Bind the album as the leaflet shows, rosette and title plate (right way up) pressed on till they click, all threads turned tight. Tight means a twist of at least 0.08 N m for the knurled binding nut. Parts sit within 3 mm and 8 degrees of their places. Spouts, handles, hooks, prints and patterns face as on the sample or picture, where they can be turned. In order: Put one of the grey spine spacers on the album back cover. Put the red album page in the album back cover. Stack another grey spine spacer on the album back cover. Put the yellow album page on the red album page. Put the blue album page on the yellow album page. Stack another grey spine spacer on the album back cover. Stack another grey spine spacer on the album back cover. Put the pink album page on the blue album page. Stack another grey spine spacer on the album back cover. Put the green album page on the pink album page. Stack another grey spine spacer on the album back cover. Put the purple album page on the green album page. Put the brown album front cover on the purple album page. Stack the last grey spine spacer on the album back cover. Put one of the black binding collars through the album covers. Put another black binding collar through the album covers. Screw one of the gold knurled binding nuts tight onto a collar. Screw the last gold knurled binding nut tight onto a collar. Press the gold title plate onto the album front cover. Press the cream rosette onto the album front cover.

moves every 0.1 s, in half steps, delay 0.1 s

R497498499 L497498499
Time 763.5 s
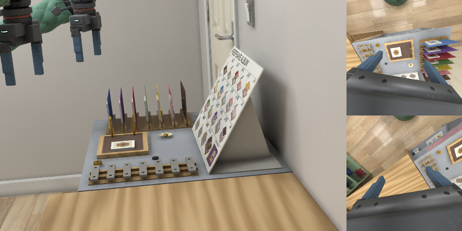C515 R410559577500600500532500595110e329524482 L432565678500600500531500595110e405528799

L497496499 B500500505
B500500519
B500500536
B500500551
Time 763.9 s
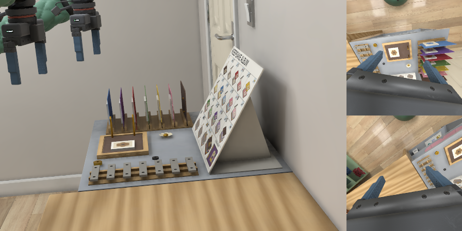C515 R413559581500600500528500596110e333524484 L431565683500600500528500596110e402528802

B500500560
B500500565
B500500559
B500500550
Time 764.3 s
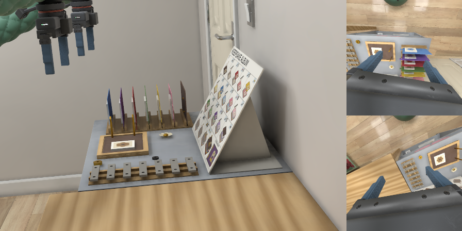C515 R424559608500600500511500599110e362524496 L425565711500600500511500599110e376528822

B500500536
B500500517
hold
hold
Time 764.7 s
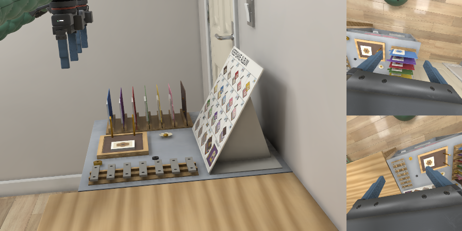C515 R428559621500600500502500600110e378524506 L420565724500600500502500600110e358528832

hold
hold
R499508496500508500460 L504504501500508500460
R503526490500520500460 L516510499500520500460
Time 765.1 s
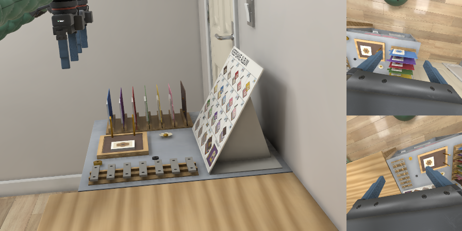C515 R428559621500600500503500600110e379524507 L420565724500600500502500600110e358528832

R509552482500538500460 L533522497500538500460
R512572479500554500460 L547534496500554500460
R515590476500566500460e497530484 L558544497500566500460e540522480
R516598473499574498465e497532484 L565546499499574498460e541522477
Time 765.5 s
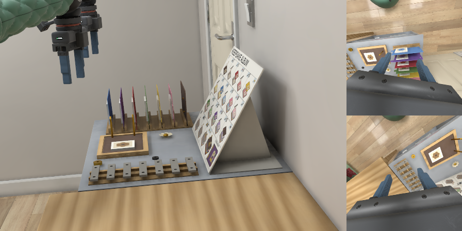C515 R431572617499600500534500594058e378528504 L429571724499600500533501594057e362531831

R515600471499576498500e497538484 L565548499499576498477e543526479
R514598472502574499500e500540487 L565546499501576497500e545528476
R515600471502576499500e502540489 L567548498501578497500e545530472
R518598473500574500500e504540492 L565546499500574500500e544528474
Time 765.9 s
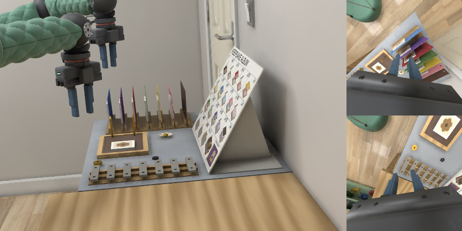C515 R435594612500600500578500562034e376535500 L443582724500600500579500562024e369536827

R515588476500566500500 L557542499500566500500e538526476
R512572481499556498500 L548534498499556498500e533520478
R507552485499542498500 L534524499499542498500
R504536488499530498500 L523516500499530498500
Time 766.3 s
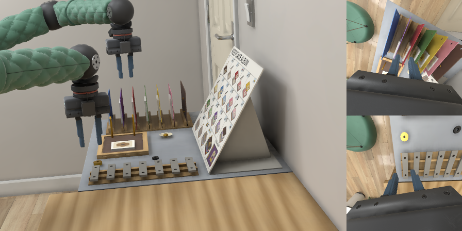C515 R438612607500600500598500520034e376542498 L455591724499600500598501521024e376541823

R502524493500520500500 L515508501501520497500
R501516496500514500500 L510504499501514497500
L504502499500508500500
R499500498 L500500500
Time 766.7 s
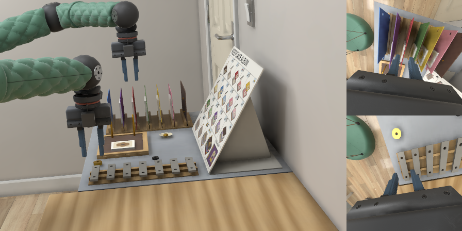C515 R439618605500600500600500507034e376545497 L459593724500600500600500506024e378542822

hold
hold
R498496501500502500500
hold
hold
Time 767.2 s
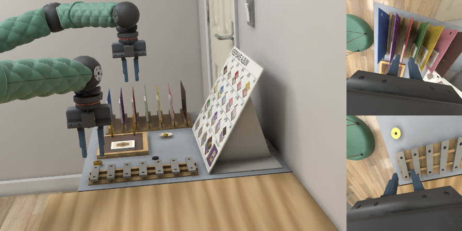C515 R439618605500600500600500506034e376545497 L459593724500600500600500506024e378543822

R497498499
hold
L497496499
R496496499 L496494499
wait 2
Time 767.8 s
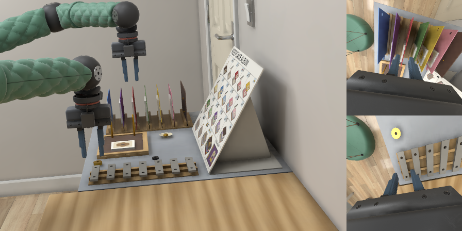C515 R439618605500600500600500506034e376545497 L459593724500600500600500506024e378543822

hold
R500510500 L498506501
R500526500 L498518501499500498500
R497544499502498499500 L498532501
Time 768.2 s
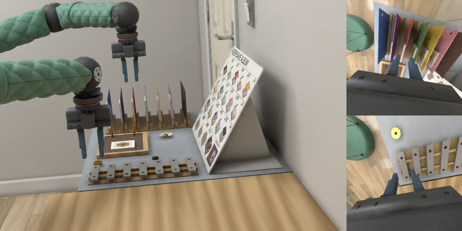C515 R439619605500600500600500506034e376545497 L459594724500600500600500506024e378543822

R495550498e510524505 L498538501501500496500
R497542497 L497540499
R497524499 L497536499
R498510501 L498530501e512512492
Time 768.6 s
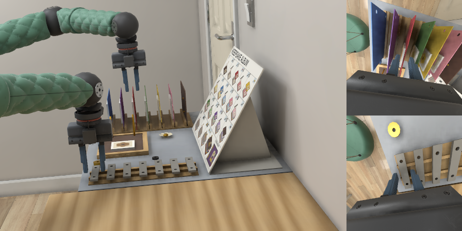C515 R439629605500600501600500507034e377549497 L459603724502600500600498506024e378546823

L498520501
L497510499
hold
hold
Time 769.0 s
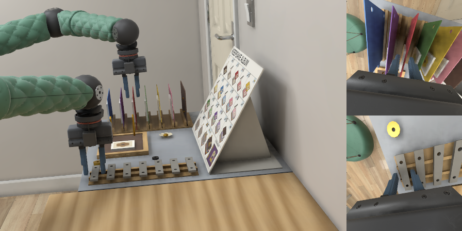C515 R439630605500600501600500507034e377550497 L459607724502600500600498506024e378548823

R497498499500500500466 L497496499500500500476
hold
hold
hold
hold
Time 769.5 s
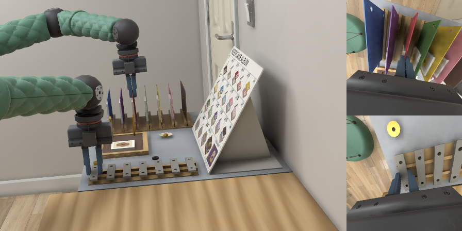C515 R439630605500600500600500507019e377550497 L459607724502600500600498506001e378548823

hold
R499492498 L496494499
R500472500 L496484499
R499450503 L496468499
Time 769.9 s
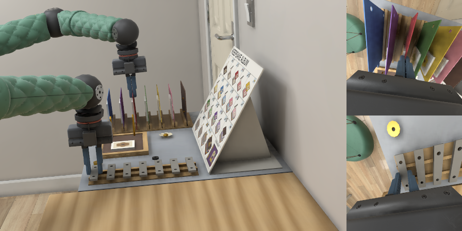C515 R439629605500600501600500507019e377550497 L459607724503600500600497506001e378548823

R499440515499490498500 L496440499
R502448531500480500500 L497418499e508470487
R507464546498472501500 L498398501e507462485
R511482557500466500500 L500392500e509462482
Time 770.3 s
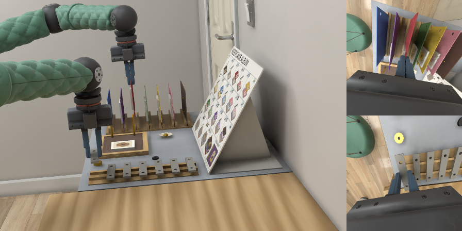C515 R439618610500600500599500516019e378546499 L458594724502600500600498506001e377544823

R511492562500462500500e551494550 L505406502500496506500e514468478
R511490562500460500500e550494553 L508426504498494513500e522476473
R511488562500460500500e547496551 L516458509495490523500e530492471
R510490560502462499500e545502552 L521484512494488532500e537504466
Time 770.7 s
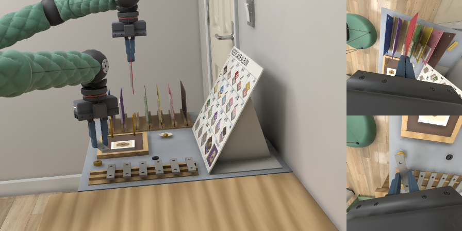C515 R442616623500600500590500543019e387543509 L460576725495600499599505509001e378536820

R510490560502462499500 L525496512493486536500e542508462
R511490562502460499500 L527496512493486536500
R509490563500460500500 L525494510493486536500
R508488561500462500500 L523494511495486534500
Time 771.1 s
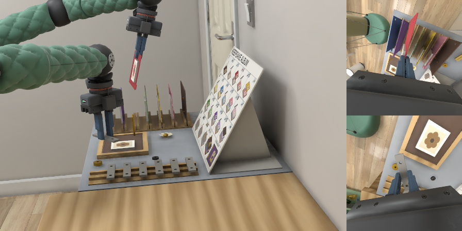C515 R445615636500600500574500567019e395542519 L466575728470595492593531518001e385537814

R508488561500462500500 L522494509496486531500
R509490558502462499500 L519494506496488527500
R509490558502462499500e534502556 L514494504496492520500
R510488560501460497500 L510494503497494516500
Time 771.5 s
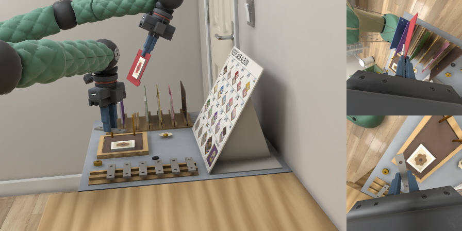C515 R447613649499600500552500585019e403542530 L471575730451586484582551525001e391539808

R508488561499462498500 L505494502497496510500e523502475
R508490561500462500500 L503496501499498504500
R510488560500462500500 L499494498501498502500
R509490556500462500500 Le513496483
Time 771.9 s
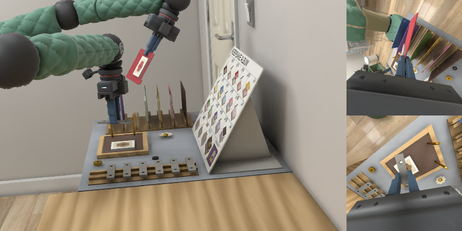C515 R449611663500600500525500597019e409541542 L473574731446582482578557526001e393539806

R508490552502466499500
R508490548502470499500 L497496499500500500500
R505492534502478499500
R502494525500484500500
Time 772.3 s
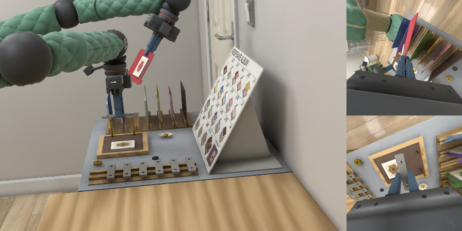C515 R451610674500600500502500600019e414542552 L473574731446582482578557526001e393538806

R501496515500488500500
R501496508500492500500
R499496504
hold
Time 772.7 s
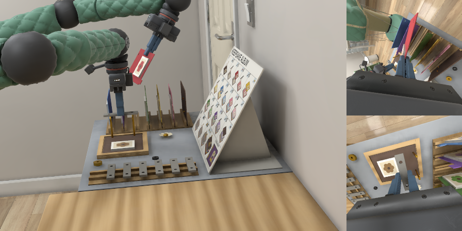C515 R452609677499600500494500600019e415543556 L473574731446582482578557526001e393538806

hold
hold
R499498509499500498500
R496500520
R496504537501500497500
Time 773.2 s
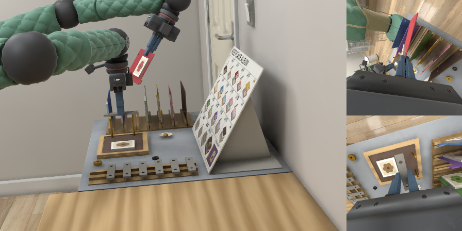C515 R452609678500600500494500600019e416542557 L473574731446582482578557526001e393538806

R497508546501500496500
R495508535e513510538
R497506516e508508523
R499506503e506514511
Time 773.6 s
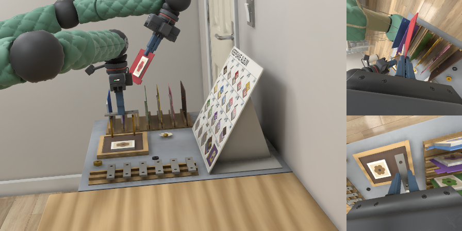C515 R452611686502600500494500600019e418543565 L473575731446582482578557526001e393538806

R497508499e505516509
R497508499
R498506501
R500500500
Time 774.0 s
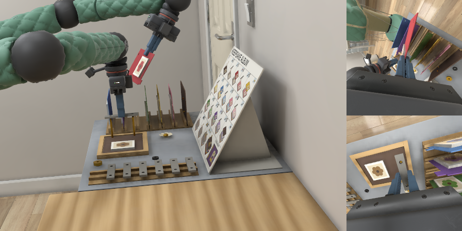C515 R451614687502600500494500600019e418544565 L473575731446582482578557526001e393538806

R499498498
hold
hold
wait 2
R497508499
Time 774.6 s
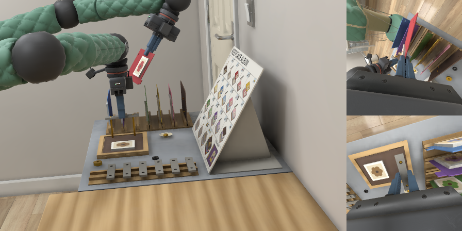C515 R452614687502600500494500600019e418544565 L473574731446582482578557526001e393538806

R497522499
R497540497
R497564497
R497582497 L501500497
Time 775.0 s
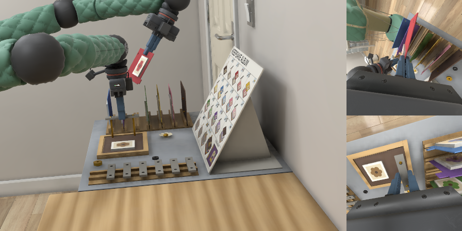C515 R452616687503600500494500600020e419545565 L472574731446582482578557526001e393538806

R499582498
R499534498
R497512499501500497512
hold
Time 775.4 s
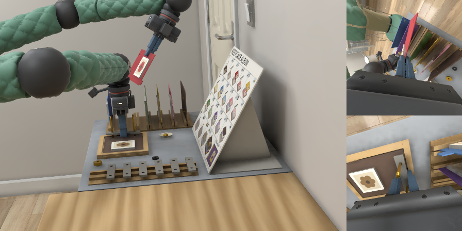C515 R452629687501600500494500600019e420553566 L473575731446582482578557526001e393538805

hold
R498502501
R498498501
R497476499
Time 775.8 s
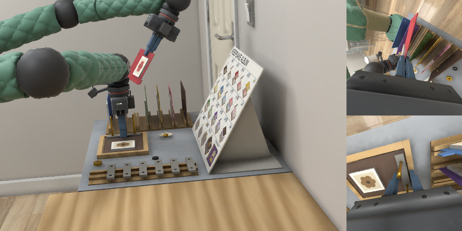C515 R452629687502600500494500600030e420553566 L473574731446582482578557526001e393538806

R499450498501498496500e498478501
R502430489502496487500e492460488
R503426478505492477540 L496494495
R507428470507490470540 L497498484501500502500
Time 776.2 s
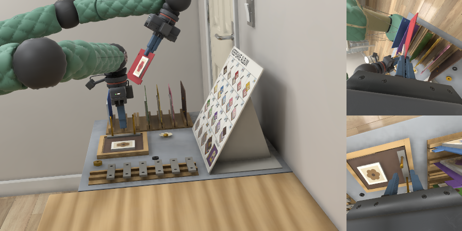C515 R452620685508600501492499600031e419547564 L473575731446582482578557526001e393538806

R510432467505490466540 L495500468499500503500
R510438467505490466540 L495508442498500505500e535510460
R509436470507488466523 L495512419498500507500e543510447
R509436470507488466500 L493514401497500510500e550514436
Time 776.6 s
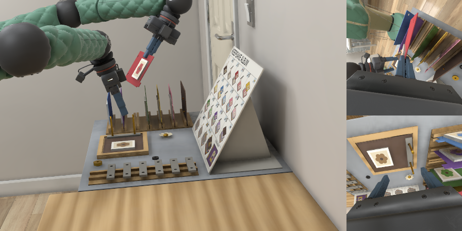C515 R455604678534594509482498598090e412536550 L472576720443580481576560525001e398538800

R508434468505488466500 L491514393497500510500e550516432
R508434468505490466500 L491516393497500510500e553520427
R507436470506490468500 L493516394497500510500e550524425
R504444475507490470500 L493516394495500510500e548526424
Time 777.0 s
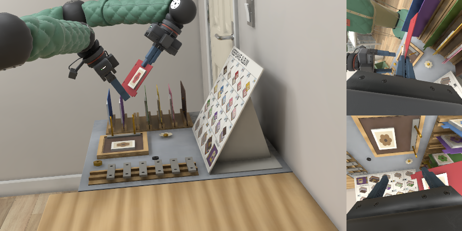C515 R457592672553584515474498597090e407531542 L471580700438575479571566524001e404540791

R504452480504492475500 L492512397495500510500e543520424
R503464484504494482500 L490502417
R502472489504496486500 L491492437499500503500
R499480492501498491500 L493486460
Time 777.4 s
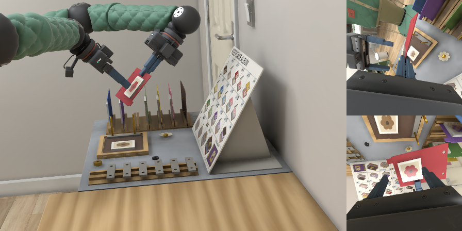C515 R458583668565573522469499595090e402529534 L470582681433571478568570522001e411542779

R499486496501498496500 L494488477
R499492498 L496490489500498500500
hold
R498496501
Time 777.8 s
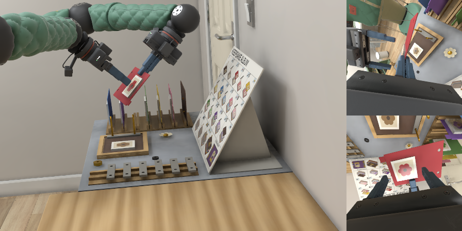C515 R458581667567571523468500595090e400529532 L470580676433571477567571523001e413542775

hold
hold
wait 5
R506504504499500498500
R513512508
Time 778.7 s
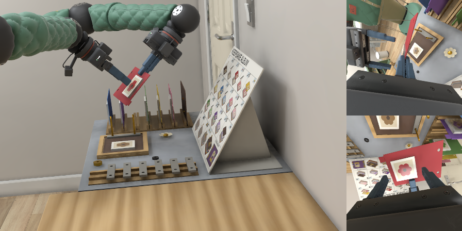C515 R459582668567571523468500595090e401529532 L470580676433571477567571523001e413542775

R518520509
R518522509
R515518506502502499500
R510508503
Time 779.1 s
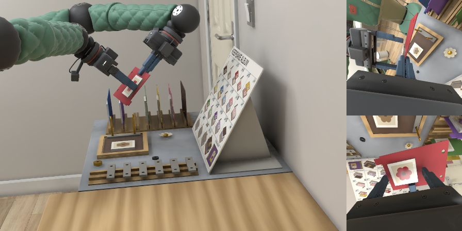C515 R463586670567571522468500595090e403532535 L470580676433571477567571523001e413542775

R503502501
hold
R497498499
R497498499500500500460
R497498499500500500460
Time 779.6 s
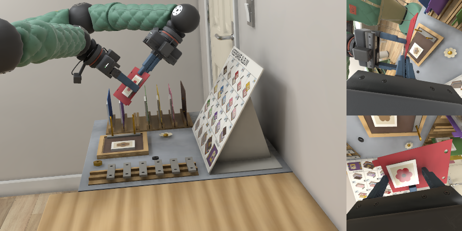C515 R464587670567570522469500595090e403532535 L470580676433571477567571523001e413542775

R497496499500500500460
R497496499500500500460
R498496501500500500460
R498496501500500500490
R498496501500498500490 L497498499500500500523
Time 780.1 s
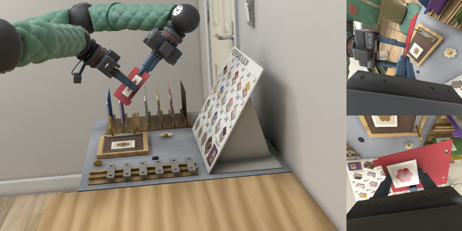C515 R464587670567571522469500595069e403532535 L470580676433571477567571523001e413542775

R498496501500498500490
hold
R497498499
L500494500
L515478506
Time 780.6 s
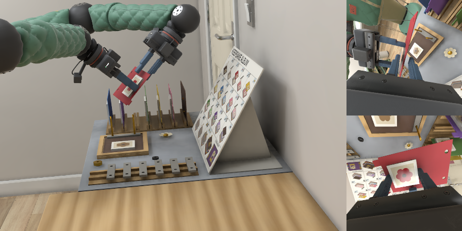C515 R464587670567571523468500595069e403532535 L470580676433571477567571523024e413542775

R497498499500502500500 L529466515501502497500e510490469
R495504493498504507500 L528478537502504487500e504488488
R491514486497504516500 L519500555504508475500e491492516
R486524479496508525500 L512516570506510468500e483496536
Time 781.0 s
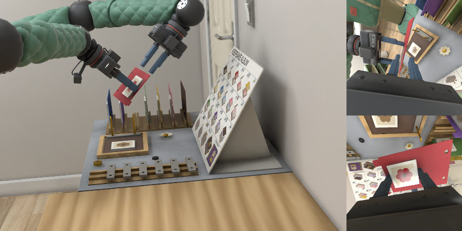C515 R464588669566572522469500595069e404532535 L475576679435573479570568522024e413539774

R482530472494510532500 L507524574507512466500e477494544
R483532470493512536500 L505528576507512466500e475498549
R483534468492512539500 L505530576507512466500e471504552
R483534468492512537500 L507526574507510464500e471506552
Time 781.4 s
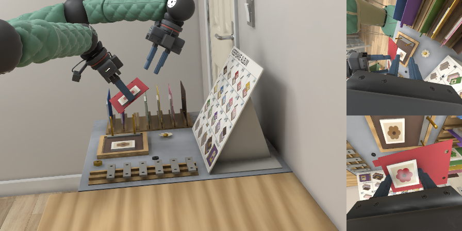C515 R461594664550585515476498597069e403533534 L477582695453587487585549519024e406536786

R479534469493512536500 L507526574507510464500e468506553
R479532469493512536500 L506524572507512466500e465506552
R481530469493510536500 L505524570505512466500e466510550
R482526472494510532500 L506520559505510471500
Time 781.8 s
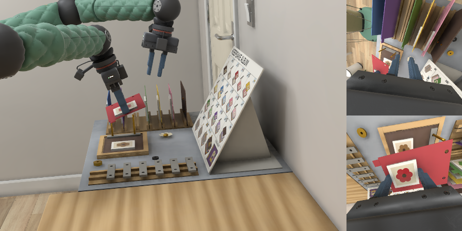C515 R457602658526596506485498599069e404536535 L478588711477597495596524513024e397536800

R485522475495510527500 L504516549506508475500
R489516481496506520500e510516509 L502510537504506482500
R491512486497504516500 L501506527504504486500
R492506490498504511500 L500504517501502491500
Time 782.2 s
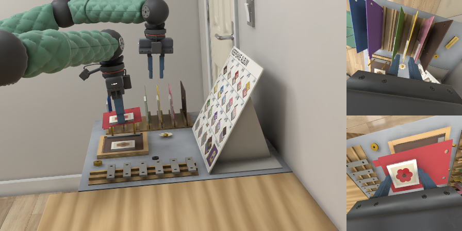C515 R454608653506600501492499600069e405539535 L480592723495600499600506507024e389537809

R495502493 L499502511500502494500
R496498495501500502500
R497498497501500502500 L498498501502500499500
hold
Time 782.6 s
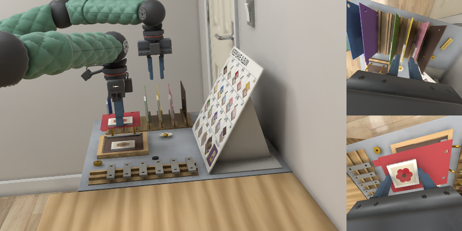C515 R454609651501600500493500600069e405539535 L480593726500600499600500506024e387538812

hold
hold
hold
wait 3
R498498507
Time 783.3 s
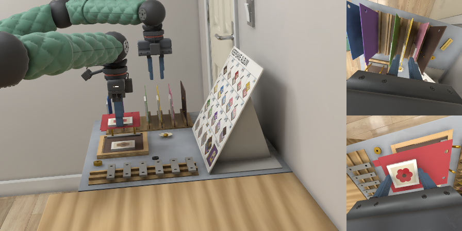C515 R454609651500600500493500600069e405540535 L480594726499600500600501506024e387538812

R496500520
R496502537
R497504546 L497496499
R497504535
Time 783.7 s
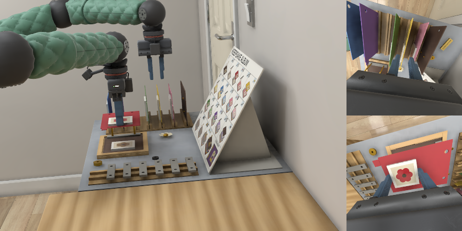C515 R453610657500600500493500600069e407540539 L480594726499600500600501506024e387538812

R497506516
R497506503
R496508499
R497508499
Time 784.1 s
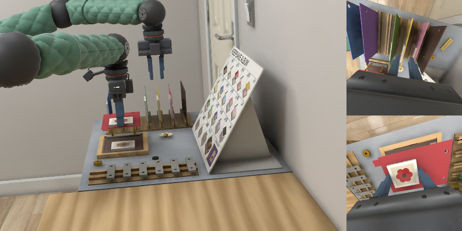C515 R453612661500600500494500600069e410541543 L480593726499600500600501506024e387538812

R498508501
hold
R497498499499502498500
hold
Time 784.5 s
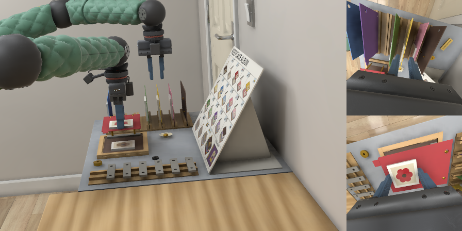C515 R453613661500600500494500600069e410542543 L480594726499600500600501506024e387538812

R499496496500500500500
hold
hold
R497508499e505506509
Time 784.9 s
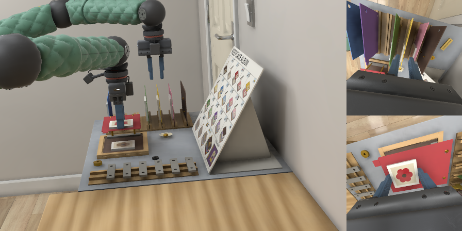C515 R453613661500600500494500600069e410542543 L480593726499600500600501506024e387538812

R497520499
R497534499
R497544499
R497546499
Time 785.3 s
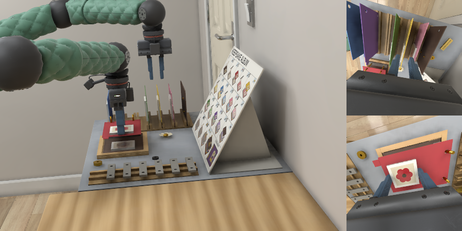C515 R453619661500600500494500600069e410543543 L480593726499600500600501506024e387538812

R497542499
R497530499
R497516499500500500515
hold
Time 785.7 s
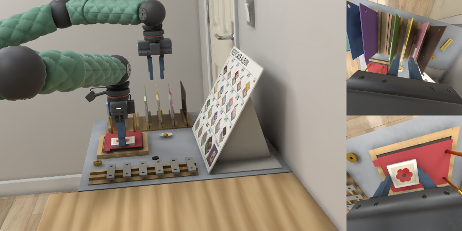C515 R453627661500600500494500600069e411548544 L480594726499600500600501506024e387538812

hold
hold
R499494498
R499472496500502500500
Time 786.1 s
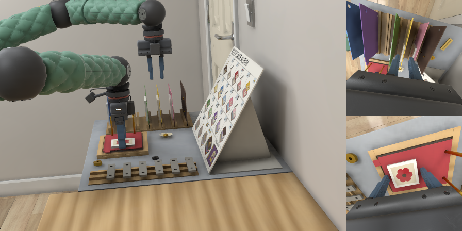C515 R453628661500600500494500600084e412549544 L480593726499600500600501506024e387538812

R497452491500506500500
R496458476502518499500
R495478461501530497460e485488475
R497490454500536500460e484492472
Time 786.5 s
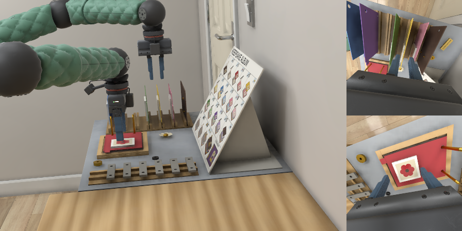C515 R453621656501600500507500600084e409544539 L480593726499600500600501506024e387538812

R494492453500536500460e486502473
R494494453500536500463e486506471
R494496453500538500500
R494496453500538500500
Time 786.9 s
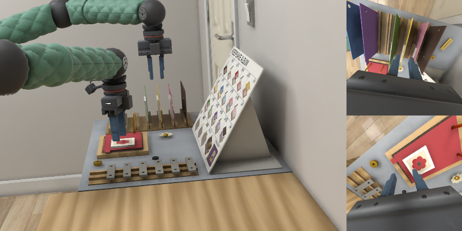C515 R452620648501600500530500595036e405543534 L480593726499600500600501506024e387538812

R494494453500536500500
R496494453500536500500
R495494455500536500500
R494494453500538500500
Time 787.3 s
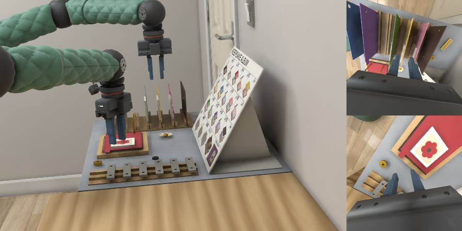C515 R452619637500600500558500581034e399543524 L480593726499600500600501506024e387538812

R494494453500538500500e480498473
R496496453500538500500
R494494453500536500500
R494494453500536500500
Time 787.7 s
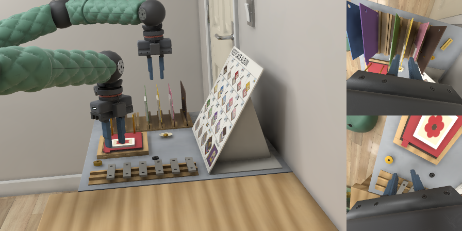C515 R451619629500600500576500565034e395542518 L480593726499600500600501506024e387538812

R494494453500536500500
R494496453500538500500
R494496453500538500500
R494494453500538500500e480500477
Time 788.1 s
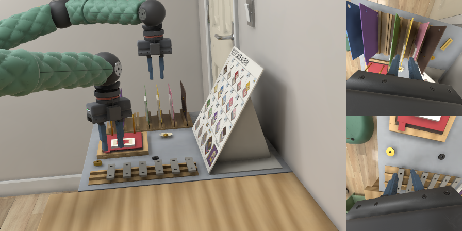C515 R450618619500600500591500542034e389542511 L480593726499600500600501506024e387538812

R495494455500536500500
R497494461500532500500
R496496465500526500500
R497496473500520500500
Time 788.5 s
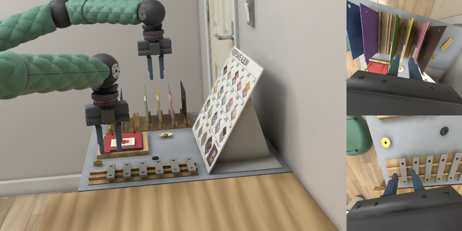C515 R450618610500600500598500517034e383542505 L480593726499600500600501506024e387538812

R495496480500516500500
R496496489500510500500
R497496492500506500500
hold
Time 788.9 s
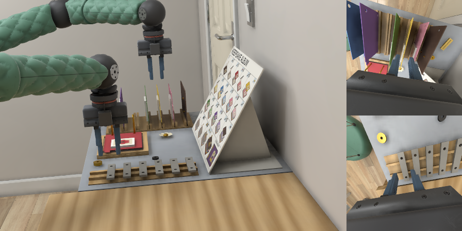C515 R450618606500600500600500507034e380542502 L480593726499600500600501506024e387538812

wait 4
R498498501
hold
hold
hold
R498510501 L497506499499500498500
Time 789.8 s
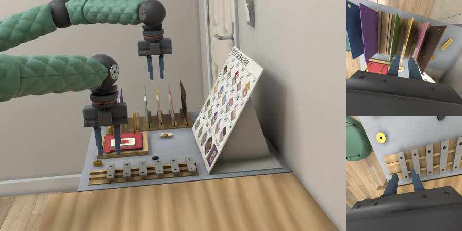C515 R450618606500600500600500507034e380542502 L480593726499600500600501506024e387538812

R497526499 L497516499
R497542499e513518508 L498530501501500496500
R497550499 L498538501
R497542499 L498542501e511520494
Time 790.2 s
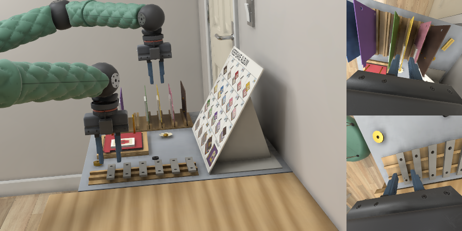C515 R450624606500600500600500507034e381544502 L480598725502600500600498506024e387540813

R497526499 L498538501e512516492
R497508499 L497528499499500498500
L497520499
hold
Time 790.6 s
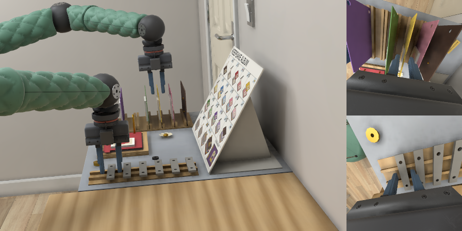C515 R449630606500600500600500507034e382547502 L480606726502600500600498506024e387542813

R500498500 L497500499
R500498500500500500466 L497498499500500500476
hold
hold
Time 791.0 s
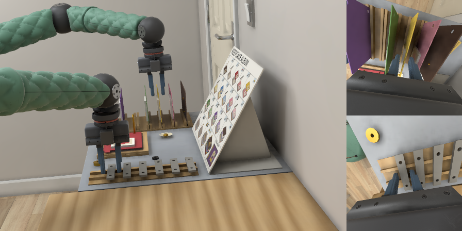C515 R450630606500600500600500507020e382547502 L480607726502600500600498506015e387543814

hold
R497494499 L498494501
R497472499 L498484501
R499450503 L497468499
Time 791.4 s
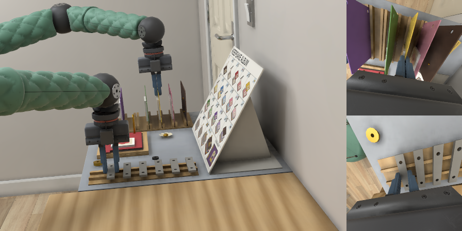C515 R449628606500600500600500507019e381546502 L480607726502600500600498506001e387543814

R499440515500492500500 L497442499
R498448530498480501500 L497416499e506470485
R499466547500470500500 L497398499e505462484
R503480556500464500500 L496392501501500502500e506462481
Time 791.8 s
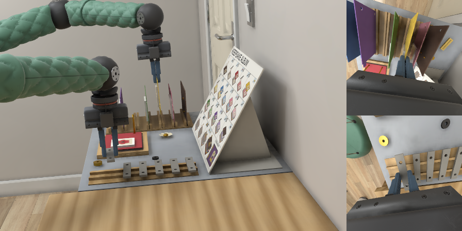C515 R450618610500600499599500516019e383543504 L480594726503600500600497506001e386539813

R502488561500462500500 L494404502498496507500e508468480
R502490561500462500500 L493426505498494513500
R502490561502462499500e543500551 L490458508495490523500
R502490561502462499500e540498550 L486484507494488532500
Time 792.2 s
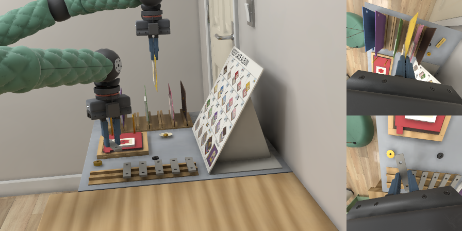C515 R450616623500600499590501543019e390541512 L479576726496600499599505509001e386531811

R500490561500462500500 L484496510493486536500
R499490559500462500500 L484496510495486535500
R499490559502460499500 L482494510495486535500
R501488559502460499500 L484494508493486534500
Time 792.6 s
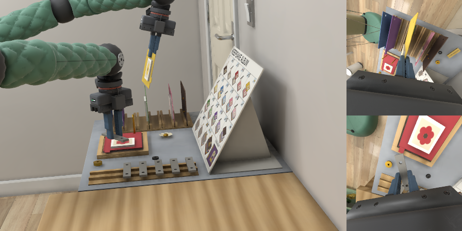C515 R451615636500600500574500567019e397540522 L476575729470595492593531518001e389533808

R501488559500462500500e536502555 L485492505494488532500e524514477
R499488559499462498500e534498556 L487494505495490527500
R500488561501462497500 L489494504497490522500
R501490559502462499500 L491496503497492516500
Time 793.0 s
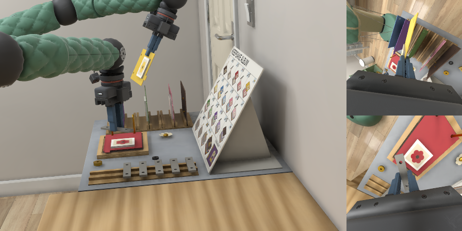C515 R451613649501600500552500585019e404539532 L474575730451586484583551524001e392535806

R501490559500462500500 L494494502499496509500
R499488559500460500500 L496496499500498506500
R501488559500462500500
R501490557500462500500
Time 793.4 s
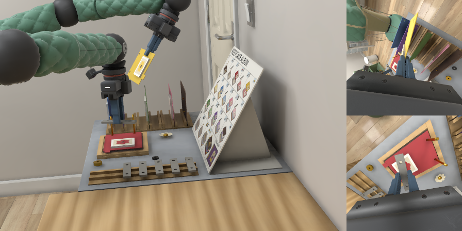C515 R452611662500600500526500597019e409539543 L473575731446582482578557526001e393536805

R501490552502466499500e525510555 L497494497500500500500
R499492545502472499500e520508546
R499492534500478500500e516506539
R498494524500482500500
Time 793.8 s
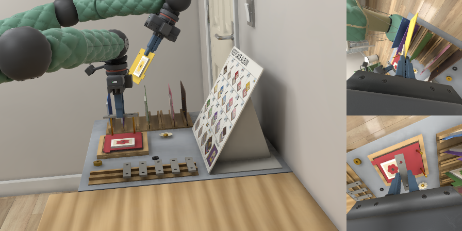C515 R452610674500600500502500600019e413539553 L473574731446582482578557526001e393536805

R501494515500488500500
R499496509500494500500
hold
R498498501502498499500
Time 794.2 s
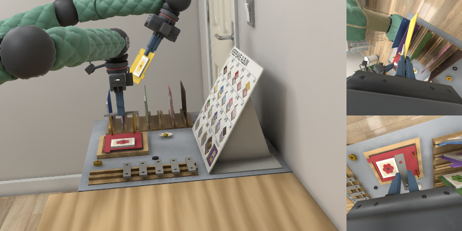C515 R452609677500600500495500600019e415539557 L473574731446582482578557526001e393536805

hold
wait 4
R497496497
hold
L497496499
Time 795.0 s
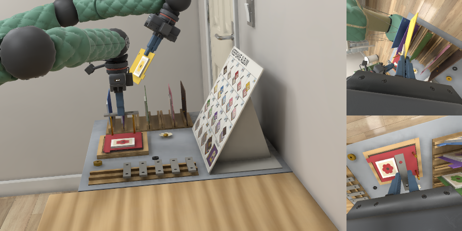C515 R452609677500600500494500600019e415540557 L473575731446582482578557526001e393536805

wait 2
R498498507
R496498520
R496500537
R495502546498500501500
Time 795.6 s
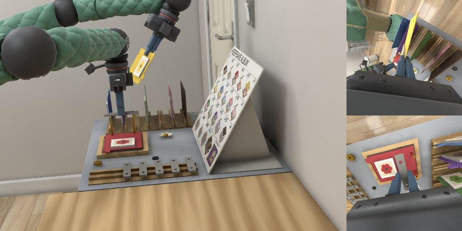C515 R452609679500600500494500600019e415540558 L473574731446582482578557526001e393536805

R493506536
R496506518
R498506505
R497506499
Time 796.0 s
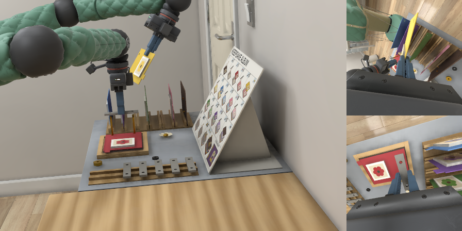C515 R451611686499600499494501600019e418541566 L473575731446582482578557526001e393536805

R499506498
R499506498
R497504499
hold
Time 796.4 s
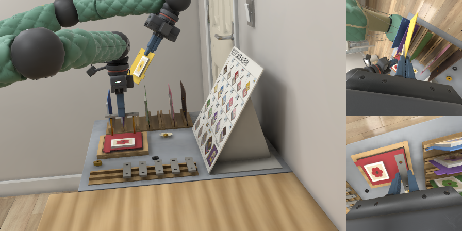C515 R452613687500600500494500600019e418542566 L473574731446582482578557526001e393536805

hold
hold
R497506499
R497520499
R497534499
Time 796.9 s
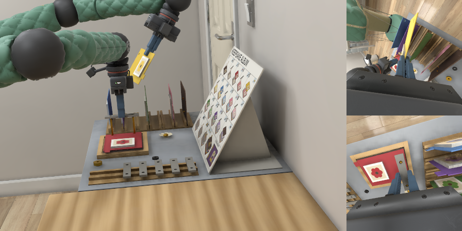C515 R451614687500600500494500600019e418542566 L473574731446582482578557526001e393536805

R499542498e508528510
R499544498
R497538499
R497528499
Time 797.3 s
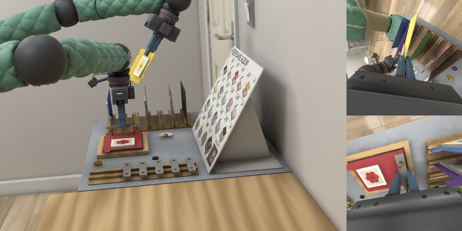C515 R452623687500600499494500600019e419546566 L473574731446582482578557526001e393536805

R497516499502500499512
hold
R497498499
hold
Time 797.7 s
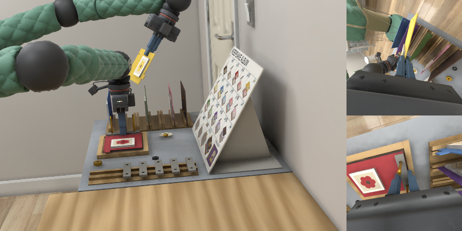C515 R451628687500600500494500600031e419549566 L473575731446582482578557526001e393536805

R499492498
R499470498
R499446496499500496500
R502432487502496487500
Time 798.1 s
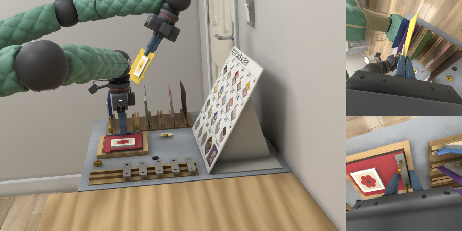C515 R452626687500600500494500600031e419548566 L473575731446582482578557526001e393536805

R505432477505492477540 L496496495
R509434470507490470540 L497498484
R509438470507490466540e477460459 L498502469499500503500
R510442469507490466532e477464457 L495508442498500507500e534510459
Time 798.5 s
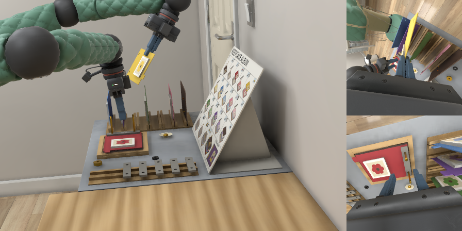C515 R453612683515599503489498599058e416539559 L473575730446582482578557526001e393536805

R510440469505488466500 L495512419496500508500e543510447
R510440467505488466500 L493512401497500510500e547514439
R508440468507490464500 L493514394497500510500e552520431
R509438470507490464500 L491516389497500510500e553524427
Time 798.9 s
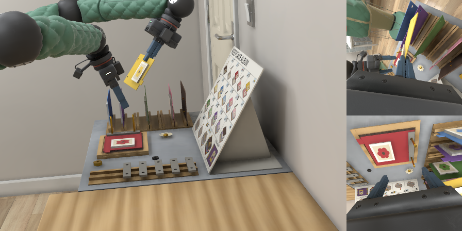C515 R456600676538592510480498598090e410531548 L472577715441578480574562525001e399537797

R507438470507490466500 L492516391497500510500e552522423
R506446475507490470500 L492516393497500510500e549524422
R505452477504492475500 L491512395497500510500e547522420
R502464482502494480500 L492502416496500508500e536516433
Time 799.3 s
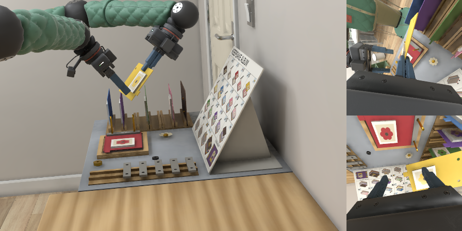C515 R458587670559579518472498596090e403526538 L471581691436574479570568523001e408540784

R501472489503496484500 L493492437e526510447
R500482494503496490500 L493488460e519508462
R501486496 L492488477e514504472
R499492496499500498500 L494492489
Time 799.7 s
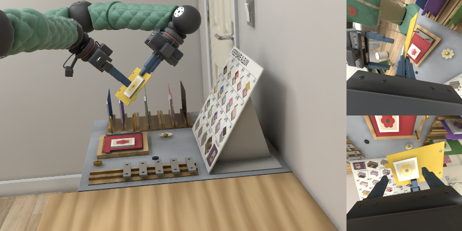C515 R458582668566572522469500595090e400525533 L470581677433571478567570522001e413540775

R497496499499500498500
R498498501 L497496499
hold
hold
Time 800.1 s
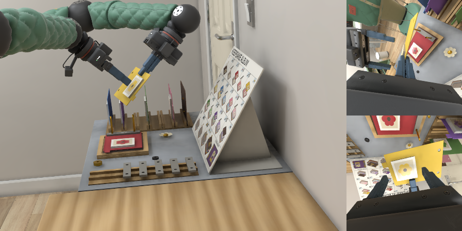C515 R459581667567571522468500595090e400525532 L470581676433571478567570522001e413539774

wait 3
R496496501
hold
hold
R498498501
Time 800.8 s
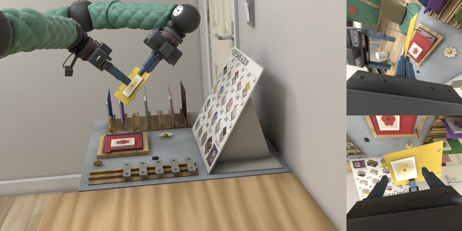C515 R458581667567571522468500595090e400525533 L470581676433571478567570522001e413539774

hold
R500498500
R507504502
R513512506501500497500
R518520509
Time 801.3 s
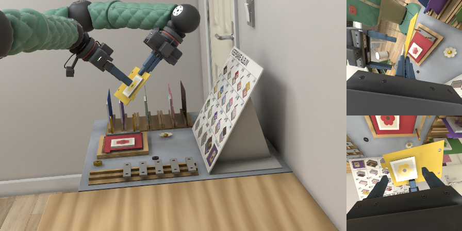C515 R460582668567571522468500595090e400526533 L470580676433571478567570522001e413539774

R520522508
R517516507
R511508502
R503502501
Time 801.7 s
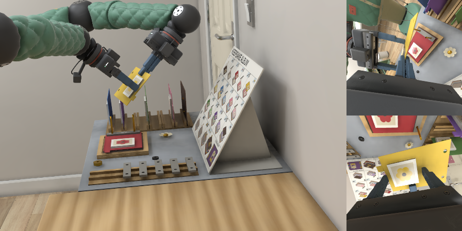C515 R464587670568570522468500595090e402529535 L470581676433571478567570522001e413539774

L497496499
R498498501500502500460
R497498499500502500460
R497498499500500500460
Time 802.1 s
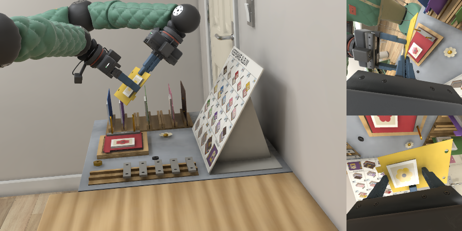C515 R464587670568570522469500595090e403529536 L470580676433571478567570522001e413539774

R498498501500500500460
R498496501500500500490
R498496501500500500490
R497496499500500500490 L497496499500500500523
hold
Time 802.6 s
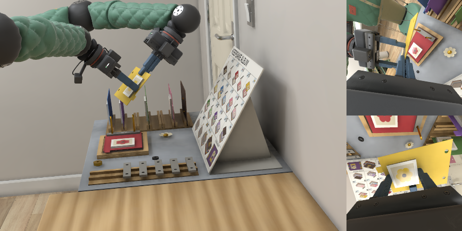C515 R464587670568570522469500595069e403529536 L470580676433571478567570522001e413539774

R498498501 L497498499
R498498501
hold
hold
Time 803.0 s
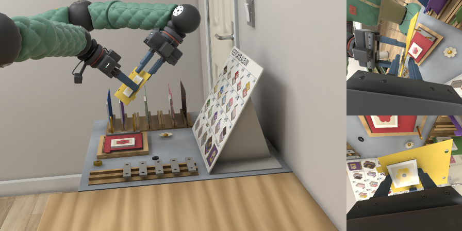C515 R464587670568570522469500595069e403529536 L470581676433571478567570522024e413539774

L500494500
L513478506
R497498499 L522466516501500497500
R494504494498502507500 L506476536502504489500
R491514486497504516500 L477500555505508477500e477488544
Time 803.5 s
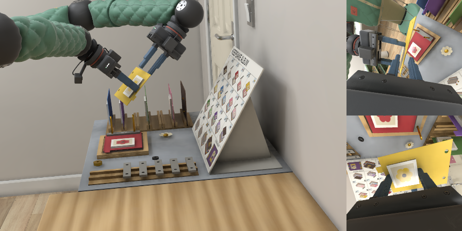C515 R464587670567571522469500595069e403529536 L473577678434572478568569522024e413538773

R486522479496508525500 L453516567504510469500e462486573
R482530472494510532500 L444522570505510466500e454492581
R481534469493512536500 L442526571507510466500e450500583
R483536468494512538500 L440530572507510466500e446500582
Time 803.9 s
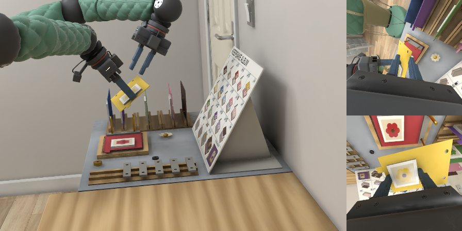C515 R461593665553583515475498597069e403529535 L464581692451586486584551519024e404534789

R483534468494512538500 L439528570507512464500e441504582
R481532469493512536500 L441526569507512466500e438506578
R481532469493510536500 L443524568507510466500e437510575
R481530469493510536500 L444522566506510468500e436512571
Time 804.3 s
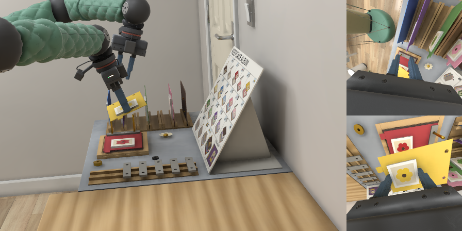C515 R458601658530595507485497599069e403532535 L451588707474596494595527514024e389534808

R482526472494510532500 L449520556505510473500e442514560
R485522475495510527500 L457516547505508477500
R489516481495506521500 L468512536504506482500
R490510484497504516500 L477508525504504486500
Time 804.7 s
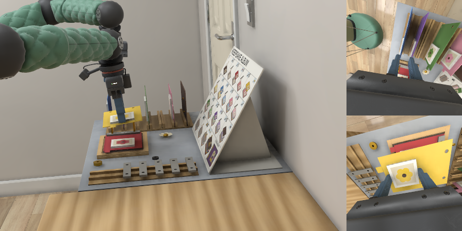C515 R455607653508600502492499600069e404536535 L441592719493600498599507508024e374536823

R492506490498504511500 L484504516501502491500
R495504493 L488500508501502496500
R497500497499500503500 L493498505501502497500
R497500497
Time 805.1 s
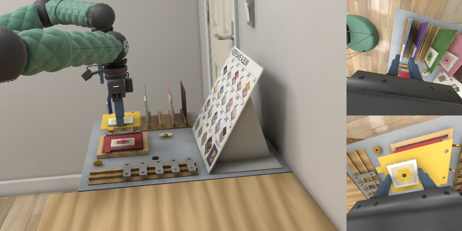C515 R454609651501600500494500600069e405537535 L438593723499600499600501507024e369538828

hold
L497498499
R497496499
hold
hold
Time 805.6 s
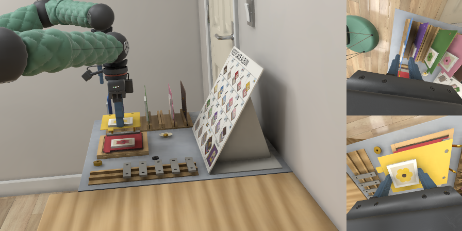C515 R454609651500600500494500600069e405538536 L438594723500600500600500506024e368538828

hold
R499496496 L499496496
hold
L497496497
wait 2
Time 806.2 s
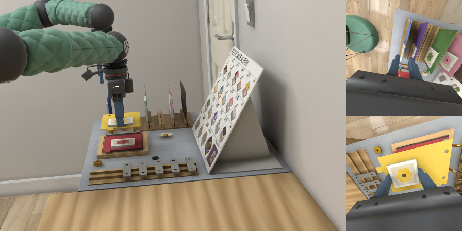C515 R454609651500600500494500600069e405538535 L438593723500600500600500506024e369538828

hold
R496500508
R496500520
R496502537
R495504546502502499500
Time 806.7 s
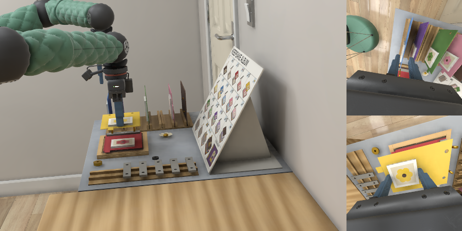C515 R454609654500600500494500600069e406538537 L438593723500600500600500506024e368538828

R496506537
R498504518
R499506504500500500500
R498508501e506504513
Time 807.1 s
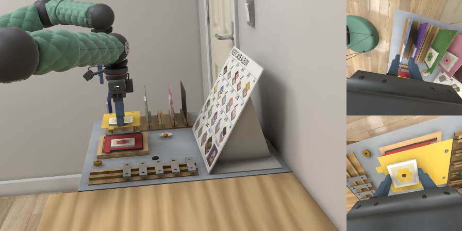C515 R453611661500600500495500600069e409539543 L438594723500600500600500506024e369538828

R497508499e506506511
R497506499
hold
hold
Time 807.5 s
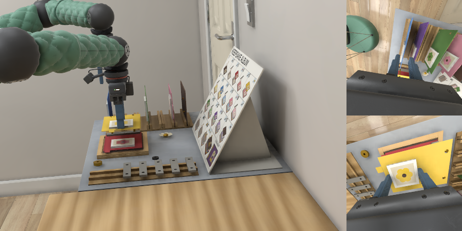C515 R453613661500600500494500600069e410539544 L438593723500600500600500506024e369538828

hold
R497506499
R497516499
R497530499
R497538499
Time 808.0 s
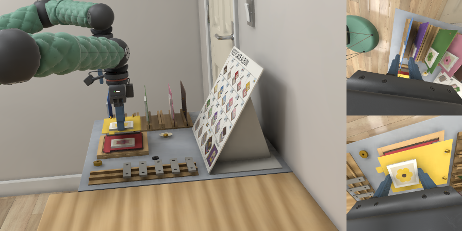C515 R453615661500600500494500600069e410540544 L438593723500600500600500506024e369538828

R497540499
R499534498
R497524499
R497514499500500500515
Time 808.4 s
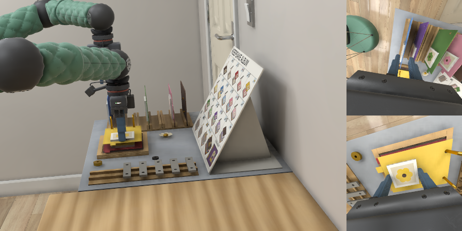C515 R453625661500600500494500600069e411545544 L438593723500600500600500506024e369538828

R497504499
hold
hold
R499492496
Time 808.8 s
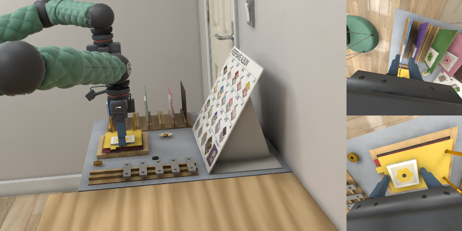C515 R453626661500600500494500600084e411546544 L438593723500600500600500506024e369538828

R500472494500502500500
R499452492502506499500e496478499
R501458478502518499500e492482490
R502478463500530500460
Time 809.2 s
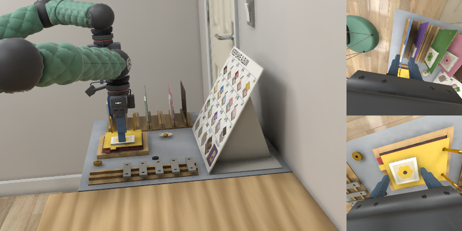C515 R453621660500600500496500600084e410543543 L438594723500600500600500506024e369538828

R503494454500536500460
R505498452500538500460
R503496453500538500460
R503496453500538500476
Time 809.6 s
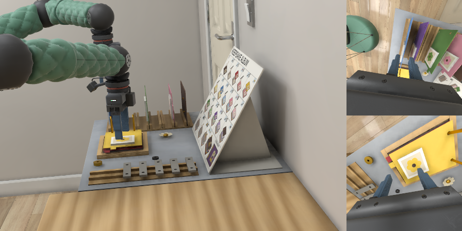C515 R454619652500600500521500598058e407541537 L438593723500600500600500506024e369538828

R503496454500536500500
R503496454500536500500e486500477
R503496454500536500500e486500479
R503496454500536500500e486502477
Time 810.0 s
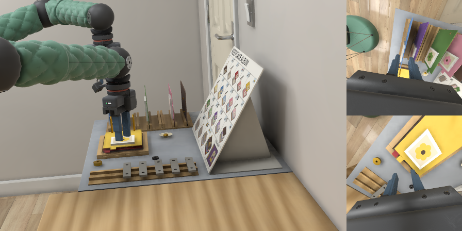C515 R456619642500600500547500588034e402541529 L438593723500600500600500506024e368538828

R505496452500538500500
R505496452500538500500
R503496453500538500500
R503496453500538500500
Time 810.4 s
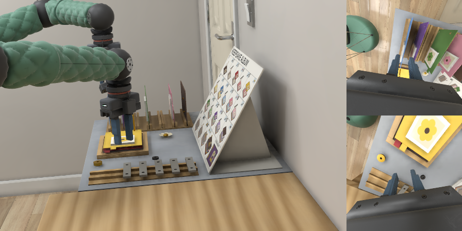C515 R457618633500600500569500572034e398540523 L438593723500600500600500506024e368538828

R503496454500536500500
R503496454500536500500e485500482
R503496454500538500500
R503496454500538500500
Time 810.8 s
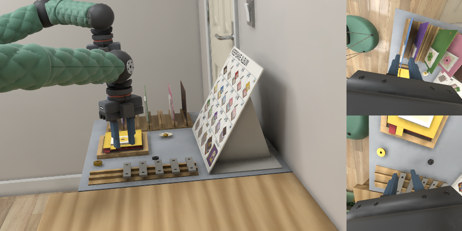C515 R458618623500600500586500551034e393540516 L438594723500600500600500506024e368538828

R503498453500536500500
R503496454500534500500
R503496459500532500500
R502496468500528500500
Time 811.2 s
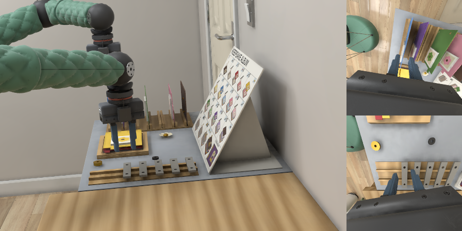C515 R459618613500600500597500525034e388540511 L438593723500600500600500506024e368538828

R502498474500522500500
R502496480500514500500
R500496487500508500500
R499496492499506498500
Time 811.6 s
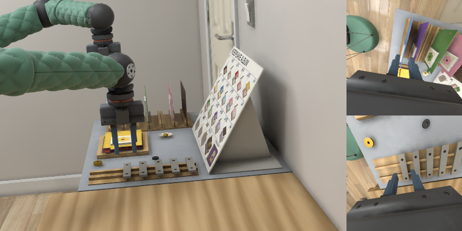C515 R460618608500600500600500509034e385540507 L438593723500600500600500506024e368538828

R499498496
R499498496500502500500e510498511
hold
R497496499
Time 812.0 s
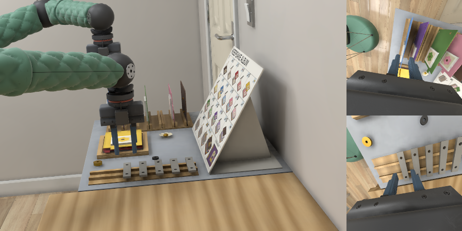C515 R460618607500600500600500506034e385540507 L438593723500600500600500506024e368538828

hold
hold
R497510499 L497506499
R497526499 L497516499
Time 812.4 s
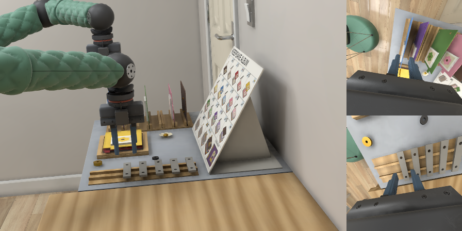C515 R460618606500600500600500506034e385539507 L438594723500600500600500506024e368538828

R497544499 L497530499501500497500
R497550499 L497538499e509512497
R497540499 L497540499e511510494
R497524499 L497536499
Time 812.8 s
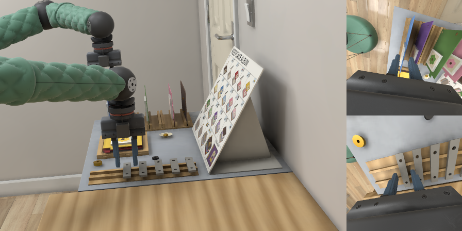C515 R460627606500600500600500506034e386543507 L438601723501600500600499506024e369540829

R497510499 L497528499
L497518499
L498508501
hold
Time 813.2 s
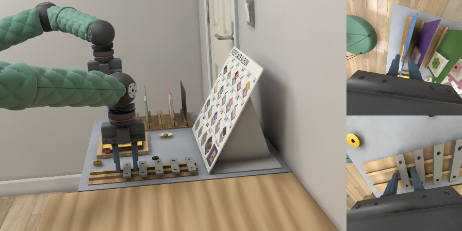C515 R460630606500600500600500506034e386545507 L438607723501600500600499506024e369542829

hold
R497496499500500500466 L497496499500500500476
hold
hold
hold
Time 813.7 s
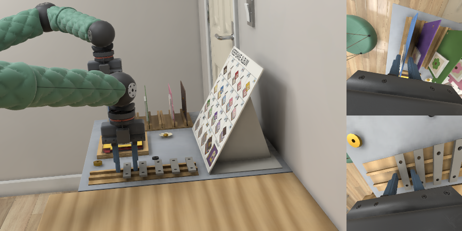C515 R460630606500600500600500506033e386545507 L438607723501600500600499506009e369543829

hold
hold
R497494499 L497496499
R499474498 L497484499
R499450503500498500500 L497468497
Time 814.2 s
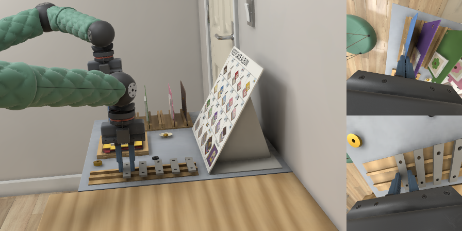C515 R460630606500600500600500506019e386545507 L438607723501600500600499506001e369543829

R496440514500490500500e510478516 L497442497500500500500
R493448530500480500500e517476524 L496420499
R494464544500470500500 L498400501
R494480555500464500500 L502390499e504460486
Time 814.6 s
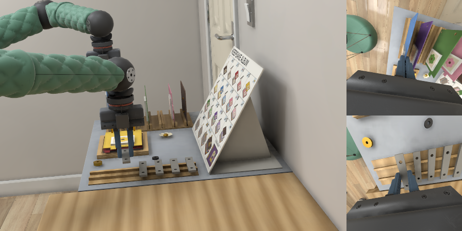C515 R460619609500600500599500513019e386540509 L438597723501600500600499506001e368539829

R493490560500462500500 L511406501498496507500e512466481
R491490560500462500500 L522426503498494513500e523474475
R491490560500462500500 L543458508495490523500e538490468
R492490558500462500500 L559486511494488532500e551500459
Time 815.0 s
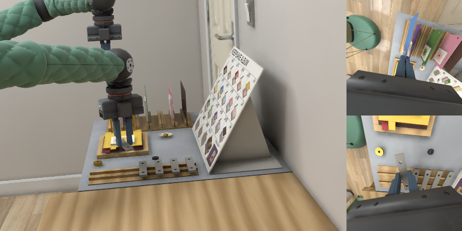C515 R458616622500600500592500540019e393538516 L441577723496600499600504509001e369531826

R493490560500460500500 L567498515495486535500e560506452
R493490560502462499500 L567496515495486534500e561508449
R491490558502462499500 L566494513495486534500e562512447
R490488556500462500500 L563494512495486534500e563516444
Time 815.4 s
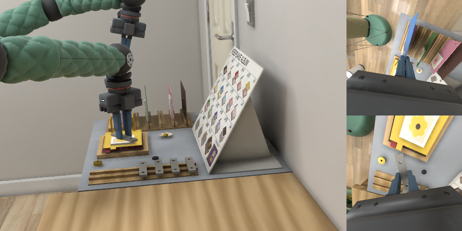C515 R457615637500600500574500567019e400537527 L456575727470595492593531518001e381532816

R491488558500462500500 L560494509494486532500e561514443
R493488560502462499500 L551496508494488525500
R491488560502460499500 L539494508496492518500
R491488560500460500500 L527494505498494513500
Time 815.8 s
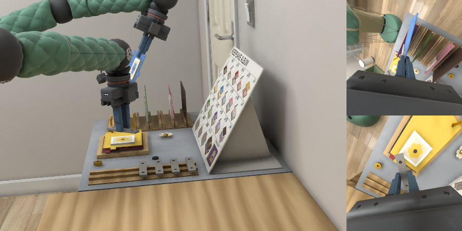C515 R456613648500600500556500583019e404537534 L468575730452587485583550524001e388533809

R491488558500462500500 L517494500499496509500
R491490558500462500500 L508496499500498506500
R491490558502462499500 L504496499
R493490560502462499500e526506557
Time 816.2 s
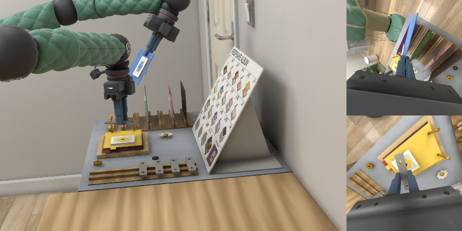C515 R454611661500600500529500596019e409538544 L473574731446582482578557526001e392535805

R493490553500466500500
R492490545500470500500 L497496499
R493492534502476499500
R495494523502484499500
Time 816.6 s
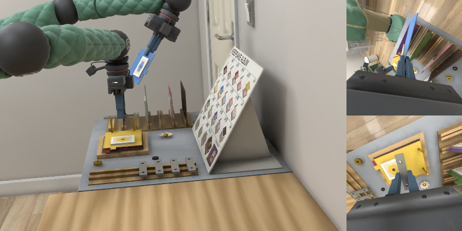C515 R453610672500600500504500600019e413537553 L473574731446582482578557526001e393535805

R496494514500490500500
R497494510500492500500
R498496505
hold
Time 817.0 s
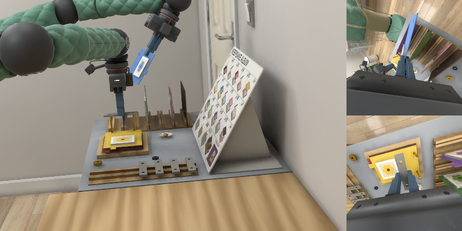C515 R452609676500600500494500600019e414537557 L473574731446582482578557526001e393535805

hold
hold
R499498509
R497498522499500498500
R496500537
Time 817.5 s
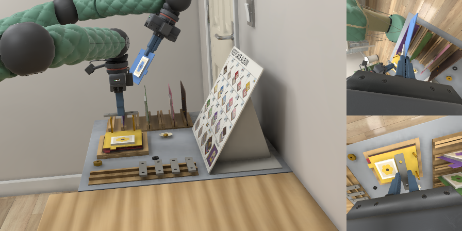C515 R452609677500600500494500600019e415538557 L473574731446582482578557526001e393535805

R497502546
R497506535
R498508518
R497508503
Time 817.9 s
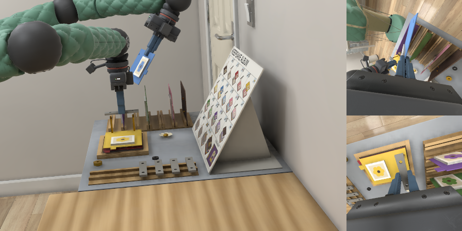C515 R452610686500600500494500600019e417538565 L473575731446582482578557526001e393535805

R497508499
R497506499
R498506501
hold
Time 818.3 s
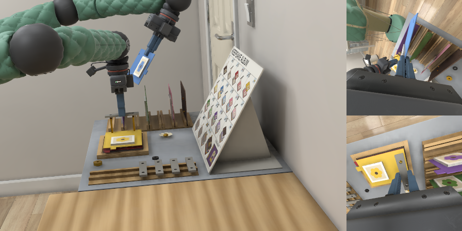C515 R452613687500600500494500600019e418540566 L473574731446582482578557526001e393535805

hold
hold
R497504497
R497516497e505514509
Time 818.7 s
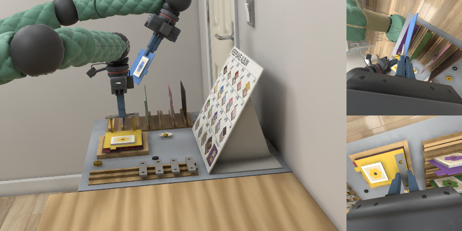C515 R452614687501600500494500600019e418540566 L473575731446582482578557526001e393535805

R497530499
R499536498
R499538498
R497534499
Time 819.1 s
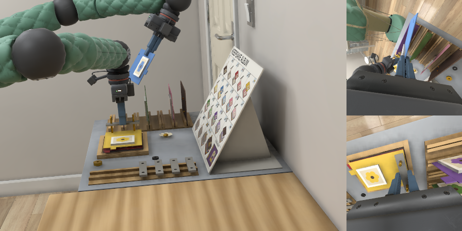C515 R452621687500600500494500600019e418542566 L473575731446582482578557526001e393535805

R497524499
R497512499499500498512
R497502499
R497498499500500500500
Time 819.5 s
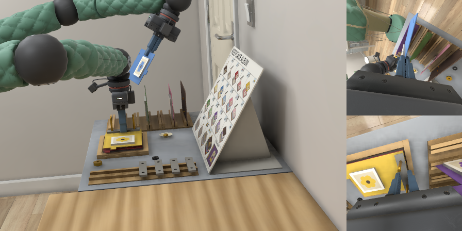C515 R452626687501600500494500600029e419545567 L473575731446582482578557526001e393535805

hold
R499494498
R499472498
R499446496501500497500
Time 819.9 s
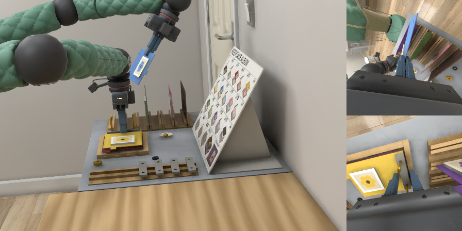C515 R452625687501600500494500600031e419546567 L473575731446582482578557526001e393535805

R500432487504496486500
R505434477505492477540e484462472 L496496495
R509438470505490471540 L497498484501500502500
R509442470505490466540 L496502470499500503500e524506473
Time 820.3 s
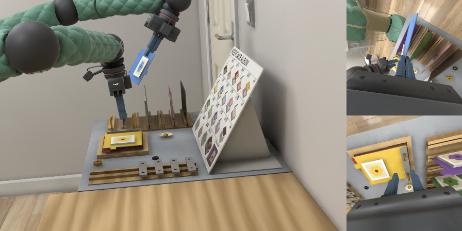C515 R453612684512599502490499599043e416538562 L473575730446582482578557526001e393535805

R510442467507490466536 L497508442498500505500e531508462
R510442467507488466500 L495510417498500507500e543512447
R510442467507488464500 L493514399497500510500e550516436
R509440470507488464500 L492514393498500511500e552516429
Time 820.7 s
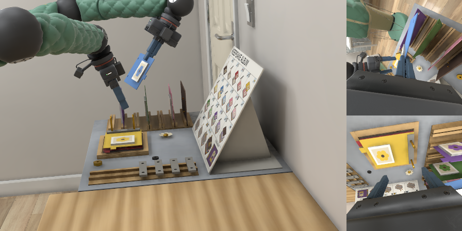C515 R455600677536593509481497598090e410529551 L472577717442579481575561525001e397535799

R507440470507488466500 L492516391497500510500e551520427
R507440470505490466500 L491516389495500510500e552522423
R505450473505492471500 L492514393495500510500e546524425
R505456479504492475500 L493510399497500510500e545524423
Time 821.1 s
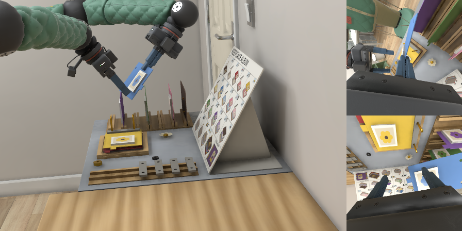C515 R457588671557580517473499596090e404524541 L471581694436574479570567523001e406537787

R503466484504494482500 L491504414498500507500e536518433
R500474487504496486500 L492494435
R499482492503496490500 L492486458
R498486494500498494500 L492486477
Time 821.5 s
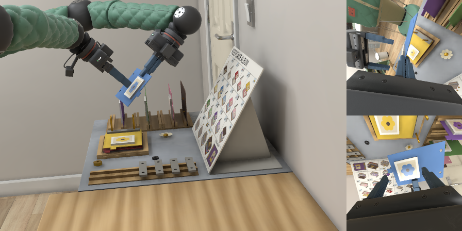C515 R458582668566572522469499595090e400523534 L471582678433571478567570522001e412539776

L494492489
R498496501499500498500 L497494497
hold
hold
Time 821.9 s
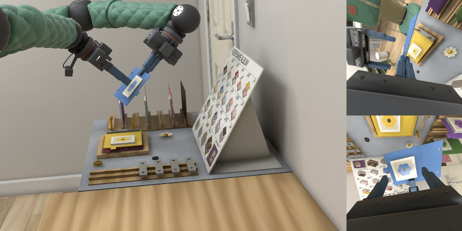C515 R459581667567571522469500595090e399523533 L470580675433571478567570522001e413538774

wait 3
R498496501 L498498501
R499496503 L499498503
hold
hold
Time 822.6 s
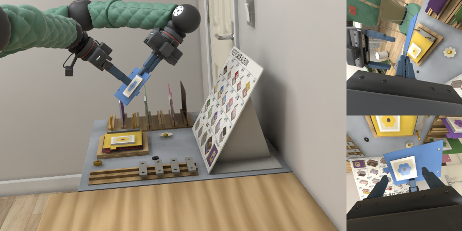C515 R459581668567571522469500595090e399523533 L470581676433571478567570522001e413538774

hold
R505506502
R512514504502500499500
R517520507
R520522508
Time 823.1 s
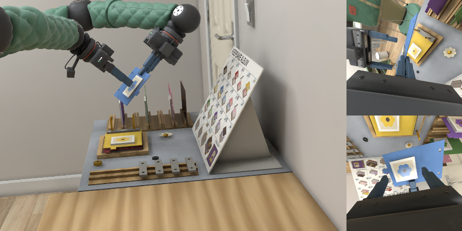C515 R461583668567570522469500595090e401525534 L470581676433571478567570522001e413538774

R515516507
R510510505
hold
hold
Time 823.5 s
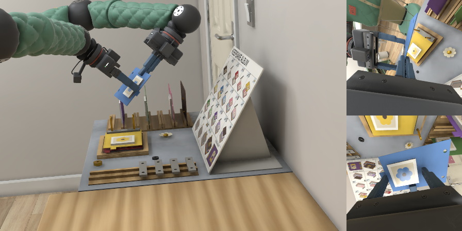C515 R464587670567570522469500595090e402527536 L470581676433571478567570522001e413538774

R497496499500500500460
R497498499500500500460
R497498499499500498460
R498498501499500498490
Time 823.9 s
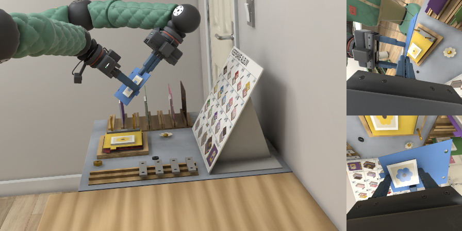C515 R464587670567570522469500595069e402527536 L470581676433571478567570522001e413538774

R498496501500500500490 L498496501501500502523
R497496499500500500490
R497498499
hold
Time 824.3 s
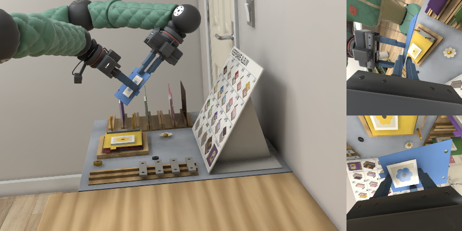C515 R464587670568570522469500595069e402527536 L470580676433571478567571522024e413539774

L500494500
L515480506
R497498499501500502500 L531468515501500496500e511494471
R495504493499502509500 L534478537502504487500e502488487
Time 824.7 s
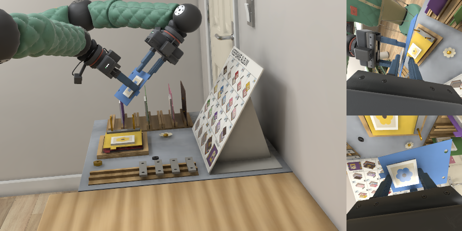C515 R464587670568570522469500595069e402527536 L472579676433570478567571522024e413538773

R491512486497506516500 L530498555505508477500e494492506
R486524477496508525500 L524516570506510468500e488498525
R482530472494510532500 L522522575505510466500e483498536
R481534470493512536500 L522528577507510464500e480500541
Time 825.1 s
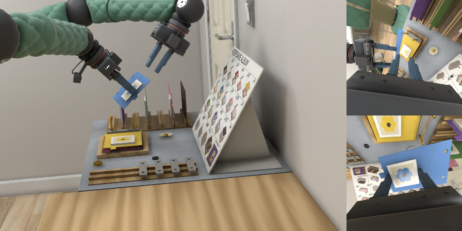C515 R463591667560578519472499596069e402527536 L478579687443580483578560521024e411534777

R481532470493512536500 L522530575507510466500e480502541
R483534468493512536500 L521528573507512466500e478504541
R480534467492512539500 L522526575507512464500e475504545
R481532469494510538500 L521524573507512464500e473508545
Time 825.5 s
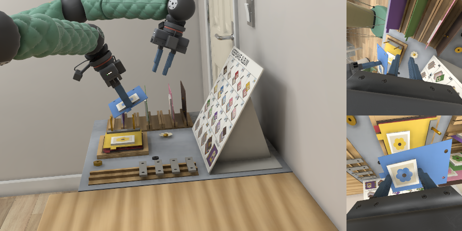C515 R459598661539592510481497598069e403529535 L483585703464593491591537517024e404533789

R481528470493510536500 L522522571507510466500e475510543
R482526472494510532500 L519520561507508470500e478510535
R483522476495510527500 L516516554504508475500
R487516481496506520500 L511510538504506482500
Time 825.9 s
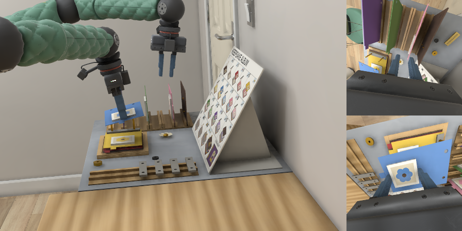C515 R456605655514599503489498599069e404532536 L488591719487599497599513511024e396533800

R490510484497504516500 L507506525504504486500
R492506488498504511500 L503502516502502489500
R495504493 L501500510
R497500497499500503500 L499498504501502497500
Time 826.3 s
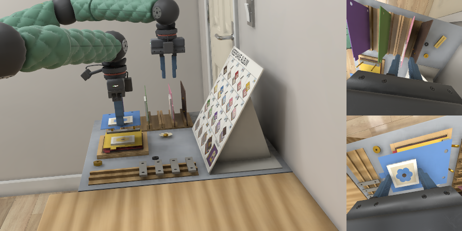C515 R454609651501600501494499600069e405535536 L490593726498600500600502507024e392534806

hold
hold
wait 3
R499498496 L497496497
hold
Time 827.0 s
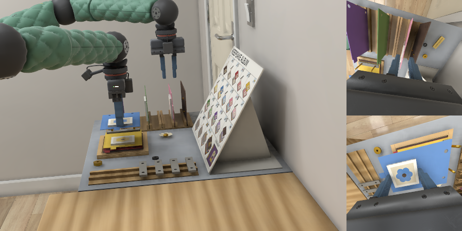C515 R454609651500600500494500600069e405535536 L491593726499600500600501506024e392534806

hold
R497496499
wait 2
R497498510
R496500520
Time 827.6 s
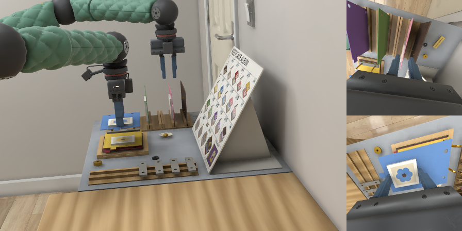C515 R454609651500600500494500600069e405535536 L490593726499600500600501506024e392534806

R496502537e522506539
R495502546503502501500e524506545
R496502537
R499504515
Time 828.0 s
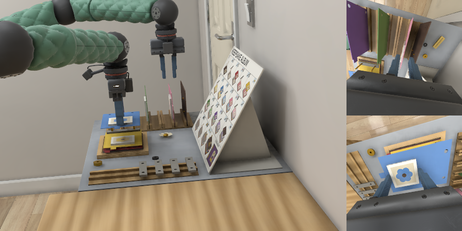C515 R453610659500600500494500600069e408535542 L490593726499600500600501506024e392534806

R498506505
R498508501
R497508499
R497508499
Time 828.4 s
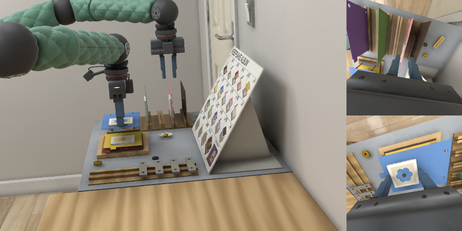C515 R453612661499600501494499600069e409536544 L490593726499600500600501506024e392534806

hold
hold
hold
R497510499
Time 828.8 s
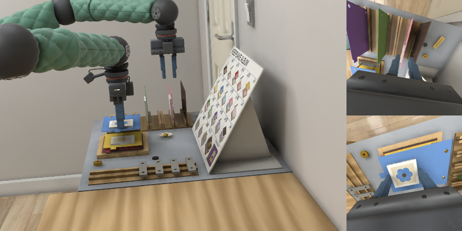C515 R453613661499600501494499600069e409537544 L490593726499600500600501506024e392534806

R497524499
R497538499
R499542498
R499534498
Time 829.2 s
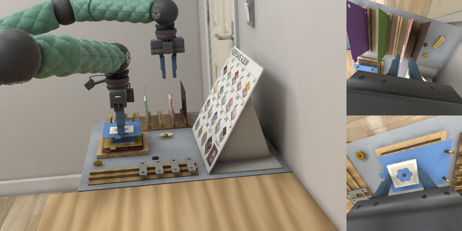C515 R453619661499600501494499600069e410540544 L490593726499600500600501506024e392534806

R497520499499500498515
hold
hold
hold
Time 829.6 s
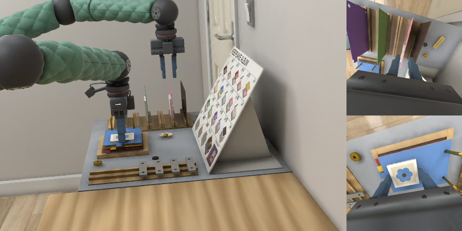C515 R453624661500600500494500600081e411542544 L490593726499600500600501506024e392534806

R499494496
R501472496500502500500
R501452491500506500500e496480501
R505460477500518500500
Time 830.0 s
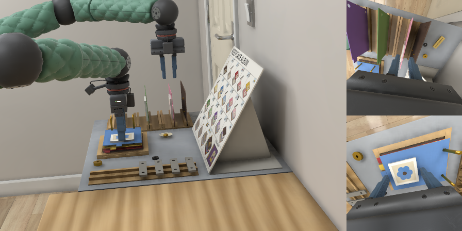C515 R453620661500600500496500600084e410541544 L491594726499600500600501506024e392534806

R508482463500530500460
R512496454500534500460 L499496496
R513498451500536500460
R512498454500538500476
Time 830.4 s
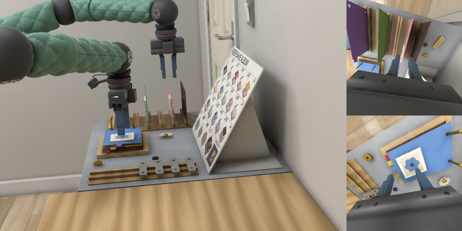C515 R456617653500600500517500599047e407538539 L490593726499600500600501506024e392534806

R512498456500538500500
R512498456500538500500e492506482
R512498454500538500500e489500481
R511498452500538500500
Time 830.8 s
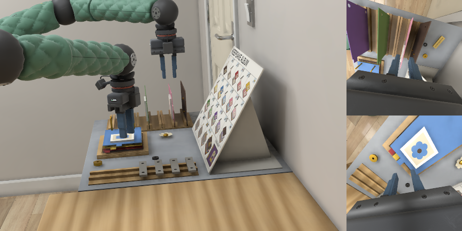C515 R459617644500600500543500590034e404538533 L491593726499600500600501506024e392534806

R512498454500536500500
R514496455500536500500
R512498456500538500500
R510498454500536500500
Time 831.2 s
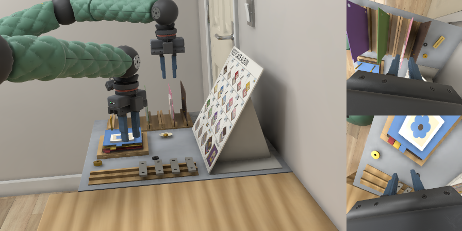C515 R462617634500600500567500575034e400537527 L491593726499600500600501506024e392534806

R512498454499536498500
R513498453499538498500e491502486
R512498454500538500500
R512498454500536500500
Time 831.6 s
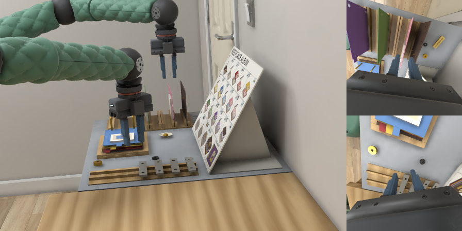C515 R465617625500600500585500553034e396537521 L490593726499600500600501506024e392534806

R512498454500536500500
R512498456500536500500
R513498457500536500500
R512498460500534500500
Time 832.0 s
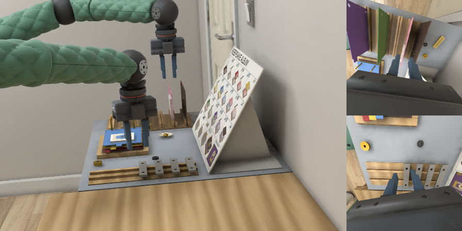C515 R468618615500600500596500529034e393537517 L491593726499600500600501506024e392534806

R507496466500528500500e496502495
R504496475500520500500
R504496482499514498500
R502500487500510500500
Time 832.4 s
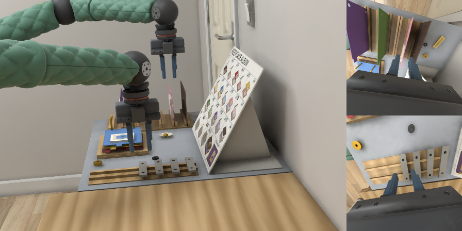C515 R470617609500600500599500510034e390537513 L490593726499600500600501506024e392534806

R501498491500506500500
hold
hold
R497498499500502500500
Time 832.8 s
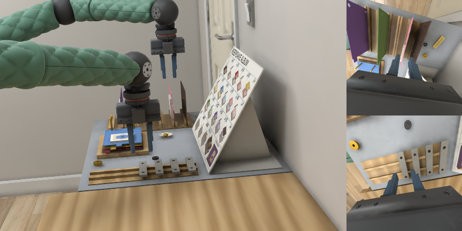C515 R471618607500600500600500507034e389537513 L491593726499600500600501506024e392534806

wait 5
R498498501
hold
hold
R498496501
hold
R498498501 L497498499
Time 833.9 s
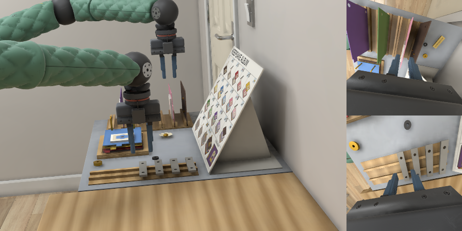C515 R471618607500600500600500506034e389537513 L491593726499600500600501506024e392534806

R497510499 L498506501499500498500
R497526499498498501500 L498516501
R497542497 L496530501499500498500e509516495
R497548499 L496540499e512518492
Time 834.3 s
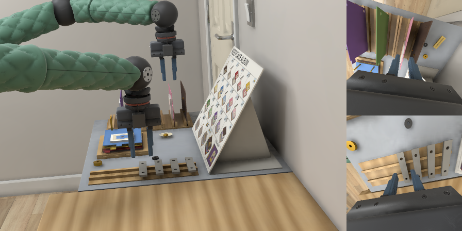C515 R471622607500600500600500506034e390538513 L490596726500600500600500506024e391535806

R497540499 L497542499
R497526499 L497538499
R497510499 L498528501
L498518501499500498500
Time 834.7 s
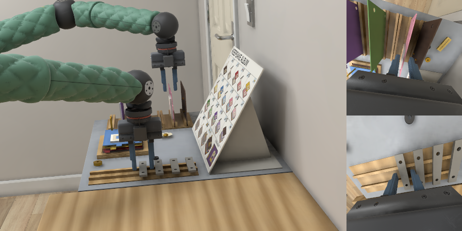C515 R471630607500600499600500507034e391542513 L490605726500600500600500506024e392538807

L497508499
hold
hold
R498496501502500499466 L497498499500500500476
hold
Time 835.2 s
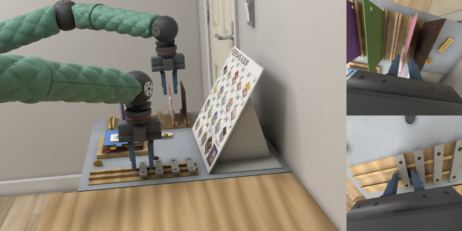C515 R470630607500600499600500507034e391542513 L490607726501600500600499506024e392540808

L497496499
R499498498
R499484498 L497488499
R497460499e506486511 L496478499
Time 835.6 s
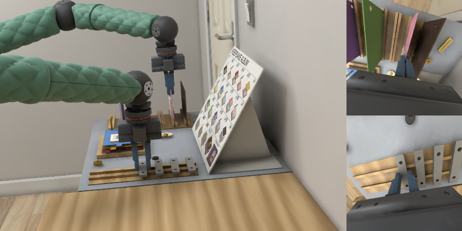C515 R470630607500600500600500507019e391543513 L491608726502600500600498506001e392540808

R494444508500496500500 L496456499
R491442522500486500500 L496428499e509476482
R490454537500476500500 L497404499e507464478
R485472549500466500500 L499390498e505462479
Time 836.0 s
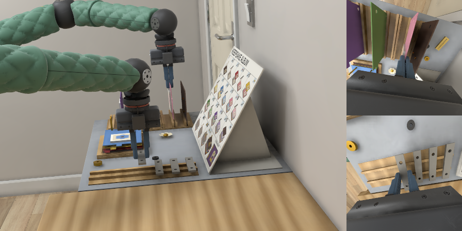C515 R470621609500600500599500511019e390538514 L490599726501600499600499506001e391537807

R484488558500462500500 L496398499499498504500e507468478
R485490560500462500500 L491414503499496509500e511476477
R483490561500462500500 L480442505498492518500e514488478
R481490562500460500500 L469470509495488527500e518502479
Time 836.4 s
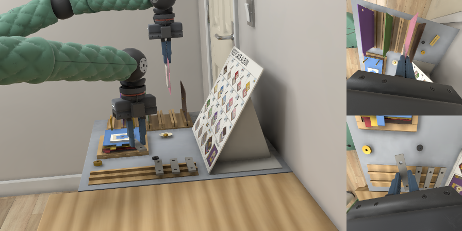C515 R467617621500600500593500536019e395536520 L490579726498600499600502508001e390528805

R482490559500462500500 L465490508495486534500e519512481
R484488558500462500500 L463496509495486535500e521518482
R484488558502462499500 L462496507493486536500e520518485
R482490557502462499500 L463494509493486536500
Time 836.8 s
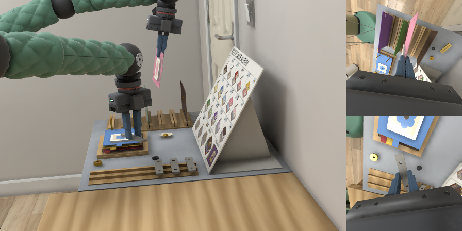C515 R464615634500600500579500561019e400535527 L483575728476597494595525517001e391529804

R482490557500462500500 L467494507494486532500
R484488558500462500500 L470494504495488529500
R482490559500460500500 L474494505496490525500
R482490557500462500500 L480494503496494518500
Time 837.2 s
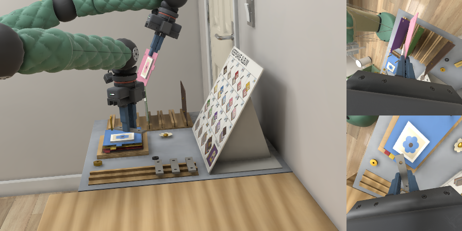C515 R460613647500600500558500581019e404535535 L476575730455588486585547524001e392532805

R482488559502462499500e526504550 L485494501498496513500
R484488558502462499500 L491494499499496509500
R484488556500462500500 L493496498
R482490559500460500500 L495496498
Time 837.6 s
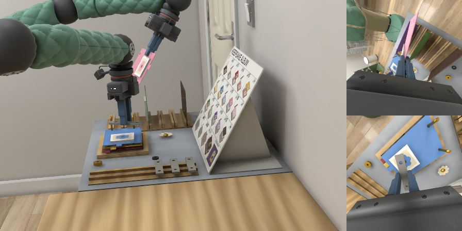C515 R457611659500600500533500594019e409534544 L473575731446582482578557526001e392534805

R485490554500464500500 Le512500485
R485490549500466500500
R487492541502474499500
R489494529502480499500
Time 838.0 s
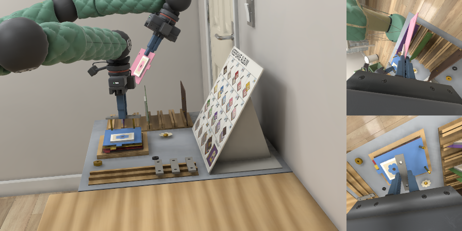C515 R454610671500600500506500600019e413535553 L473574731446582481578557526001e392533805

R492494520500486500500
R496494512500492500500
R496496506500496500500
R498496501500498500500
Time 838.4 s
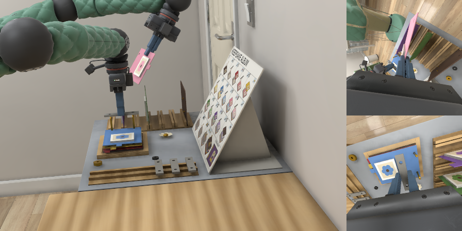C515 R452609677500600500495500600019e414535557 L473574731446582481578557526001e392533805

hold
R497498499
R497498499
hold
hold
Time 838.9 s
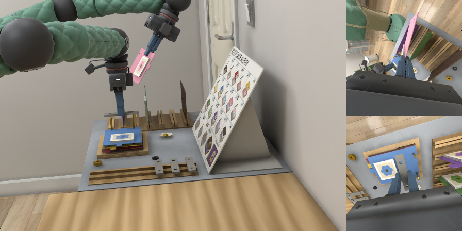C515 R452609677500600500494500600019e414535558 L473574731446582481578557526001e392533805

hold
hold
R497496497
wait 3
R496498508
R496500520e511508526
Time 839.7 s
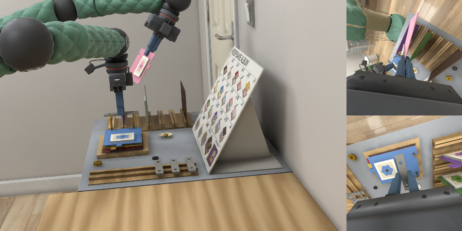C515 R452609677500600500494500600019e414535558 L473574731446582481578557526001e392533805

R496502537e516506545
R495502546
R493504534
R495504516
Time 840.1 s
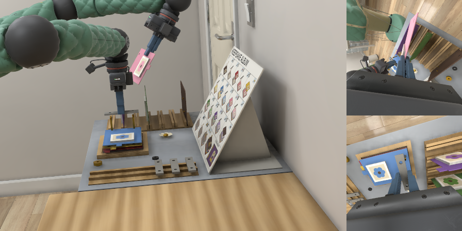C515 R451610685500600500494500600019e416535564 L473575731446582481578557526001e392533805

R499506503
R497508499
R497508499
R498506501
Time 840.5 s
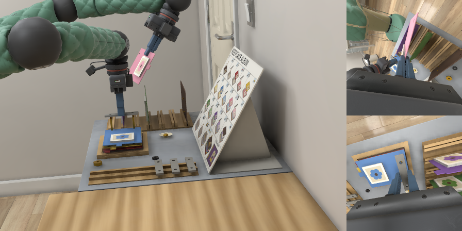C515 R451612686500600500494500600019e417536566 L473574731446582482578557526001e392533805

hold
R497500499
hold
hold
R499508498
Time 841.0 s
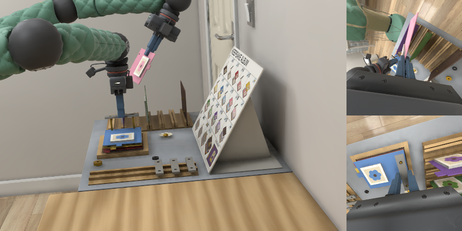C515 R451614687500600500494500600019e417537566 L473575731446582481578557526001e392533805

R499522498
R497536499
R497542499
R497534499
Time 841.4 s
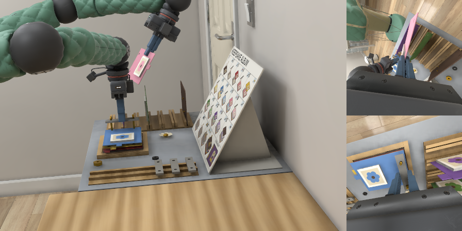C515 R451619687500600500494500600019e418541567 L473575731446582481578557526001e392533805

R497518499500500500512
hold
hold
hold
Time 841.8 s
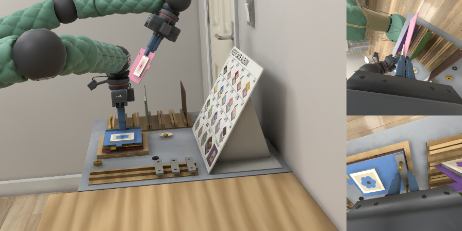C515 R451624687500600500494500600029e419543567 L473575731446582481578557526001e392533805

R499494498
R499472496e499492504
R498446494501498497500 L497496497
R502432487504496486500 L495498485501500502500
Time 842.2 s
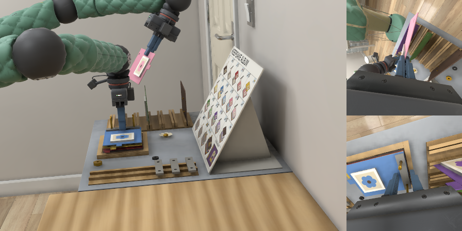C515 R451622687500600500494500600031e418541567 L473575731446582481578557526001e392533805

R505436479505492477540 L496500470499500503500
R509442471505490471540 L495506442498500505500
R510446469505490466540 L495512419498500507500e545512446
R512446466507490464529 L493516399497500510500e550512436
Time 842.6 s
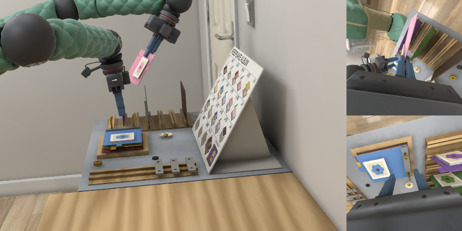C515 R453609683514599503489498599061e414533560 L473575725444581481577559526001e395534802

R510446467507488466500 L492514393497500510500e552518431
R509446470507488466500 L492516391498500511500e551522427
R509444470507488464500 L494516390496500512500e553522420
R509444470507490464500 L492514391495500510500e549522422
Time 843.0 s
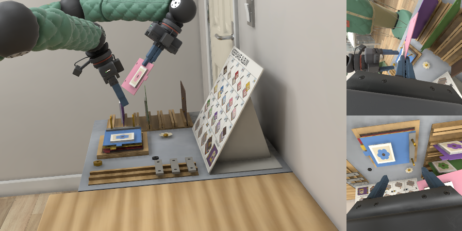C515 R455598676538592510480497598090e408525549 L472579703438576480572565524001e403535790

R507446470507490466500 L492512397497500510500e545524423
R505450473505490471500 L492500416e535516435
R505460477504492475500 L491492437499500503500e525510449
R503468484504494480500 L490488459
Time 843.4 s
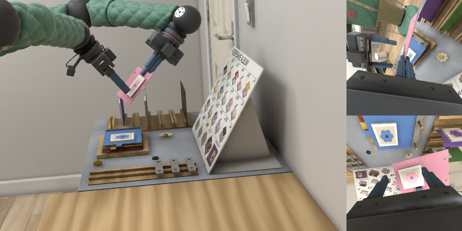C515 R457587670558579518472498596090e402521539 L471582682433571478567570523001e411537777

R501476489504496486500 L494490477
R500482494501498491500 L497492491
R501488496500498494500 L499494496
hold
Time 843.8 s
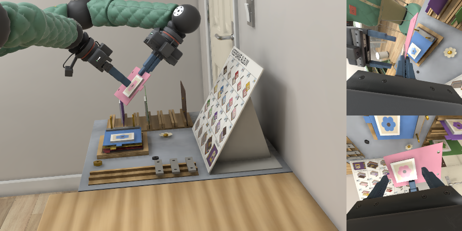C515 R458582668566572522469500595090e399521534 L470581676433571478567571522001e413536773

R499496498
R497496499
hold
hold
hold
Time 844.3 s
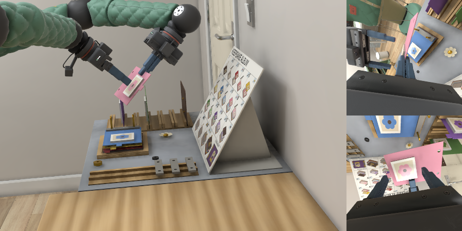C515 R458581667567571522468500595090e398521533 L470580675433571478567571522001e413536773

hold
hold
R498498501 L496498501
hold
L498498501
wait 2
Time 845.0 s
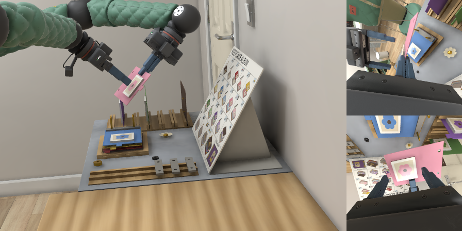C515 R459581667567571522468500595090e398521533 L470581676433571478567571522001e413537774

R506504504502500499500
R513512508
R520518510 L498498501
R520518510e517516518
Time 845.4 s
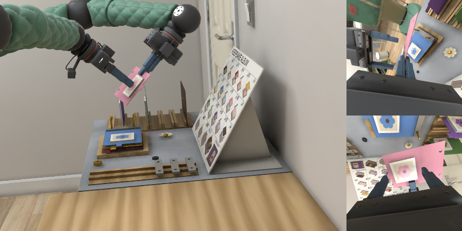C515 R461584669567571523468500595090e400523535 L470581676433571478567571522001e413537774

R515516507502502499500
R510510503
R503504501
hold
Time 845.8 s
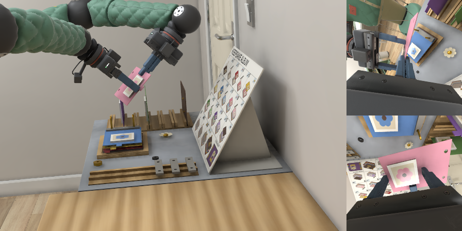C515 R464587670567570523469499595090e402524536 L470581676433571478567571522001e413537774

R498496501499500498460
R497496499499500498460
R497496499500500500460
hold
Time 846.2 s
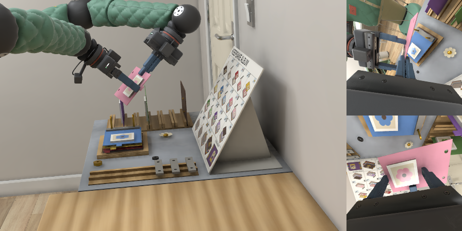C515 R464587670568570523469499595090e402524536 L470581676433571478567571522001e413537774

hold
R497498499500500500460
R497498499500500500490
R498498501500500500490
R498498501500500500490 L497496499500500500523
hold
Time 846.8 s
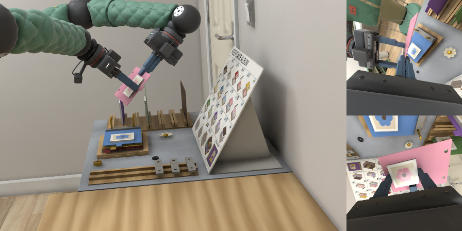C515 R464587670567570523469499595069e402524536 L470581676433571478567571522001e413537774

L497496499
hold
R497496499
hold
L500494500
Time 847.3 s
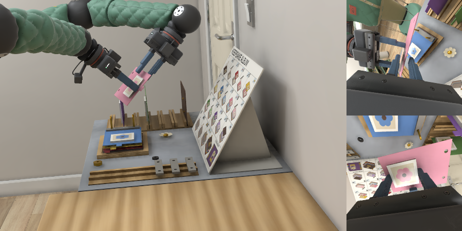C515 R464587670567570523469499595069e402524536 L470581676433571478567571522024e413537774

L515480506
R497498499 L527468516501500497500
R495504493498502507500 L523478536502504487500e500490494
R491514486497504516500 L508498554504508475500e486486522
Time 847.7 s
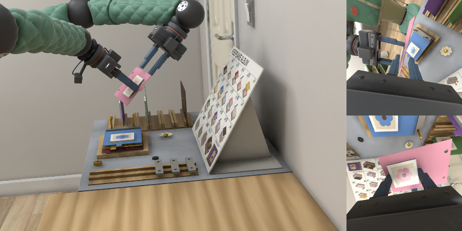C515 R464587670567571522469499595069e402524536 L474577678434572478568570522024e413536772

R485522480494508525500 L496512569507510470500e475490545
R482530472493510534500 L489524573507510466500e471496557
R481534470493512536500 L489528573505510466500e468498560
R483536468493512536500 L489528573507512466500e464502561
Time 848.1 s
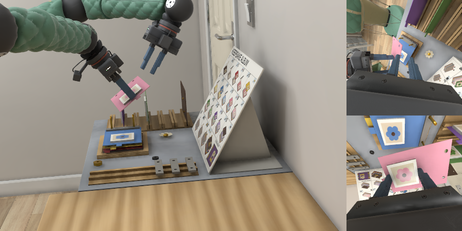C515 R462593665552584516475498597069e401524536 L473581693451586486584551520024e406532783

R481534469493512536500 L489528573507512464500e462504562
R481534469493512536500 L489526572507510464500e460502561
R481532469493510536500 L490522569507510466500e459504559
R481530469493510536500 L489522567508510468500e458510557
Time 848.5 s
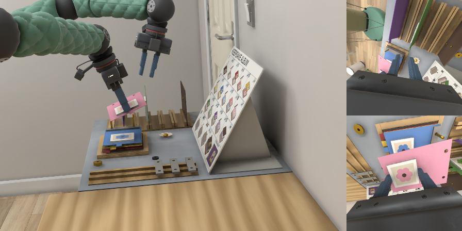C515 R458601658530595507485497599069e402527536 L472588709474596493595527514024e396530799

R481528470494510532500 L491520560505510471500e462512549
R483524474495510529500 L492518551504508475500
R487516481495508523500 L494512538504506480500
R490510484497504516500 L495506527504504486500
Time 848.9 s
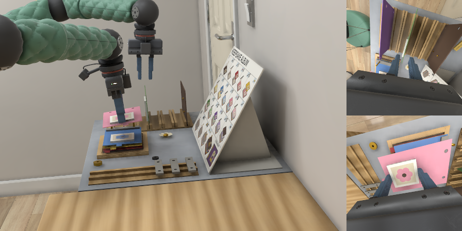C515 R455607653507600502492499600069e403531536 L470592721493600498599507509024e385531811

R492506490497502510500 L495502516503504490500
R495504493498502507500 L496500508502502495500
R497500497 L498498505501500497500
R497498497
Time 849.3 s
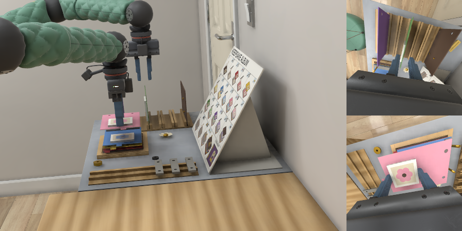C515 R454609651500600500494500600069e404533536 L470593725499600500600501507024e382532816

hold
hold
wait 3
R499496496 L497496497
hold
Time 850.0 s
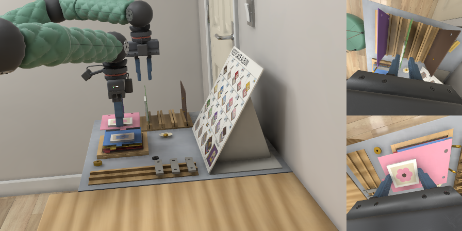C515 R454609651500600500494500600069e404533536 L470594725500600500600500507024e381533816

L499496496
hold
hold
R497498510
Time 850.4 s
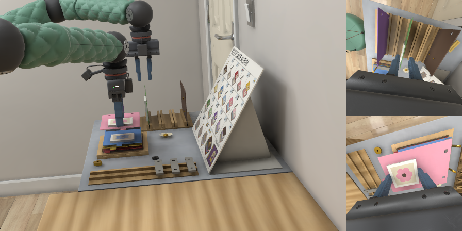C515 R454609651500600500494500600069e404533536 L470593725500600500600500507024e381533816

R497500522
R496502537
R497502546e524504545
R496504537502500499500
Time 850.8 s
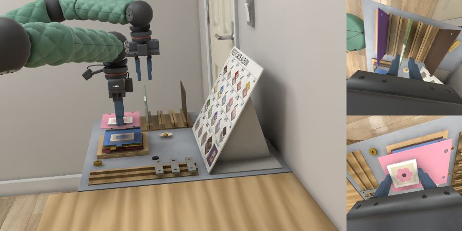C515 R453610657500600500494500600069e406533540 L470594725500600500600500507024e381533816

R498506518
R498508505
R497508499
R497508499
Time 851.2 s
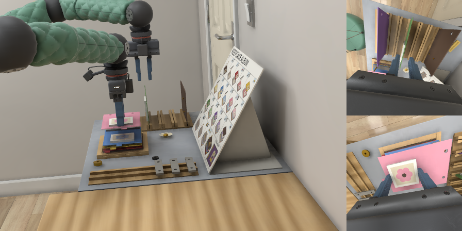C515 R453612661500600501494499600069e408534544 L470593725500600500600500507024e382533816

R497506499
R499502498
hold
hold
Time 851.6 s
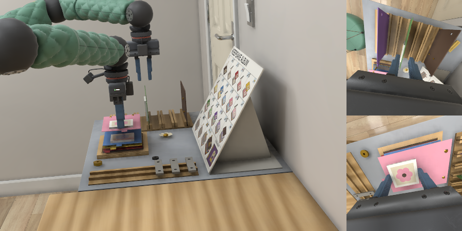C515 R453613661500600501494499600069e409534544 L470594725500600500600500507024e381533816

hold
R497508499
R497518499
R497530499
R497534499
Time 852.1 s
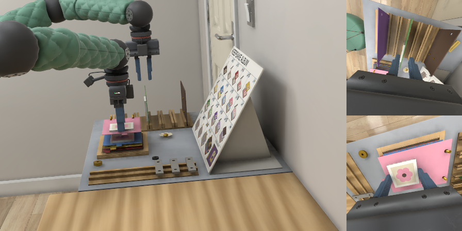C515 R453616661500600501494499600069e409536544 L470593725500600500600500507024e381533816

R497528499
R497516499499500498515
hold
hold
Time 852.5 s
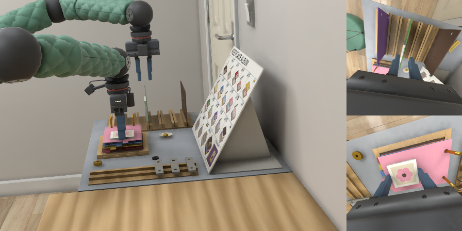C515 R453622661501600500494500600069e410539545 L470594725500600500600500507024e382533816

hold
R499494498
R501472496500502500500
R503452490500508500500e496482499
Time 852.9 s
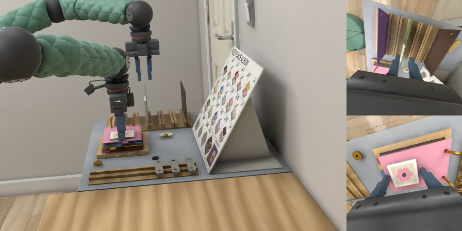C515 R453620661501600500494500600084e410538545 L470594725500600500600500507024e382533816

R509460478500518500500e493486492
R515482463500530500460e492498484
R520496455501536502460e493508481
R522500454502536499460e493510481
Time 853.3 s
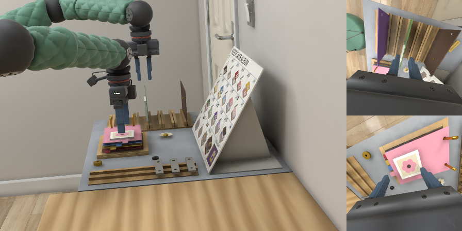C515 R456615656501600500510500599084e408535542 L470593725500600500600500507024e382532816

R520502455500536500460e491506480
R520500455500538500476
R520498455500538500500
R520500453500538500500
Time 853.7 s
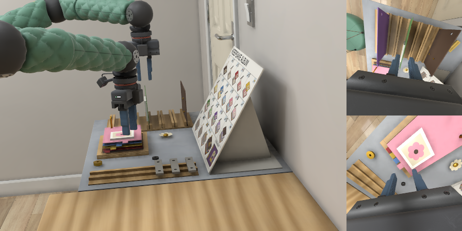C515 R461615646500600500537499593034e405534536 L470594725500600500600500507024e381533816

R520500453500538500500
R520500455500536500500
R520500455500536500500
R520500455499536498500
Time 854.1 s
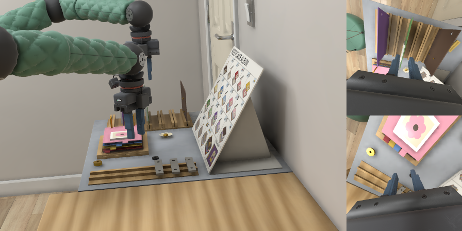C515 R466616636500600500564500577034e401535530 L470593725500600500600500507024e381533816

R522498454499538498500e495502491
R520498455500538500500e495502491
R520500455500536500500e497506492
R522500452500538500500
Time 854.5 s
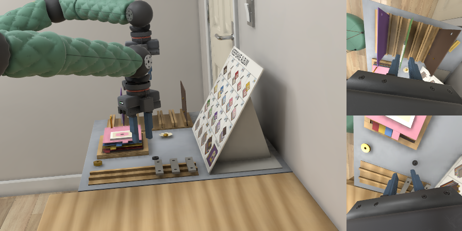C515 R471617627500600500580500559034e399534527 L470593725500600500600500507024e381533816

R520500455500538500500
R518500456500536500500
R520500455500536500500
R520500455500536500500
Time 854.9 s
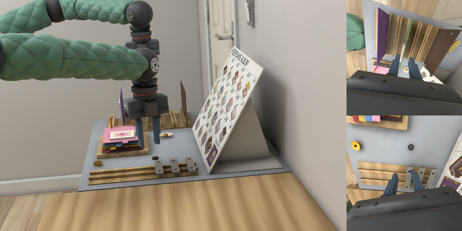C515 R476617618500600500594500535034e397535523 L470594725500600500600500507024e381532816

R518500460500532500500
R514498468500526500500
R510498475500522500500e504502505
R506498481499516498500
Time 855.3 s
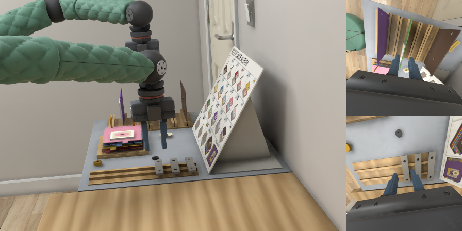C515 R480618610500600500599500513034e395536520 L470593725500600500600500507024e381532816

R504496488499510498500
R501498491500506500500
hold
hold
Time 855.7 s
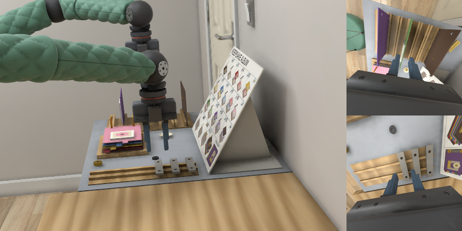C515 R481618608500600500600500506034e394535519 L470593725500600500600500507024e381532816

R499498498
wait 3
R497510499 L496506499
R497524499 L496516499499500498500
R497542499 L497530499
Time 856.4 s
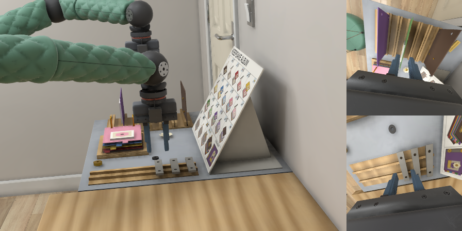C515 R481619608500600500600500506034e394535519 L470594725500600500600500507024e381533816

R497548499 L497538499501500497500e513516494
R497542497 L497542499e513516494
R497526497 L497536499e516518490
L497530499e513518494
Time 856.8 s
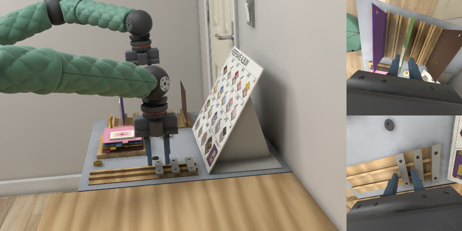C515 R481628608500600500600500506034e395540519 L470602725501600500600499507024e382535817

L497520499
R498496501 L497508499
hold
hold
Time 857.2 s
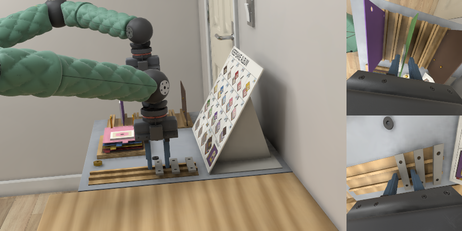C515 R481630608500600500600500506034e395540519 L469607725501600500600499507024e382537817

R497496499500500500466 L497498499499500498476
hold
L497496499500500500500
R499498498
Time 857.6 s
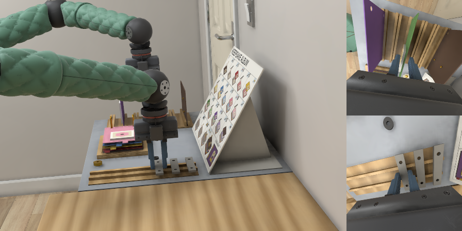C515 R481630608500600500600500506019e396540519 L469608725502600500600498507013e382538817

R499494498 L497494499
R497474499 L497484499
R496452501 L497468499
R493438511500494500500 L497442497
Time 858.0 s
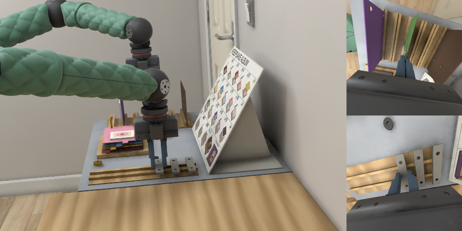C515 R481628608500600500600500506019e395540519 L470607725502600500600498507001e382537817

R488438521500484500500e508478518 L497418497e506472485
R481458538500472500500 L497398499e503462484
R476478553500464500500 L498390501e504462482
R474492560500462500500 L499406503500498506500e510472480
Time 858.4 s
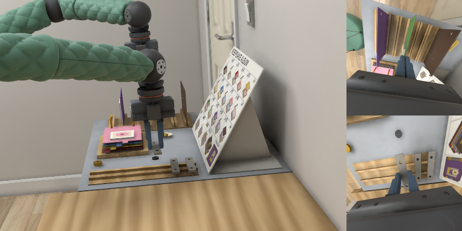C515 R479616613500600500598500518019e395534521 L469591725502600500600498507001e380531817

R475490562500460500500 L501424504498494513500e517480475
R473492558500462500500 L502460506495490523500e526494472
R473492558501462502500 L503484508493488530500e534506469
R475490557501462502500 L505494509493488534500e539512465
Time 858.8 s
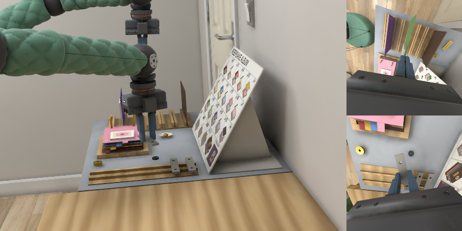C515 R473615625500600500589500545019e399533526 L470576726492600498599508511001e381526814

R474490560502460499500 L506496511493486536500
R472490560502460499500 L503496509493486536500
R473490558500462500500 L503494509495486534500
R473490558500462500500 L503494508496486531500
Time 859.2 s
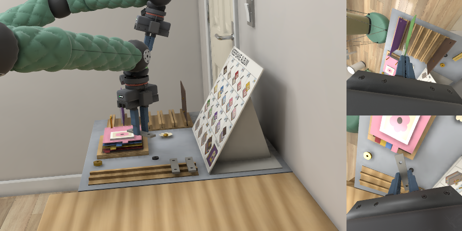C515 R468614638500600500572500569019e402533533 L471575728467594490592534519001e387528809

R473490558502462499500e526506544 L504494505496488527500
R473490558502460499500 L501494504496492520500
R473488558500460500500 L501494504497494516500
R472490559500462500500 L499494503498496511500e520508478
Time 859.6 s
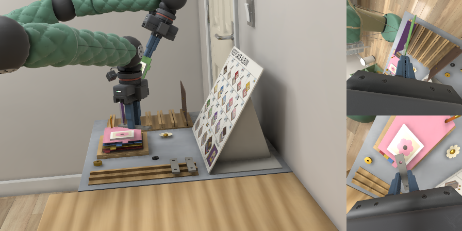C515 R463612651500600500550500587019e406532540 L473575730450585484581552525001e391531806

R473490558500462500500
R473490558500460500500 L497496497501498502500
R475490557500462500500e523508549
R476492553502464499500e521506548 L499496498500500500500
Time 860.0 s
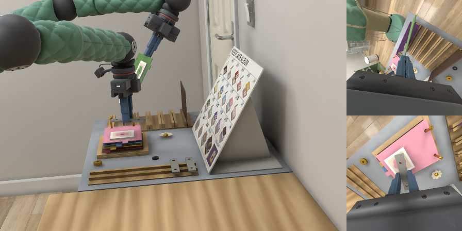C515 R457610665500600500519500598019e411532551 L473575731446582482578557526001e392531805

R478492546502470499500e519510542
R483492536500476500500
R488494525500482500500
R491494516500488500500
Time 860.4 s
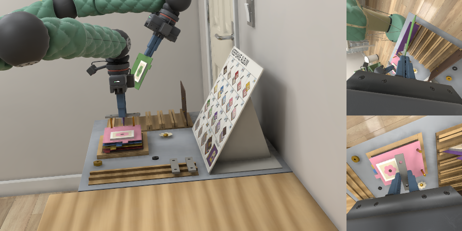C515 R453610674500600500500500600019e413532556 L473575731446582481578557526001e392531804

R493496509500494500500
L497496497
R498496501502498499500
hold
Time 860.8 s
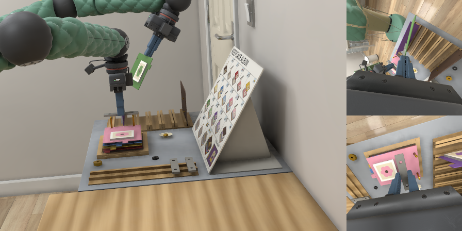C515 R452609677500600500494500600019e414532558 L473575731446582481578557526001e392531804

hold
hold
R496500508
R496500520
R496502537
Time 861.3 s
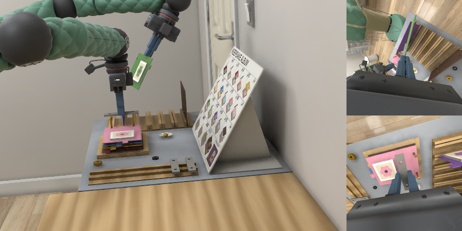C515 R452609678500600501494500600019e414533558 L473575731446582481578557526001e392531804

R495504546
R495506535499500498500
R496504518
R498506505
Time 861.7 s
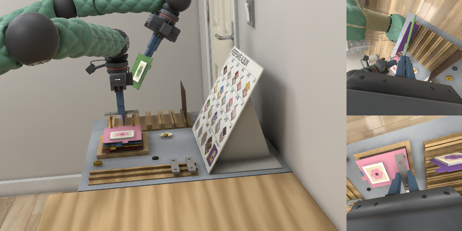C515 R452611686500600500494500600019e416533566 L473575731446582481578557526001e392531804

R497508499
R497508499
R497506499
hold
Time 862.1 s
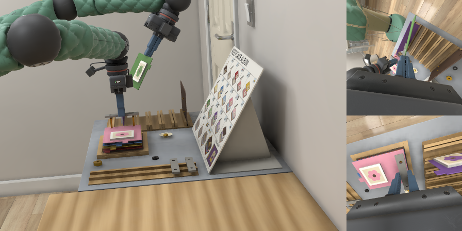C515 R452613687501600500494500600019e417535567 L473575731446582482578557526001e392531804

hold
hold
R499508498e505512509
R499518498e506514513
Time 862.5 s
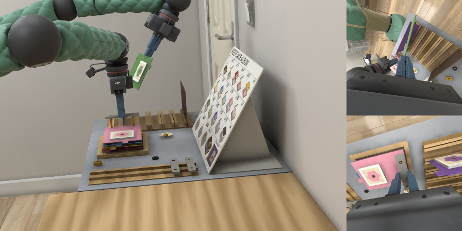C515 R451614687501600500494500600019e417535567 L473575731446582481578557526001e392531804

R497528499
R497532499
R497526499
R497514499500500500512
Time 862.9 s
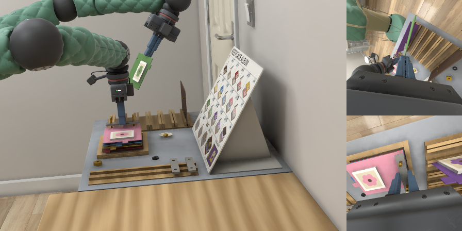C515 R452620687501600500494500600019e417537568 L473575731446582481578557526001e392531804

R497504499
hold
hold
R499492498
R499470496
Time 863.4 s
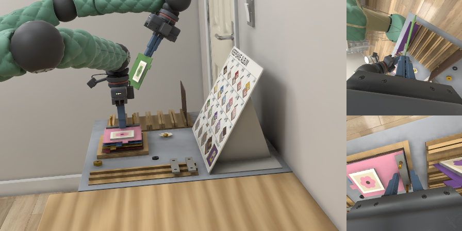C515 R451622687501600500494500600031e418538568 L473575731446582481578557526001e392531804

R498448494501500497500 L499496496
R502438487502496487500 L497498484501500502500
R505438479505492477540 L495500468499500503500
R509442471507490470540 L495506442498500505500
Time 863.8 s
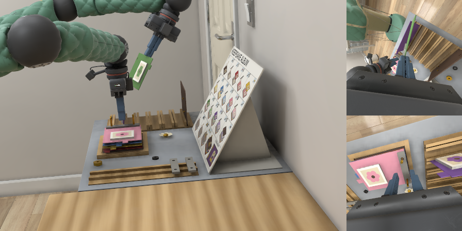C515 R452613686504600501493500600031e416534565 L473575730446582482577558526001e392531804

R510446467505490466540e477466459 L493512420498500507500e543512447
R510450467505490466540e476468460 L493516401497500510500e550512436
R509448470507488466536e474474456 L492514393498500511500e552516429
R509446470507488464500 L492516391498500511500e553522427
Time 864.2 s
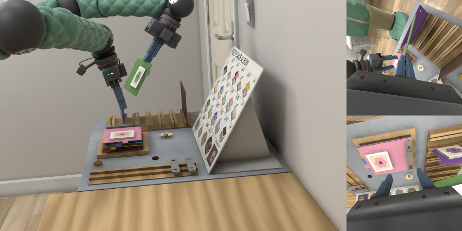C515 R454602680527596506485498599072e410525555 L472577714442579480575562525001e398532796

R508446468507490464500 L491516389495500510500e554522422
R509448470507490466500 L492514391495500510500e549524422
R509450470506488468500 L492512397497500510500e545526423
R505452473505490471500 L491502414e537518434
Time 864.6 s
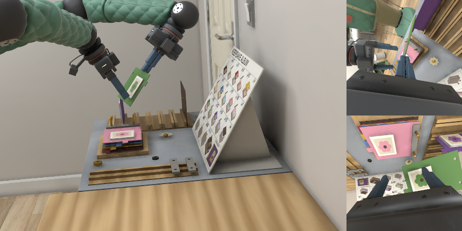C515 R457592673550586514476498597090e404519545 L471581691435573478569568523001e407534783

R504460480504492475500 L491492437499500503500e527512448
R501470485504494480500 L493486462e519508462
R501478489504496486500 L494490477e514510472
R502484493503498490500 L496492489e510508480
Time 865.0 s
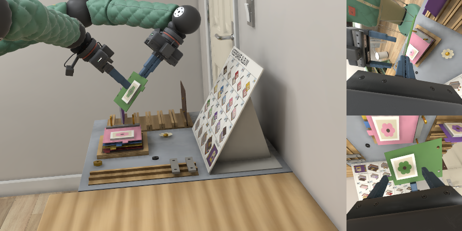C515 R458584669564574521470500595090e399517536 L470581677433571478567570523001e412535774

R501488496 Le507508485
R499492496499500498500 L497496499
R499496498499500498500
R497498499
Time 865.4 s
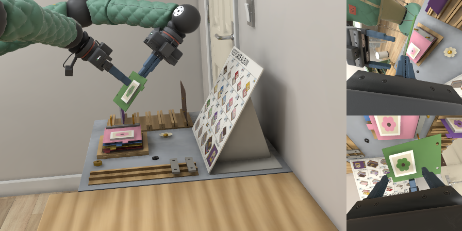C515 R459581667567571522469500595090e397517534 L470581675433571478567570523001e412534773

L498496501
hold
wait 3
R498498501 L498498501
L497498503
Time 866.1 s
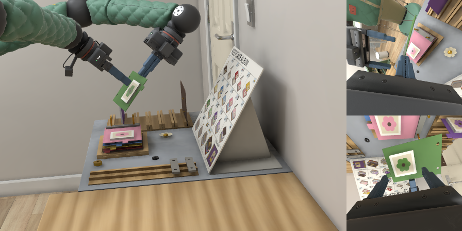C515 R458581667567571522469500595090e397517534 L470580675433571478567570522001e412534773

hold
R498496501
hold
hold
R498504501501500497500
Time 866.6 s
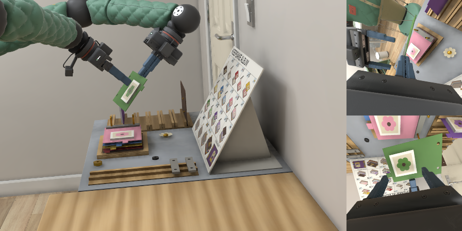C515 R459581667567571522469500595090e398517534 L470581676433571478567570522001e412535773

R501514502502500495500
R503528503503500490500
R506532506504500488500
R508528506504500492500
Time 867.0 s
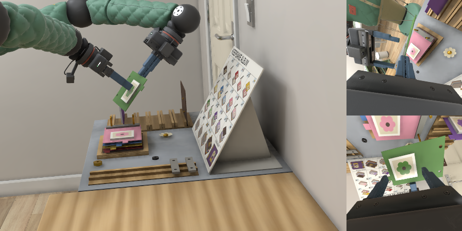C515 R459586668570567523469500595090e399520534 L470581676433571478567570523001e412535773

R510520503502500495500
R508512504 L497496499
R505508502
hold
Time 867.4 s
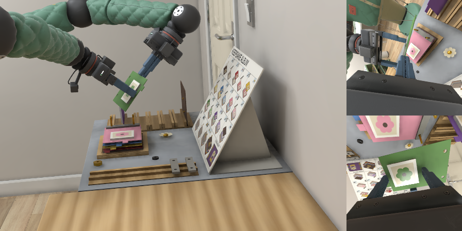C515 R462590669572565524469499595090e401525535 L470581676433571478567570523001e412535773

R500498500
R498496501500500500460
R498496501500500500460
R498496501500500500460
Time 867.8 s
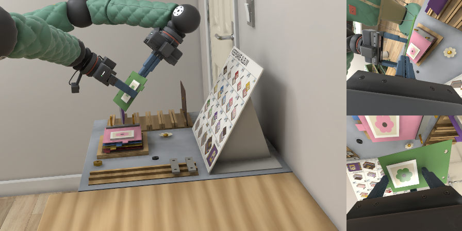C515 R462591669572565524469499595080e401525535 L470581676433571478567570523001e412535773

R497496499500500500460
R497498499500500500490 L497498499500500500523
R497498499500500500490
R498496501500500500490
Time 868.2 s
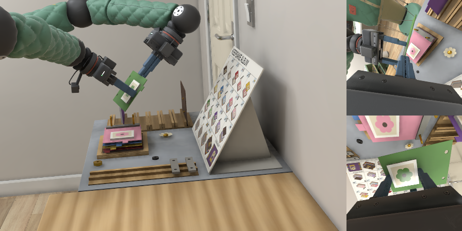C515 R462591669572565524469500595069e401525535 L470581676433571478567571523020e412535773

R498496501
L500494500
L513478506
R497498499 L525466517499500498500
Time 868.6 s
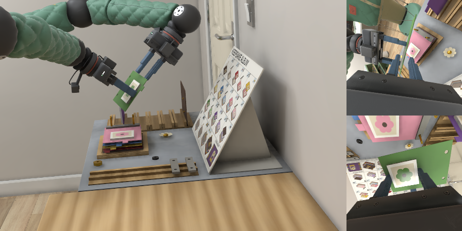C515 R462591669572565524469500595069e401525536 L471580676433571478567571522024e412535773

R495502493498502507500 L510478535502504487500
R494508487496504514500 L487500553505508477500e480486534
R490516482495506523500 L468514568507510470500e466484560
R486522477494510532500 L458522574507510466500e458488574
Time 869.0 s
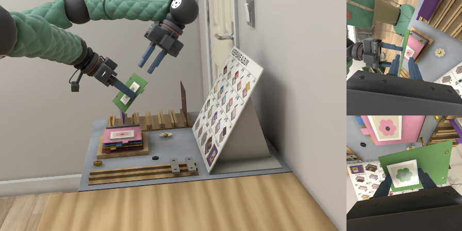C515 R462592668568570522471499596069e401525535 L471578685441578482575562521024e409532777

R487524475493510536500 L455528573507510464500e455494577
R489526474493510536500 L457528570505512465500e453498573
R486526473493510536500 L458528569507512466500e451502572
R486526471493510534500 L457526572507512466500e445504574
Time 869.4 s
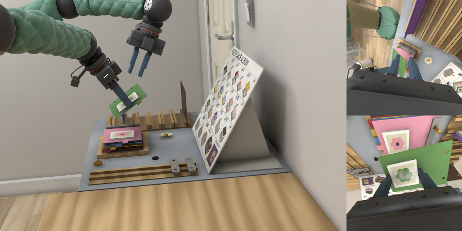C515 R459598662549586513478497598069e401524535 L462584700462592489590539517024e398528796

R485522474495510534500 L457524570507510466500e444508570
R485522474495510534500 L459522565505510466500e444512566
R486520473493510534500 L463520557505510471500e448514558
R487520475493508534500 L470516548505508477500
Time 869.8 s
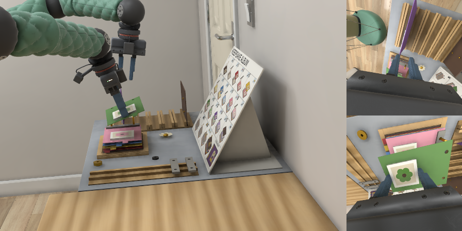C515 R456604657527596506486497599069e402526536 L454590715485599496598515511024e383529813

R486518477496508531500 L477512538504506482500
R488514479496508525500 L483508525504504486500
R492508482496506518500 L486504515503502490500
R492506490498504513500e511512513 L491500510501502496500
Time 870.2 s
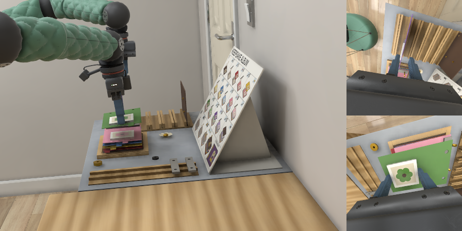C515 R454608652506600502492499600069e403529536 L449593722498600499600502507024e374531822

R494502494499502509500 L495498504501502497500
R496500495
R498500494499500503500
L497496499
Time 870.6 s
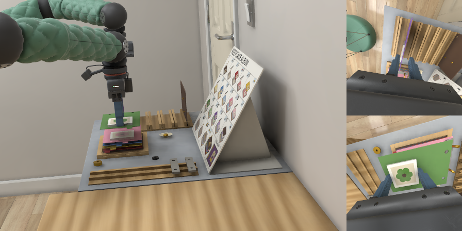C515 R454609651501600500494500600069e404530537 L449594724500600500600500506024e372531824

hold
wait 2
R497496499
hold
R497496497 L498496494
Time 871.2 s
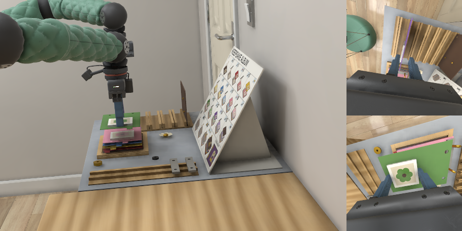C515 R454609651500600500494500600069e404530537 L449594724500600500600500506024e372531824

hold
hold
hold
R497498510
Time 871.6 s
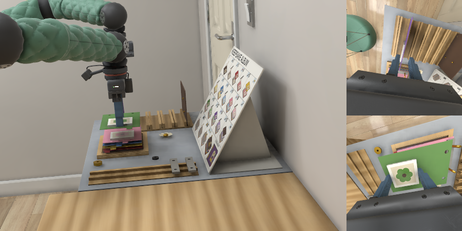C515 R454609651500600500494500600069e404530537 L449593723500600500600500506024e372531824

R497500522
R496502537
R497504546502498499500
R498504537
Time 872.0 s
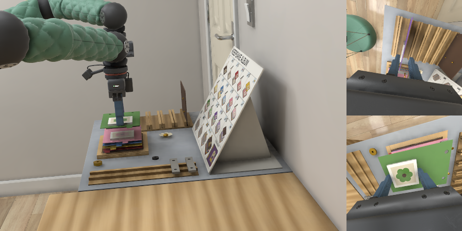C515 R453610657500600500493500600069e406530541 L449593723500600500600500506024e372531824

R498506518
R498506505e510508516
R498506501
R497506499
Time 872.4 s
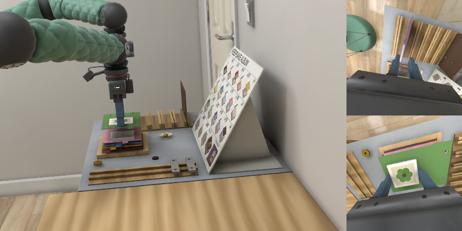C515 R453612661500600501493499600069e408531545 L449593723500600500600500506024e372531824

R497508499
hold
hold
hold
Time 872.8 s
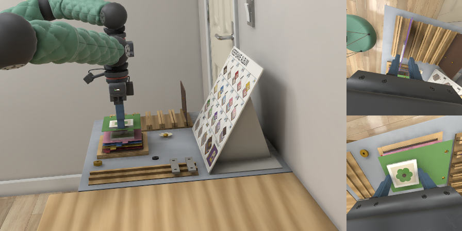C515 R453613661500600501493499600069e408532545 L449594723500600500600500506024e372531824

R497506497
R497514497
R499524498
R499524498
R497520499
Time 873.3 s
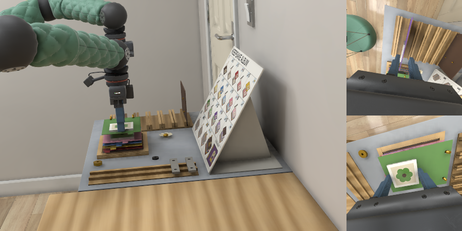C515 R453616661500600501493499600069e409533545 L449593723500600500600500506024e372531824

R497510499500500500515
R497502499
hold
hold
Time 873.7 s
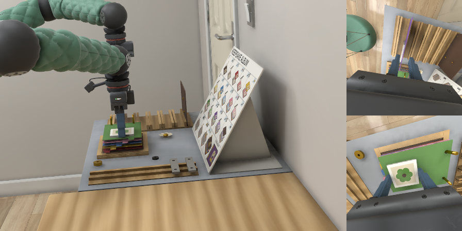C515 R453620661500600500493500600075e410535545 L449593723500600500600500506024e372531824

R499494498
R501472496
R504452492499506498500e496482501
R512462479499518498500e494486496
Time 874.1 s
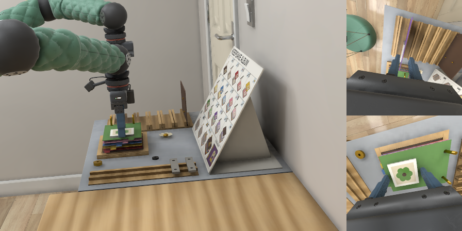C515 R453618661500600500493500600084e409535545 L449594723500600500600500506024e372531824

R521484463500530500460e494498487
R529498454501536502460e494508483
R531500455500538500460
R529502456500538500460
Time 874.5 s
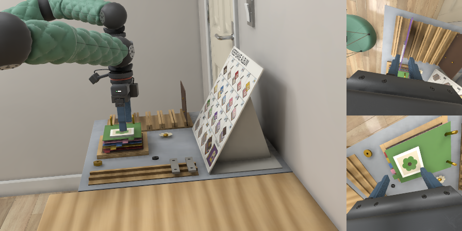C515 R458613655500600500512500599082e407531541 L449593723500600500600500506024e372531824

R529502454500538500474
R529502454500536500500
R530502453499538498500
R529500456499538498500e498506494
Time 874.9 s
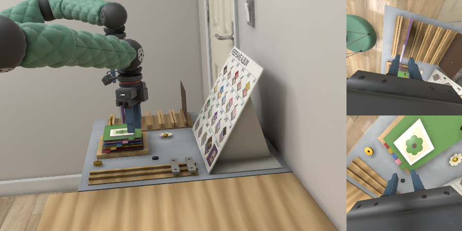C515 R466614644500600500542500591034e404532536 L449593723500600500600500506024e372531824

R529500456500538500500e498506494
R529502456500536500500e497508492
R529502454500536500500e500512494
R529500454500538500500e500510494
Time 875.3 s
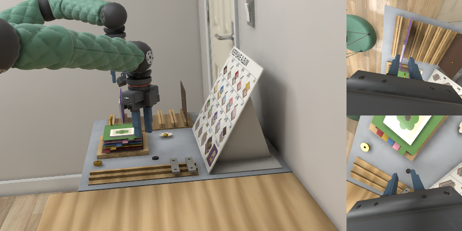C515 R472615636500600500563500578034e402532533 L449593723500600500600500506024e372531824

R529500454500538500500e501510496
R529502456499538498500e501510497
R529502456499538498500e501512497
R529500454500538500500e501510497
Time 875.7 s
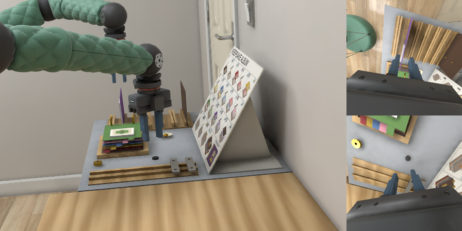C515 R478616627500600500582500557034e401532530 L449594723500600500600500506024e372531824

R529500454500536500500
R529502456500536500500
R529502456500536500500
R525500462499532498500
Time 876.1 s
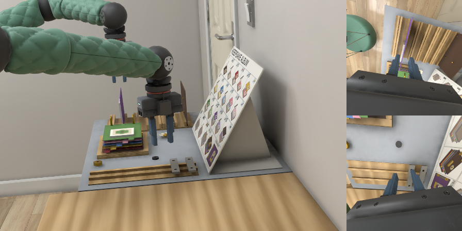C515 R485617617500600500595500532034e399533528 L449593723500600500600500506024e372531824

R522500467499528498500
R516500473500522500500
R510498480500516500500
R506498485500510500500
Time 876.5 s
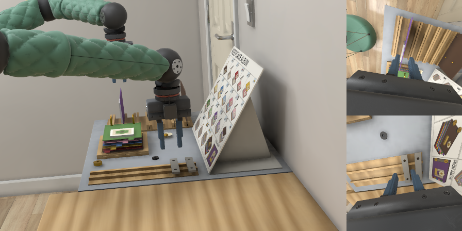C515 R490617611500600500599500512034e399534527 L449593723500600500600500506024e372531824

R503498490499506498500
hold
hold
hold
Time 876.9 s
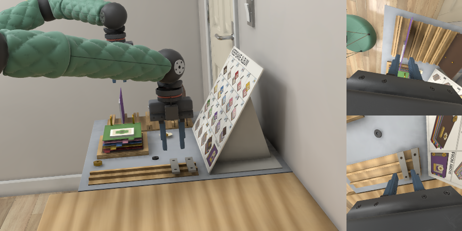C515 R492618609500600499600500506034e398534526 L449593723500600500600500506024e372531824

R497512499 L497506499499500498500
R497526497503500501500e515520512 L496516499501500496500
R497542497 L496530499500500494500
R497548497 L496538499500500494500
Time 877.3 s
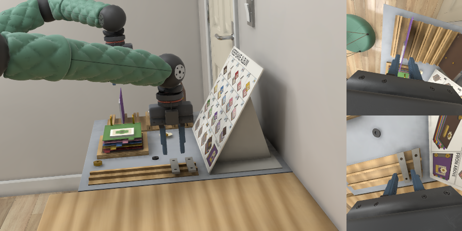C515 R491621609500600500600500506034e399535526 L448596723502600500600498506024e372532824

R497542499 L496542499501500496500e509514497
R497524499 L497538499
R497510499 L499528498
L499520498
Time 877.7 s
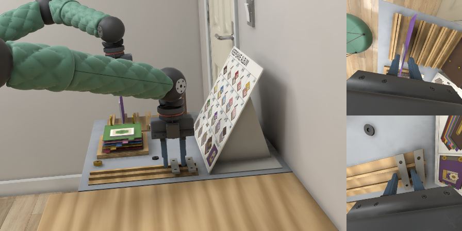C515 R491630608500600500600500506034e400539526 L448606723504600500600496506024e372535825

L497510499
hold
hold
R499496498500500500466 L499496498500500500476
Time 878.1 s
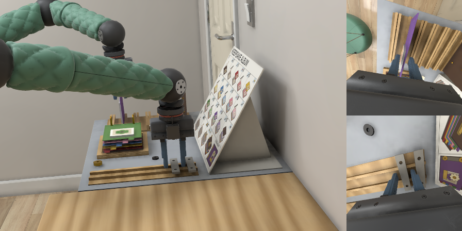C515 R491630609500600500600500506034e400539527 L448608724504600500600496506024e372536825

hold
hold
hold
hold
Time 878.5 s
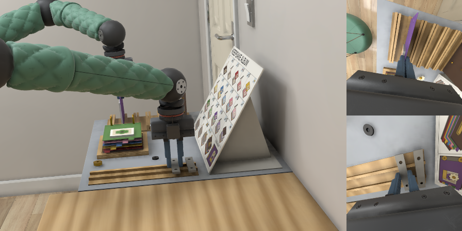C515 R491630609500600500600500506019e400539527 L448608724504600500600496506001e372536825

hold
R497494497 L497494499
R497478497 L497484497
R497456499 L497468497
R494434506500496500500e502478512 L497440497
R487424517500490500500e503474516 L496414499
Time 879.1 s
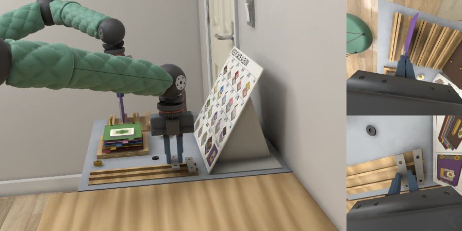C515 R491626608500600500600500506019e399537526 L448605723504600500600496506001e372536825

R478442533500478500500e509482520 L497394499e498462488
R470472547500466500500 L497390499e501460485
R468490555500462500500 L508408499500496506500e512468479
R466494560500460500500 L520430504497494516500
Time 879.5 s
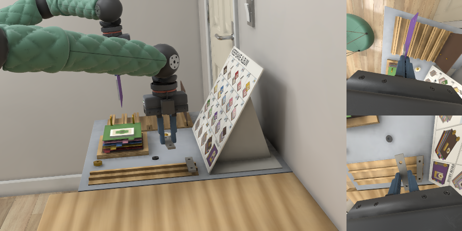C515 R487614615500600500598500521019e399531528 L448585724504600500600496506001e369528825

R464494561500460500500 L532462508496490525500
R463492559501460502500 L540484512494488532500
R463490559501460502500 L544494512493486536500
R463492559502460499500 L546496512493486536500e556508453
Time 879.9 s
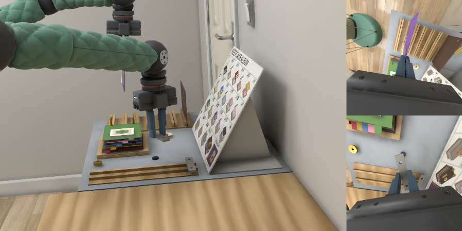C515 R480614628500600500587500549019e401531532 L455576726488599496598513513001e374525820

R463492559502460499500 L546494512493486536500e556508449
R463492557500460500500 L544492510495486534500
R463492559500460500500e523504541 L541494509496488531500
R465490559500462500500e522502539 L535494509495490527500
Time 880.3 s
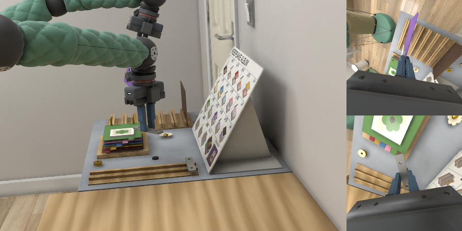C515 R473612641500600500569500573019e404531537 L465575729462592489589539521001e384527811

R461490560501460502500e523506541 L528494507495490523500
R463492557501462502500 L518494504497492516500
R463492559502460499500 L511496502499496511500
R464490561502460499500 L506494500500498506500
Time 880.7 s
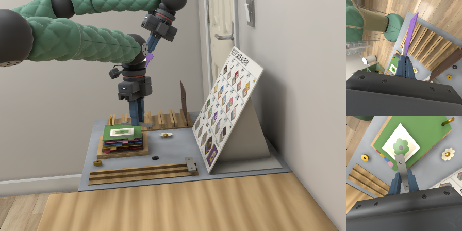C515 R464611655499600500542501591019e408530546 L472575731447583482579556526001e391529805

R463492559500460500500 L501496497
R463492559500460500500e523508549
R468494553500464500500e519506544
R470492548502468499500
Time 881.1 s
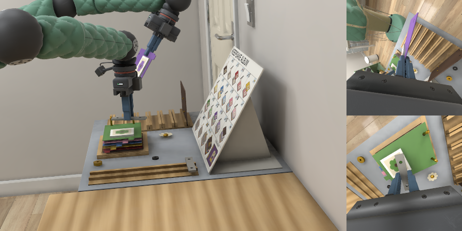C515 R458610666499600500517501599019e411530552 L473574731446582482578557526001e392529804

R476494536502476499500
R481494526500482500500
R488496515500488500500
R493496509500492500500
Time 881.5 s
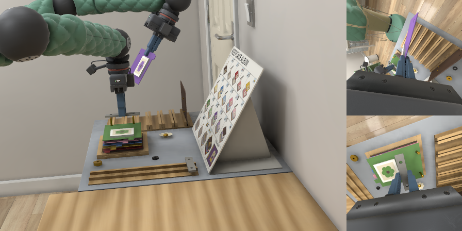C515 R453609675500600500498500600019e413530558 L473575731446582482578557526001e392529804

R495496504
hold
hold
hold
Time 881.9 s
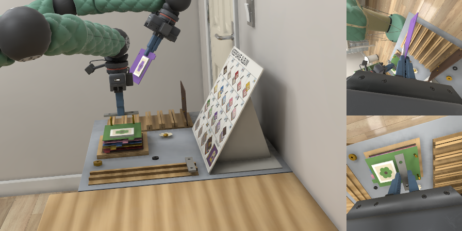C515 R452609677500600500494500600019e413530559 L473575731446582482578557526001e392529804

R499498509
R497498522
R494500538500498500500
R494502544
R495504535
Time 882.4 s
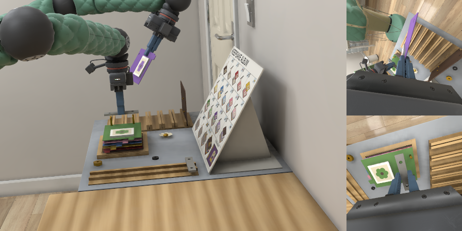C515 R452610681499600500494500600019e415530563 L473575731446582482578557526001e392529804

R498506518
R498508505e507514514
R496508501e506512513
R497506499e506512511 L497496499
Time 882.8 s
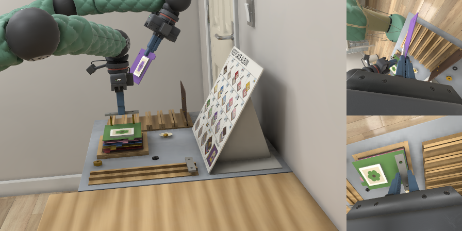C515 R452612687499600500493500600019e416531568 L473575731446582482578557526001e392529804

R497506499
R497504499
hold
hold
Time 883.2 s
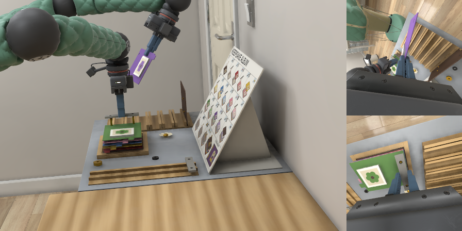C515 R451613687499600500493500600019e416531568 L473575731446582482578557526001e392530804

hold
R497506499
R497514499
R499522498
R499522498
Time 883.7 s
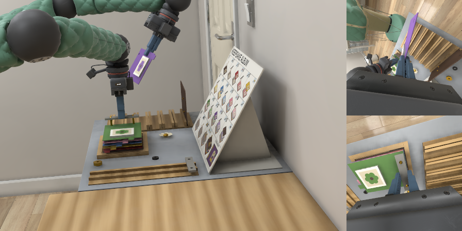C515 R451615687499600500493500600019e417533568 L473574731446582482578557526001e392530804

R497516499
R497508499500500500512
R497502499
hold
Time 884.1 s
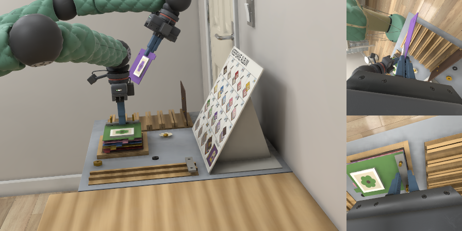C515 R452619687499600499493500600019e417535569 L473575731446582482578557526001e392530804

hold
R499492496
R499470496502500499500
R499446496501500497500 L499496496
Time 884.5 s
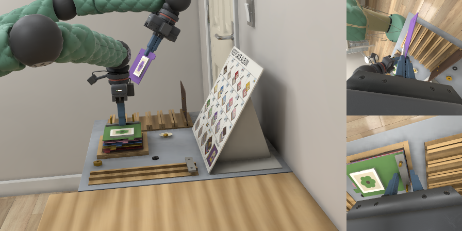C515 R452619687499600499493501600031e417535569 L473575731446582482578557526001e392530804

R502436489502496489500 L497498484501500502500
R505442477505492477540e483464476 L496500470499500503500
R509448470506490468540e479464463 L495506442498500505500
R510450469507490466540e477470459 L493510418498500507500
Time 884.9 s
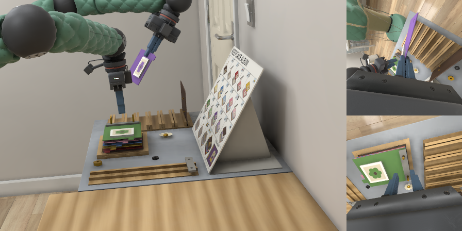C515 R452608684508600502490499600031e414528564 L473575728445581481577558526001e393530802

R510454469507490466540 L493516401497500510500e550514436
R510454467507490466521 L493516394498500511500e552516429
R510450469507488464500 L492516391498500511500e554520424
R509452470505488466500 L492514393497500510500e550524425
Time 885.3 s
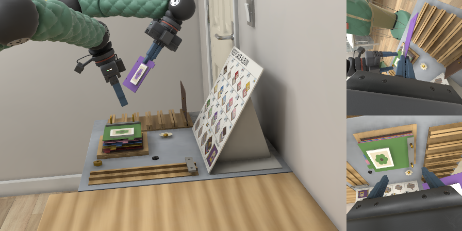C515 R455598678532594509482497598090e408520553 L472579708440577480573564525001e401531792

R507450470505490466500 L493514394495500510500e548524424
R507452470507490466500 L492512397494500508500e544524426
R506456475506490468500 L491500414498498505500e537518434
R505464477504492475500 L490490436499498503500e527512448
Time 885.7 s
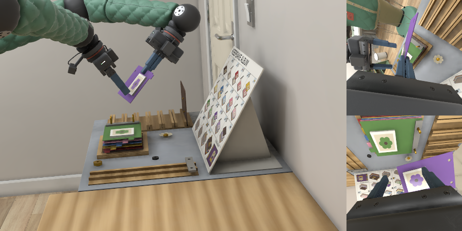C515 R457588672554582516474498596090e401515542 L471582686434572478568570523001e409533779

R503470484504494482500 L493488462e520508461
R501478489504496486500 L495490479
R502486493501498491500 L495492491500500500500
R501490496500498494500
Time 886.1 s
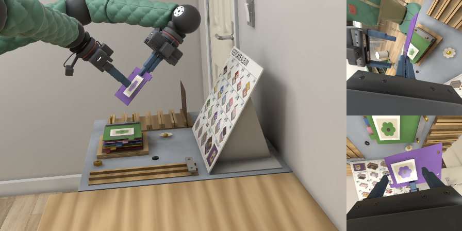C515 R458582668565573522469499595090e397515536 L470581676433571477567571523001e412533773

L497496499
R497496499
hold
hold
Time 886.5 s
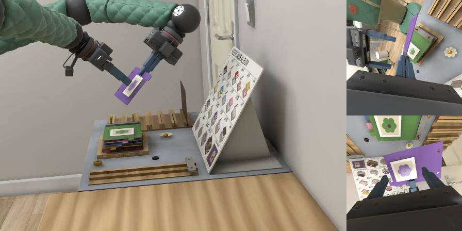C515 R459581667566571522468500595090e396515535 L470580675433571477567571523001e412533773

hold
hold
L497498503
R498498501
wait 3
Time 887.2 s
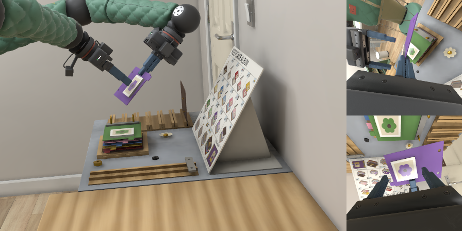C515 R459582667566571522468500595090e397515535 L470581676433571477567571523001e412533773

R505504502501500497500
R513512506
R518518511
R520518510
R515514507
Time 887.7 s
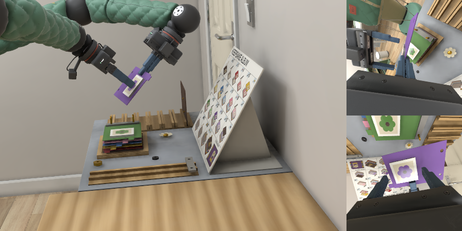C515 R461584669567571523468500595090e398517536 L470581676433571477567571523001e412533773

R510508503
R503502501
L497496499
hold
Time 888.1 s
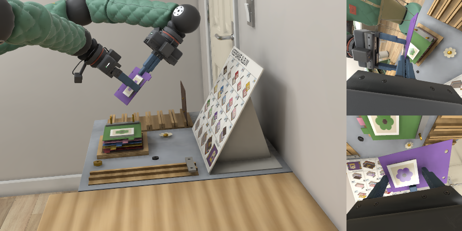C515 R464587670567571523468500595090e400519538 L470580676433571477567571523001e412533773

R497498499500502500460
R497498499500502500460
R498496501500500500460
R498496501500500500460
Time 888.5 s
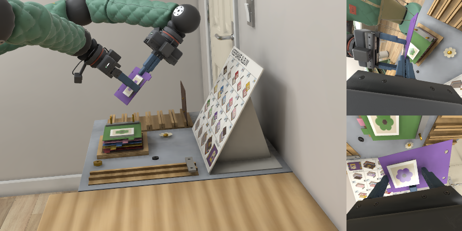C515 R464587670567571522469500595078e400519538 L470581676433571477567571523001e412533773

R497496499502500499460
R497496499502500499490
R497496499500500500490 L497498499500500500523
R498496501500500500490
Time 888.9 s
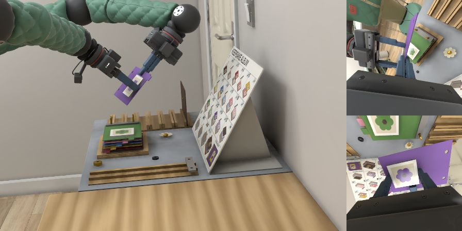C515 R464587670567571522469500595069e400519538 L470580676433571477567571523001e412533773

hold
hold
R497498499
hold
L508486504
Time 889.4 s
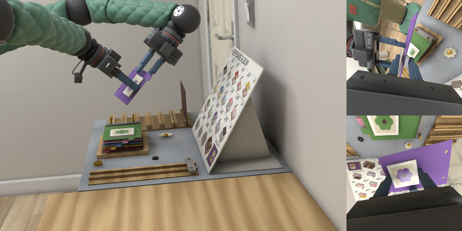C515 R464587670567571522469500595069e400519538 L470581676433571477567571523024e412533773

L525468510
R496500495499500503500 L537468527495500493500
R492508490498504511500 L540486548487498481500e495508516
R490518482496506520500 L536506566482496472500e484512546
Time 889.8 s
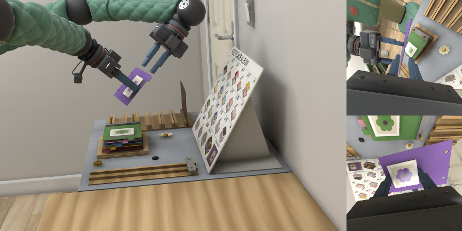C515 R464588669566572522469500595069e400519538 L476576680436573475570569521024e412532772

R486526477495508529500 L530514574479498469500e477522561
R481532470493512534500 L530518574478498467500e475528564
R481536469493512536500 L532520574478498467500
R483534468493512536500 L531520572478496467500
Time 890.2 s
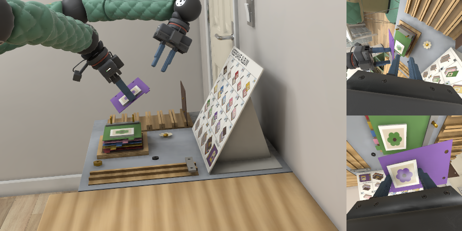C515 R461594664550585514476498597069e400519538 L483580696454580463583554513024e405534787

R480534467493512536500 L531520572478496467500e470540561
R480534467492512539500 L532518574478496467500e469538557
R479532469493510536500 L531514572478498467500e468540553
R481528470493510534500 L529516572478498467500e469546551
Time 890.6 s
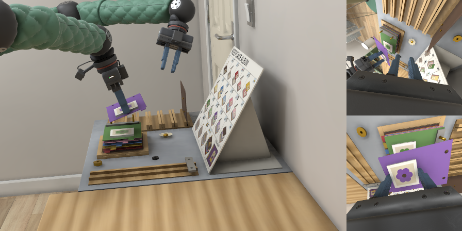C515 R458602658526596506485497599069e401522537 L490584712474582448594534508024e396541803

R482524472494510532500 L529516572478498467500e465548550
R486520477496508525500 L529514571479496469500e472546541
R490514482498506518500 L526512563482496472500e474544534
R491508486498504513500 L521508548486498477500e483540523
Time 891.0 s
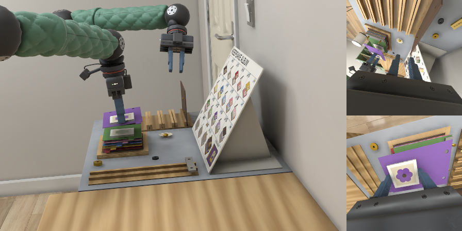C515 R455607653506600502492499600069e403526537 L497588727494576436599513506024e386549816

R494506489499502509500 L514506533488500483500e491530511
R495502493498502505500 L510504524492498488500
L505500515495498491500
R497496499 L503496509
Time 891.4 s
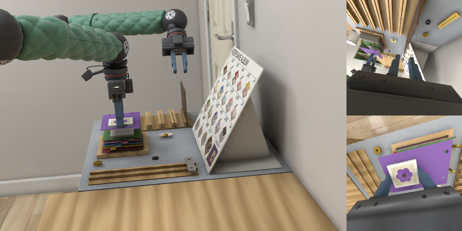C515 R454609651500600500494500600069e403528537 L500590735503571430600502506024e381554821

L499496504499500498500
hold
hold
hold
hold
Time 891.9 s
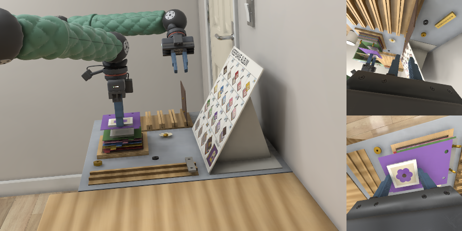C515 R454609651500600500494500600069e403528538 L501590736504571430600500506024e380555822

hold
R499496496 L496496495
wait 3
R497498510
R495500523
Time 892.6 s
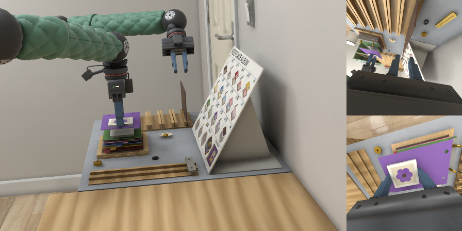C515 R454609651500600500494500600069e403528537 L501590735504571430600500506024e380555822

R494502538e524508540
R495502546e525502548
R496504537
R498506518
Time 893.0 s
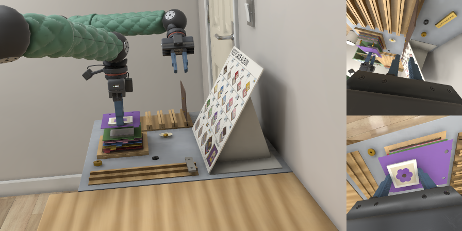C515 R453610658500600500494500600069e406527544 L501590736504571430600500506024e380555822

R499506503 L499494496
R497506499
R497508499
R498508501
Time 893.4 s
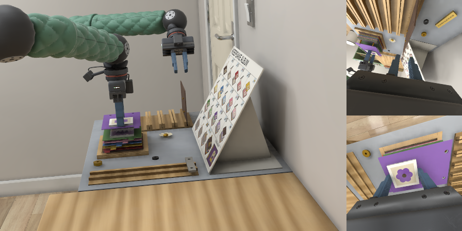C515 R453612661500600500494500600069e408528546 L501590735504571430600500506024e380555822

hold
hold
hold
R497510497
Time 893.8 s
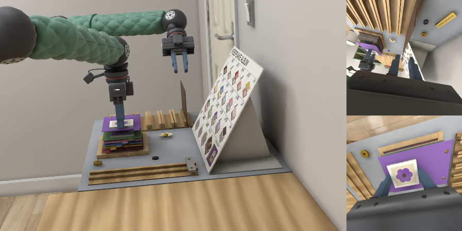C515 R453613661500600500494500600069e408529546 L501590736504571430600500506024e380555822

R497520497
R497522499
R497512499500500500515
R497504499
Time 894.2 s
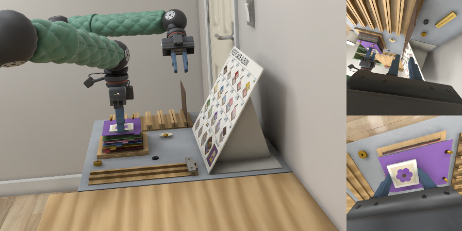C515 R453617661500600500494500600069e409531546 L501590735504571430600500506024e380555822

hold
hold
R499494498
R501472496500502500500
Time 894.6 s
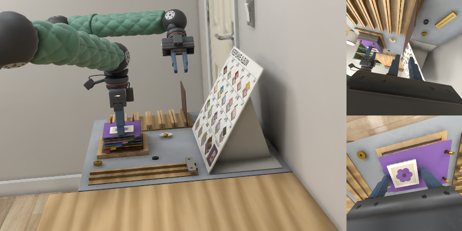C515 R453618661500600500494500600084e409531546 L501590736504571430600500506024e380555822

R505452490500506500500
R517462477502518499500e494488496
R530488464500530500460
R537500455500536500460
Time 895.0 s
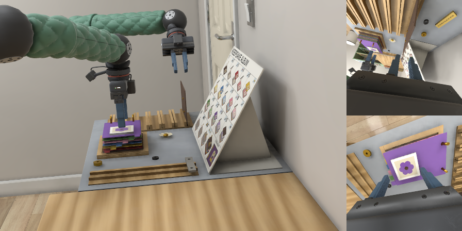C515 R456611658500600500503500600084e407528545 L501590736504571430600500506024e380555822

R537504455500538500460
R537504455500536500463
R538502457500536500500
R539502455500538500500
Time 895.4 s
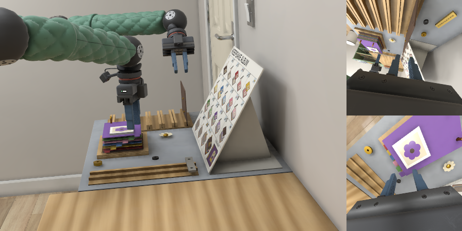C515 R465612649500600500529500596043e405529541 L501590735504571430600500506024e380555822

R537502455499538498500
R537502455499538498500e501508497
R539502455502538499500e502508499
R539502455502536499500
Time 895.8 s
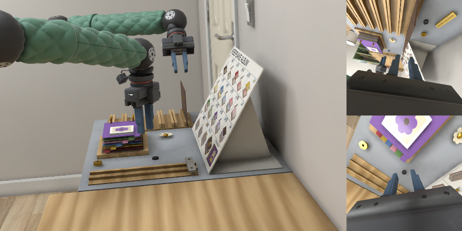C515 R474614639500600500558500581034e403529537 L501590735504571430600500506024e380555822

R537504455499536498500
R536504456499538498500
R537502455500538500500
R537502455500536500500
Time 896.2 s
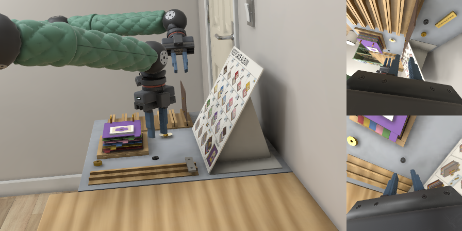C515 R482615630500600500576500565034e403530535 L501590735504571430600500506024e380555822

R537502455500536500500
R537504455500536500500
R538502457499536498500e511510513
R538502457499538498500e512508515
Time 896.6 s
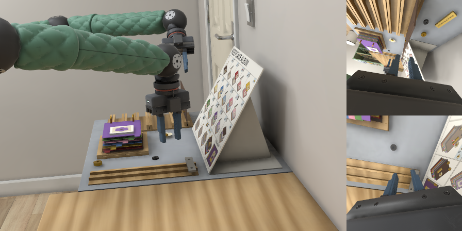C515 R491616621500600500591500542034e402532534 L501590735504571430600500506024e380555822

R537502455499538498500
R532502459500532500500
R527500467500526500500
R521500474500522500500
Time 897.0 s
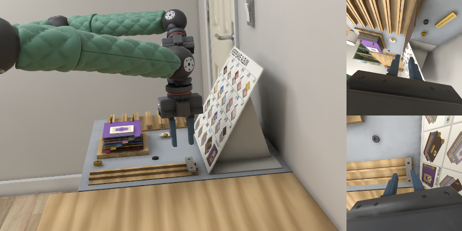C515 R499617613500600500598500518034e403532534 L501590736504571430600500506024e380555822

R512500481500514500500
R508500487499510498500
R504498492499506498500
R501498496
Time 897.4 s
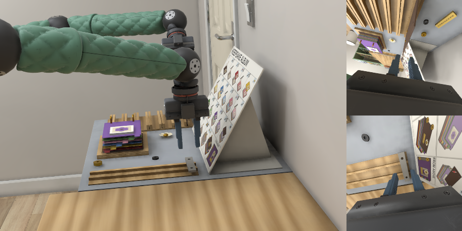C515 R502618610500600500600500507034e403533534 L501590735504571430600500506024e380555822

R499498496500502500500
hold
hold
R497510499 L497506499
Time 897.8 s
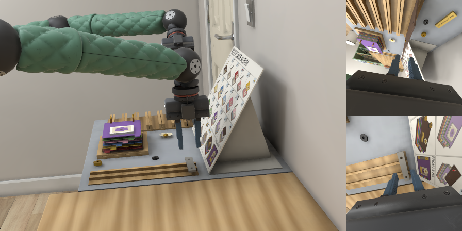C515 R502618609500600500600500506034e403533534 L501590736504571430600500506024e380555822

R497526499 L497516499499500498500
R497542497 L497530499
R499548496 L499538498
R499540496e517526518 L499540498
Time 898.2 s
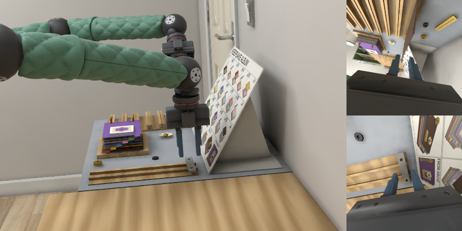C515 R502625609500600500600500506034e404535534 L501596736505571429600500506024e380557823

R497526497e514520516 L497538499
R497506499 L497528499
L497518499
R497496499 L497508499
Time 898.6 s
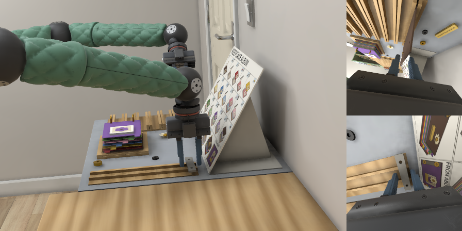C515 R502630609500600500600500506034e404538534 L501603736505571429600500506024e380561823

hold
hold
R497498499500500500466 L499496498499500498476
hold
hold
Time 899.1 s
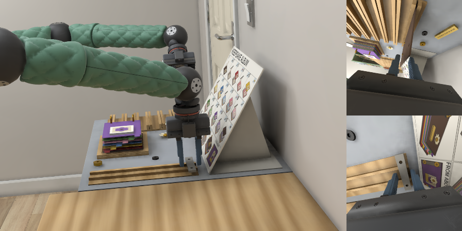C515 R502630609500600500600500506034e404538534 L501604736505570429600499506022e380562823

hold
hold
hold
R499488498 L497490497e516494486
R499472498 L497478497e516490486
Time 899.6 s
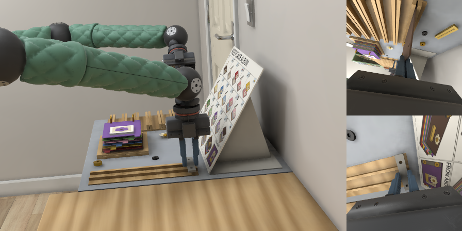C515 R502630609500600500600500506019e405538534 L501604736505570429600499506002e380562823

R497448499500498500500 L495458498501500502500
R492424503500496500500 L494440500501500504500
R486424513500490500500 L485444501500500513500
R476442529502480499500 L475468500498500526500
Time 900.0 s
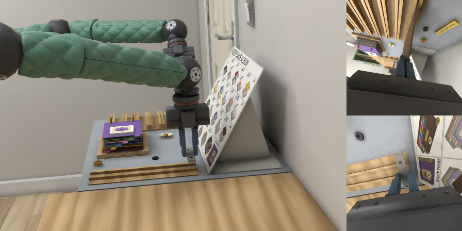C515 R502621609500600500600500507019e403534534 L501598736504571429600501506002e380558823

R468472543501472502500 L470492500498500537500e529500473
R463486551501466502500 L468498498497500541500e529502473
R458494555500462500500 L466494501499500539500e529500473
R454494556500462500500e512504521 L464494500499500539500
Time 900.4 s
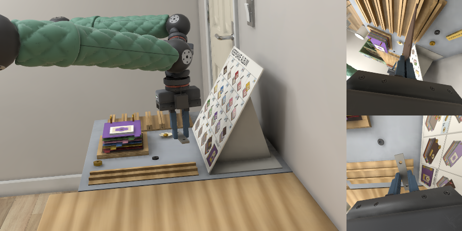C515 R496613618500600500597500526019e403530535 L495594736488568428597524506002e382556821

R456492556500462500500e515502526 L466492499499500539500
R458490557502462499500e518502528 L466492499499502539500
R456498556501462502500 L466496501497502539500
R459496554501462502500 L469494502497500539500
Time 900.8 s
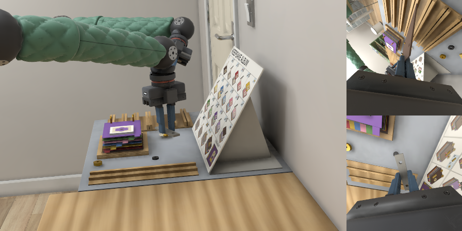C515 R486612630500600500585500553019e403528537 L488593736469561427586551506002e385555818

R458494557500462500500 L466494501499500539500
R456494556500464500500 L466490501498500537500e523534481
R456492556502462499500e517506532 L468490498499500539500e520544485
R456494556503462501500 L468492500497500539500e521542482
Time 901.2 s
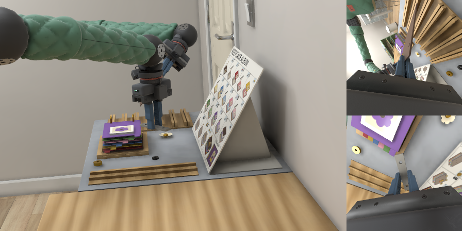C515 R478611642500600500567500574019e405528541 L482592737453548426568573504002e386559817

R458492555500462500500 L468490500497500539500e518544485
R456496556500462500500 L468492500499500539500e513552487
R458490557500462500500 L470490500498500537500e511552488
R457494553501464502500e521510537 L475492500497500533500e511554488
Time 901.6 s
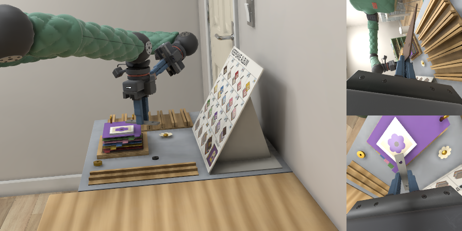C515 R469610655500600500544500590019e407527546 L475591737442532425544590503002e386567818

R456494556500462500500 L479494501499500528500e507554489
R457498553500462500500 L485494499498500520500e512560485
R461488552502464499500 L489490498498500513500e508542487
R464494544502470499500 L489496499499500509500e510534486
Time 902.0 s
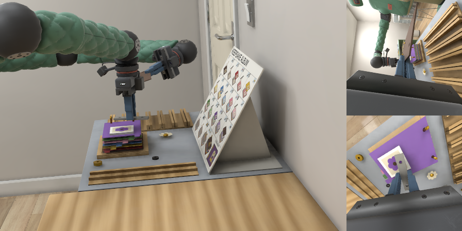C515 R460610667500600500517500599019e410527553 L471590738437518425526597502002e385577818

R470496536500476500500 L493496498500500506500e512524485
R476496529500480500500 Le512514485
R485496518500488500500
R491496510500492500500
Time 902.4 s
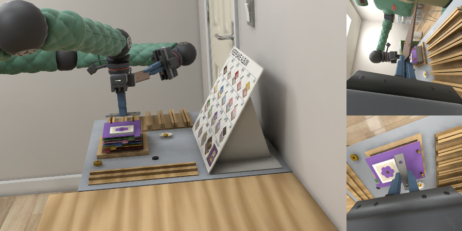C515 R454609675500600500498500600019e412527558 L470590738436515425521598501002e384581818

R493496505
R494496502500498500500 L497496499
hold
hold
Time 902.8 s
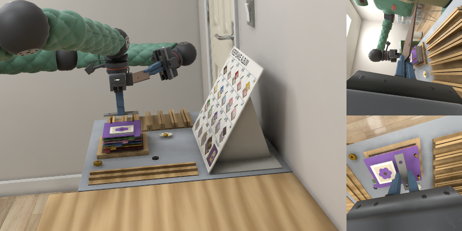C515 R452609677500600500494500600019e412527559 L470590738436515425521598501002e384581818

hold
R498498507
R496500520
R496502537
R495504548
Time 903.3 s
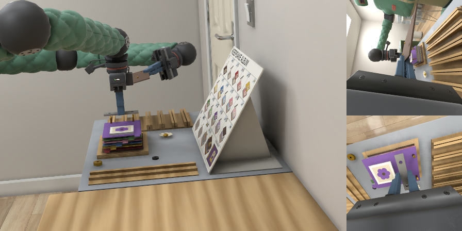C515 R452609679500600500494500600019e413527561 L470590738436515425521598501002e384581818

R496506537502500499500
R498506518
R497506503
R497506499
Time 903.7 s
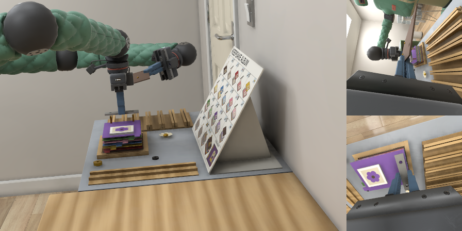C515 R452611686500600500494500600019e415528568 L470590738436515425521598501002e384581818

R497506499
R498506501
hold
R497500499
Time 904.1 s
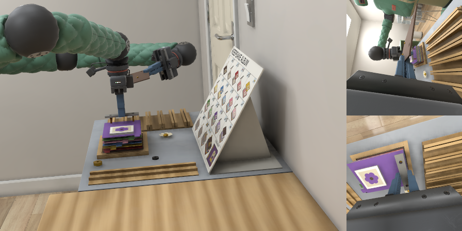C515 R452613687500600500494500600019e416530568 L470590738436515425521598501002e384581818

hold
hold
R499500496
R499506498
R497510499
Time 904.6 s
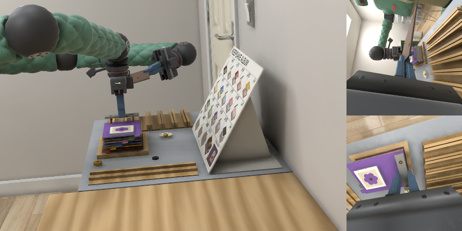C515 R452614687500600500494500600019e416530568 L470590738436515425521598501002e384581818

R497512499
R497512499
R497510499500500500512
Re506512511
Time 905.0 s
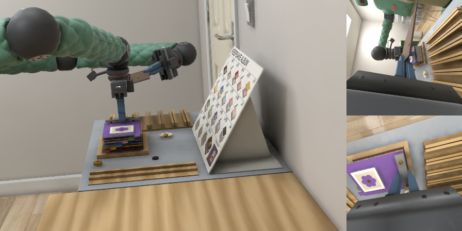C515 R452617687500600500494500600019e416532568 L470590738436515425521598501002e384581818

hold
hold
R499494496 L497496497
R499474496 L495500487
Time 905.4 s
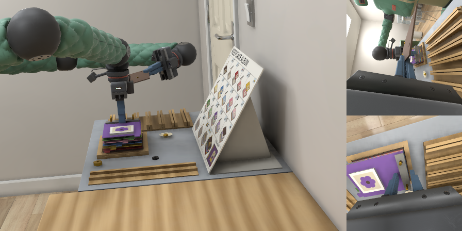C515 R452617687500600500494500600031e416531569 L470590738436515425521598501002e384581818

R496448495 L495504472501500502500
R490428478e488474485 L491512448502500506500
R481420458e480466467 L485520427501500508500
R476430443e477474453 L484524410501500508500e527550463
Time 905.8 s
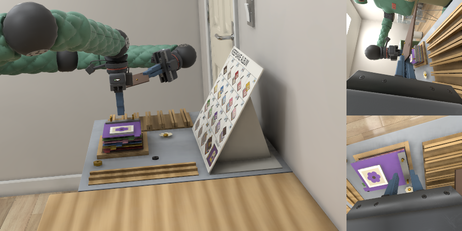C515 R451609685500600500494500600031e414527566 L470592732435514425519598502002e385582817

R475446439e479484450 L484526404503500509500e528580452
R482460447 L484532400503500509500e525596445
R487472462 L483530402501500510500e526592440
R487482475 L483530402501500510500e523588437
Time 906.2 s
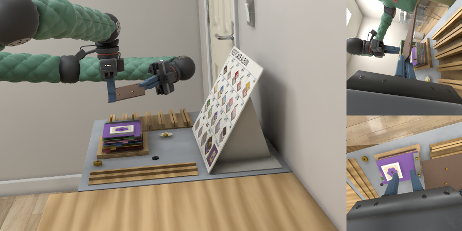C515 R447597673500600501494499600031e408520554 L467598712434511425513599504002e389595810

R490486484 L485528401501500510500e525572436
R493490492 L486524399501500508500e526570430
R496494495 L492520403e527556431
L496514415501498502500
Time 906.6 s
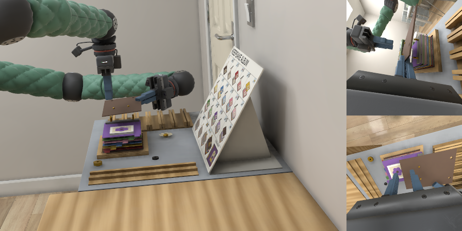C515 R445594669500600500494500600031e406519550 L464606689433507426505600505002e394613796

L499508429e525532443
R497496499 L500502451e517532450
L500500468500500500500e513530457
L499498484e509518471
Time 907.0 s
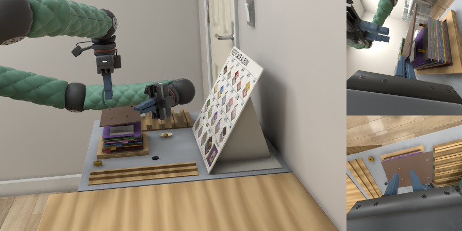C515 R445594669500600500494500600031e406519550 L464608676434507425505600505002e397618789

hold
hold
hold
L497506499
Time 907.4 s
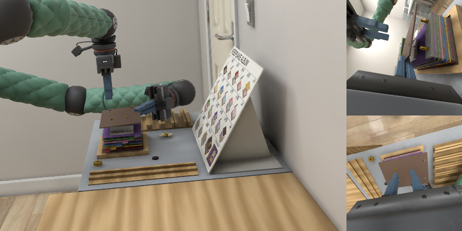C515 R445594669500600500494500600031e406519550 L464608675434507425505600505002e397620787

L499514498498500501500
L499516496
L499512498
L499512498
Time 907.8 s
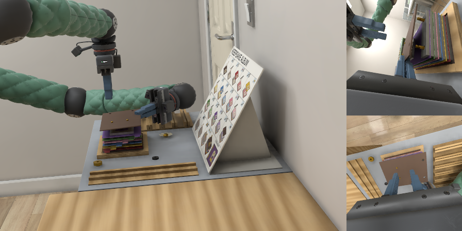C515 R445594669500600500494500600031e406519550 L464611674434506425505600504002e397621786

L499516498
L497520497
L497522497
hold
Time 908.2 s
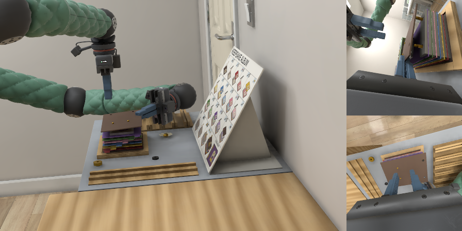C515 R445594669500600500494500600031e407519551 L465611675434507425506600504002e397621786

L500498500500500500500
hold
L500498500500500500500
hold
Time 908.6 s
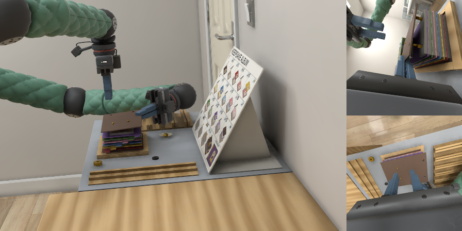C515 R445594669500600500494500600031e407519551 L465611675434507425506600504002e397621786

hold
R500496500
Le508484499
R497498499
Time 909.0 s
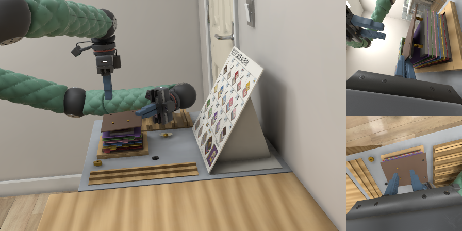C515 R445594669500600500494500600031e406520551 L465612675434507425506600504002e397620786

Le509480501
hold
hold
hold
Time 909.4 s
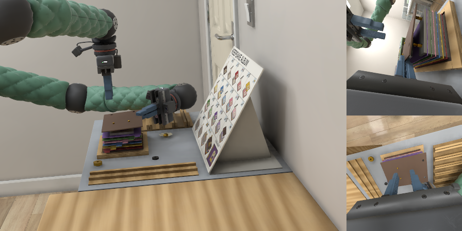C515 R445594669500600500494500600031e406519550 L465611675434507425506600504002e397617788

hold
L497498499
Le512480498
Le516458505
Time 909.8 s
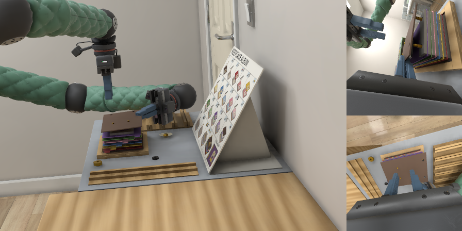C515 R445594669500600500494500600031e406519550 L465612675434507425506600504002e397617788

Le517450507
Le518454502
Le515456501
hold
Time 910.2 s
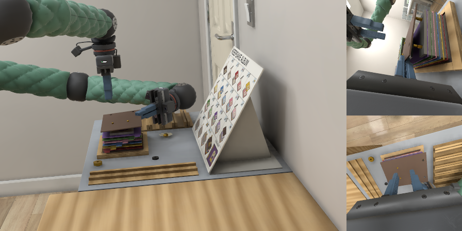C515 R445594669500600500494500600031e406519550 L465611675434507425506600504002e399607792

Le509488490
hold
hold
hold
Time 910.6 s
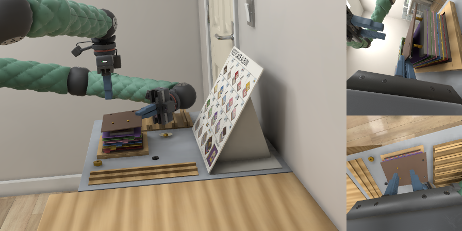C515 R445594669500600500494500600031e406519550 L465611675434507425506600504002e400602793

L496498495501500502500e507516483
L495500493e504524482
L496504495501500502500e502530480
L497508497e502530480
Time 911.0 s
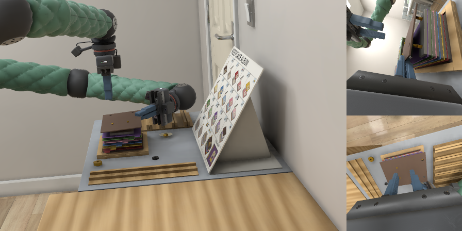C515 R445594669500600500494500600031e406519550 L465612674434507425505600504002e400604793

L497510499e502530480
L497510499e502530480
Le502522482
hold
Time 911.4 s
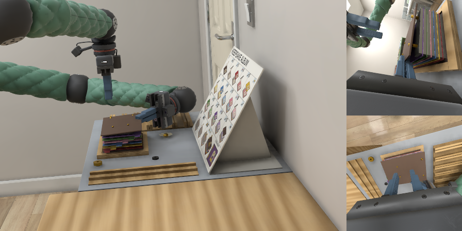C515 R445594669500600500494500600031e406519550 L464614674434506425505600504002e399609791

hold
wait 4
L499498496
hold
hold
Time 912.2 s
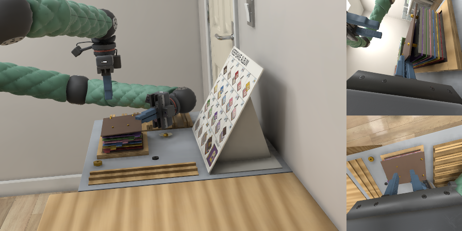C515 R445594669500600500494500600031e406519550 L465614674434506425505600504002e399610791

L499496498
hold
Le507494491
Le514476493
Le516462497
Le518458496
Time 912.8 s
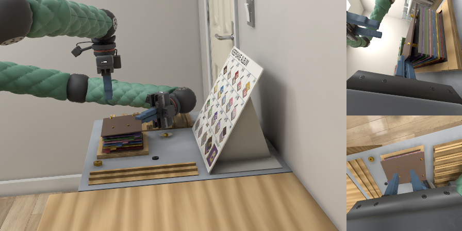C515 R445594669500600500494500600031e406519550 L465614674434506425505600504002e400605792

Le517462494
hold
hold
hold
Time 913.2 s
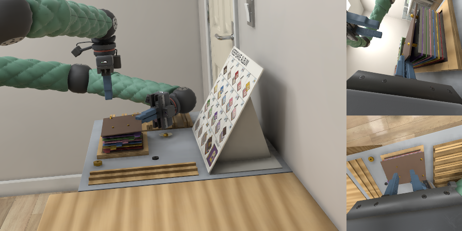C515 R445594669500600500494500600031e406519550 L465614674434506425505600504002e401599793

R516498480 L497496499500500500510
R536504458 Le505518484
R554522437 L499496498
R564538429 L499498498
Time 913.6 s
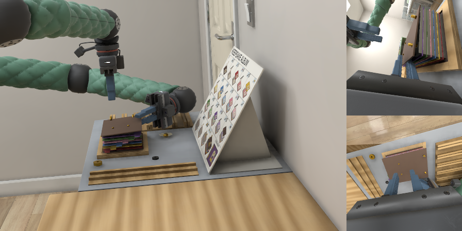C515 R450595664500600500494500600031e405522545 L465614674434506425505600504012e401601793

R567550424 L505494507e506514485
R567546426 L512494515e503522484
R569548423 L519494525e504528480
R564548429 L525496529e504532475
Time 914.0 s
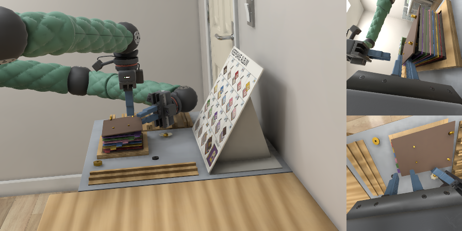C515 R464604650499600500494500600031e405529539 L466614676434506425505600504012e400602793

R558554435 L524496528e506530475
R547556446 L519494523504500499500e507524477
R529546467 L526490533516500486500e514504478
R508530487 L542488547533500472520e522466484
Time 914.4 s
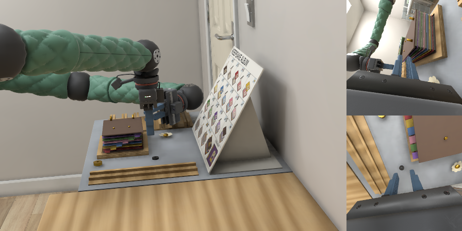C515 R477616637500600500494500600031e404537535 L471614682434507425505600505012e400607791

R497512499 L559498566547500458500e528430490
L570512581556500449500e533410491
L578518590560500447500e526410491
L583518592563500444500e524412490
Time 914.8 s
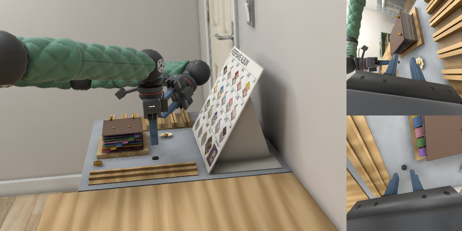C515 R478621635500600500494500600031e405539534 L484615695442547433531588535032e403594792

L586518597565500444500e519418489
L584514596563500444500e514428491
L577508588556500449500
L569506578550500455500
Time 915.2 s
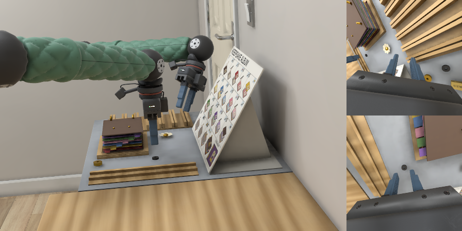C515 R478621635500600500494500600031e405539534 L502619716469589465558546567032e405576794

L556504563540500463500
L540502543531500472500
L524500528521500482500
L513498514513502489500
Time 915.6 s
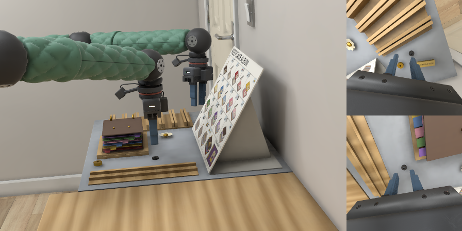C515 R478621635500600500494500600031e405539534 L514620730495600494565508575032e405568795

L507498508506502494500
L501498504503500497500
hold
hold
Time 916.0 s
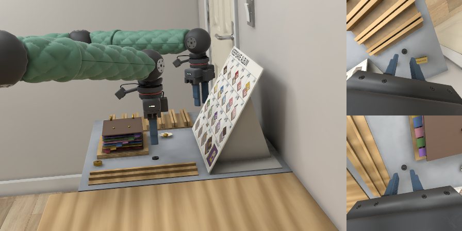C515 R478621635500600500494500600031e405539534 L516620733500600500566500575032e405567795

L499496496
hold
hold
L497496499
R497504499
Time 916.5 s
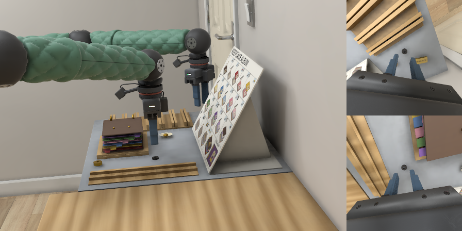C515 R478621635500600500494500600031e405539534 L516620733500600500566500575032e405567795

R497518499
R497534499e513524514
R499548496e513526514
R499546498e513530513
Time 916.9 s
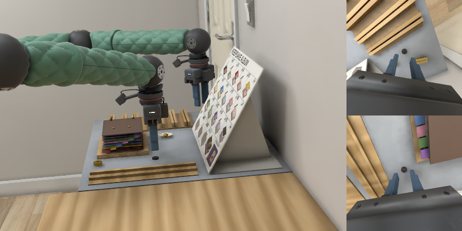C515 R478626635500600500494500600031e405540535 L516620733500600500566500575032e405567795

R497534499e513530513
R497514499e510522511
R497504499 Le509500484
hold
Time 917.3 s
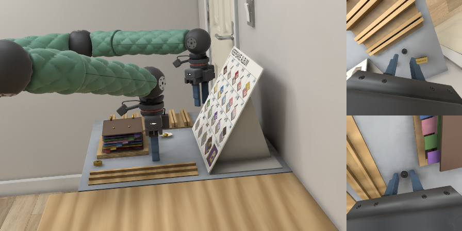C515 R478633635500600500494500600031e406544535 L516620733500600500566500575032e405567795

R497496499500500500485
hold
hold
hold
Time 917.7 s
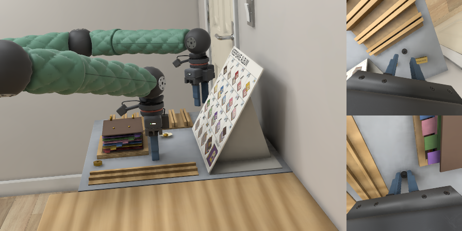C515 R478633635500600500494500600017e406544535 L516620733500600500566500575032e405566795

R497496499
R497484499
R499466498
R499436498
R496410501
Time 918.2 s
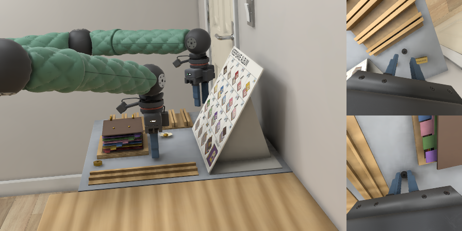C515 R478630635500600500494500600017e406543535 L516620733500600500566500575032e405566795

R489400510e498460511
R479412524
R463430553
R448456575
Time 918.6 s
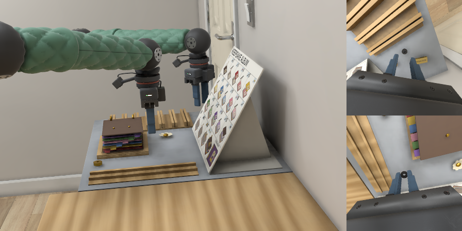C515 R476611638500600500494500600017e404533535 L516620733500600500566500575032e405566795

R438468589
R435472592e522480558
R434474591
R435472592
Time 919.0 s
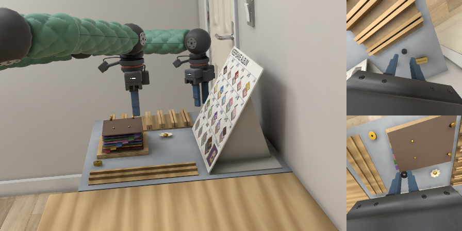C515 R464604655500600500494500600017e407528544 L516620733500600500566500575032e405566795

R435472592
R437474592e522486571
R438482585e520488571
R445494574e520498565
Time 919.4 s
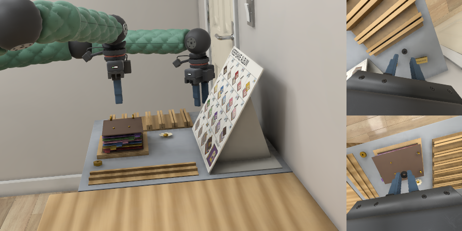C515 R450599675500600500494500600017e410522557 L516620733500600500566500575032e405566795

R463522547
R487544517
R497538499
R499518496
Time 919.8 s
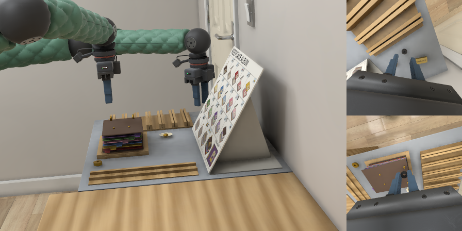C515 R443603686500600500494500600017e413522566 L516620733500600500566500575032e405566794

hold
R496498499
hold
hold
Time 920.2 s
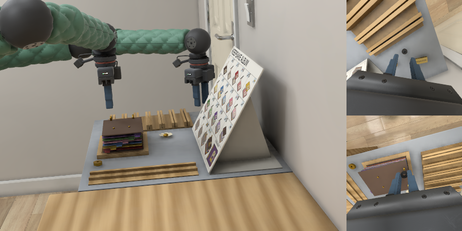C515 R443605686500600500494500600017e413524566 L516620733500600500566500575032e405566795

hold
R499498498
R499498498
R499498496
hold
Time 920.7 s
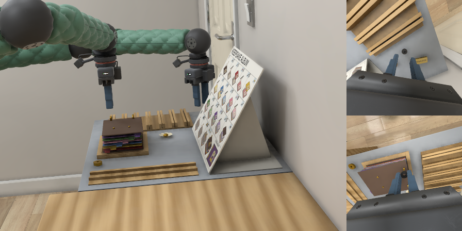C515 R443606686500600500494500600017e413524566 L516620733500600500566500575032e405566795

hold
hold
R499512498
R501526497
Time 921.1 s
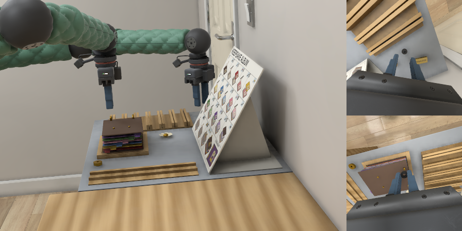C515 R443606686500600500494500600017e413524566 L516620733500600500566500575032e405566795

R499528498
R497516499
R496510499
R496508499
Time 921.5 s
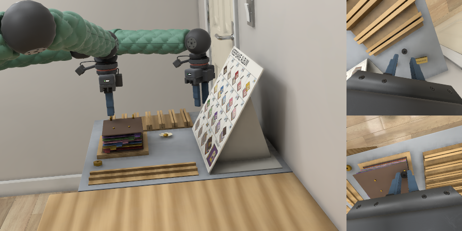C515 R443611686500600500494500600017e414527566 L516620733500600500566500575032e405566794

R496508499
R497506499e506510511
R497502499
hold
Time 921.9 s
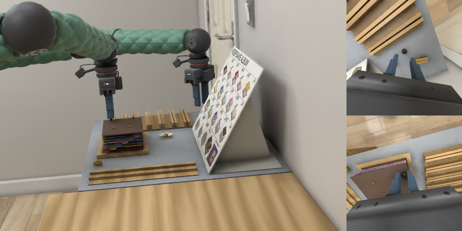C515 R443613686500600500494500600017e415528566 L516620733500600500566500575032e405566795

hold
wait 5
R497500499 L497510499
R497504499 L497526499
R497508499 L498544501
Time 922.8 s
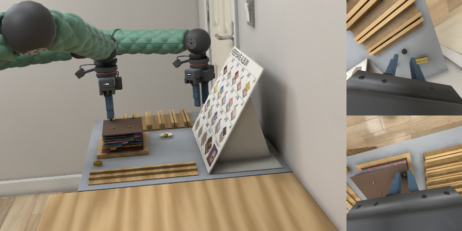C515 R443614686500600500494500600017e415527566 L516621733500600500566500575032e405566795

R497508499500500500516 L498550501
L497542499
L497524499
L497508499
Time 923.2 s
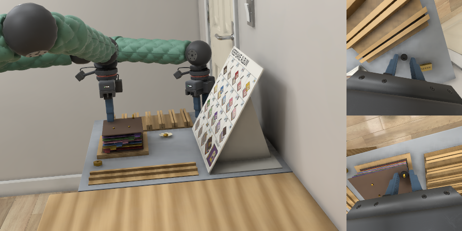C515 R443616686500600500494500600033e415529567 L516631733500600500566500575032e405571794

hold
hold
L499496498500500500484
hold
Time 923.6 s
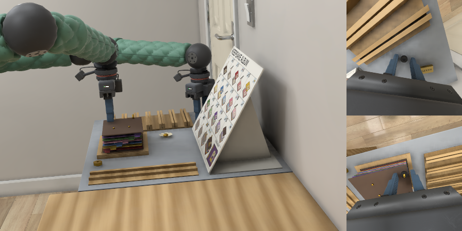C515 R443615686500600500494500600033e415528567 L516633733500600500566500575032e405572795

L497496497
hold
L497482499500500500496
L497456499
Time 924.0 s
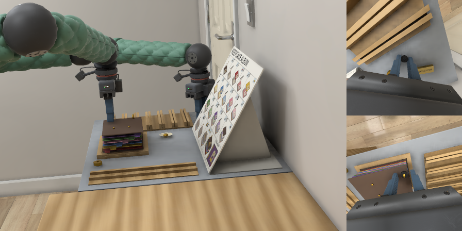C515 R443616686500600500494500600033e415529567 L516633733500600500566500575018e405572794

R497484499 L482438485
R497460499 L456436464e499478503
R498446482500502500500 L433446447
R501450453500506500500 L416454436
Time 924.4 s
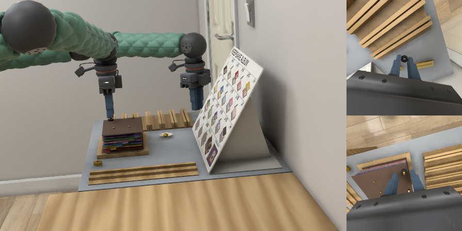C515 R443611686500600500494500600033e414527566 L511622728500600500566500575018e404568796

R505466424500510500500e479492440 L412464429
R507482403500512500500e474498424 L414466428
R506488388500514500500e467504412 L412466429
R505490386500514500500e464510413 L413466431
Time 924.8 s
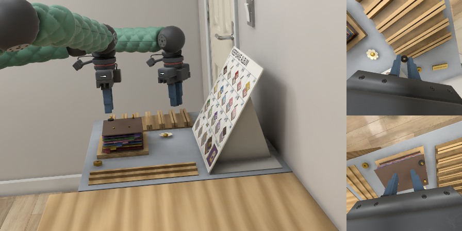C515 R444605669500600500502500600033e409523553 L493614714500600500566500575018e401565800

R506490388500514500500e460512416 L413468431
R506488388500516500500e457510418 L413466431
R505488386498516501500 L412464429
R506488388498514501500 L412466429
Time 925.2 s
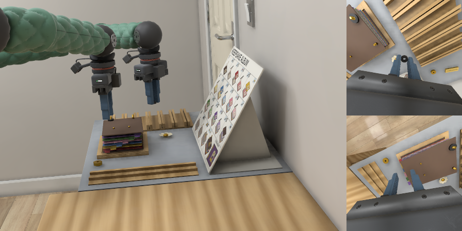C515 R446603642500600500514500599033e396524528 L472606697500600500566500575018e400562801

R506490388500514500500e451518426 L426478439e516494478
R507490385500514500500e447516425 L446496455
R505490392500514500500e450516435 L468506475
R503492406498514501500e456514445 L486504490500500500500
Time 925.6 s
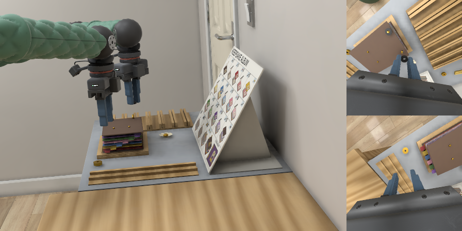C515 R448601621500600501523499597033e386525514 L461605688500600500566500575018e402560799

R505492422497510499500
R504492444499508498500
R500494462500506500500
R500494475
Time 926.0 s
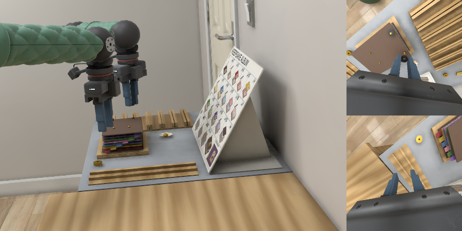C515 R449600606500600501530499595033e377528504 L460605687500600500566500575018e402560799

R500496487
R499496496
hold
hold
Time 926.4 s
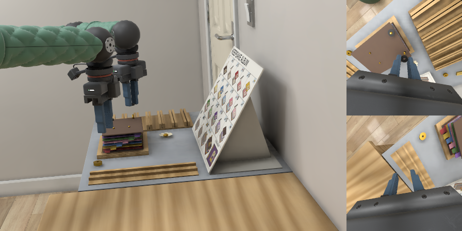C515 R449600603500600500531500595033e375529501 L460605687500600500566500575018e402560799

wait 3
R498498505 L498498505
hold
hold
R498496501
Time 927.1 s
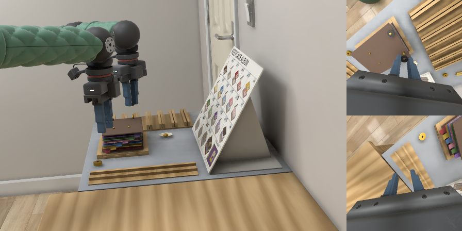C515 R449600603500600500531500595033e375529501 L460605687500600500566500575018e402560799

hold
L498500501
L498512501
L498526501
L500528500
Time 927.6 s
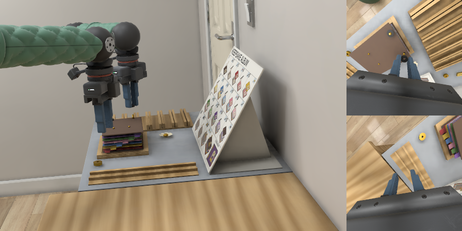C515 R449600603500600500531500595033e375529501 L460607687500600500566500575018e402561799

L500522500
L499514498
L497510499
L498508501
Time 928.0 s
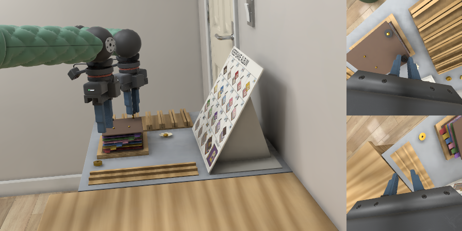C515 R449600603500600500531500595033e375529501 L461612687500600500566500575018e402564799

L498506501
hold
L498500501
hold
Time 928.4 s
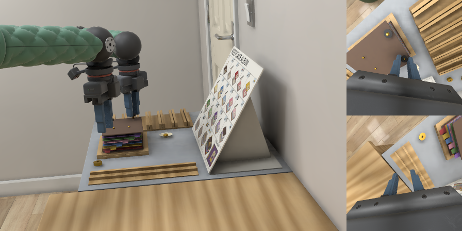C515 R449600603500600500531500595033e375529501 L461614687500600500566500575018e402565799

hold
L499500503
L499504503
L498508501
L498508501500500500515
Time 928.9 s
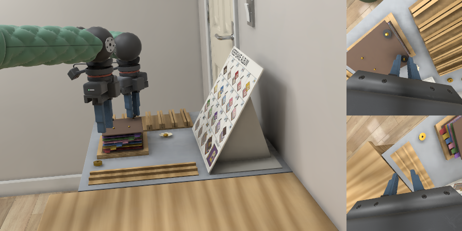C515 R449600603500600500531500595033e375529501 L461615687500600500566500575018e402565799

hold
hold
hold
R497498503 L498492501
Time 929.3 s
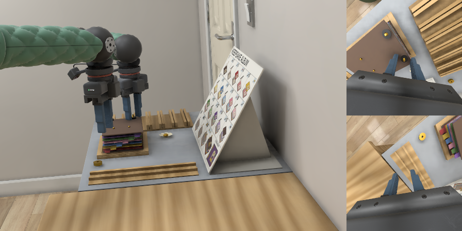C515 R449600603500600500531500595033e375529501 L461616687500600500566500575033e402566799

R495504510 L498472501
R490512520500498500505 L499452504499498498505
R482526540500496500500e533504529 L515450525499484498500e494480502
R474538560500494500500 L535462551500466500500e491486511
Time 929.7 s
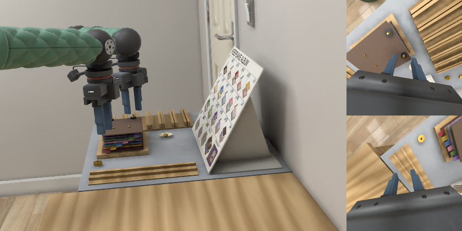C515 R448602606500600500530500595033e376529502 L461610688501600500564499576038e402564799

R470548572500492500500 L552478577498450501500e486498520
R469552576500492500500 L562494588498442501500e483502523
R471546569500492500500 L567498595500436500500
R476538553500494500500 L566498592502436499500
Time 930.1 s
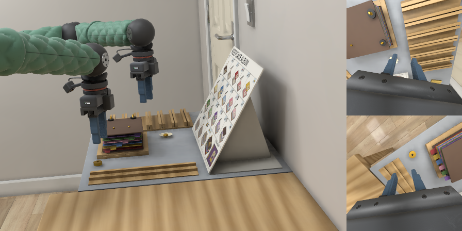C515 R442613621500600500525500597038e384530510 L473606704500600499532501595038e398561805

R480524541500496500500 L567494589502438499500
R485520529500496500500 L565498583500438500500
R489512518e519504517 L572508560499438498500e514506487
R493506511 L581518533501438497500e531506462
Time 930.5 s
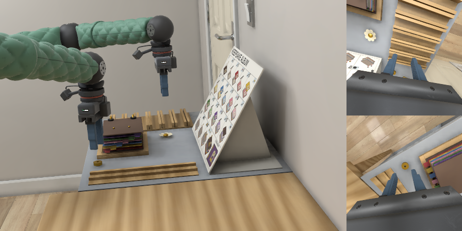C515 R438619629500600500521500598038e390532516 L487607723499600499485500599038e394562808

L593528500502438499500e554512430
R498500501 L596536477502438499500e562520415
L593536468502442499500e565522406
L579530471501450497500e556520411
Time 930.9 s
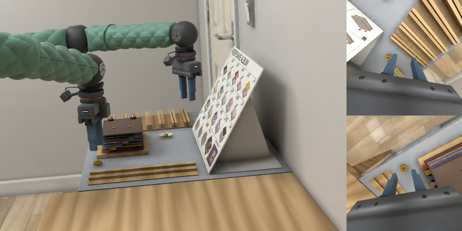C515 R438620630500600500521500598038e391532518 L507614724499600500442499582038e402563798

L561524475499460498500e545520423
L545518482499472498500e535518437
L530508488501482497500
L518504490501488497500
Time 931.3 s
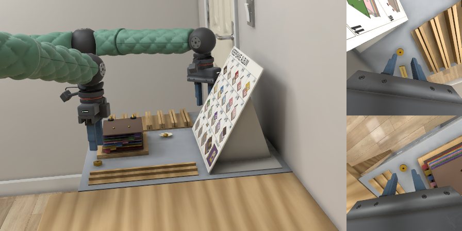C515 R438620630500600500521500598038e392531518 L520619720499600500423500563038e410565786

L509502495
L503500497500498500500
hold
hold
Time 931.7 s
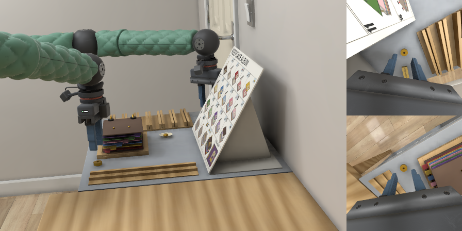C515 R438620630500600500521500598038e391531518 L522620719499600500420499560038e412566783

hold
hold
R497498499
L497496499
hold
R499498498
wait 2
R496510499
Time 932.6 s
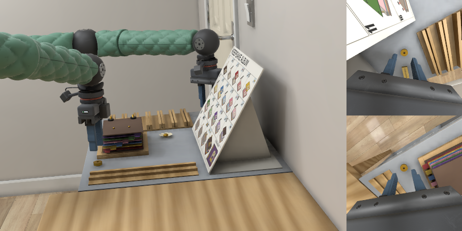C515 R438620630500600500521500598038e391532517 L522620719499600500420500560038e412566782

R496526499
R497542499
R497550499
R497542499
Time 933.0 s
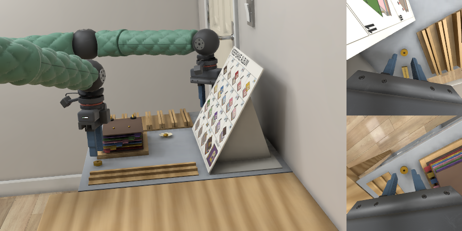C515 R438627630500600500521500598038e393536518 L522620719499600500420500560038e412566782

R497526499
R497510499501500497500
R498500501501500497462
R498496501
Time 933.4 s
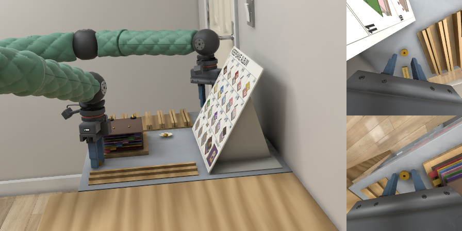C515 R438632630500600500521500598038e393538517 L522620719499600500420500560038e412566783

hold
hold
hold
hold
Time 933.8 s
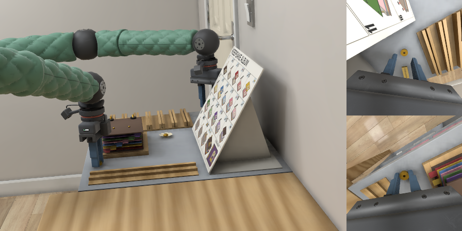C515 R438632630500600500521500598024e393538517 L522620719499600500420500560038e412566782

R497496499
R497484499500496500500
R498466501500490500500e503490508
R498440501500482500500e498478505
R499416503500472500500e492470503
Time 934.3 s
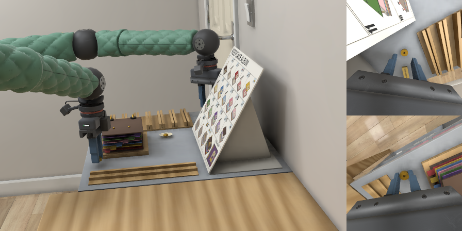C515 R438628630500600500516500599024e393537517 L522620718499600500420499560038e412566783

R499406511500466500500e497470510
R500408525500462500500e508474523
R504428554498458501500e529478547
R507450582500454500500e548486570
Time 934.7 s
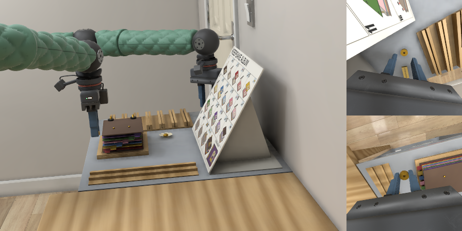C515 R438609633500600500490500600024e391529518 L522619719499600500420500560038e412566783

R509464600500452500500e557494586
R509466607500450500500e559498592
R507468606500450500500e556502595
R508468607502450499500e552502596
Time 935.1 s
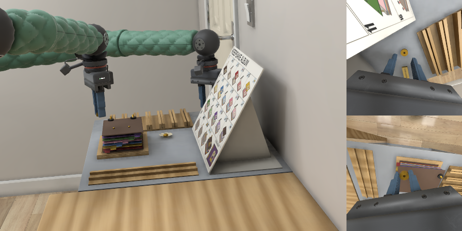C515 R440602655500600500456500590024e400525534 L522620719499600500420499560038e412566782

R507470606502450499500e548506596
R509470605502450499500e545510599
R507482595500450500500e540518592
R507498580500452500500e536526581
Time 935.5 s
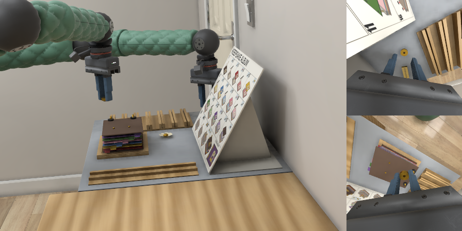C515 R442596680499600500423500564024e411524558 L522620719499600500420500560038e412566782

R504524547502460499500e528536550
R500540517502468499500
R497532499502482499500
R497516497502492499500
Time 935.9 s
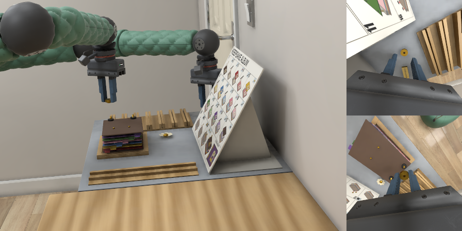C515 R443602686499600500411499545024e414528564 L522620719499600500420500560038e412566782

R497502499
hold
hold
hold
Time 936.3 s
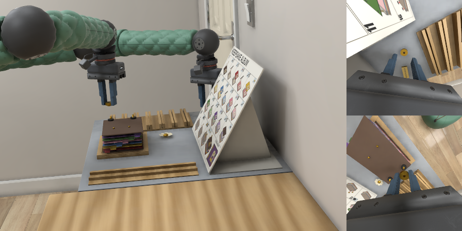C515 R443603686500600501410499544024e415530564 L522620719499600500420500560038e412566783

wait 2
R497498497
hold
R499496496
hold
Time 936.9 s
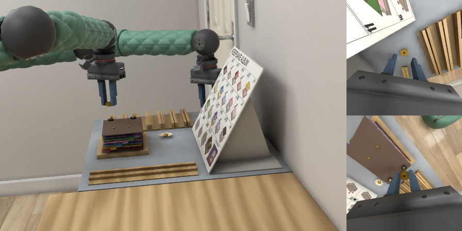C515 R443604686500600501410499544024e415530564 L522620719499600500420500560038e412566782

hold
hold
R497514499
R500530500499500498500
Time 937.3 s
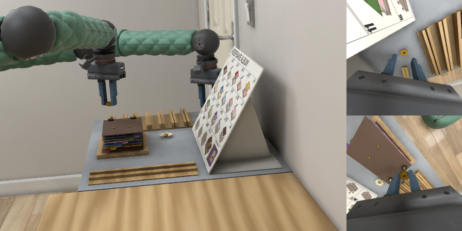C515 R443604686500600501410499544024e415530564 L522620719499600500420500560038e412566782

R499534498
R497526499
R495518498
R495512498
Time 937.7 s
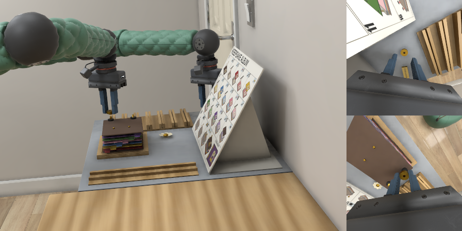C515 R443611686500600500410500544024e416533564 L522620719499600500420500560038e412566782

R497508497
R497506499
R497506499
hold
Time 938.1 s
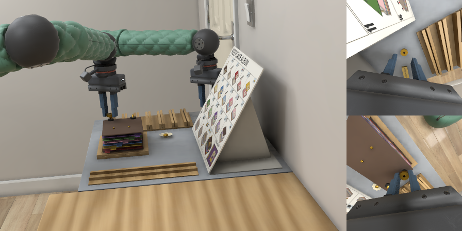C515 R443613686500600500410500544023e416535564 L522620719499600500420500560038e412566783

hold
R497498499500544500500e503500508
R497498499500590500500e499486511
R497498499500610500500
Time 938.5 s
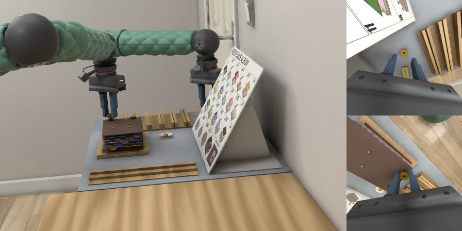C515 R443613686500600500428500569023e416532565 L522620719499600500420500560038e412566782

R499498498500612500500e499486511
R499498498500612500500
R499498496500612500500e498482513
R499500496502612499500
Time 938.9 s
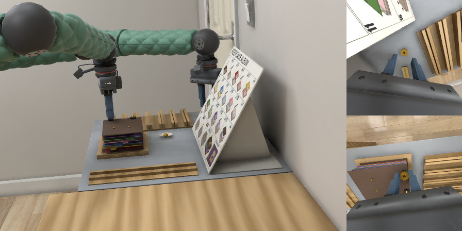C515 R443613686500600500492500600023e415528566 L522620719499600500420500560038e412566782

R499500496500612500500e497478516
R497498497501610502500
R497498497500612500500e496476518
R497498497500610500500
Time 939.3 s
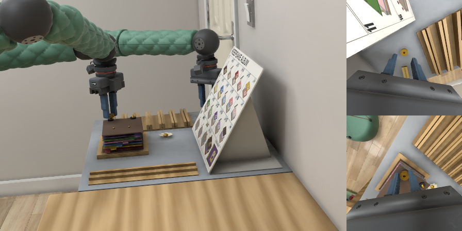C515 R443613686500600501567499574023e413521568 L522620719499600500420500560038e412566782

R497498497500612500500e495474523
R497498497501612502500
R497498497501612502500e495472527
R497498497499612503500
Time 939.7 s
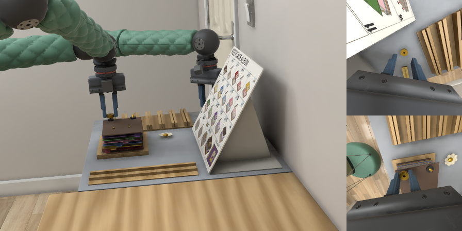C515 R443613686500600501600500491023e410511572 L522620719499600500420500560038e412566782

R497498497498612501500
R497498497500610500500e490468533
R497498497500610500500
R497498497499610503500e488466540
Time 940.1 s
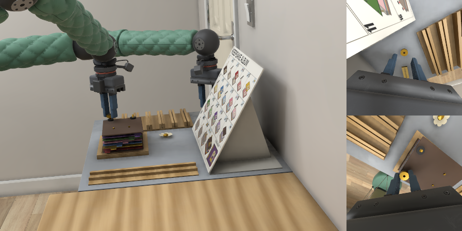C515 R443613686501600501570500428023e407504576 L522620719499600500420500560038e412566782

R497498497501612502500
R497498497500610500500
R497498497500612500500
R497498497500612500500e481462555
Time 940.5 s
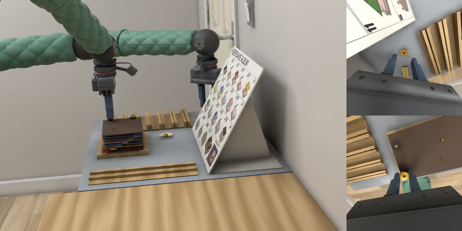C515 R443613686500600501485501401023e401491585 L522620719499600500420500560038e412566782

R497498497500612500500
R497498499498610501500
R497498499501610502500
R499498498500610500500
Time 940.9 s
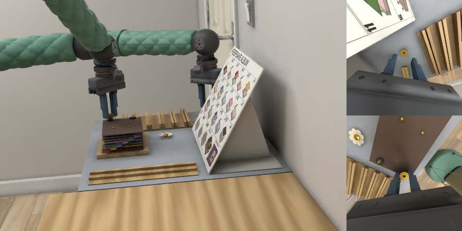C515 R443613686500600501423501436023e395482594 L522620719499600500420500560038e412566782

R499498496500596500510
R497498499498520501508
R497498499500436500500e553562444
R501500496500392500500
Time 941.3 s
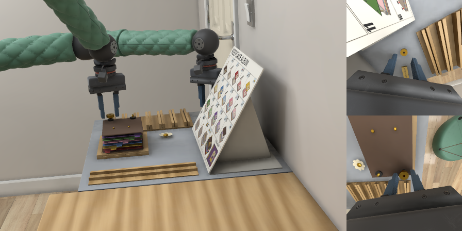C515 R442613686500600500405500469033e390476603 L522620719500600500420500560038e412566782

R502498493500386500500
R497496499499388498500
R494496502499386498500
R496496501500388500500
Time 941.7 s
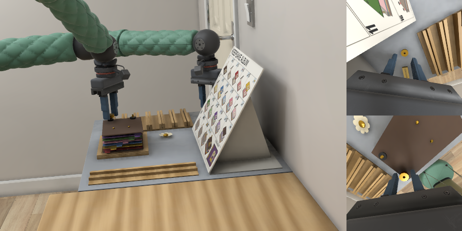C515 R443613686500600500460500408033e399489588 L522620719499600500420499560038e412566782

R497498499500388500500
R499498496502386499500
R497498497502386499500e530564471
R497498499500388500500
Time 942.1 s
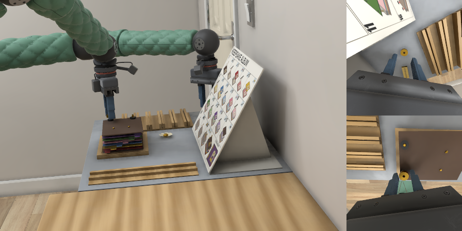C515 R443613686500600501540501409031e406501578 L522620719499600500420500560038e412566782

R496496501499386498500
R498498501500388500500e523560481
R499498498500388500500
R499498496500388500500e520554485
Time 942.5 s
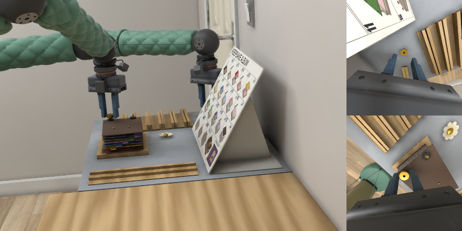C515 R443613686500600500595500469031e410511573 L522620719499600500420500560038e412566782

R497496499502386499500
R497496499502386499500e518550490
R497498499500386500500
R497498499499388498500
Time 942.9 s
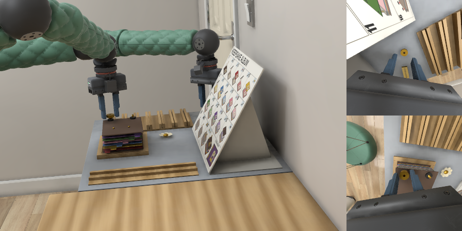C515 R443613686500600501586500551031e412519569 L522620719499600500420500560038e412566782

R497500499499388498500e514544497
R497498499500388500500
R497496499500388500500
R497496499500386500500e511542496
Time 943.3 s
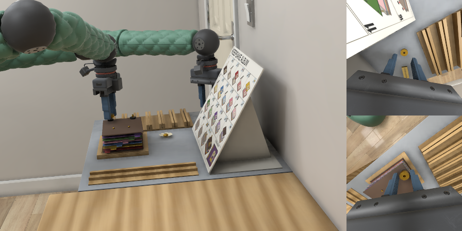C515 R443613686500600500521500598031e414526566 L522620719499600500420500560038e412566782

R499498498500388500500
R499496498499386498500e510538499
R497498497499396498489
R497496499500430500500e507524502
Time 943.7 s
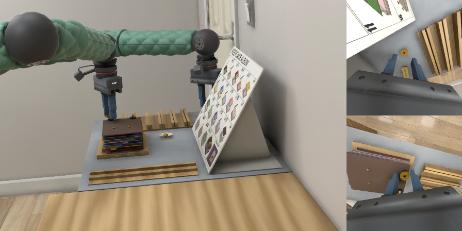C515 R443613686501600500435500576031e416534564 L522620719499600500420500560038e412566782

R498498501500470500500
R500498500500494500494
hold
hold
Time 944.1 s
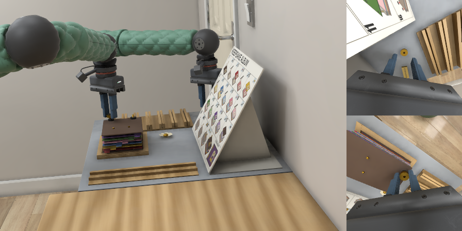C515 R443613686500600500425500566024e416535564 L522620719499600500420500560038e412566782

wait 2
R499498498502548499500
R499498498502594499500e499490511
R499498498500612500500
R499496498500616500500e499482515
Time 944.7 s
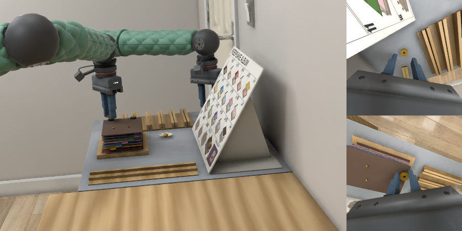C515 R442613686500600501450500587024e416533565 L522620719499600500420500560038e412566782

R499496498500618500500
R499498498500618500500e498480513
R499498498500616500500
R499498498500616500500e497476516
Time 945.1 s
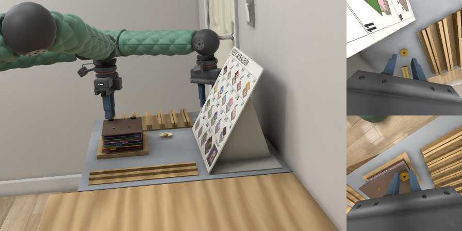C515 R442614686500600500531500595024e415527567 L522620719499600500420500560038e412566782

R499496496500616500500
R499498496500616500500e496474518
R499498496500614500500
R499498496500618500500e495474521
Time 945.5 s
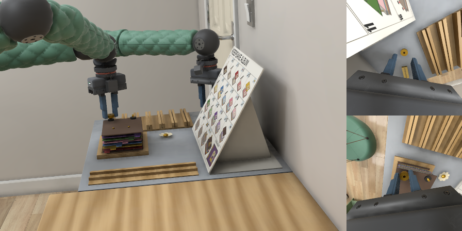C515 R443614686500600501591500541024e413520569 L522620719499600500420500560038e412566782

R499498496500616500500
R499498496500616500500e493468528
R499496496498614501500
R499496496498616501500
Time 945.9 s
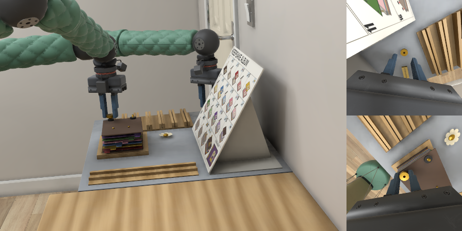C515 R443614686500600501591500459024e410511572 L522620719499600500420500560038e412566782

R499496496500618500500e490468533
R497496497500616500500e488462538
R497498499500614500500
R497498499500614500500e485464543
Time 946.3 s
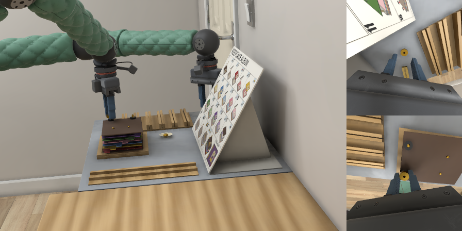C515 R443614686500600501530501405024e406501578 L522620719499600500420500560038e412566782

R497496499500616500500
R497496499501614502500e482462551
R499496498501614502500
R499496498500612500500
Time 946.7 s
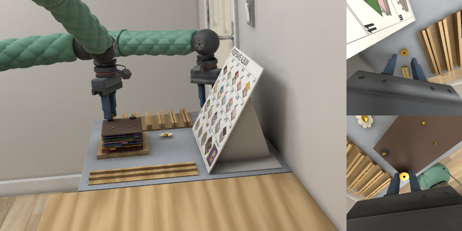C515 R443614686500600501449501414024e400490587 L522620719499600500420500560038e412566782

R499498498500614500500
R497496499500598500510
R497496499500518500507
R499496498499436498500
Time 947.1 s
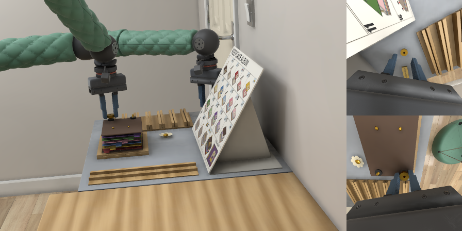C515 R443614686500600501403500476024e393480598 L522620719499600500420500560038e412566782

R500500494499396498500
R499498496500386500500
R497496499500386500500
R496496499499388498500
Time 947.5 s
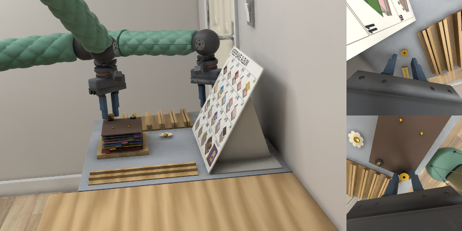C515 R443614686500600501436501424031e399488589 L522620718499600500420499560038e412566782

R496498499499388498500e537566466
R497498499500388500500
R499498498500386500500
R499498498502388499500e529564475
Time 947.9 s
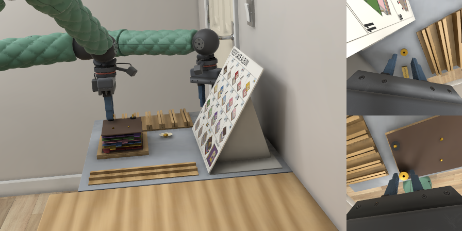C515 R443613686500600500513500401031e405500579 L522620719500600500420500560038e412566782

R497498499502386499500
R497498499499388498500
R497498499499386498500e523558486
R497496499500388500500
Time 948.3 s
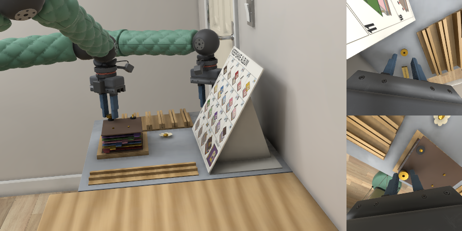C515 R443614686500600500582500443031e410510573 L522620719499600500420500560038e412566782

R497496499500386500500e519554487
R497498499500386500500
R497498499500386500500e518552490
R497498497500386500500
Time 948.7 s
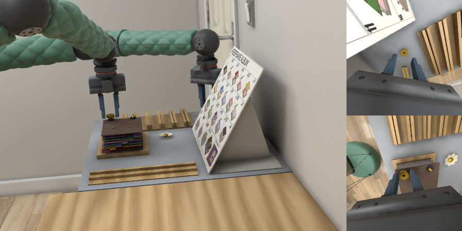C515 R443614686500600500597500523031e412519569 L522620719499600500420500560038e412566782

R497498499500386500500e514546493
R497498499500386500500
R499498498499386498500e512540498
R499496498502388499500
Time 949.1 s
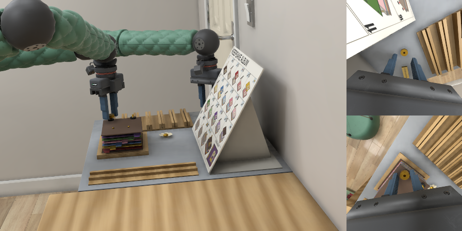C515 R443614686500600500548500588031e414526567 L522620719499600500420500560038e412566782

R497496499500388500500e511542496
R497498499500386500500
R497498499499388498500e510534503
R497498499499396498489
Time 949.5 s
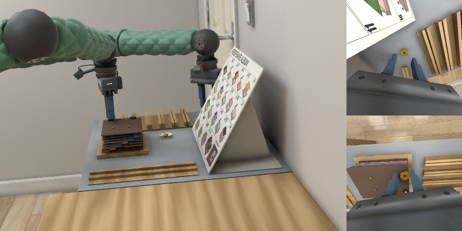C515 R443614686500600500467500594031e416533565 L522620719499600500420500560038e412566782

R497496499500430500500
R497498499500470500500
R499498498500492500500
hold
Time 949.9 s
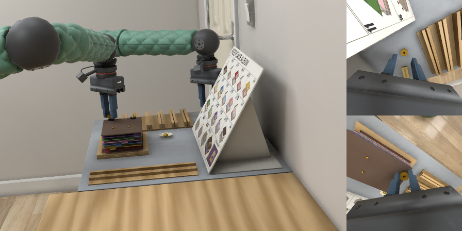C515 R443614686500600500425500566023e416536564 L522620719499600500420500560038e412566783

R499498498500500500495
hold
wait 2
R499498498502548499500e502500506
R499498498500594500500
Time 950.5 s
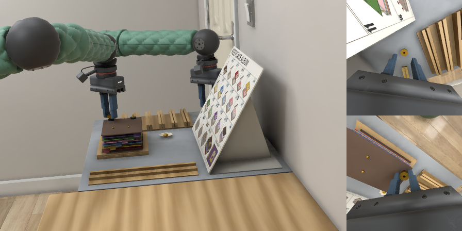C515 R443614686500600500424500565023e416536564 L522620719499600500420500560038e412566782

R499496498500612500500e499486511
R499496498500614500500
R499496498500616500500e498480513
R499498498500614500500
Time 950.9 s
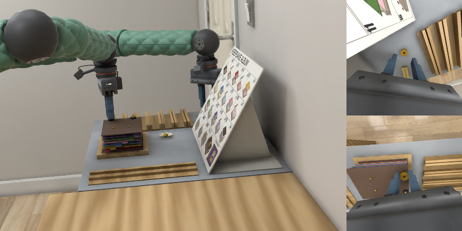C515 R443614686500600500488500599023e416531565 L522620719499600500420500560038e412566782

R499496496500614500500e496478514
R499496496500614500500
R499498498500616500500e497478516
R499496498500614500500
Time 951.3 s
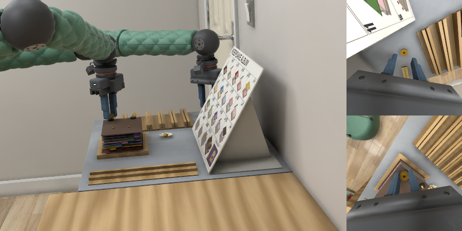C515 R443614686500600501566500575023e414525567 L522620719499600500420500560038e412566782

R499496496500614500500e496474520
R499496496500614500500
R499496496500614500500
R499498496500616500500e494472525
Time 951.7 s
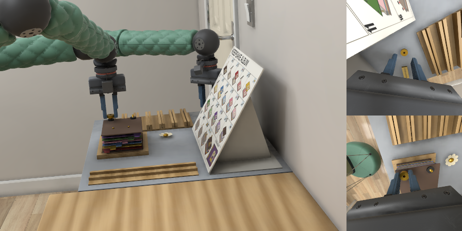C515 R443614686500600501600500502023e412517570 L522620719499600500420500560038e412566782

R499498498500616500500
R499496498500614500500e491468530
R499496496500614500500
R497496497501614502500e489464536
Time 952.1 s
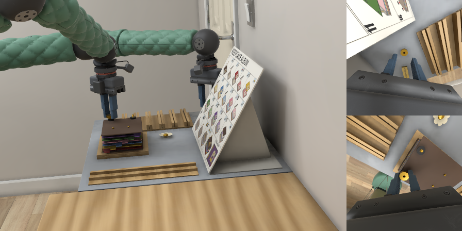C515 R443614686500600501568500427023e409508574 L522620719499600500420500560038e412566782

R497496499501614502500
R497496499500616500500
R497496499500614500500
R497496499500612500500e483464548
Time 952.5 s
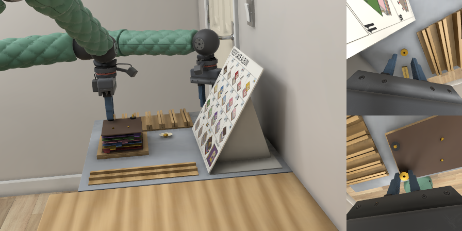C515 R443614686500600501491501400023e404497581 L522620719499600500420500560038e412566782

R499496498501614502500
R497496499501612502500
R497496497500612500500
R499496496500598500510
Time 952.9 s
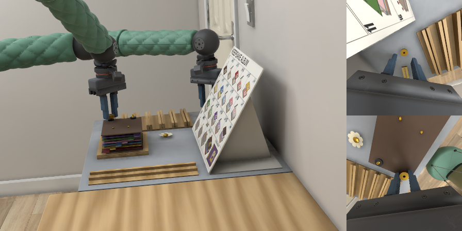C515 R443614686500600501420501440023e398487590 L522620719499600500420500560038e412566782

R499496498500520500508
R499496498500438500500
R499498496500394500500e546564455
R499498496500386500500
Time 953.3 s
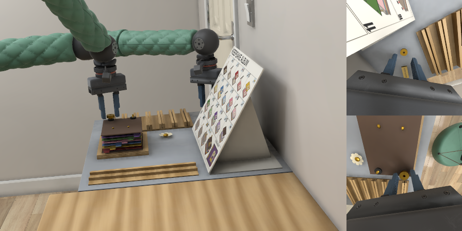C515 R443614686500600501410501455033e397484592 L522620719499600500420500560038e412566782

R497498499499388498500
R496498499499388498500
R496496499499388498500
R497498499500386500500e534568469
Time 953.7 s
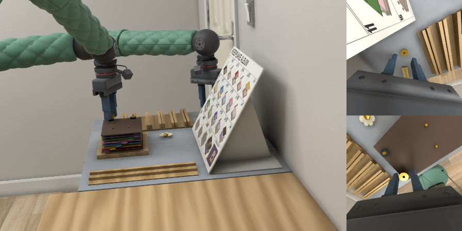C515 R443614686500600501473501404031e403496582 L522620719499600500420500560038e412566782

R499498498500384500500
R497498499500388500500
R497496499502386499500e524560479
R497496499502386499500
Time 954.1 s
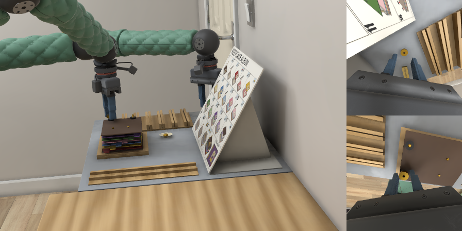C515 R443614686500600500563500422031e409509574 L522620719499600500420500560038e412566782

R497496499499388498500
R497498499499386498500e521556486
R497498499500386500500
R497498499500388500500e518550490
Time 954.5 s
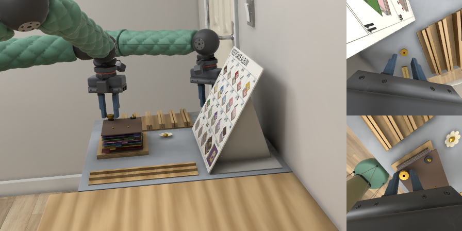C515 R443614686500600500600500493031e412518570 L522620719499600500420500560038e412566782

R497498499500386500500
R499496498502388499500e514546493
R499498496500384500500
R497498499499386498500
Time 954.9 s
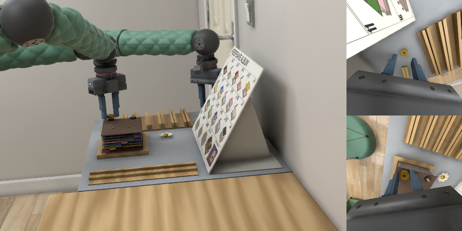C515 R443614686500600501579500562031e414524567 L522620719499600500420500560038e412566782

R497498499499386498500e513542500
R497496499500386500500
R497496499500386500500e511538501
R497498499500386500500
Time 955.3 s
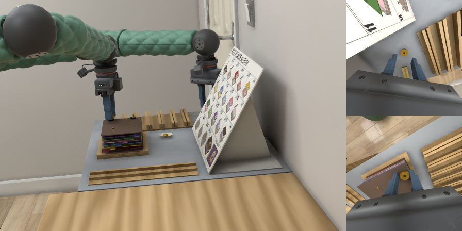C515 R443614686500600500497500600031e415531565 L522620719499600500420500560038e412566782

R497498499500384500500
R499498498500394500489e508534499
R499498498499432498500
R497496499499472498500
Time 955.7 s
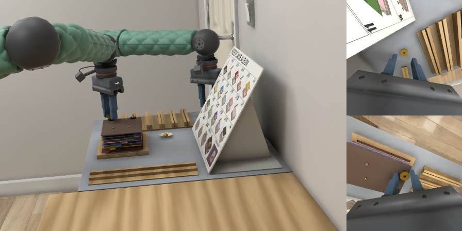C515 R443614686500600500432500573031e416536564 L522620719499600500420500560038e412566782

R497496499500494500500
hold
hold
R497496499500500500495
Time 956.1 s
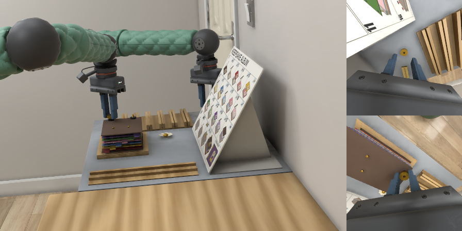C515 R443614686500600500423500564023e416536564 L522620719499600500420500560038e412566782

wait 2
R497496499502546499500
R497496499502592499500e501492508
R499496496500612500500
R499496496500614500500e499486511
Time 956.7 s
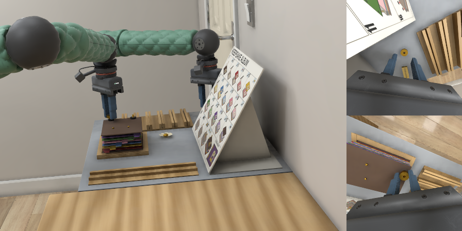C515 R443614686500600501447500585023e416534565 L522620719499600500420500560038e412566782

R499496498500614500500
R499496498500614500500e498482513
R497496497501614502500
R497496497500614500500e496478514
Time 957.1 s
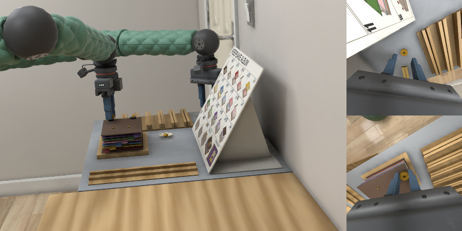C515 R443614686500600500537500593023e415528566 L522620719499600500420500560038e412566782

R499498498500614500500
R497496499500612500500e498478518
R497496499500614500500
R497496499500614500500e496474520
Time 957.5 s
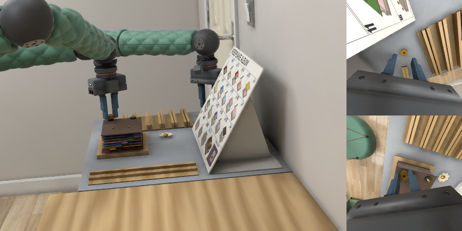C515 R443614686500600500590500544023e413522568 L522620719499600500420500560038e412566782

R499496498500614500500
R499496498500612500500e495476523
R497496499500614500500
R497496499500614500500e493470528
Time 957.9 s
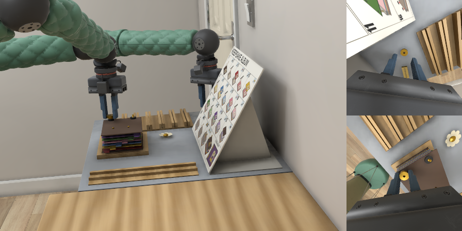C515 R443614686500600500593500463023e411514571 L522620719499600500420500560038e412566782

R499496498500616500500
R499496498500614500500e490468531
R499496498500612500500
R499496498500612500500e488464538
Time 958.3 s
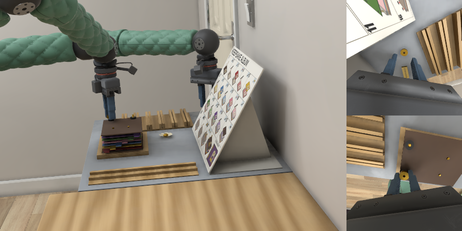C515 R443614686500600500534500406023e407505577 L522620719499600500420500560038e412566782

R499496498500614500500
R499496498500616500500
R499496496500614500500
R499496496500612500500e478460554
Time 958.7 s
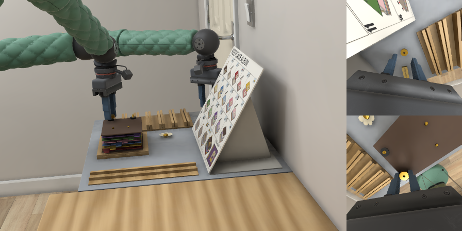C515 R443614686500600501453501412023e403494584 L522620719499600500420500560038e412566782

R499496496500614500500
R499496496498598501510
R499496496497522499508
R499496496499438498500
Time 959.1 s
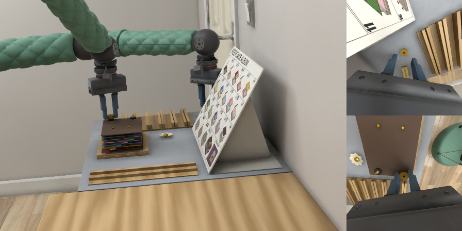C515 R443614686500600501404500471031e396483594 L522620719499600500420500560038e412566782

R499498496500396500500
R499500496500388500500
R496498499499386498500
R496496501499386498500
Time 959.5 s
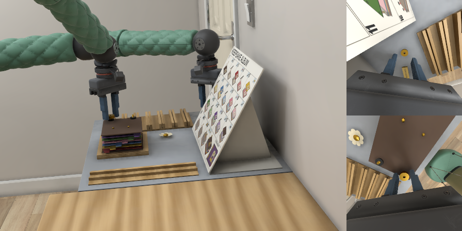C515 R443614686500600501447501415031e403495583 L522620718499600500420499560038e412566782

R496496501500388500500e534566469
R497498499500388500500
R499498498502388499500
R499498498502386499500e528562476
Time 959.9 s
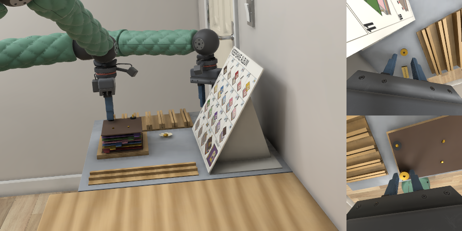C515 R443614686500600500517500401031e407503578 L522620719499600500420500560038e412566782

R499498496500388500500
R496496499499390498500
R496498499499386498500e520558485
R497498499500386500500
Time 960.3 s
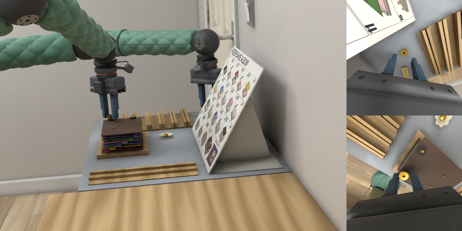C515 R443614686500600500584500446031e411513572 L522620719499600500420500560038e412566782

R499498498500384500500e518552490
R499498498502386499500
R497496499500388500500e515544495
R497498499500386500500
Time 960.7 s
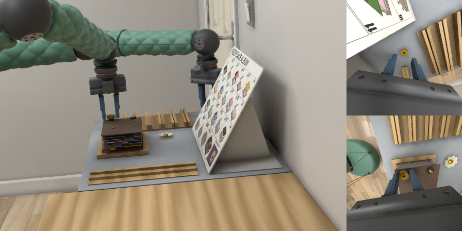C515 R443614686500600501593500537031e413523568 L522620719499600500420500560038e412566782

R498496501500388500500
R497500497499388498500e513546495
R497496499501386497500e509536497
R497496499500388500500
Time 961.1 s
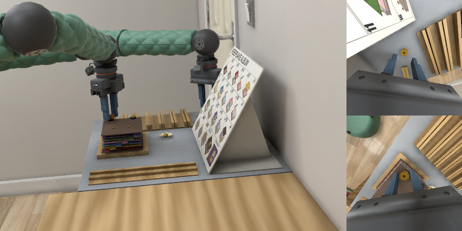C515 R443614686500600500545500589031e415528566 L522620719499600500420500560038e412566782

R497496499500386500500e510540499
R499498498500386500500
R499498498499384498500e509534501
R497498499499394498489
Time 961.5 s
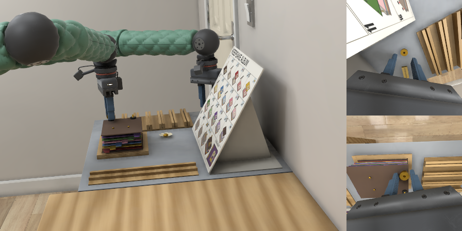C515 R443614686500600501464499593031e416534565 L522620719499600500420500560038e412566782

R496496499500432500500
R497496499500470500500
R499496498
hold
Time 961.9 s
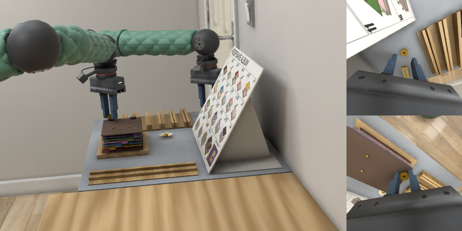C515 R443614686500600500422500563024e417537564 L522620719499600500420500560038e412566782

R499496498500502500494
hold
hold
hold
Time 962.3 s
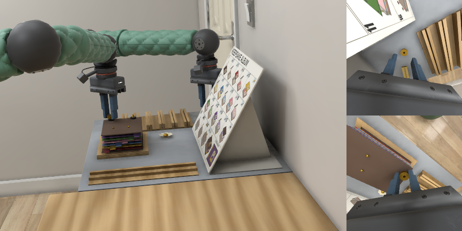C515 R443614686500600500422500562024e417537564 L522620719499600500420500560038e412566782

R497496499500544500500
R497498499500588500500e501490508
R497496499500606500500
R499496498500608500500e499486511
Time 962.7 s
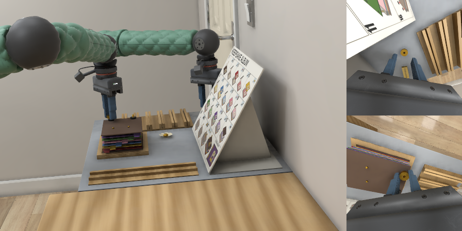C515 R443614686500600500454500589024e416535565 L522620719499600500420500560038e412566782

R499496498500608500500
R499496496500610500500e499486509
R499498496500612500500
R499496496500610500500e498482513
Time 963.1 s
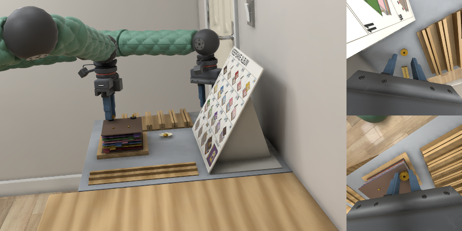C515 R443614686500600500542500591024e415529566 L522620719499600500420500560038e412566782

R499496498500608500500
R499498498500610500500e497478516
R499496496500612500500
R499496496500608500500
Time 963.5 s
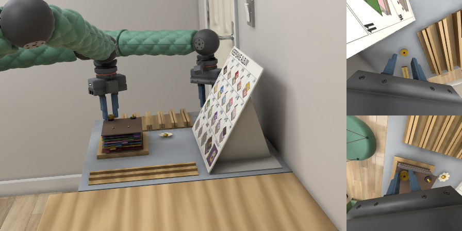C515 R443614686500600501590500543024e414524568 L522620719499600500420500560038e412566782

R499496496500610500500e496476520
R499496496500610500500
R497496497498612501500e494472525
R497498497498610501500
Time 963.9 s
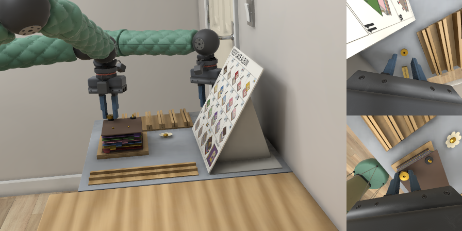C515 R443614686500600501593500464024e412517570 L522620719499600500420500560038e412566782

R499496498500610500500e493470530
R499496498500610500500
R499496498500608500500
R497498497500606500500e490470533
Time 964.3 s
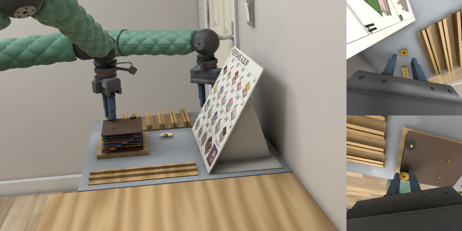C515 R443614686500600501538501408024e409508575 L522620719499600500420500560038e412566782

R497496497500594500500
R497496497500582500500
R499496498500574500500
R499496498500570500500
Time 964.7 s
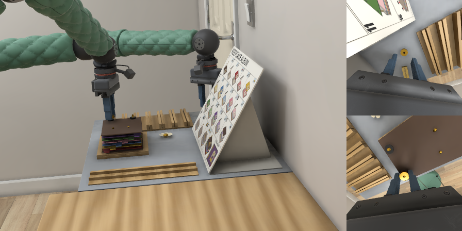C515 R443614686500600501474501403023e405499580 L522620719499600500420500560038e412566782

R499496498500572500500e495480534
R497496499500566500500
R496496499500544500500
R497496497
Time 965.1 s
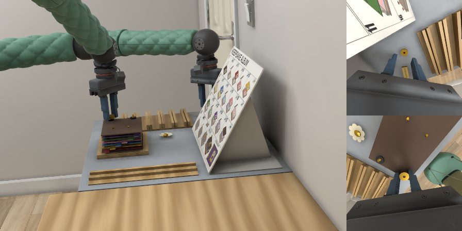C515 R443614686501600501432501427024e402492585 L522620719499600500420500560038e412565782

hold
hold
hold
R499496498500530500500
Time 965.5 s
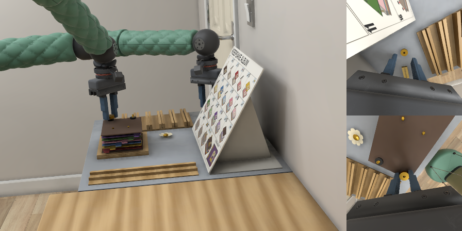C515 R443614686501600501430501429024e401491586 L522620719499600500420500560038e412566782

R499496498500554500500
R497496499500540500500
R497496499500514500500
hold
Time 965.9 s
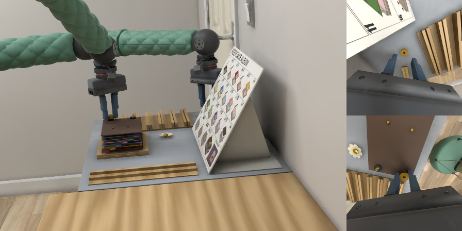C515 R443614686501600500414501449023e399488589 L522620719499600500420500560038e412566782

hold
R497496499500500500515 L497510499
L497526499
L497544499499502498500
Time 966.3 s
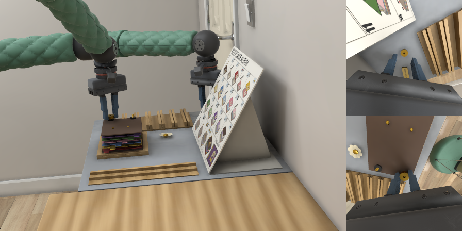C515 R443614686500600500414501449023e399488589 L522622719499600500420500560038e412566782

L497550499
L497542499
R497494499 L497524499502500499462
R497472497 L497508499
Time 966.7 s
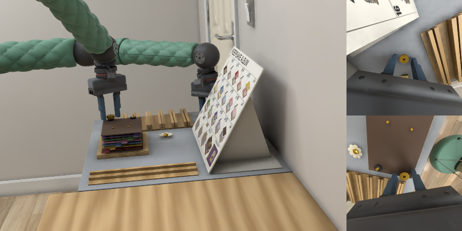C515 R443614686500600500414500449038e399488589 L522631719500600500421500561038e412572783

R497450492
R500448468
R502460440500498500500
R505476411
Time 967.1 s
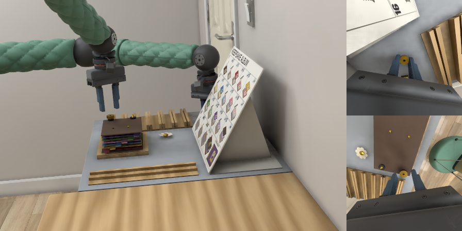C515 R443606682501600500414501449038e396485585 L522632719500600500421500561022e412572783

R506486394500496500500
R505490386500494500500e496538389
R505492386e497552380 L495492498e507500485
R506492388500496500500e498566378 L478466497500494500500
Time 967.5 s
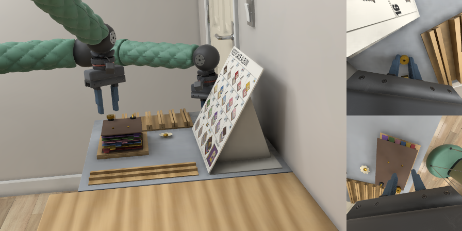C515 R445603657500600501416501446038e391488558 L522632719500600500420500561022e412572783

R506490388e489556388 L458438495500486500500
R505490386498496501500e484560391 L435422495498478501500
R503490387498496501500e478564393 L417424493498472501500
R504492389500496500500 L412426490500470500500
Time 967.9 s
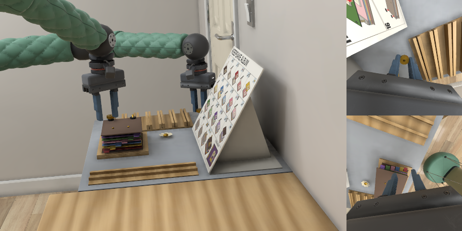C515 R446602636500600500417500444038e387495538 L512620718501600500414501551022e408567789

R506492390500496500500e467556412 L411430488501470502500
R505492399498496501500e472564419 L411438482499470503500
R505496411498496501500 L412446473499470503500
R504494431 L412464454501468502500
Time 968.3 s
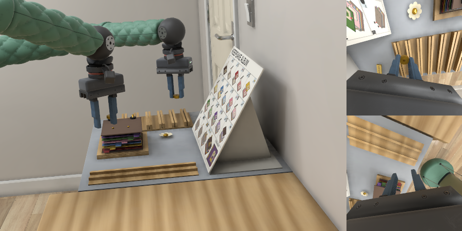C515 R448601613500600500419500441038e378506517 L493607715501600500405501530022e401562800

R502494451 L411480440501468502500e504496494
R500496468500498500500 L414492430501470502500e510496486
R500496481 L418496427498470501500e514500480
R501498489 L423498429498472501500e514504480
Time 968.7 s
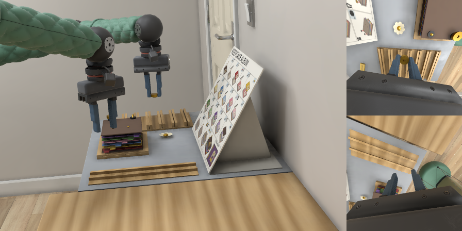C515 R449600604500600500420500440038e373510508 L475604701500600501400500508022e399559802

L435496440498476501500
R498496501 L448498453500482500500
L461498467501486502500
L474498479
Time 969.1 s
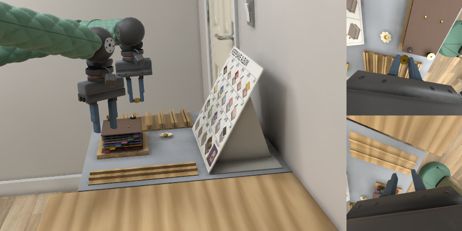C515 R449600603500600500420500440038e372511508 L463604690501600500400501492022e401559800

L483498487500494500500
hold
L495496498
hold
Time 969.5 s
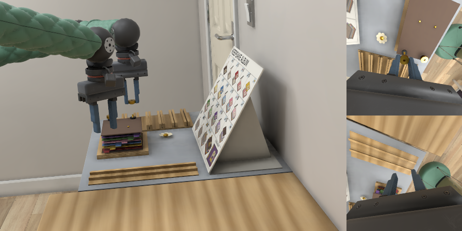C515 R449600603500600500420500440038e372511508 L460604687500600501401500488022e402559798

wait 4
R497498503 L499498503
R498498505
hold
hold
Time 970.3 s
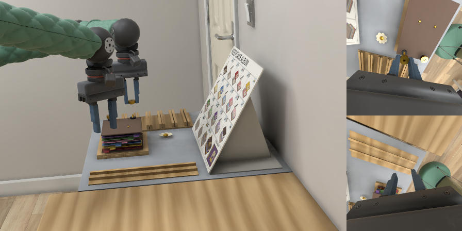C515 R449600603500600500420500440038e372511508 L460604687500600501401500488022e402559798

hold
L498514501
L498530501
L497536503
L498526505
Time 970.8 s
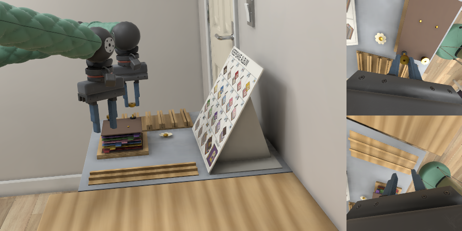C515 R449600603500600500420500440038e372511508 L460607687500600501401500488022e402561798

L497518503
L496514501
L496510501
L498508501
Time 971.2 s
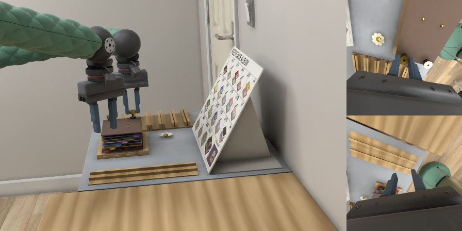C515 R449600603500600500420500440038e372511508 L460612687500600501401500488022e402563799

hold
hold
L498502501498546501500e506502492
L498502501498592501500
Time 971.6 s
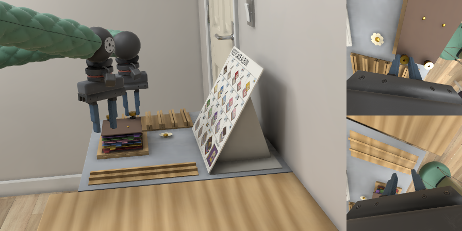C515 R449600603500600500420500440038e372510508 L460613688500600500400500492022e402564799

L498502501500610500500
L498502501500614500500e504510492
L498502501500612500500
L498502501500614500500
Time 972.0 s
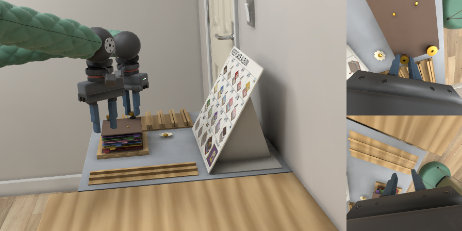C515 R449600603500600500420500440038e372510508 L460613687500600500418500558022e402564799

L498502501501614502500e507510491
L498502501501612502500
Re513500508 L498502501500614500500e504504494
L496502501500612500500
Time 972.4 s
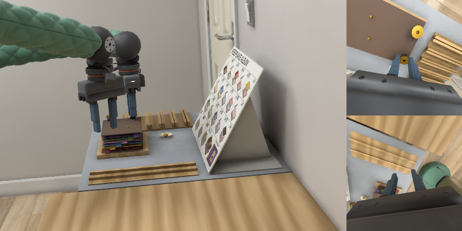C515 R449600603500600500420500440038e373509508 L460613687500600500488500599022e402564799

L497502503501612502500
Re509506507 L497502503501614502500e504506492
L497502503500614500500
R498496501 L497502503500612500500
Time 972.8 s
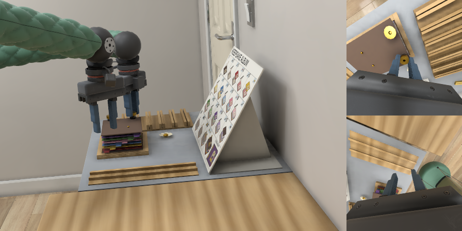C515 R449600603500600500420500440038e372510508 L460613687500600500565500576022e402565799

L497502503500612500500e506508492
L499502503500612500500
L499502503500612500500
L499502503500612500500e506506494
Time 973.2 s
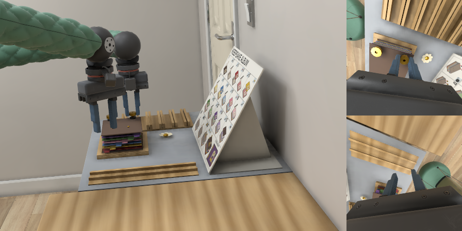C515 R449600603500600500420500440038e372509508 L460613687500600500600500503022e402565799

L499502503500612500500
L499502503500614500500
L499502503500614500500e506508494
L499502503500612500500
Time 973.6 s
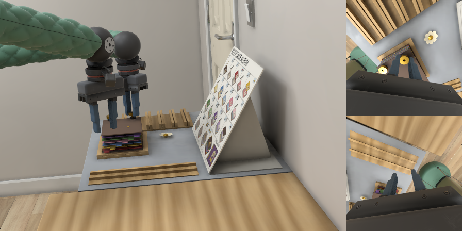C515 R449600603500600500420500440038e372510508 L460614687500600500570500428022e402566799

L499502503500612500500e506506494
L499502503500614500500
L499502503500614500500e504506494
L498502501500614500500
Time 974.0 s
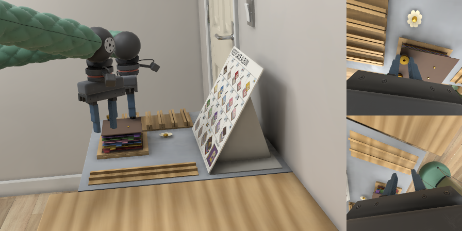C515 R449600603500600500420500440038e372510508 L460614687500600500495500400022e402566799

L498502501500614500500
L498502501500598500510e506506494
L498502501500520500509
L498502501500436500500
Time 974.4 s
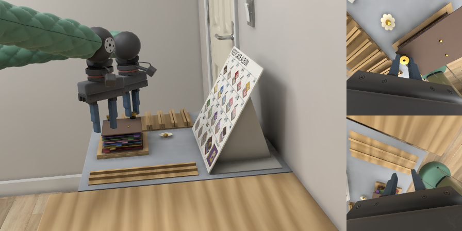C515 R449600603500600500420500440038e372510508 L460614688500600500423500436022e402566799

L498500501500392500500e506506494
L498496501500386500500
L498494501500386500500e506502494
L498496501500388500500
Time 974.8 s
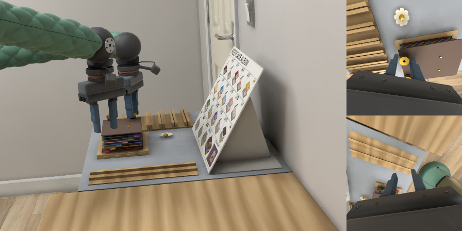C515 R449600603500600500420500440038e372510508 L460614688500600500478500402031e402566799

L498496501502386499500e507502491
L498498501502386499500
L498496501499388498500e504502494
L498498501499386498500
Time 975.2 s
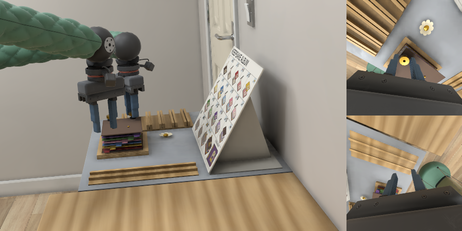C515 R449600603500600500420500440038e372510508 L460614687500600501557501418031e402566799

L498496501500388500500e506502494
L498498501500388500500
L498496501500386500500e506504494
L498498501500386500500
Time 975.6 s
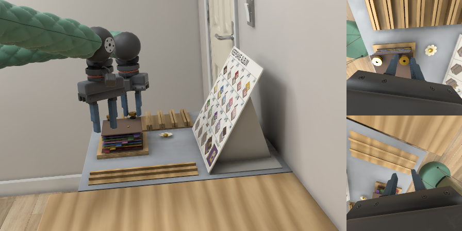C515 R449600603500600500420500440038e372509508 L460614688500600500599500487031e402565799

Re511506509 L498498501500386500500e504502492
L498498501500388500500
L498496501500388500500
L498498501500386500500e504504494
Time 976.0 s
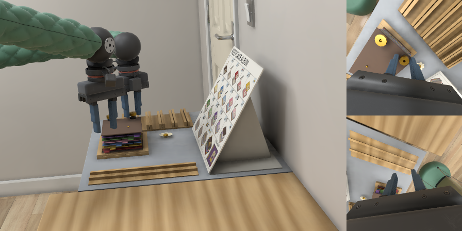C515 R449600603500600500420500440038e372510508 L460614687500600501576500565031e402565799

Re513512506 L498498501500388500500
L498496501499388498500e504502494
L498500501500384500500
Re511502509 L498496501500384500500e504500494
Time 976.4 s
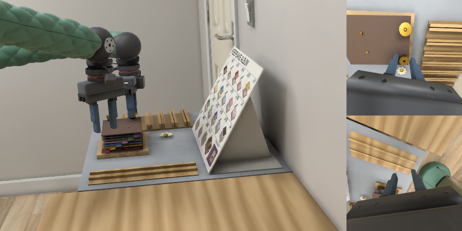C515 R449600603500600500420500440038e372510508 L460614687500600500503500600031e402565799

L496500501500386500500
L498496501500388500500
L498496501500386500500e504504494
Re513512506 L498498501500392500489
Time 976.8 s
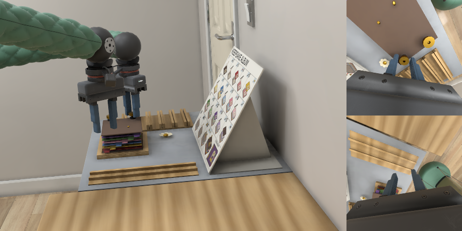C515 R449600603500600500420500440038e372509508 L460614687499600500421499561031e402565799

L498496501501430497500e506500492
L498498501500470500500
L498494501
hold
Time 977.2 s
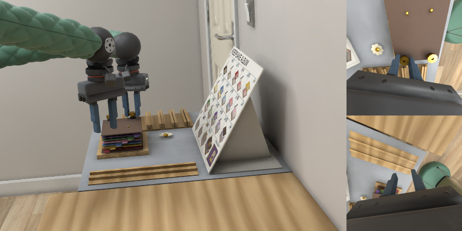C515 R449600603500600500420500440038e372510508 L460614687500600500403500523024e402564799

hold
L498496501500500500494
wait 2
L498496501500546500500
L498496501500594500500e506504492
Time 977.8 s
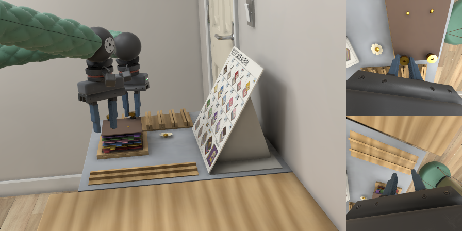C515 R449600603500600500420500440038e372510508 L460614687499600500403499526023e402564799

L498496501500612500500
L498496501500612500500
L498496501500616500500e506506492
L498496501500614500500
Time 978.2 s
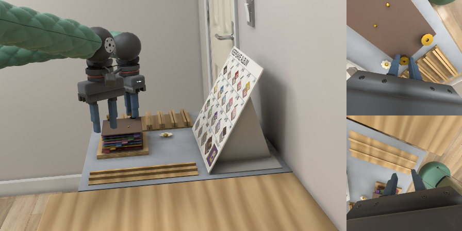C515 R449600603500600500420500440038e372510508 L460614687500600500453499588023e402565799

L498496501500614500500
L498496501500616500500e504508494
L498496501500614500500
Re511506509 L498496501500614500500e504502494
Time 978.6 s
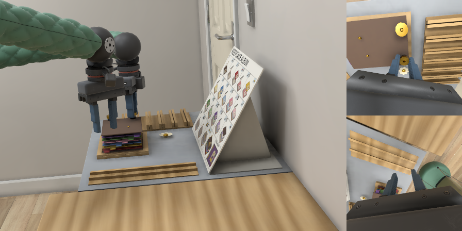C515 R449600603500600500420500440038e372510508 L460614688500600501534499594023e402565799

L496496501498612501500
L498496501500616500500
L498496501500614500500e507506491
L498496501500612500500
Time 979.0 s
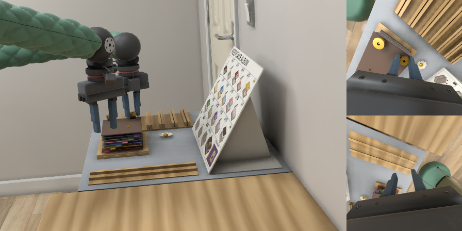C515 R449600603500600500420500440038e372510508 L460614688500600500592500538023e402566799

L498496501500614500500e507504491
L498496501500614500500
L498496501500614500500e507506491
L498496501500614500500
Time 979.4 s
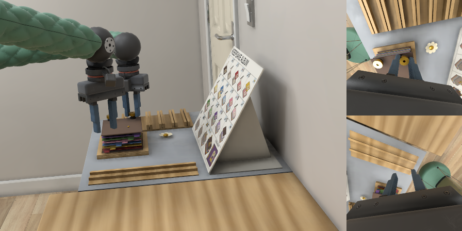C515 R449600603500600500420500440038e372510508 L460614688500600500585500447023e402566799

L498496501500612500500e506506494
L498496501500614500500
L498496501500616500500e507504491
L498496501500616500500
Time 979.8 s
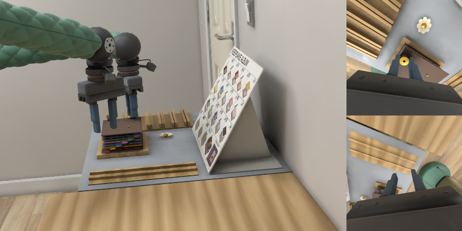C515 R449600603500600500420500440038e372510508 L460614688500600500529500404023e402566799

L498496501500614500500e506504494
L496496501500612500500
L496496501500612500500e506504492
L498496501500596500510
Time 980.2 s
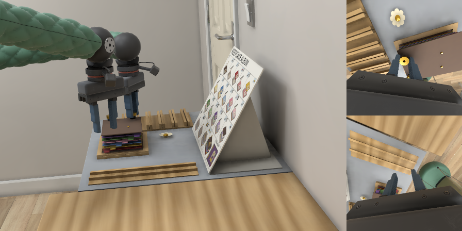C515 R449600603500600500420500440038e372510508 L460614688500600500448500415023e402566799

L498496501500522500508
L498496501500438500500e506504494
L498496501500394500500
L498498501500388500500
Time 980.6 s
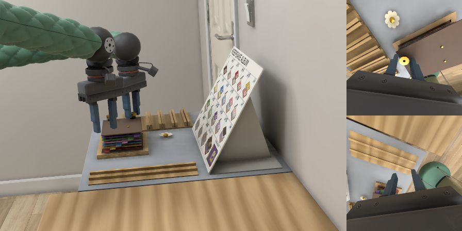C515 R449600603500600500420500440038e372510508 L460614688500600500450500413031e402566799

L498498501500386500500e507504491
L498498501500384500500
L498496501500386500500e506502494
L498498501500386500500
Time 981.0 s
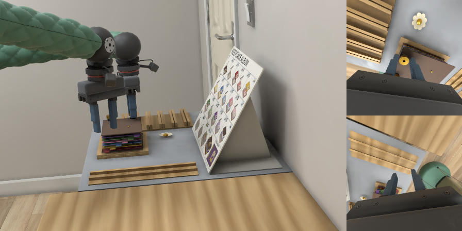C515 R449600603500600500420500440038e372510508 L460614688500600500532500405031e402566799

L498496501502388499500e507504491
L498498501502386499500
L498496501500386500500e506502494
L498498501500386500500
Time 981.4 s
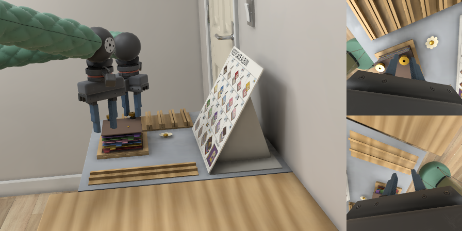C515 R449600603500600500420500440038e372510508 L460614687500600501591500459031e402566799

L498496501499386498500e504502494
L498498501500386500500
L499496503500388500500e506504494
L498498501500386500500
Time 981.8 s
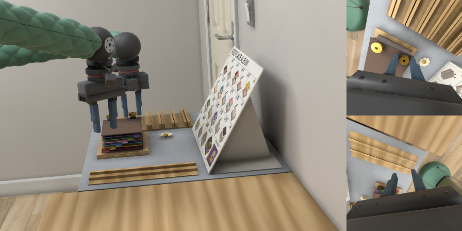C515 R449600603500600500420500440038e372509508 L460614688500600500592500540031e402565799

Re511506509 L498498501500386500500e504500494
L496498501500384500500
L498496501500386500500
L498498501500388500500e506506492
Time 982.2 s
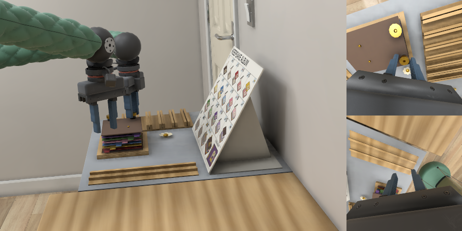C515 R449600603500600500420500440038e372509508 L460614688500600500531500595031e402565799

Re513510506 L498498501500388500500
L498496501502386499500
L498498501500386500500e504504494
Re513508506 L498496501499386498500
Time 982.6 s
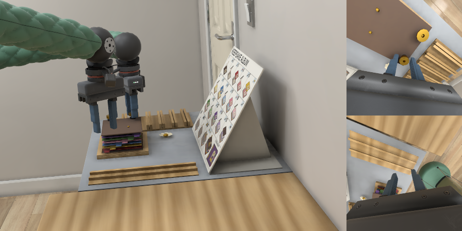C515 R449600603500600500420500440038e372510508 L460614687499600501451499587031e402565799

L496498501499384498500e504502494
L496500501500392500489
L500496500500430500500
L498500501500472500500
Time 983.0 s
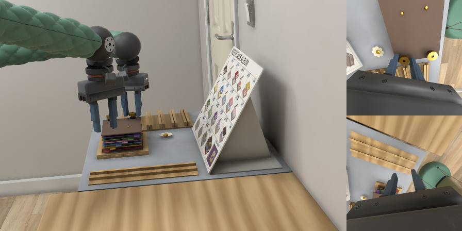C515 R449600603500600500420500440038e372509508 L460614688500600500404500527031e402564800

L498496501
L498496501500498500494
L498496501500500500500
hold
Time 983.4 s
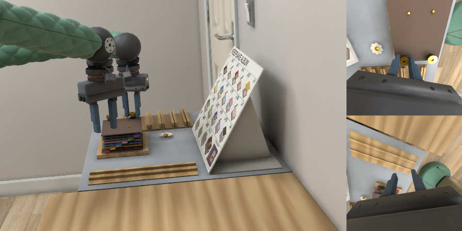C515 R449600603500600500420500440038e372509508 L460615688500600500402500521024e402565799

hold
hold
L498496501500546500500
L498496501500592500500
L498496501500612500500e506502494
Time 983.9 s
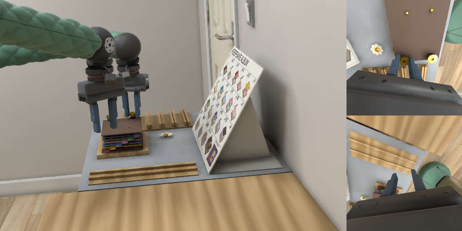C515 R449600603500600500420500440038e372509508 L460615688500600500406500533024e402565799

L498496501500614500500
L498496501500612500500
L498496501500612500500e506506492
L498496501500614500500
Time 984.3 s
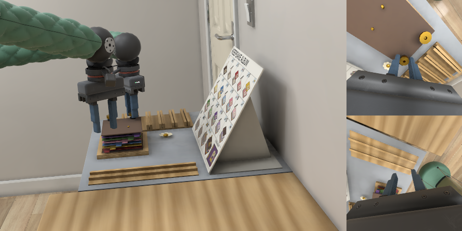C515 R449600603500600500420500440038e372510508 L460615688500600500461500592024e402565799

L498496501500612500500
L498496501500612500500e504504494
L498496501500614500500
L498496501500614500500
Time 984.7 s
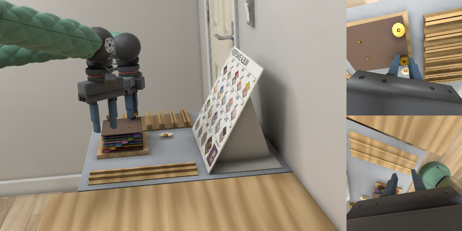C515 R449600603500600500420500440038e373509508 L460615688500600500542500591024e402565799

L498496501501612502500e506502494
L498496501500614500500
L498496501500614500500
L498496501500614500500e506506492
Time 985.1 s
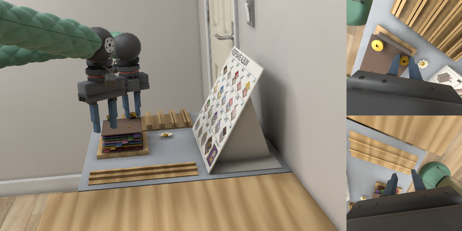C515 R449600603500600500420500440038e372510508 L460615688500600500595500530024e402565799

L498496501500612500500
L498496501500612500500
L498496501500616500500e504504494
L498496501500614500500
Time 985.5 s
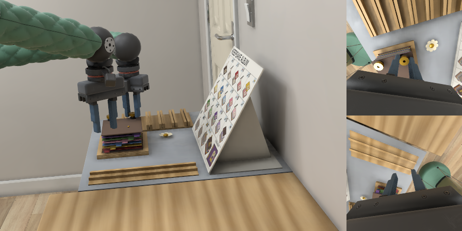C515 R449600603500600500420500440038e372509508 L460615688500600500586500449024e402566799

L498496501500614500500
L496496501500614500500e506502492
L496496501500612500500
L498496501500612500500
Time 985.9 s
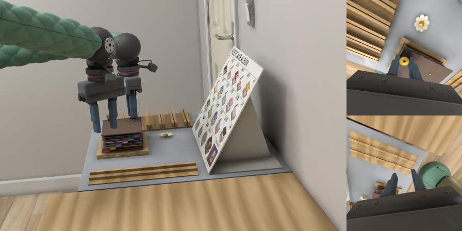C515 R449600603500600500420500440038e372509508 L460615688500600500520500402024e402566799

L498496501500614500500e506506492
L498496501500612500500
L498496501500600500510
L498496501500524500507e504504494
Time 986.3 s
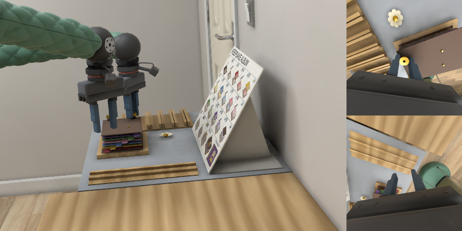C515 R449600603500600500420500440038e372509508 L460615688500600500442500419024e402566800

L498496501500436500500
L498496501500396500500
L498498501500386500500e504504494
L498498501500384500500
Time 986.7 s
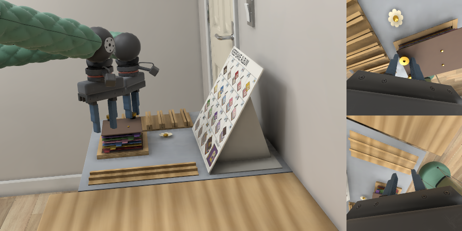C515 R449600603500600500420500440038e373509508 L460614688500600500461500408031e402566799

L498496501500386500500
L498498501500388500500e506506492
L498498501500386500500
L498496501500386500500e504502494
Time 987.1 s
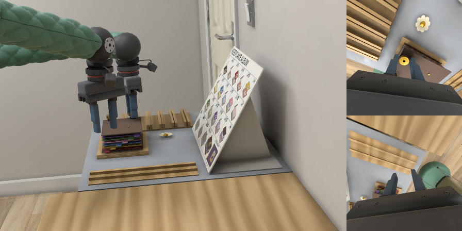C515 R449600603500600500420500440038e373509508 L460615688500600500543500410031e402566799

L498498501500386500500
L498496501500386500500e504502494
L498496501500388500500
L498496501502388499500
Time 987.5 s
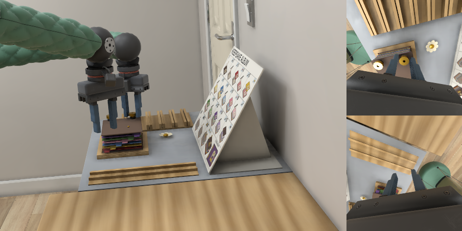C515 R449600603500600500420500440038e373509508 L460615688500600500596500471031e402566799

L498498501500388500500e504504494
L498498501500388500500
L498496501500386500500
L498498501500384500500e506502494
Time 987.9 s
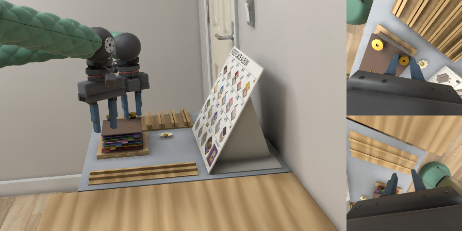C515 R449600603500600500420500440038e373509508 L460614688500600500586500551031e402565799

L498498501500384500500
L498496501500388500500
L496496501500388500500
L498498501500384500500e504504494
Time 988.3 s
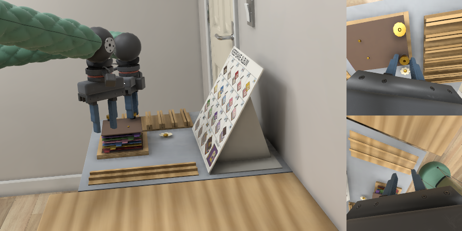C515 R449600603500600500420500440038e372510508 L460614687500600500520500598031e402565799

L498498501500384500500
L498496501501388497500
L498498501502390499500e505502496
L498496501500388500500
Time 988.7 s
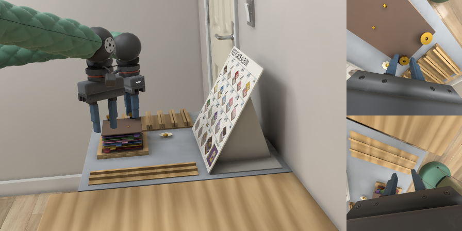C515 R449600603500600500420500440038e372510508 L460615688500600501440499580031e402566799

L498496501500394500489
L498498501499430498500
L498498501499472498500
L498498501500492500500
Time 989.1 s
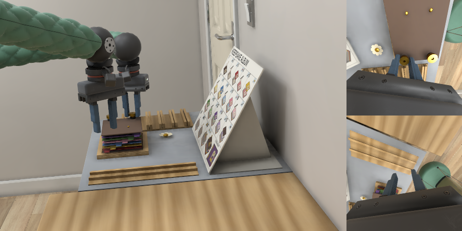C515 R449600603500600500420500440038e372510508 L460615688500600500402500522024e402566799

hold
L498498501500500500494
hold
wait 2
L498498501500548500500e504500494
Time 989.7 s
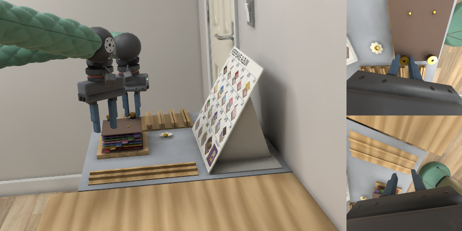C515 R449600603500600500420500440038e372510508 L460615688500600500402500519024e402566799

L498498501500594500500
L498498501500610500500
L498498501500612500500e504506494
L498498501498614501500
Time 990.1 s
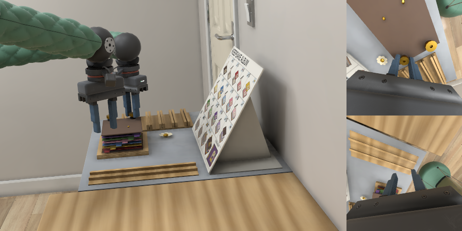C515 R449600603500600500420500440038e373509508 L460615688500600501433500574024e402566799

L498498501500612500500
L498498501500614500500e504504494
L498498501500614500500
L498498501500612500500
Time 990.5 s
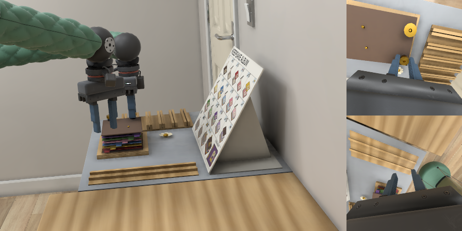C515 R449600603500600500420500440038e372509508 L460615688500600500510500600024e402565799

L498498501500614500500e504504494
L498498501500612500500
L498498501500612500500
L498498501500612500500e506506492
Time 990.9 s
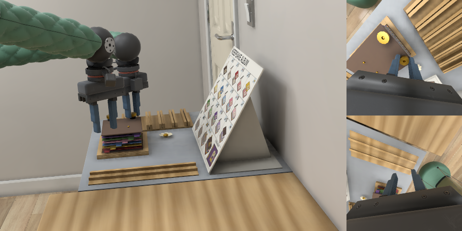C515 R449600603500600500420500440038e372509508 L460615688500600500586500551024e402566799

L498498501500614500500
L498498501500614500500
L498498501500612500500e506506492
L498498501500612500500
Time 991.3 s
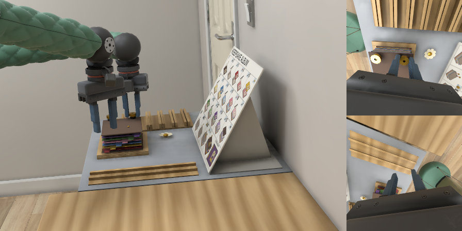C515 R449600603500600500420500440038e373509508 L460615688500600500595500470024e402566799

L498498501500612500500e506504492
L498498501500612500500
L498498501500612500500e506504492
L498498501500616500500
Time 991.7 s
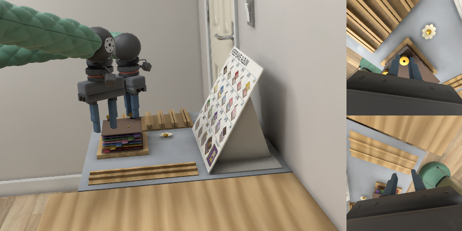C515 R449600603500600500420500440038e373509508 L460615688500600500551500414024e402566799

L498498501500612500500
L498498501500614500500e504504494
L498498501500612500500
L496498501500612500500
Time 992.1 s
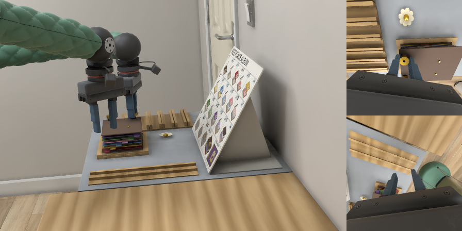C515 R449600603500600500420500440038e373509508 L460615688500600500471500404024e402566799

L498498501500600500510e504504494
L498498501500520500507
L498498501500438500500
L498498501500394500500e506508492
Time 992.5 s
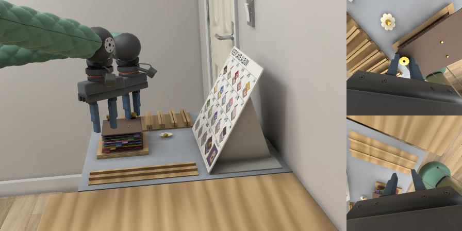C515 R449600603500600500420500440038e372509508 L460615688500600500437500423031e402566799

L498496501500386500500
L498496501500386500500e504502494
L498498501500388500500
L498496501502386499500
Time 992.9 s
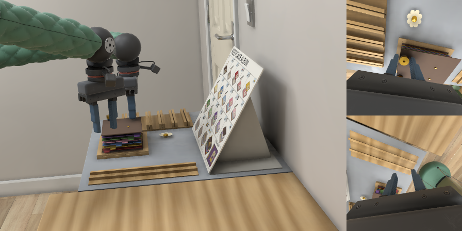C515 R449600603500600500420500440038e372509508 L460615688500600500515500401031e402566799

L498496501502388499500e506502494
L498496501500386500500
L498496501499388498500
L498498501500386500500e504502494
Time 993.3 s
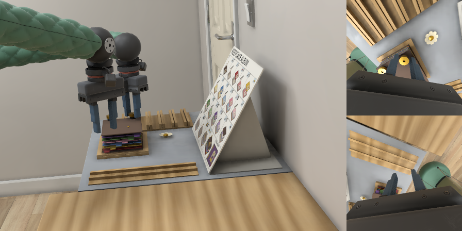C515 R449600603500600500420500440038e372510508 L460615688500600500583500444031e402566799

L498498501500386500500
L498496501500386500500
L496500501500388500500e506506492
L498498501500386500500
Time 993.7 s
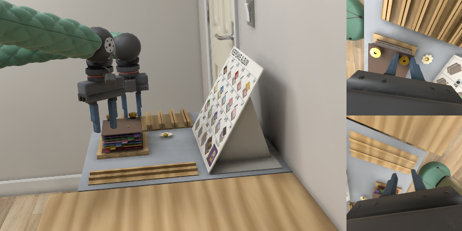C515 R449600603500600500420500440038e372509508 L460615688500600500597500525031e402566799

L498496501500386500500
L498498501500386500500e504506494
L498496501500388500500
L498496501500386500500
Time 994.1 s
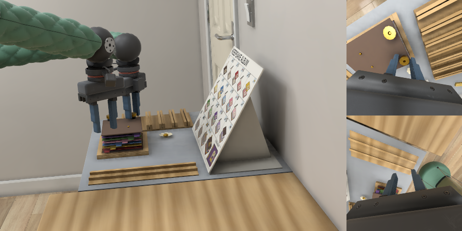C515 R449600603500600500420500440038e372509508 L460615688500600500547500588031e402566799

L498498501500388500500e506504492
L498498501502386499500
L498496501502384499500
L498498501499386498500e504504494
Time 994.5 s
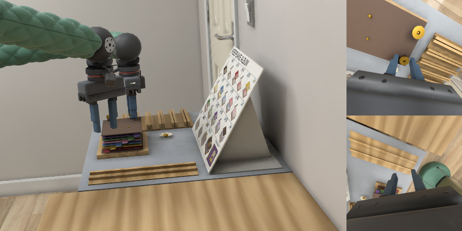C515 R449600603500600500420500440038e373509508 L460615688499600501466499594031e402565799

L498496501499386498500
L496496501500384500500
L498498501500392500489e504506494
L498498501500430500500
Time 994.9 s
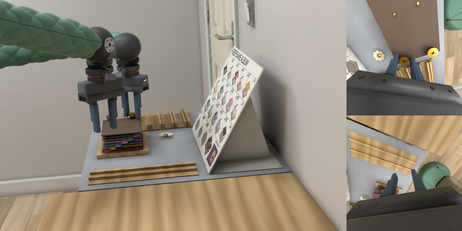C515 R449600603500600500420500440038e372510508 L460615688499600500408499538031e402566799

L498496501500472500500
L498498501500494500500
hold
hold
L498498501499500498496
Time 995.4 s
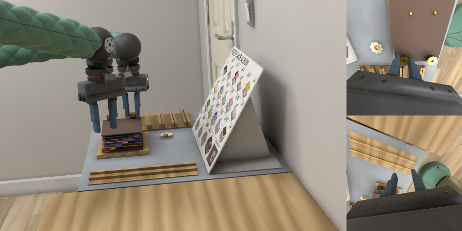C515 R449600603500600500420500440038e372509508 L460615688499600500401499517023e402565799

hold
L498498501500500500500
hold
hold
L498498501500544500500
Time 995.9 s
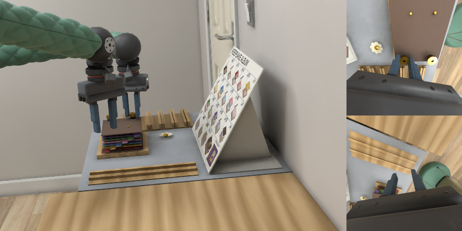C515 R449600603500600500420500440038e372509508 L460615688500600500401500517023e402565799

L498498501500586500500
L498498501500604500500e504504494
L498498501500604500500
L498498501500606500500
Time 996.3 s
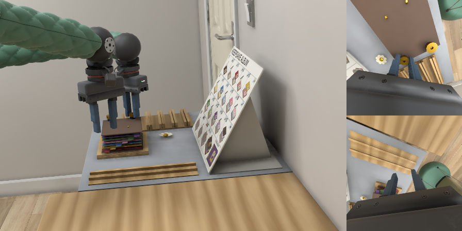C515 R449600603500600500420500440038e372509508 L460615688500600500428500569023e402566799

L498498501500608500500e504504494
L498498501500606500500
L498498501500604500500
L498498501500604500500e506506492
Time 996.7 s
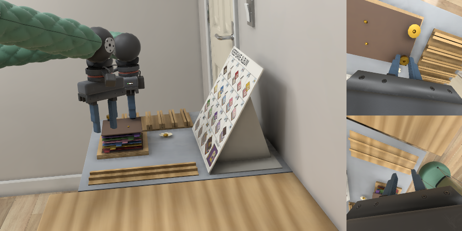C515 R449600603500600500420500440038e372509508 L460615688500600500497500600023e402565799

L498498501500608500500
L498498501500608500500
L498498501501604502500e506502494
L498498501501606502500
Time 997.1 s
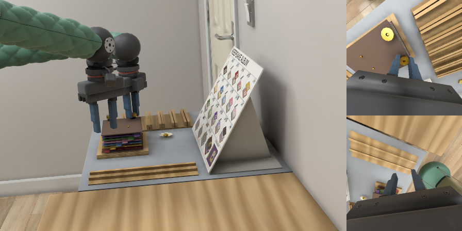C515 R449600603500600500420500440038e372509508 L460615688500600500569500573023e402566799

L498498501500606500500
L498498501500606500500e506506492
L498498501500604500500
L498498501500604500500
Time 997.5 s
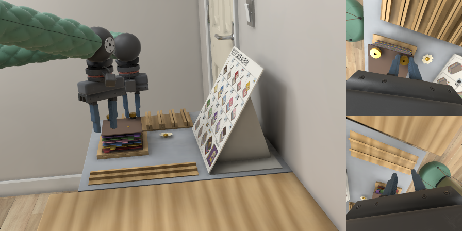C515 R449600603500600500420500440038e372510508 L460615688500600501600500504023e402566799

L498498501500608500500e506504492
L498498501500606500500
L498498501500604500500
L498498501500592500500e506506492
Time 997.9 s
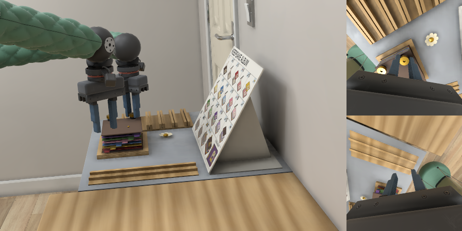C515 R449600603500600500420500440038e372509508 L460615688500600500574500433023e402566799

L498498501500582500500
L496498501500574500500
L496498501500572500493
L498496501500572500500e504502494
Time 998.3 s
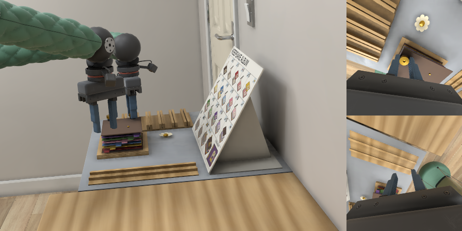C515 R449600603500600500420500440038e372509508 L460615687500600500524500403024e402566799

L498496501500566500500
L498496501500544500500
hold
hold
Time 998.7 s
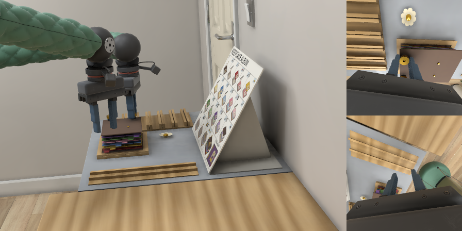C515 R449600603500600500420500440038e372510508 L460615687500600500486500401024e402566799

hold
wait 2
L498498501500530500500
L498498501500554500500
L498496501500542500500
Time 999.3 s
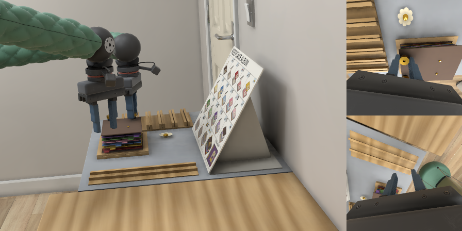C515 R449600603500600500420500440038e372510508 L460615687500600500472500404024e402566799

hold
hold
hold
L498498501500500500514
hold
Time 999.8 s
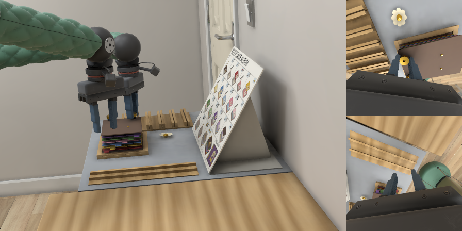C515 R449600603500600500420500440038e372510508 L460615688500600500461500408024e402566799

hold
hold
L498484501e505490496
L498458501
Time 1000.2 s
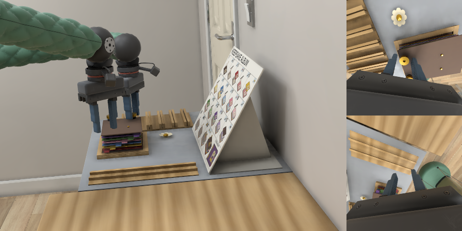C515 R449600603500600500420500440038e372510508 L460615687500600500460500408038e402566799

L510448509500492500500
L529464524500478500500
L552484541500462500497
L572502555500448500500
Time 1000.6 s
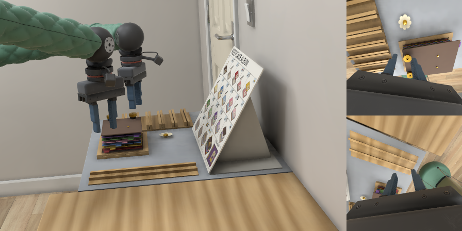C515 R449600603500600500420500440038e372509508 L464607691500600500471500404038e401562800

L580512561500442500500
L584516564499440498500e504510494
L583514562501440497500e506506492
L584514564501438497500e510506486
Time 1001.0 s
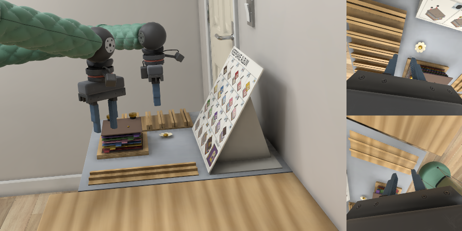C515 R449600603500600500420500440038e372509508 L484610706500600500519500402035e401563801

L580514559499440498500
L582514560500440500500
L583516562502440499500
L583514562501440497500
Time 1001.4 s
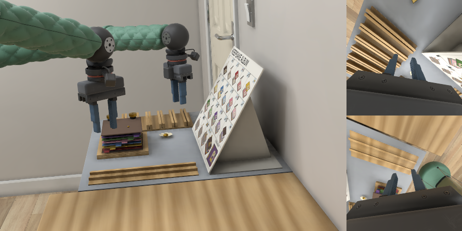C515 R449600603500600500420500440038e372509508 L500614717499600500555500417035e402564799

L582514560501440497500e528508459
L582512560501442497500e532508451
L574510555501446497500e533510448
L565510547499452498500e529512450
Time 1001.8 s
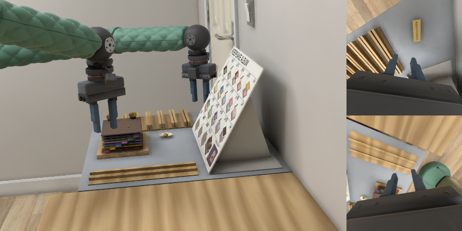C515 R449600603500600500420500440038e372509508 L518617731500600500585500448035e406565793

L551508537499462498500e526510453
L537504527502472499500
L526500519502482499500
L515500512501488497500
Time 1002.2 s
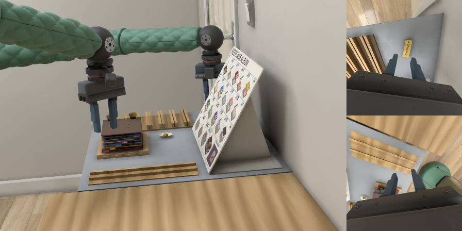C515 R449600603500600500420500440038e372509508 L528619738499600500596501472035e410566787

L506500506
L503498503500498500500
hold
hold
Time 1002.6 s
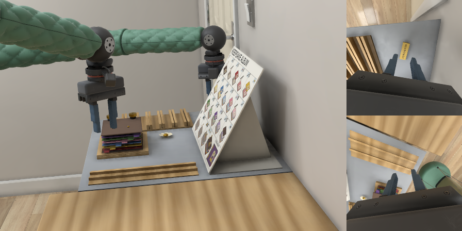C515 R449600603500600500420500440038e372509508 L530620740500600500597500476035e411566785

hold
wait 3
L496496499
hold
hold
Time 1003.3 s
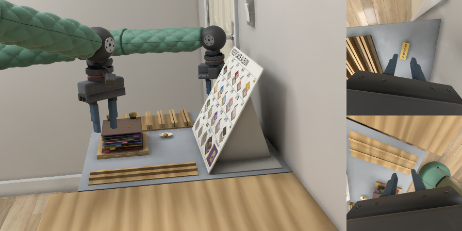C515 R449600603500600500420500440038e372509508 L530620740500600500597500476035e411566785

hold
L498504501
L498516501
L498532501
L498542501500498500500
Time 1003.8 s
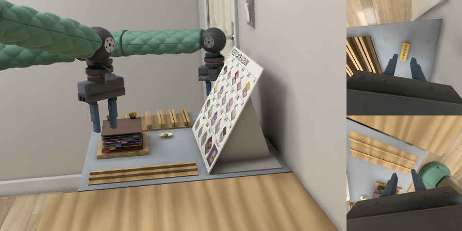C515 R449600603500600500420500440038e372509508 L530622740500600500597500476035e411567785

L498542501
L498534501
L498522501
L496514501
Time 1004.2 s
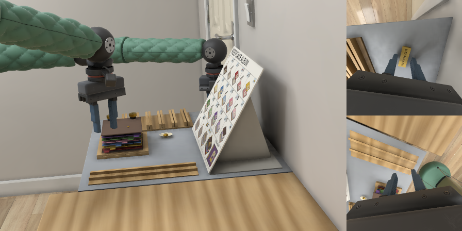C515 R449600603500600500420500440038e372509508 L530631740500600500597500477035e411572785

L498504501e511504477
hold
hold
L497498499499500498485
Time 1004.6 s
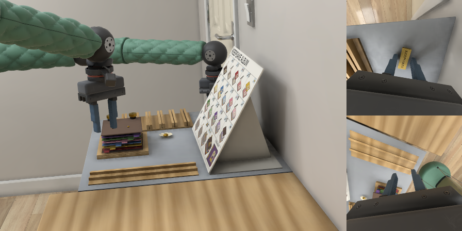C515 R449600603500600500420500440038e372509508 L530633740500600500597500477035e411572785

hold
L496496501500500500500
hold
L498492501500500500497
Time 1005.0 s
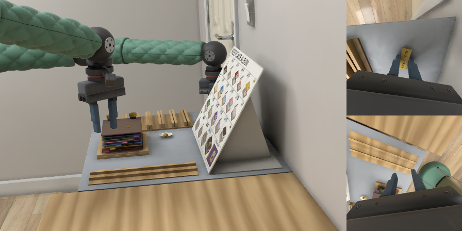C515 R449600603500600500420500440038e372509508 L530633740500600500597500477021e410572785

L497480499
L497460499
L492436496500498500500
L483418487500494500500
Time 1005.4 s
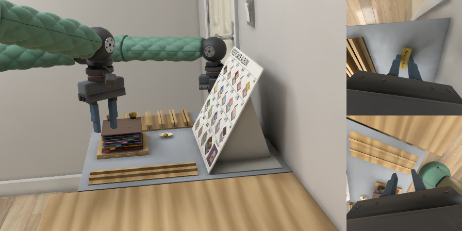C515 R449600603500600500420500440038e372509508 L530628740500600500597500477021e410570785

L464430468500494500500e502476499
L442454448500494500500e495484510
L427474434500494500500
L420480428500492500500
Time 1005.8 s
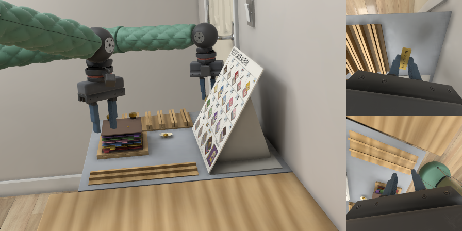C515 R449600603500600500420500440038e372510508 L521615732501600500598499481021e408565789

L414488424501492502500
L415488426499492503500
L417488425498492501500e501506502
L414486424498492501500e501502497
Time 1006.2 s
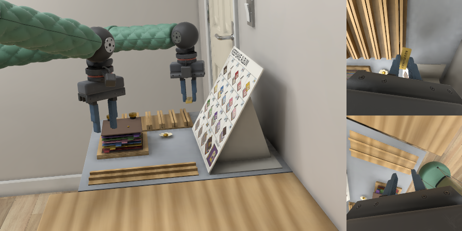C515 R449600603500600500420500440038e372509508 L504612716501600500599499487021e405564795

L414486422499494503500e506502492
L414486422501494502500e508502487
L417486425500492500500e511504483
L417488425498492501500e512506481
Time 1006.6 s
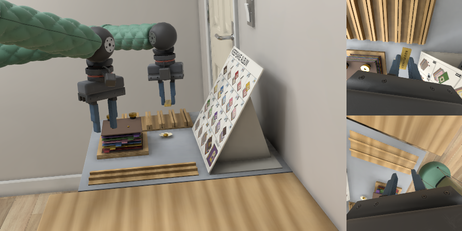C515 R449600603500600500420500440038e372509508 L484610698501600501600499493021e404563796

L414486424499492503500e514502478
L418488427501492502500e515502476
Re511510509 L414486424500494500500e519502468
L417484425500494500500e521502468
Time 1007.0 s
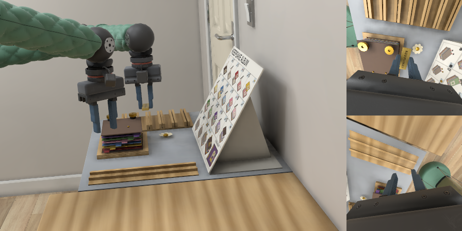C515 R449601603500600500420500440038e372510508 L469608683501600501600499498021e406562793

Re516500509 L418482427498492501500e523498462
L418490429499492503500e522504461
L430506439501494502500e521514463
Re511502509 L447512451500494500500e518510466
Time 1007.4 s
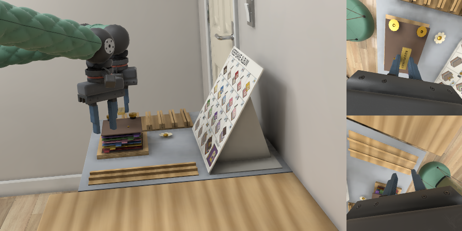C515 R449600603500600500420500440038e373510508 L452606667500600500600500503021e410561787

L465524472
L487522492498498501500
L498508501498498501500
hold
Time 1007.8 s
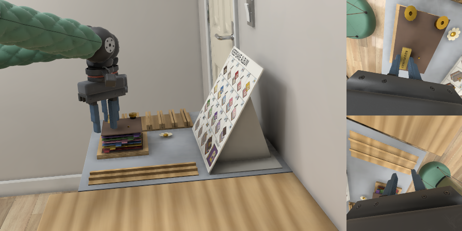C515 R449600603500600500420500440038e373509508 L447610662500600500600500506021e412563783

hold
hold
L500510500502498499500
L499520498
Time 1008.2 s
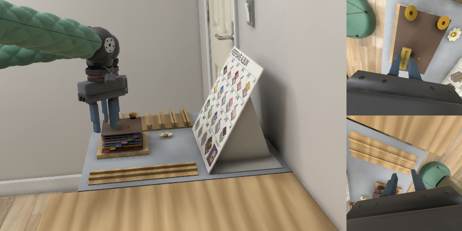C515 R449600603500600500420500440038e372509508 L447611662500600500600500507021e412563783

L500520500
L499512503
L499506503
L496504501
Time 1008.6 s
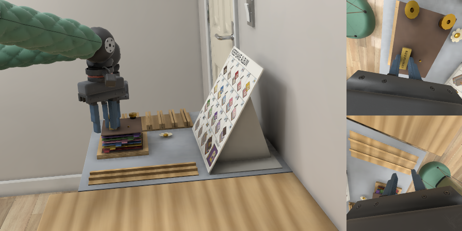C515 R449600603500600500420500440038e372509508 L447615662500600501600500507021e412565782

L498502501
hold
hold
hold
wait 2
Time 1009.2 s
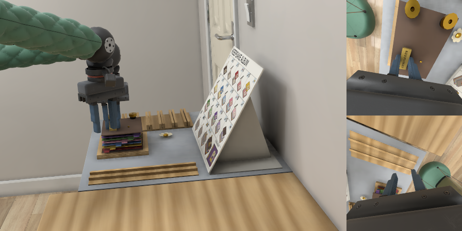C515 R449600603500600500420500440038e372509508 L447616662500600501600500507021e412566782

L499498503
hold
hold
L499498503500500500511
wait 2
L496496501
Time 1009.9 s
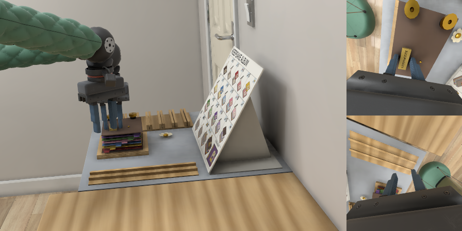C515 R449600603500600500420500440038e372509508 L447616662500600501600500507032e412566782

hold
L498492501
L499488503
L499486503498500501500
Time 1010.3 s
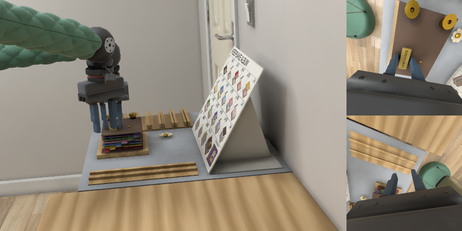C515 R449600603500600500420500440038e372509508 L447615662500600501600500507032e412566782

L497486503
hold
L498494501
L498496501500500500468
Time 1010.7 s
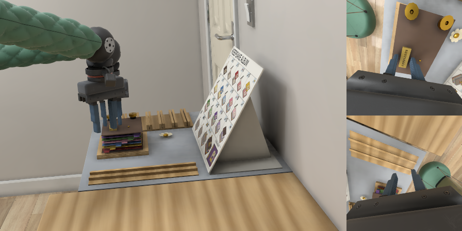C515 R449600603500600500420500440038e372509508 L447613662500600500600500507032e412565783

hold
L499498503
hold
hold
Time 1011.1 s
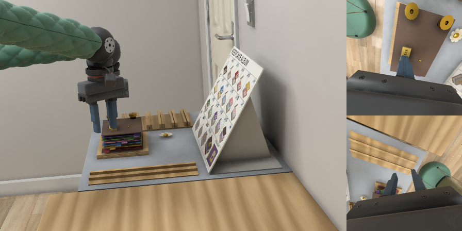C515 R449600603500600500420500440038e372509508 L447613662500600500600500507000e412565783

L498502501
L498508501
L498514501
L499520503
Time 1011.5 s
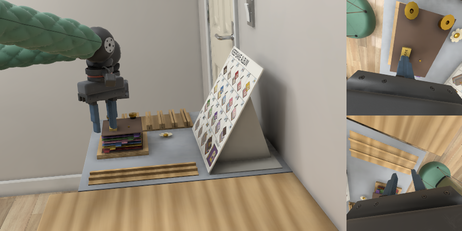C515 R449600603500600500420500440038e372509508 L447614662500600500600500507000e412566783

L499526503
L499530503
hold
hold
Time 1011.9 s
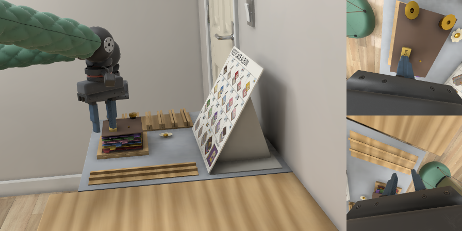C515 R449600603500600500420500440038e373509508 L447615662500600500600500507000e412566783

L499518503e501510497
L499510503e501506497
L499500503e502502495
L497492503500500500532e501500497
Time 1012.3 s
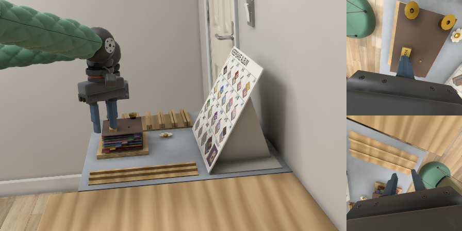C515 R449600603500600500420500440038e373509509 L447614662500600500600500507000e412566782

L496492501
hold
L496496501
hold
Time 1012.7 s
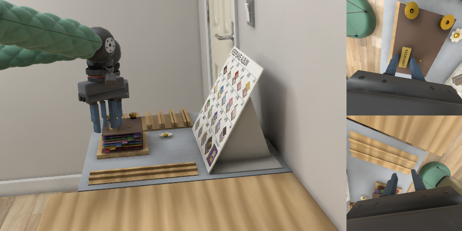C515 R449600603500600500420500440038e372509508 L447614662500600501600500507032e412565783

L499502503
L499506503
L499508503
L498508501
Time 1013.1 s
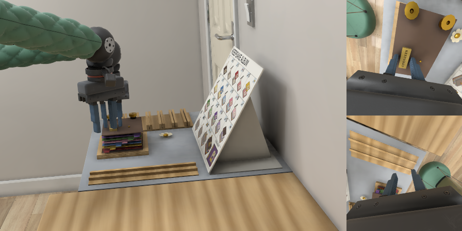C515 R449600603500600500420500440038e372509508 L447615662500600501600500507032e412565783

hold
hold
L497498503500500500487
hold
hold
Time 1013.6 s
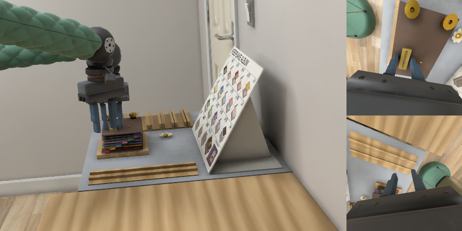C515 R449600603500600500420500440038e372509508 L447616662500600501600500507032e412566783

L498496501
hold
L498494501
L498492501
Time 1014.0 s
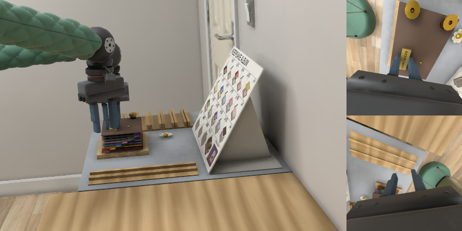C515 R449600603500600500420500440038e372509508 L447616662500600501600500507021e412566783

hold
hold
hold
L499498503
L499500503499500498514
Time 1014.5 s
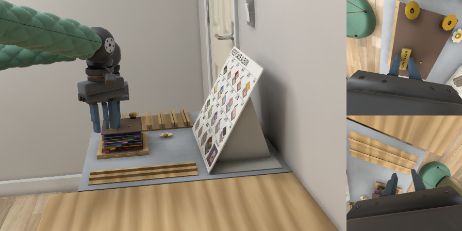C515 R449600603500600500420500440038e372509508 L447615662500600501600500507021e412566783

hold
hold
L498498501
R500496506 L498494501
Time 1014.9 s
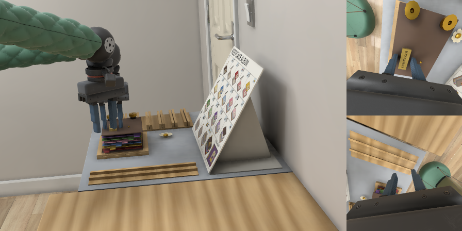C515 R449600603500600500420500440038e372509508 L447616662500600500600500507035e412566783

R508490525 L498474501
R520486550500500500520 L498450507
R530496574 L498448532
R536508591 L501460563e476486542
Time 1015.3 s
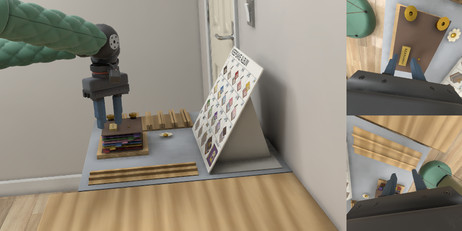C515 R452599610500600501420500440052e376508512 L447609663500600500600500507035e412564783

R538516597e578504590 L500476593e460494569
R538516597 L499484606e451498578
R539514594499500498500 L499488613
R538518593 L501490612
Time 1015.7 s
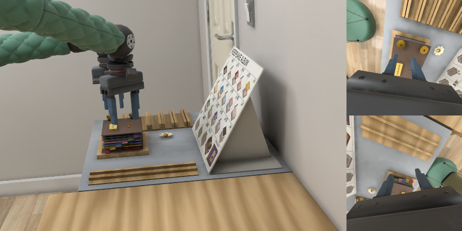C515 R461603630499600500420500440058e390507529 L447605683500600500600500507035e403561797

R539516594 L501490612
R539518594 L501490612e438502570
R539516594 L501488614
R538516591 L500488610
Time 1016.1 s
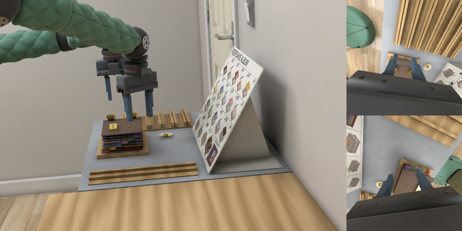C515 R469607651500600500420499440058e402510548 L448603707500600500600500507035e388561815

R540516592e549534599 L498488611
R540518592e546536603 L500490610
R538516591e542540602 L500490597
R536518587e538546599 L499490583
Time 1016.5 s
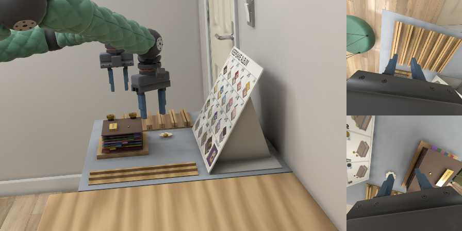C515 R478611671500600499420499440058e411514568 L448602731500600500600500507035e373562829

R533528577e534550592 L499490566
R527536559 L500492549
R515534531 L500494532
R503522509 L498494518
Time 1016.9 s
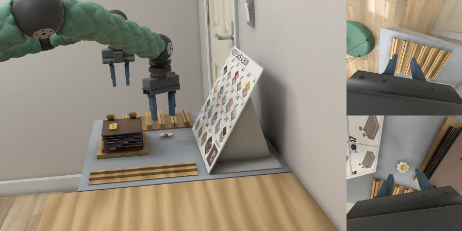C515 R485618687499600500420499440058e416521585 L448601745500600500600500507035e363562836

R497508497 L496494508
hold
R497498499 L498496501
L500498500
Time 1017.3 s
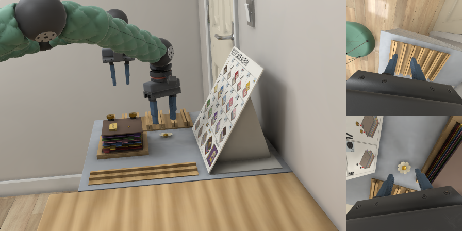C515 R485620687500600500420500440058e417523587 L448600747500600500600500507035e361562837

hold
hold
hold
hold
R499496496 L497496497
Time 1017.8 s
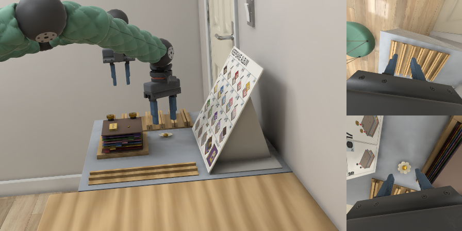C515 R485620687500600500420500440058e417523587 L448601747500600500600500507035e361562837

R498496494 L498496494
L498496494
hold
hold
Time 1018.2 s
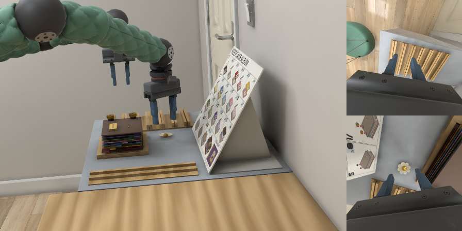C515 R485620687500600500420500440058e417523586 L448601746500600500600500507035e361562837

R497510499
R497526499
R497544499
R497550499
R497540499
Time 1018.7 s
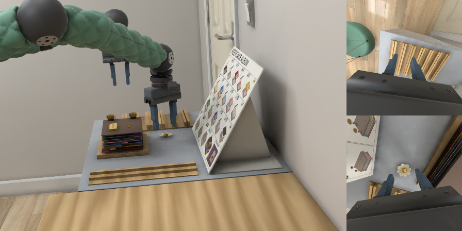C515 R485626687500600500420500440058e418526587 L448601746500600500600500507035e361562837

R497524499
hold
hold
R497496499500500500483
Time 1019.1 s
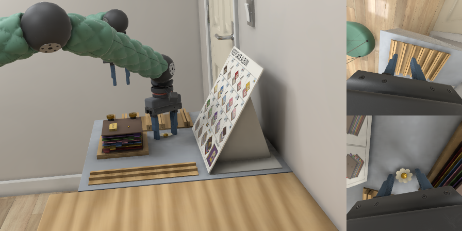C515 R485633687500600500420500440058e419530588 L448601746500600500600500507035e361562837

hold
hold
hold
R499494498502498499500
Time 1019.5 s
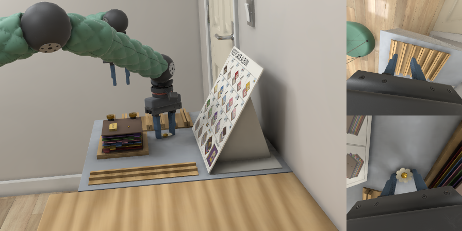C515 R485633687500600500420500440043e419530588 L448601746500600500600500507035e361562837

R499480498502494499496
R497462497500488500500
R494434496500478500500
R490416491500470500500
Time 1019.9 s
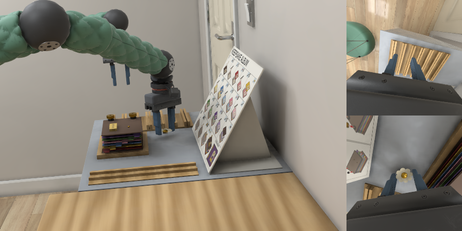C515 R484628687500600500424500435043e419529587 L448601746500600500600500507035e361562837

R478426478500466500500
R465446467500462500500
R454464459500462500500e489488457
R450470454500462500500e488490453
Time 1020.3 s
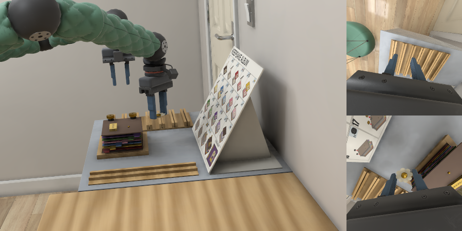C515 R479614682500600500444500417043e416522579 L448600746500600500600500507035e361562837

R448472453500462500500e487494450 L497496499
R445474451501462502500e486498448
R448472453501462502500
R448474454500462500500
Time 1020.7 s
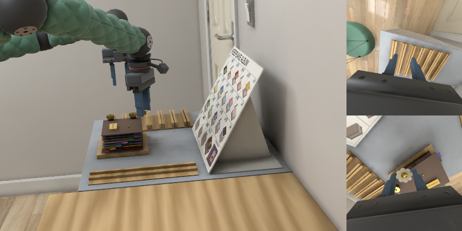C515 R469609672500600501469501405043e411517566 L448600746500600500600500507035e361562837

R451480456498462501500
R457488460498464501500
R473508476501468502500
R488526489501474502500
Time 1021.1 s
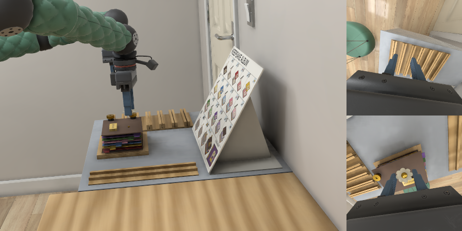C515 R459606663500600500496500400043e407515554 L448600746500600500600500507035e361562837

R496526495500484500500
R499512498
R497500499500498500500
L497494497500500500500
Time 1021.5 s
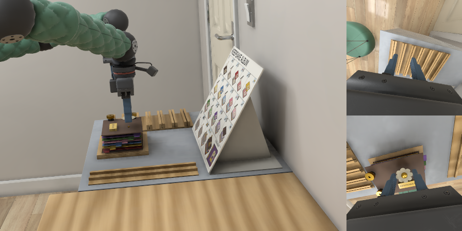C515 R459610663500600500506500400043e407519552 L448601746500600500600500507035e361562837

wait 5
R497498499
hold
hold
hold
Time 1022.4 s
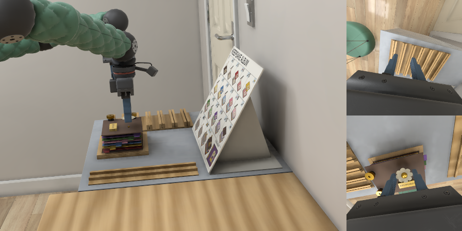C515 R459610663499600500506500400043e408519552 L448600746500600500600500507035e361562837

R497508499501498497500
R496520499
R497520499500498500500
R499512498
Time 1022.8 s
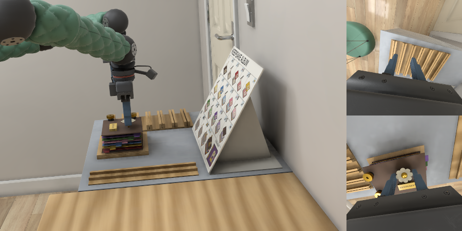C515 R458613663500600500507500400043e408520552 L448600746500600500600500507035e361562837

R497508499
R497506497
hold
hold
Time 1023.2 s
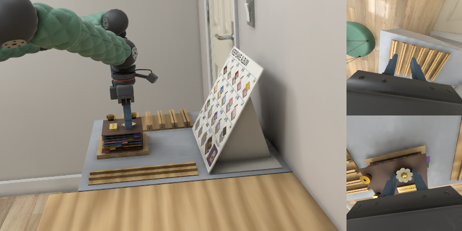C515 R458615663500600500508500400043e409521552 L448600746500600500600500507035e361562837

hold
R496498499500502500500
R493498498500504500511
hold
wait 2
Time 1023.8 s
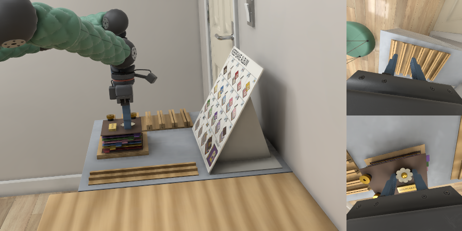C515 R458615663500600500506500400043e408521552 L448600746500600500600500507035e361562837

R497496499
R497490499
R497484499
R499482498e503498509
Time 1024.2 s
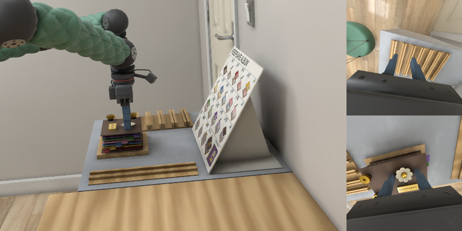C515 R458615663500600500506500400054e408521552 L448600746500600500600500507035e361562837

R499484498
R497488499
R497494499
hold
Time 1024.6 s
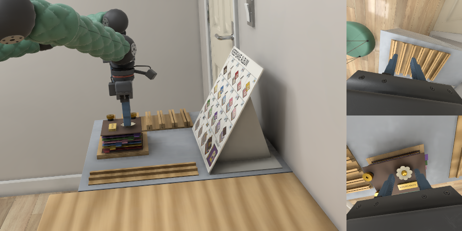C515 R458612663500600500506500400054e408519552 L448600746500600500600500507035e361562837

R499498498500500500460
R497496499500500500460
R497496499500500500460
R497496499502500499472
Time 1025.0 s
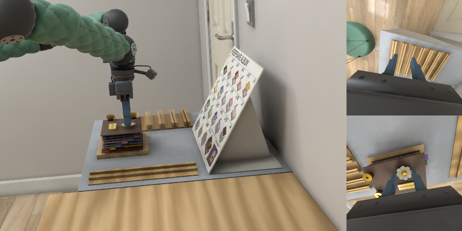C515 R458612663500600500506500400018e408519552 L448600746500600500600500507035e361562837

hold
hold
hold
R497504499
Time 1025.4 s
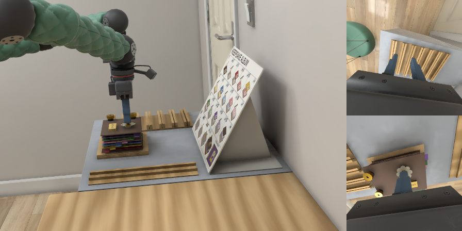C515 R458612663500600501506501400000e408519552 L448600746500600500600500507035e361562837

R497510499
R499514498
R499518498
R499524498
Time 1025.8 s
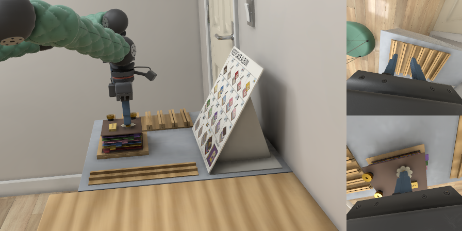C515 R458613663500600501506501400000e408520552 L448600746500600500600500507035e361562837

R499528498
hold
hold
R497518497
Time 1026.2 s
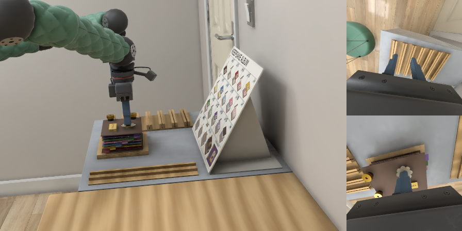C515 R458614663500600501506501400000e408521552 L448600746500600500600500507035e362562836

R497510497
R497500497
R497492497500500500540
R497492497500500500540
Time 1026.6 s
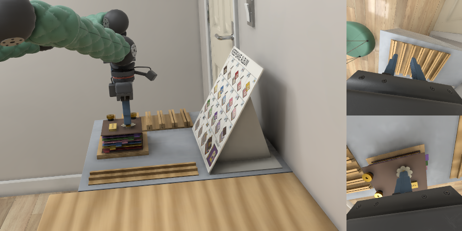C515 R458613663500600501506501400000e408520552 L448601746500600500600500507035e362562836

R497492499500500500540
R497494499499500498540
R497496499499500498531
hold
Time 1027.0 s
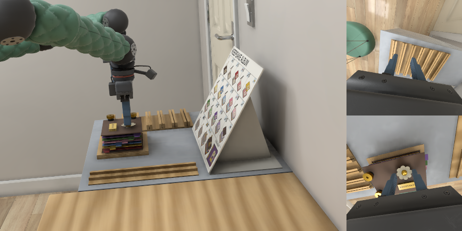C515 R458613663500600500506500400051e408520552 L448600746500600500600500507035e361562837

hold
R497504497
R497510497
R497514499
R500512500
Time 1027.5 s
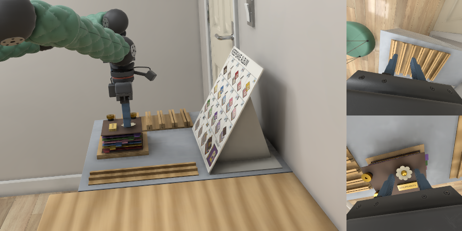C515 R458614663500600500506500400054e408521552 L448600746500600500600500507035e361562837

hold
R497500499
R497498497500500500486
hold
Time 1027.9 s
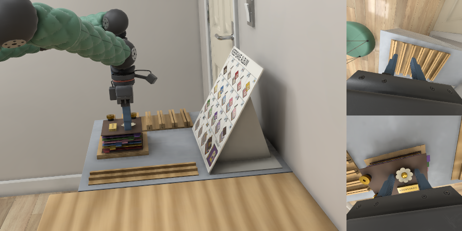C515 R458616663500600500506500400054e409521552 L448600746500600500600500507035e361562837

R497496499
hold
hold
R499494498500500500496
R499492498
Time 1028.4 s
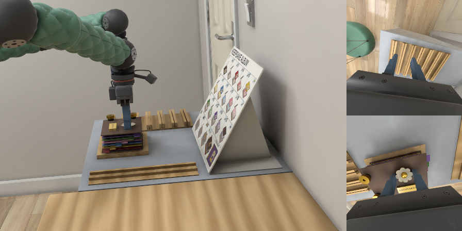C515 R458616663500600500506500400043e409521552 L448600746500600500600500507035e361562837

hold
R497494499
hold
hold
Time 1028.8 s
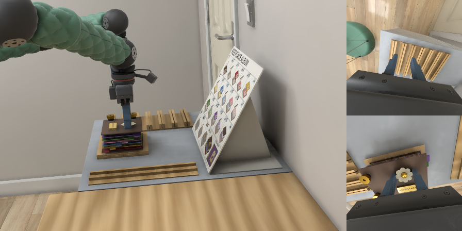C515 R458615663500600499506499400043e409521553 L448600746500600500600500507035e361562837

R497498499
R497500499502500499514
hold
hold
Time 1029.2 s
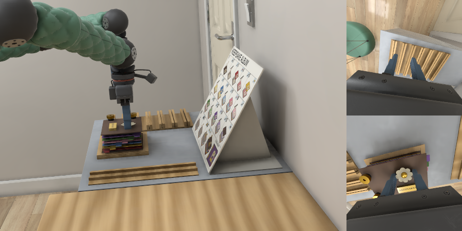C515 R458616663500600499506499400043e409521553 L448600746500600500600500507035e361562837

hold
R497494499
R497472499e501494508
R498450494500500500540e495484504
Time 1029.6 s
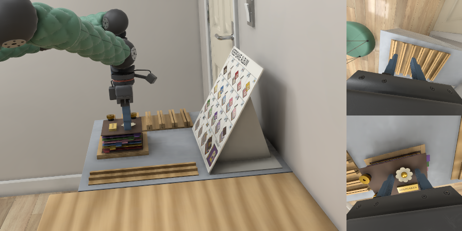C515 R458616663500600500506500400057e408521552 L448600746500600500600500507035e361562837

R494440477500500500540e487482486
R489444455500500500532e480486467
R483452427e470490445
R479462410e463496428
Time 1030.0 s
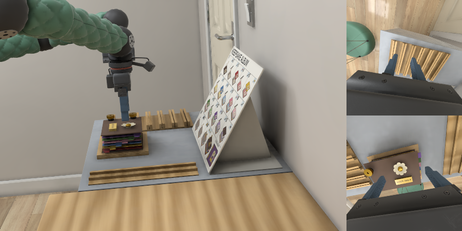C515 R457605658500600500506500400110e404516548 L448600746500600500600500507035e361562837

R478466400e456500422
R477466404e456500426
R479470414e459502438
R483476432e468504452
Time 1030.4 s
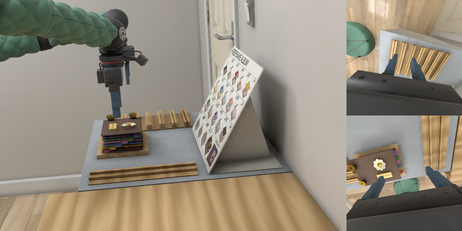C515 R453598639501600500506500400110e394513530 L448600746500600500600500507035e361562837

R489480449e478508467
R491484461e486506477
R493490473
R496492482
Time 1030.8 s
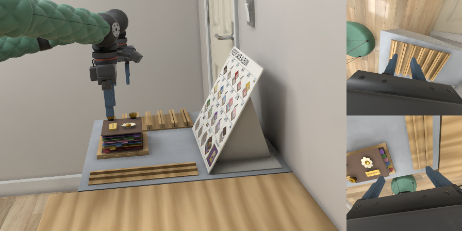C515 R451594627500600500506500400110e386513521 L448600746500600500600500508035e361562837

R497494491
R498496494
hold
hold
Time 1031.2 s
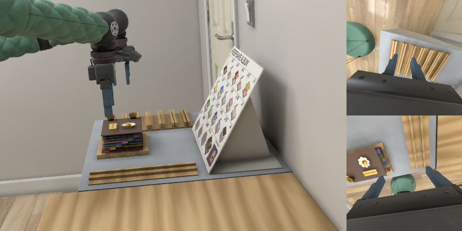C515 R450593625500600500506500400110e385513519 L448600746500600500600500507035e361562837

hold
hold
hold
hold
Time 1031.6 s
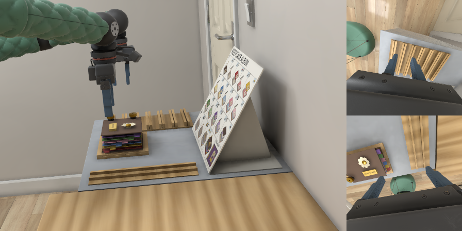C515 R450593625500600500506500400110e385513519 L448600746500600500600500507035e361562837

hold
hold
hold
hold
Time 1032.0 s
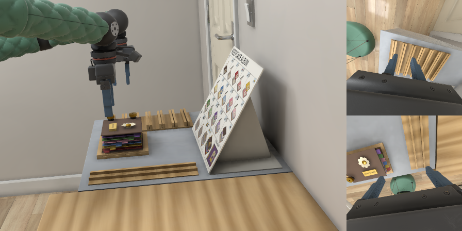C515 R450593625500600500506500400110e385513519 L448600746500600500600500507035e361562837

done
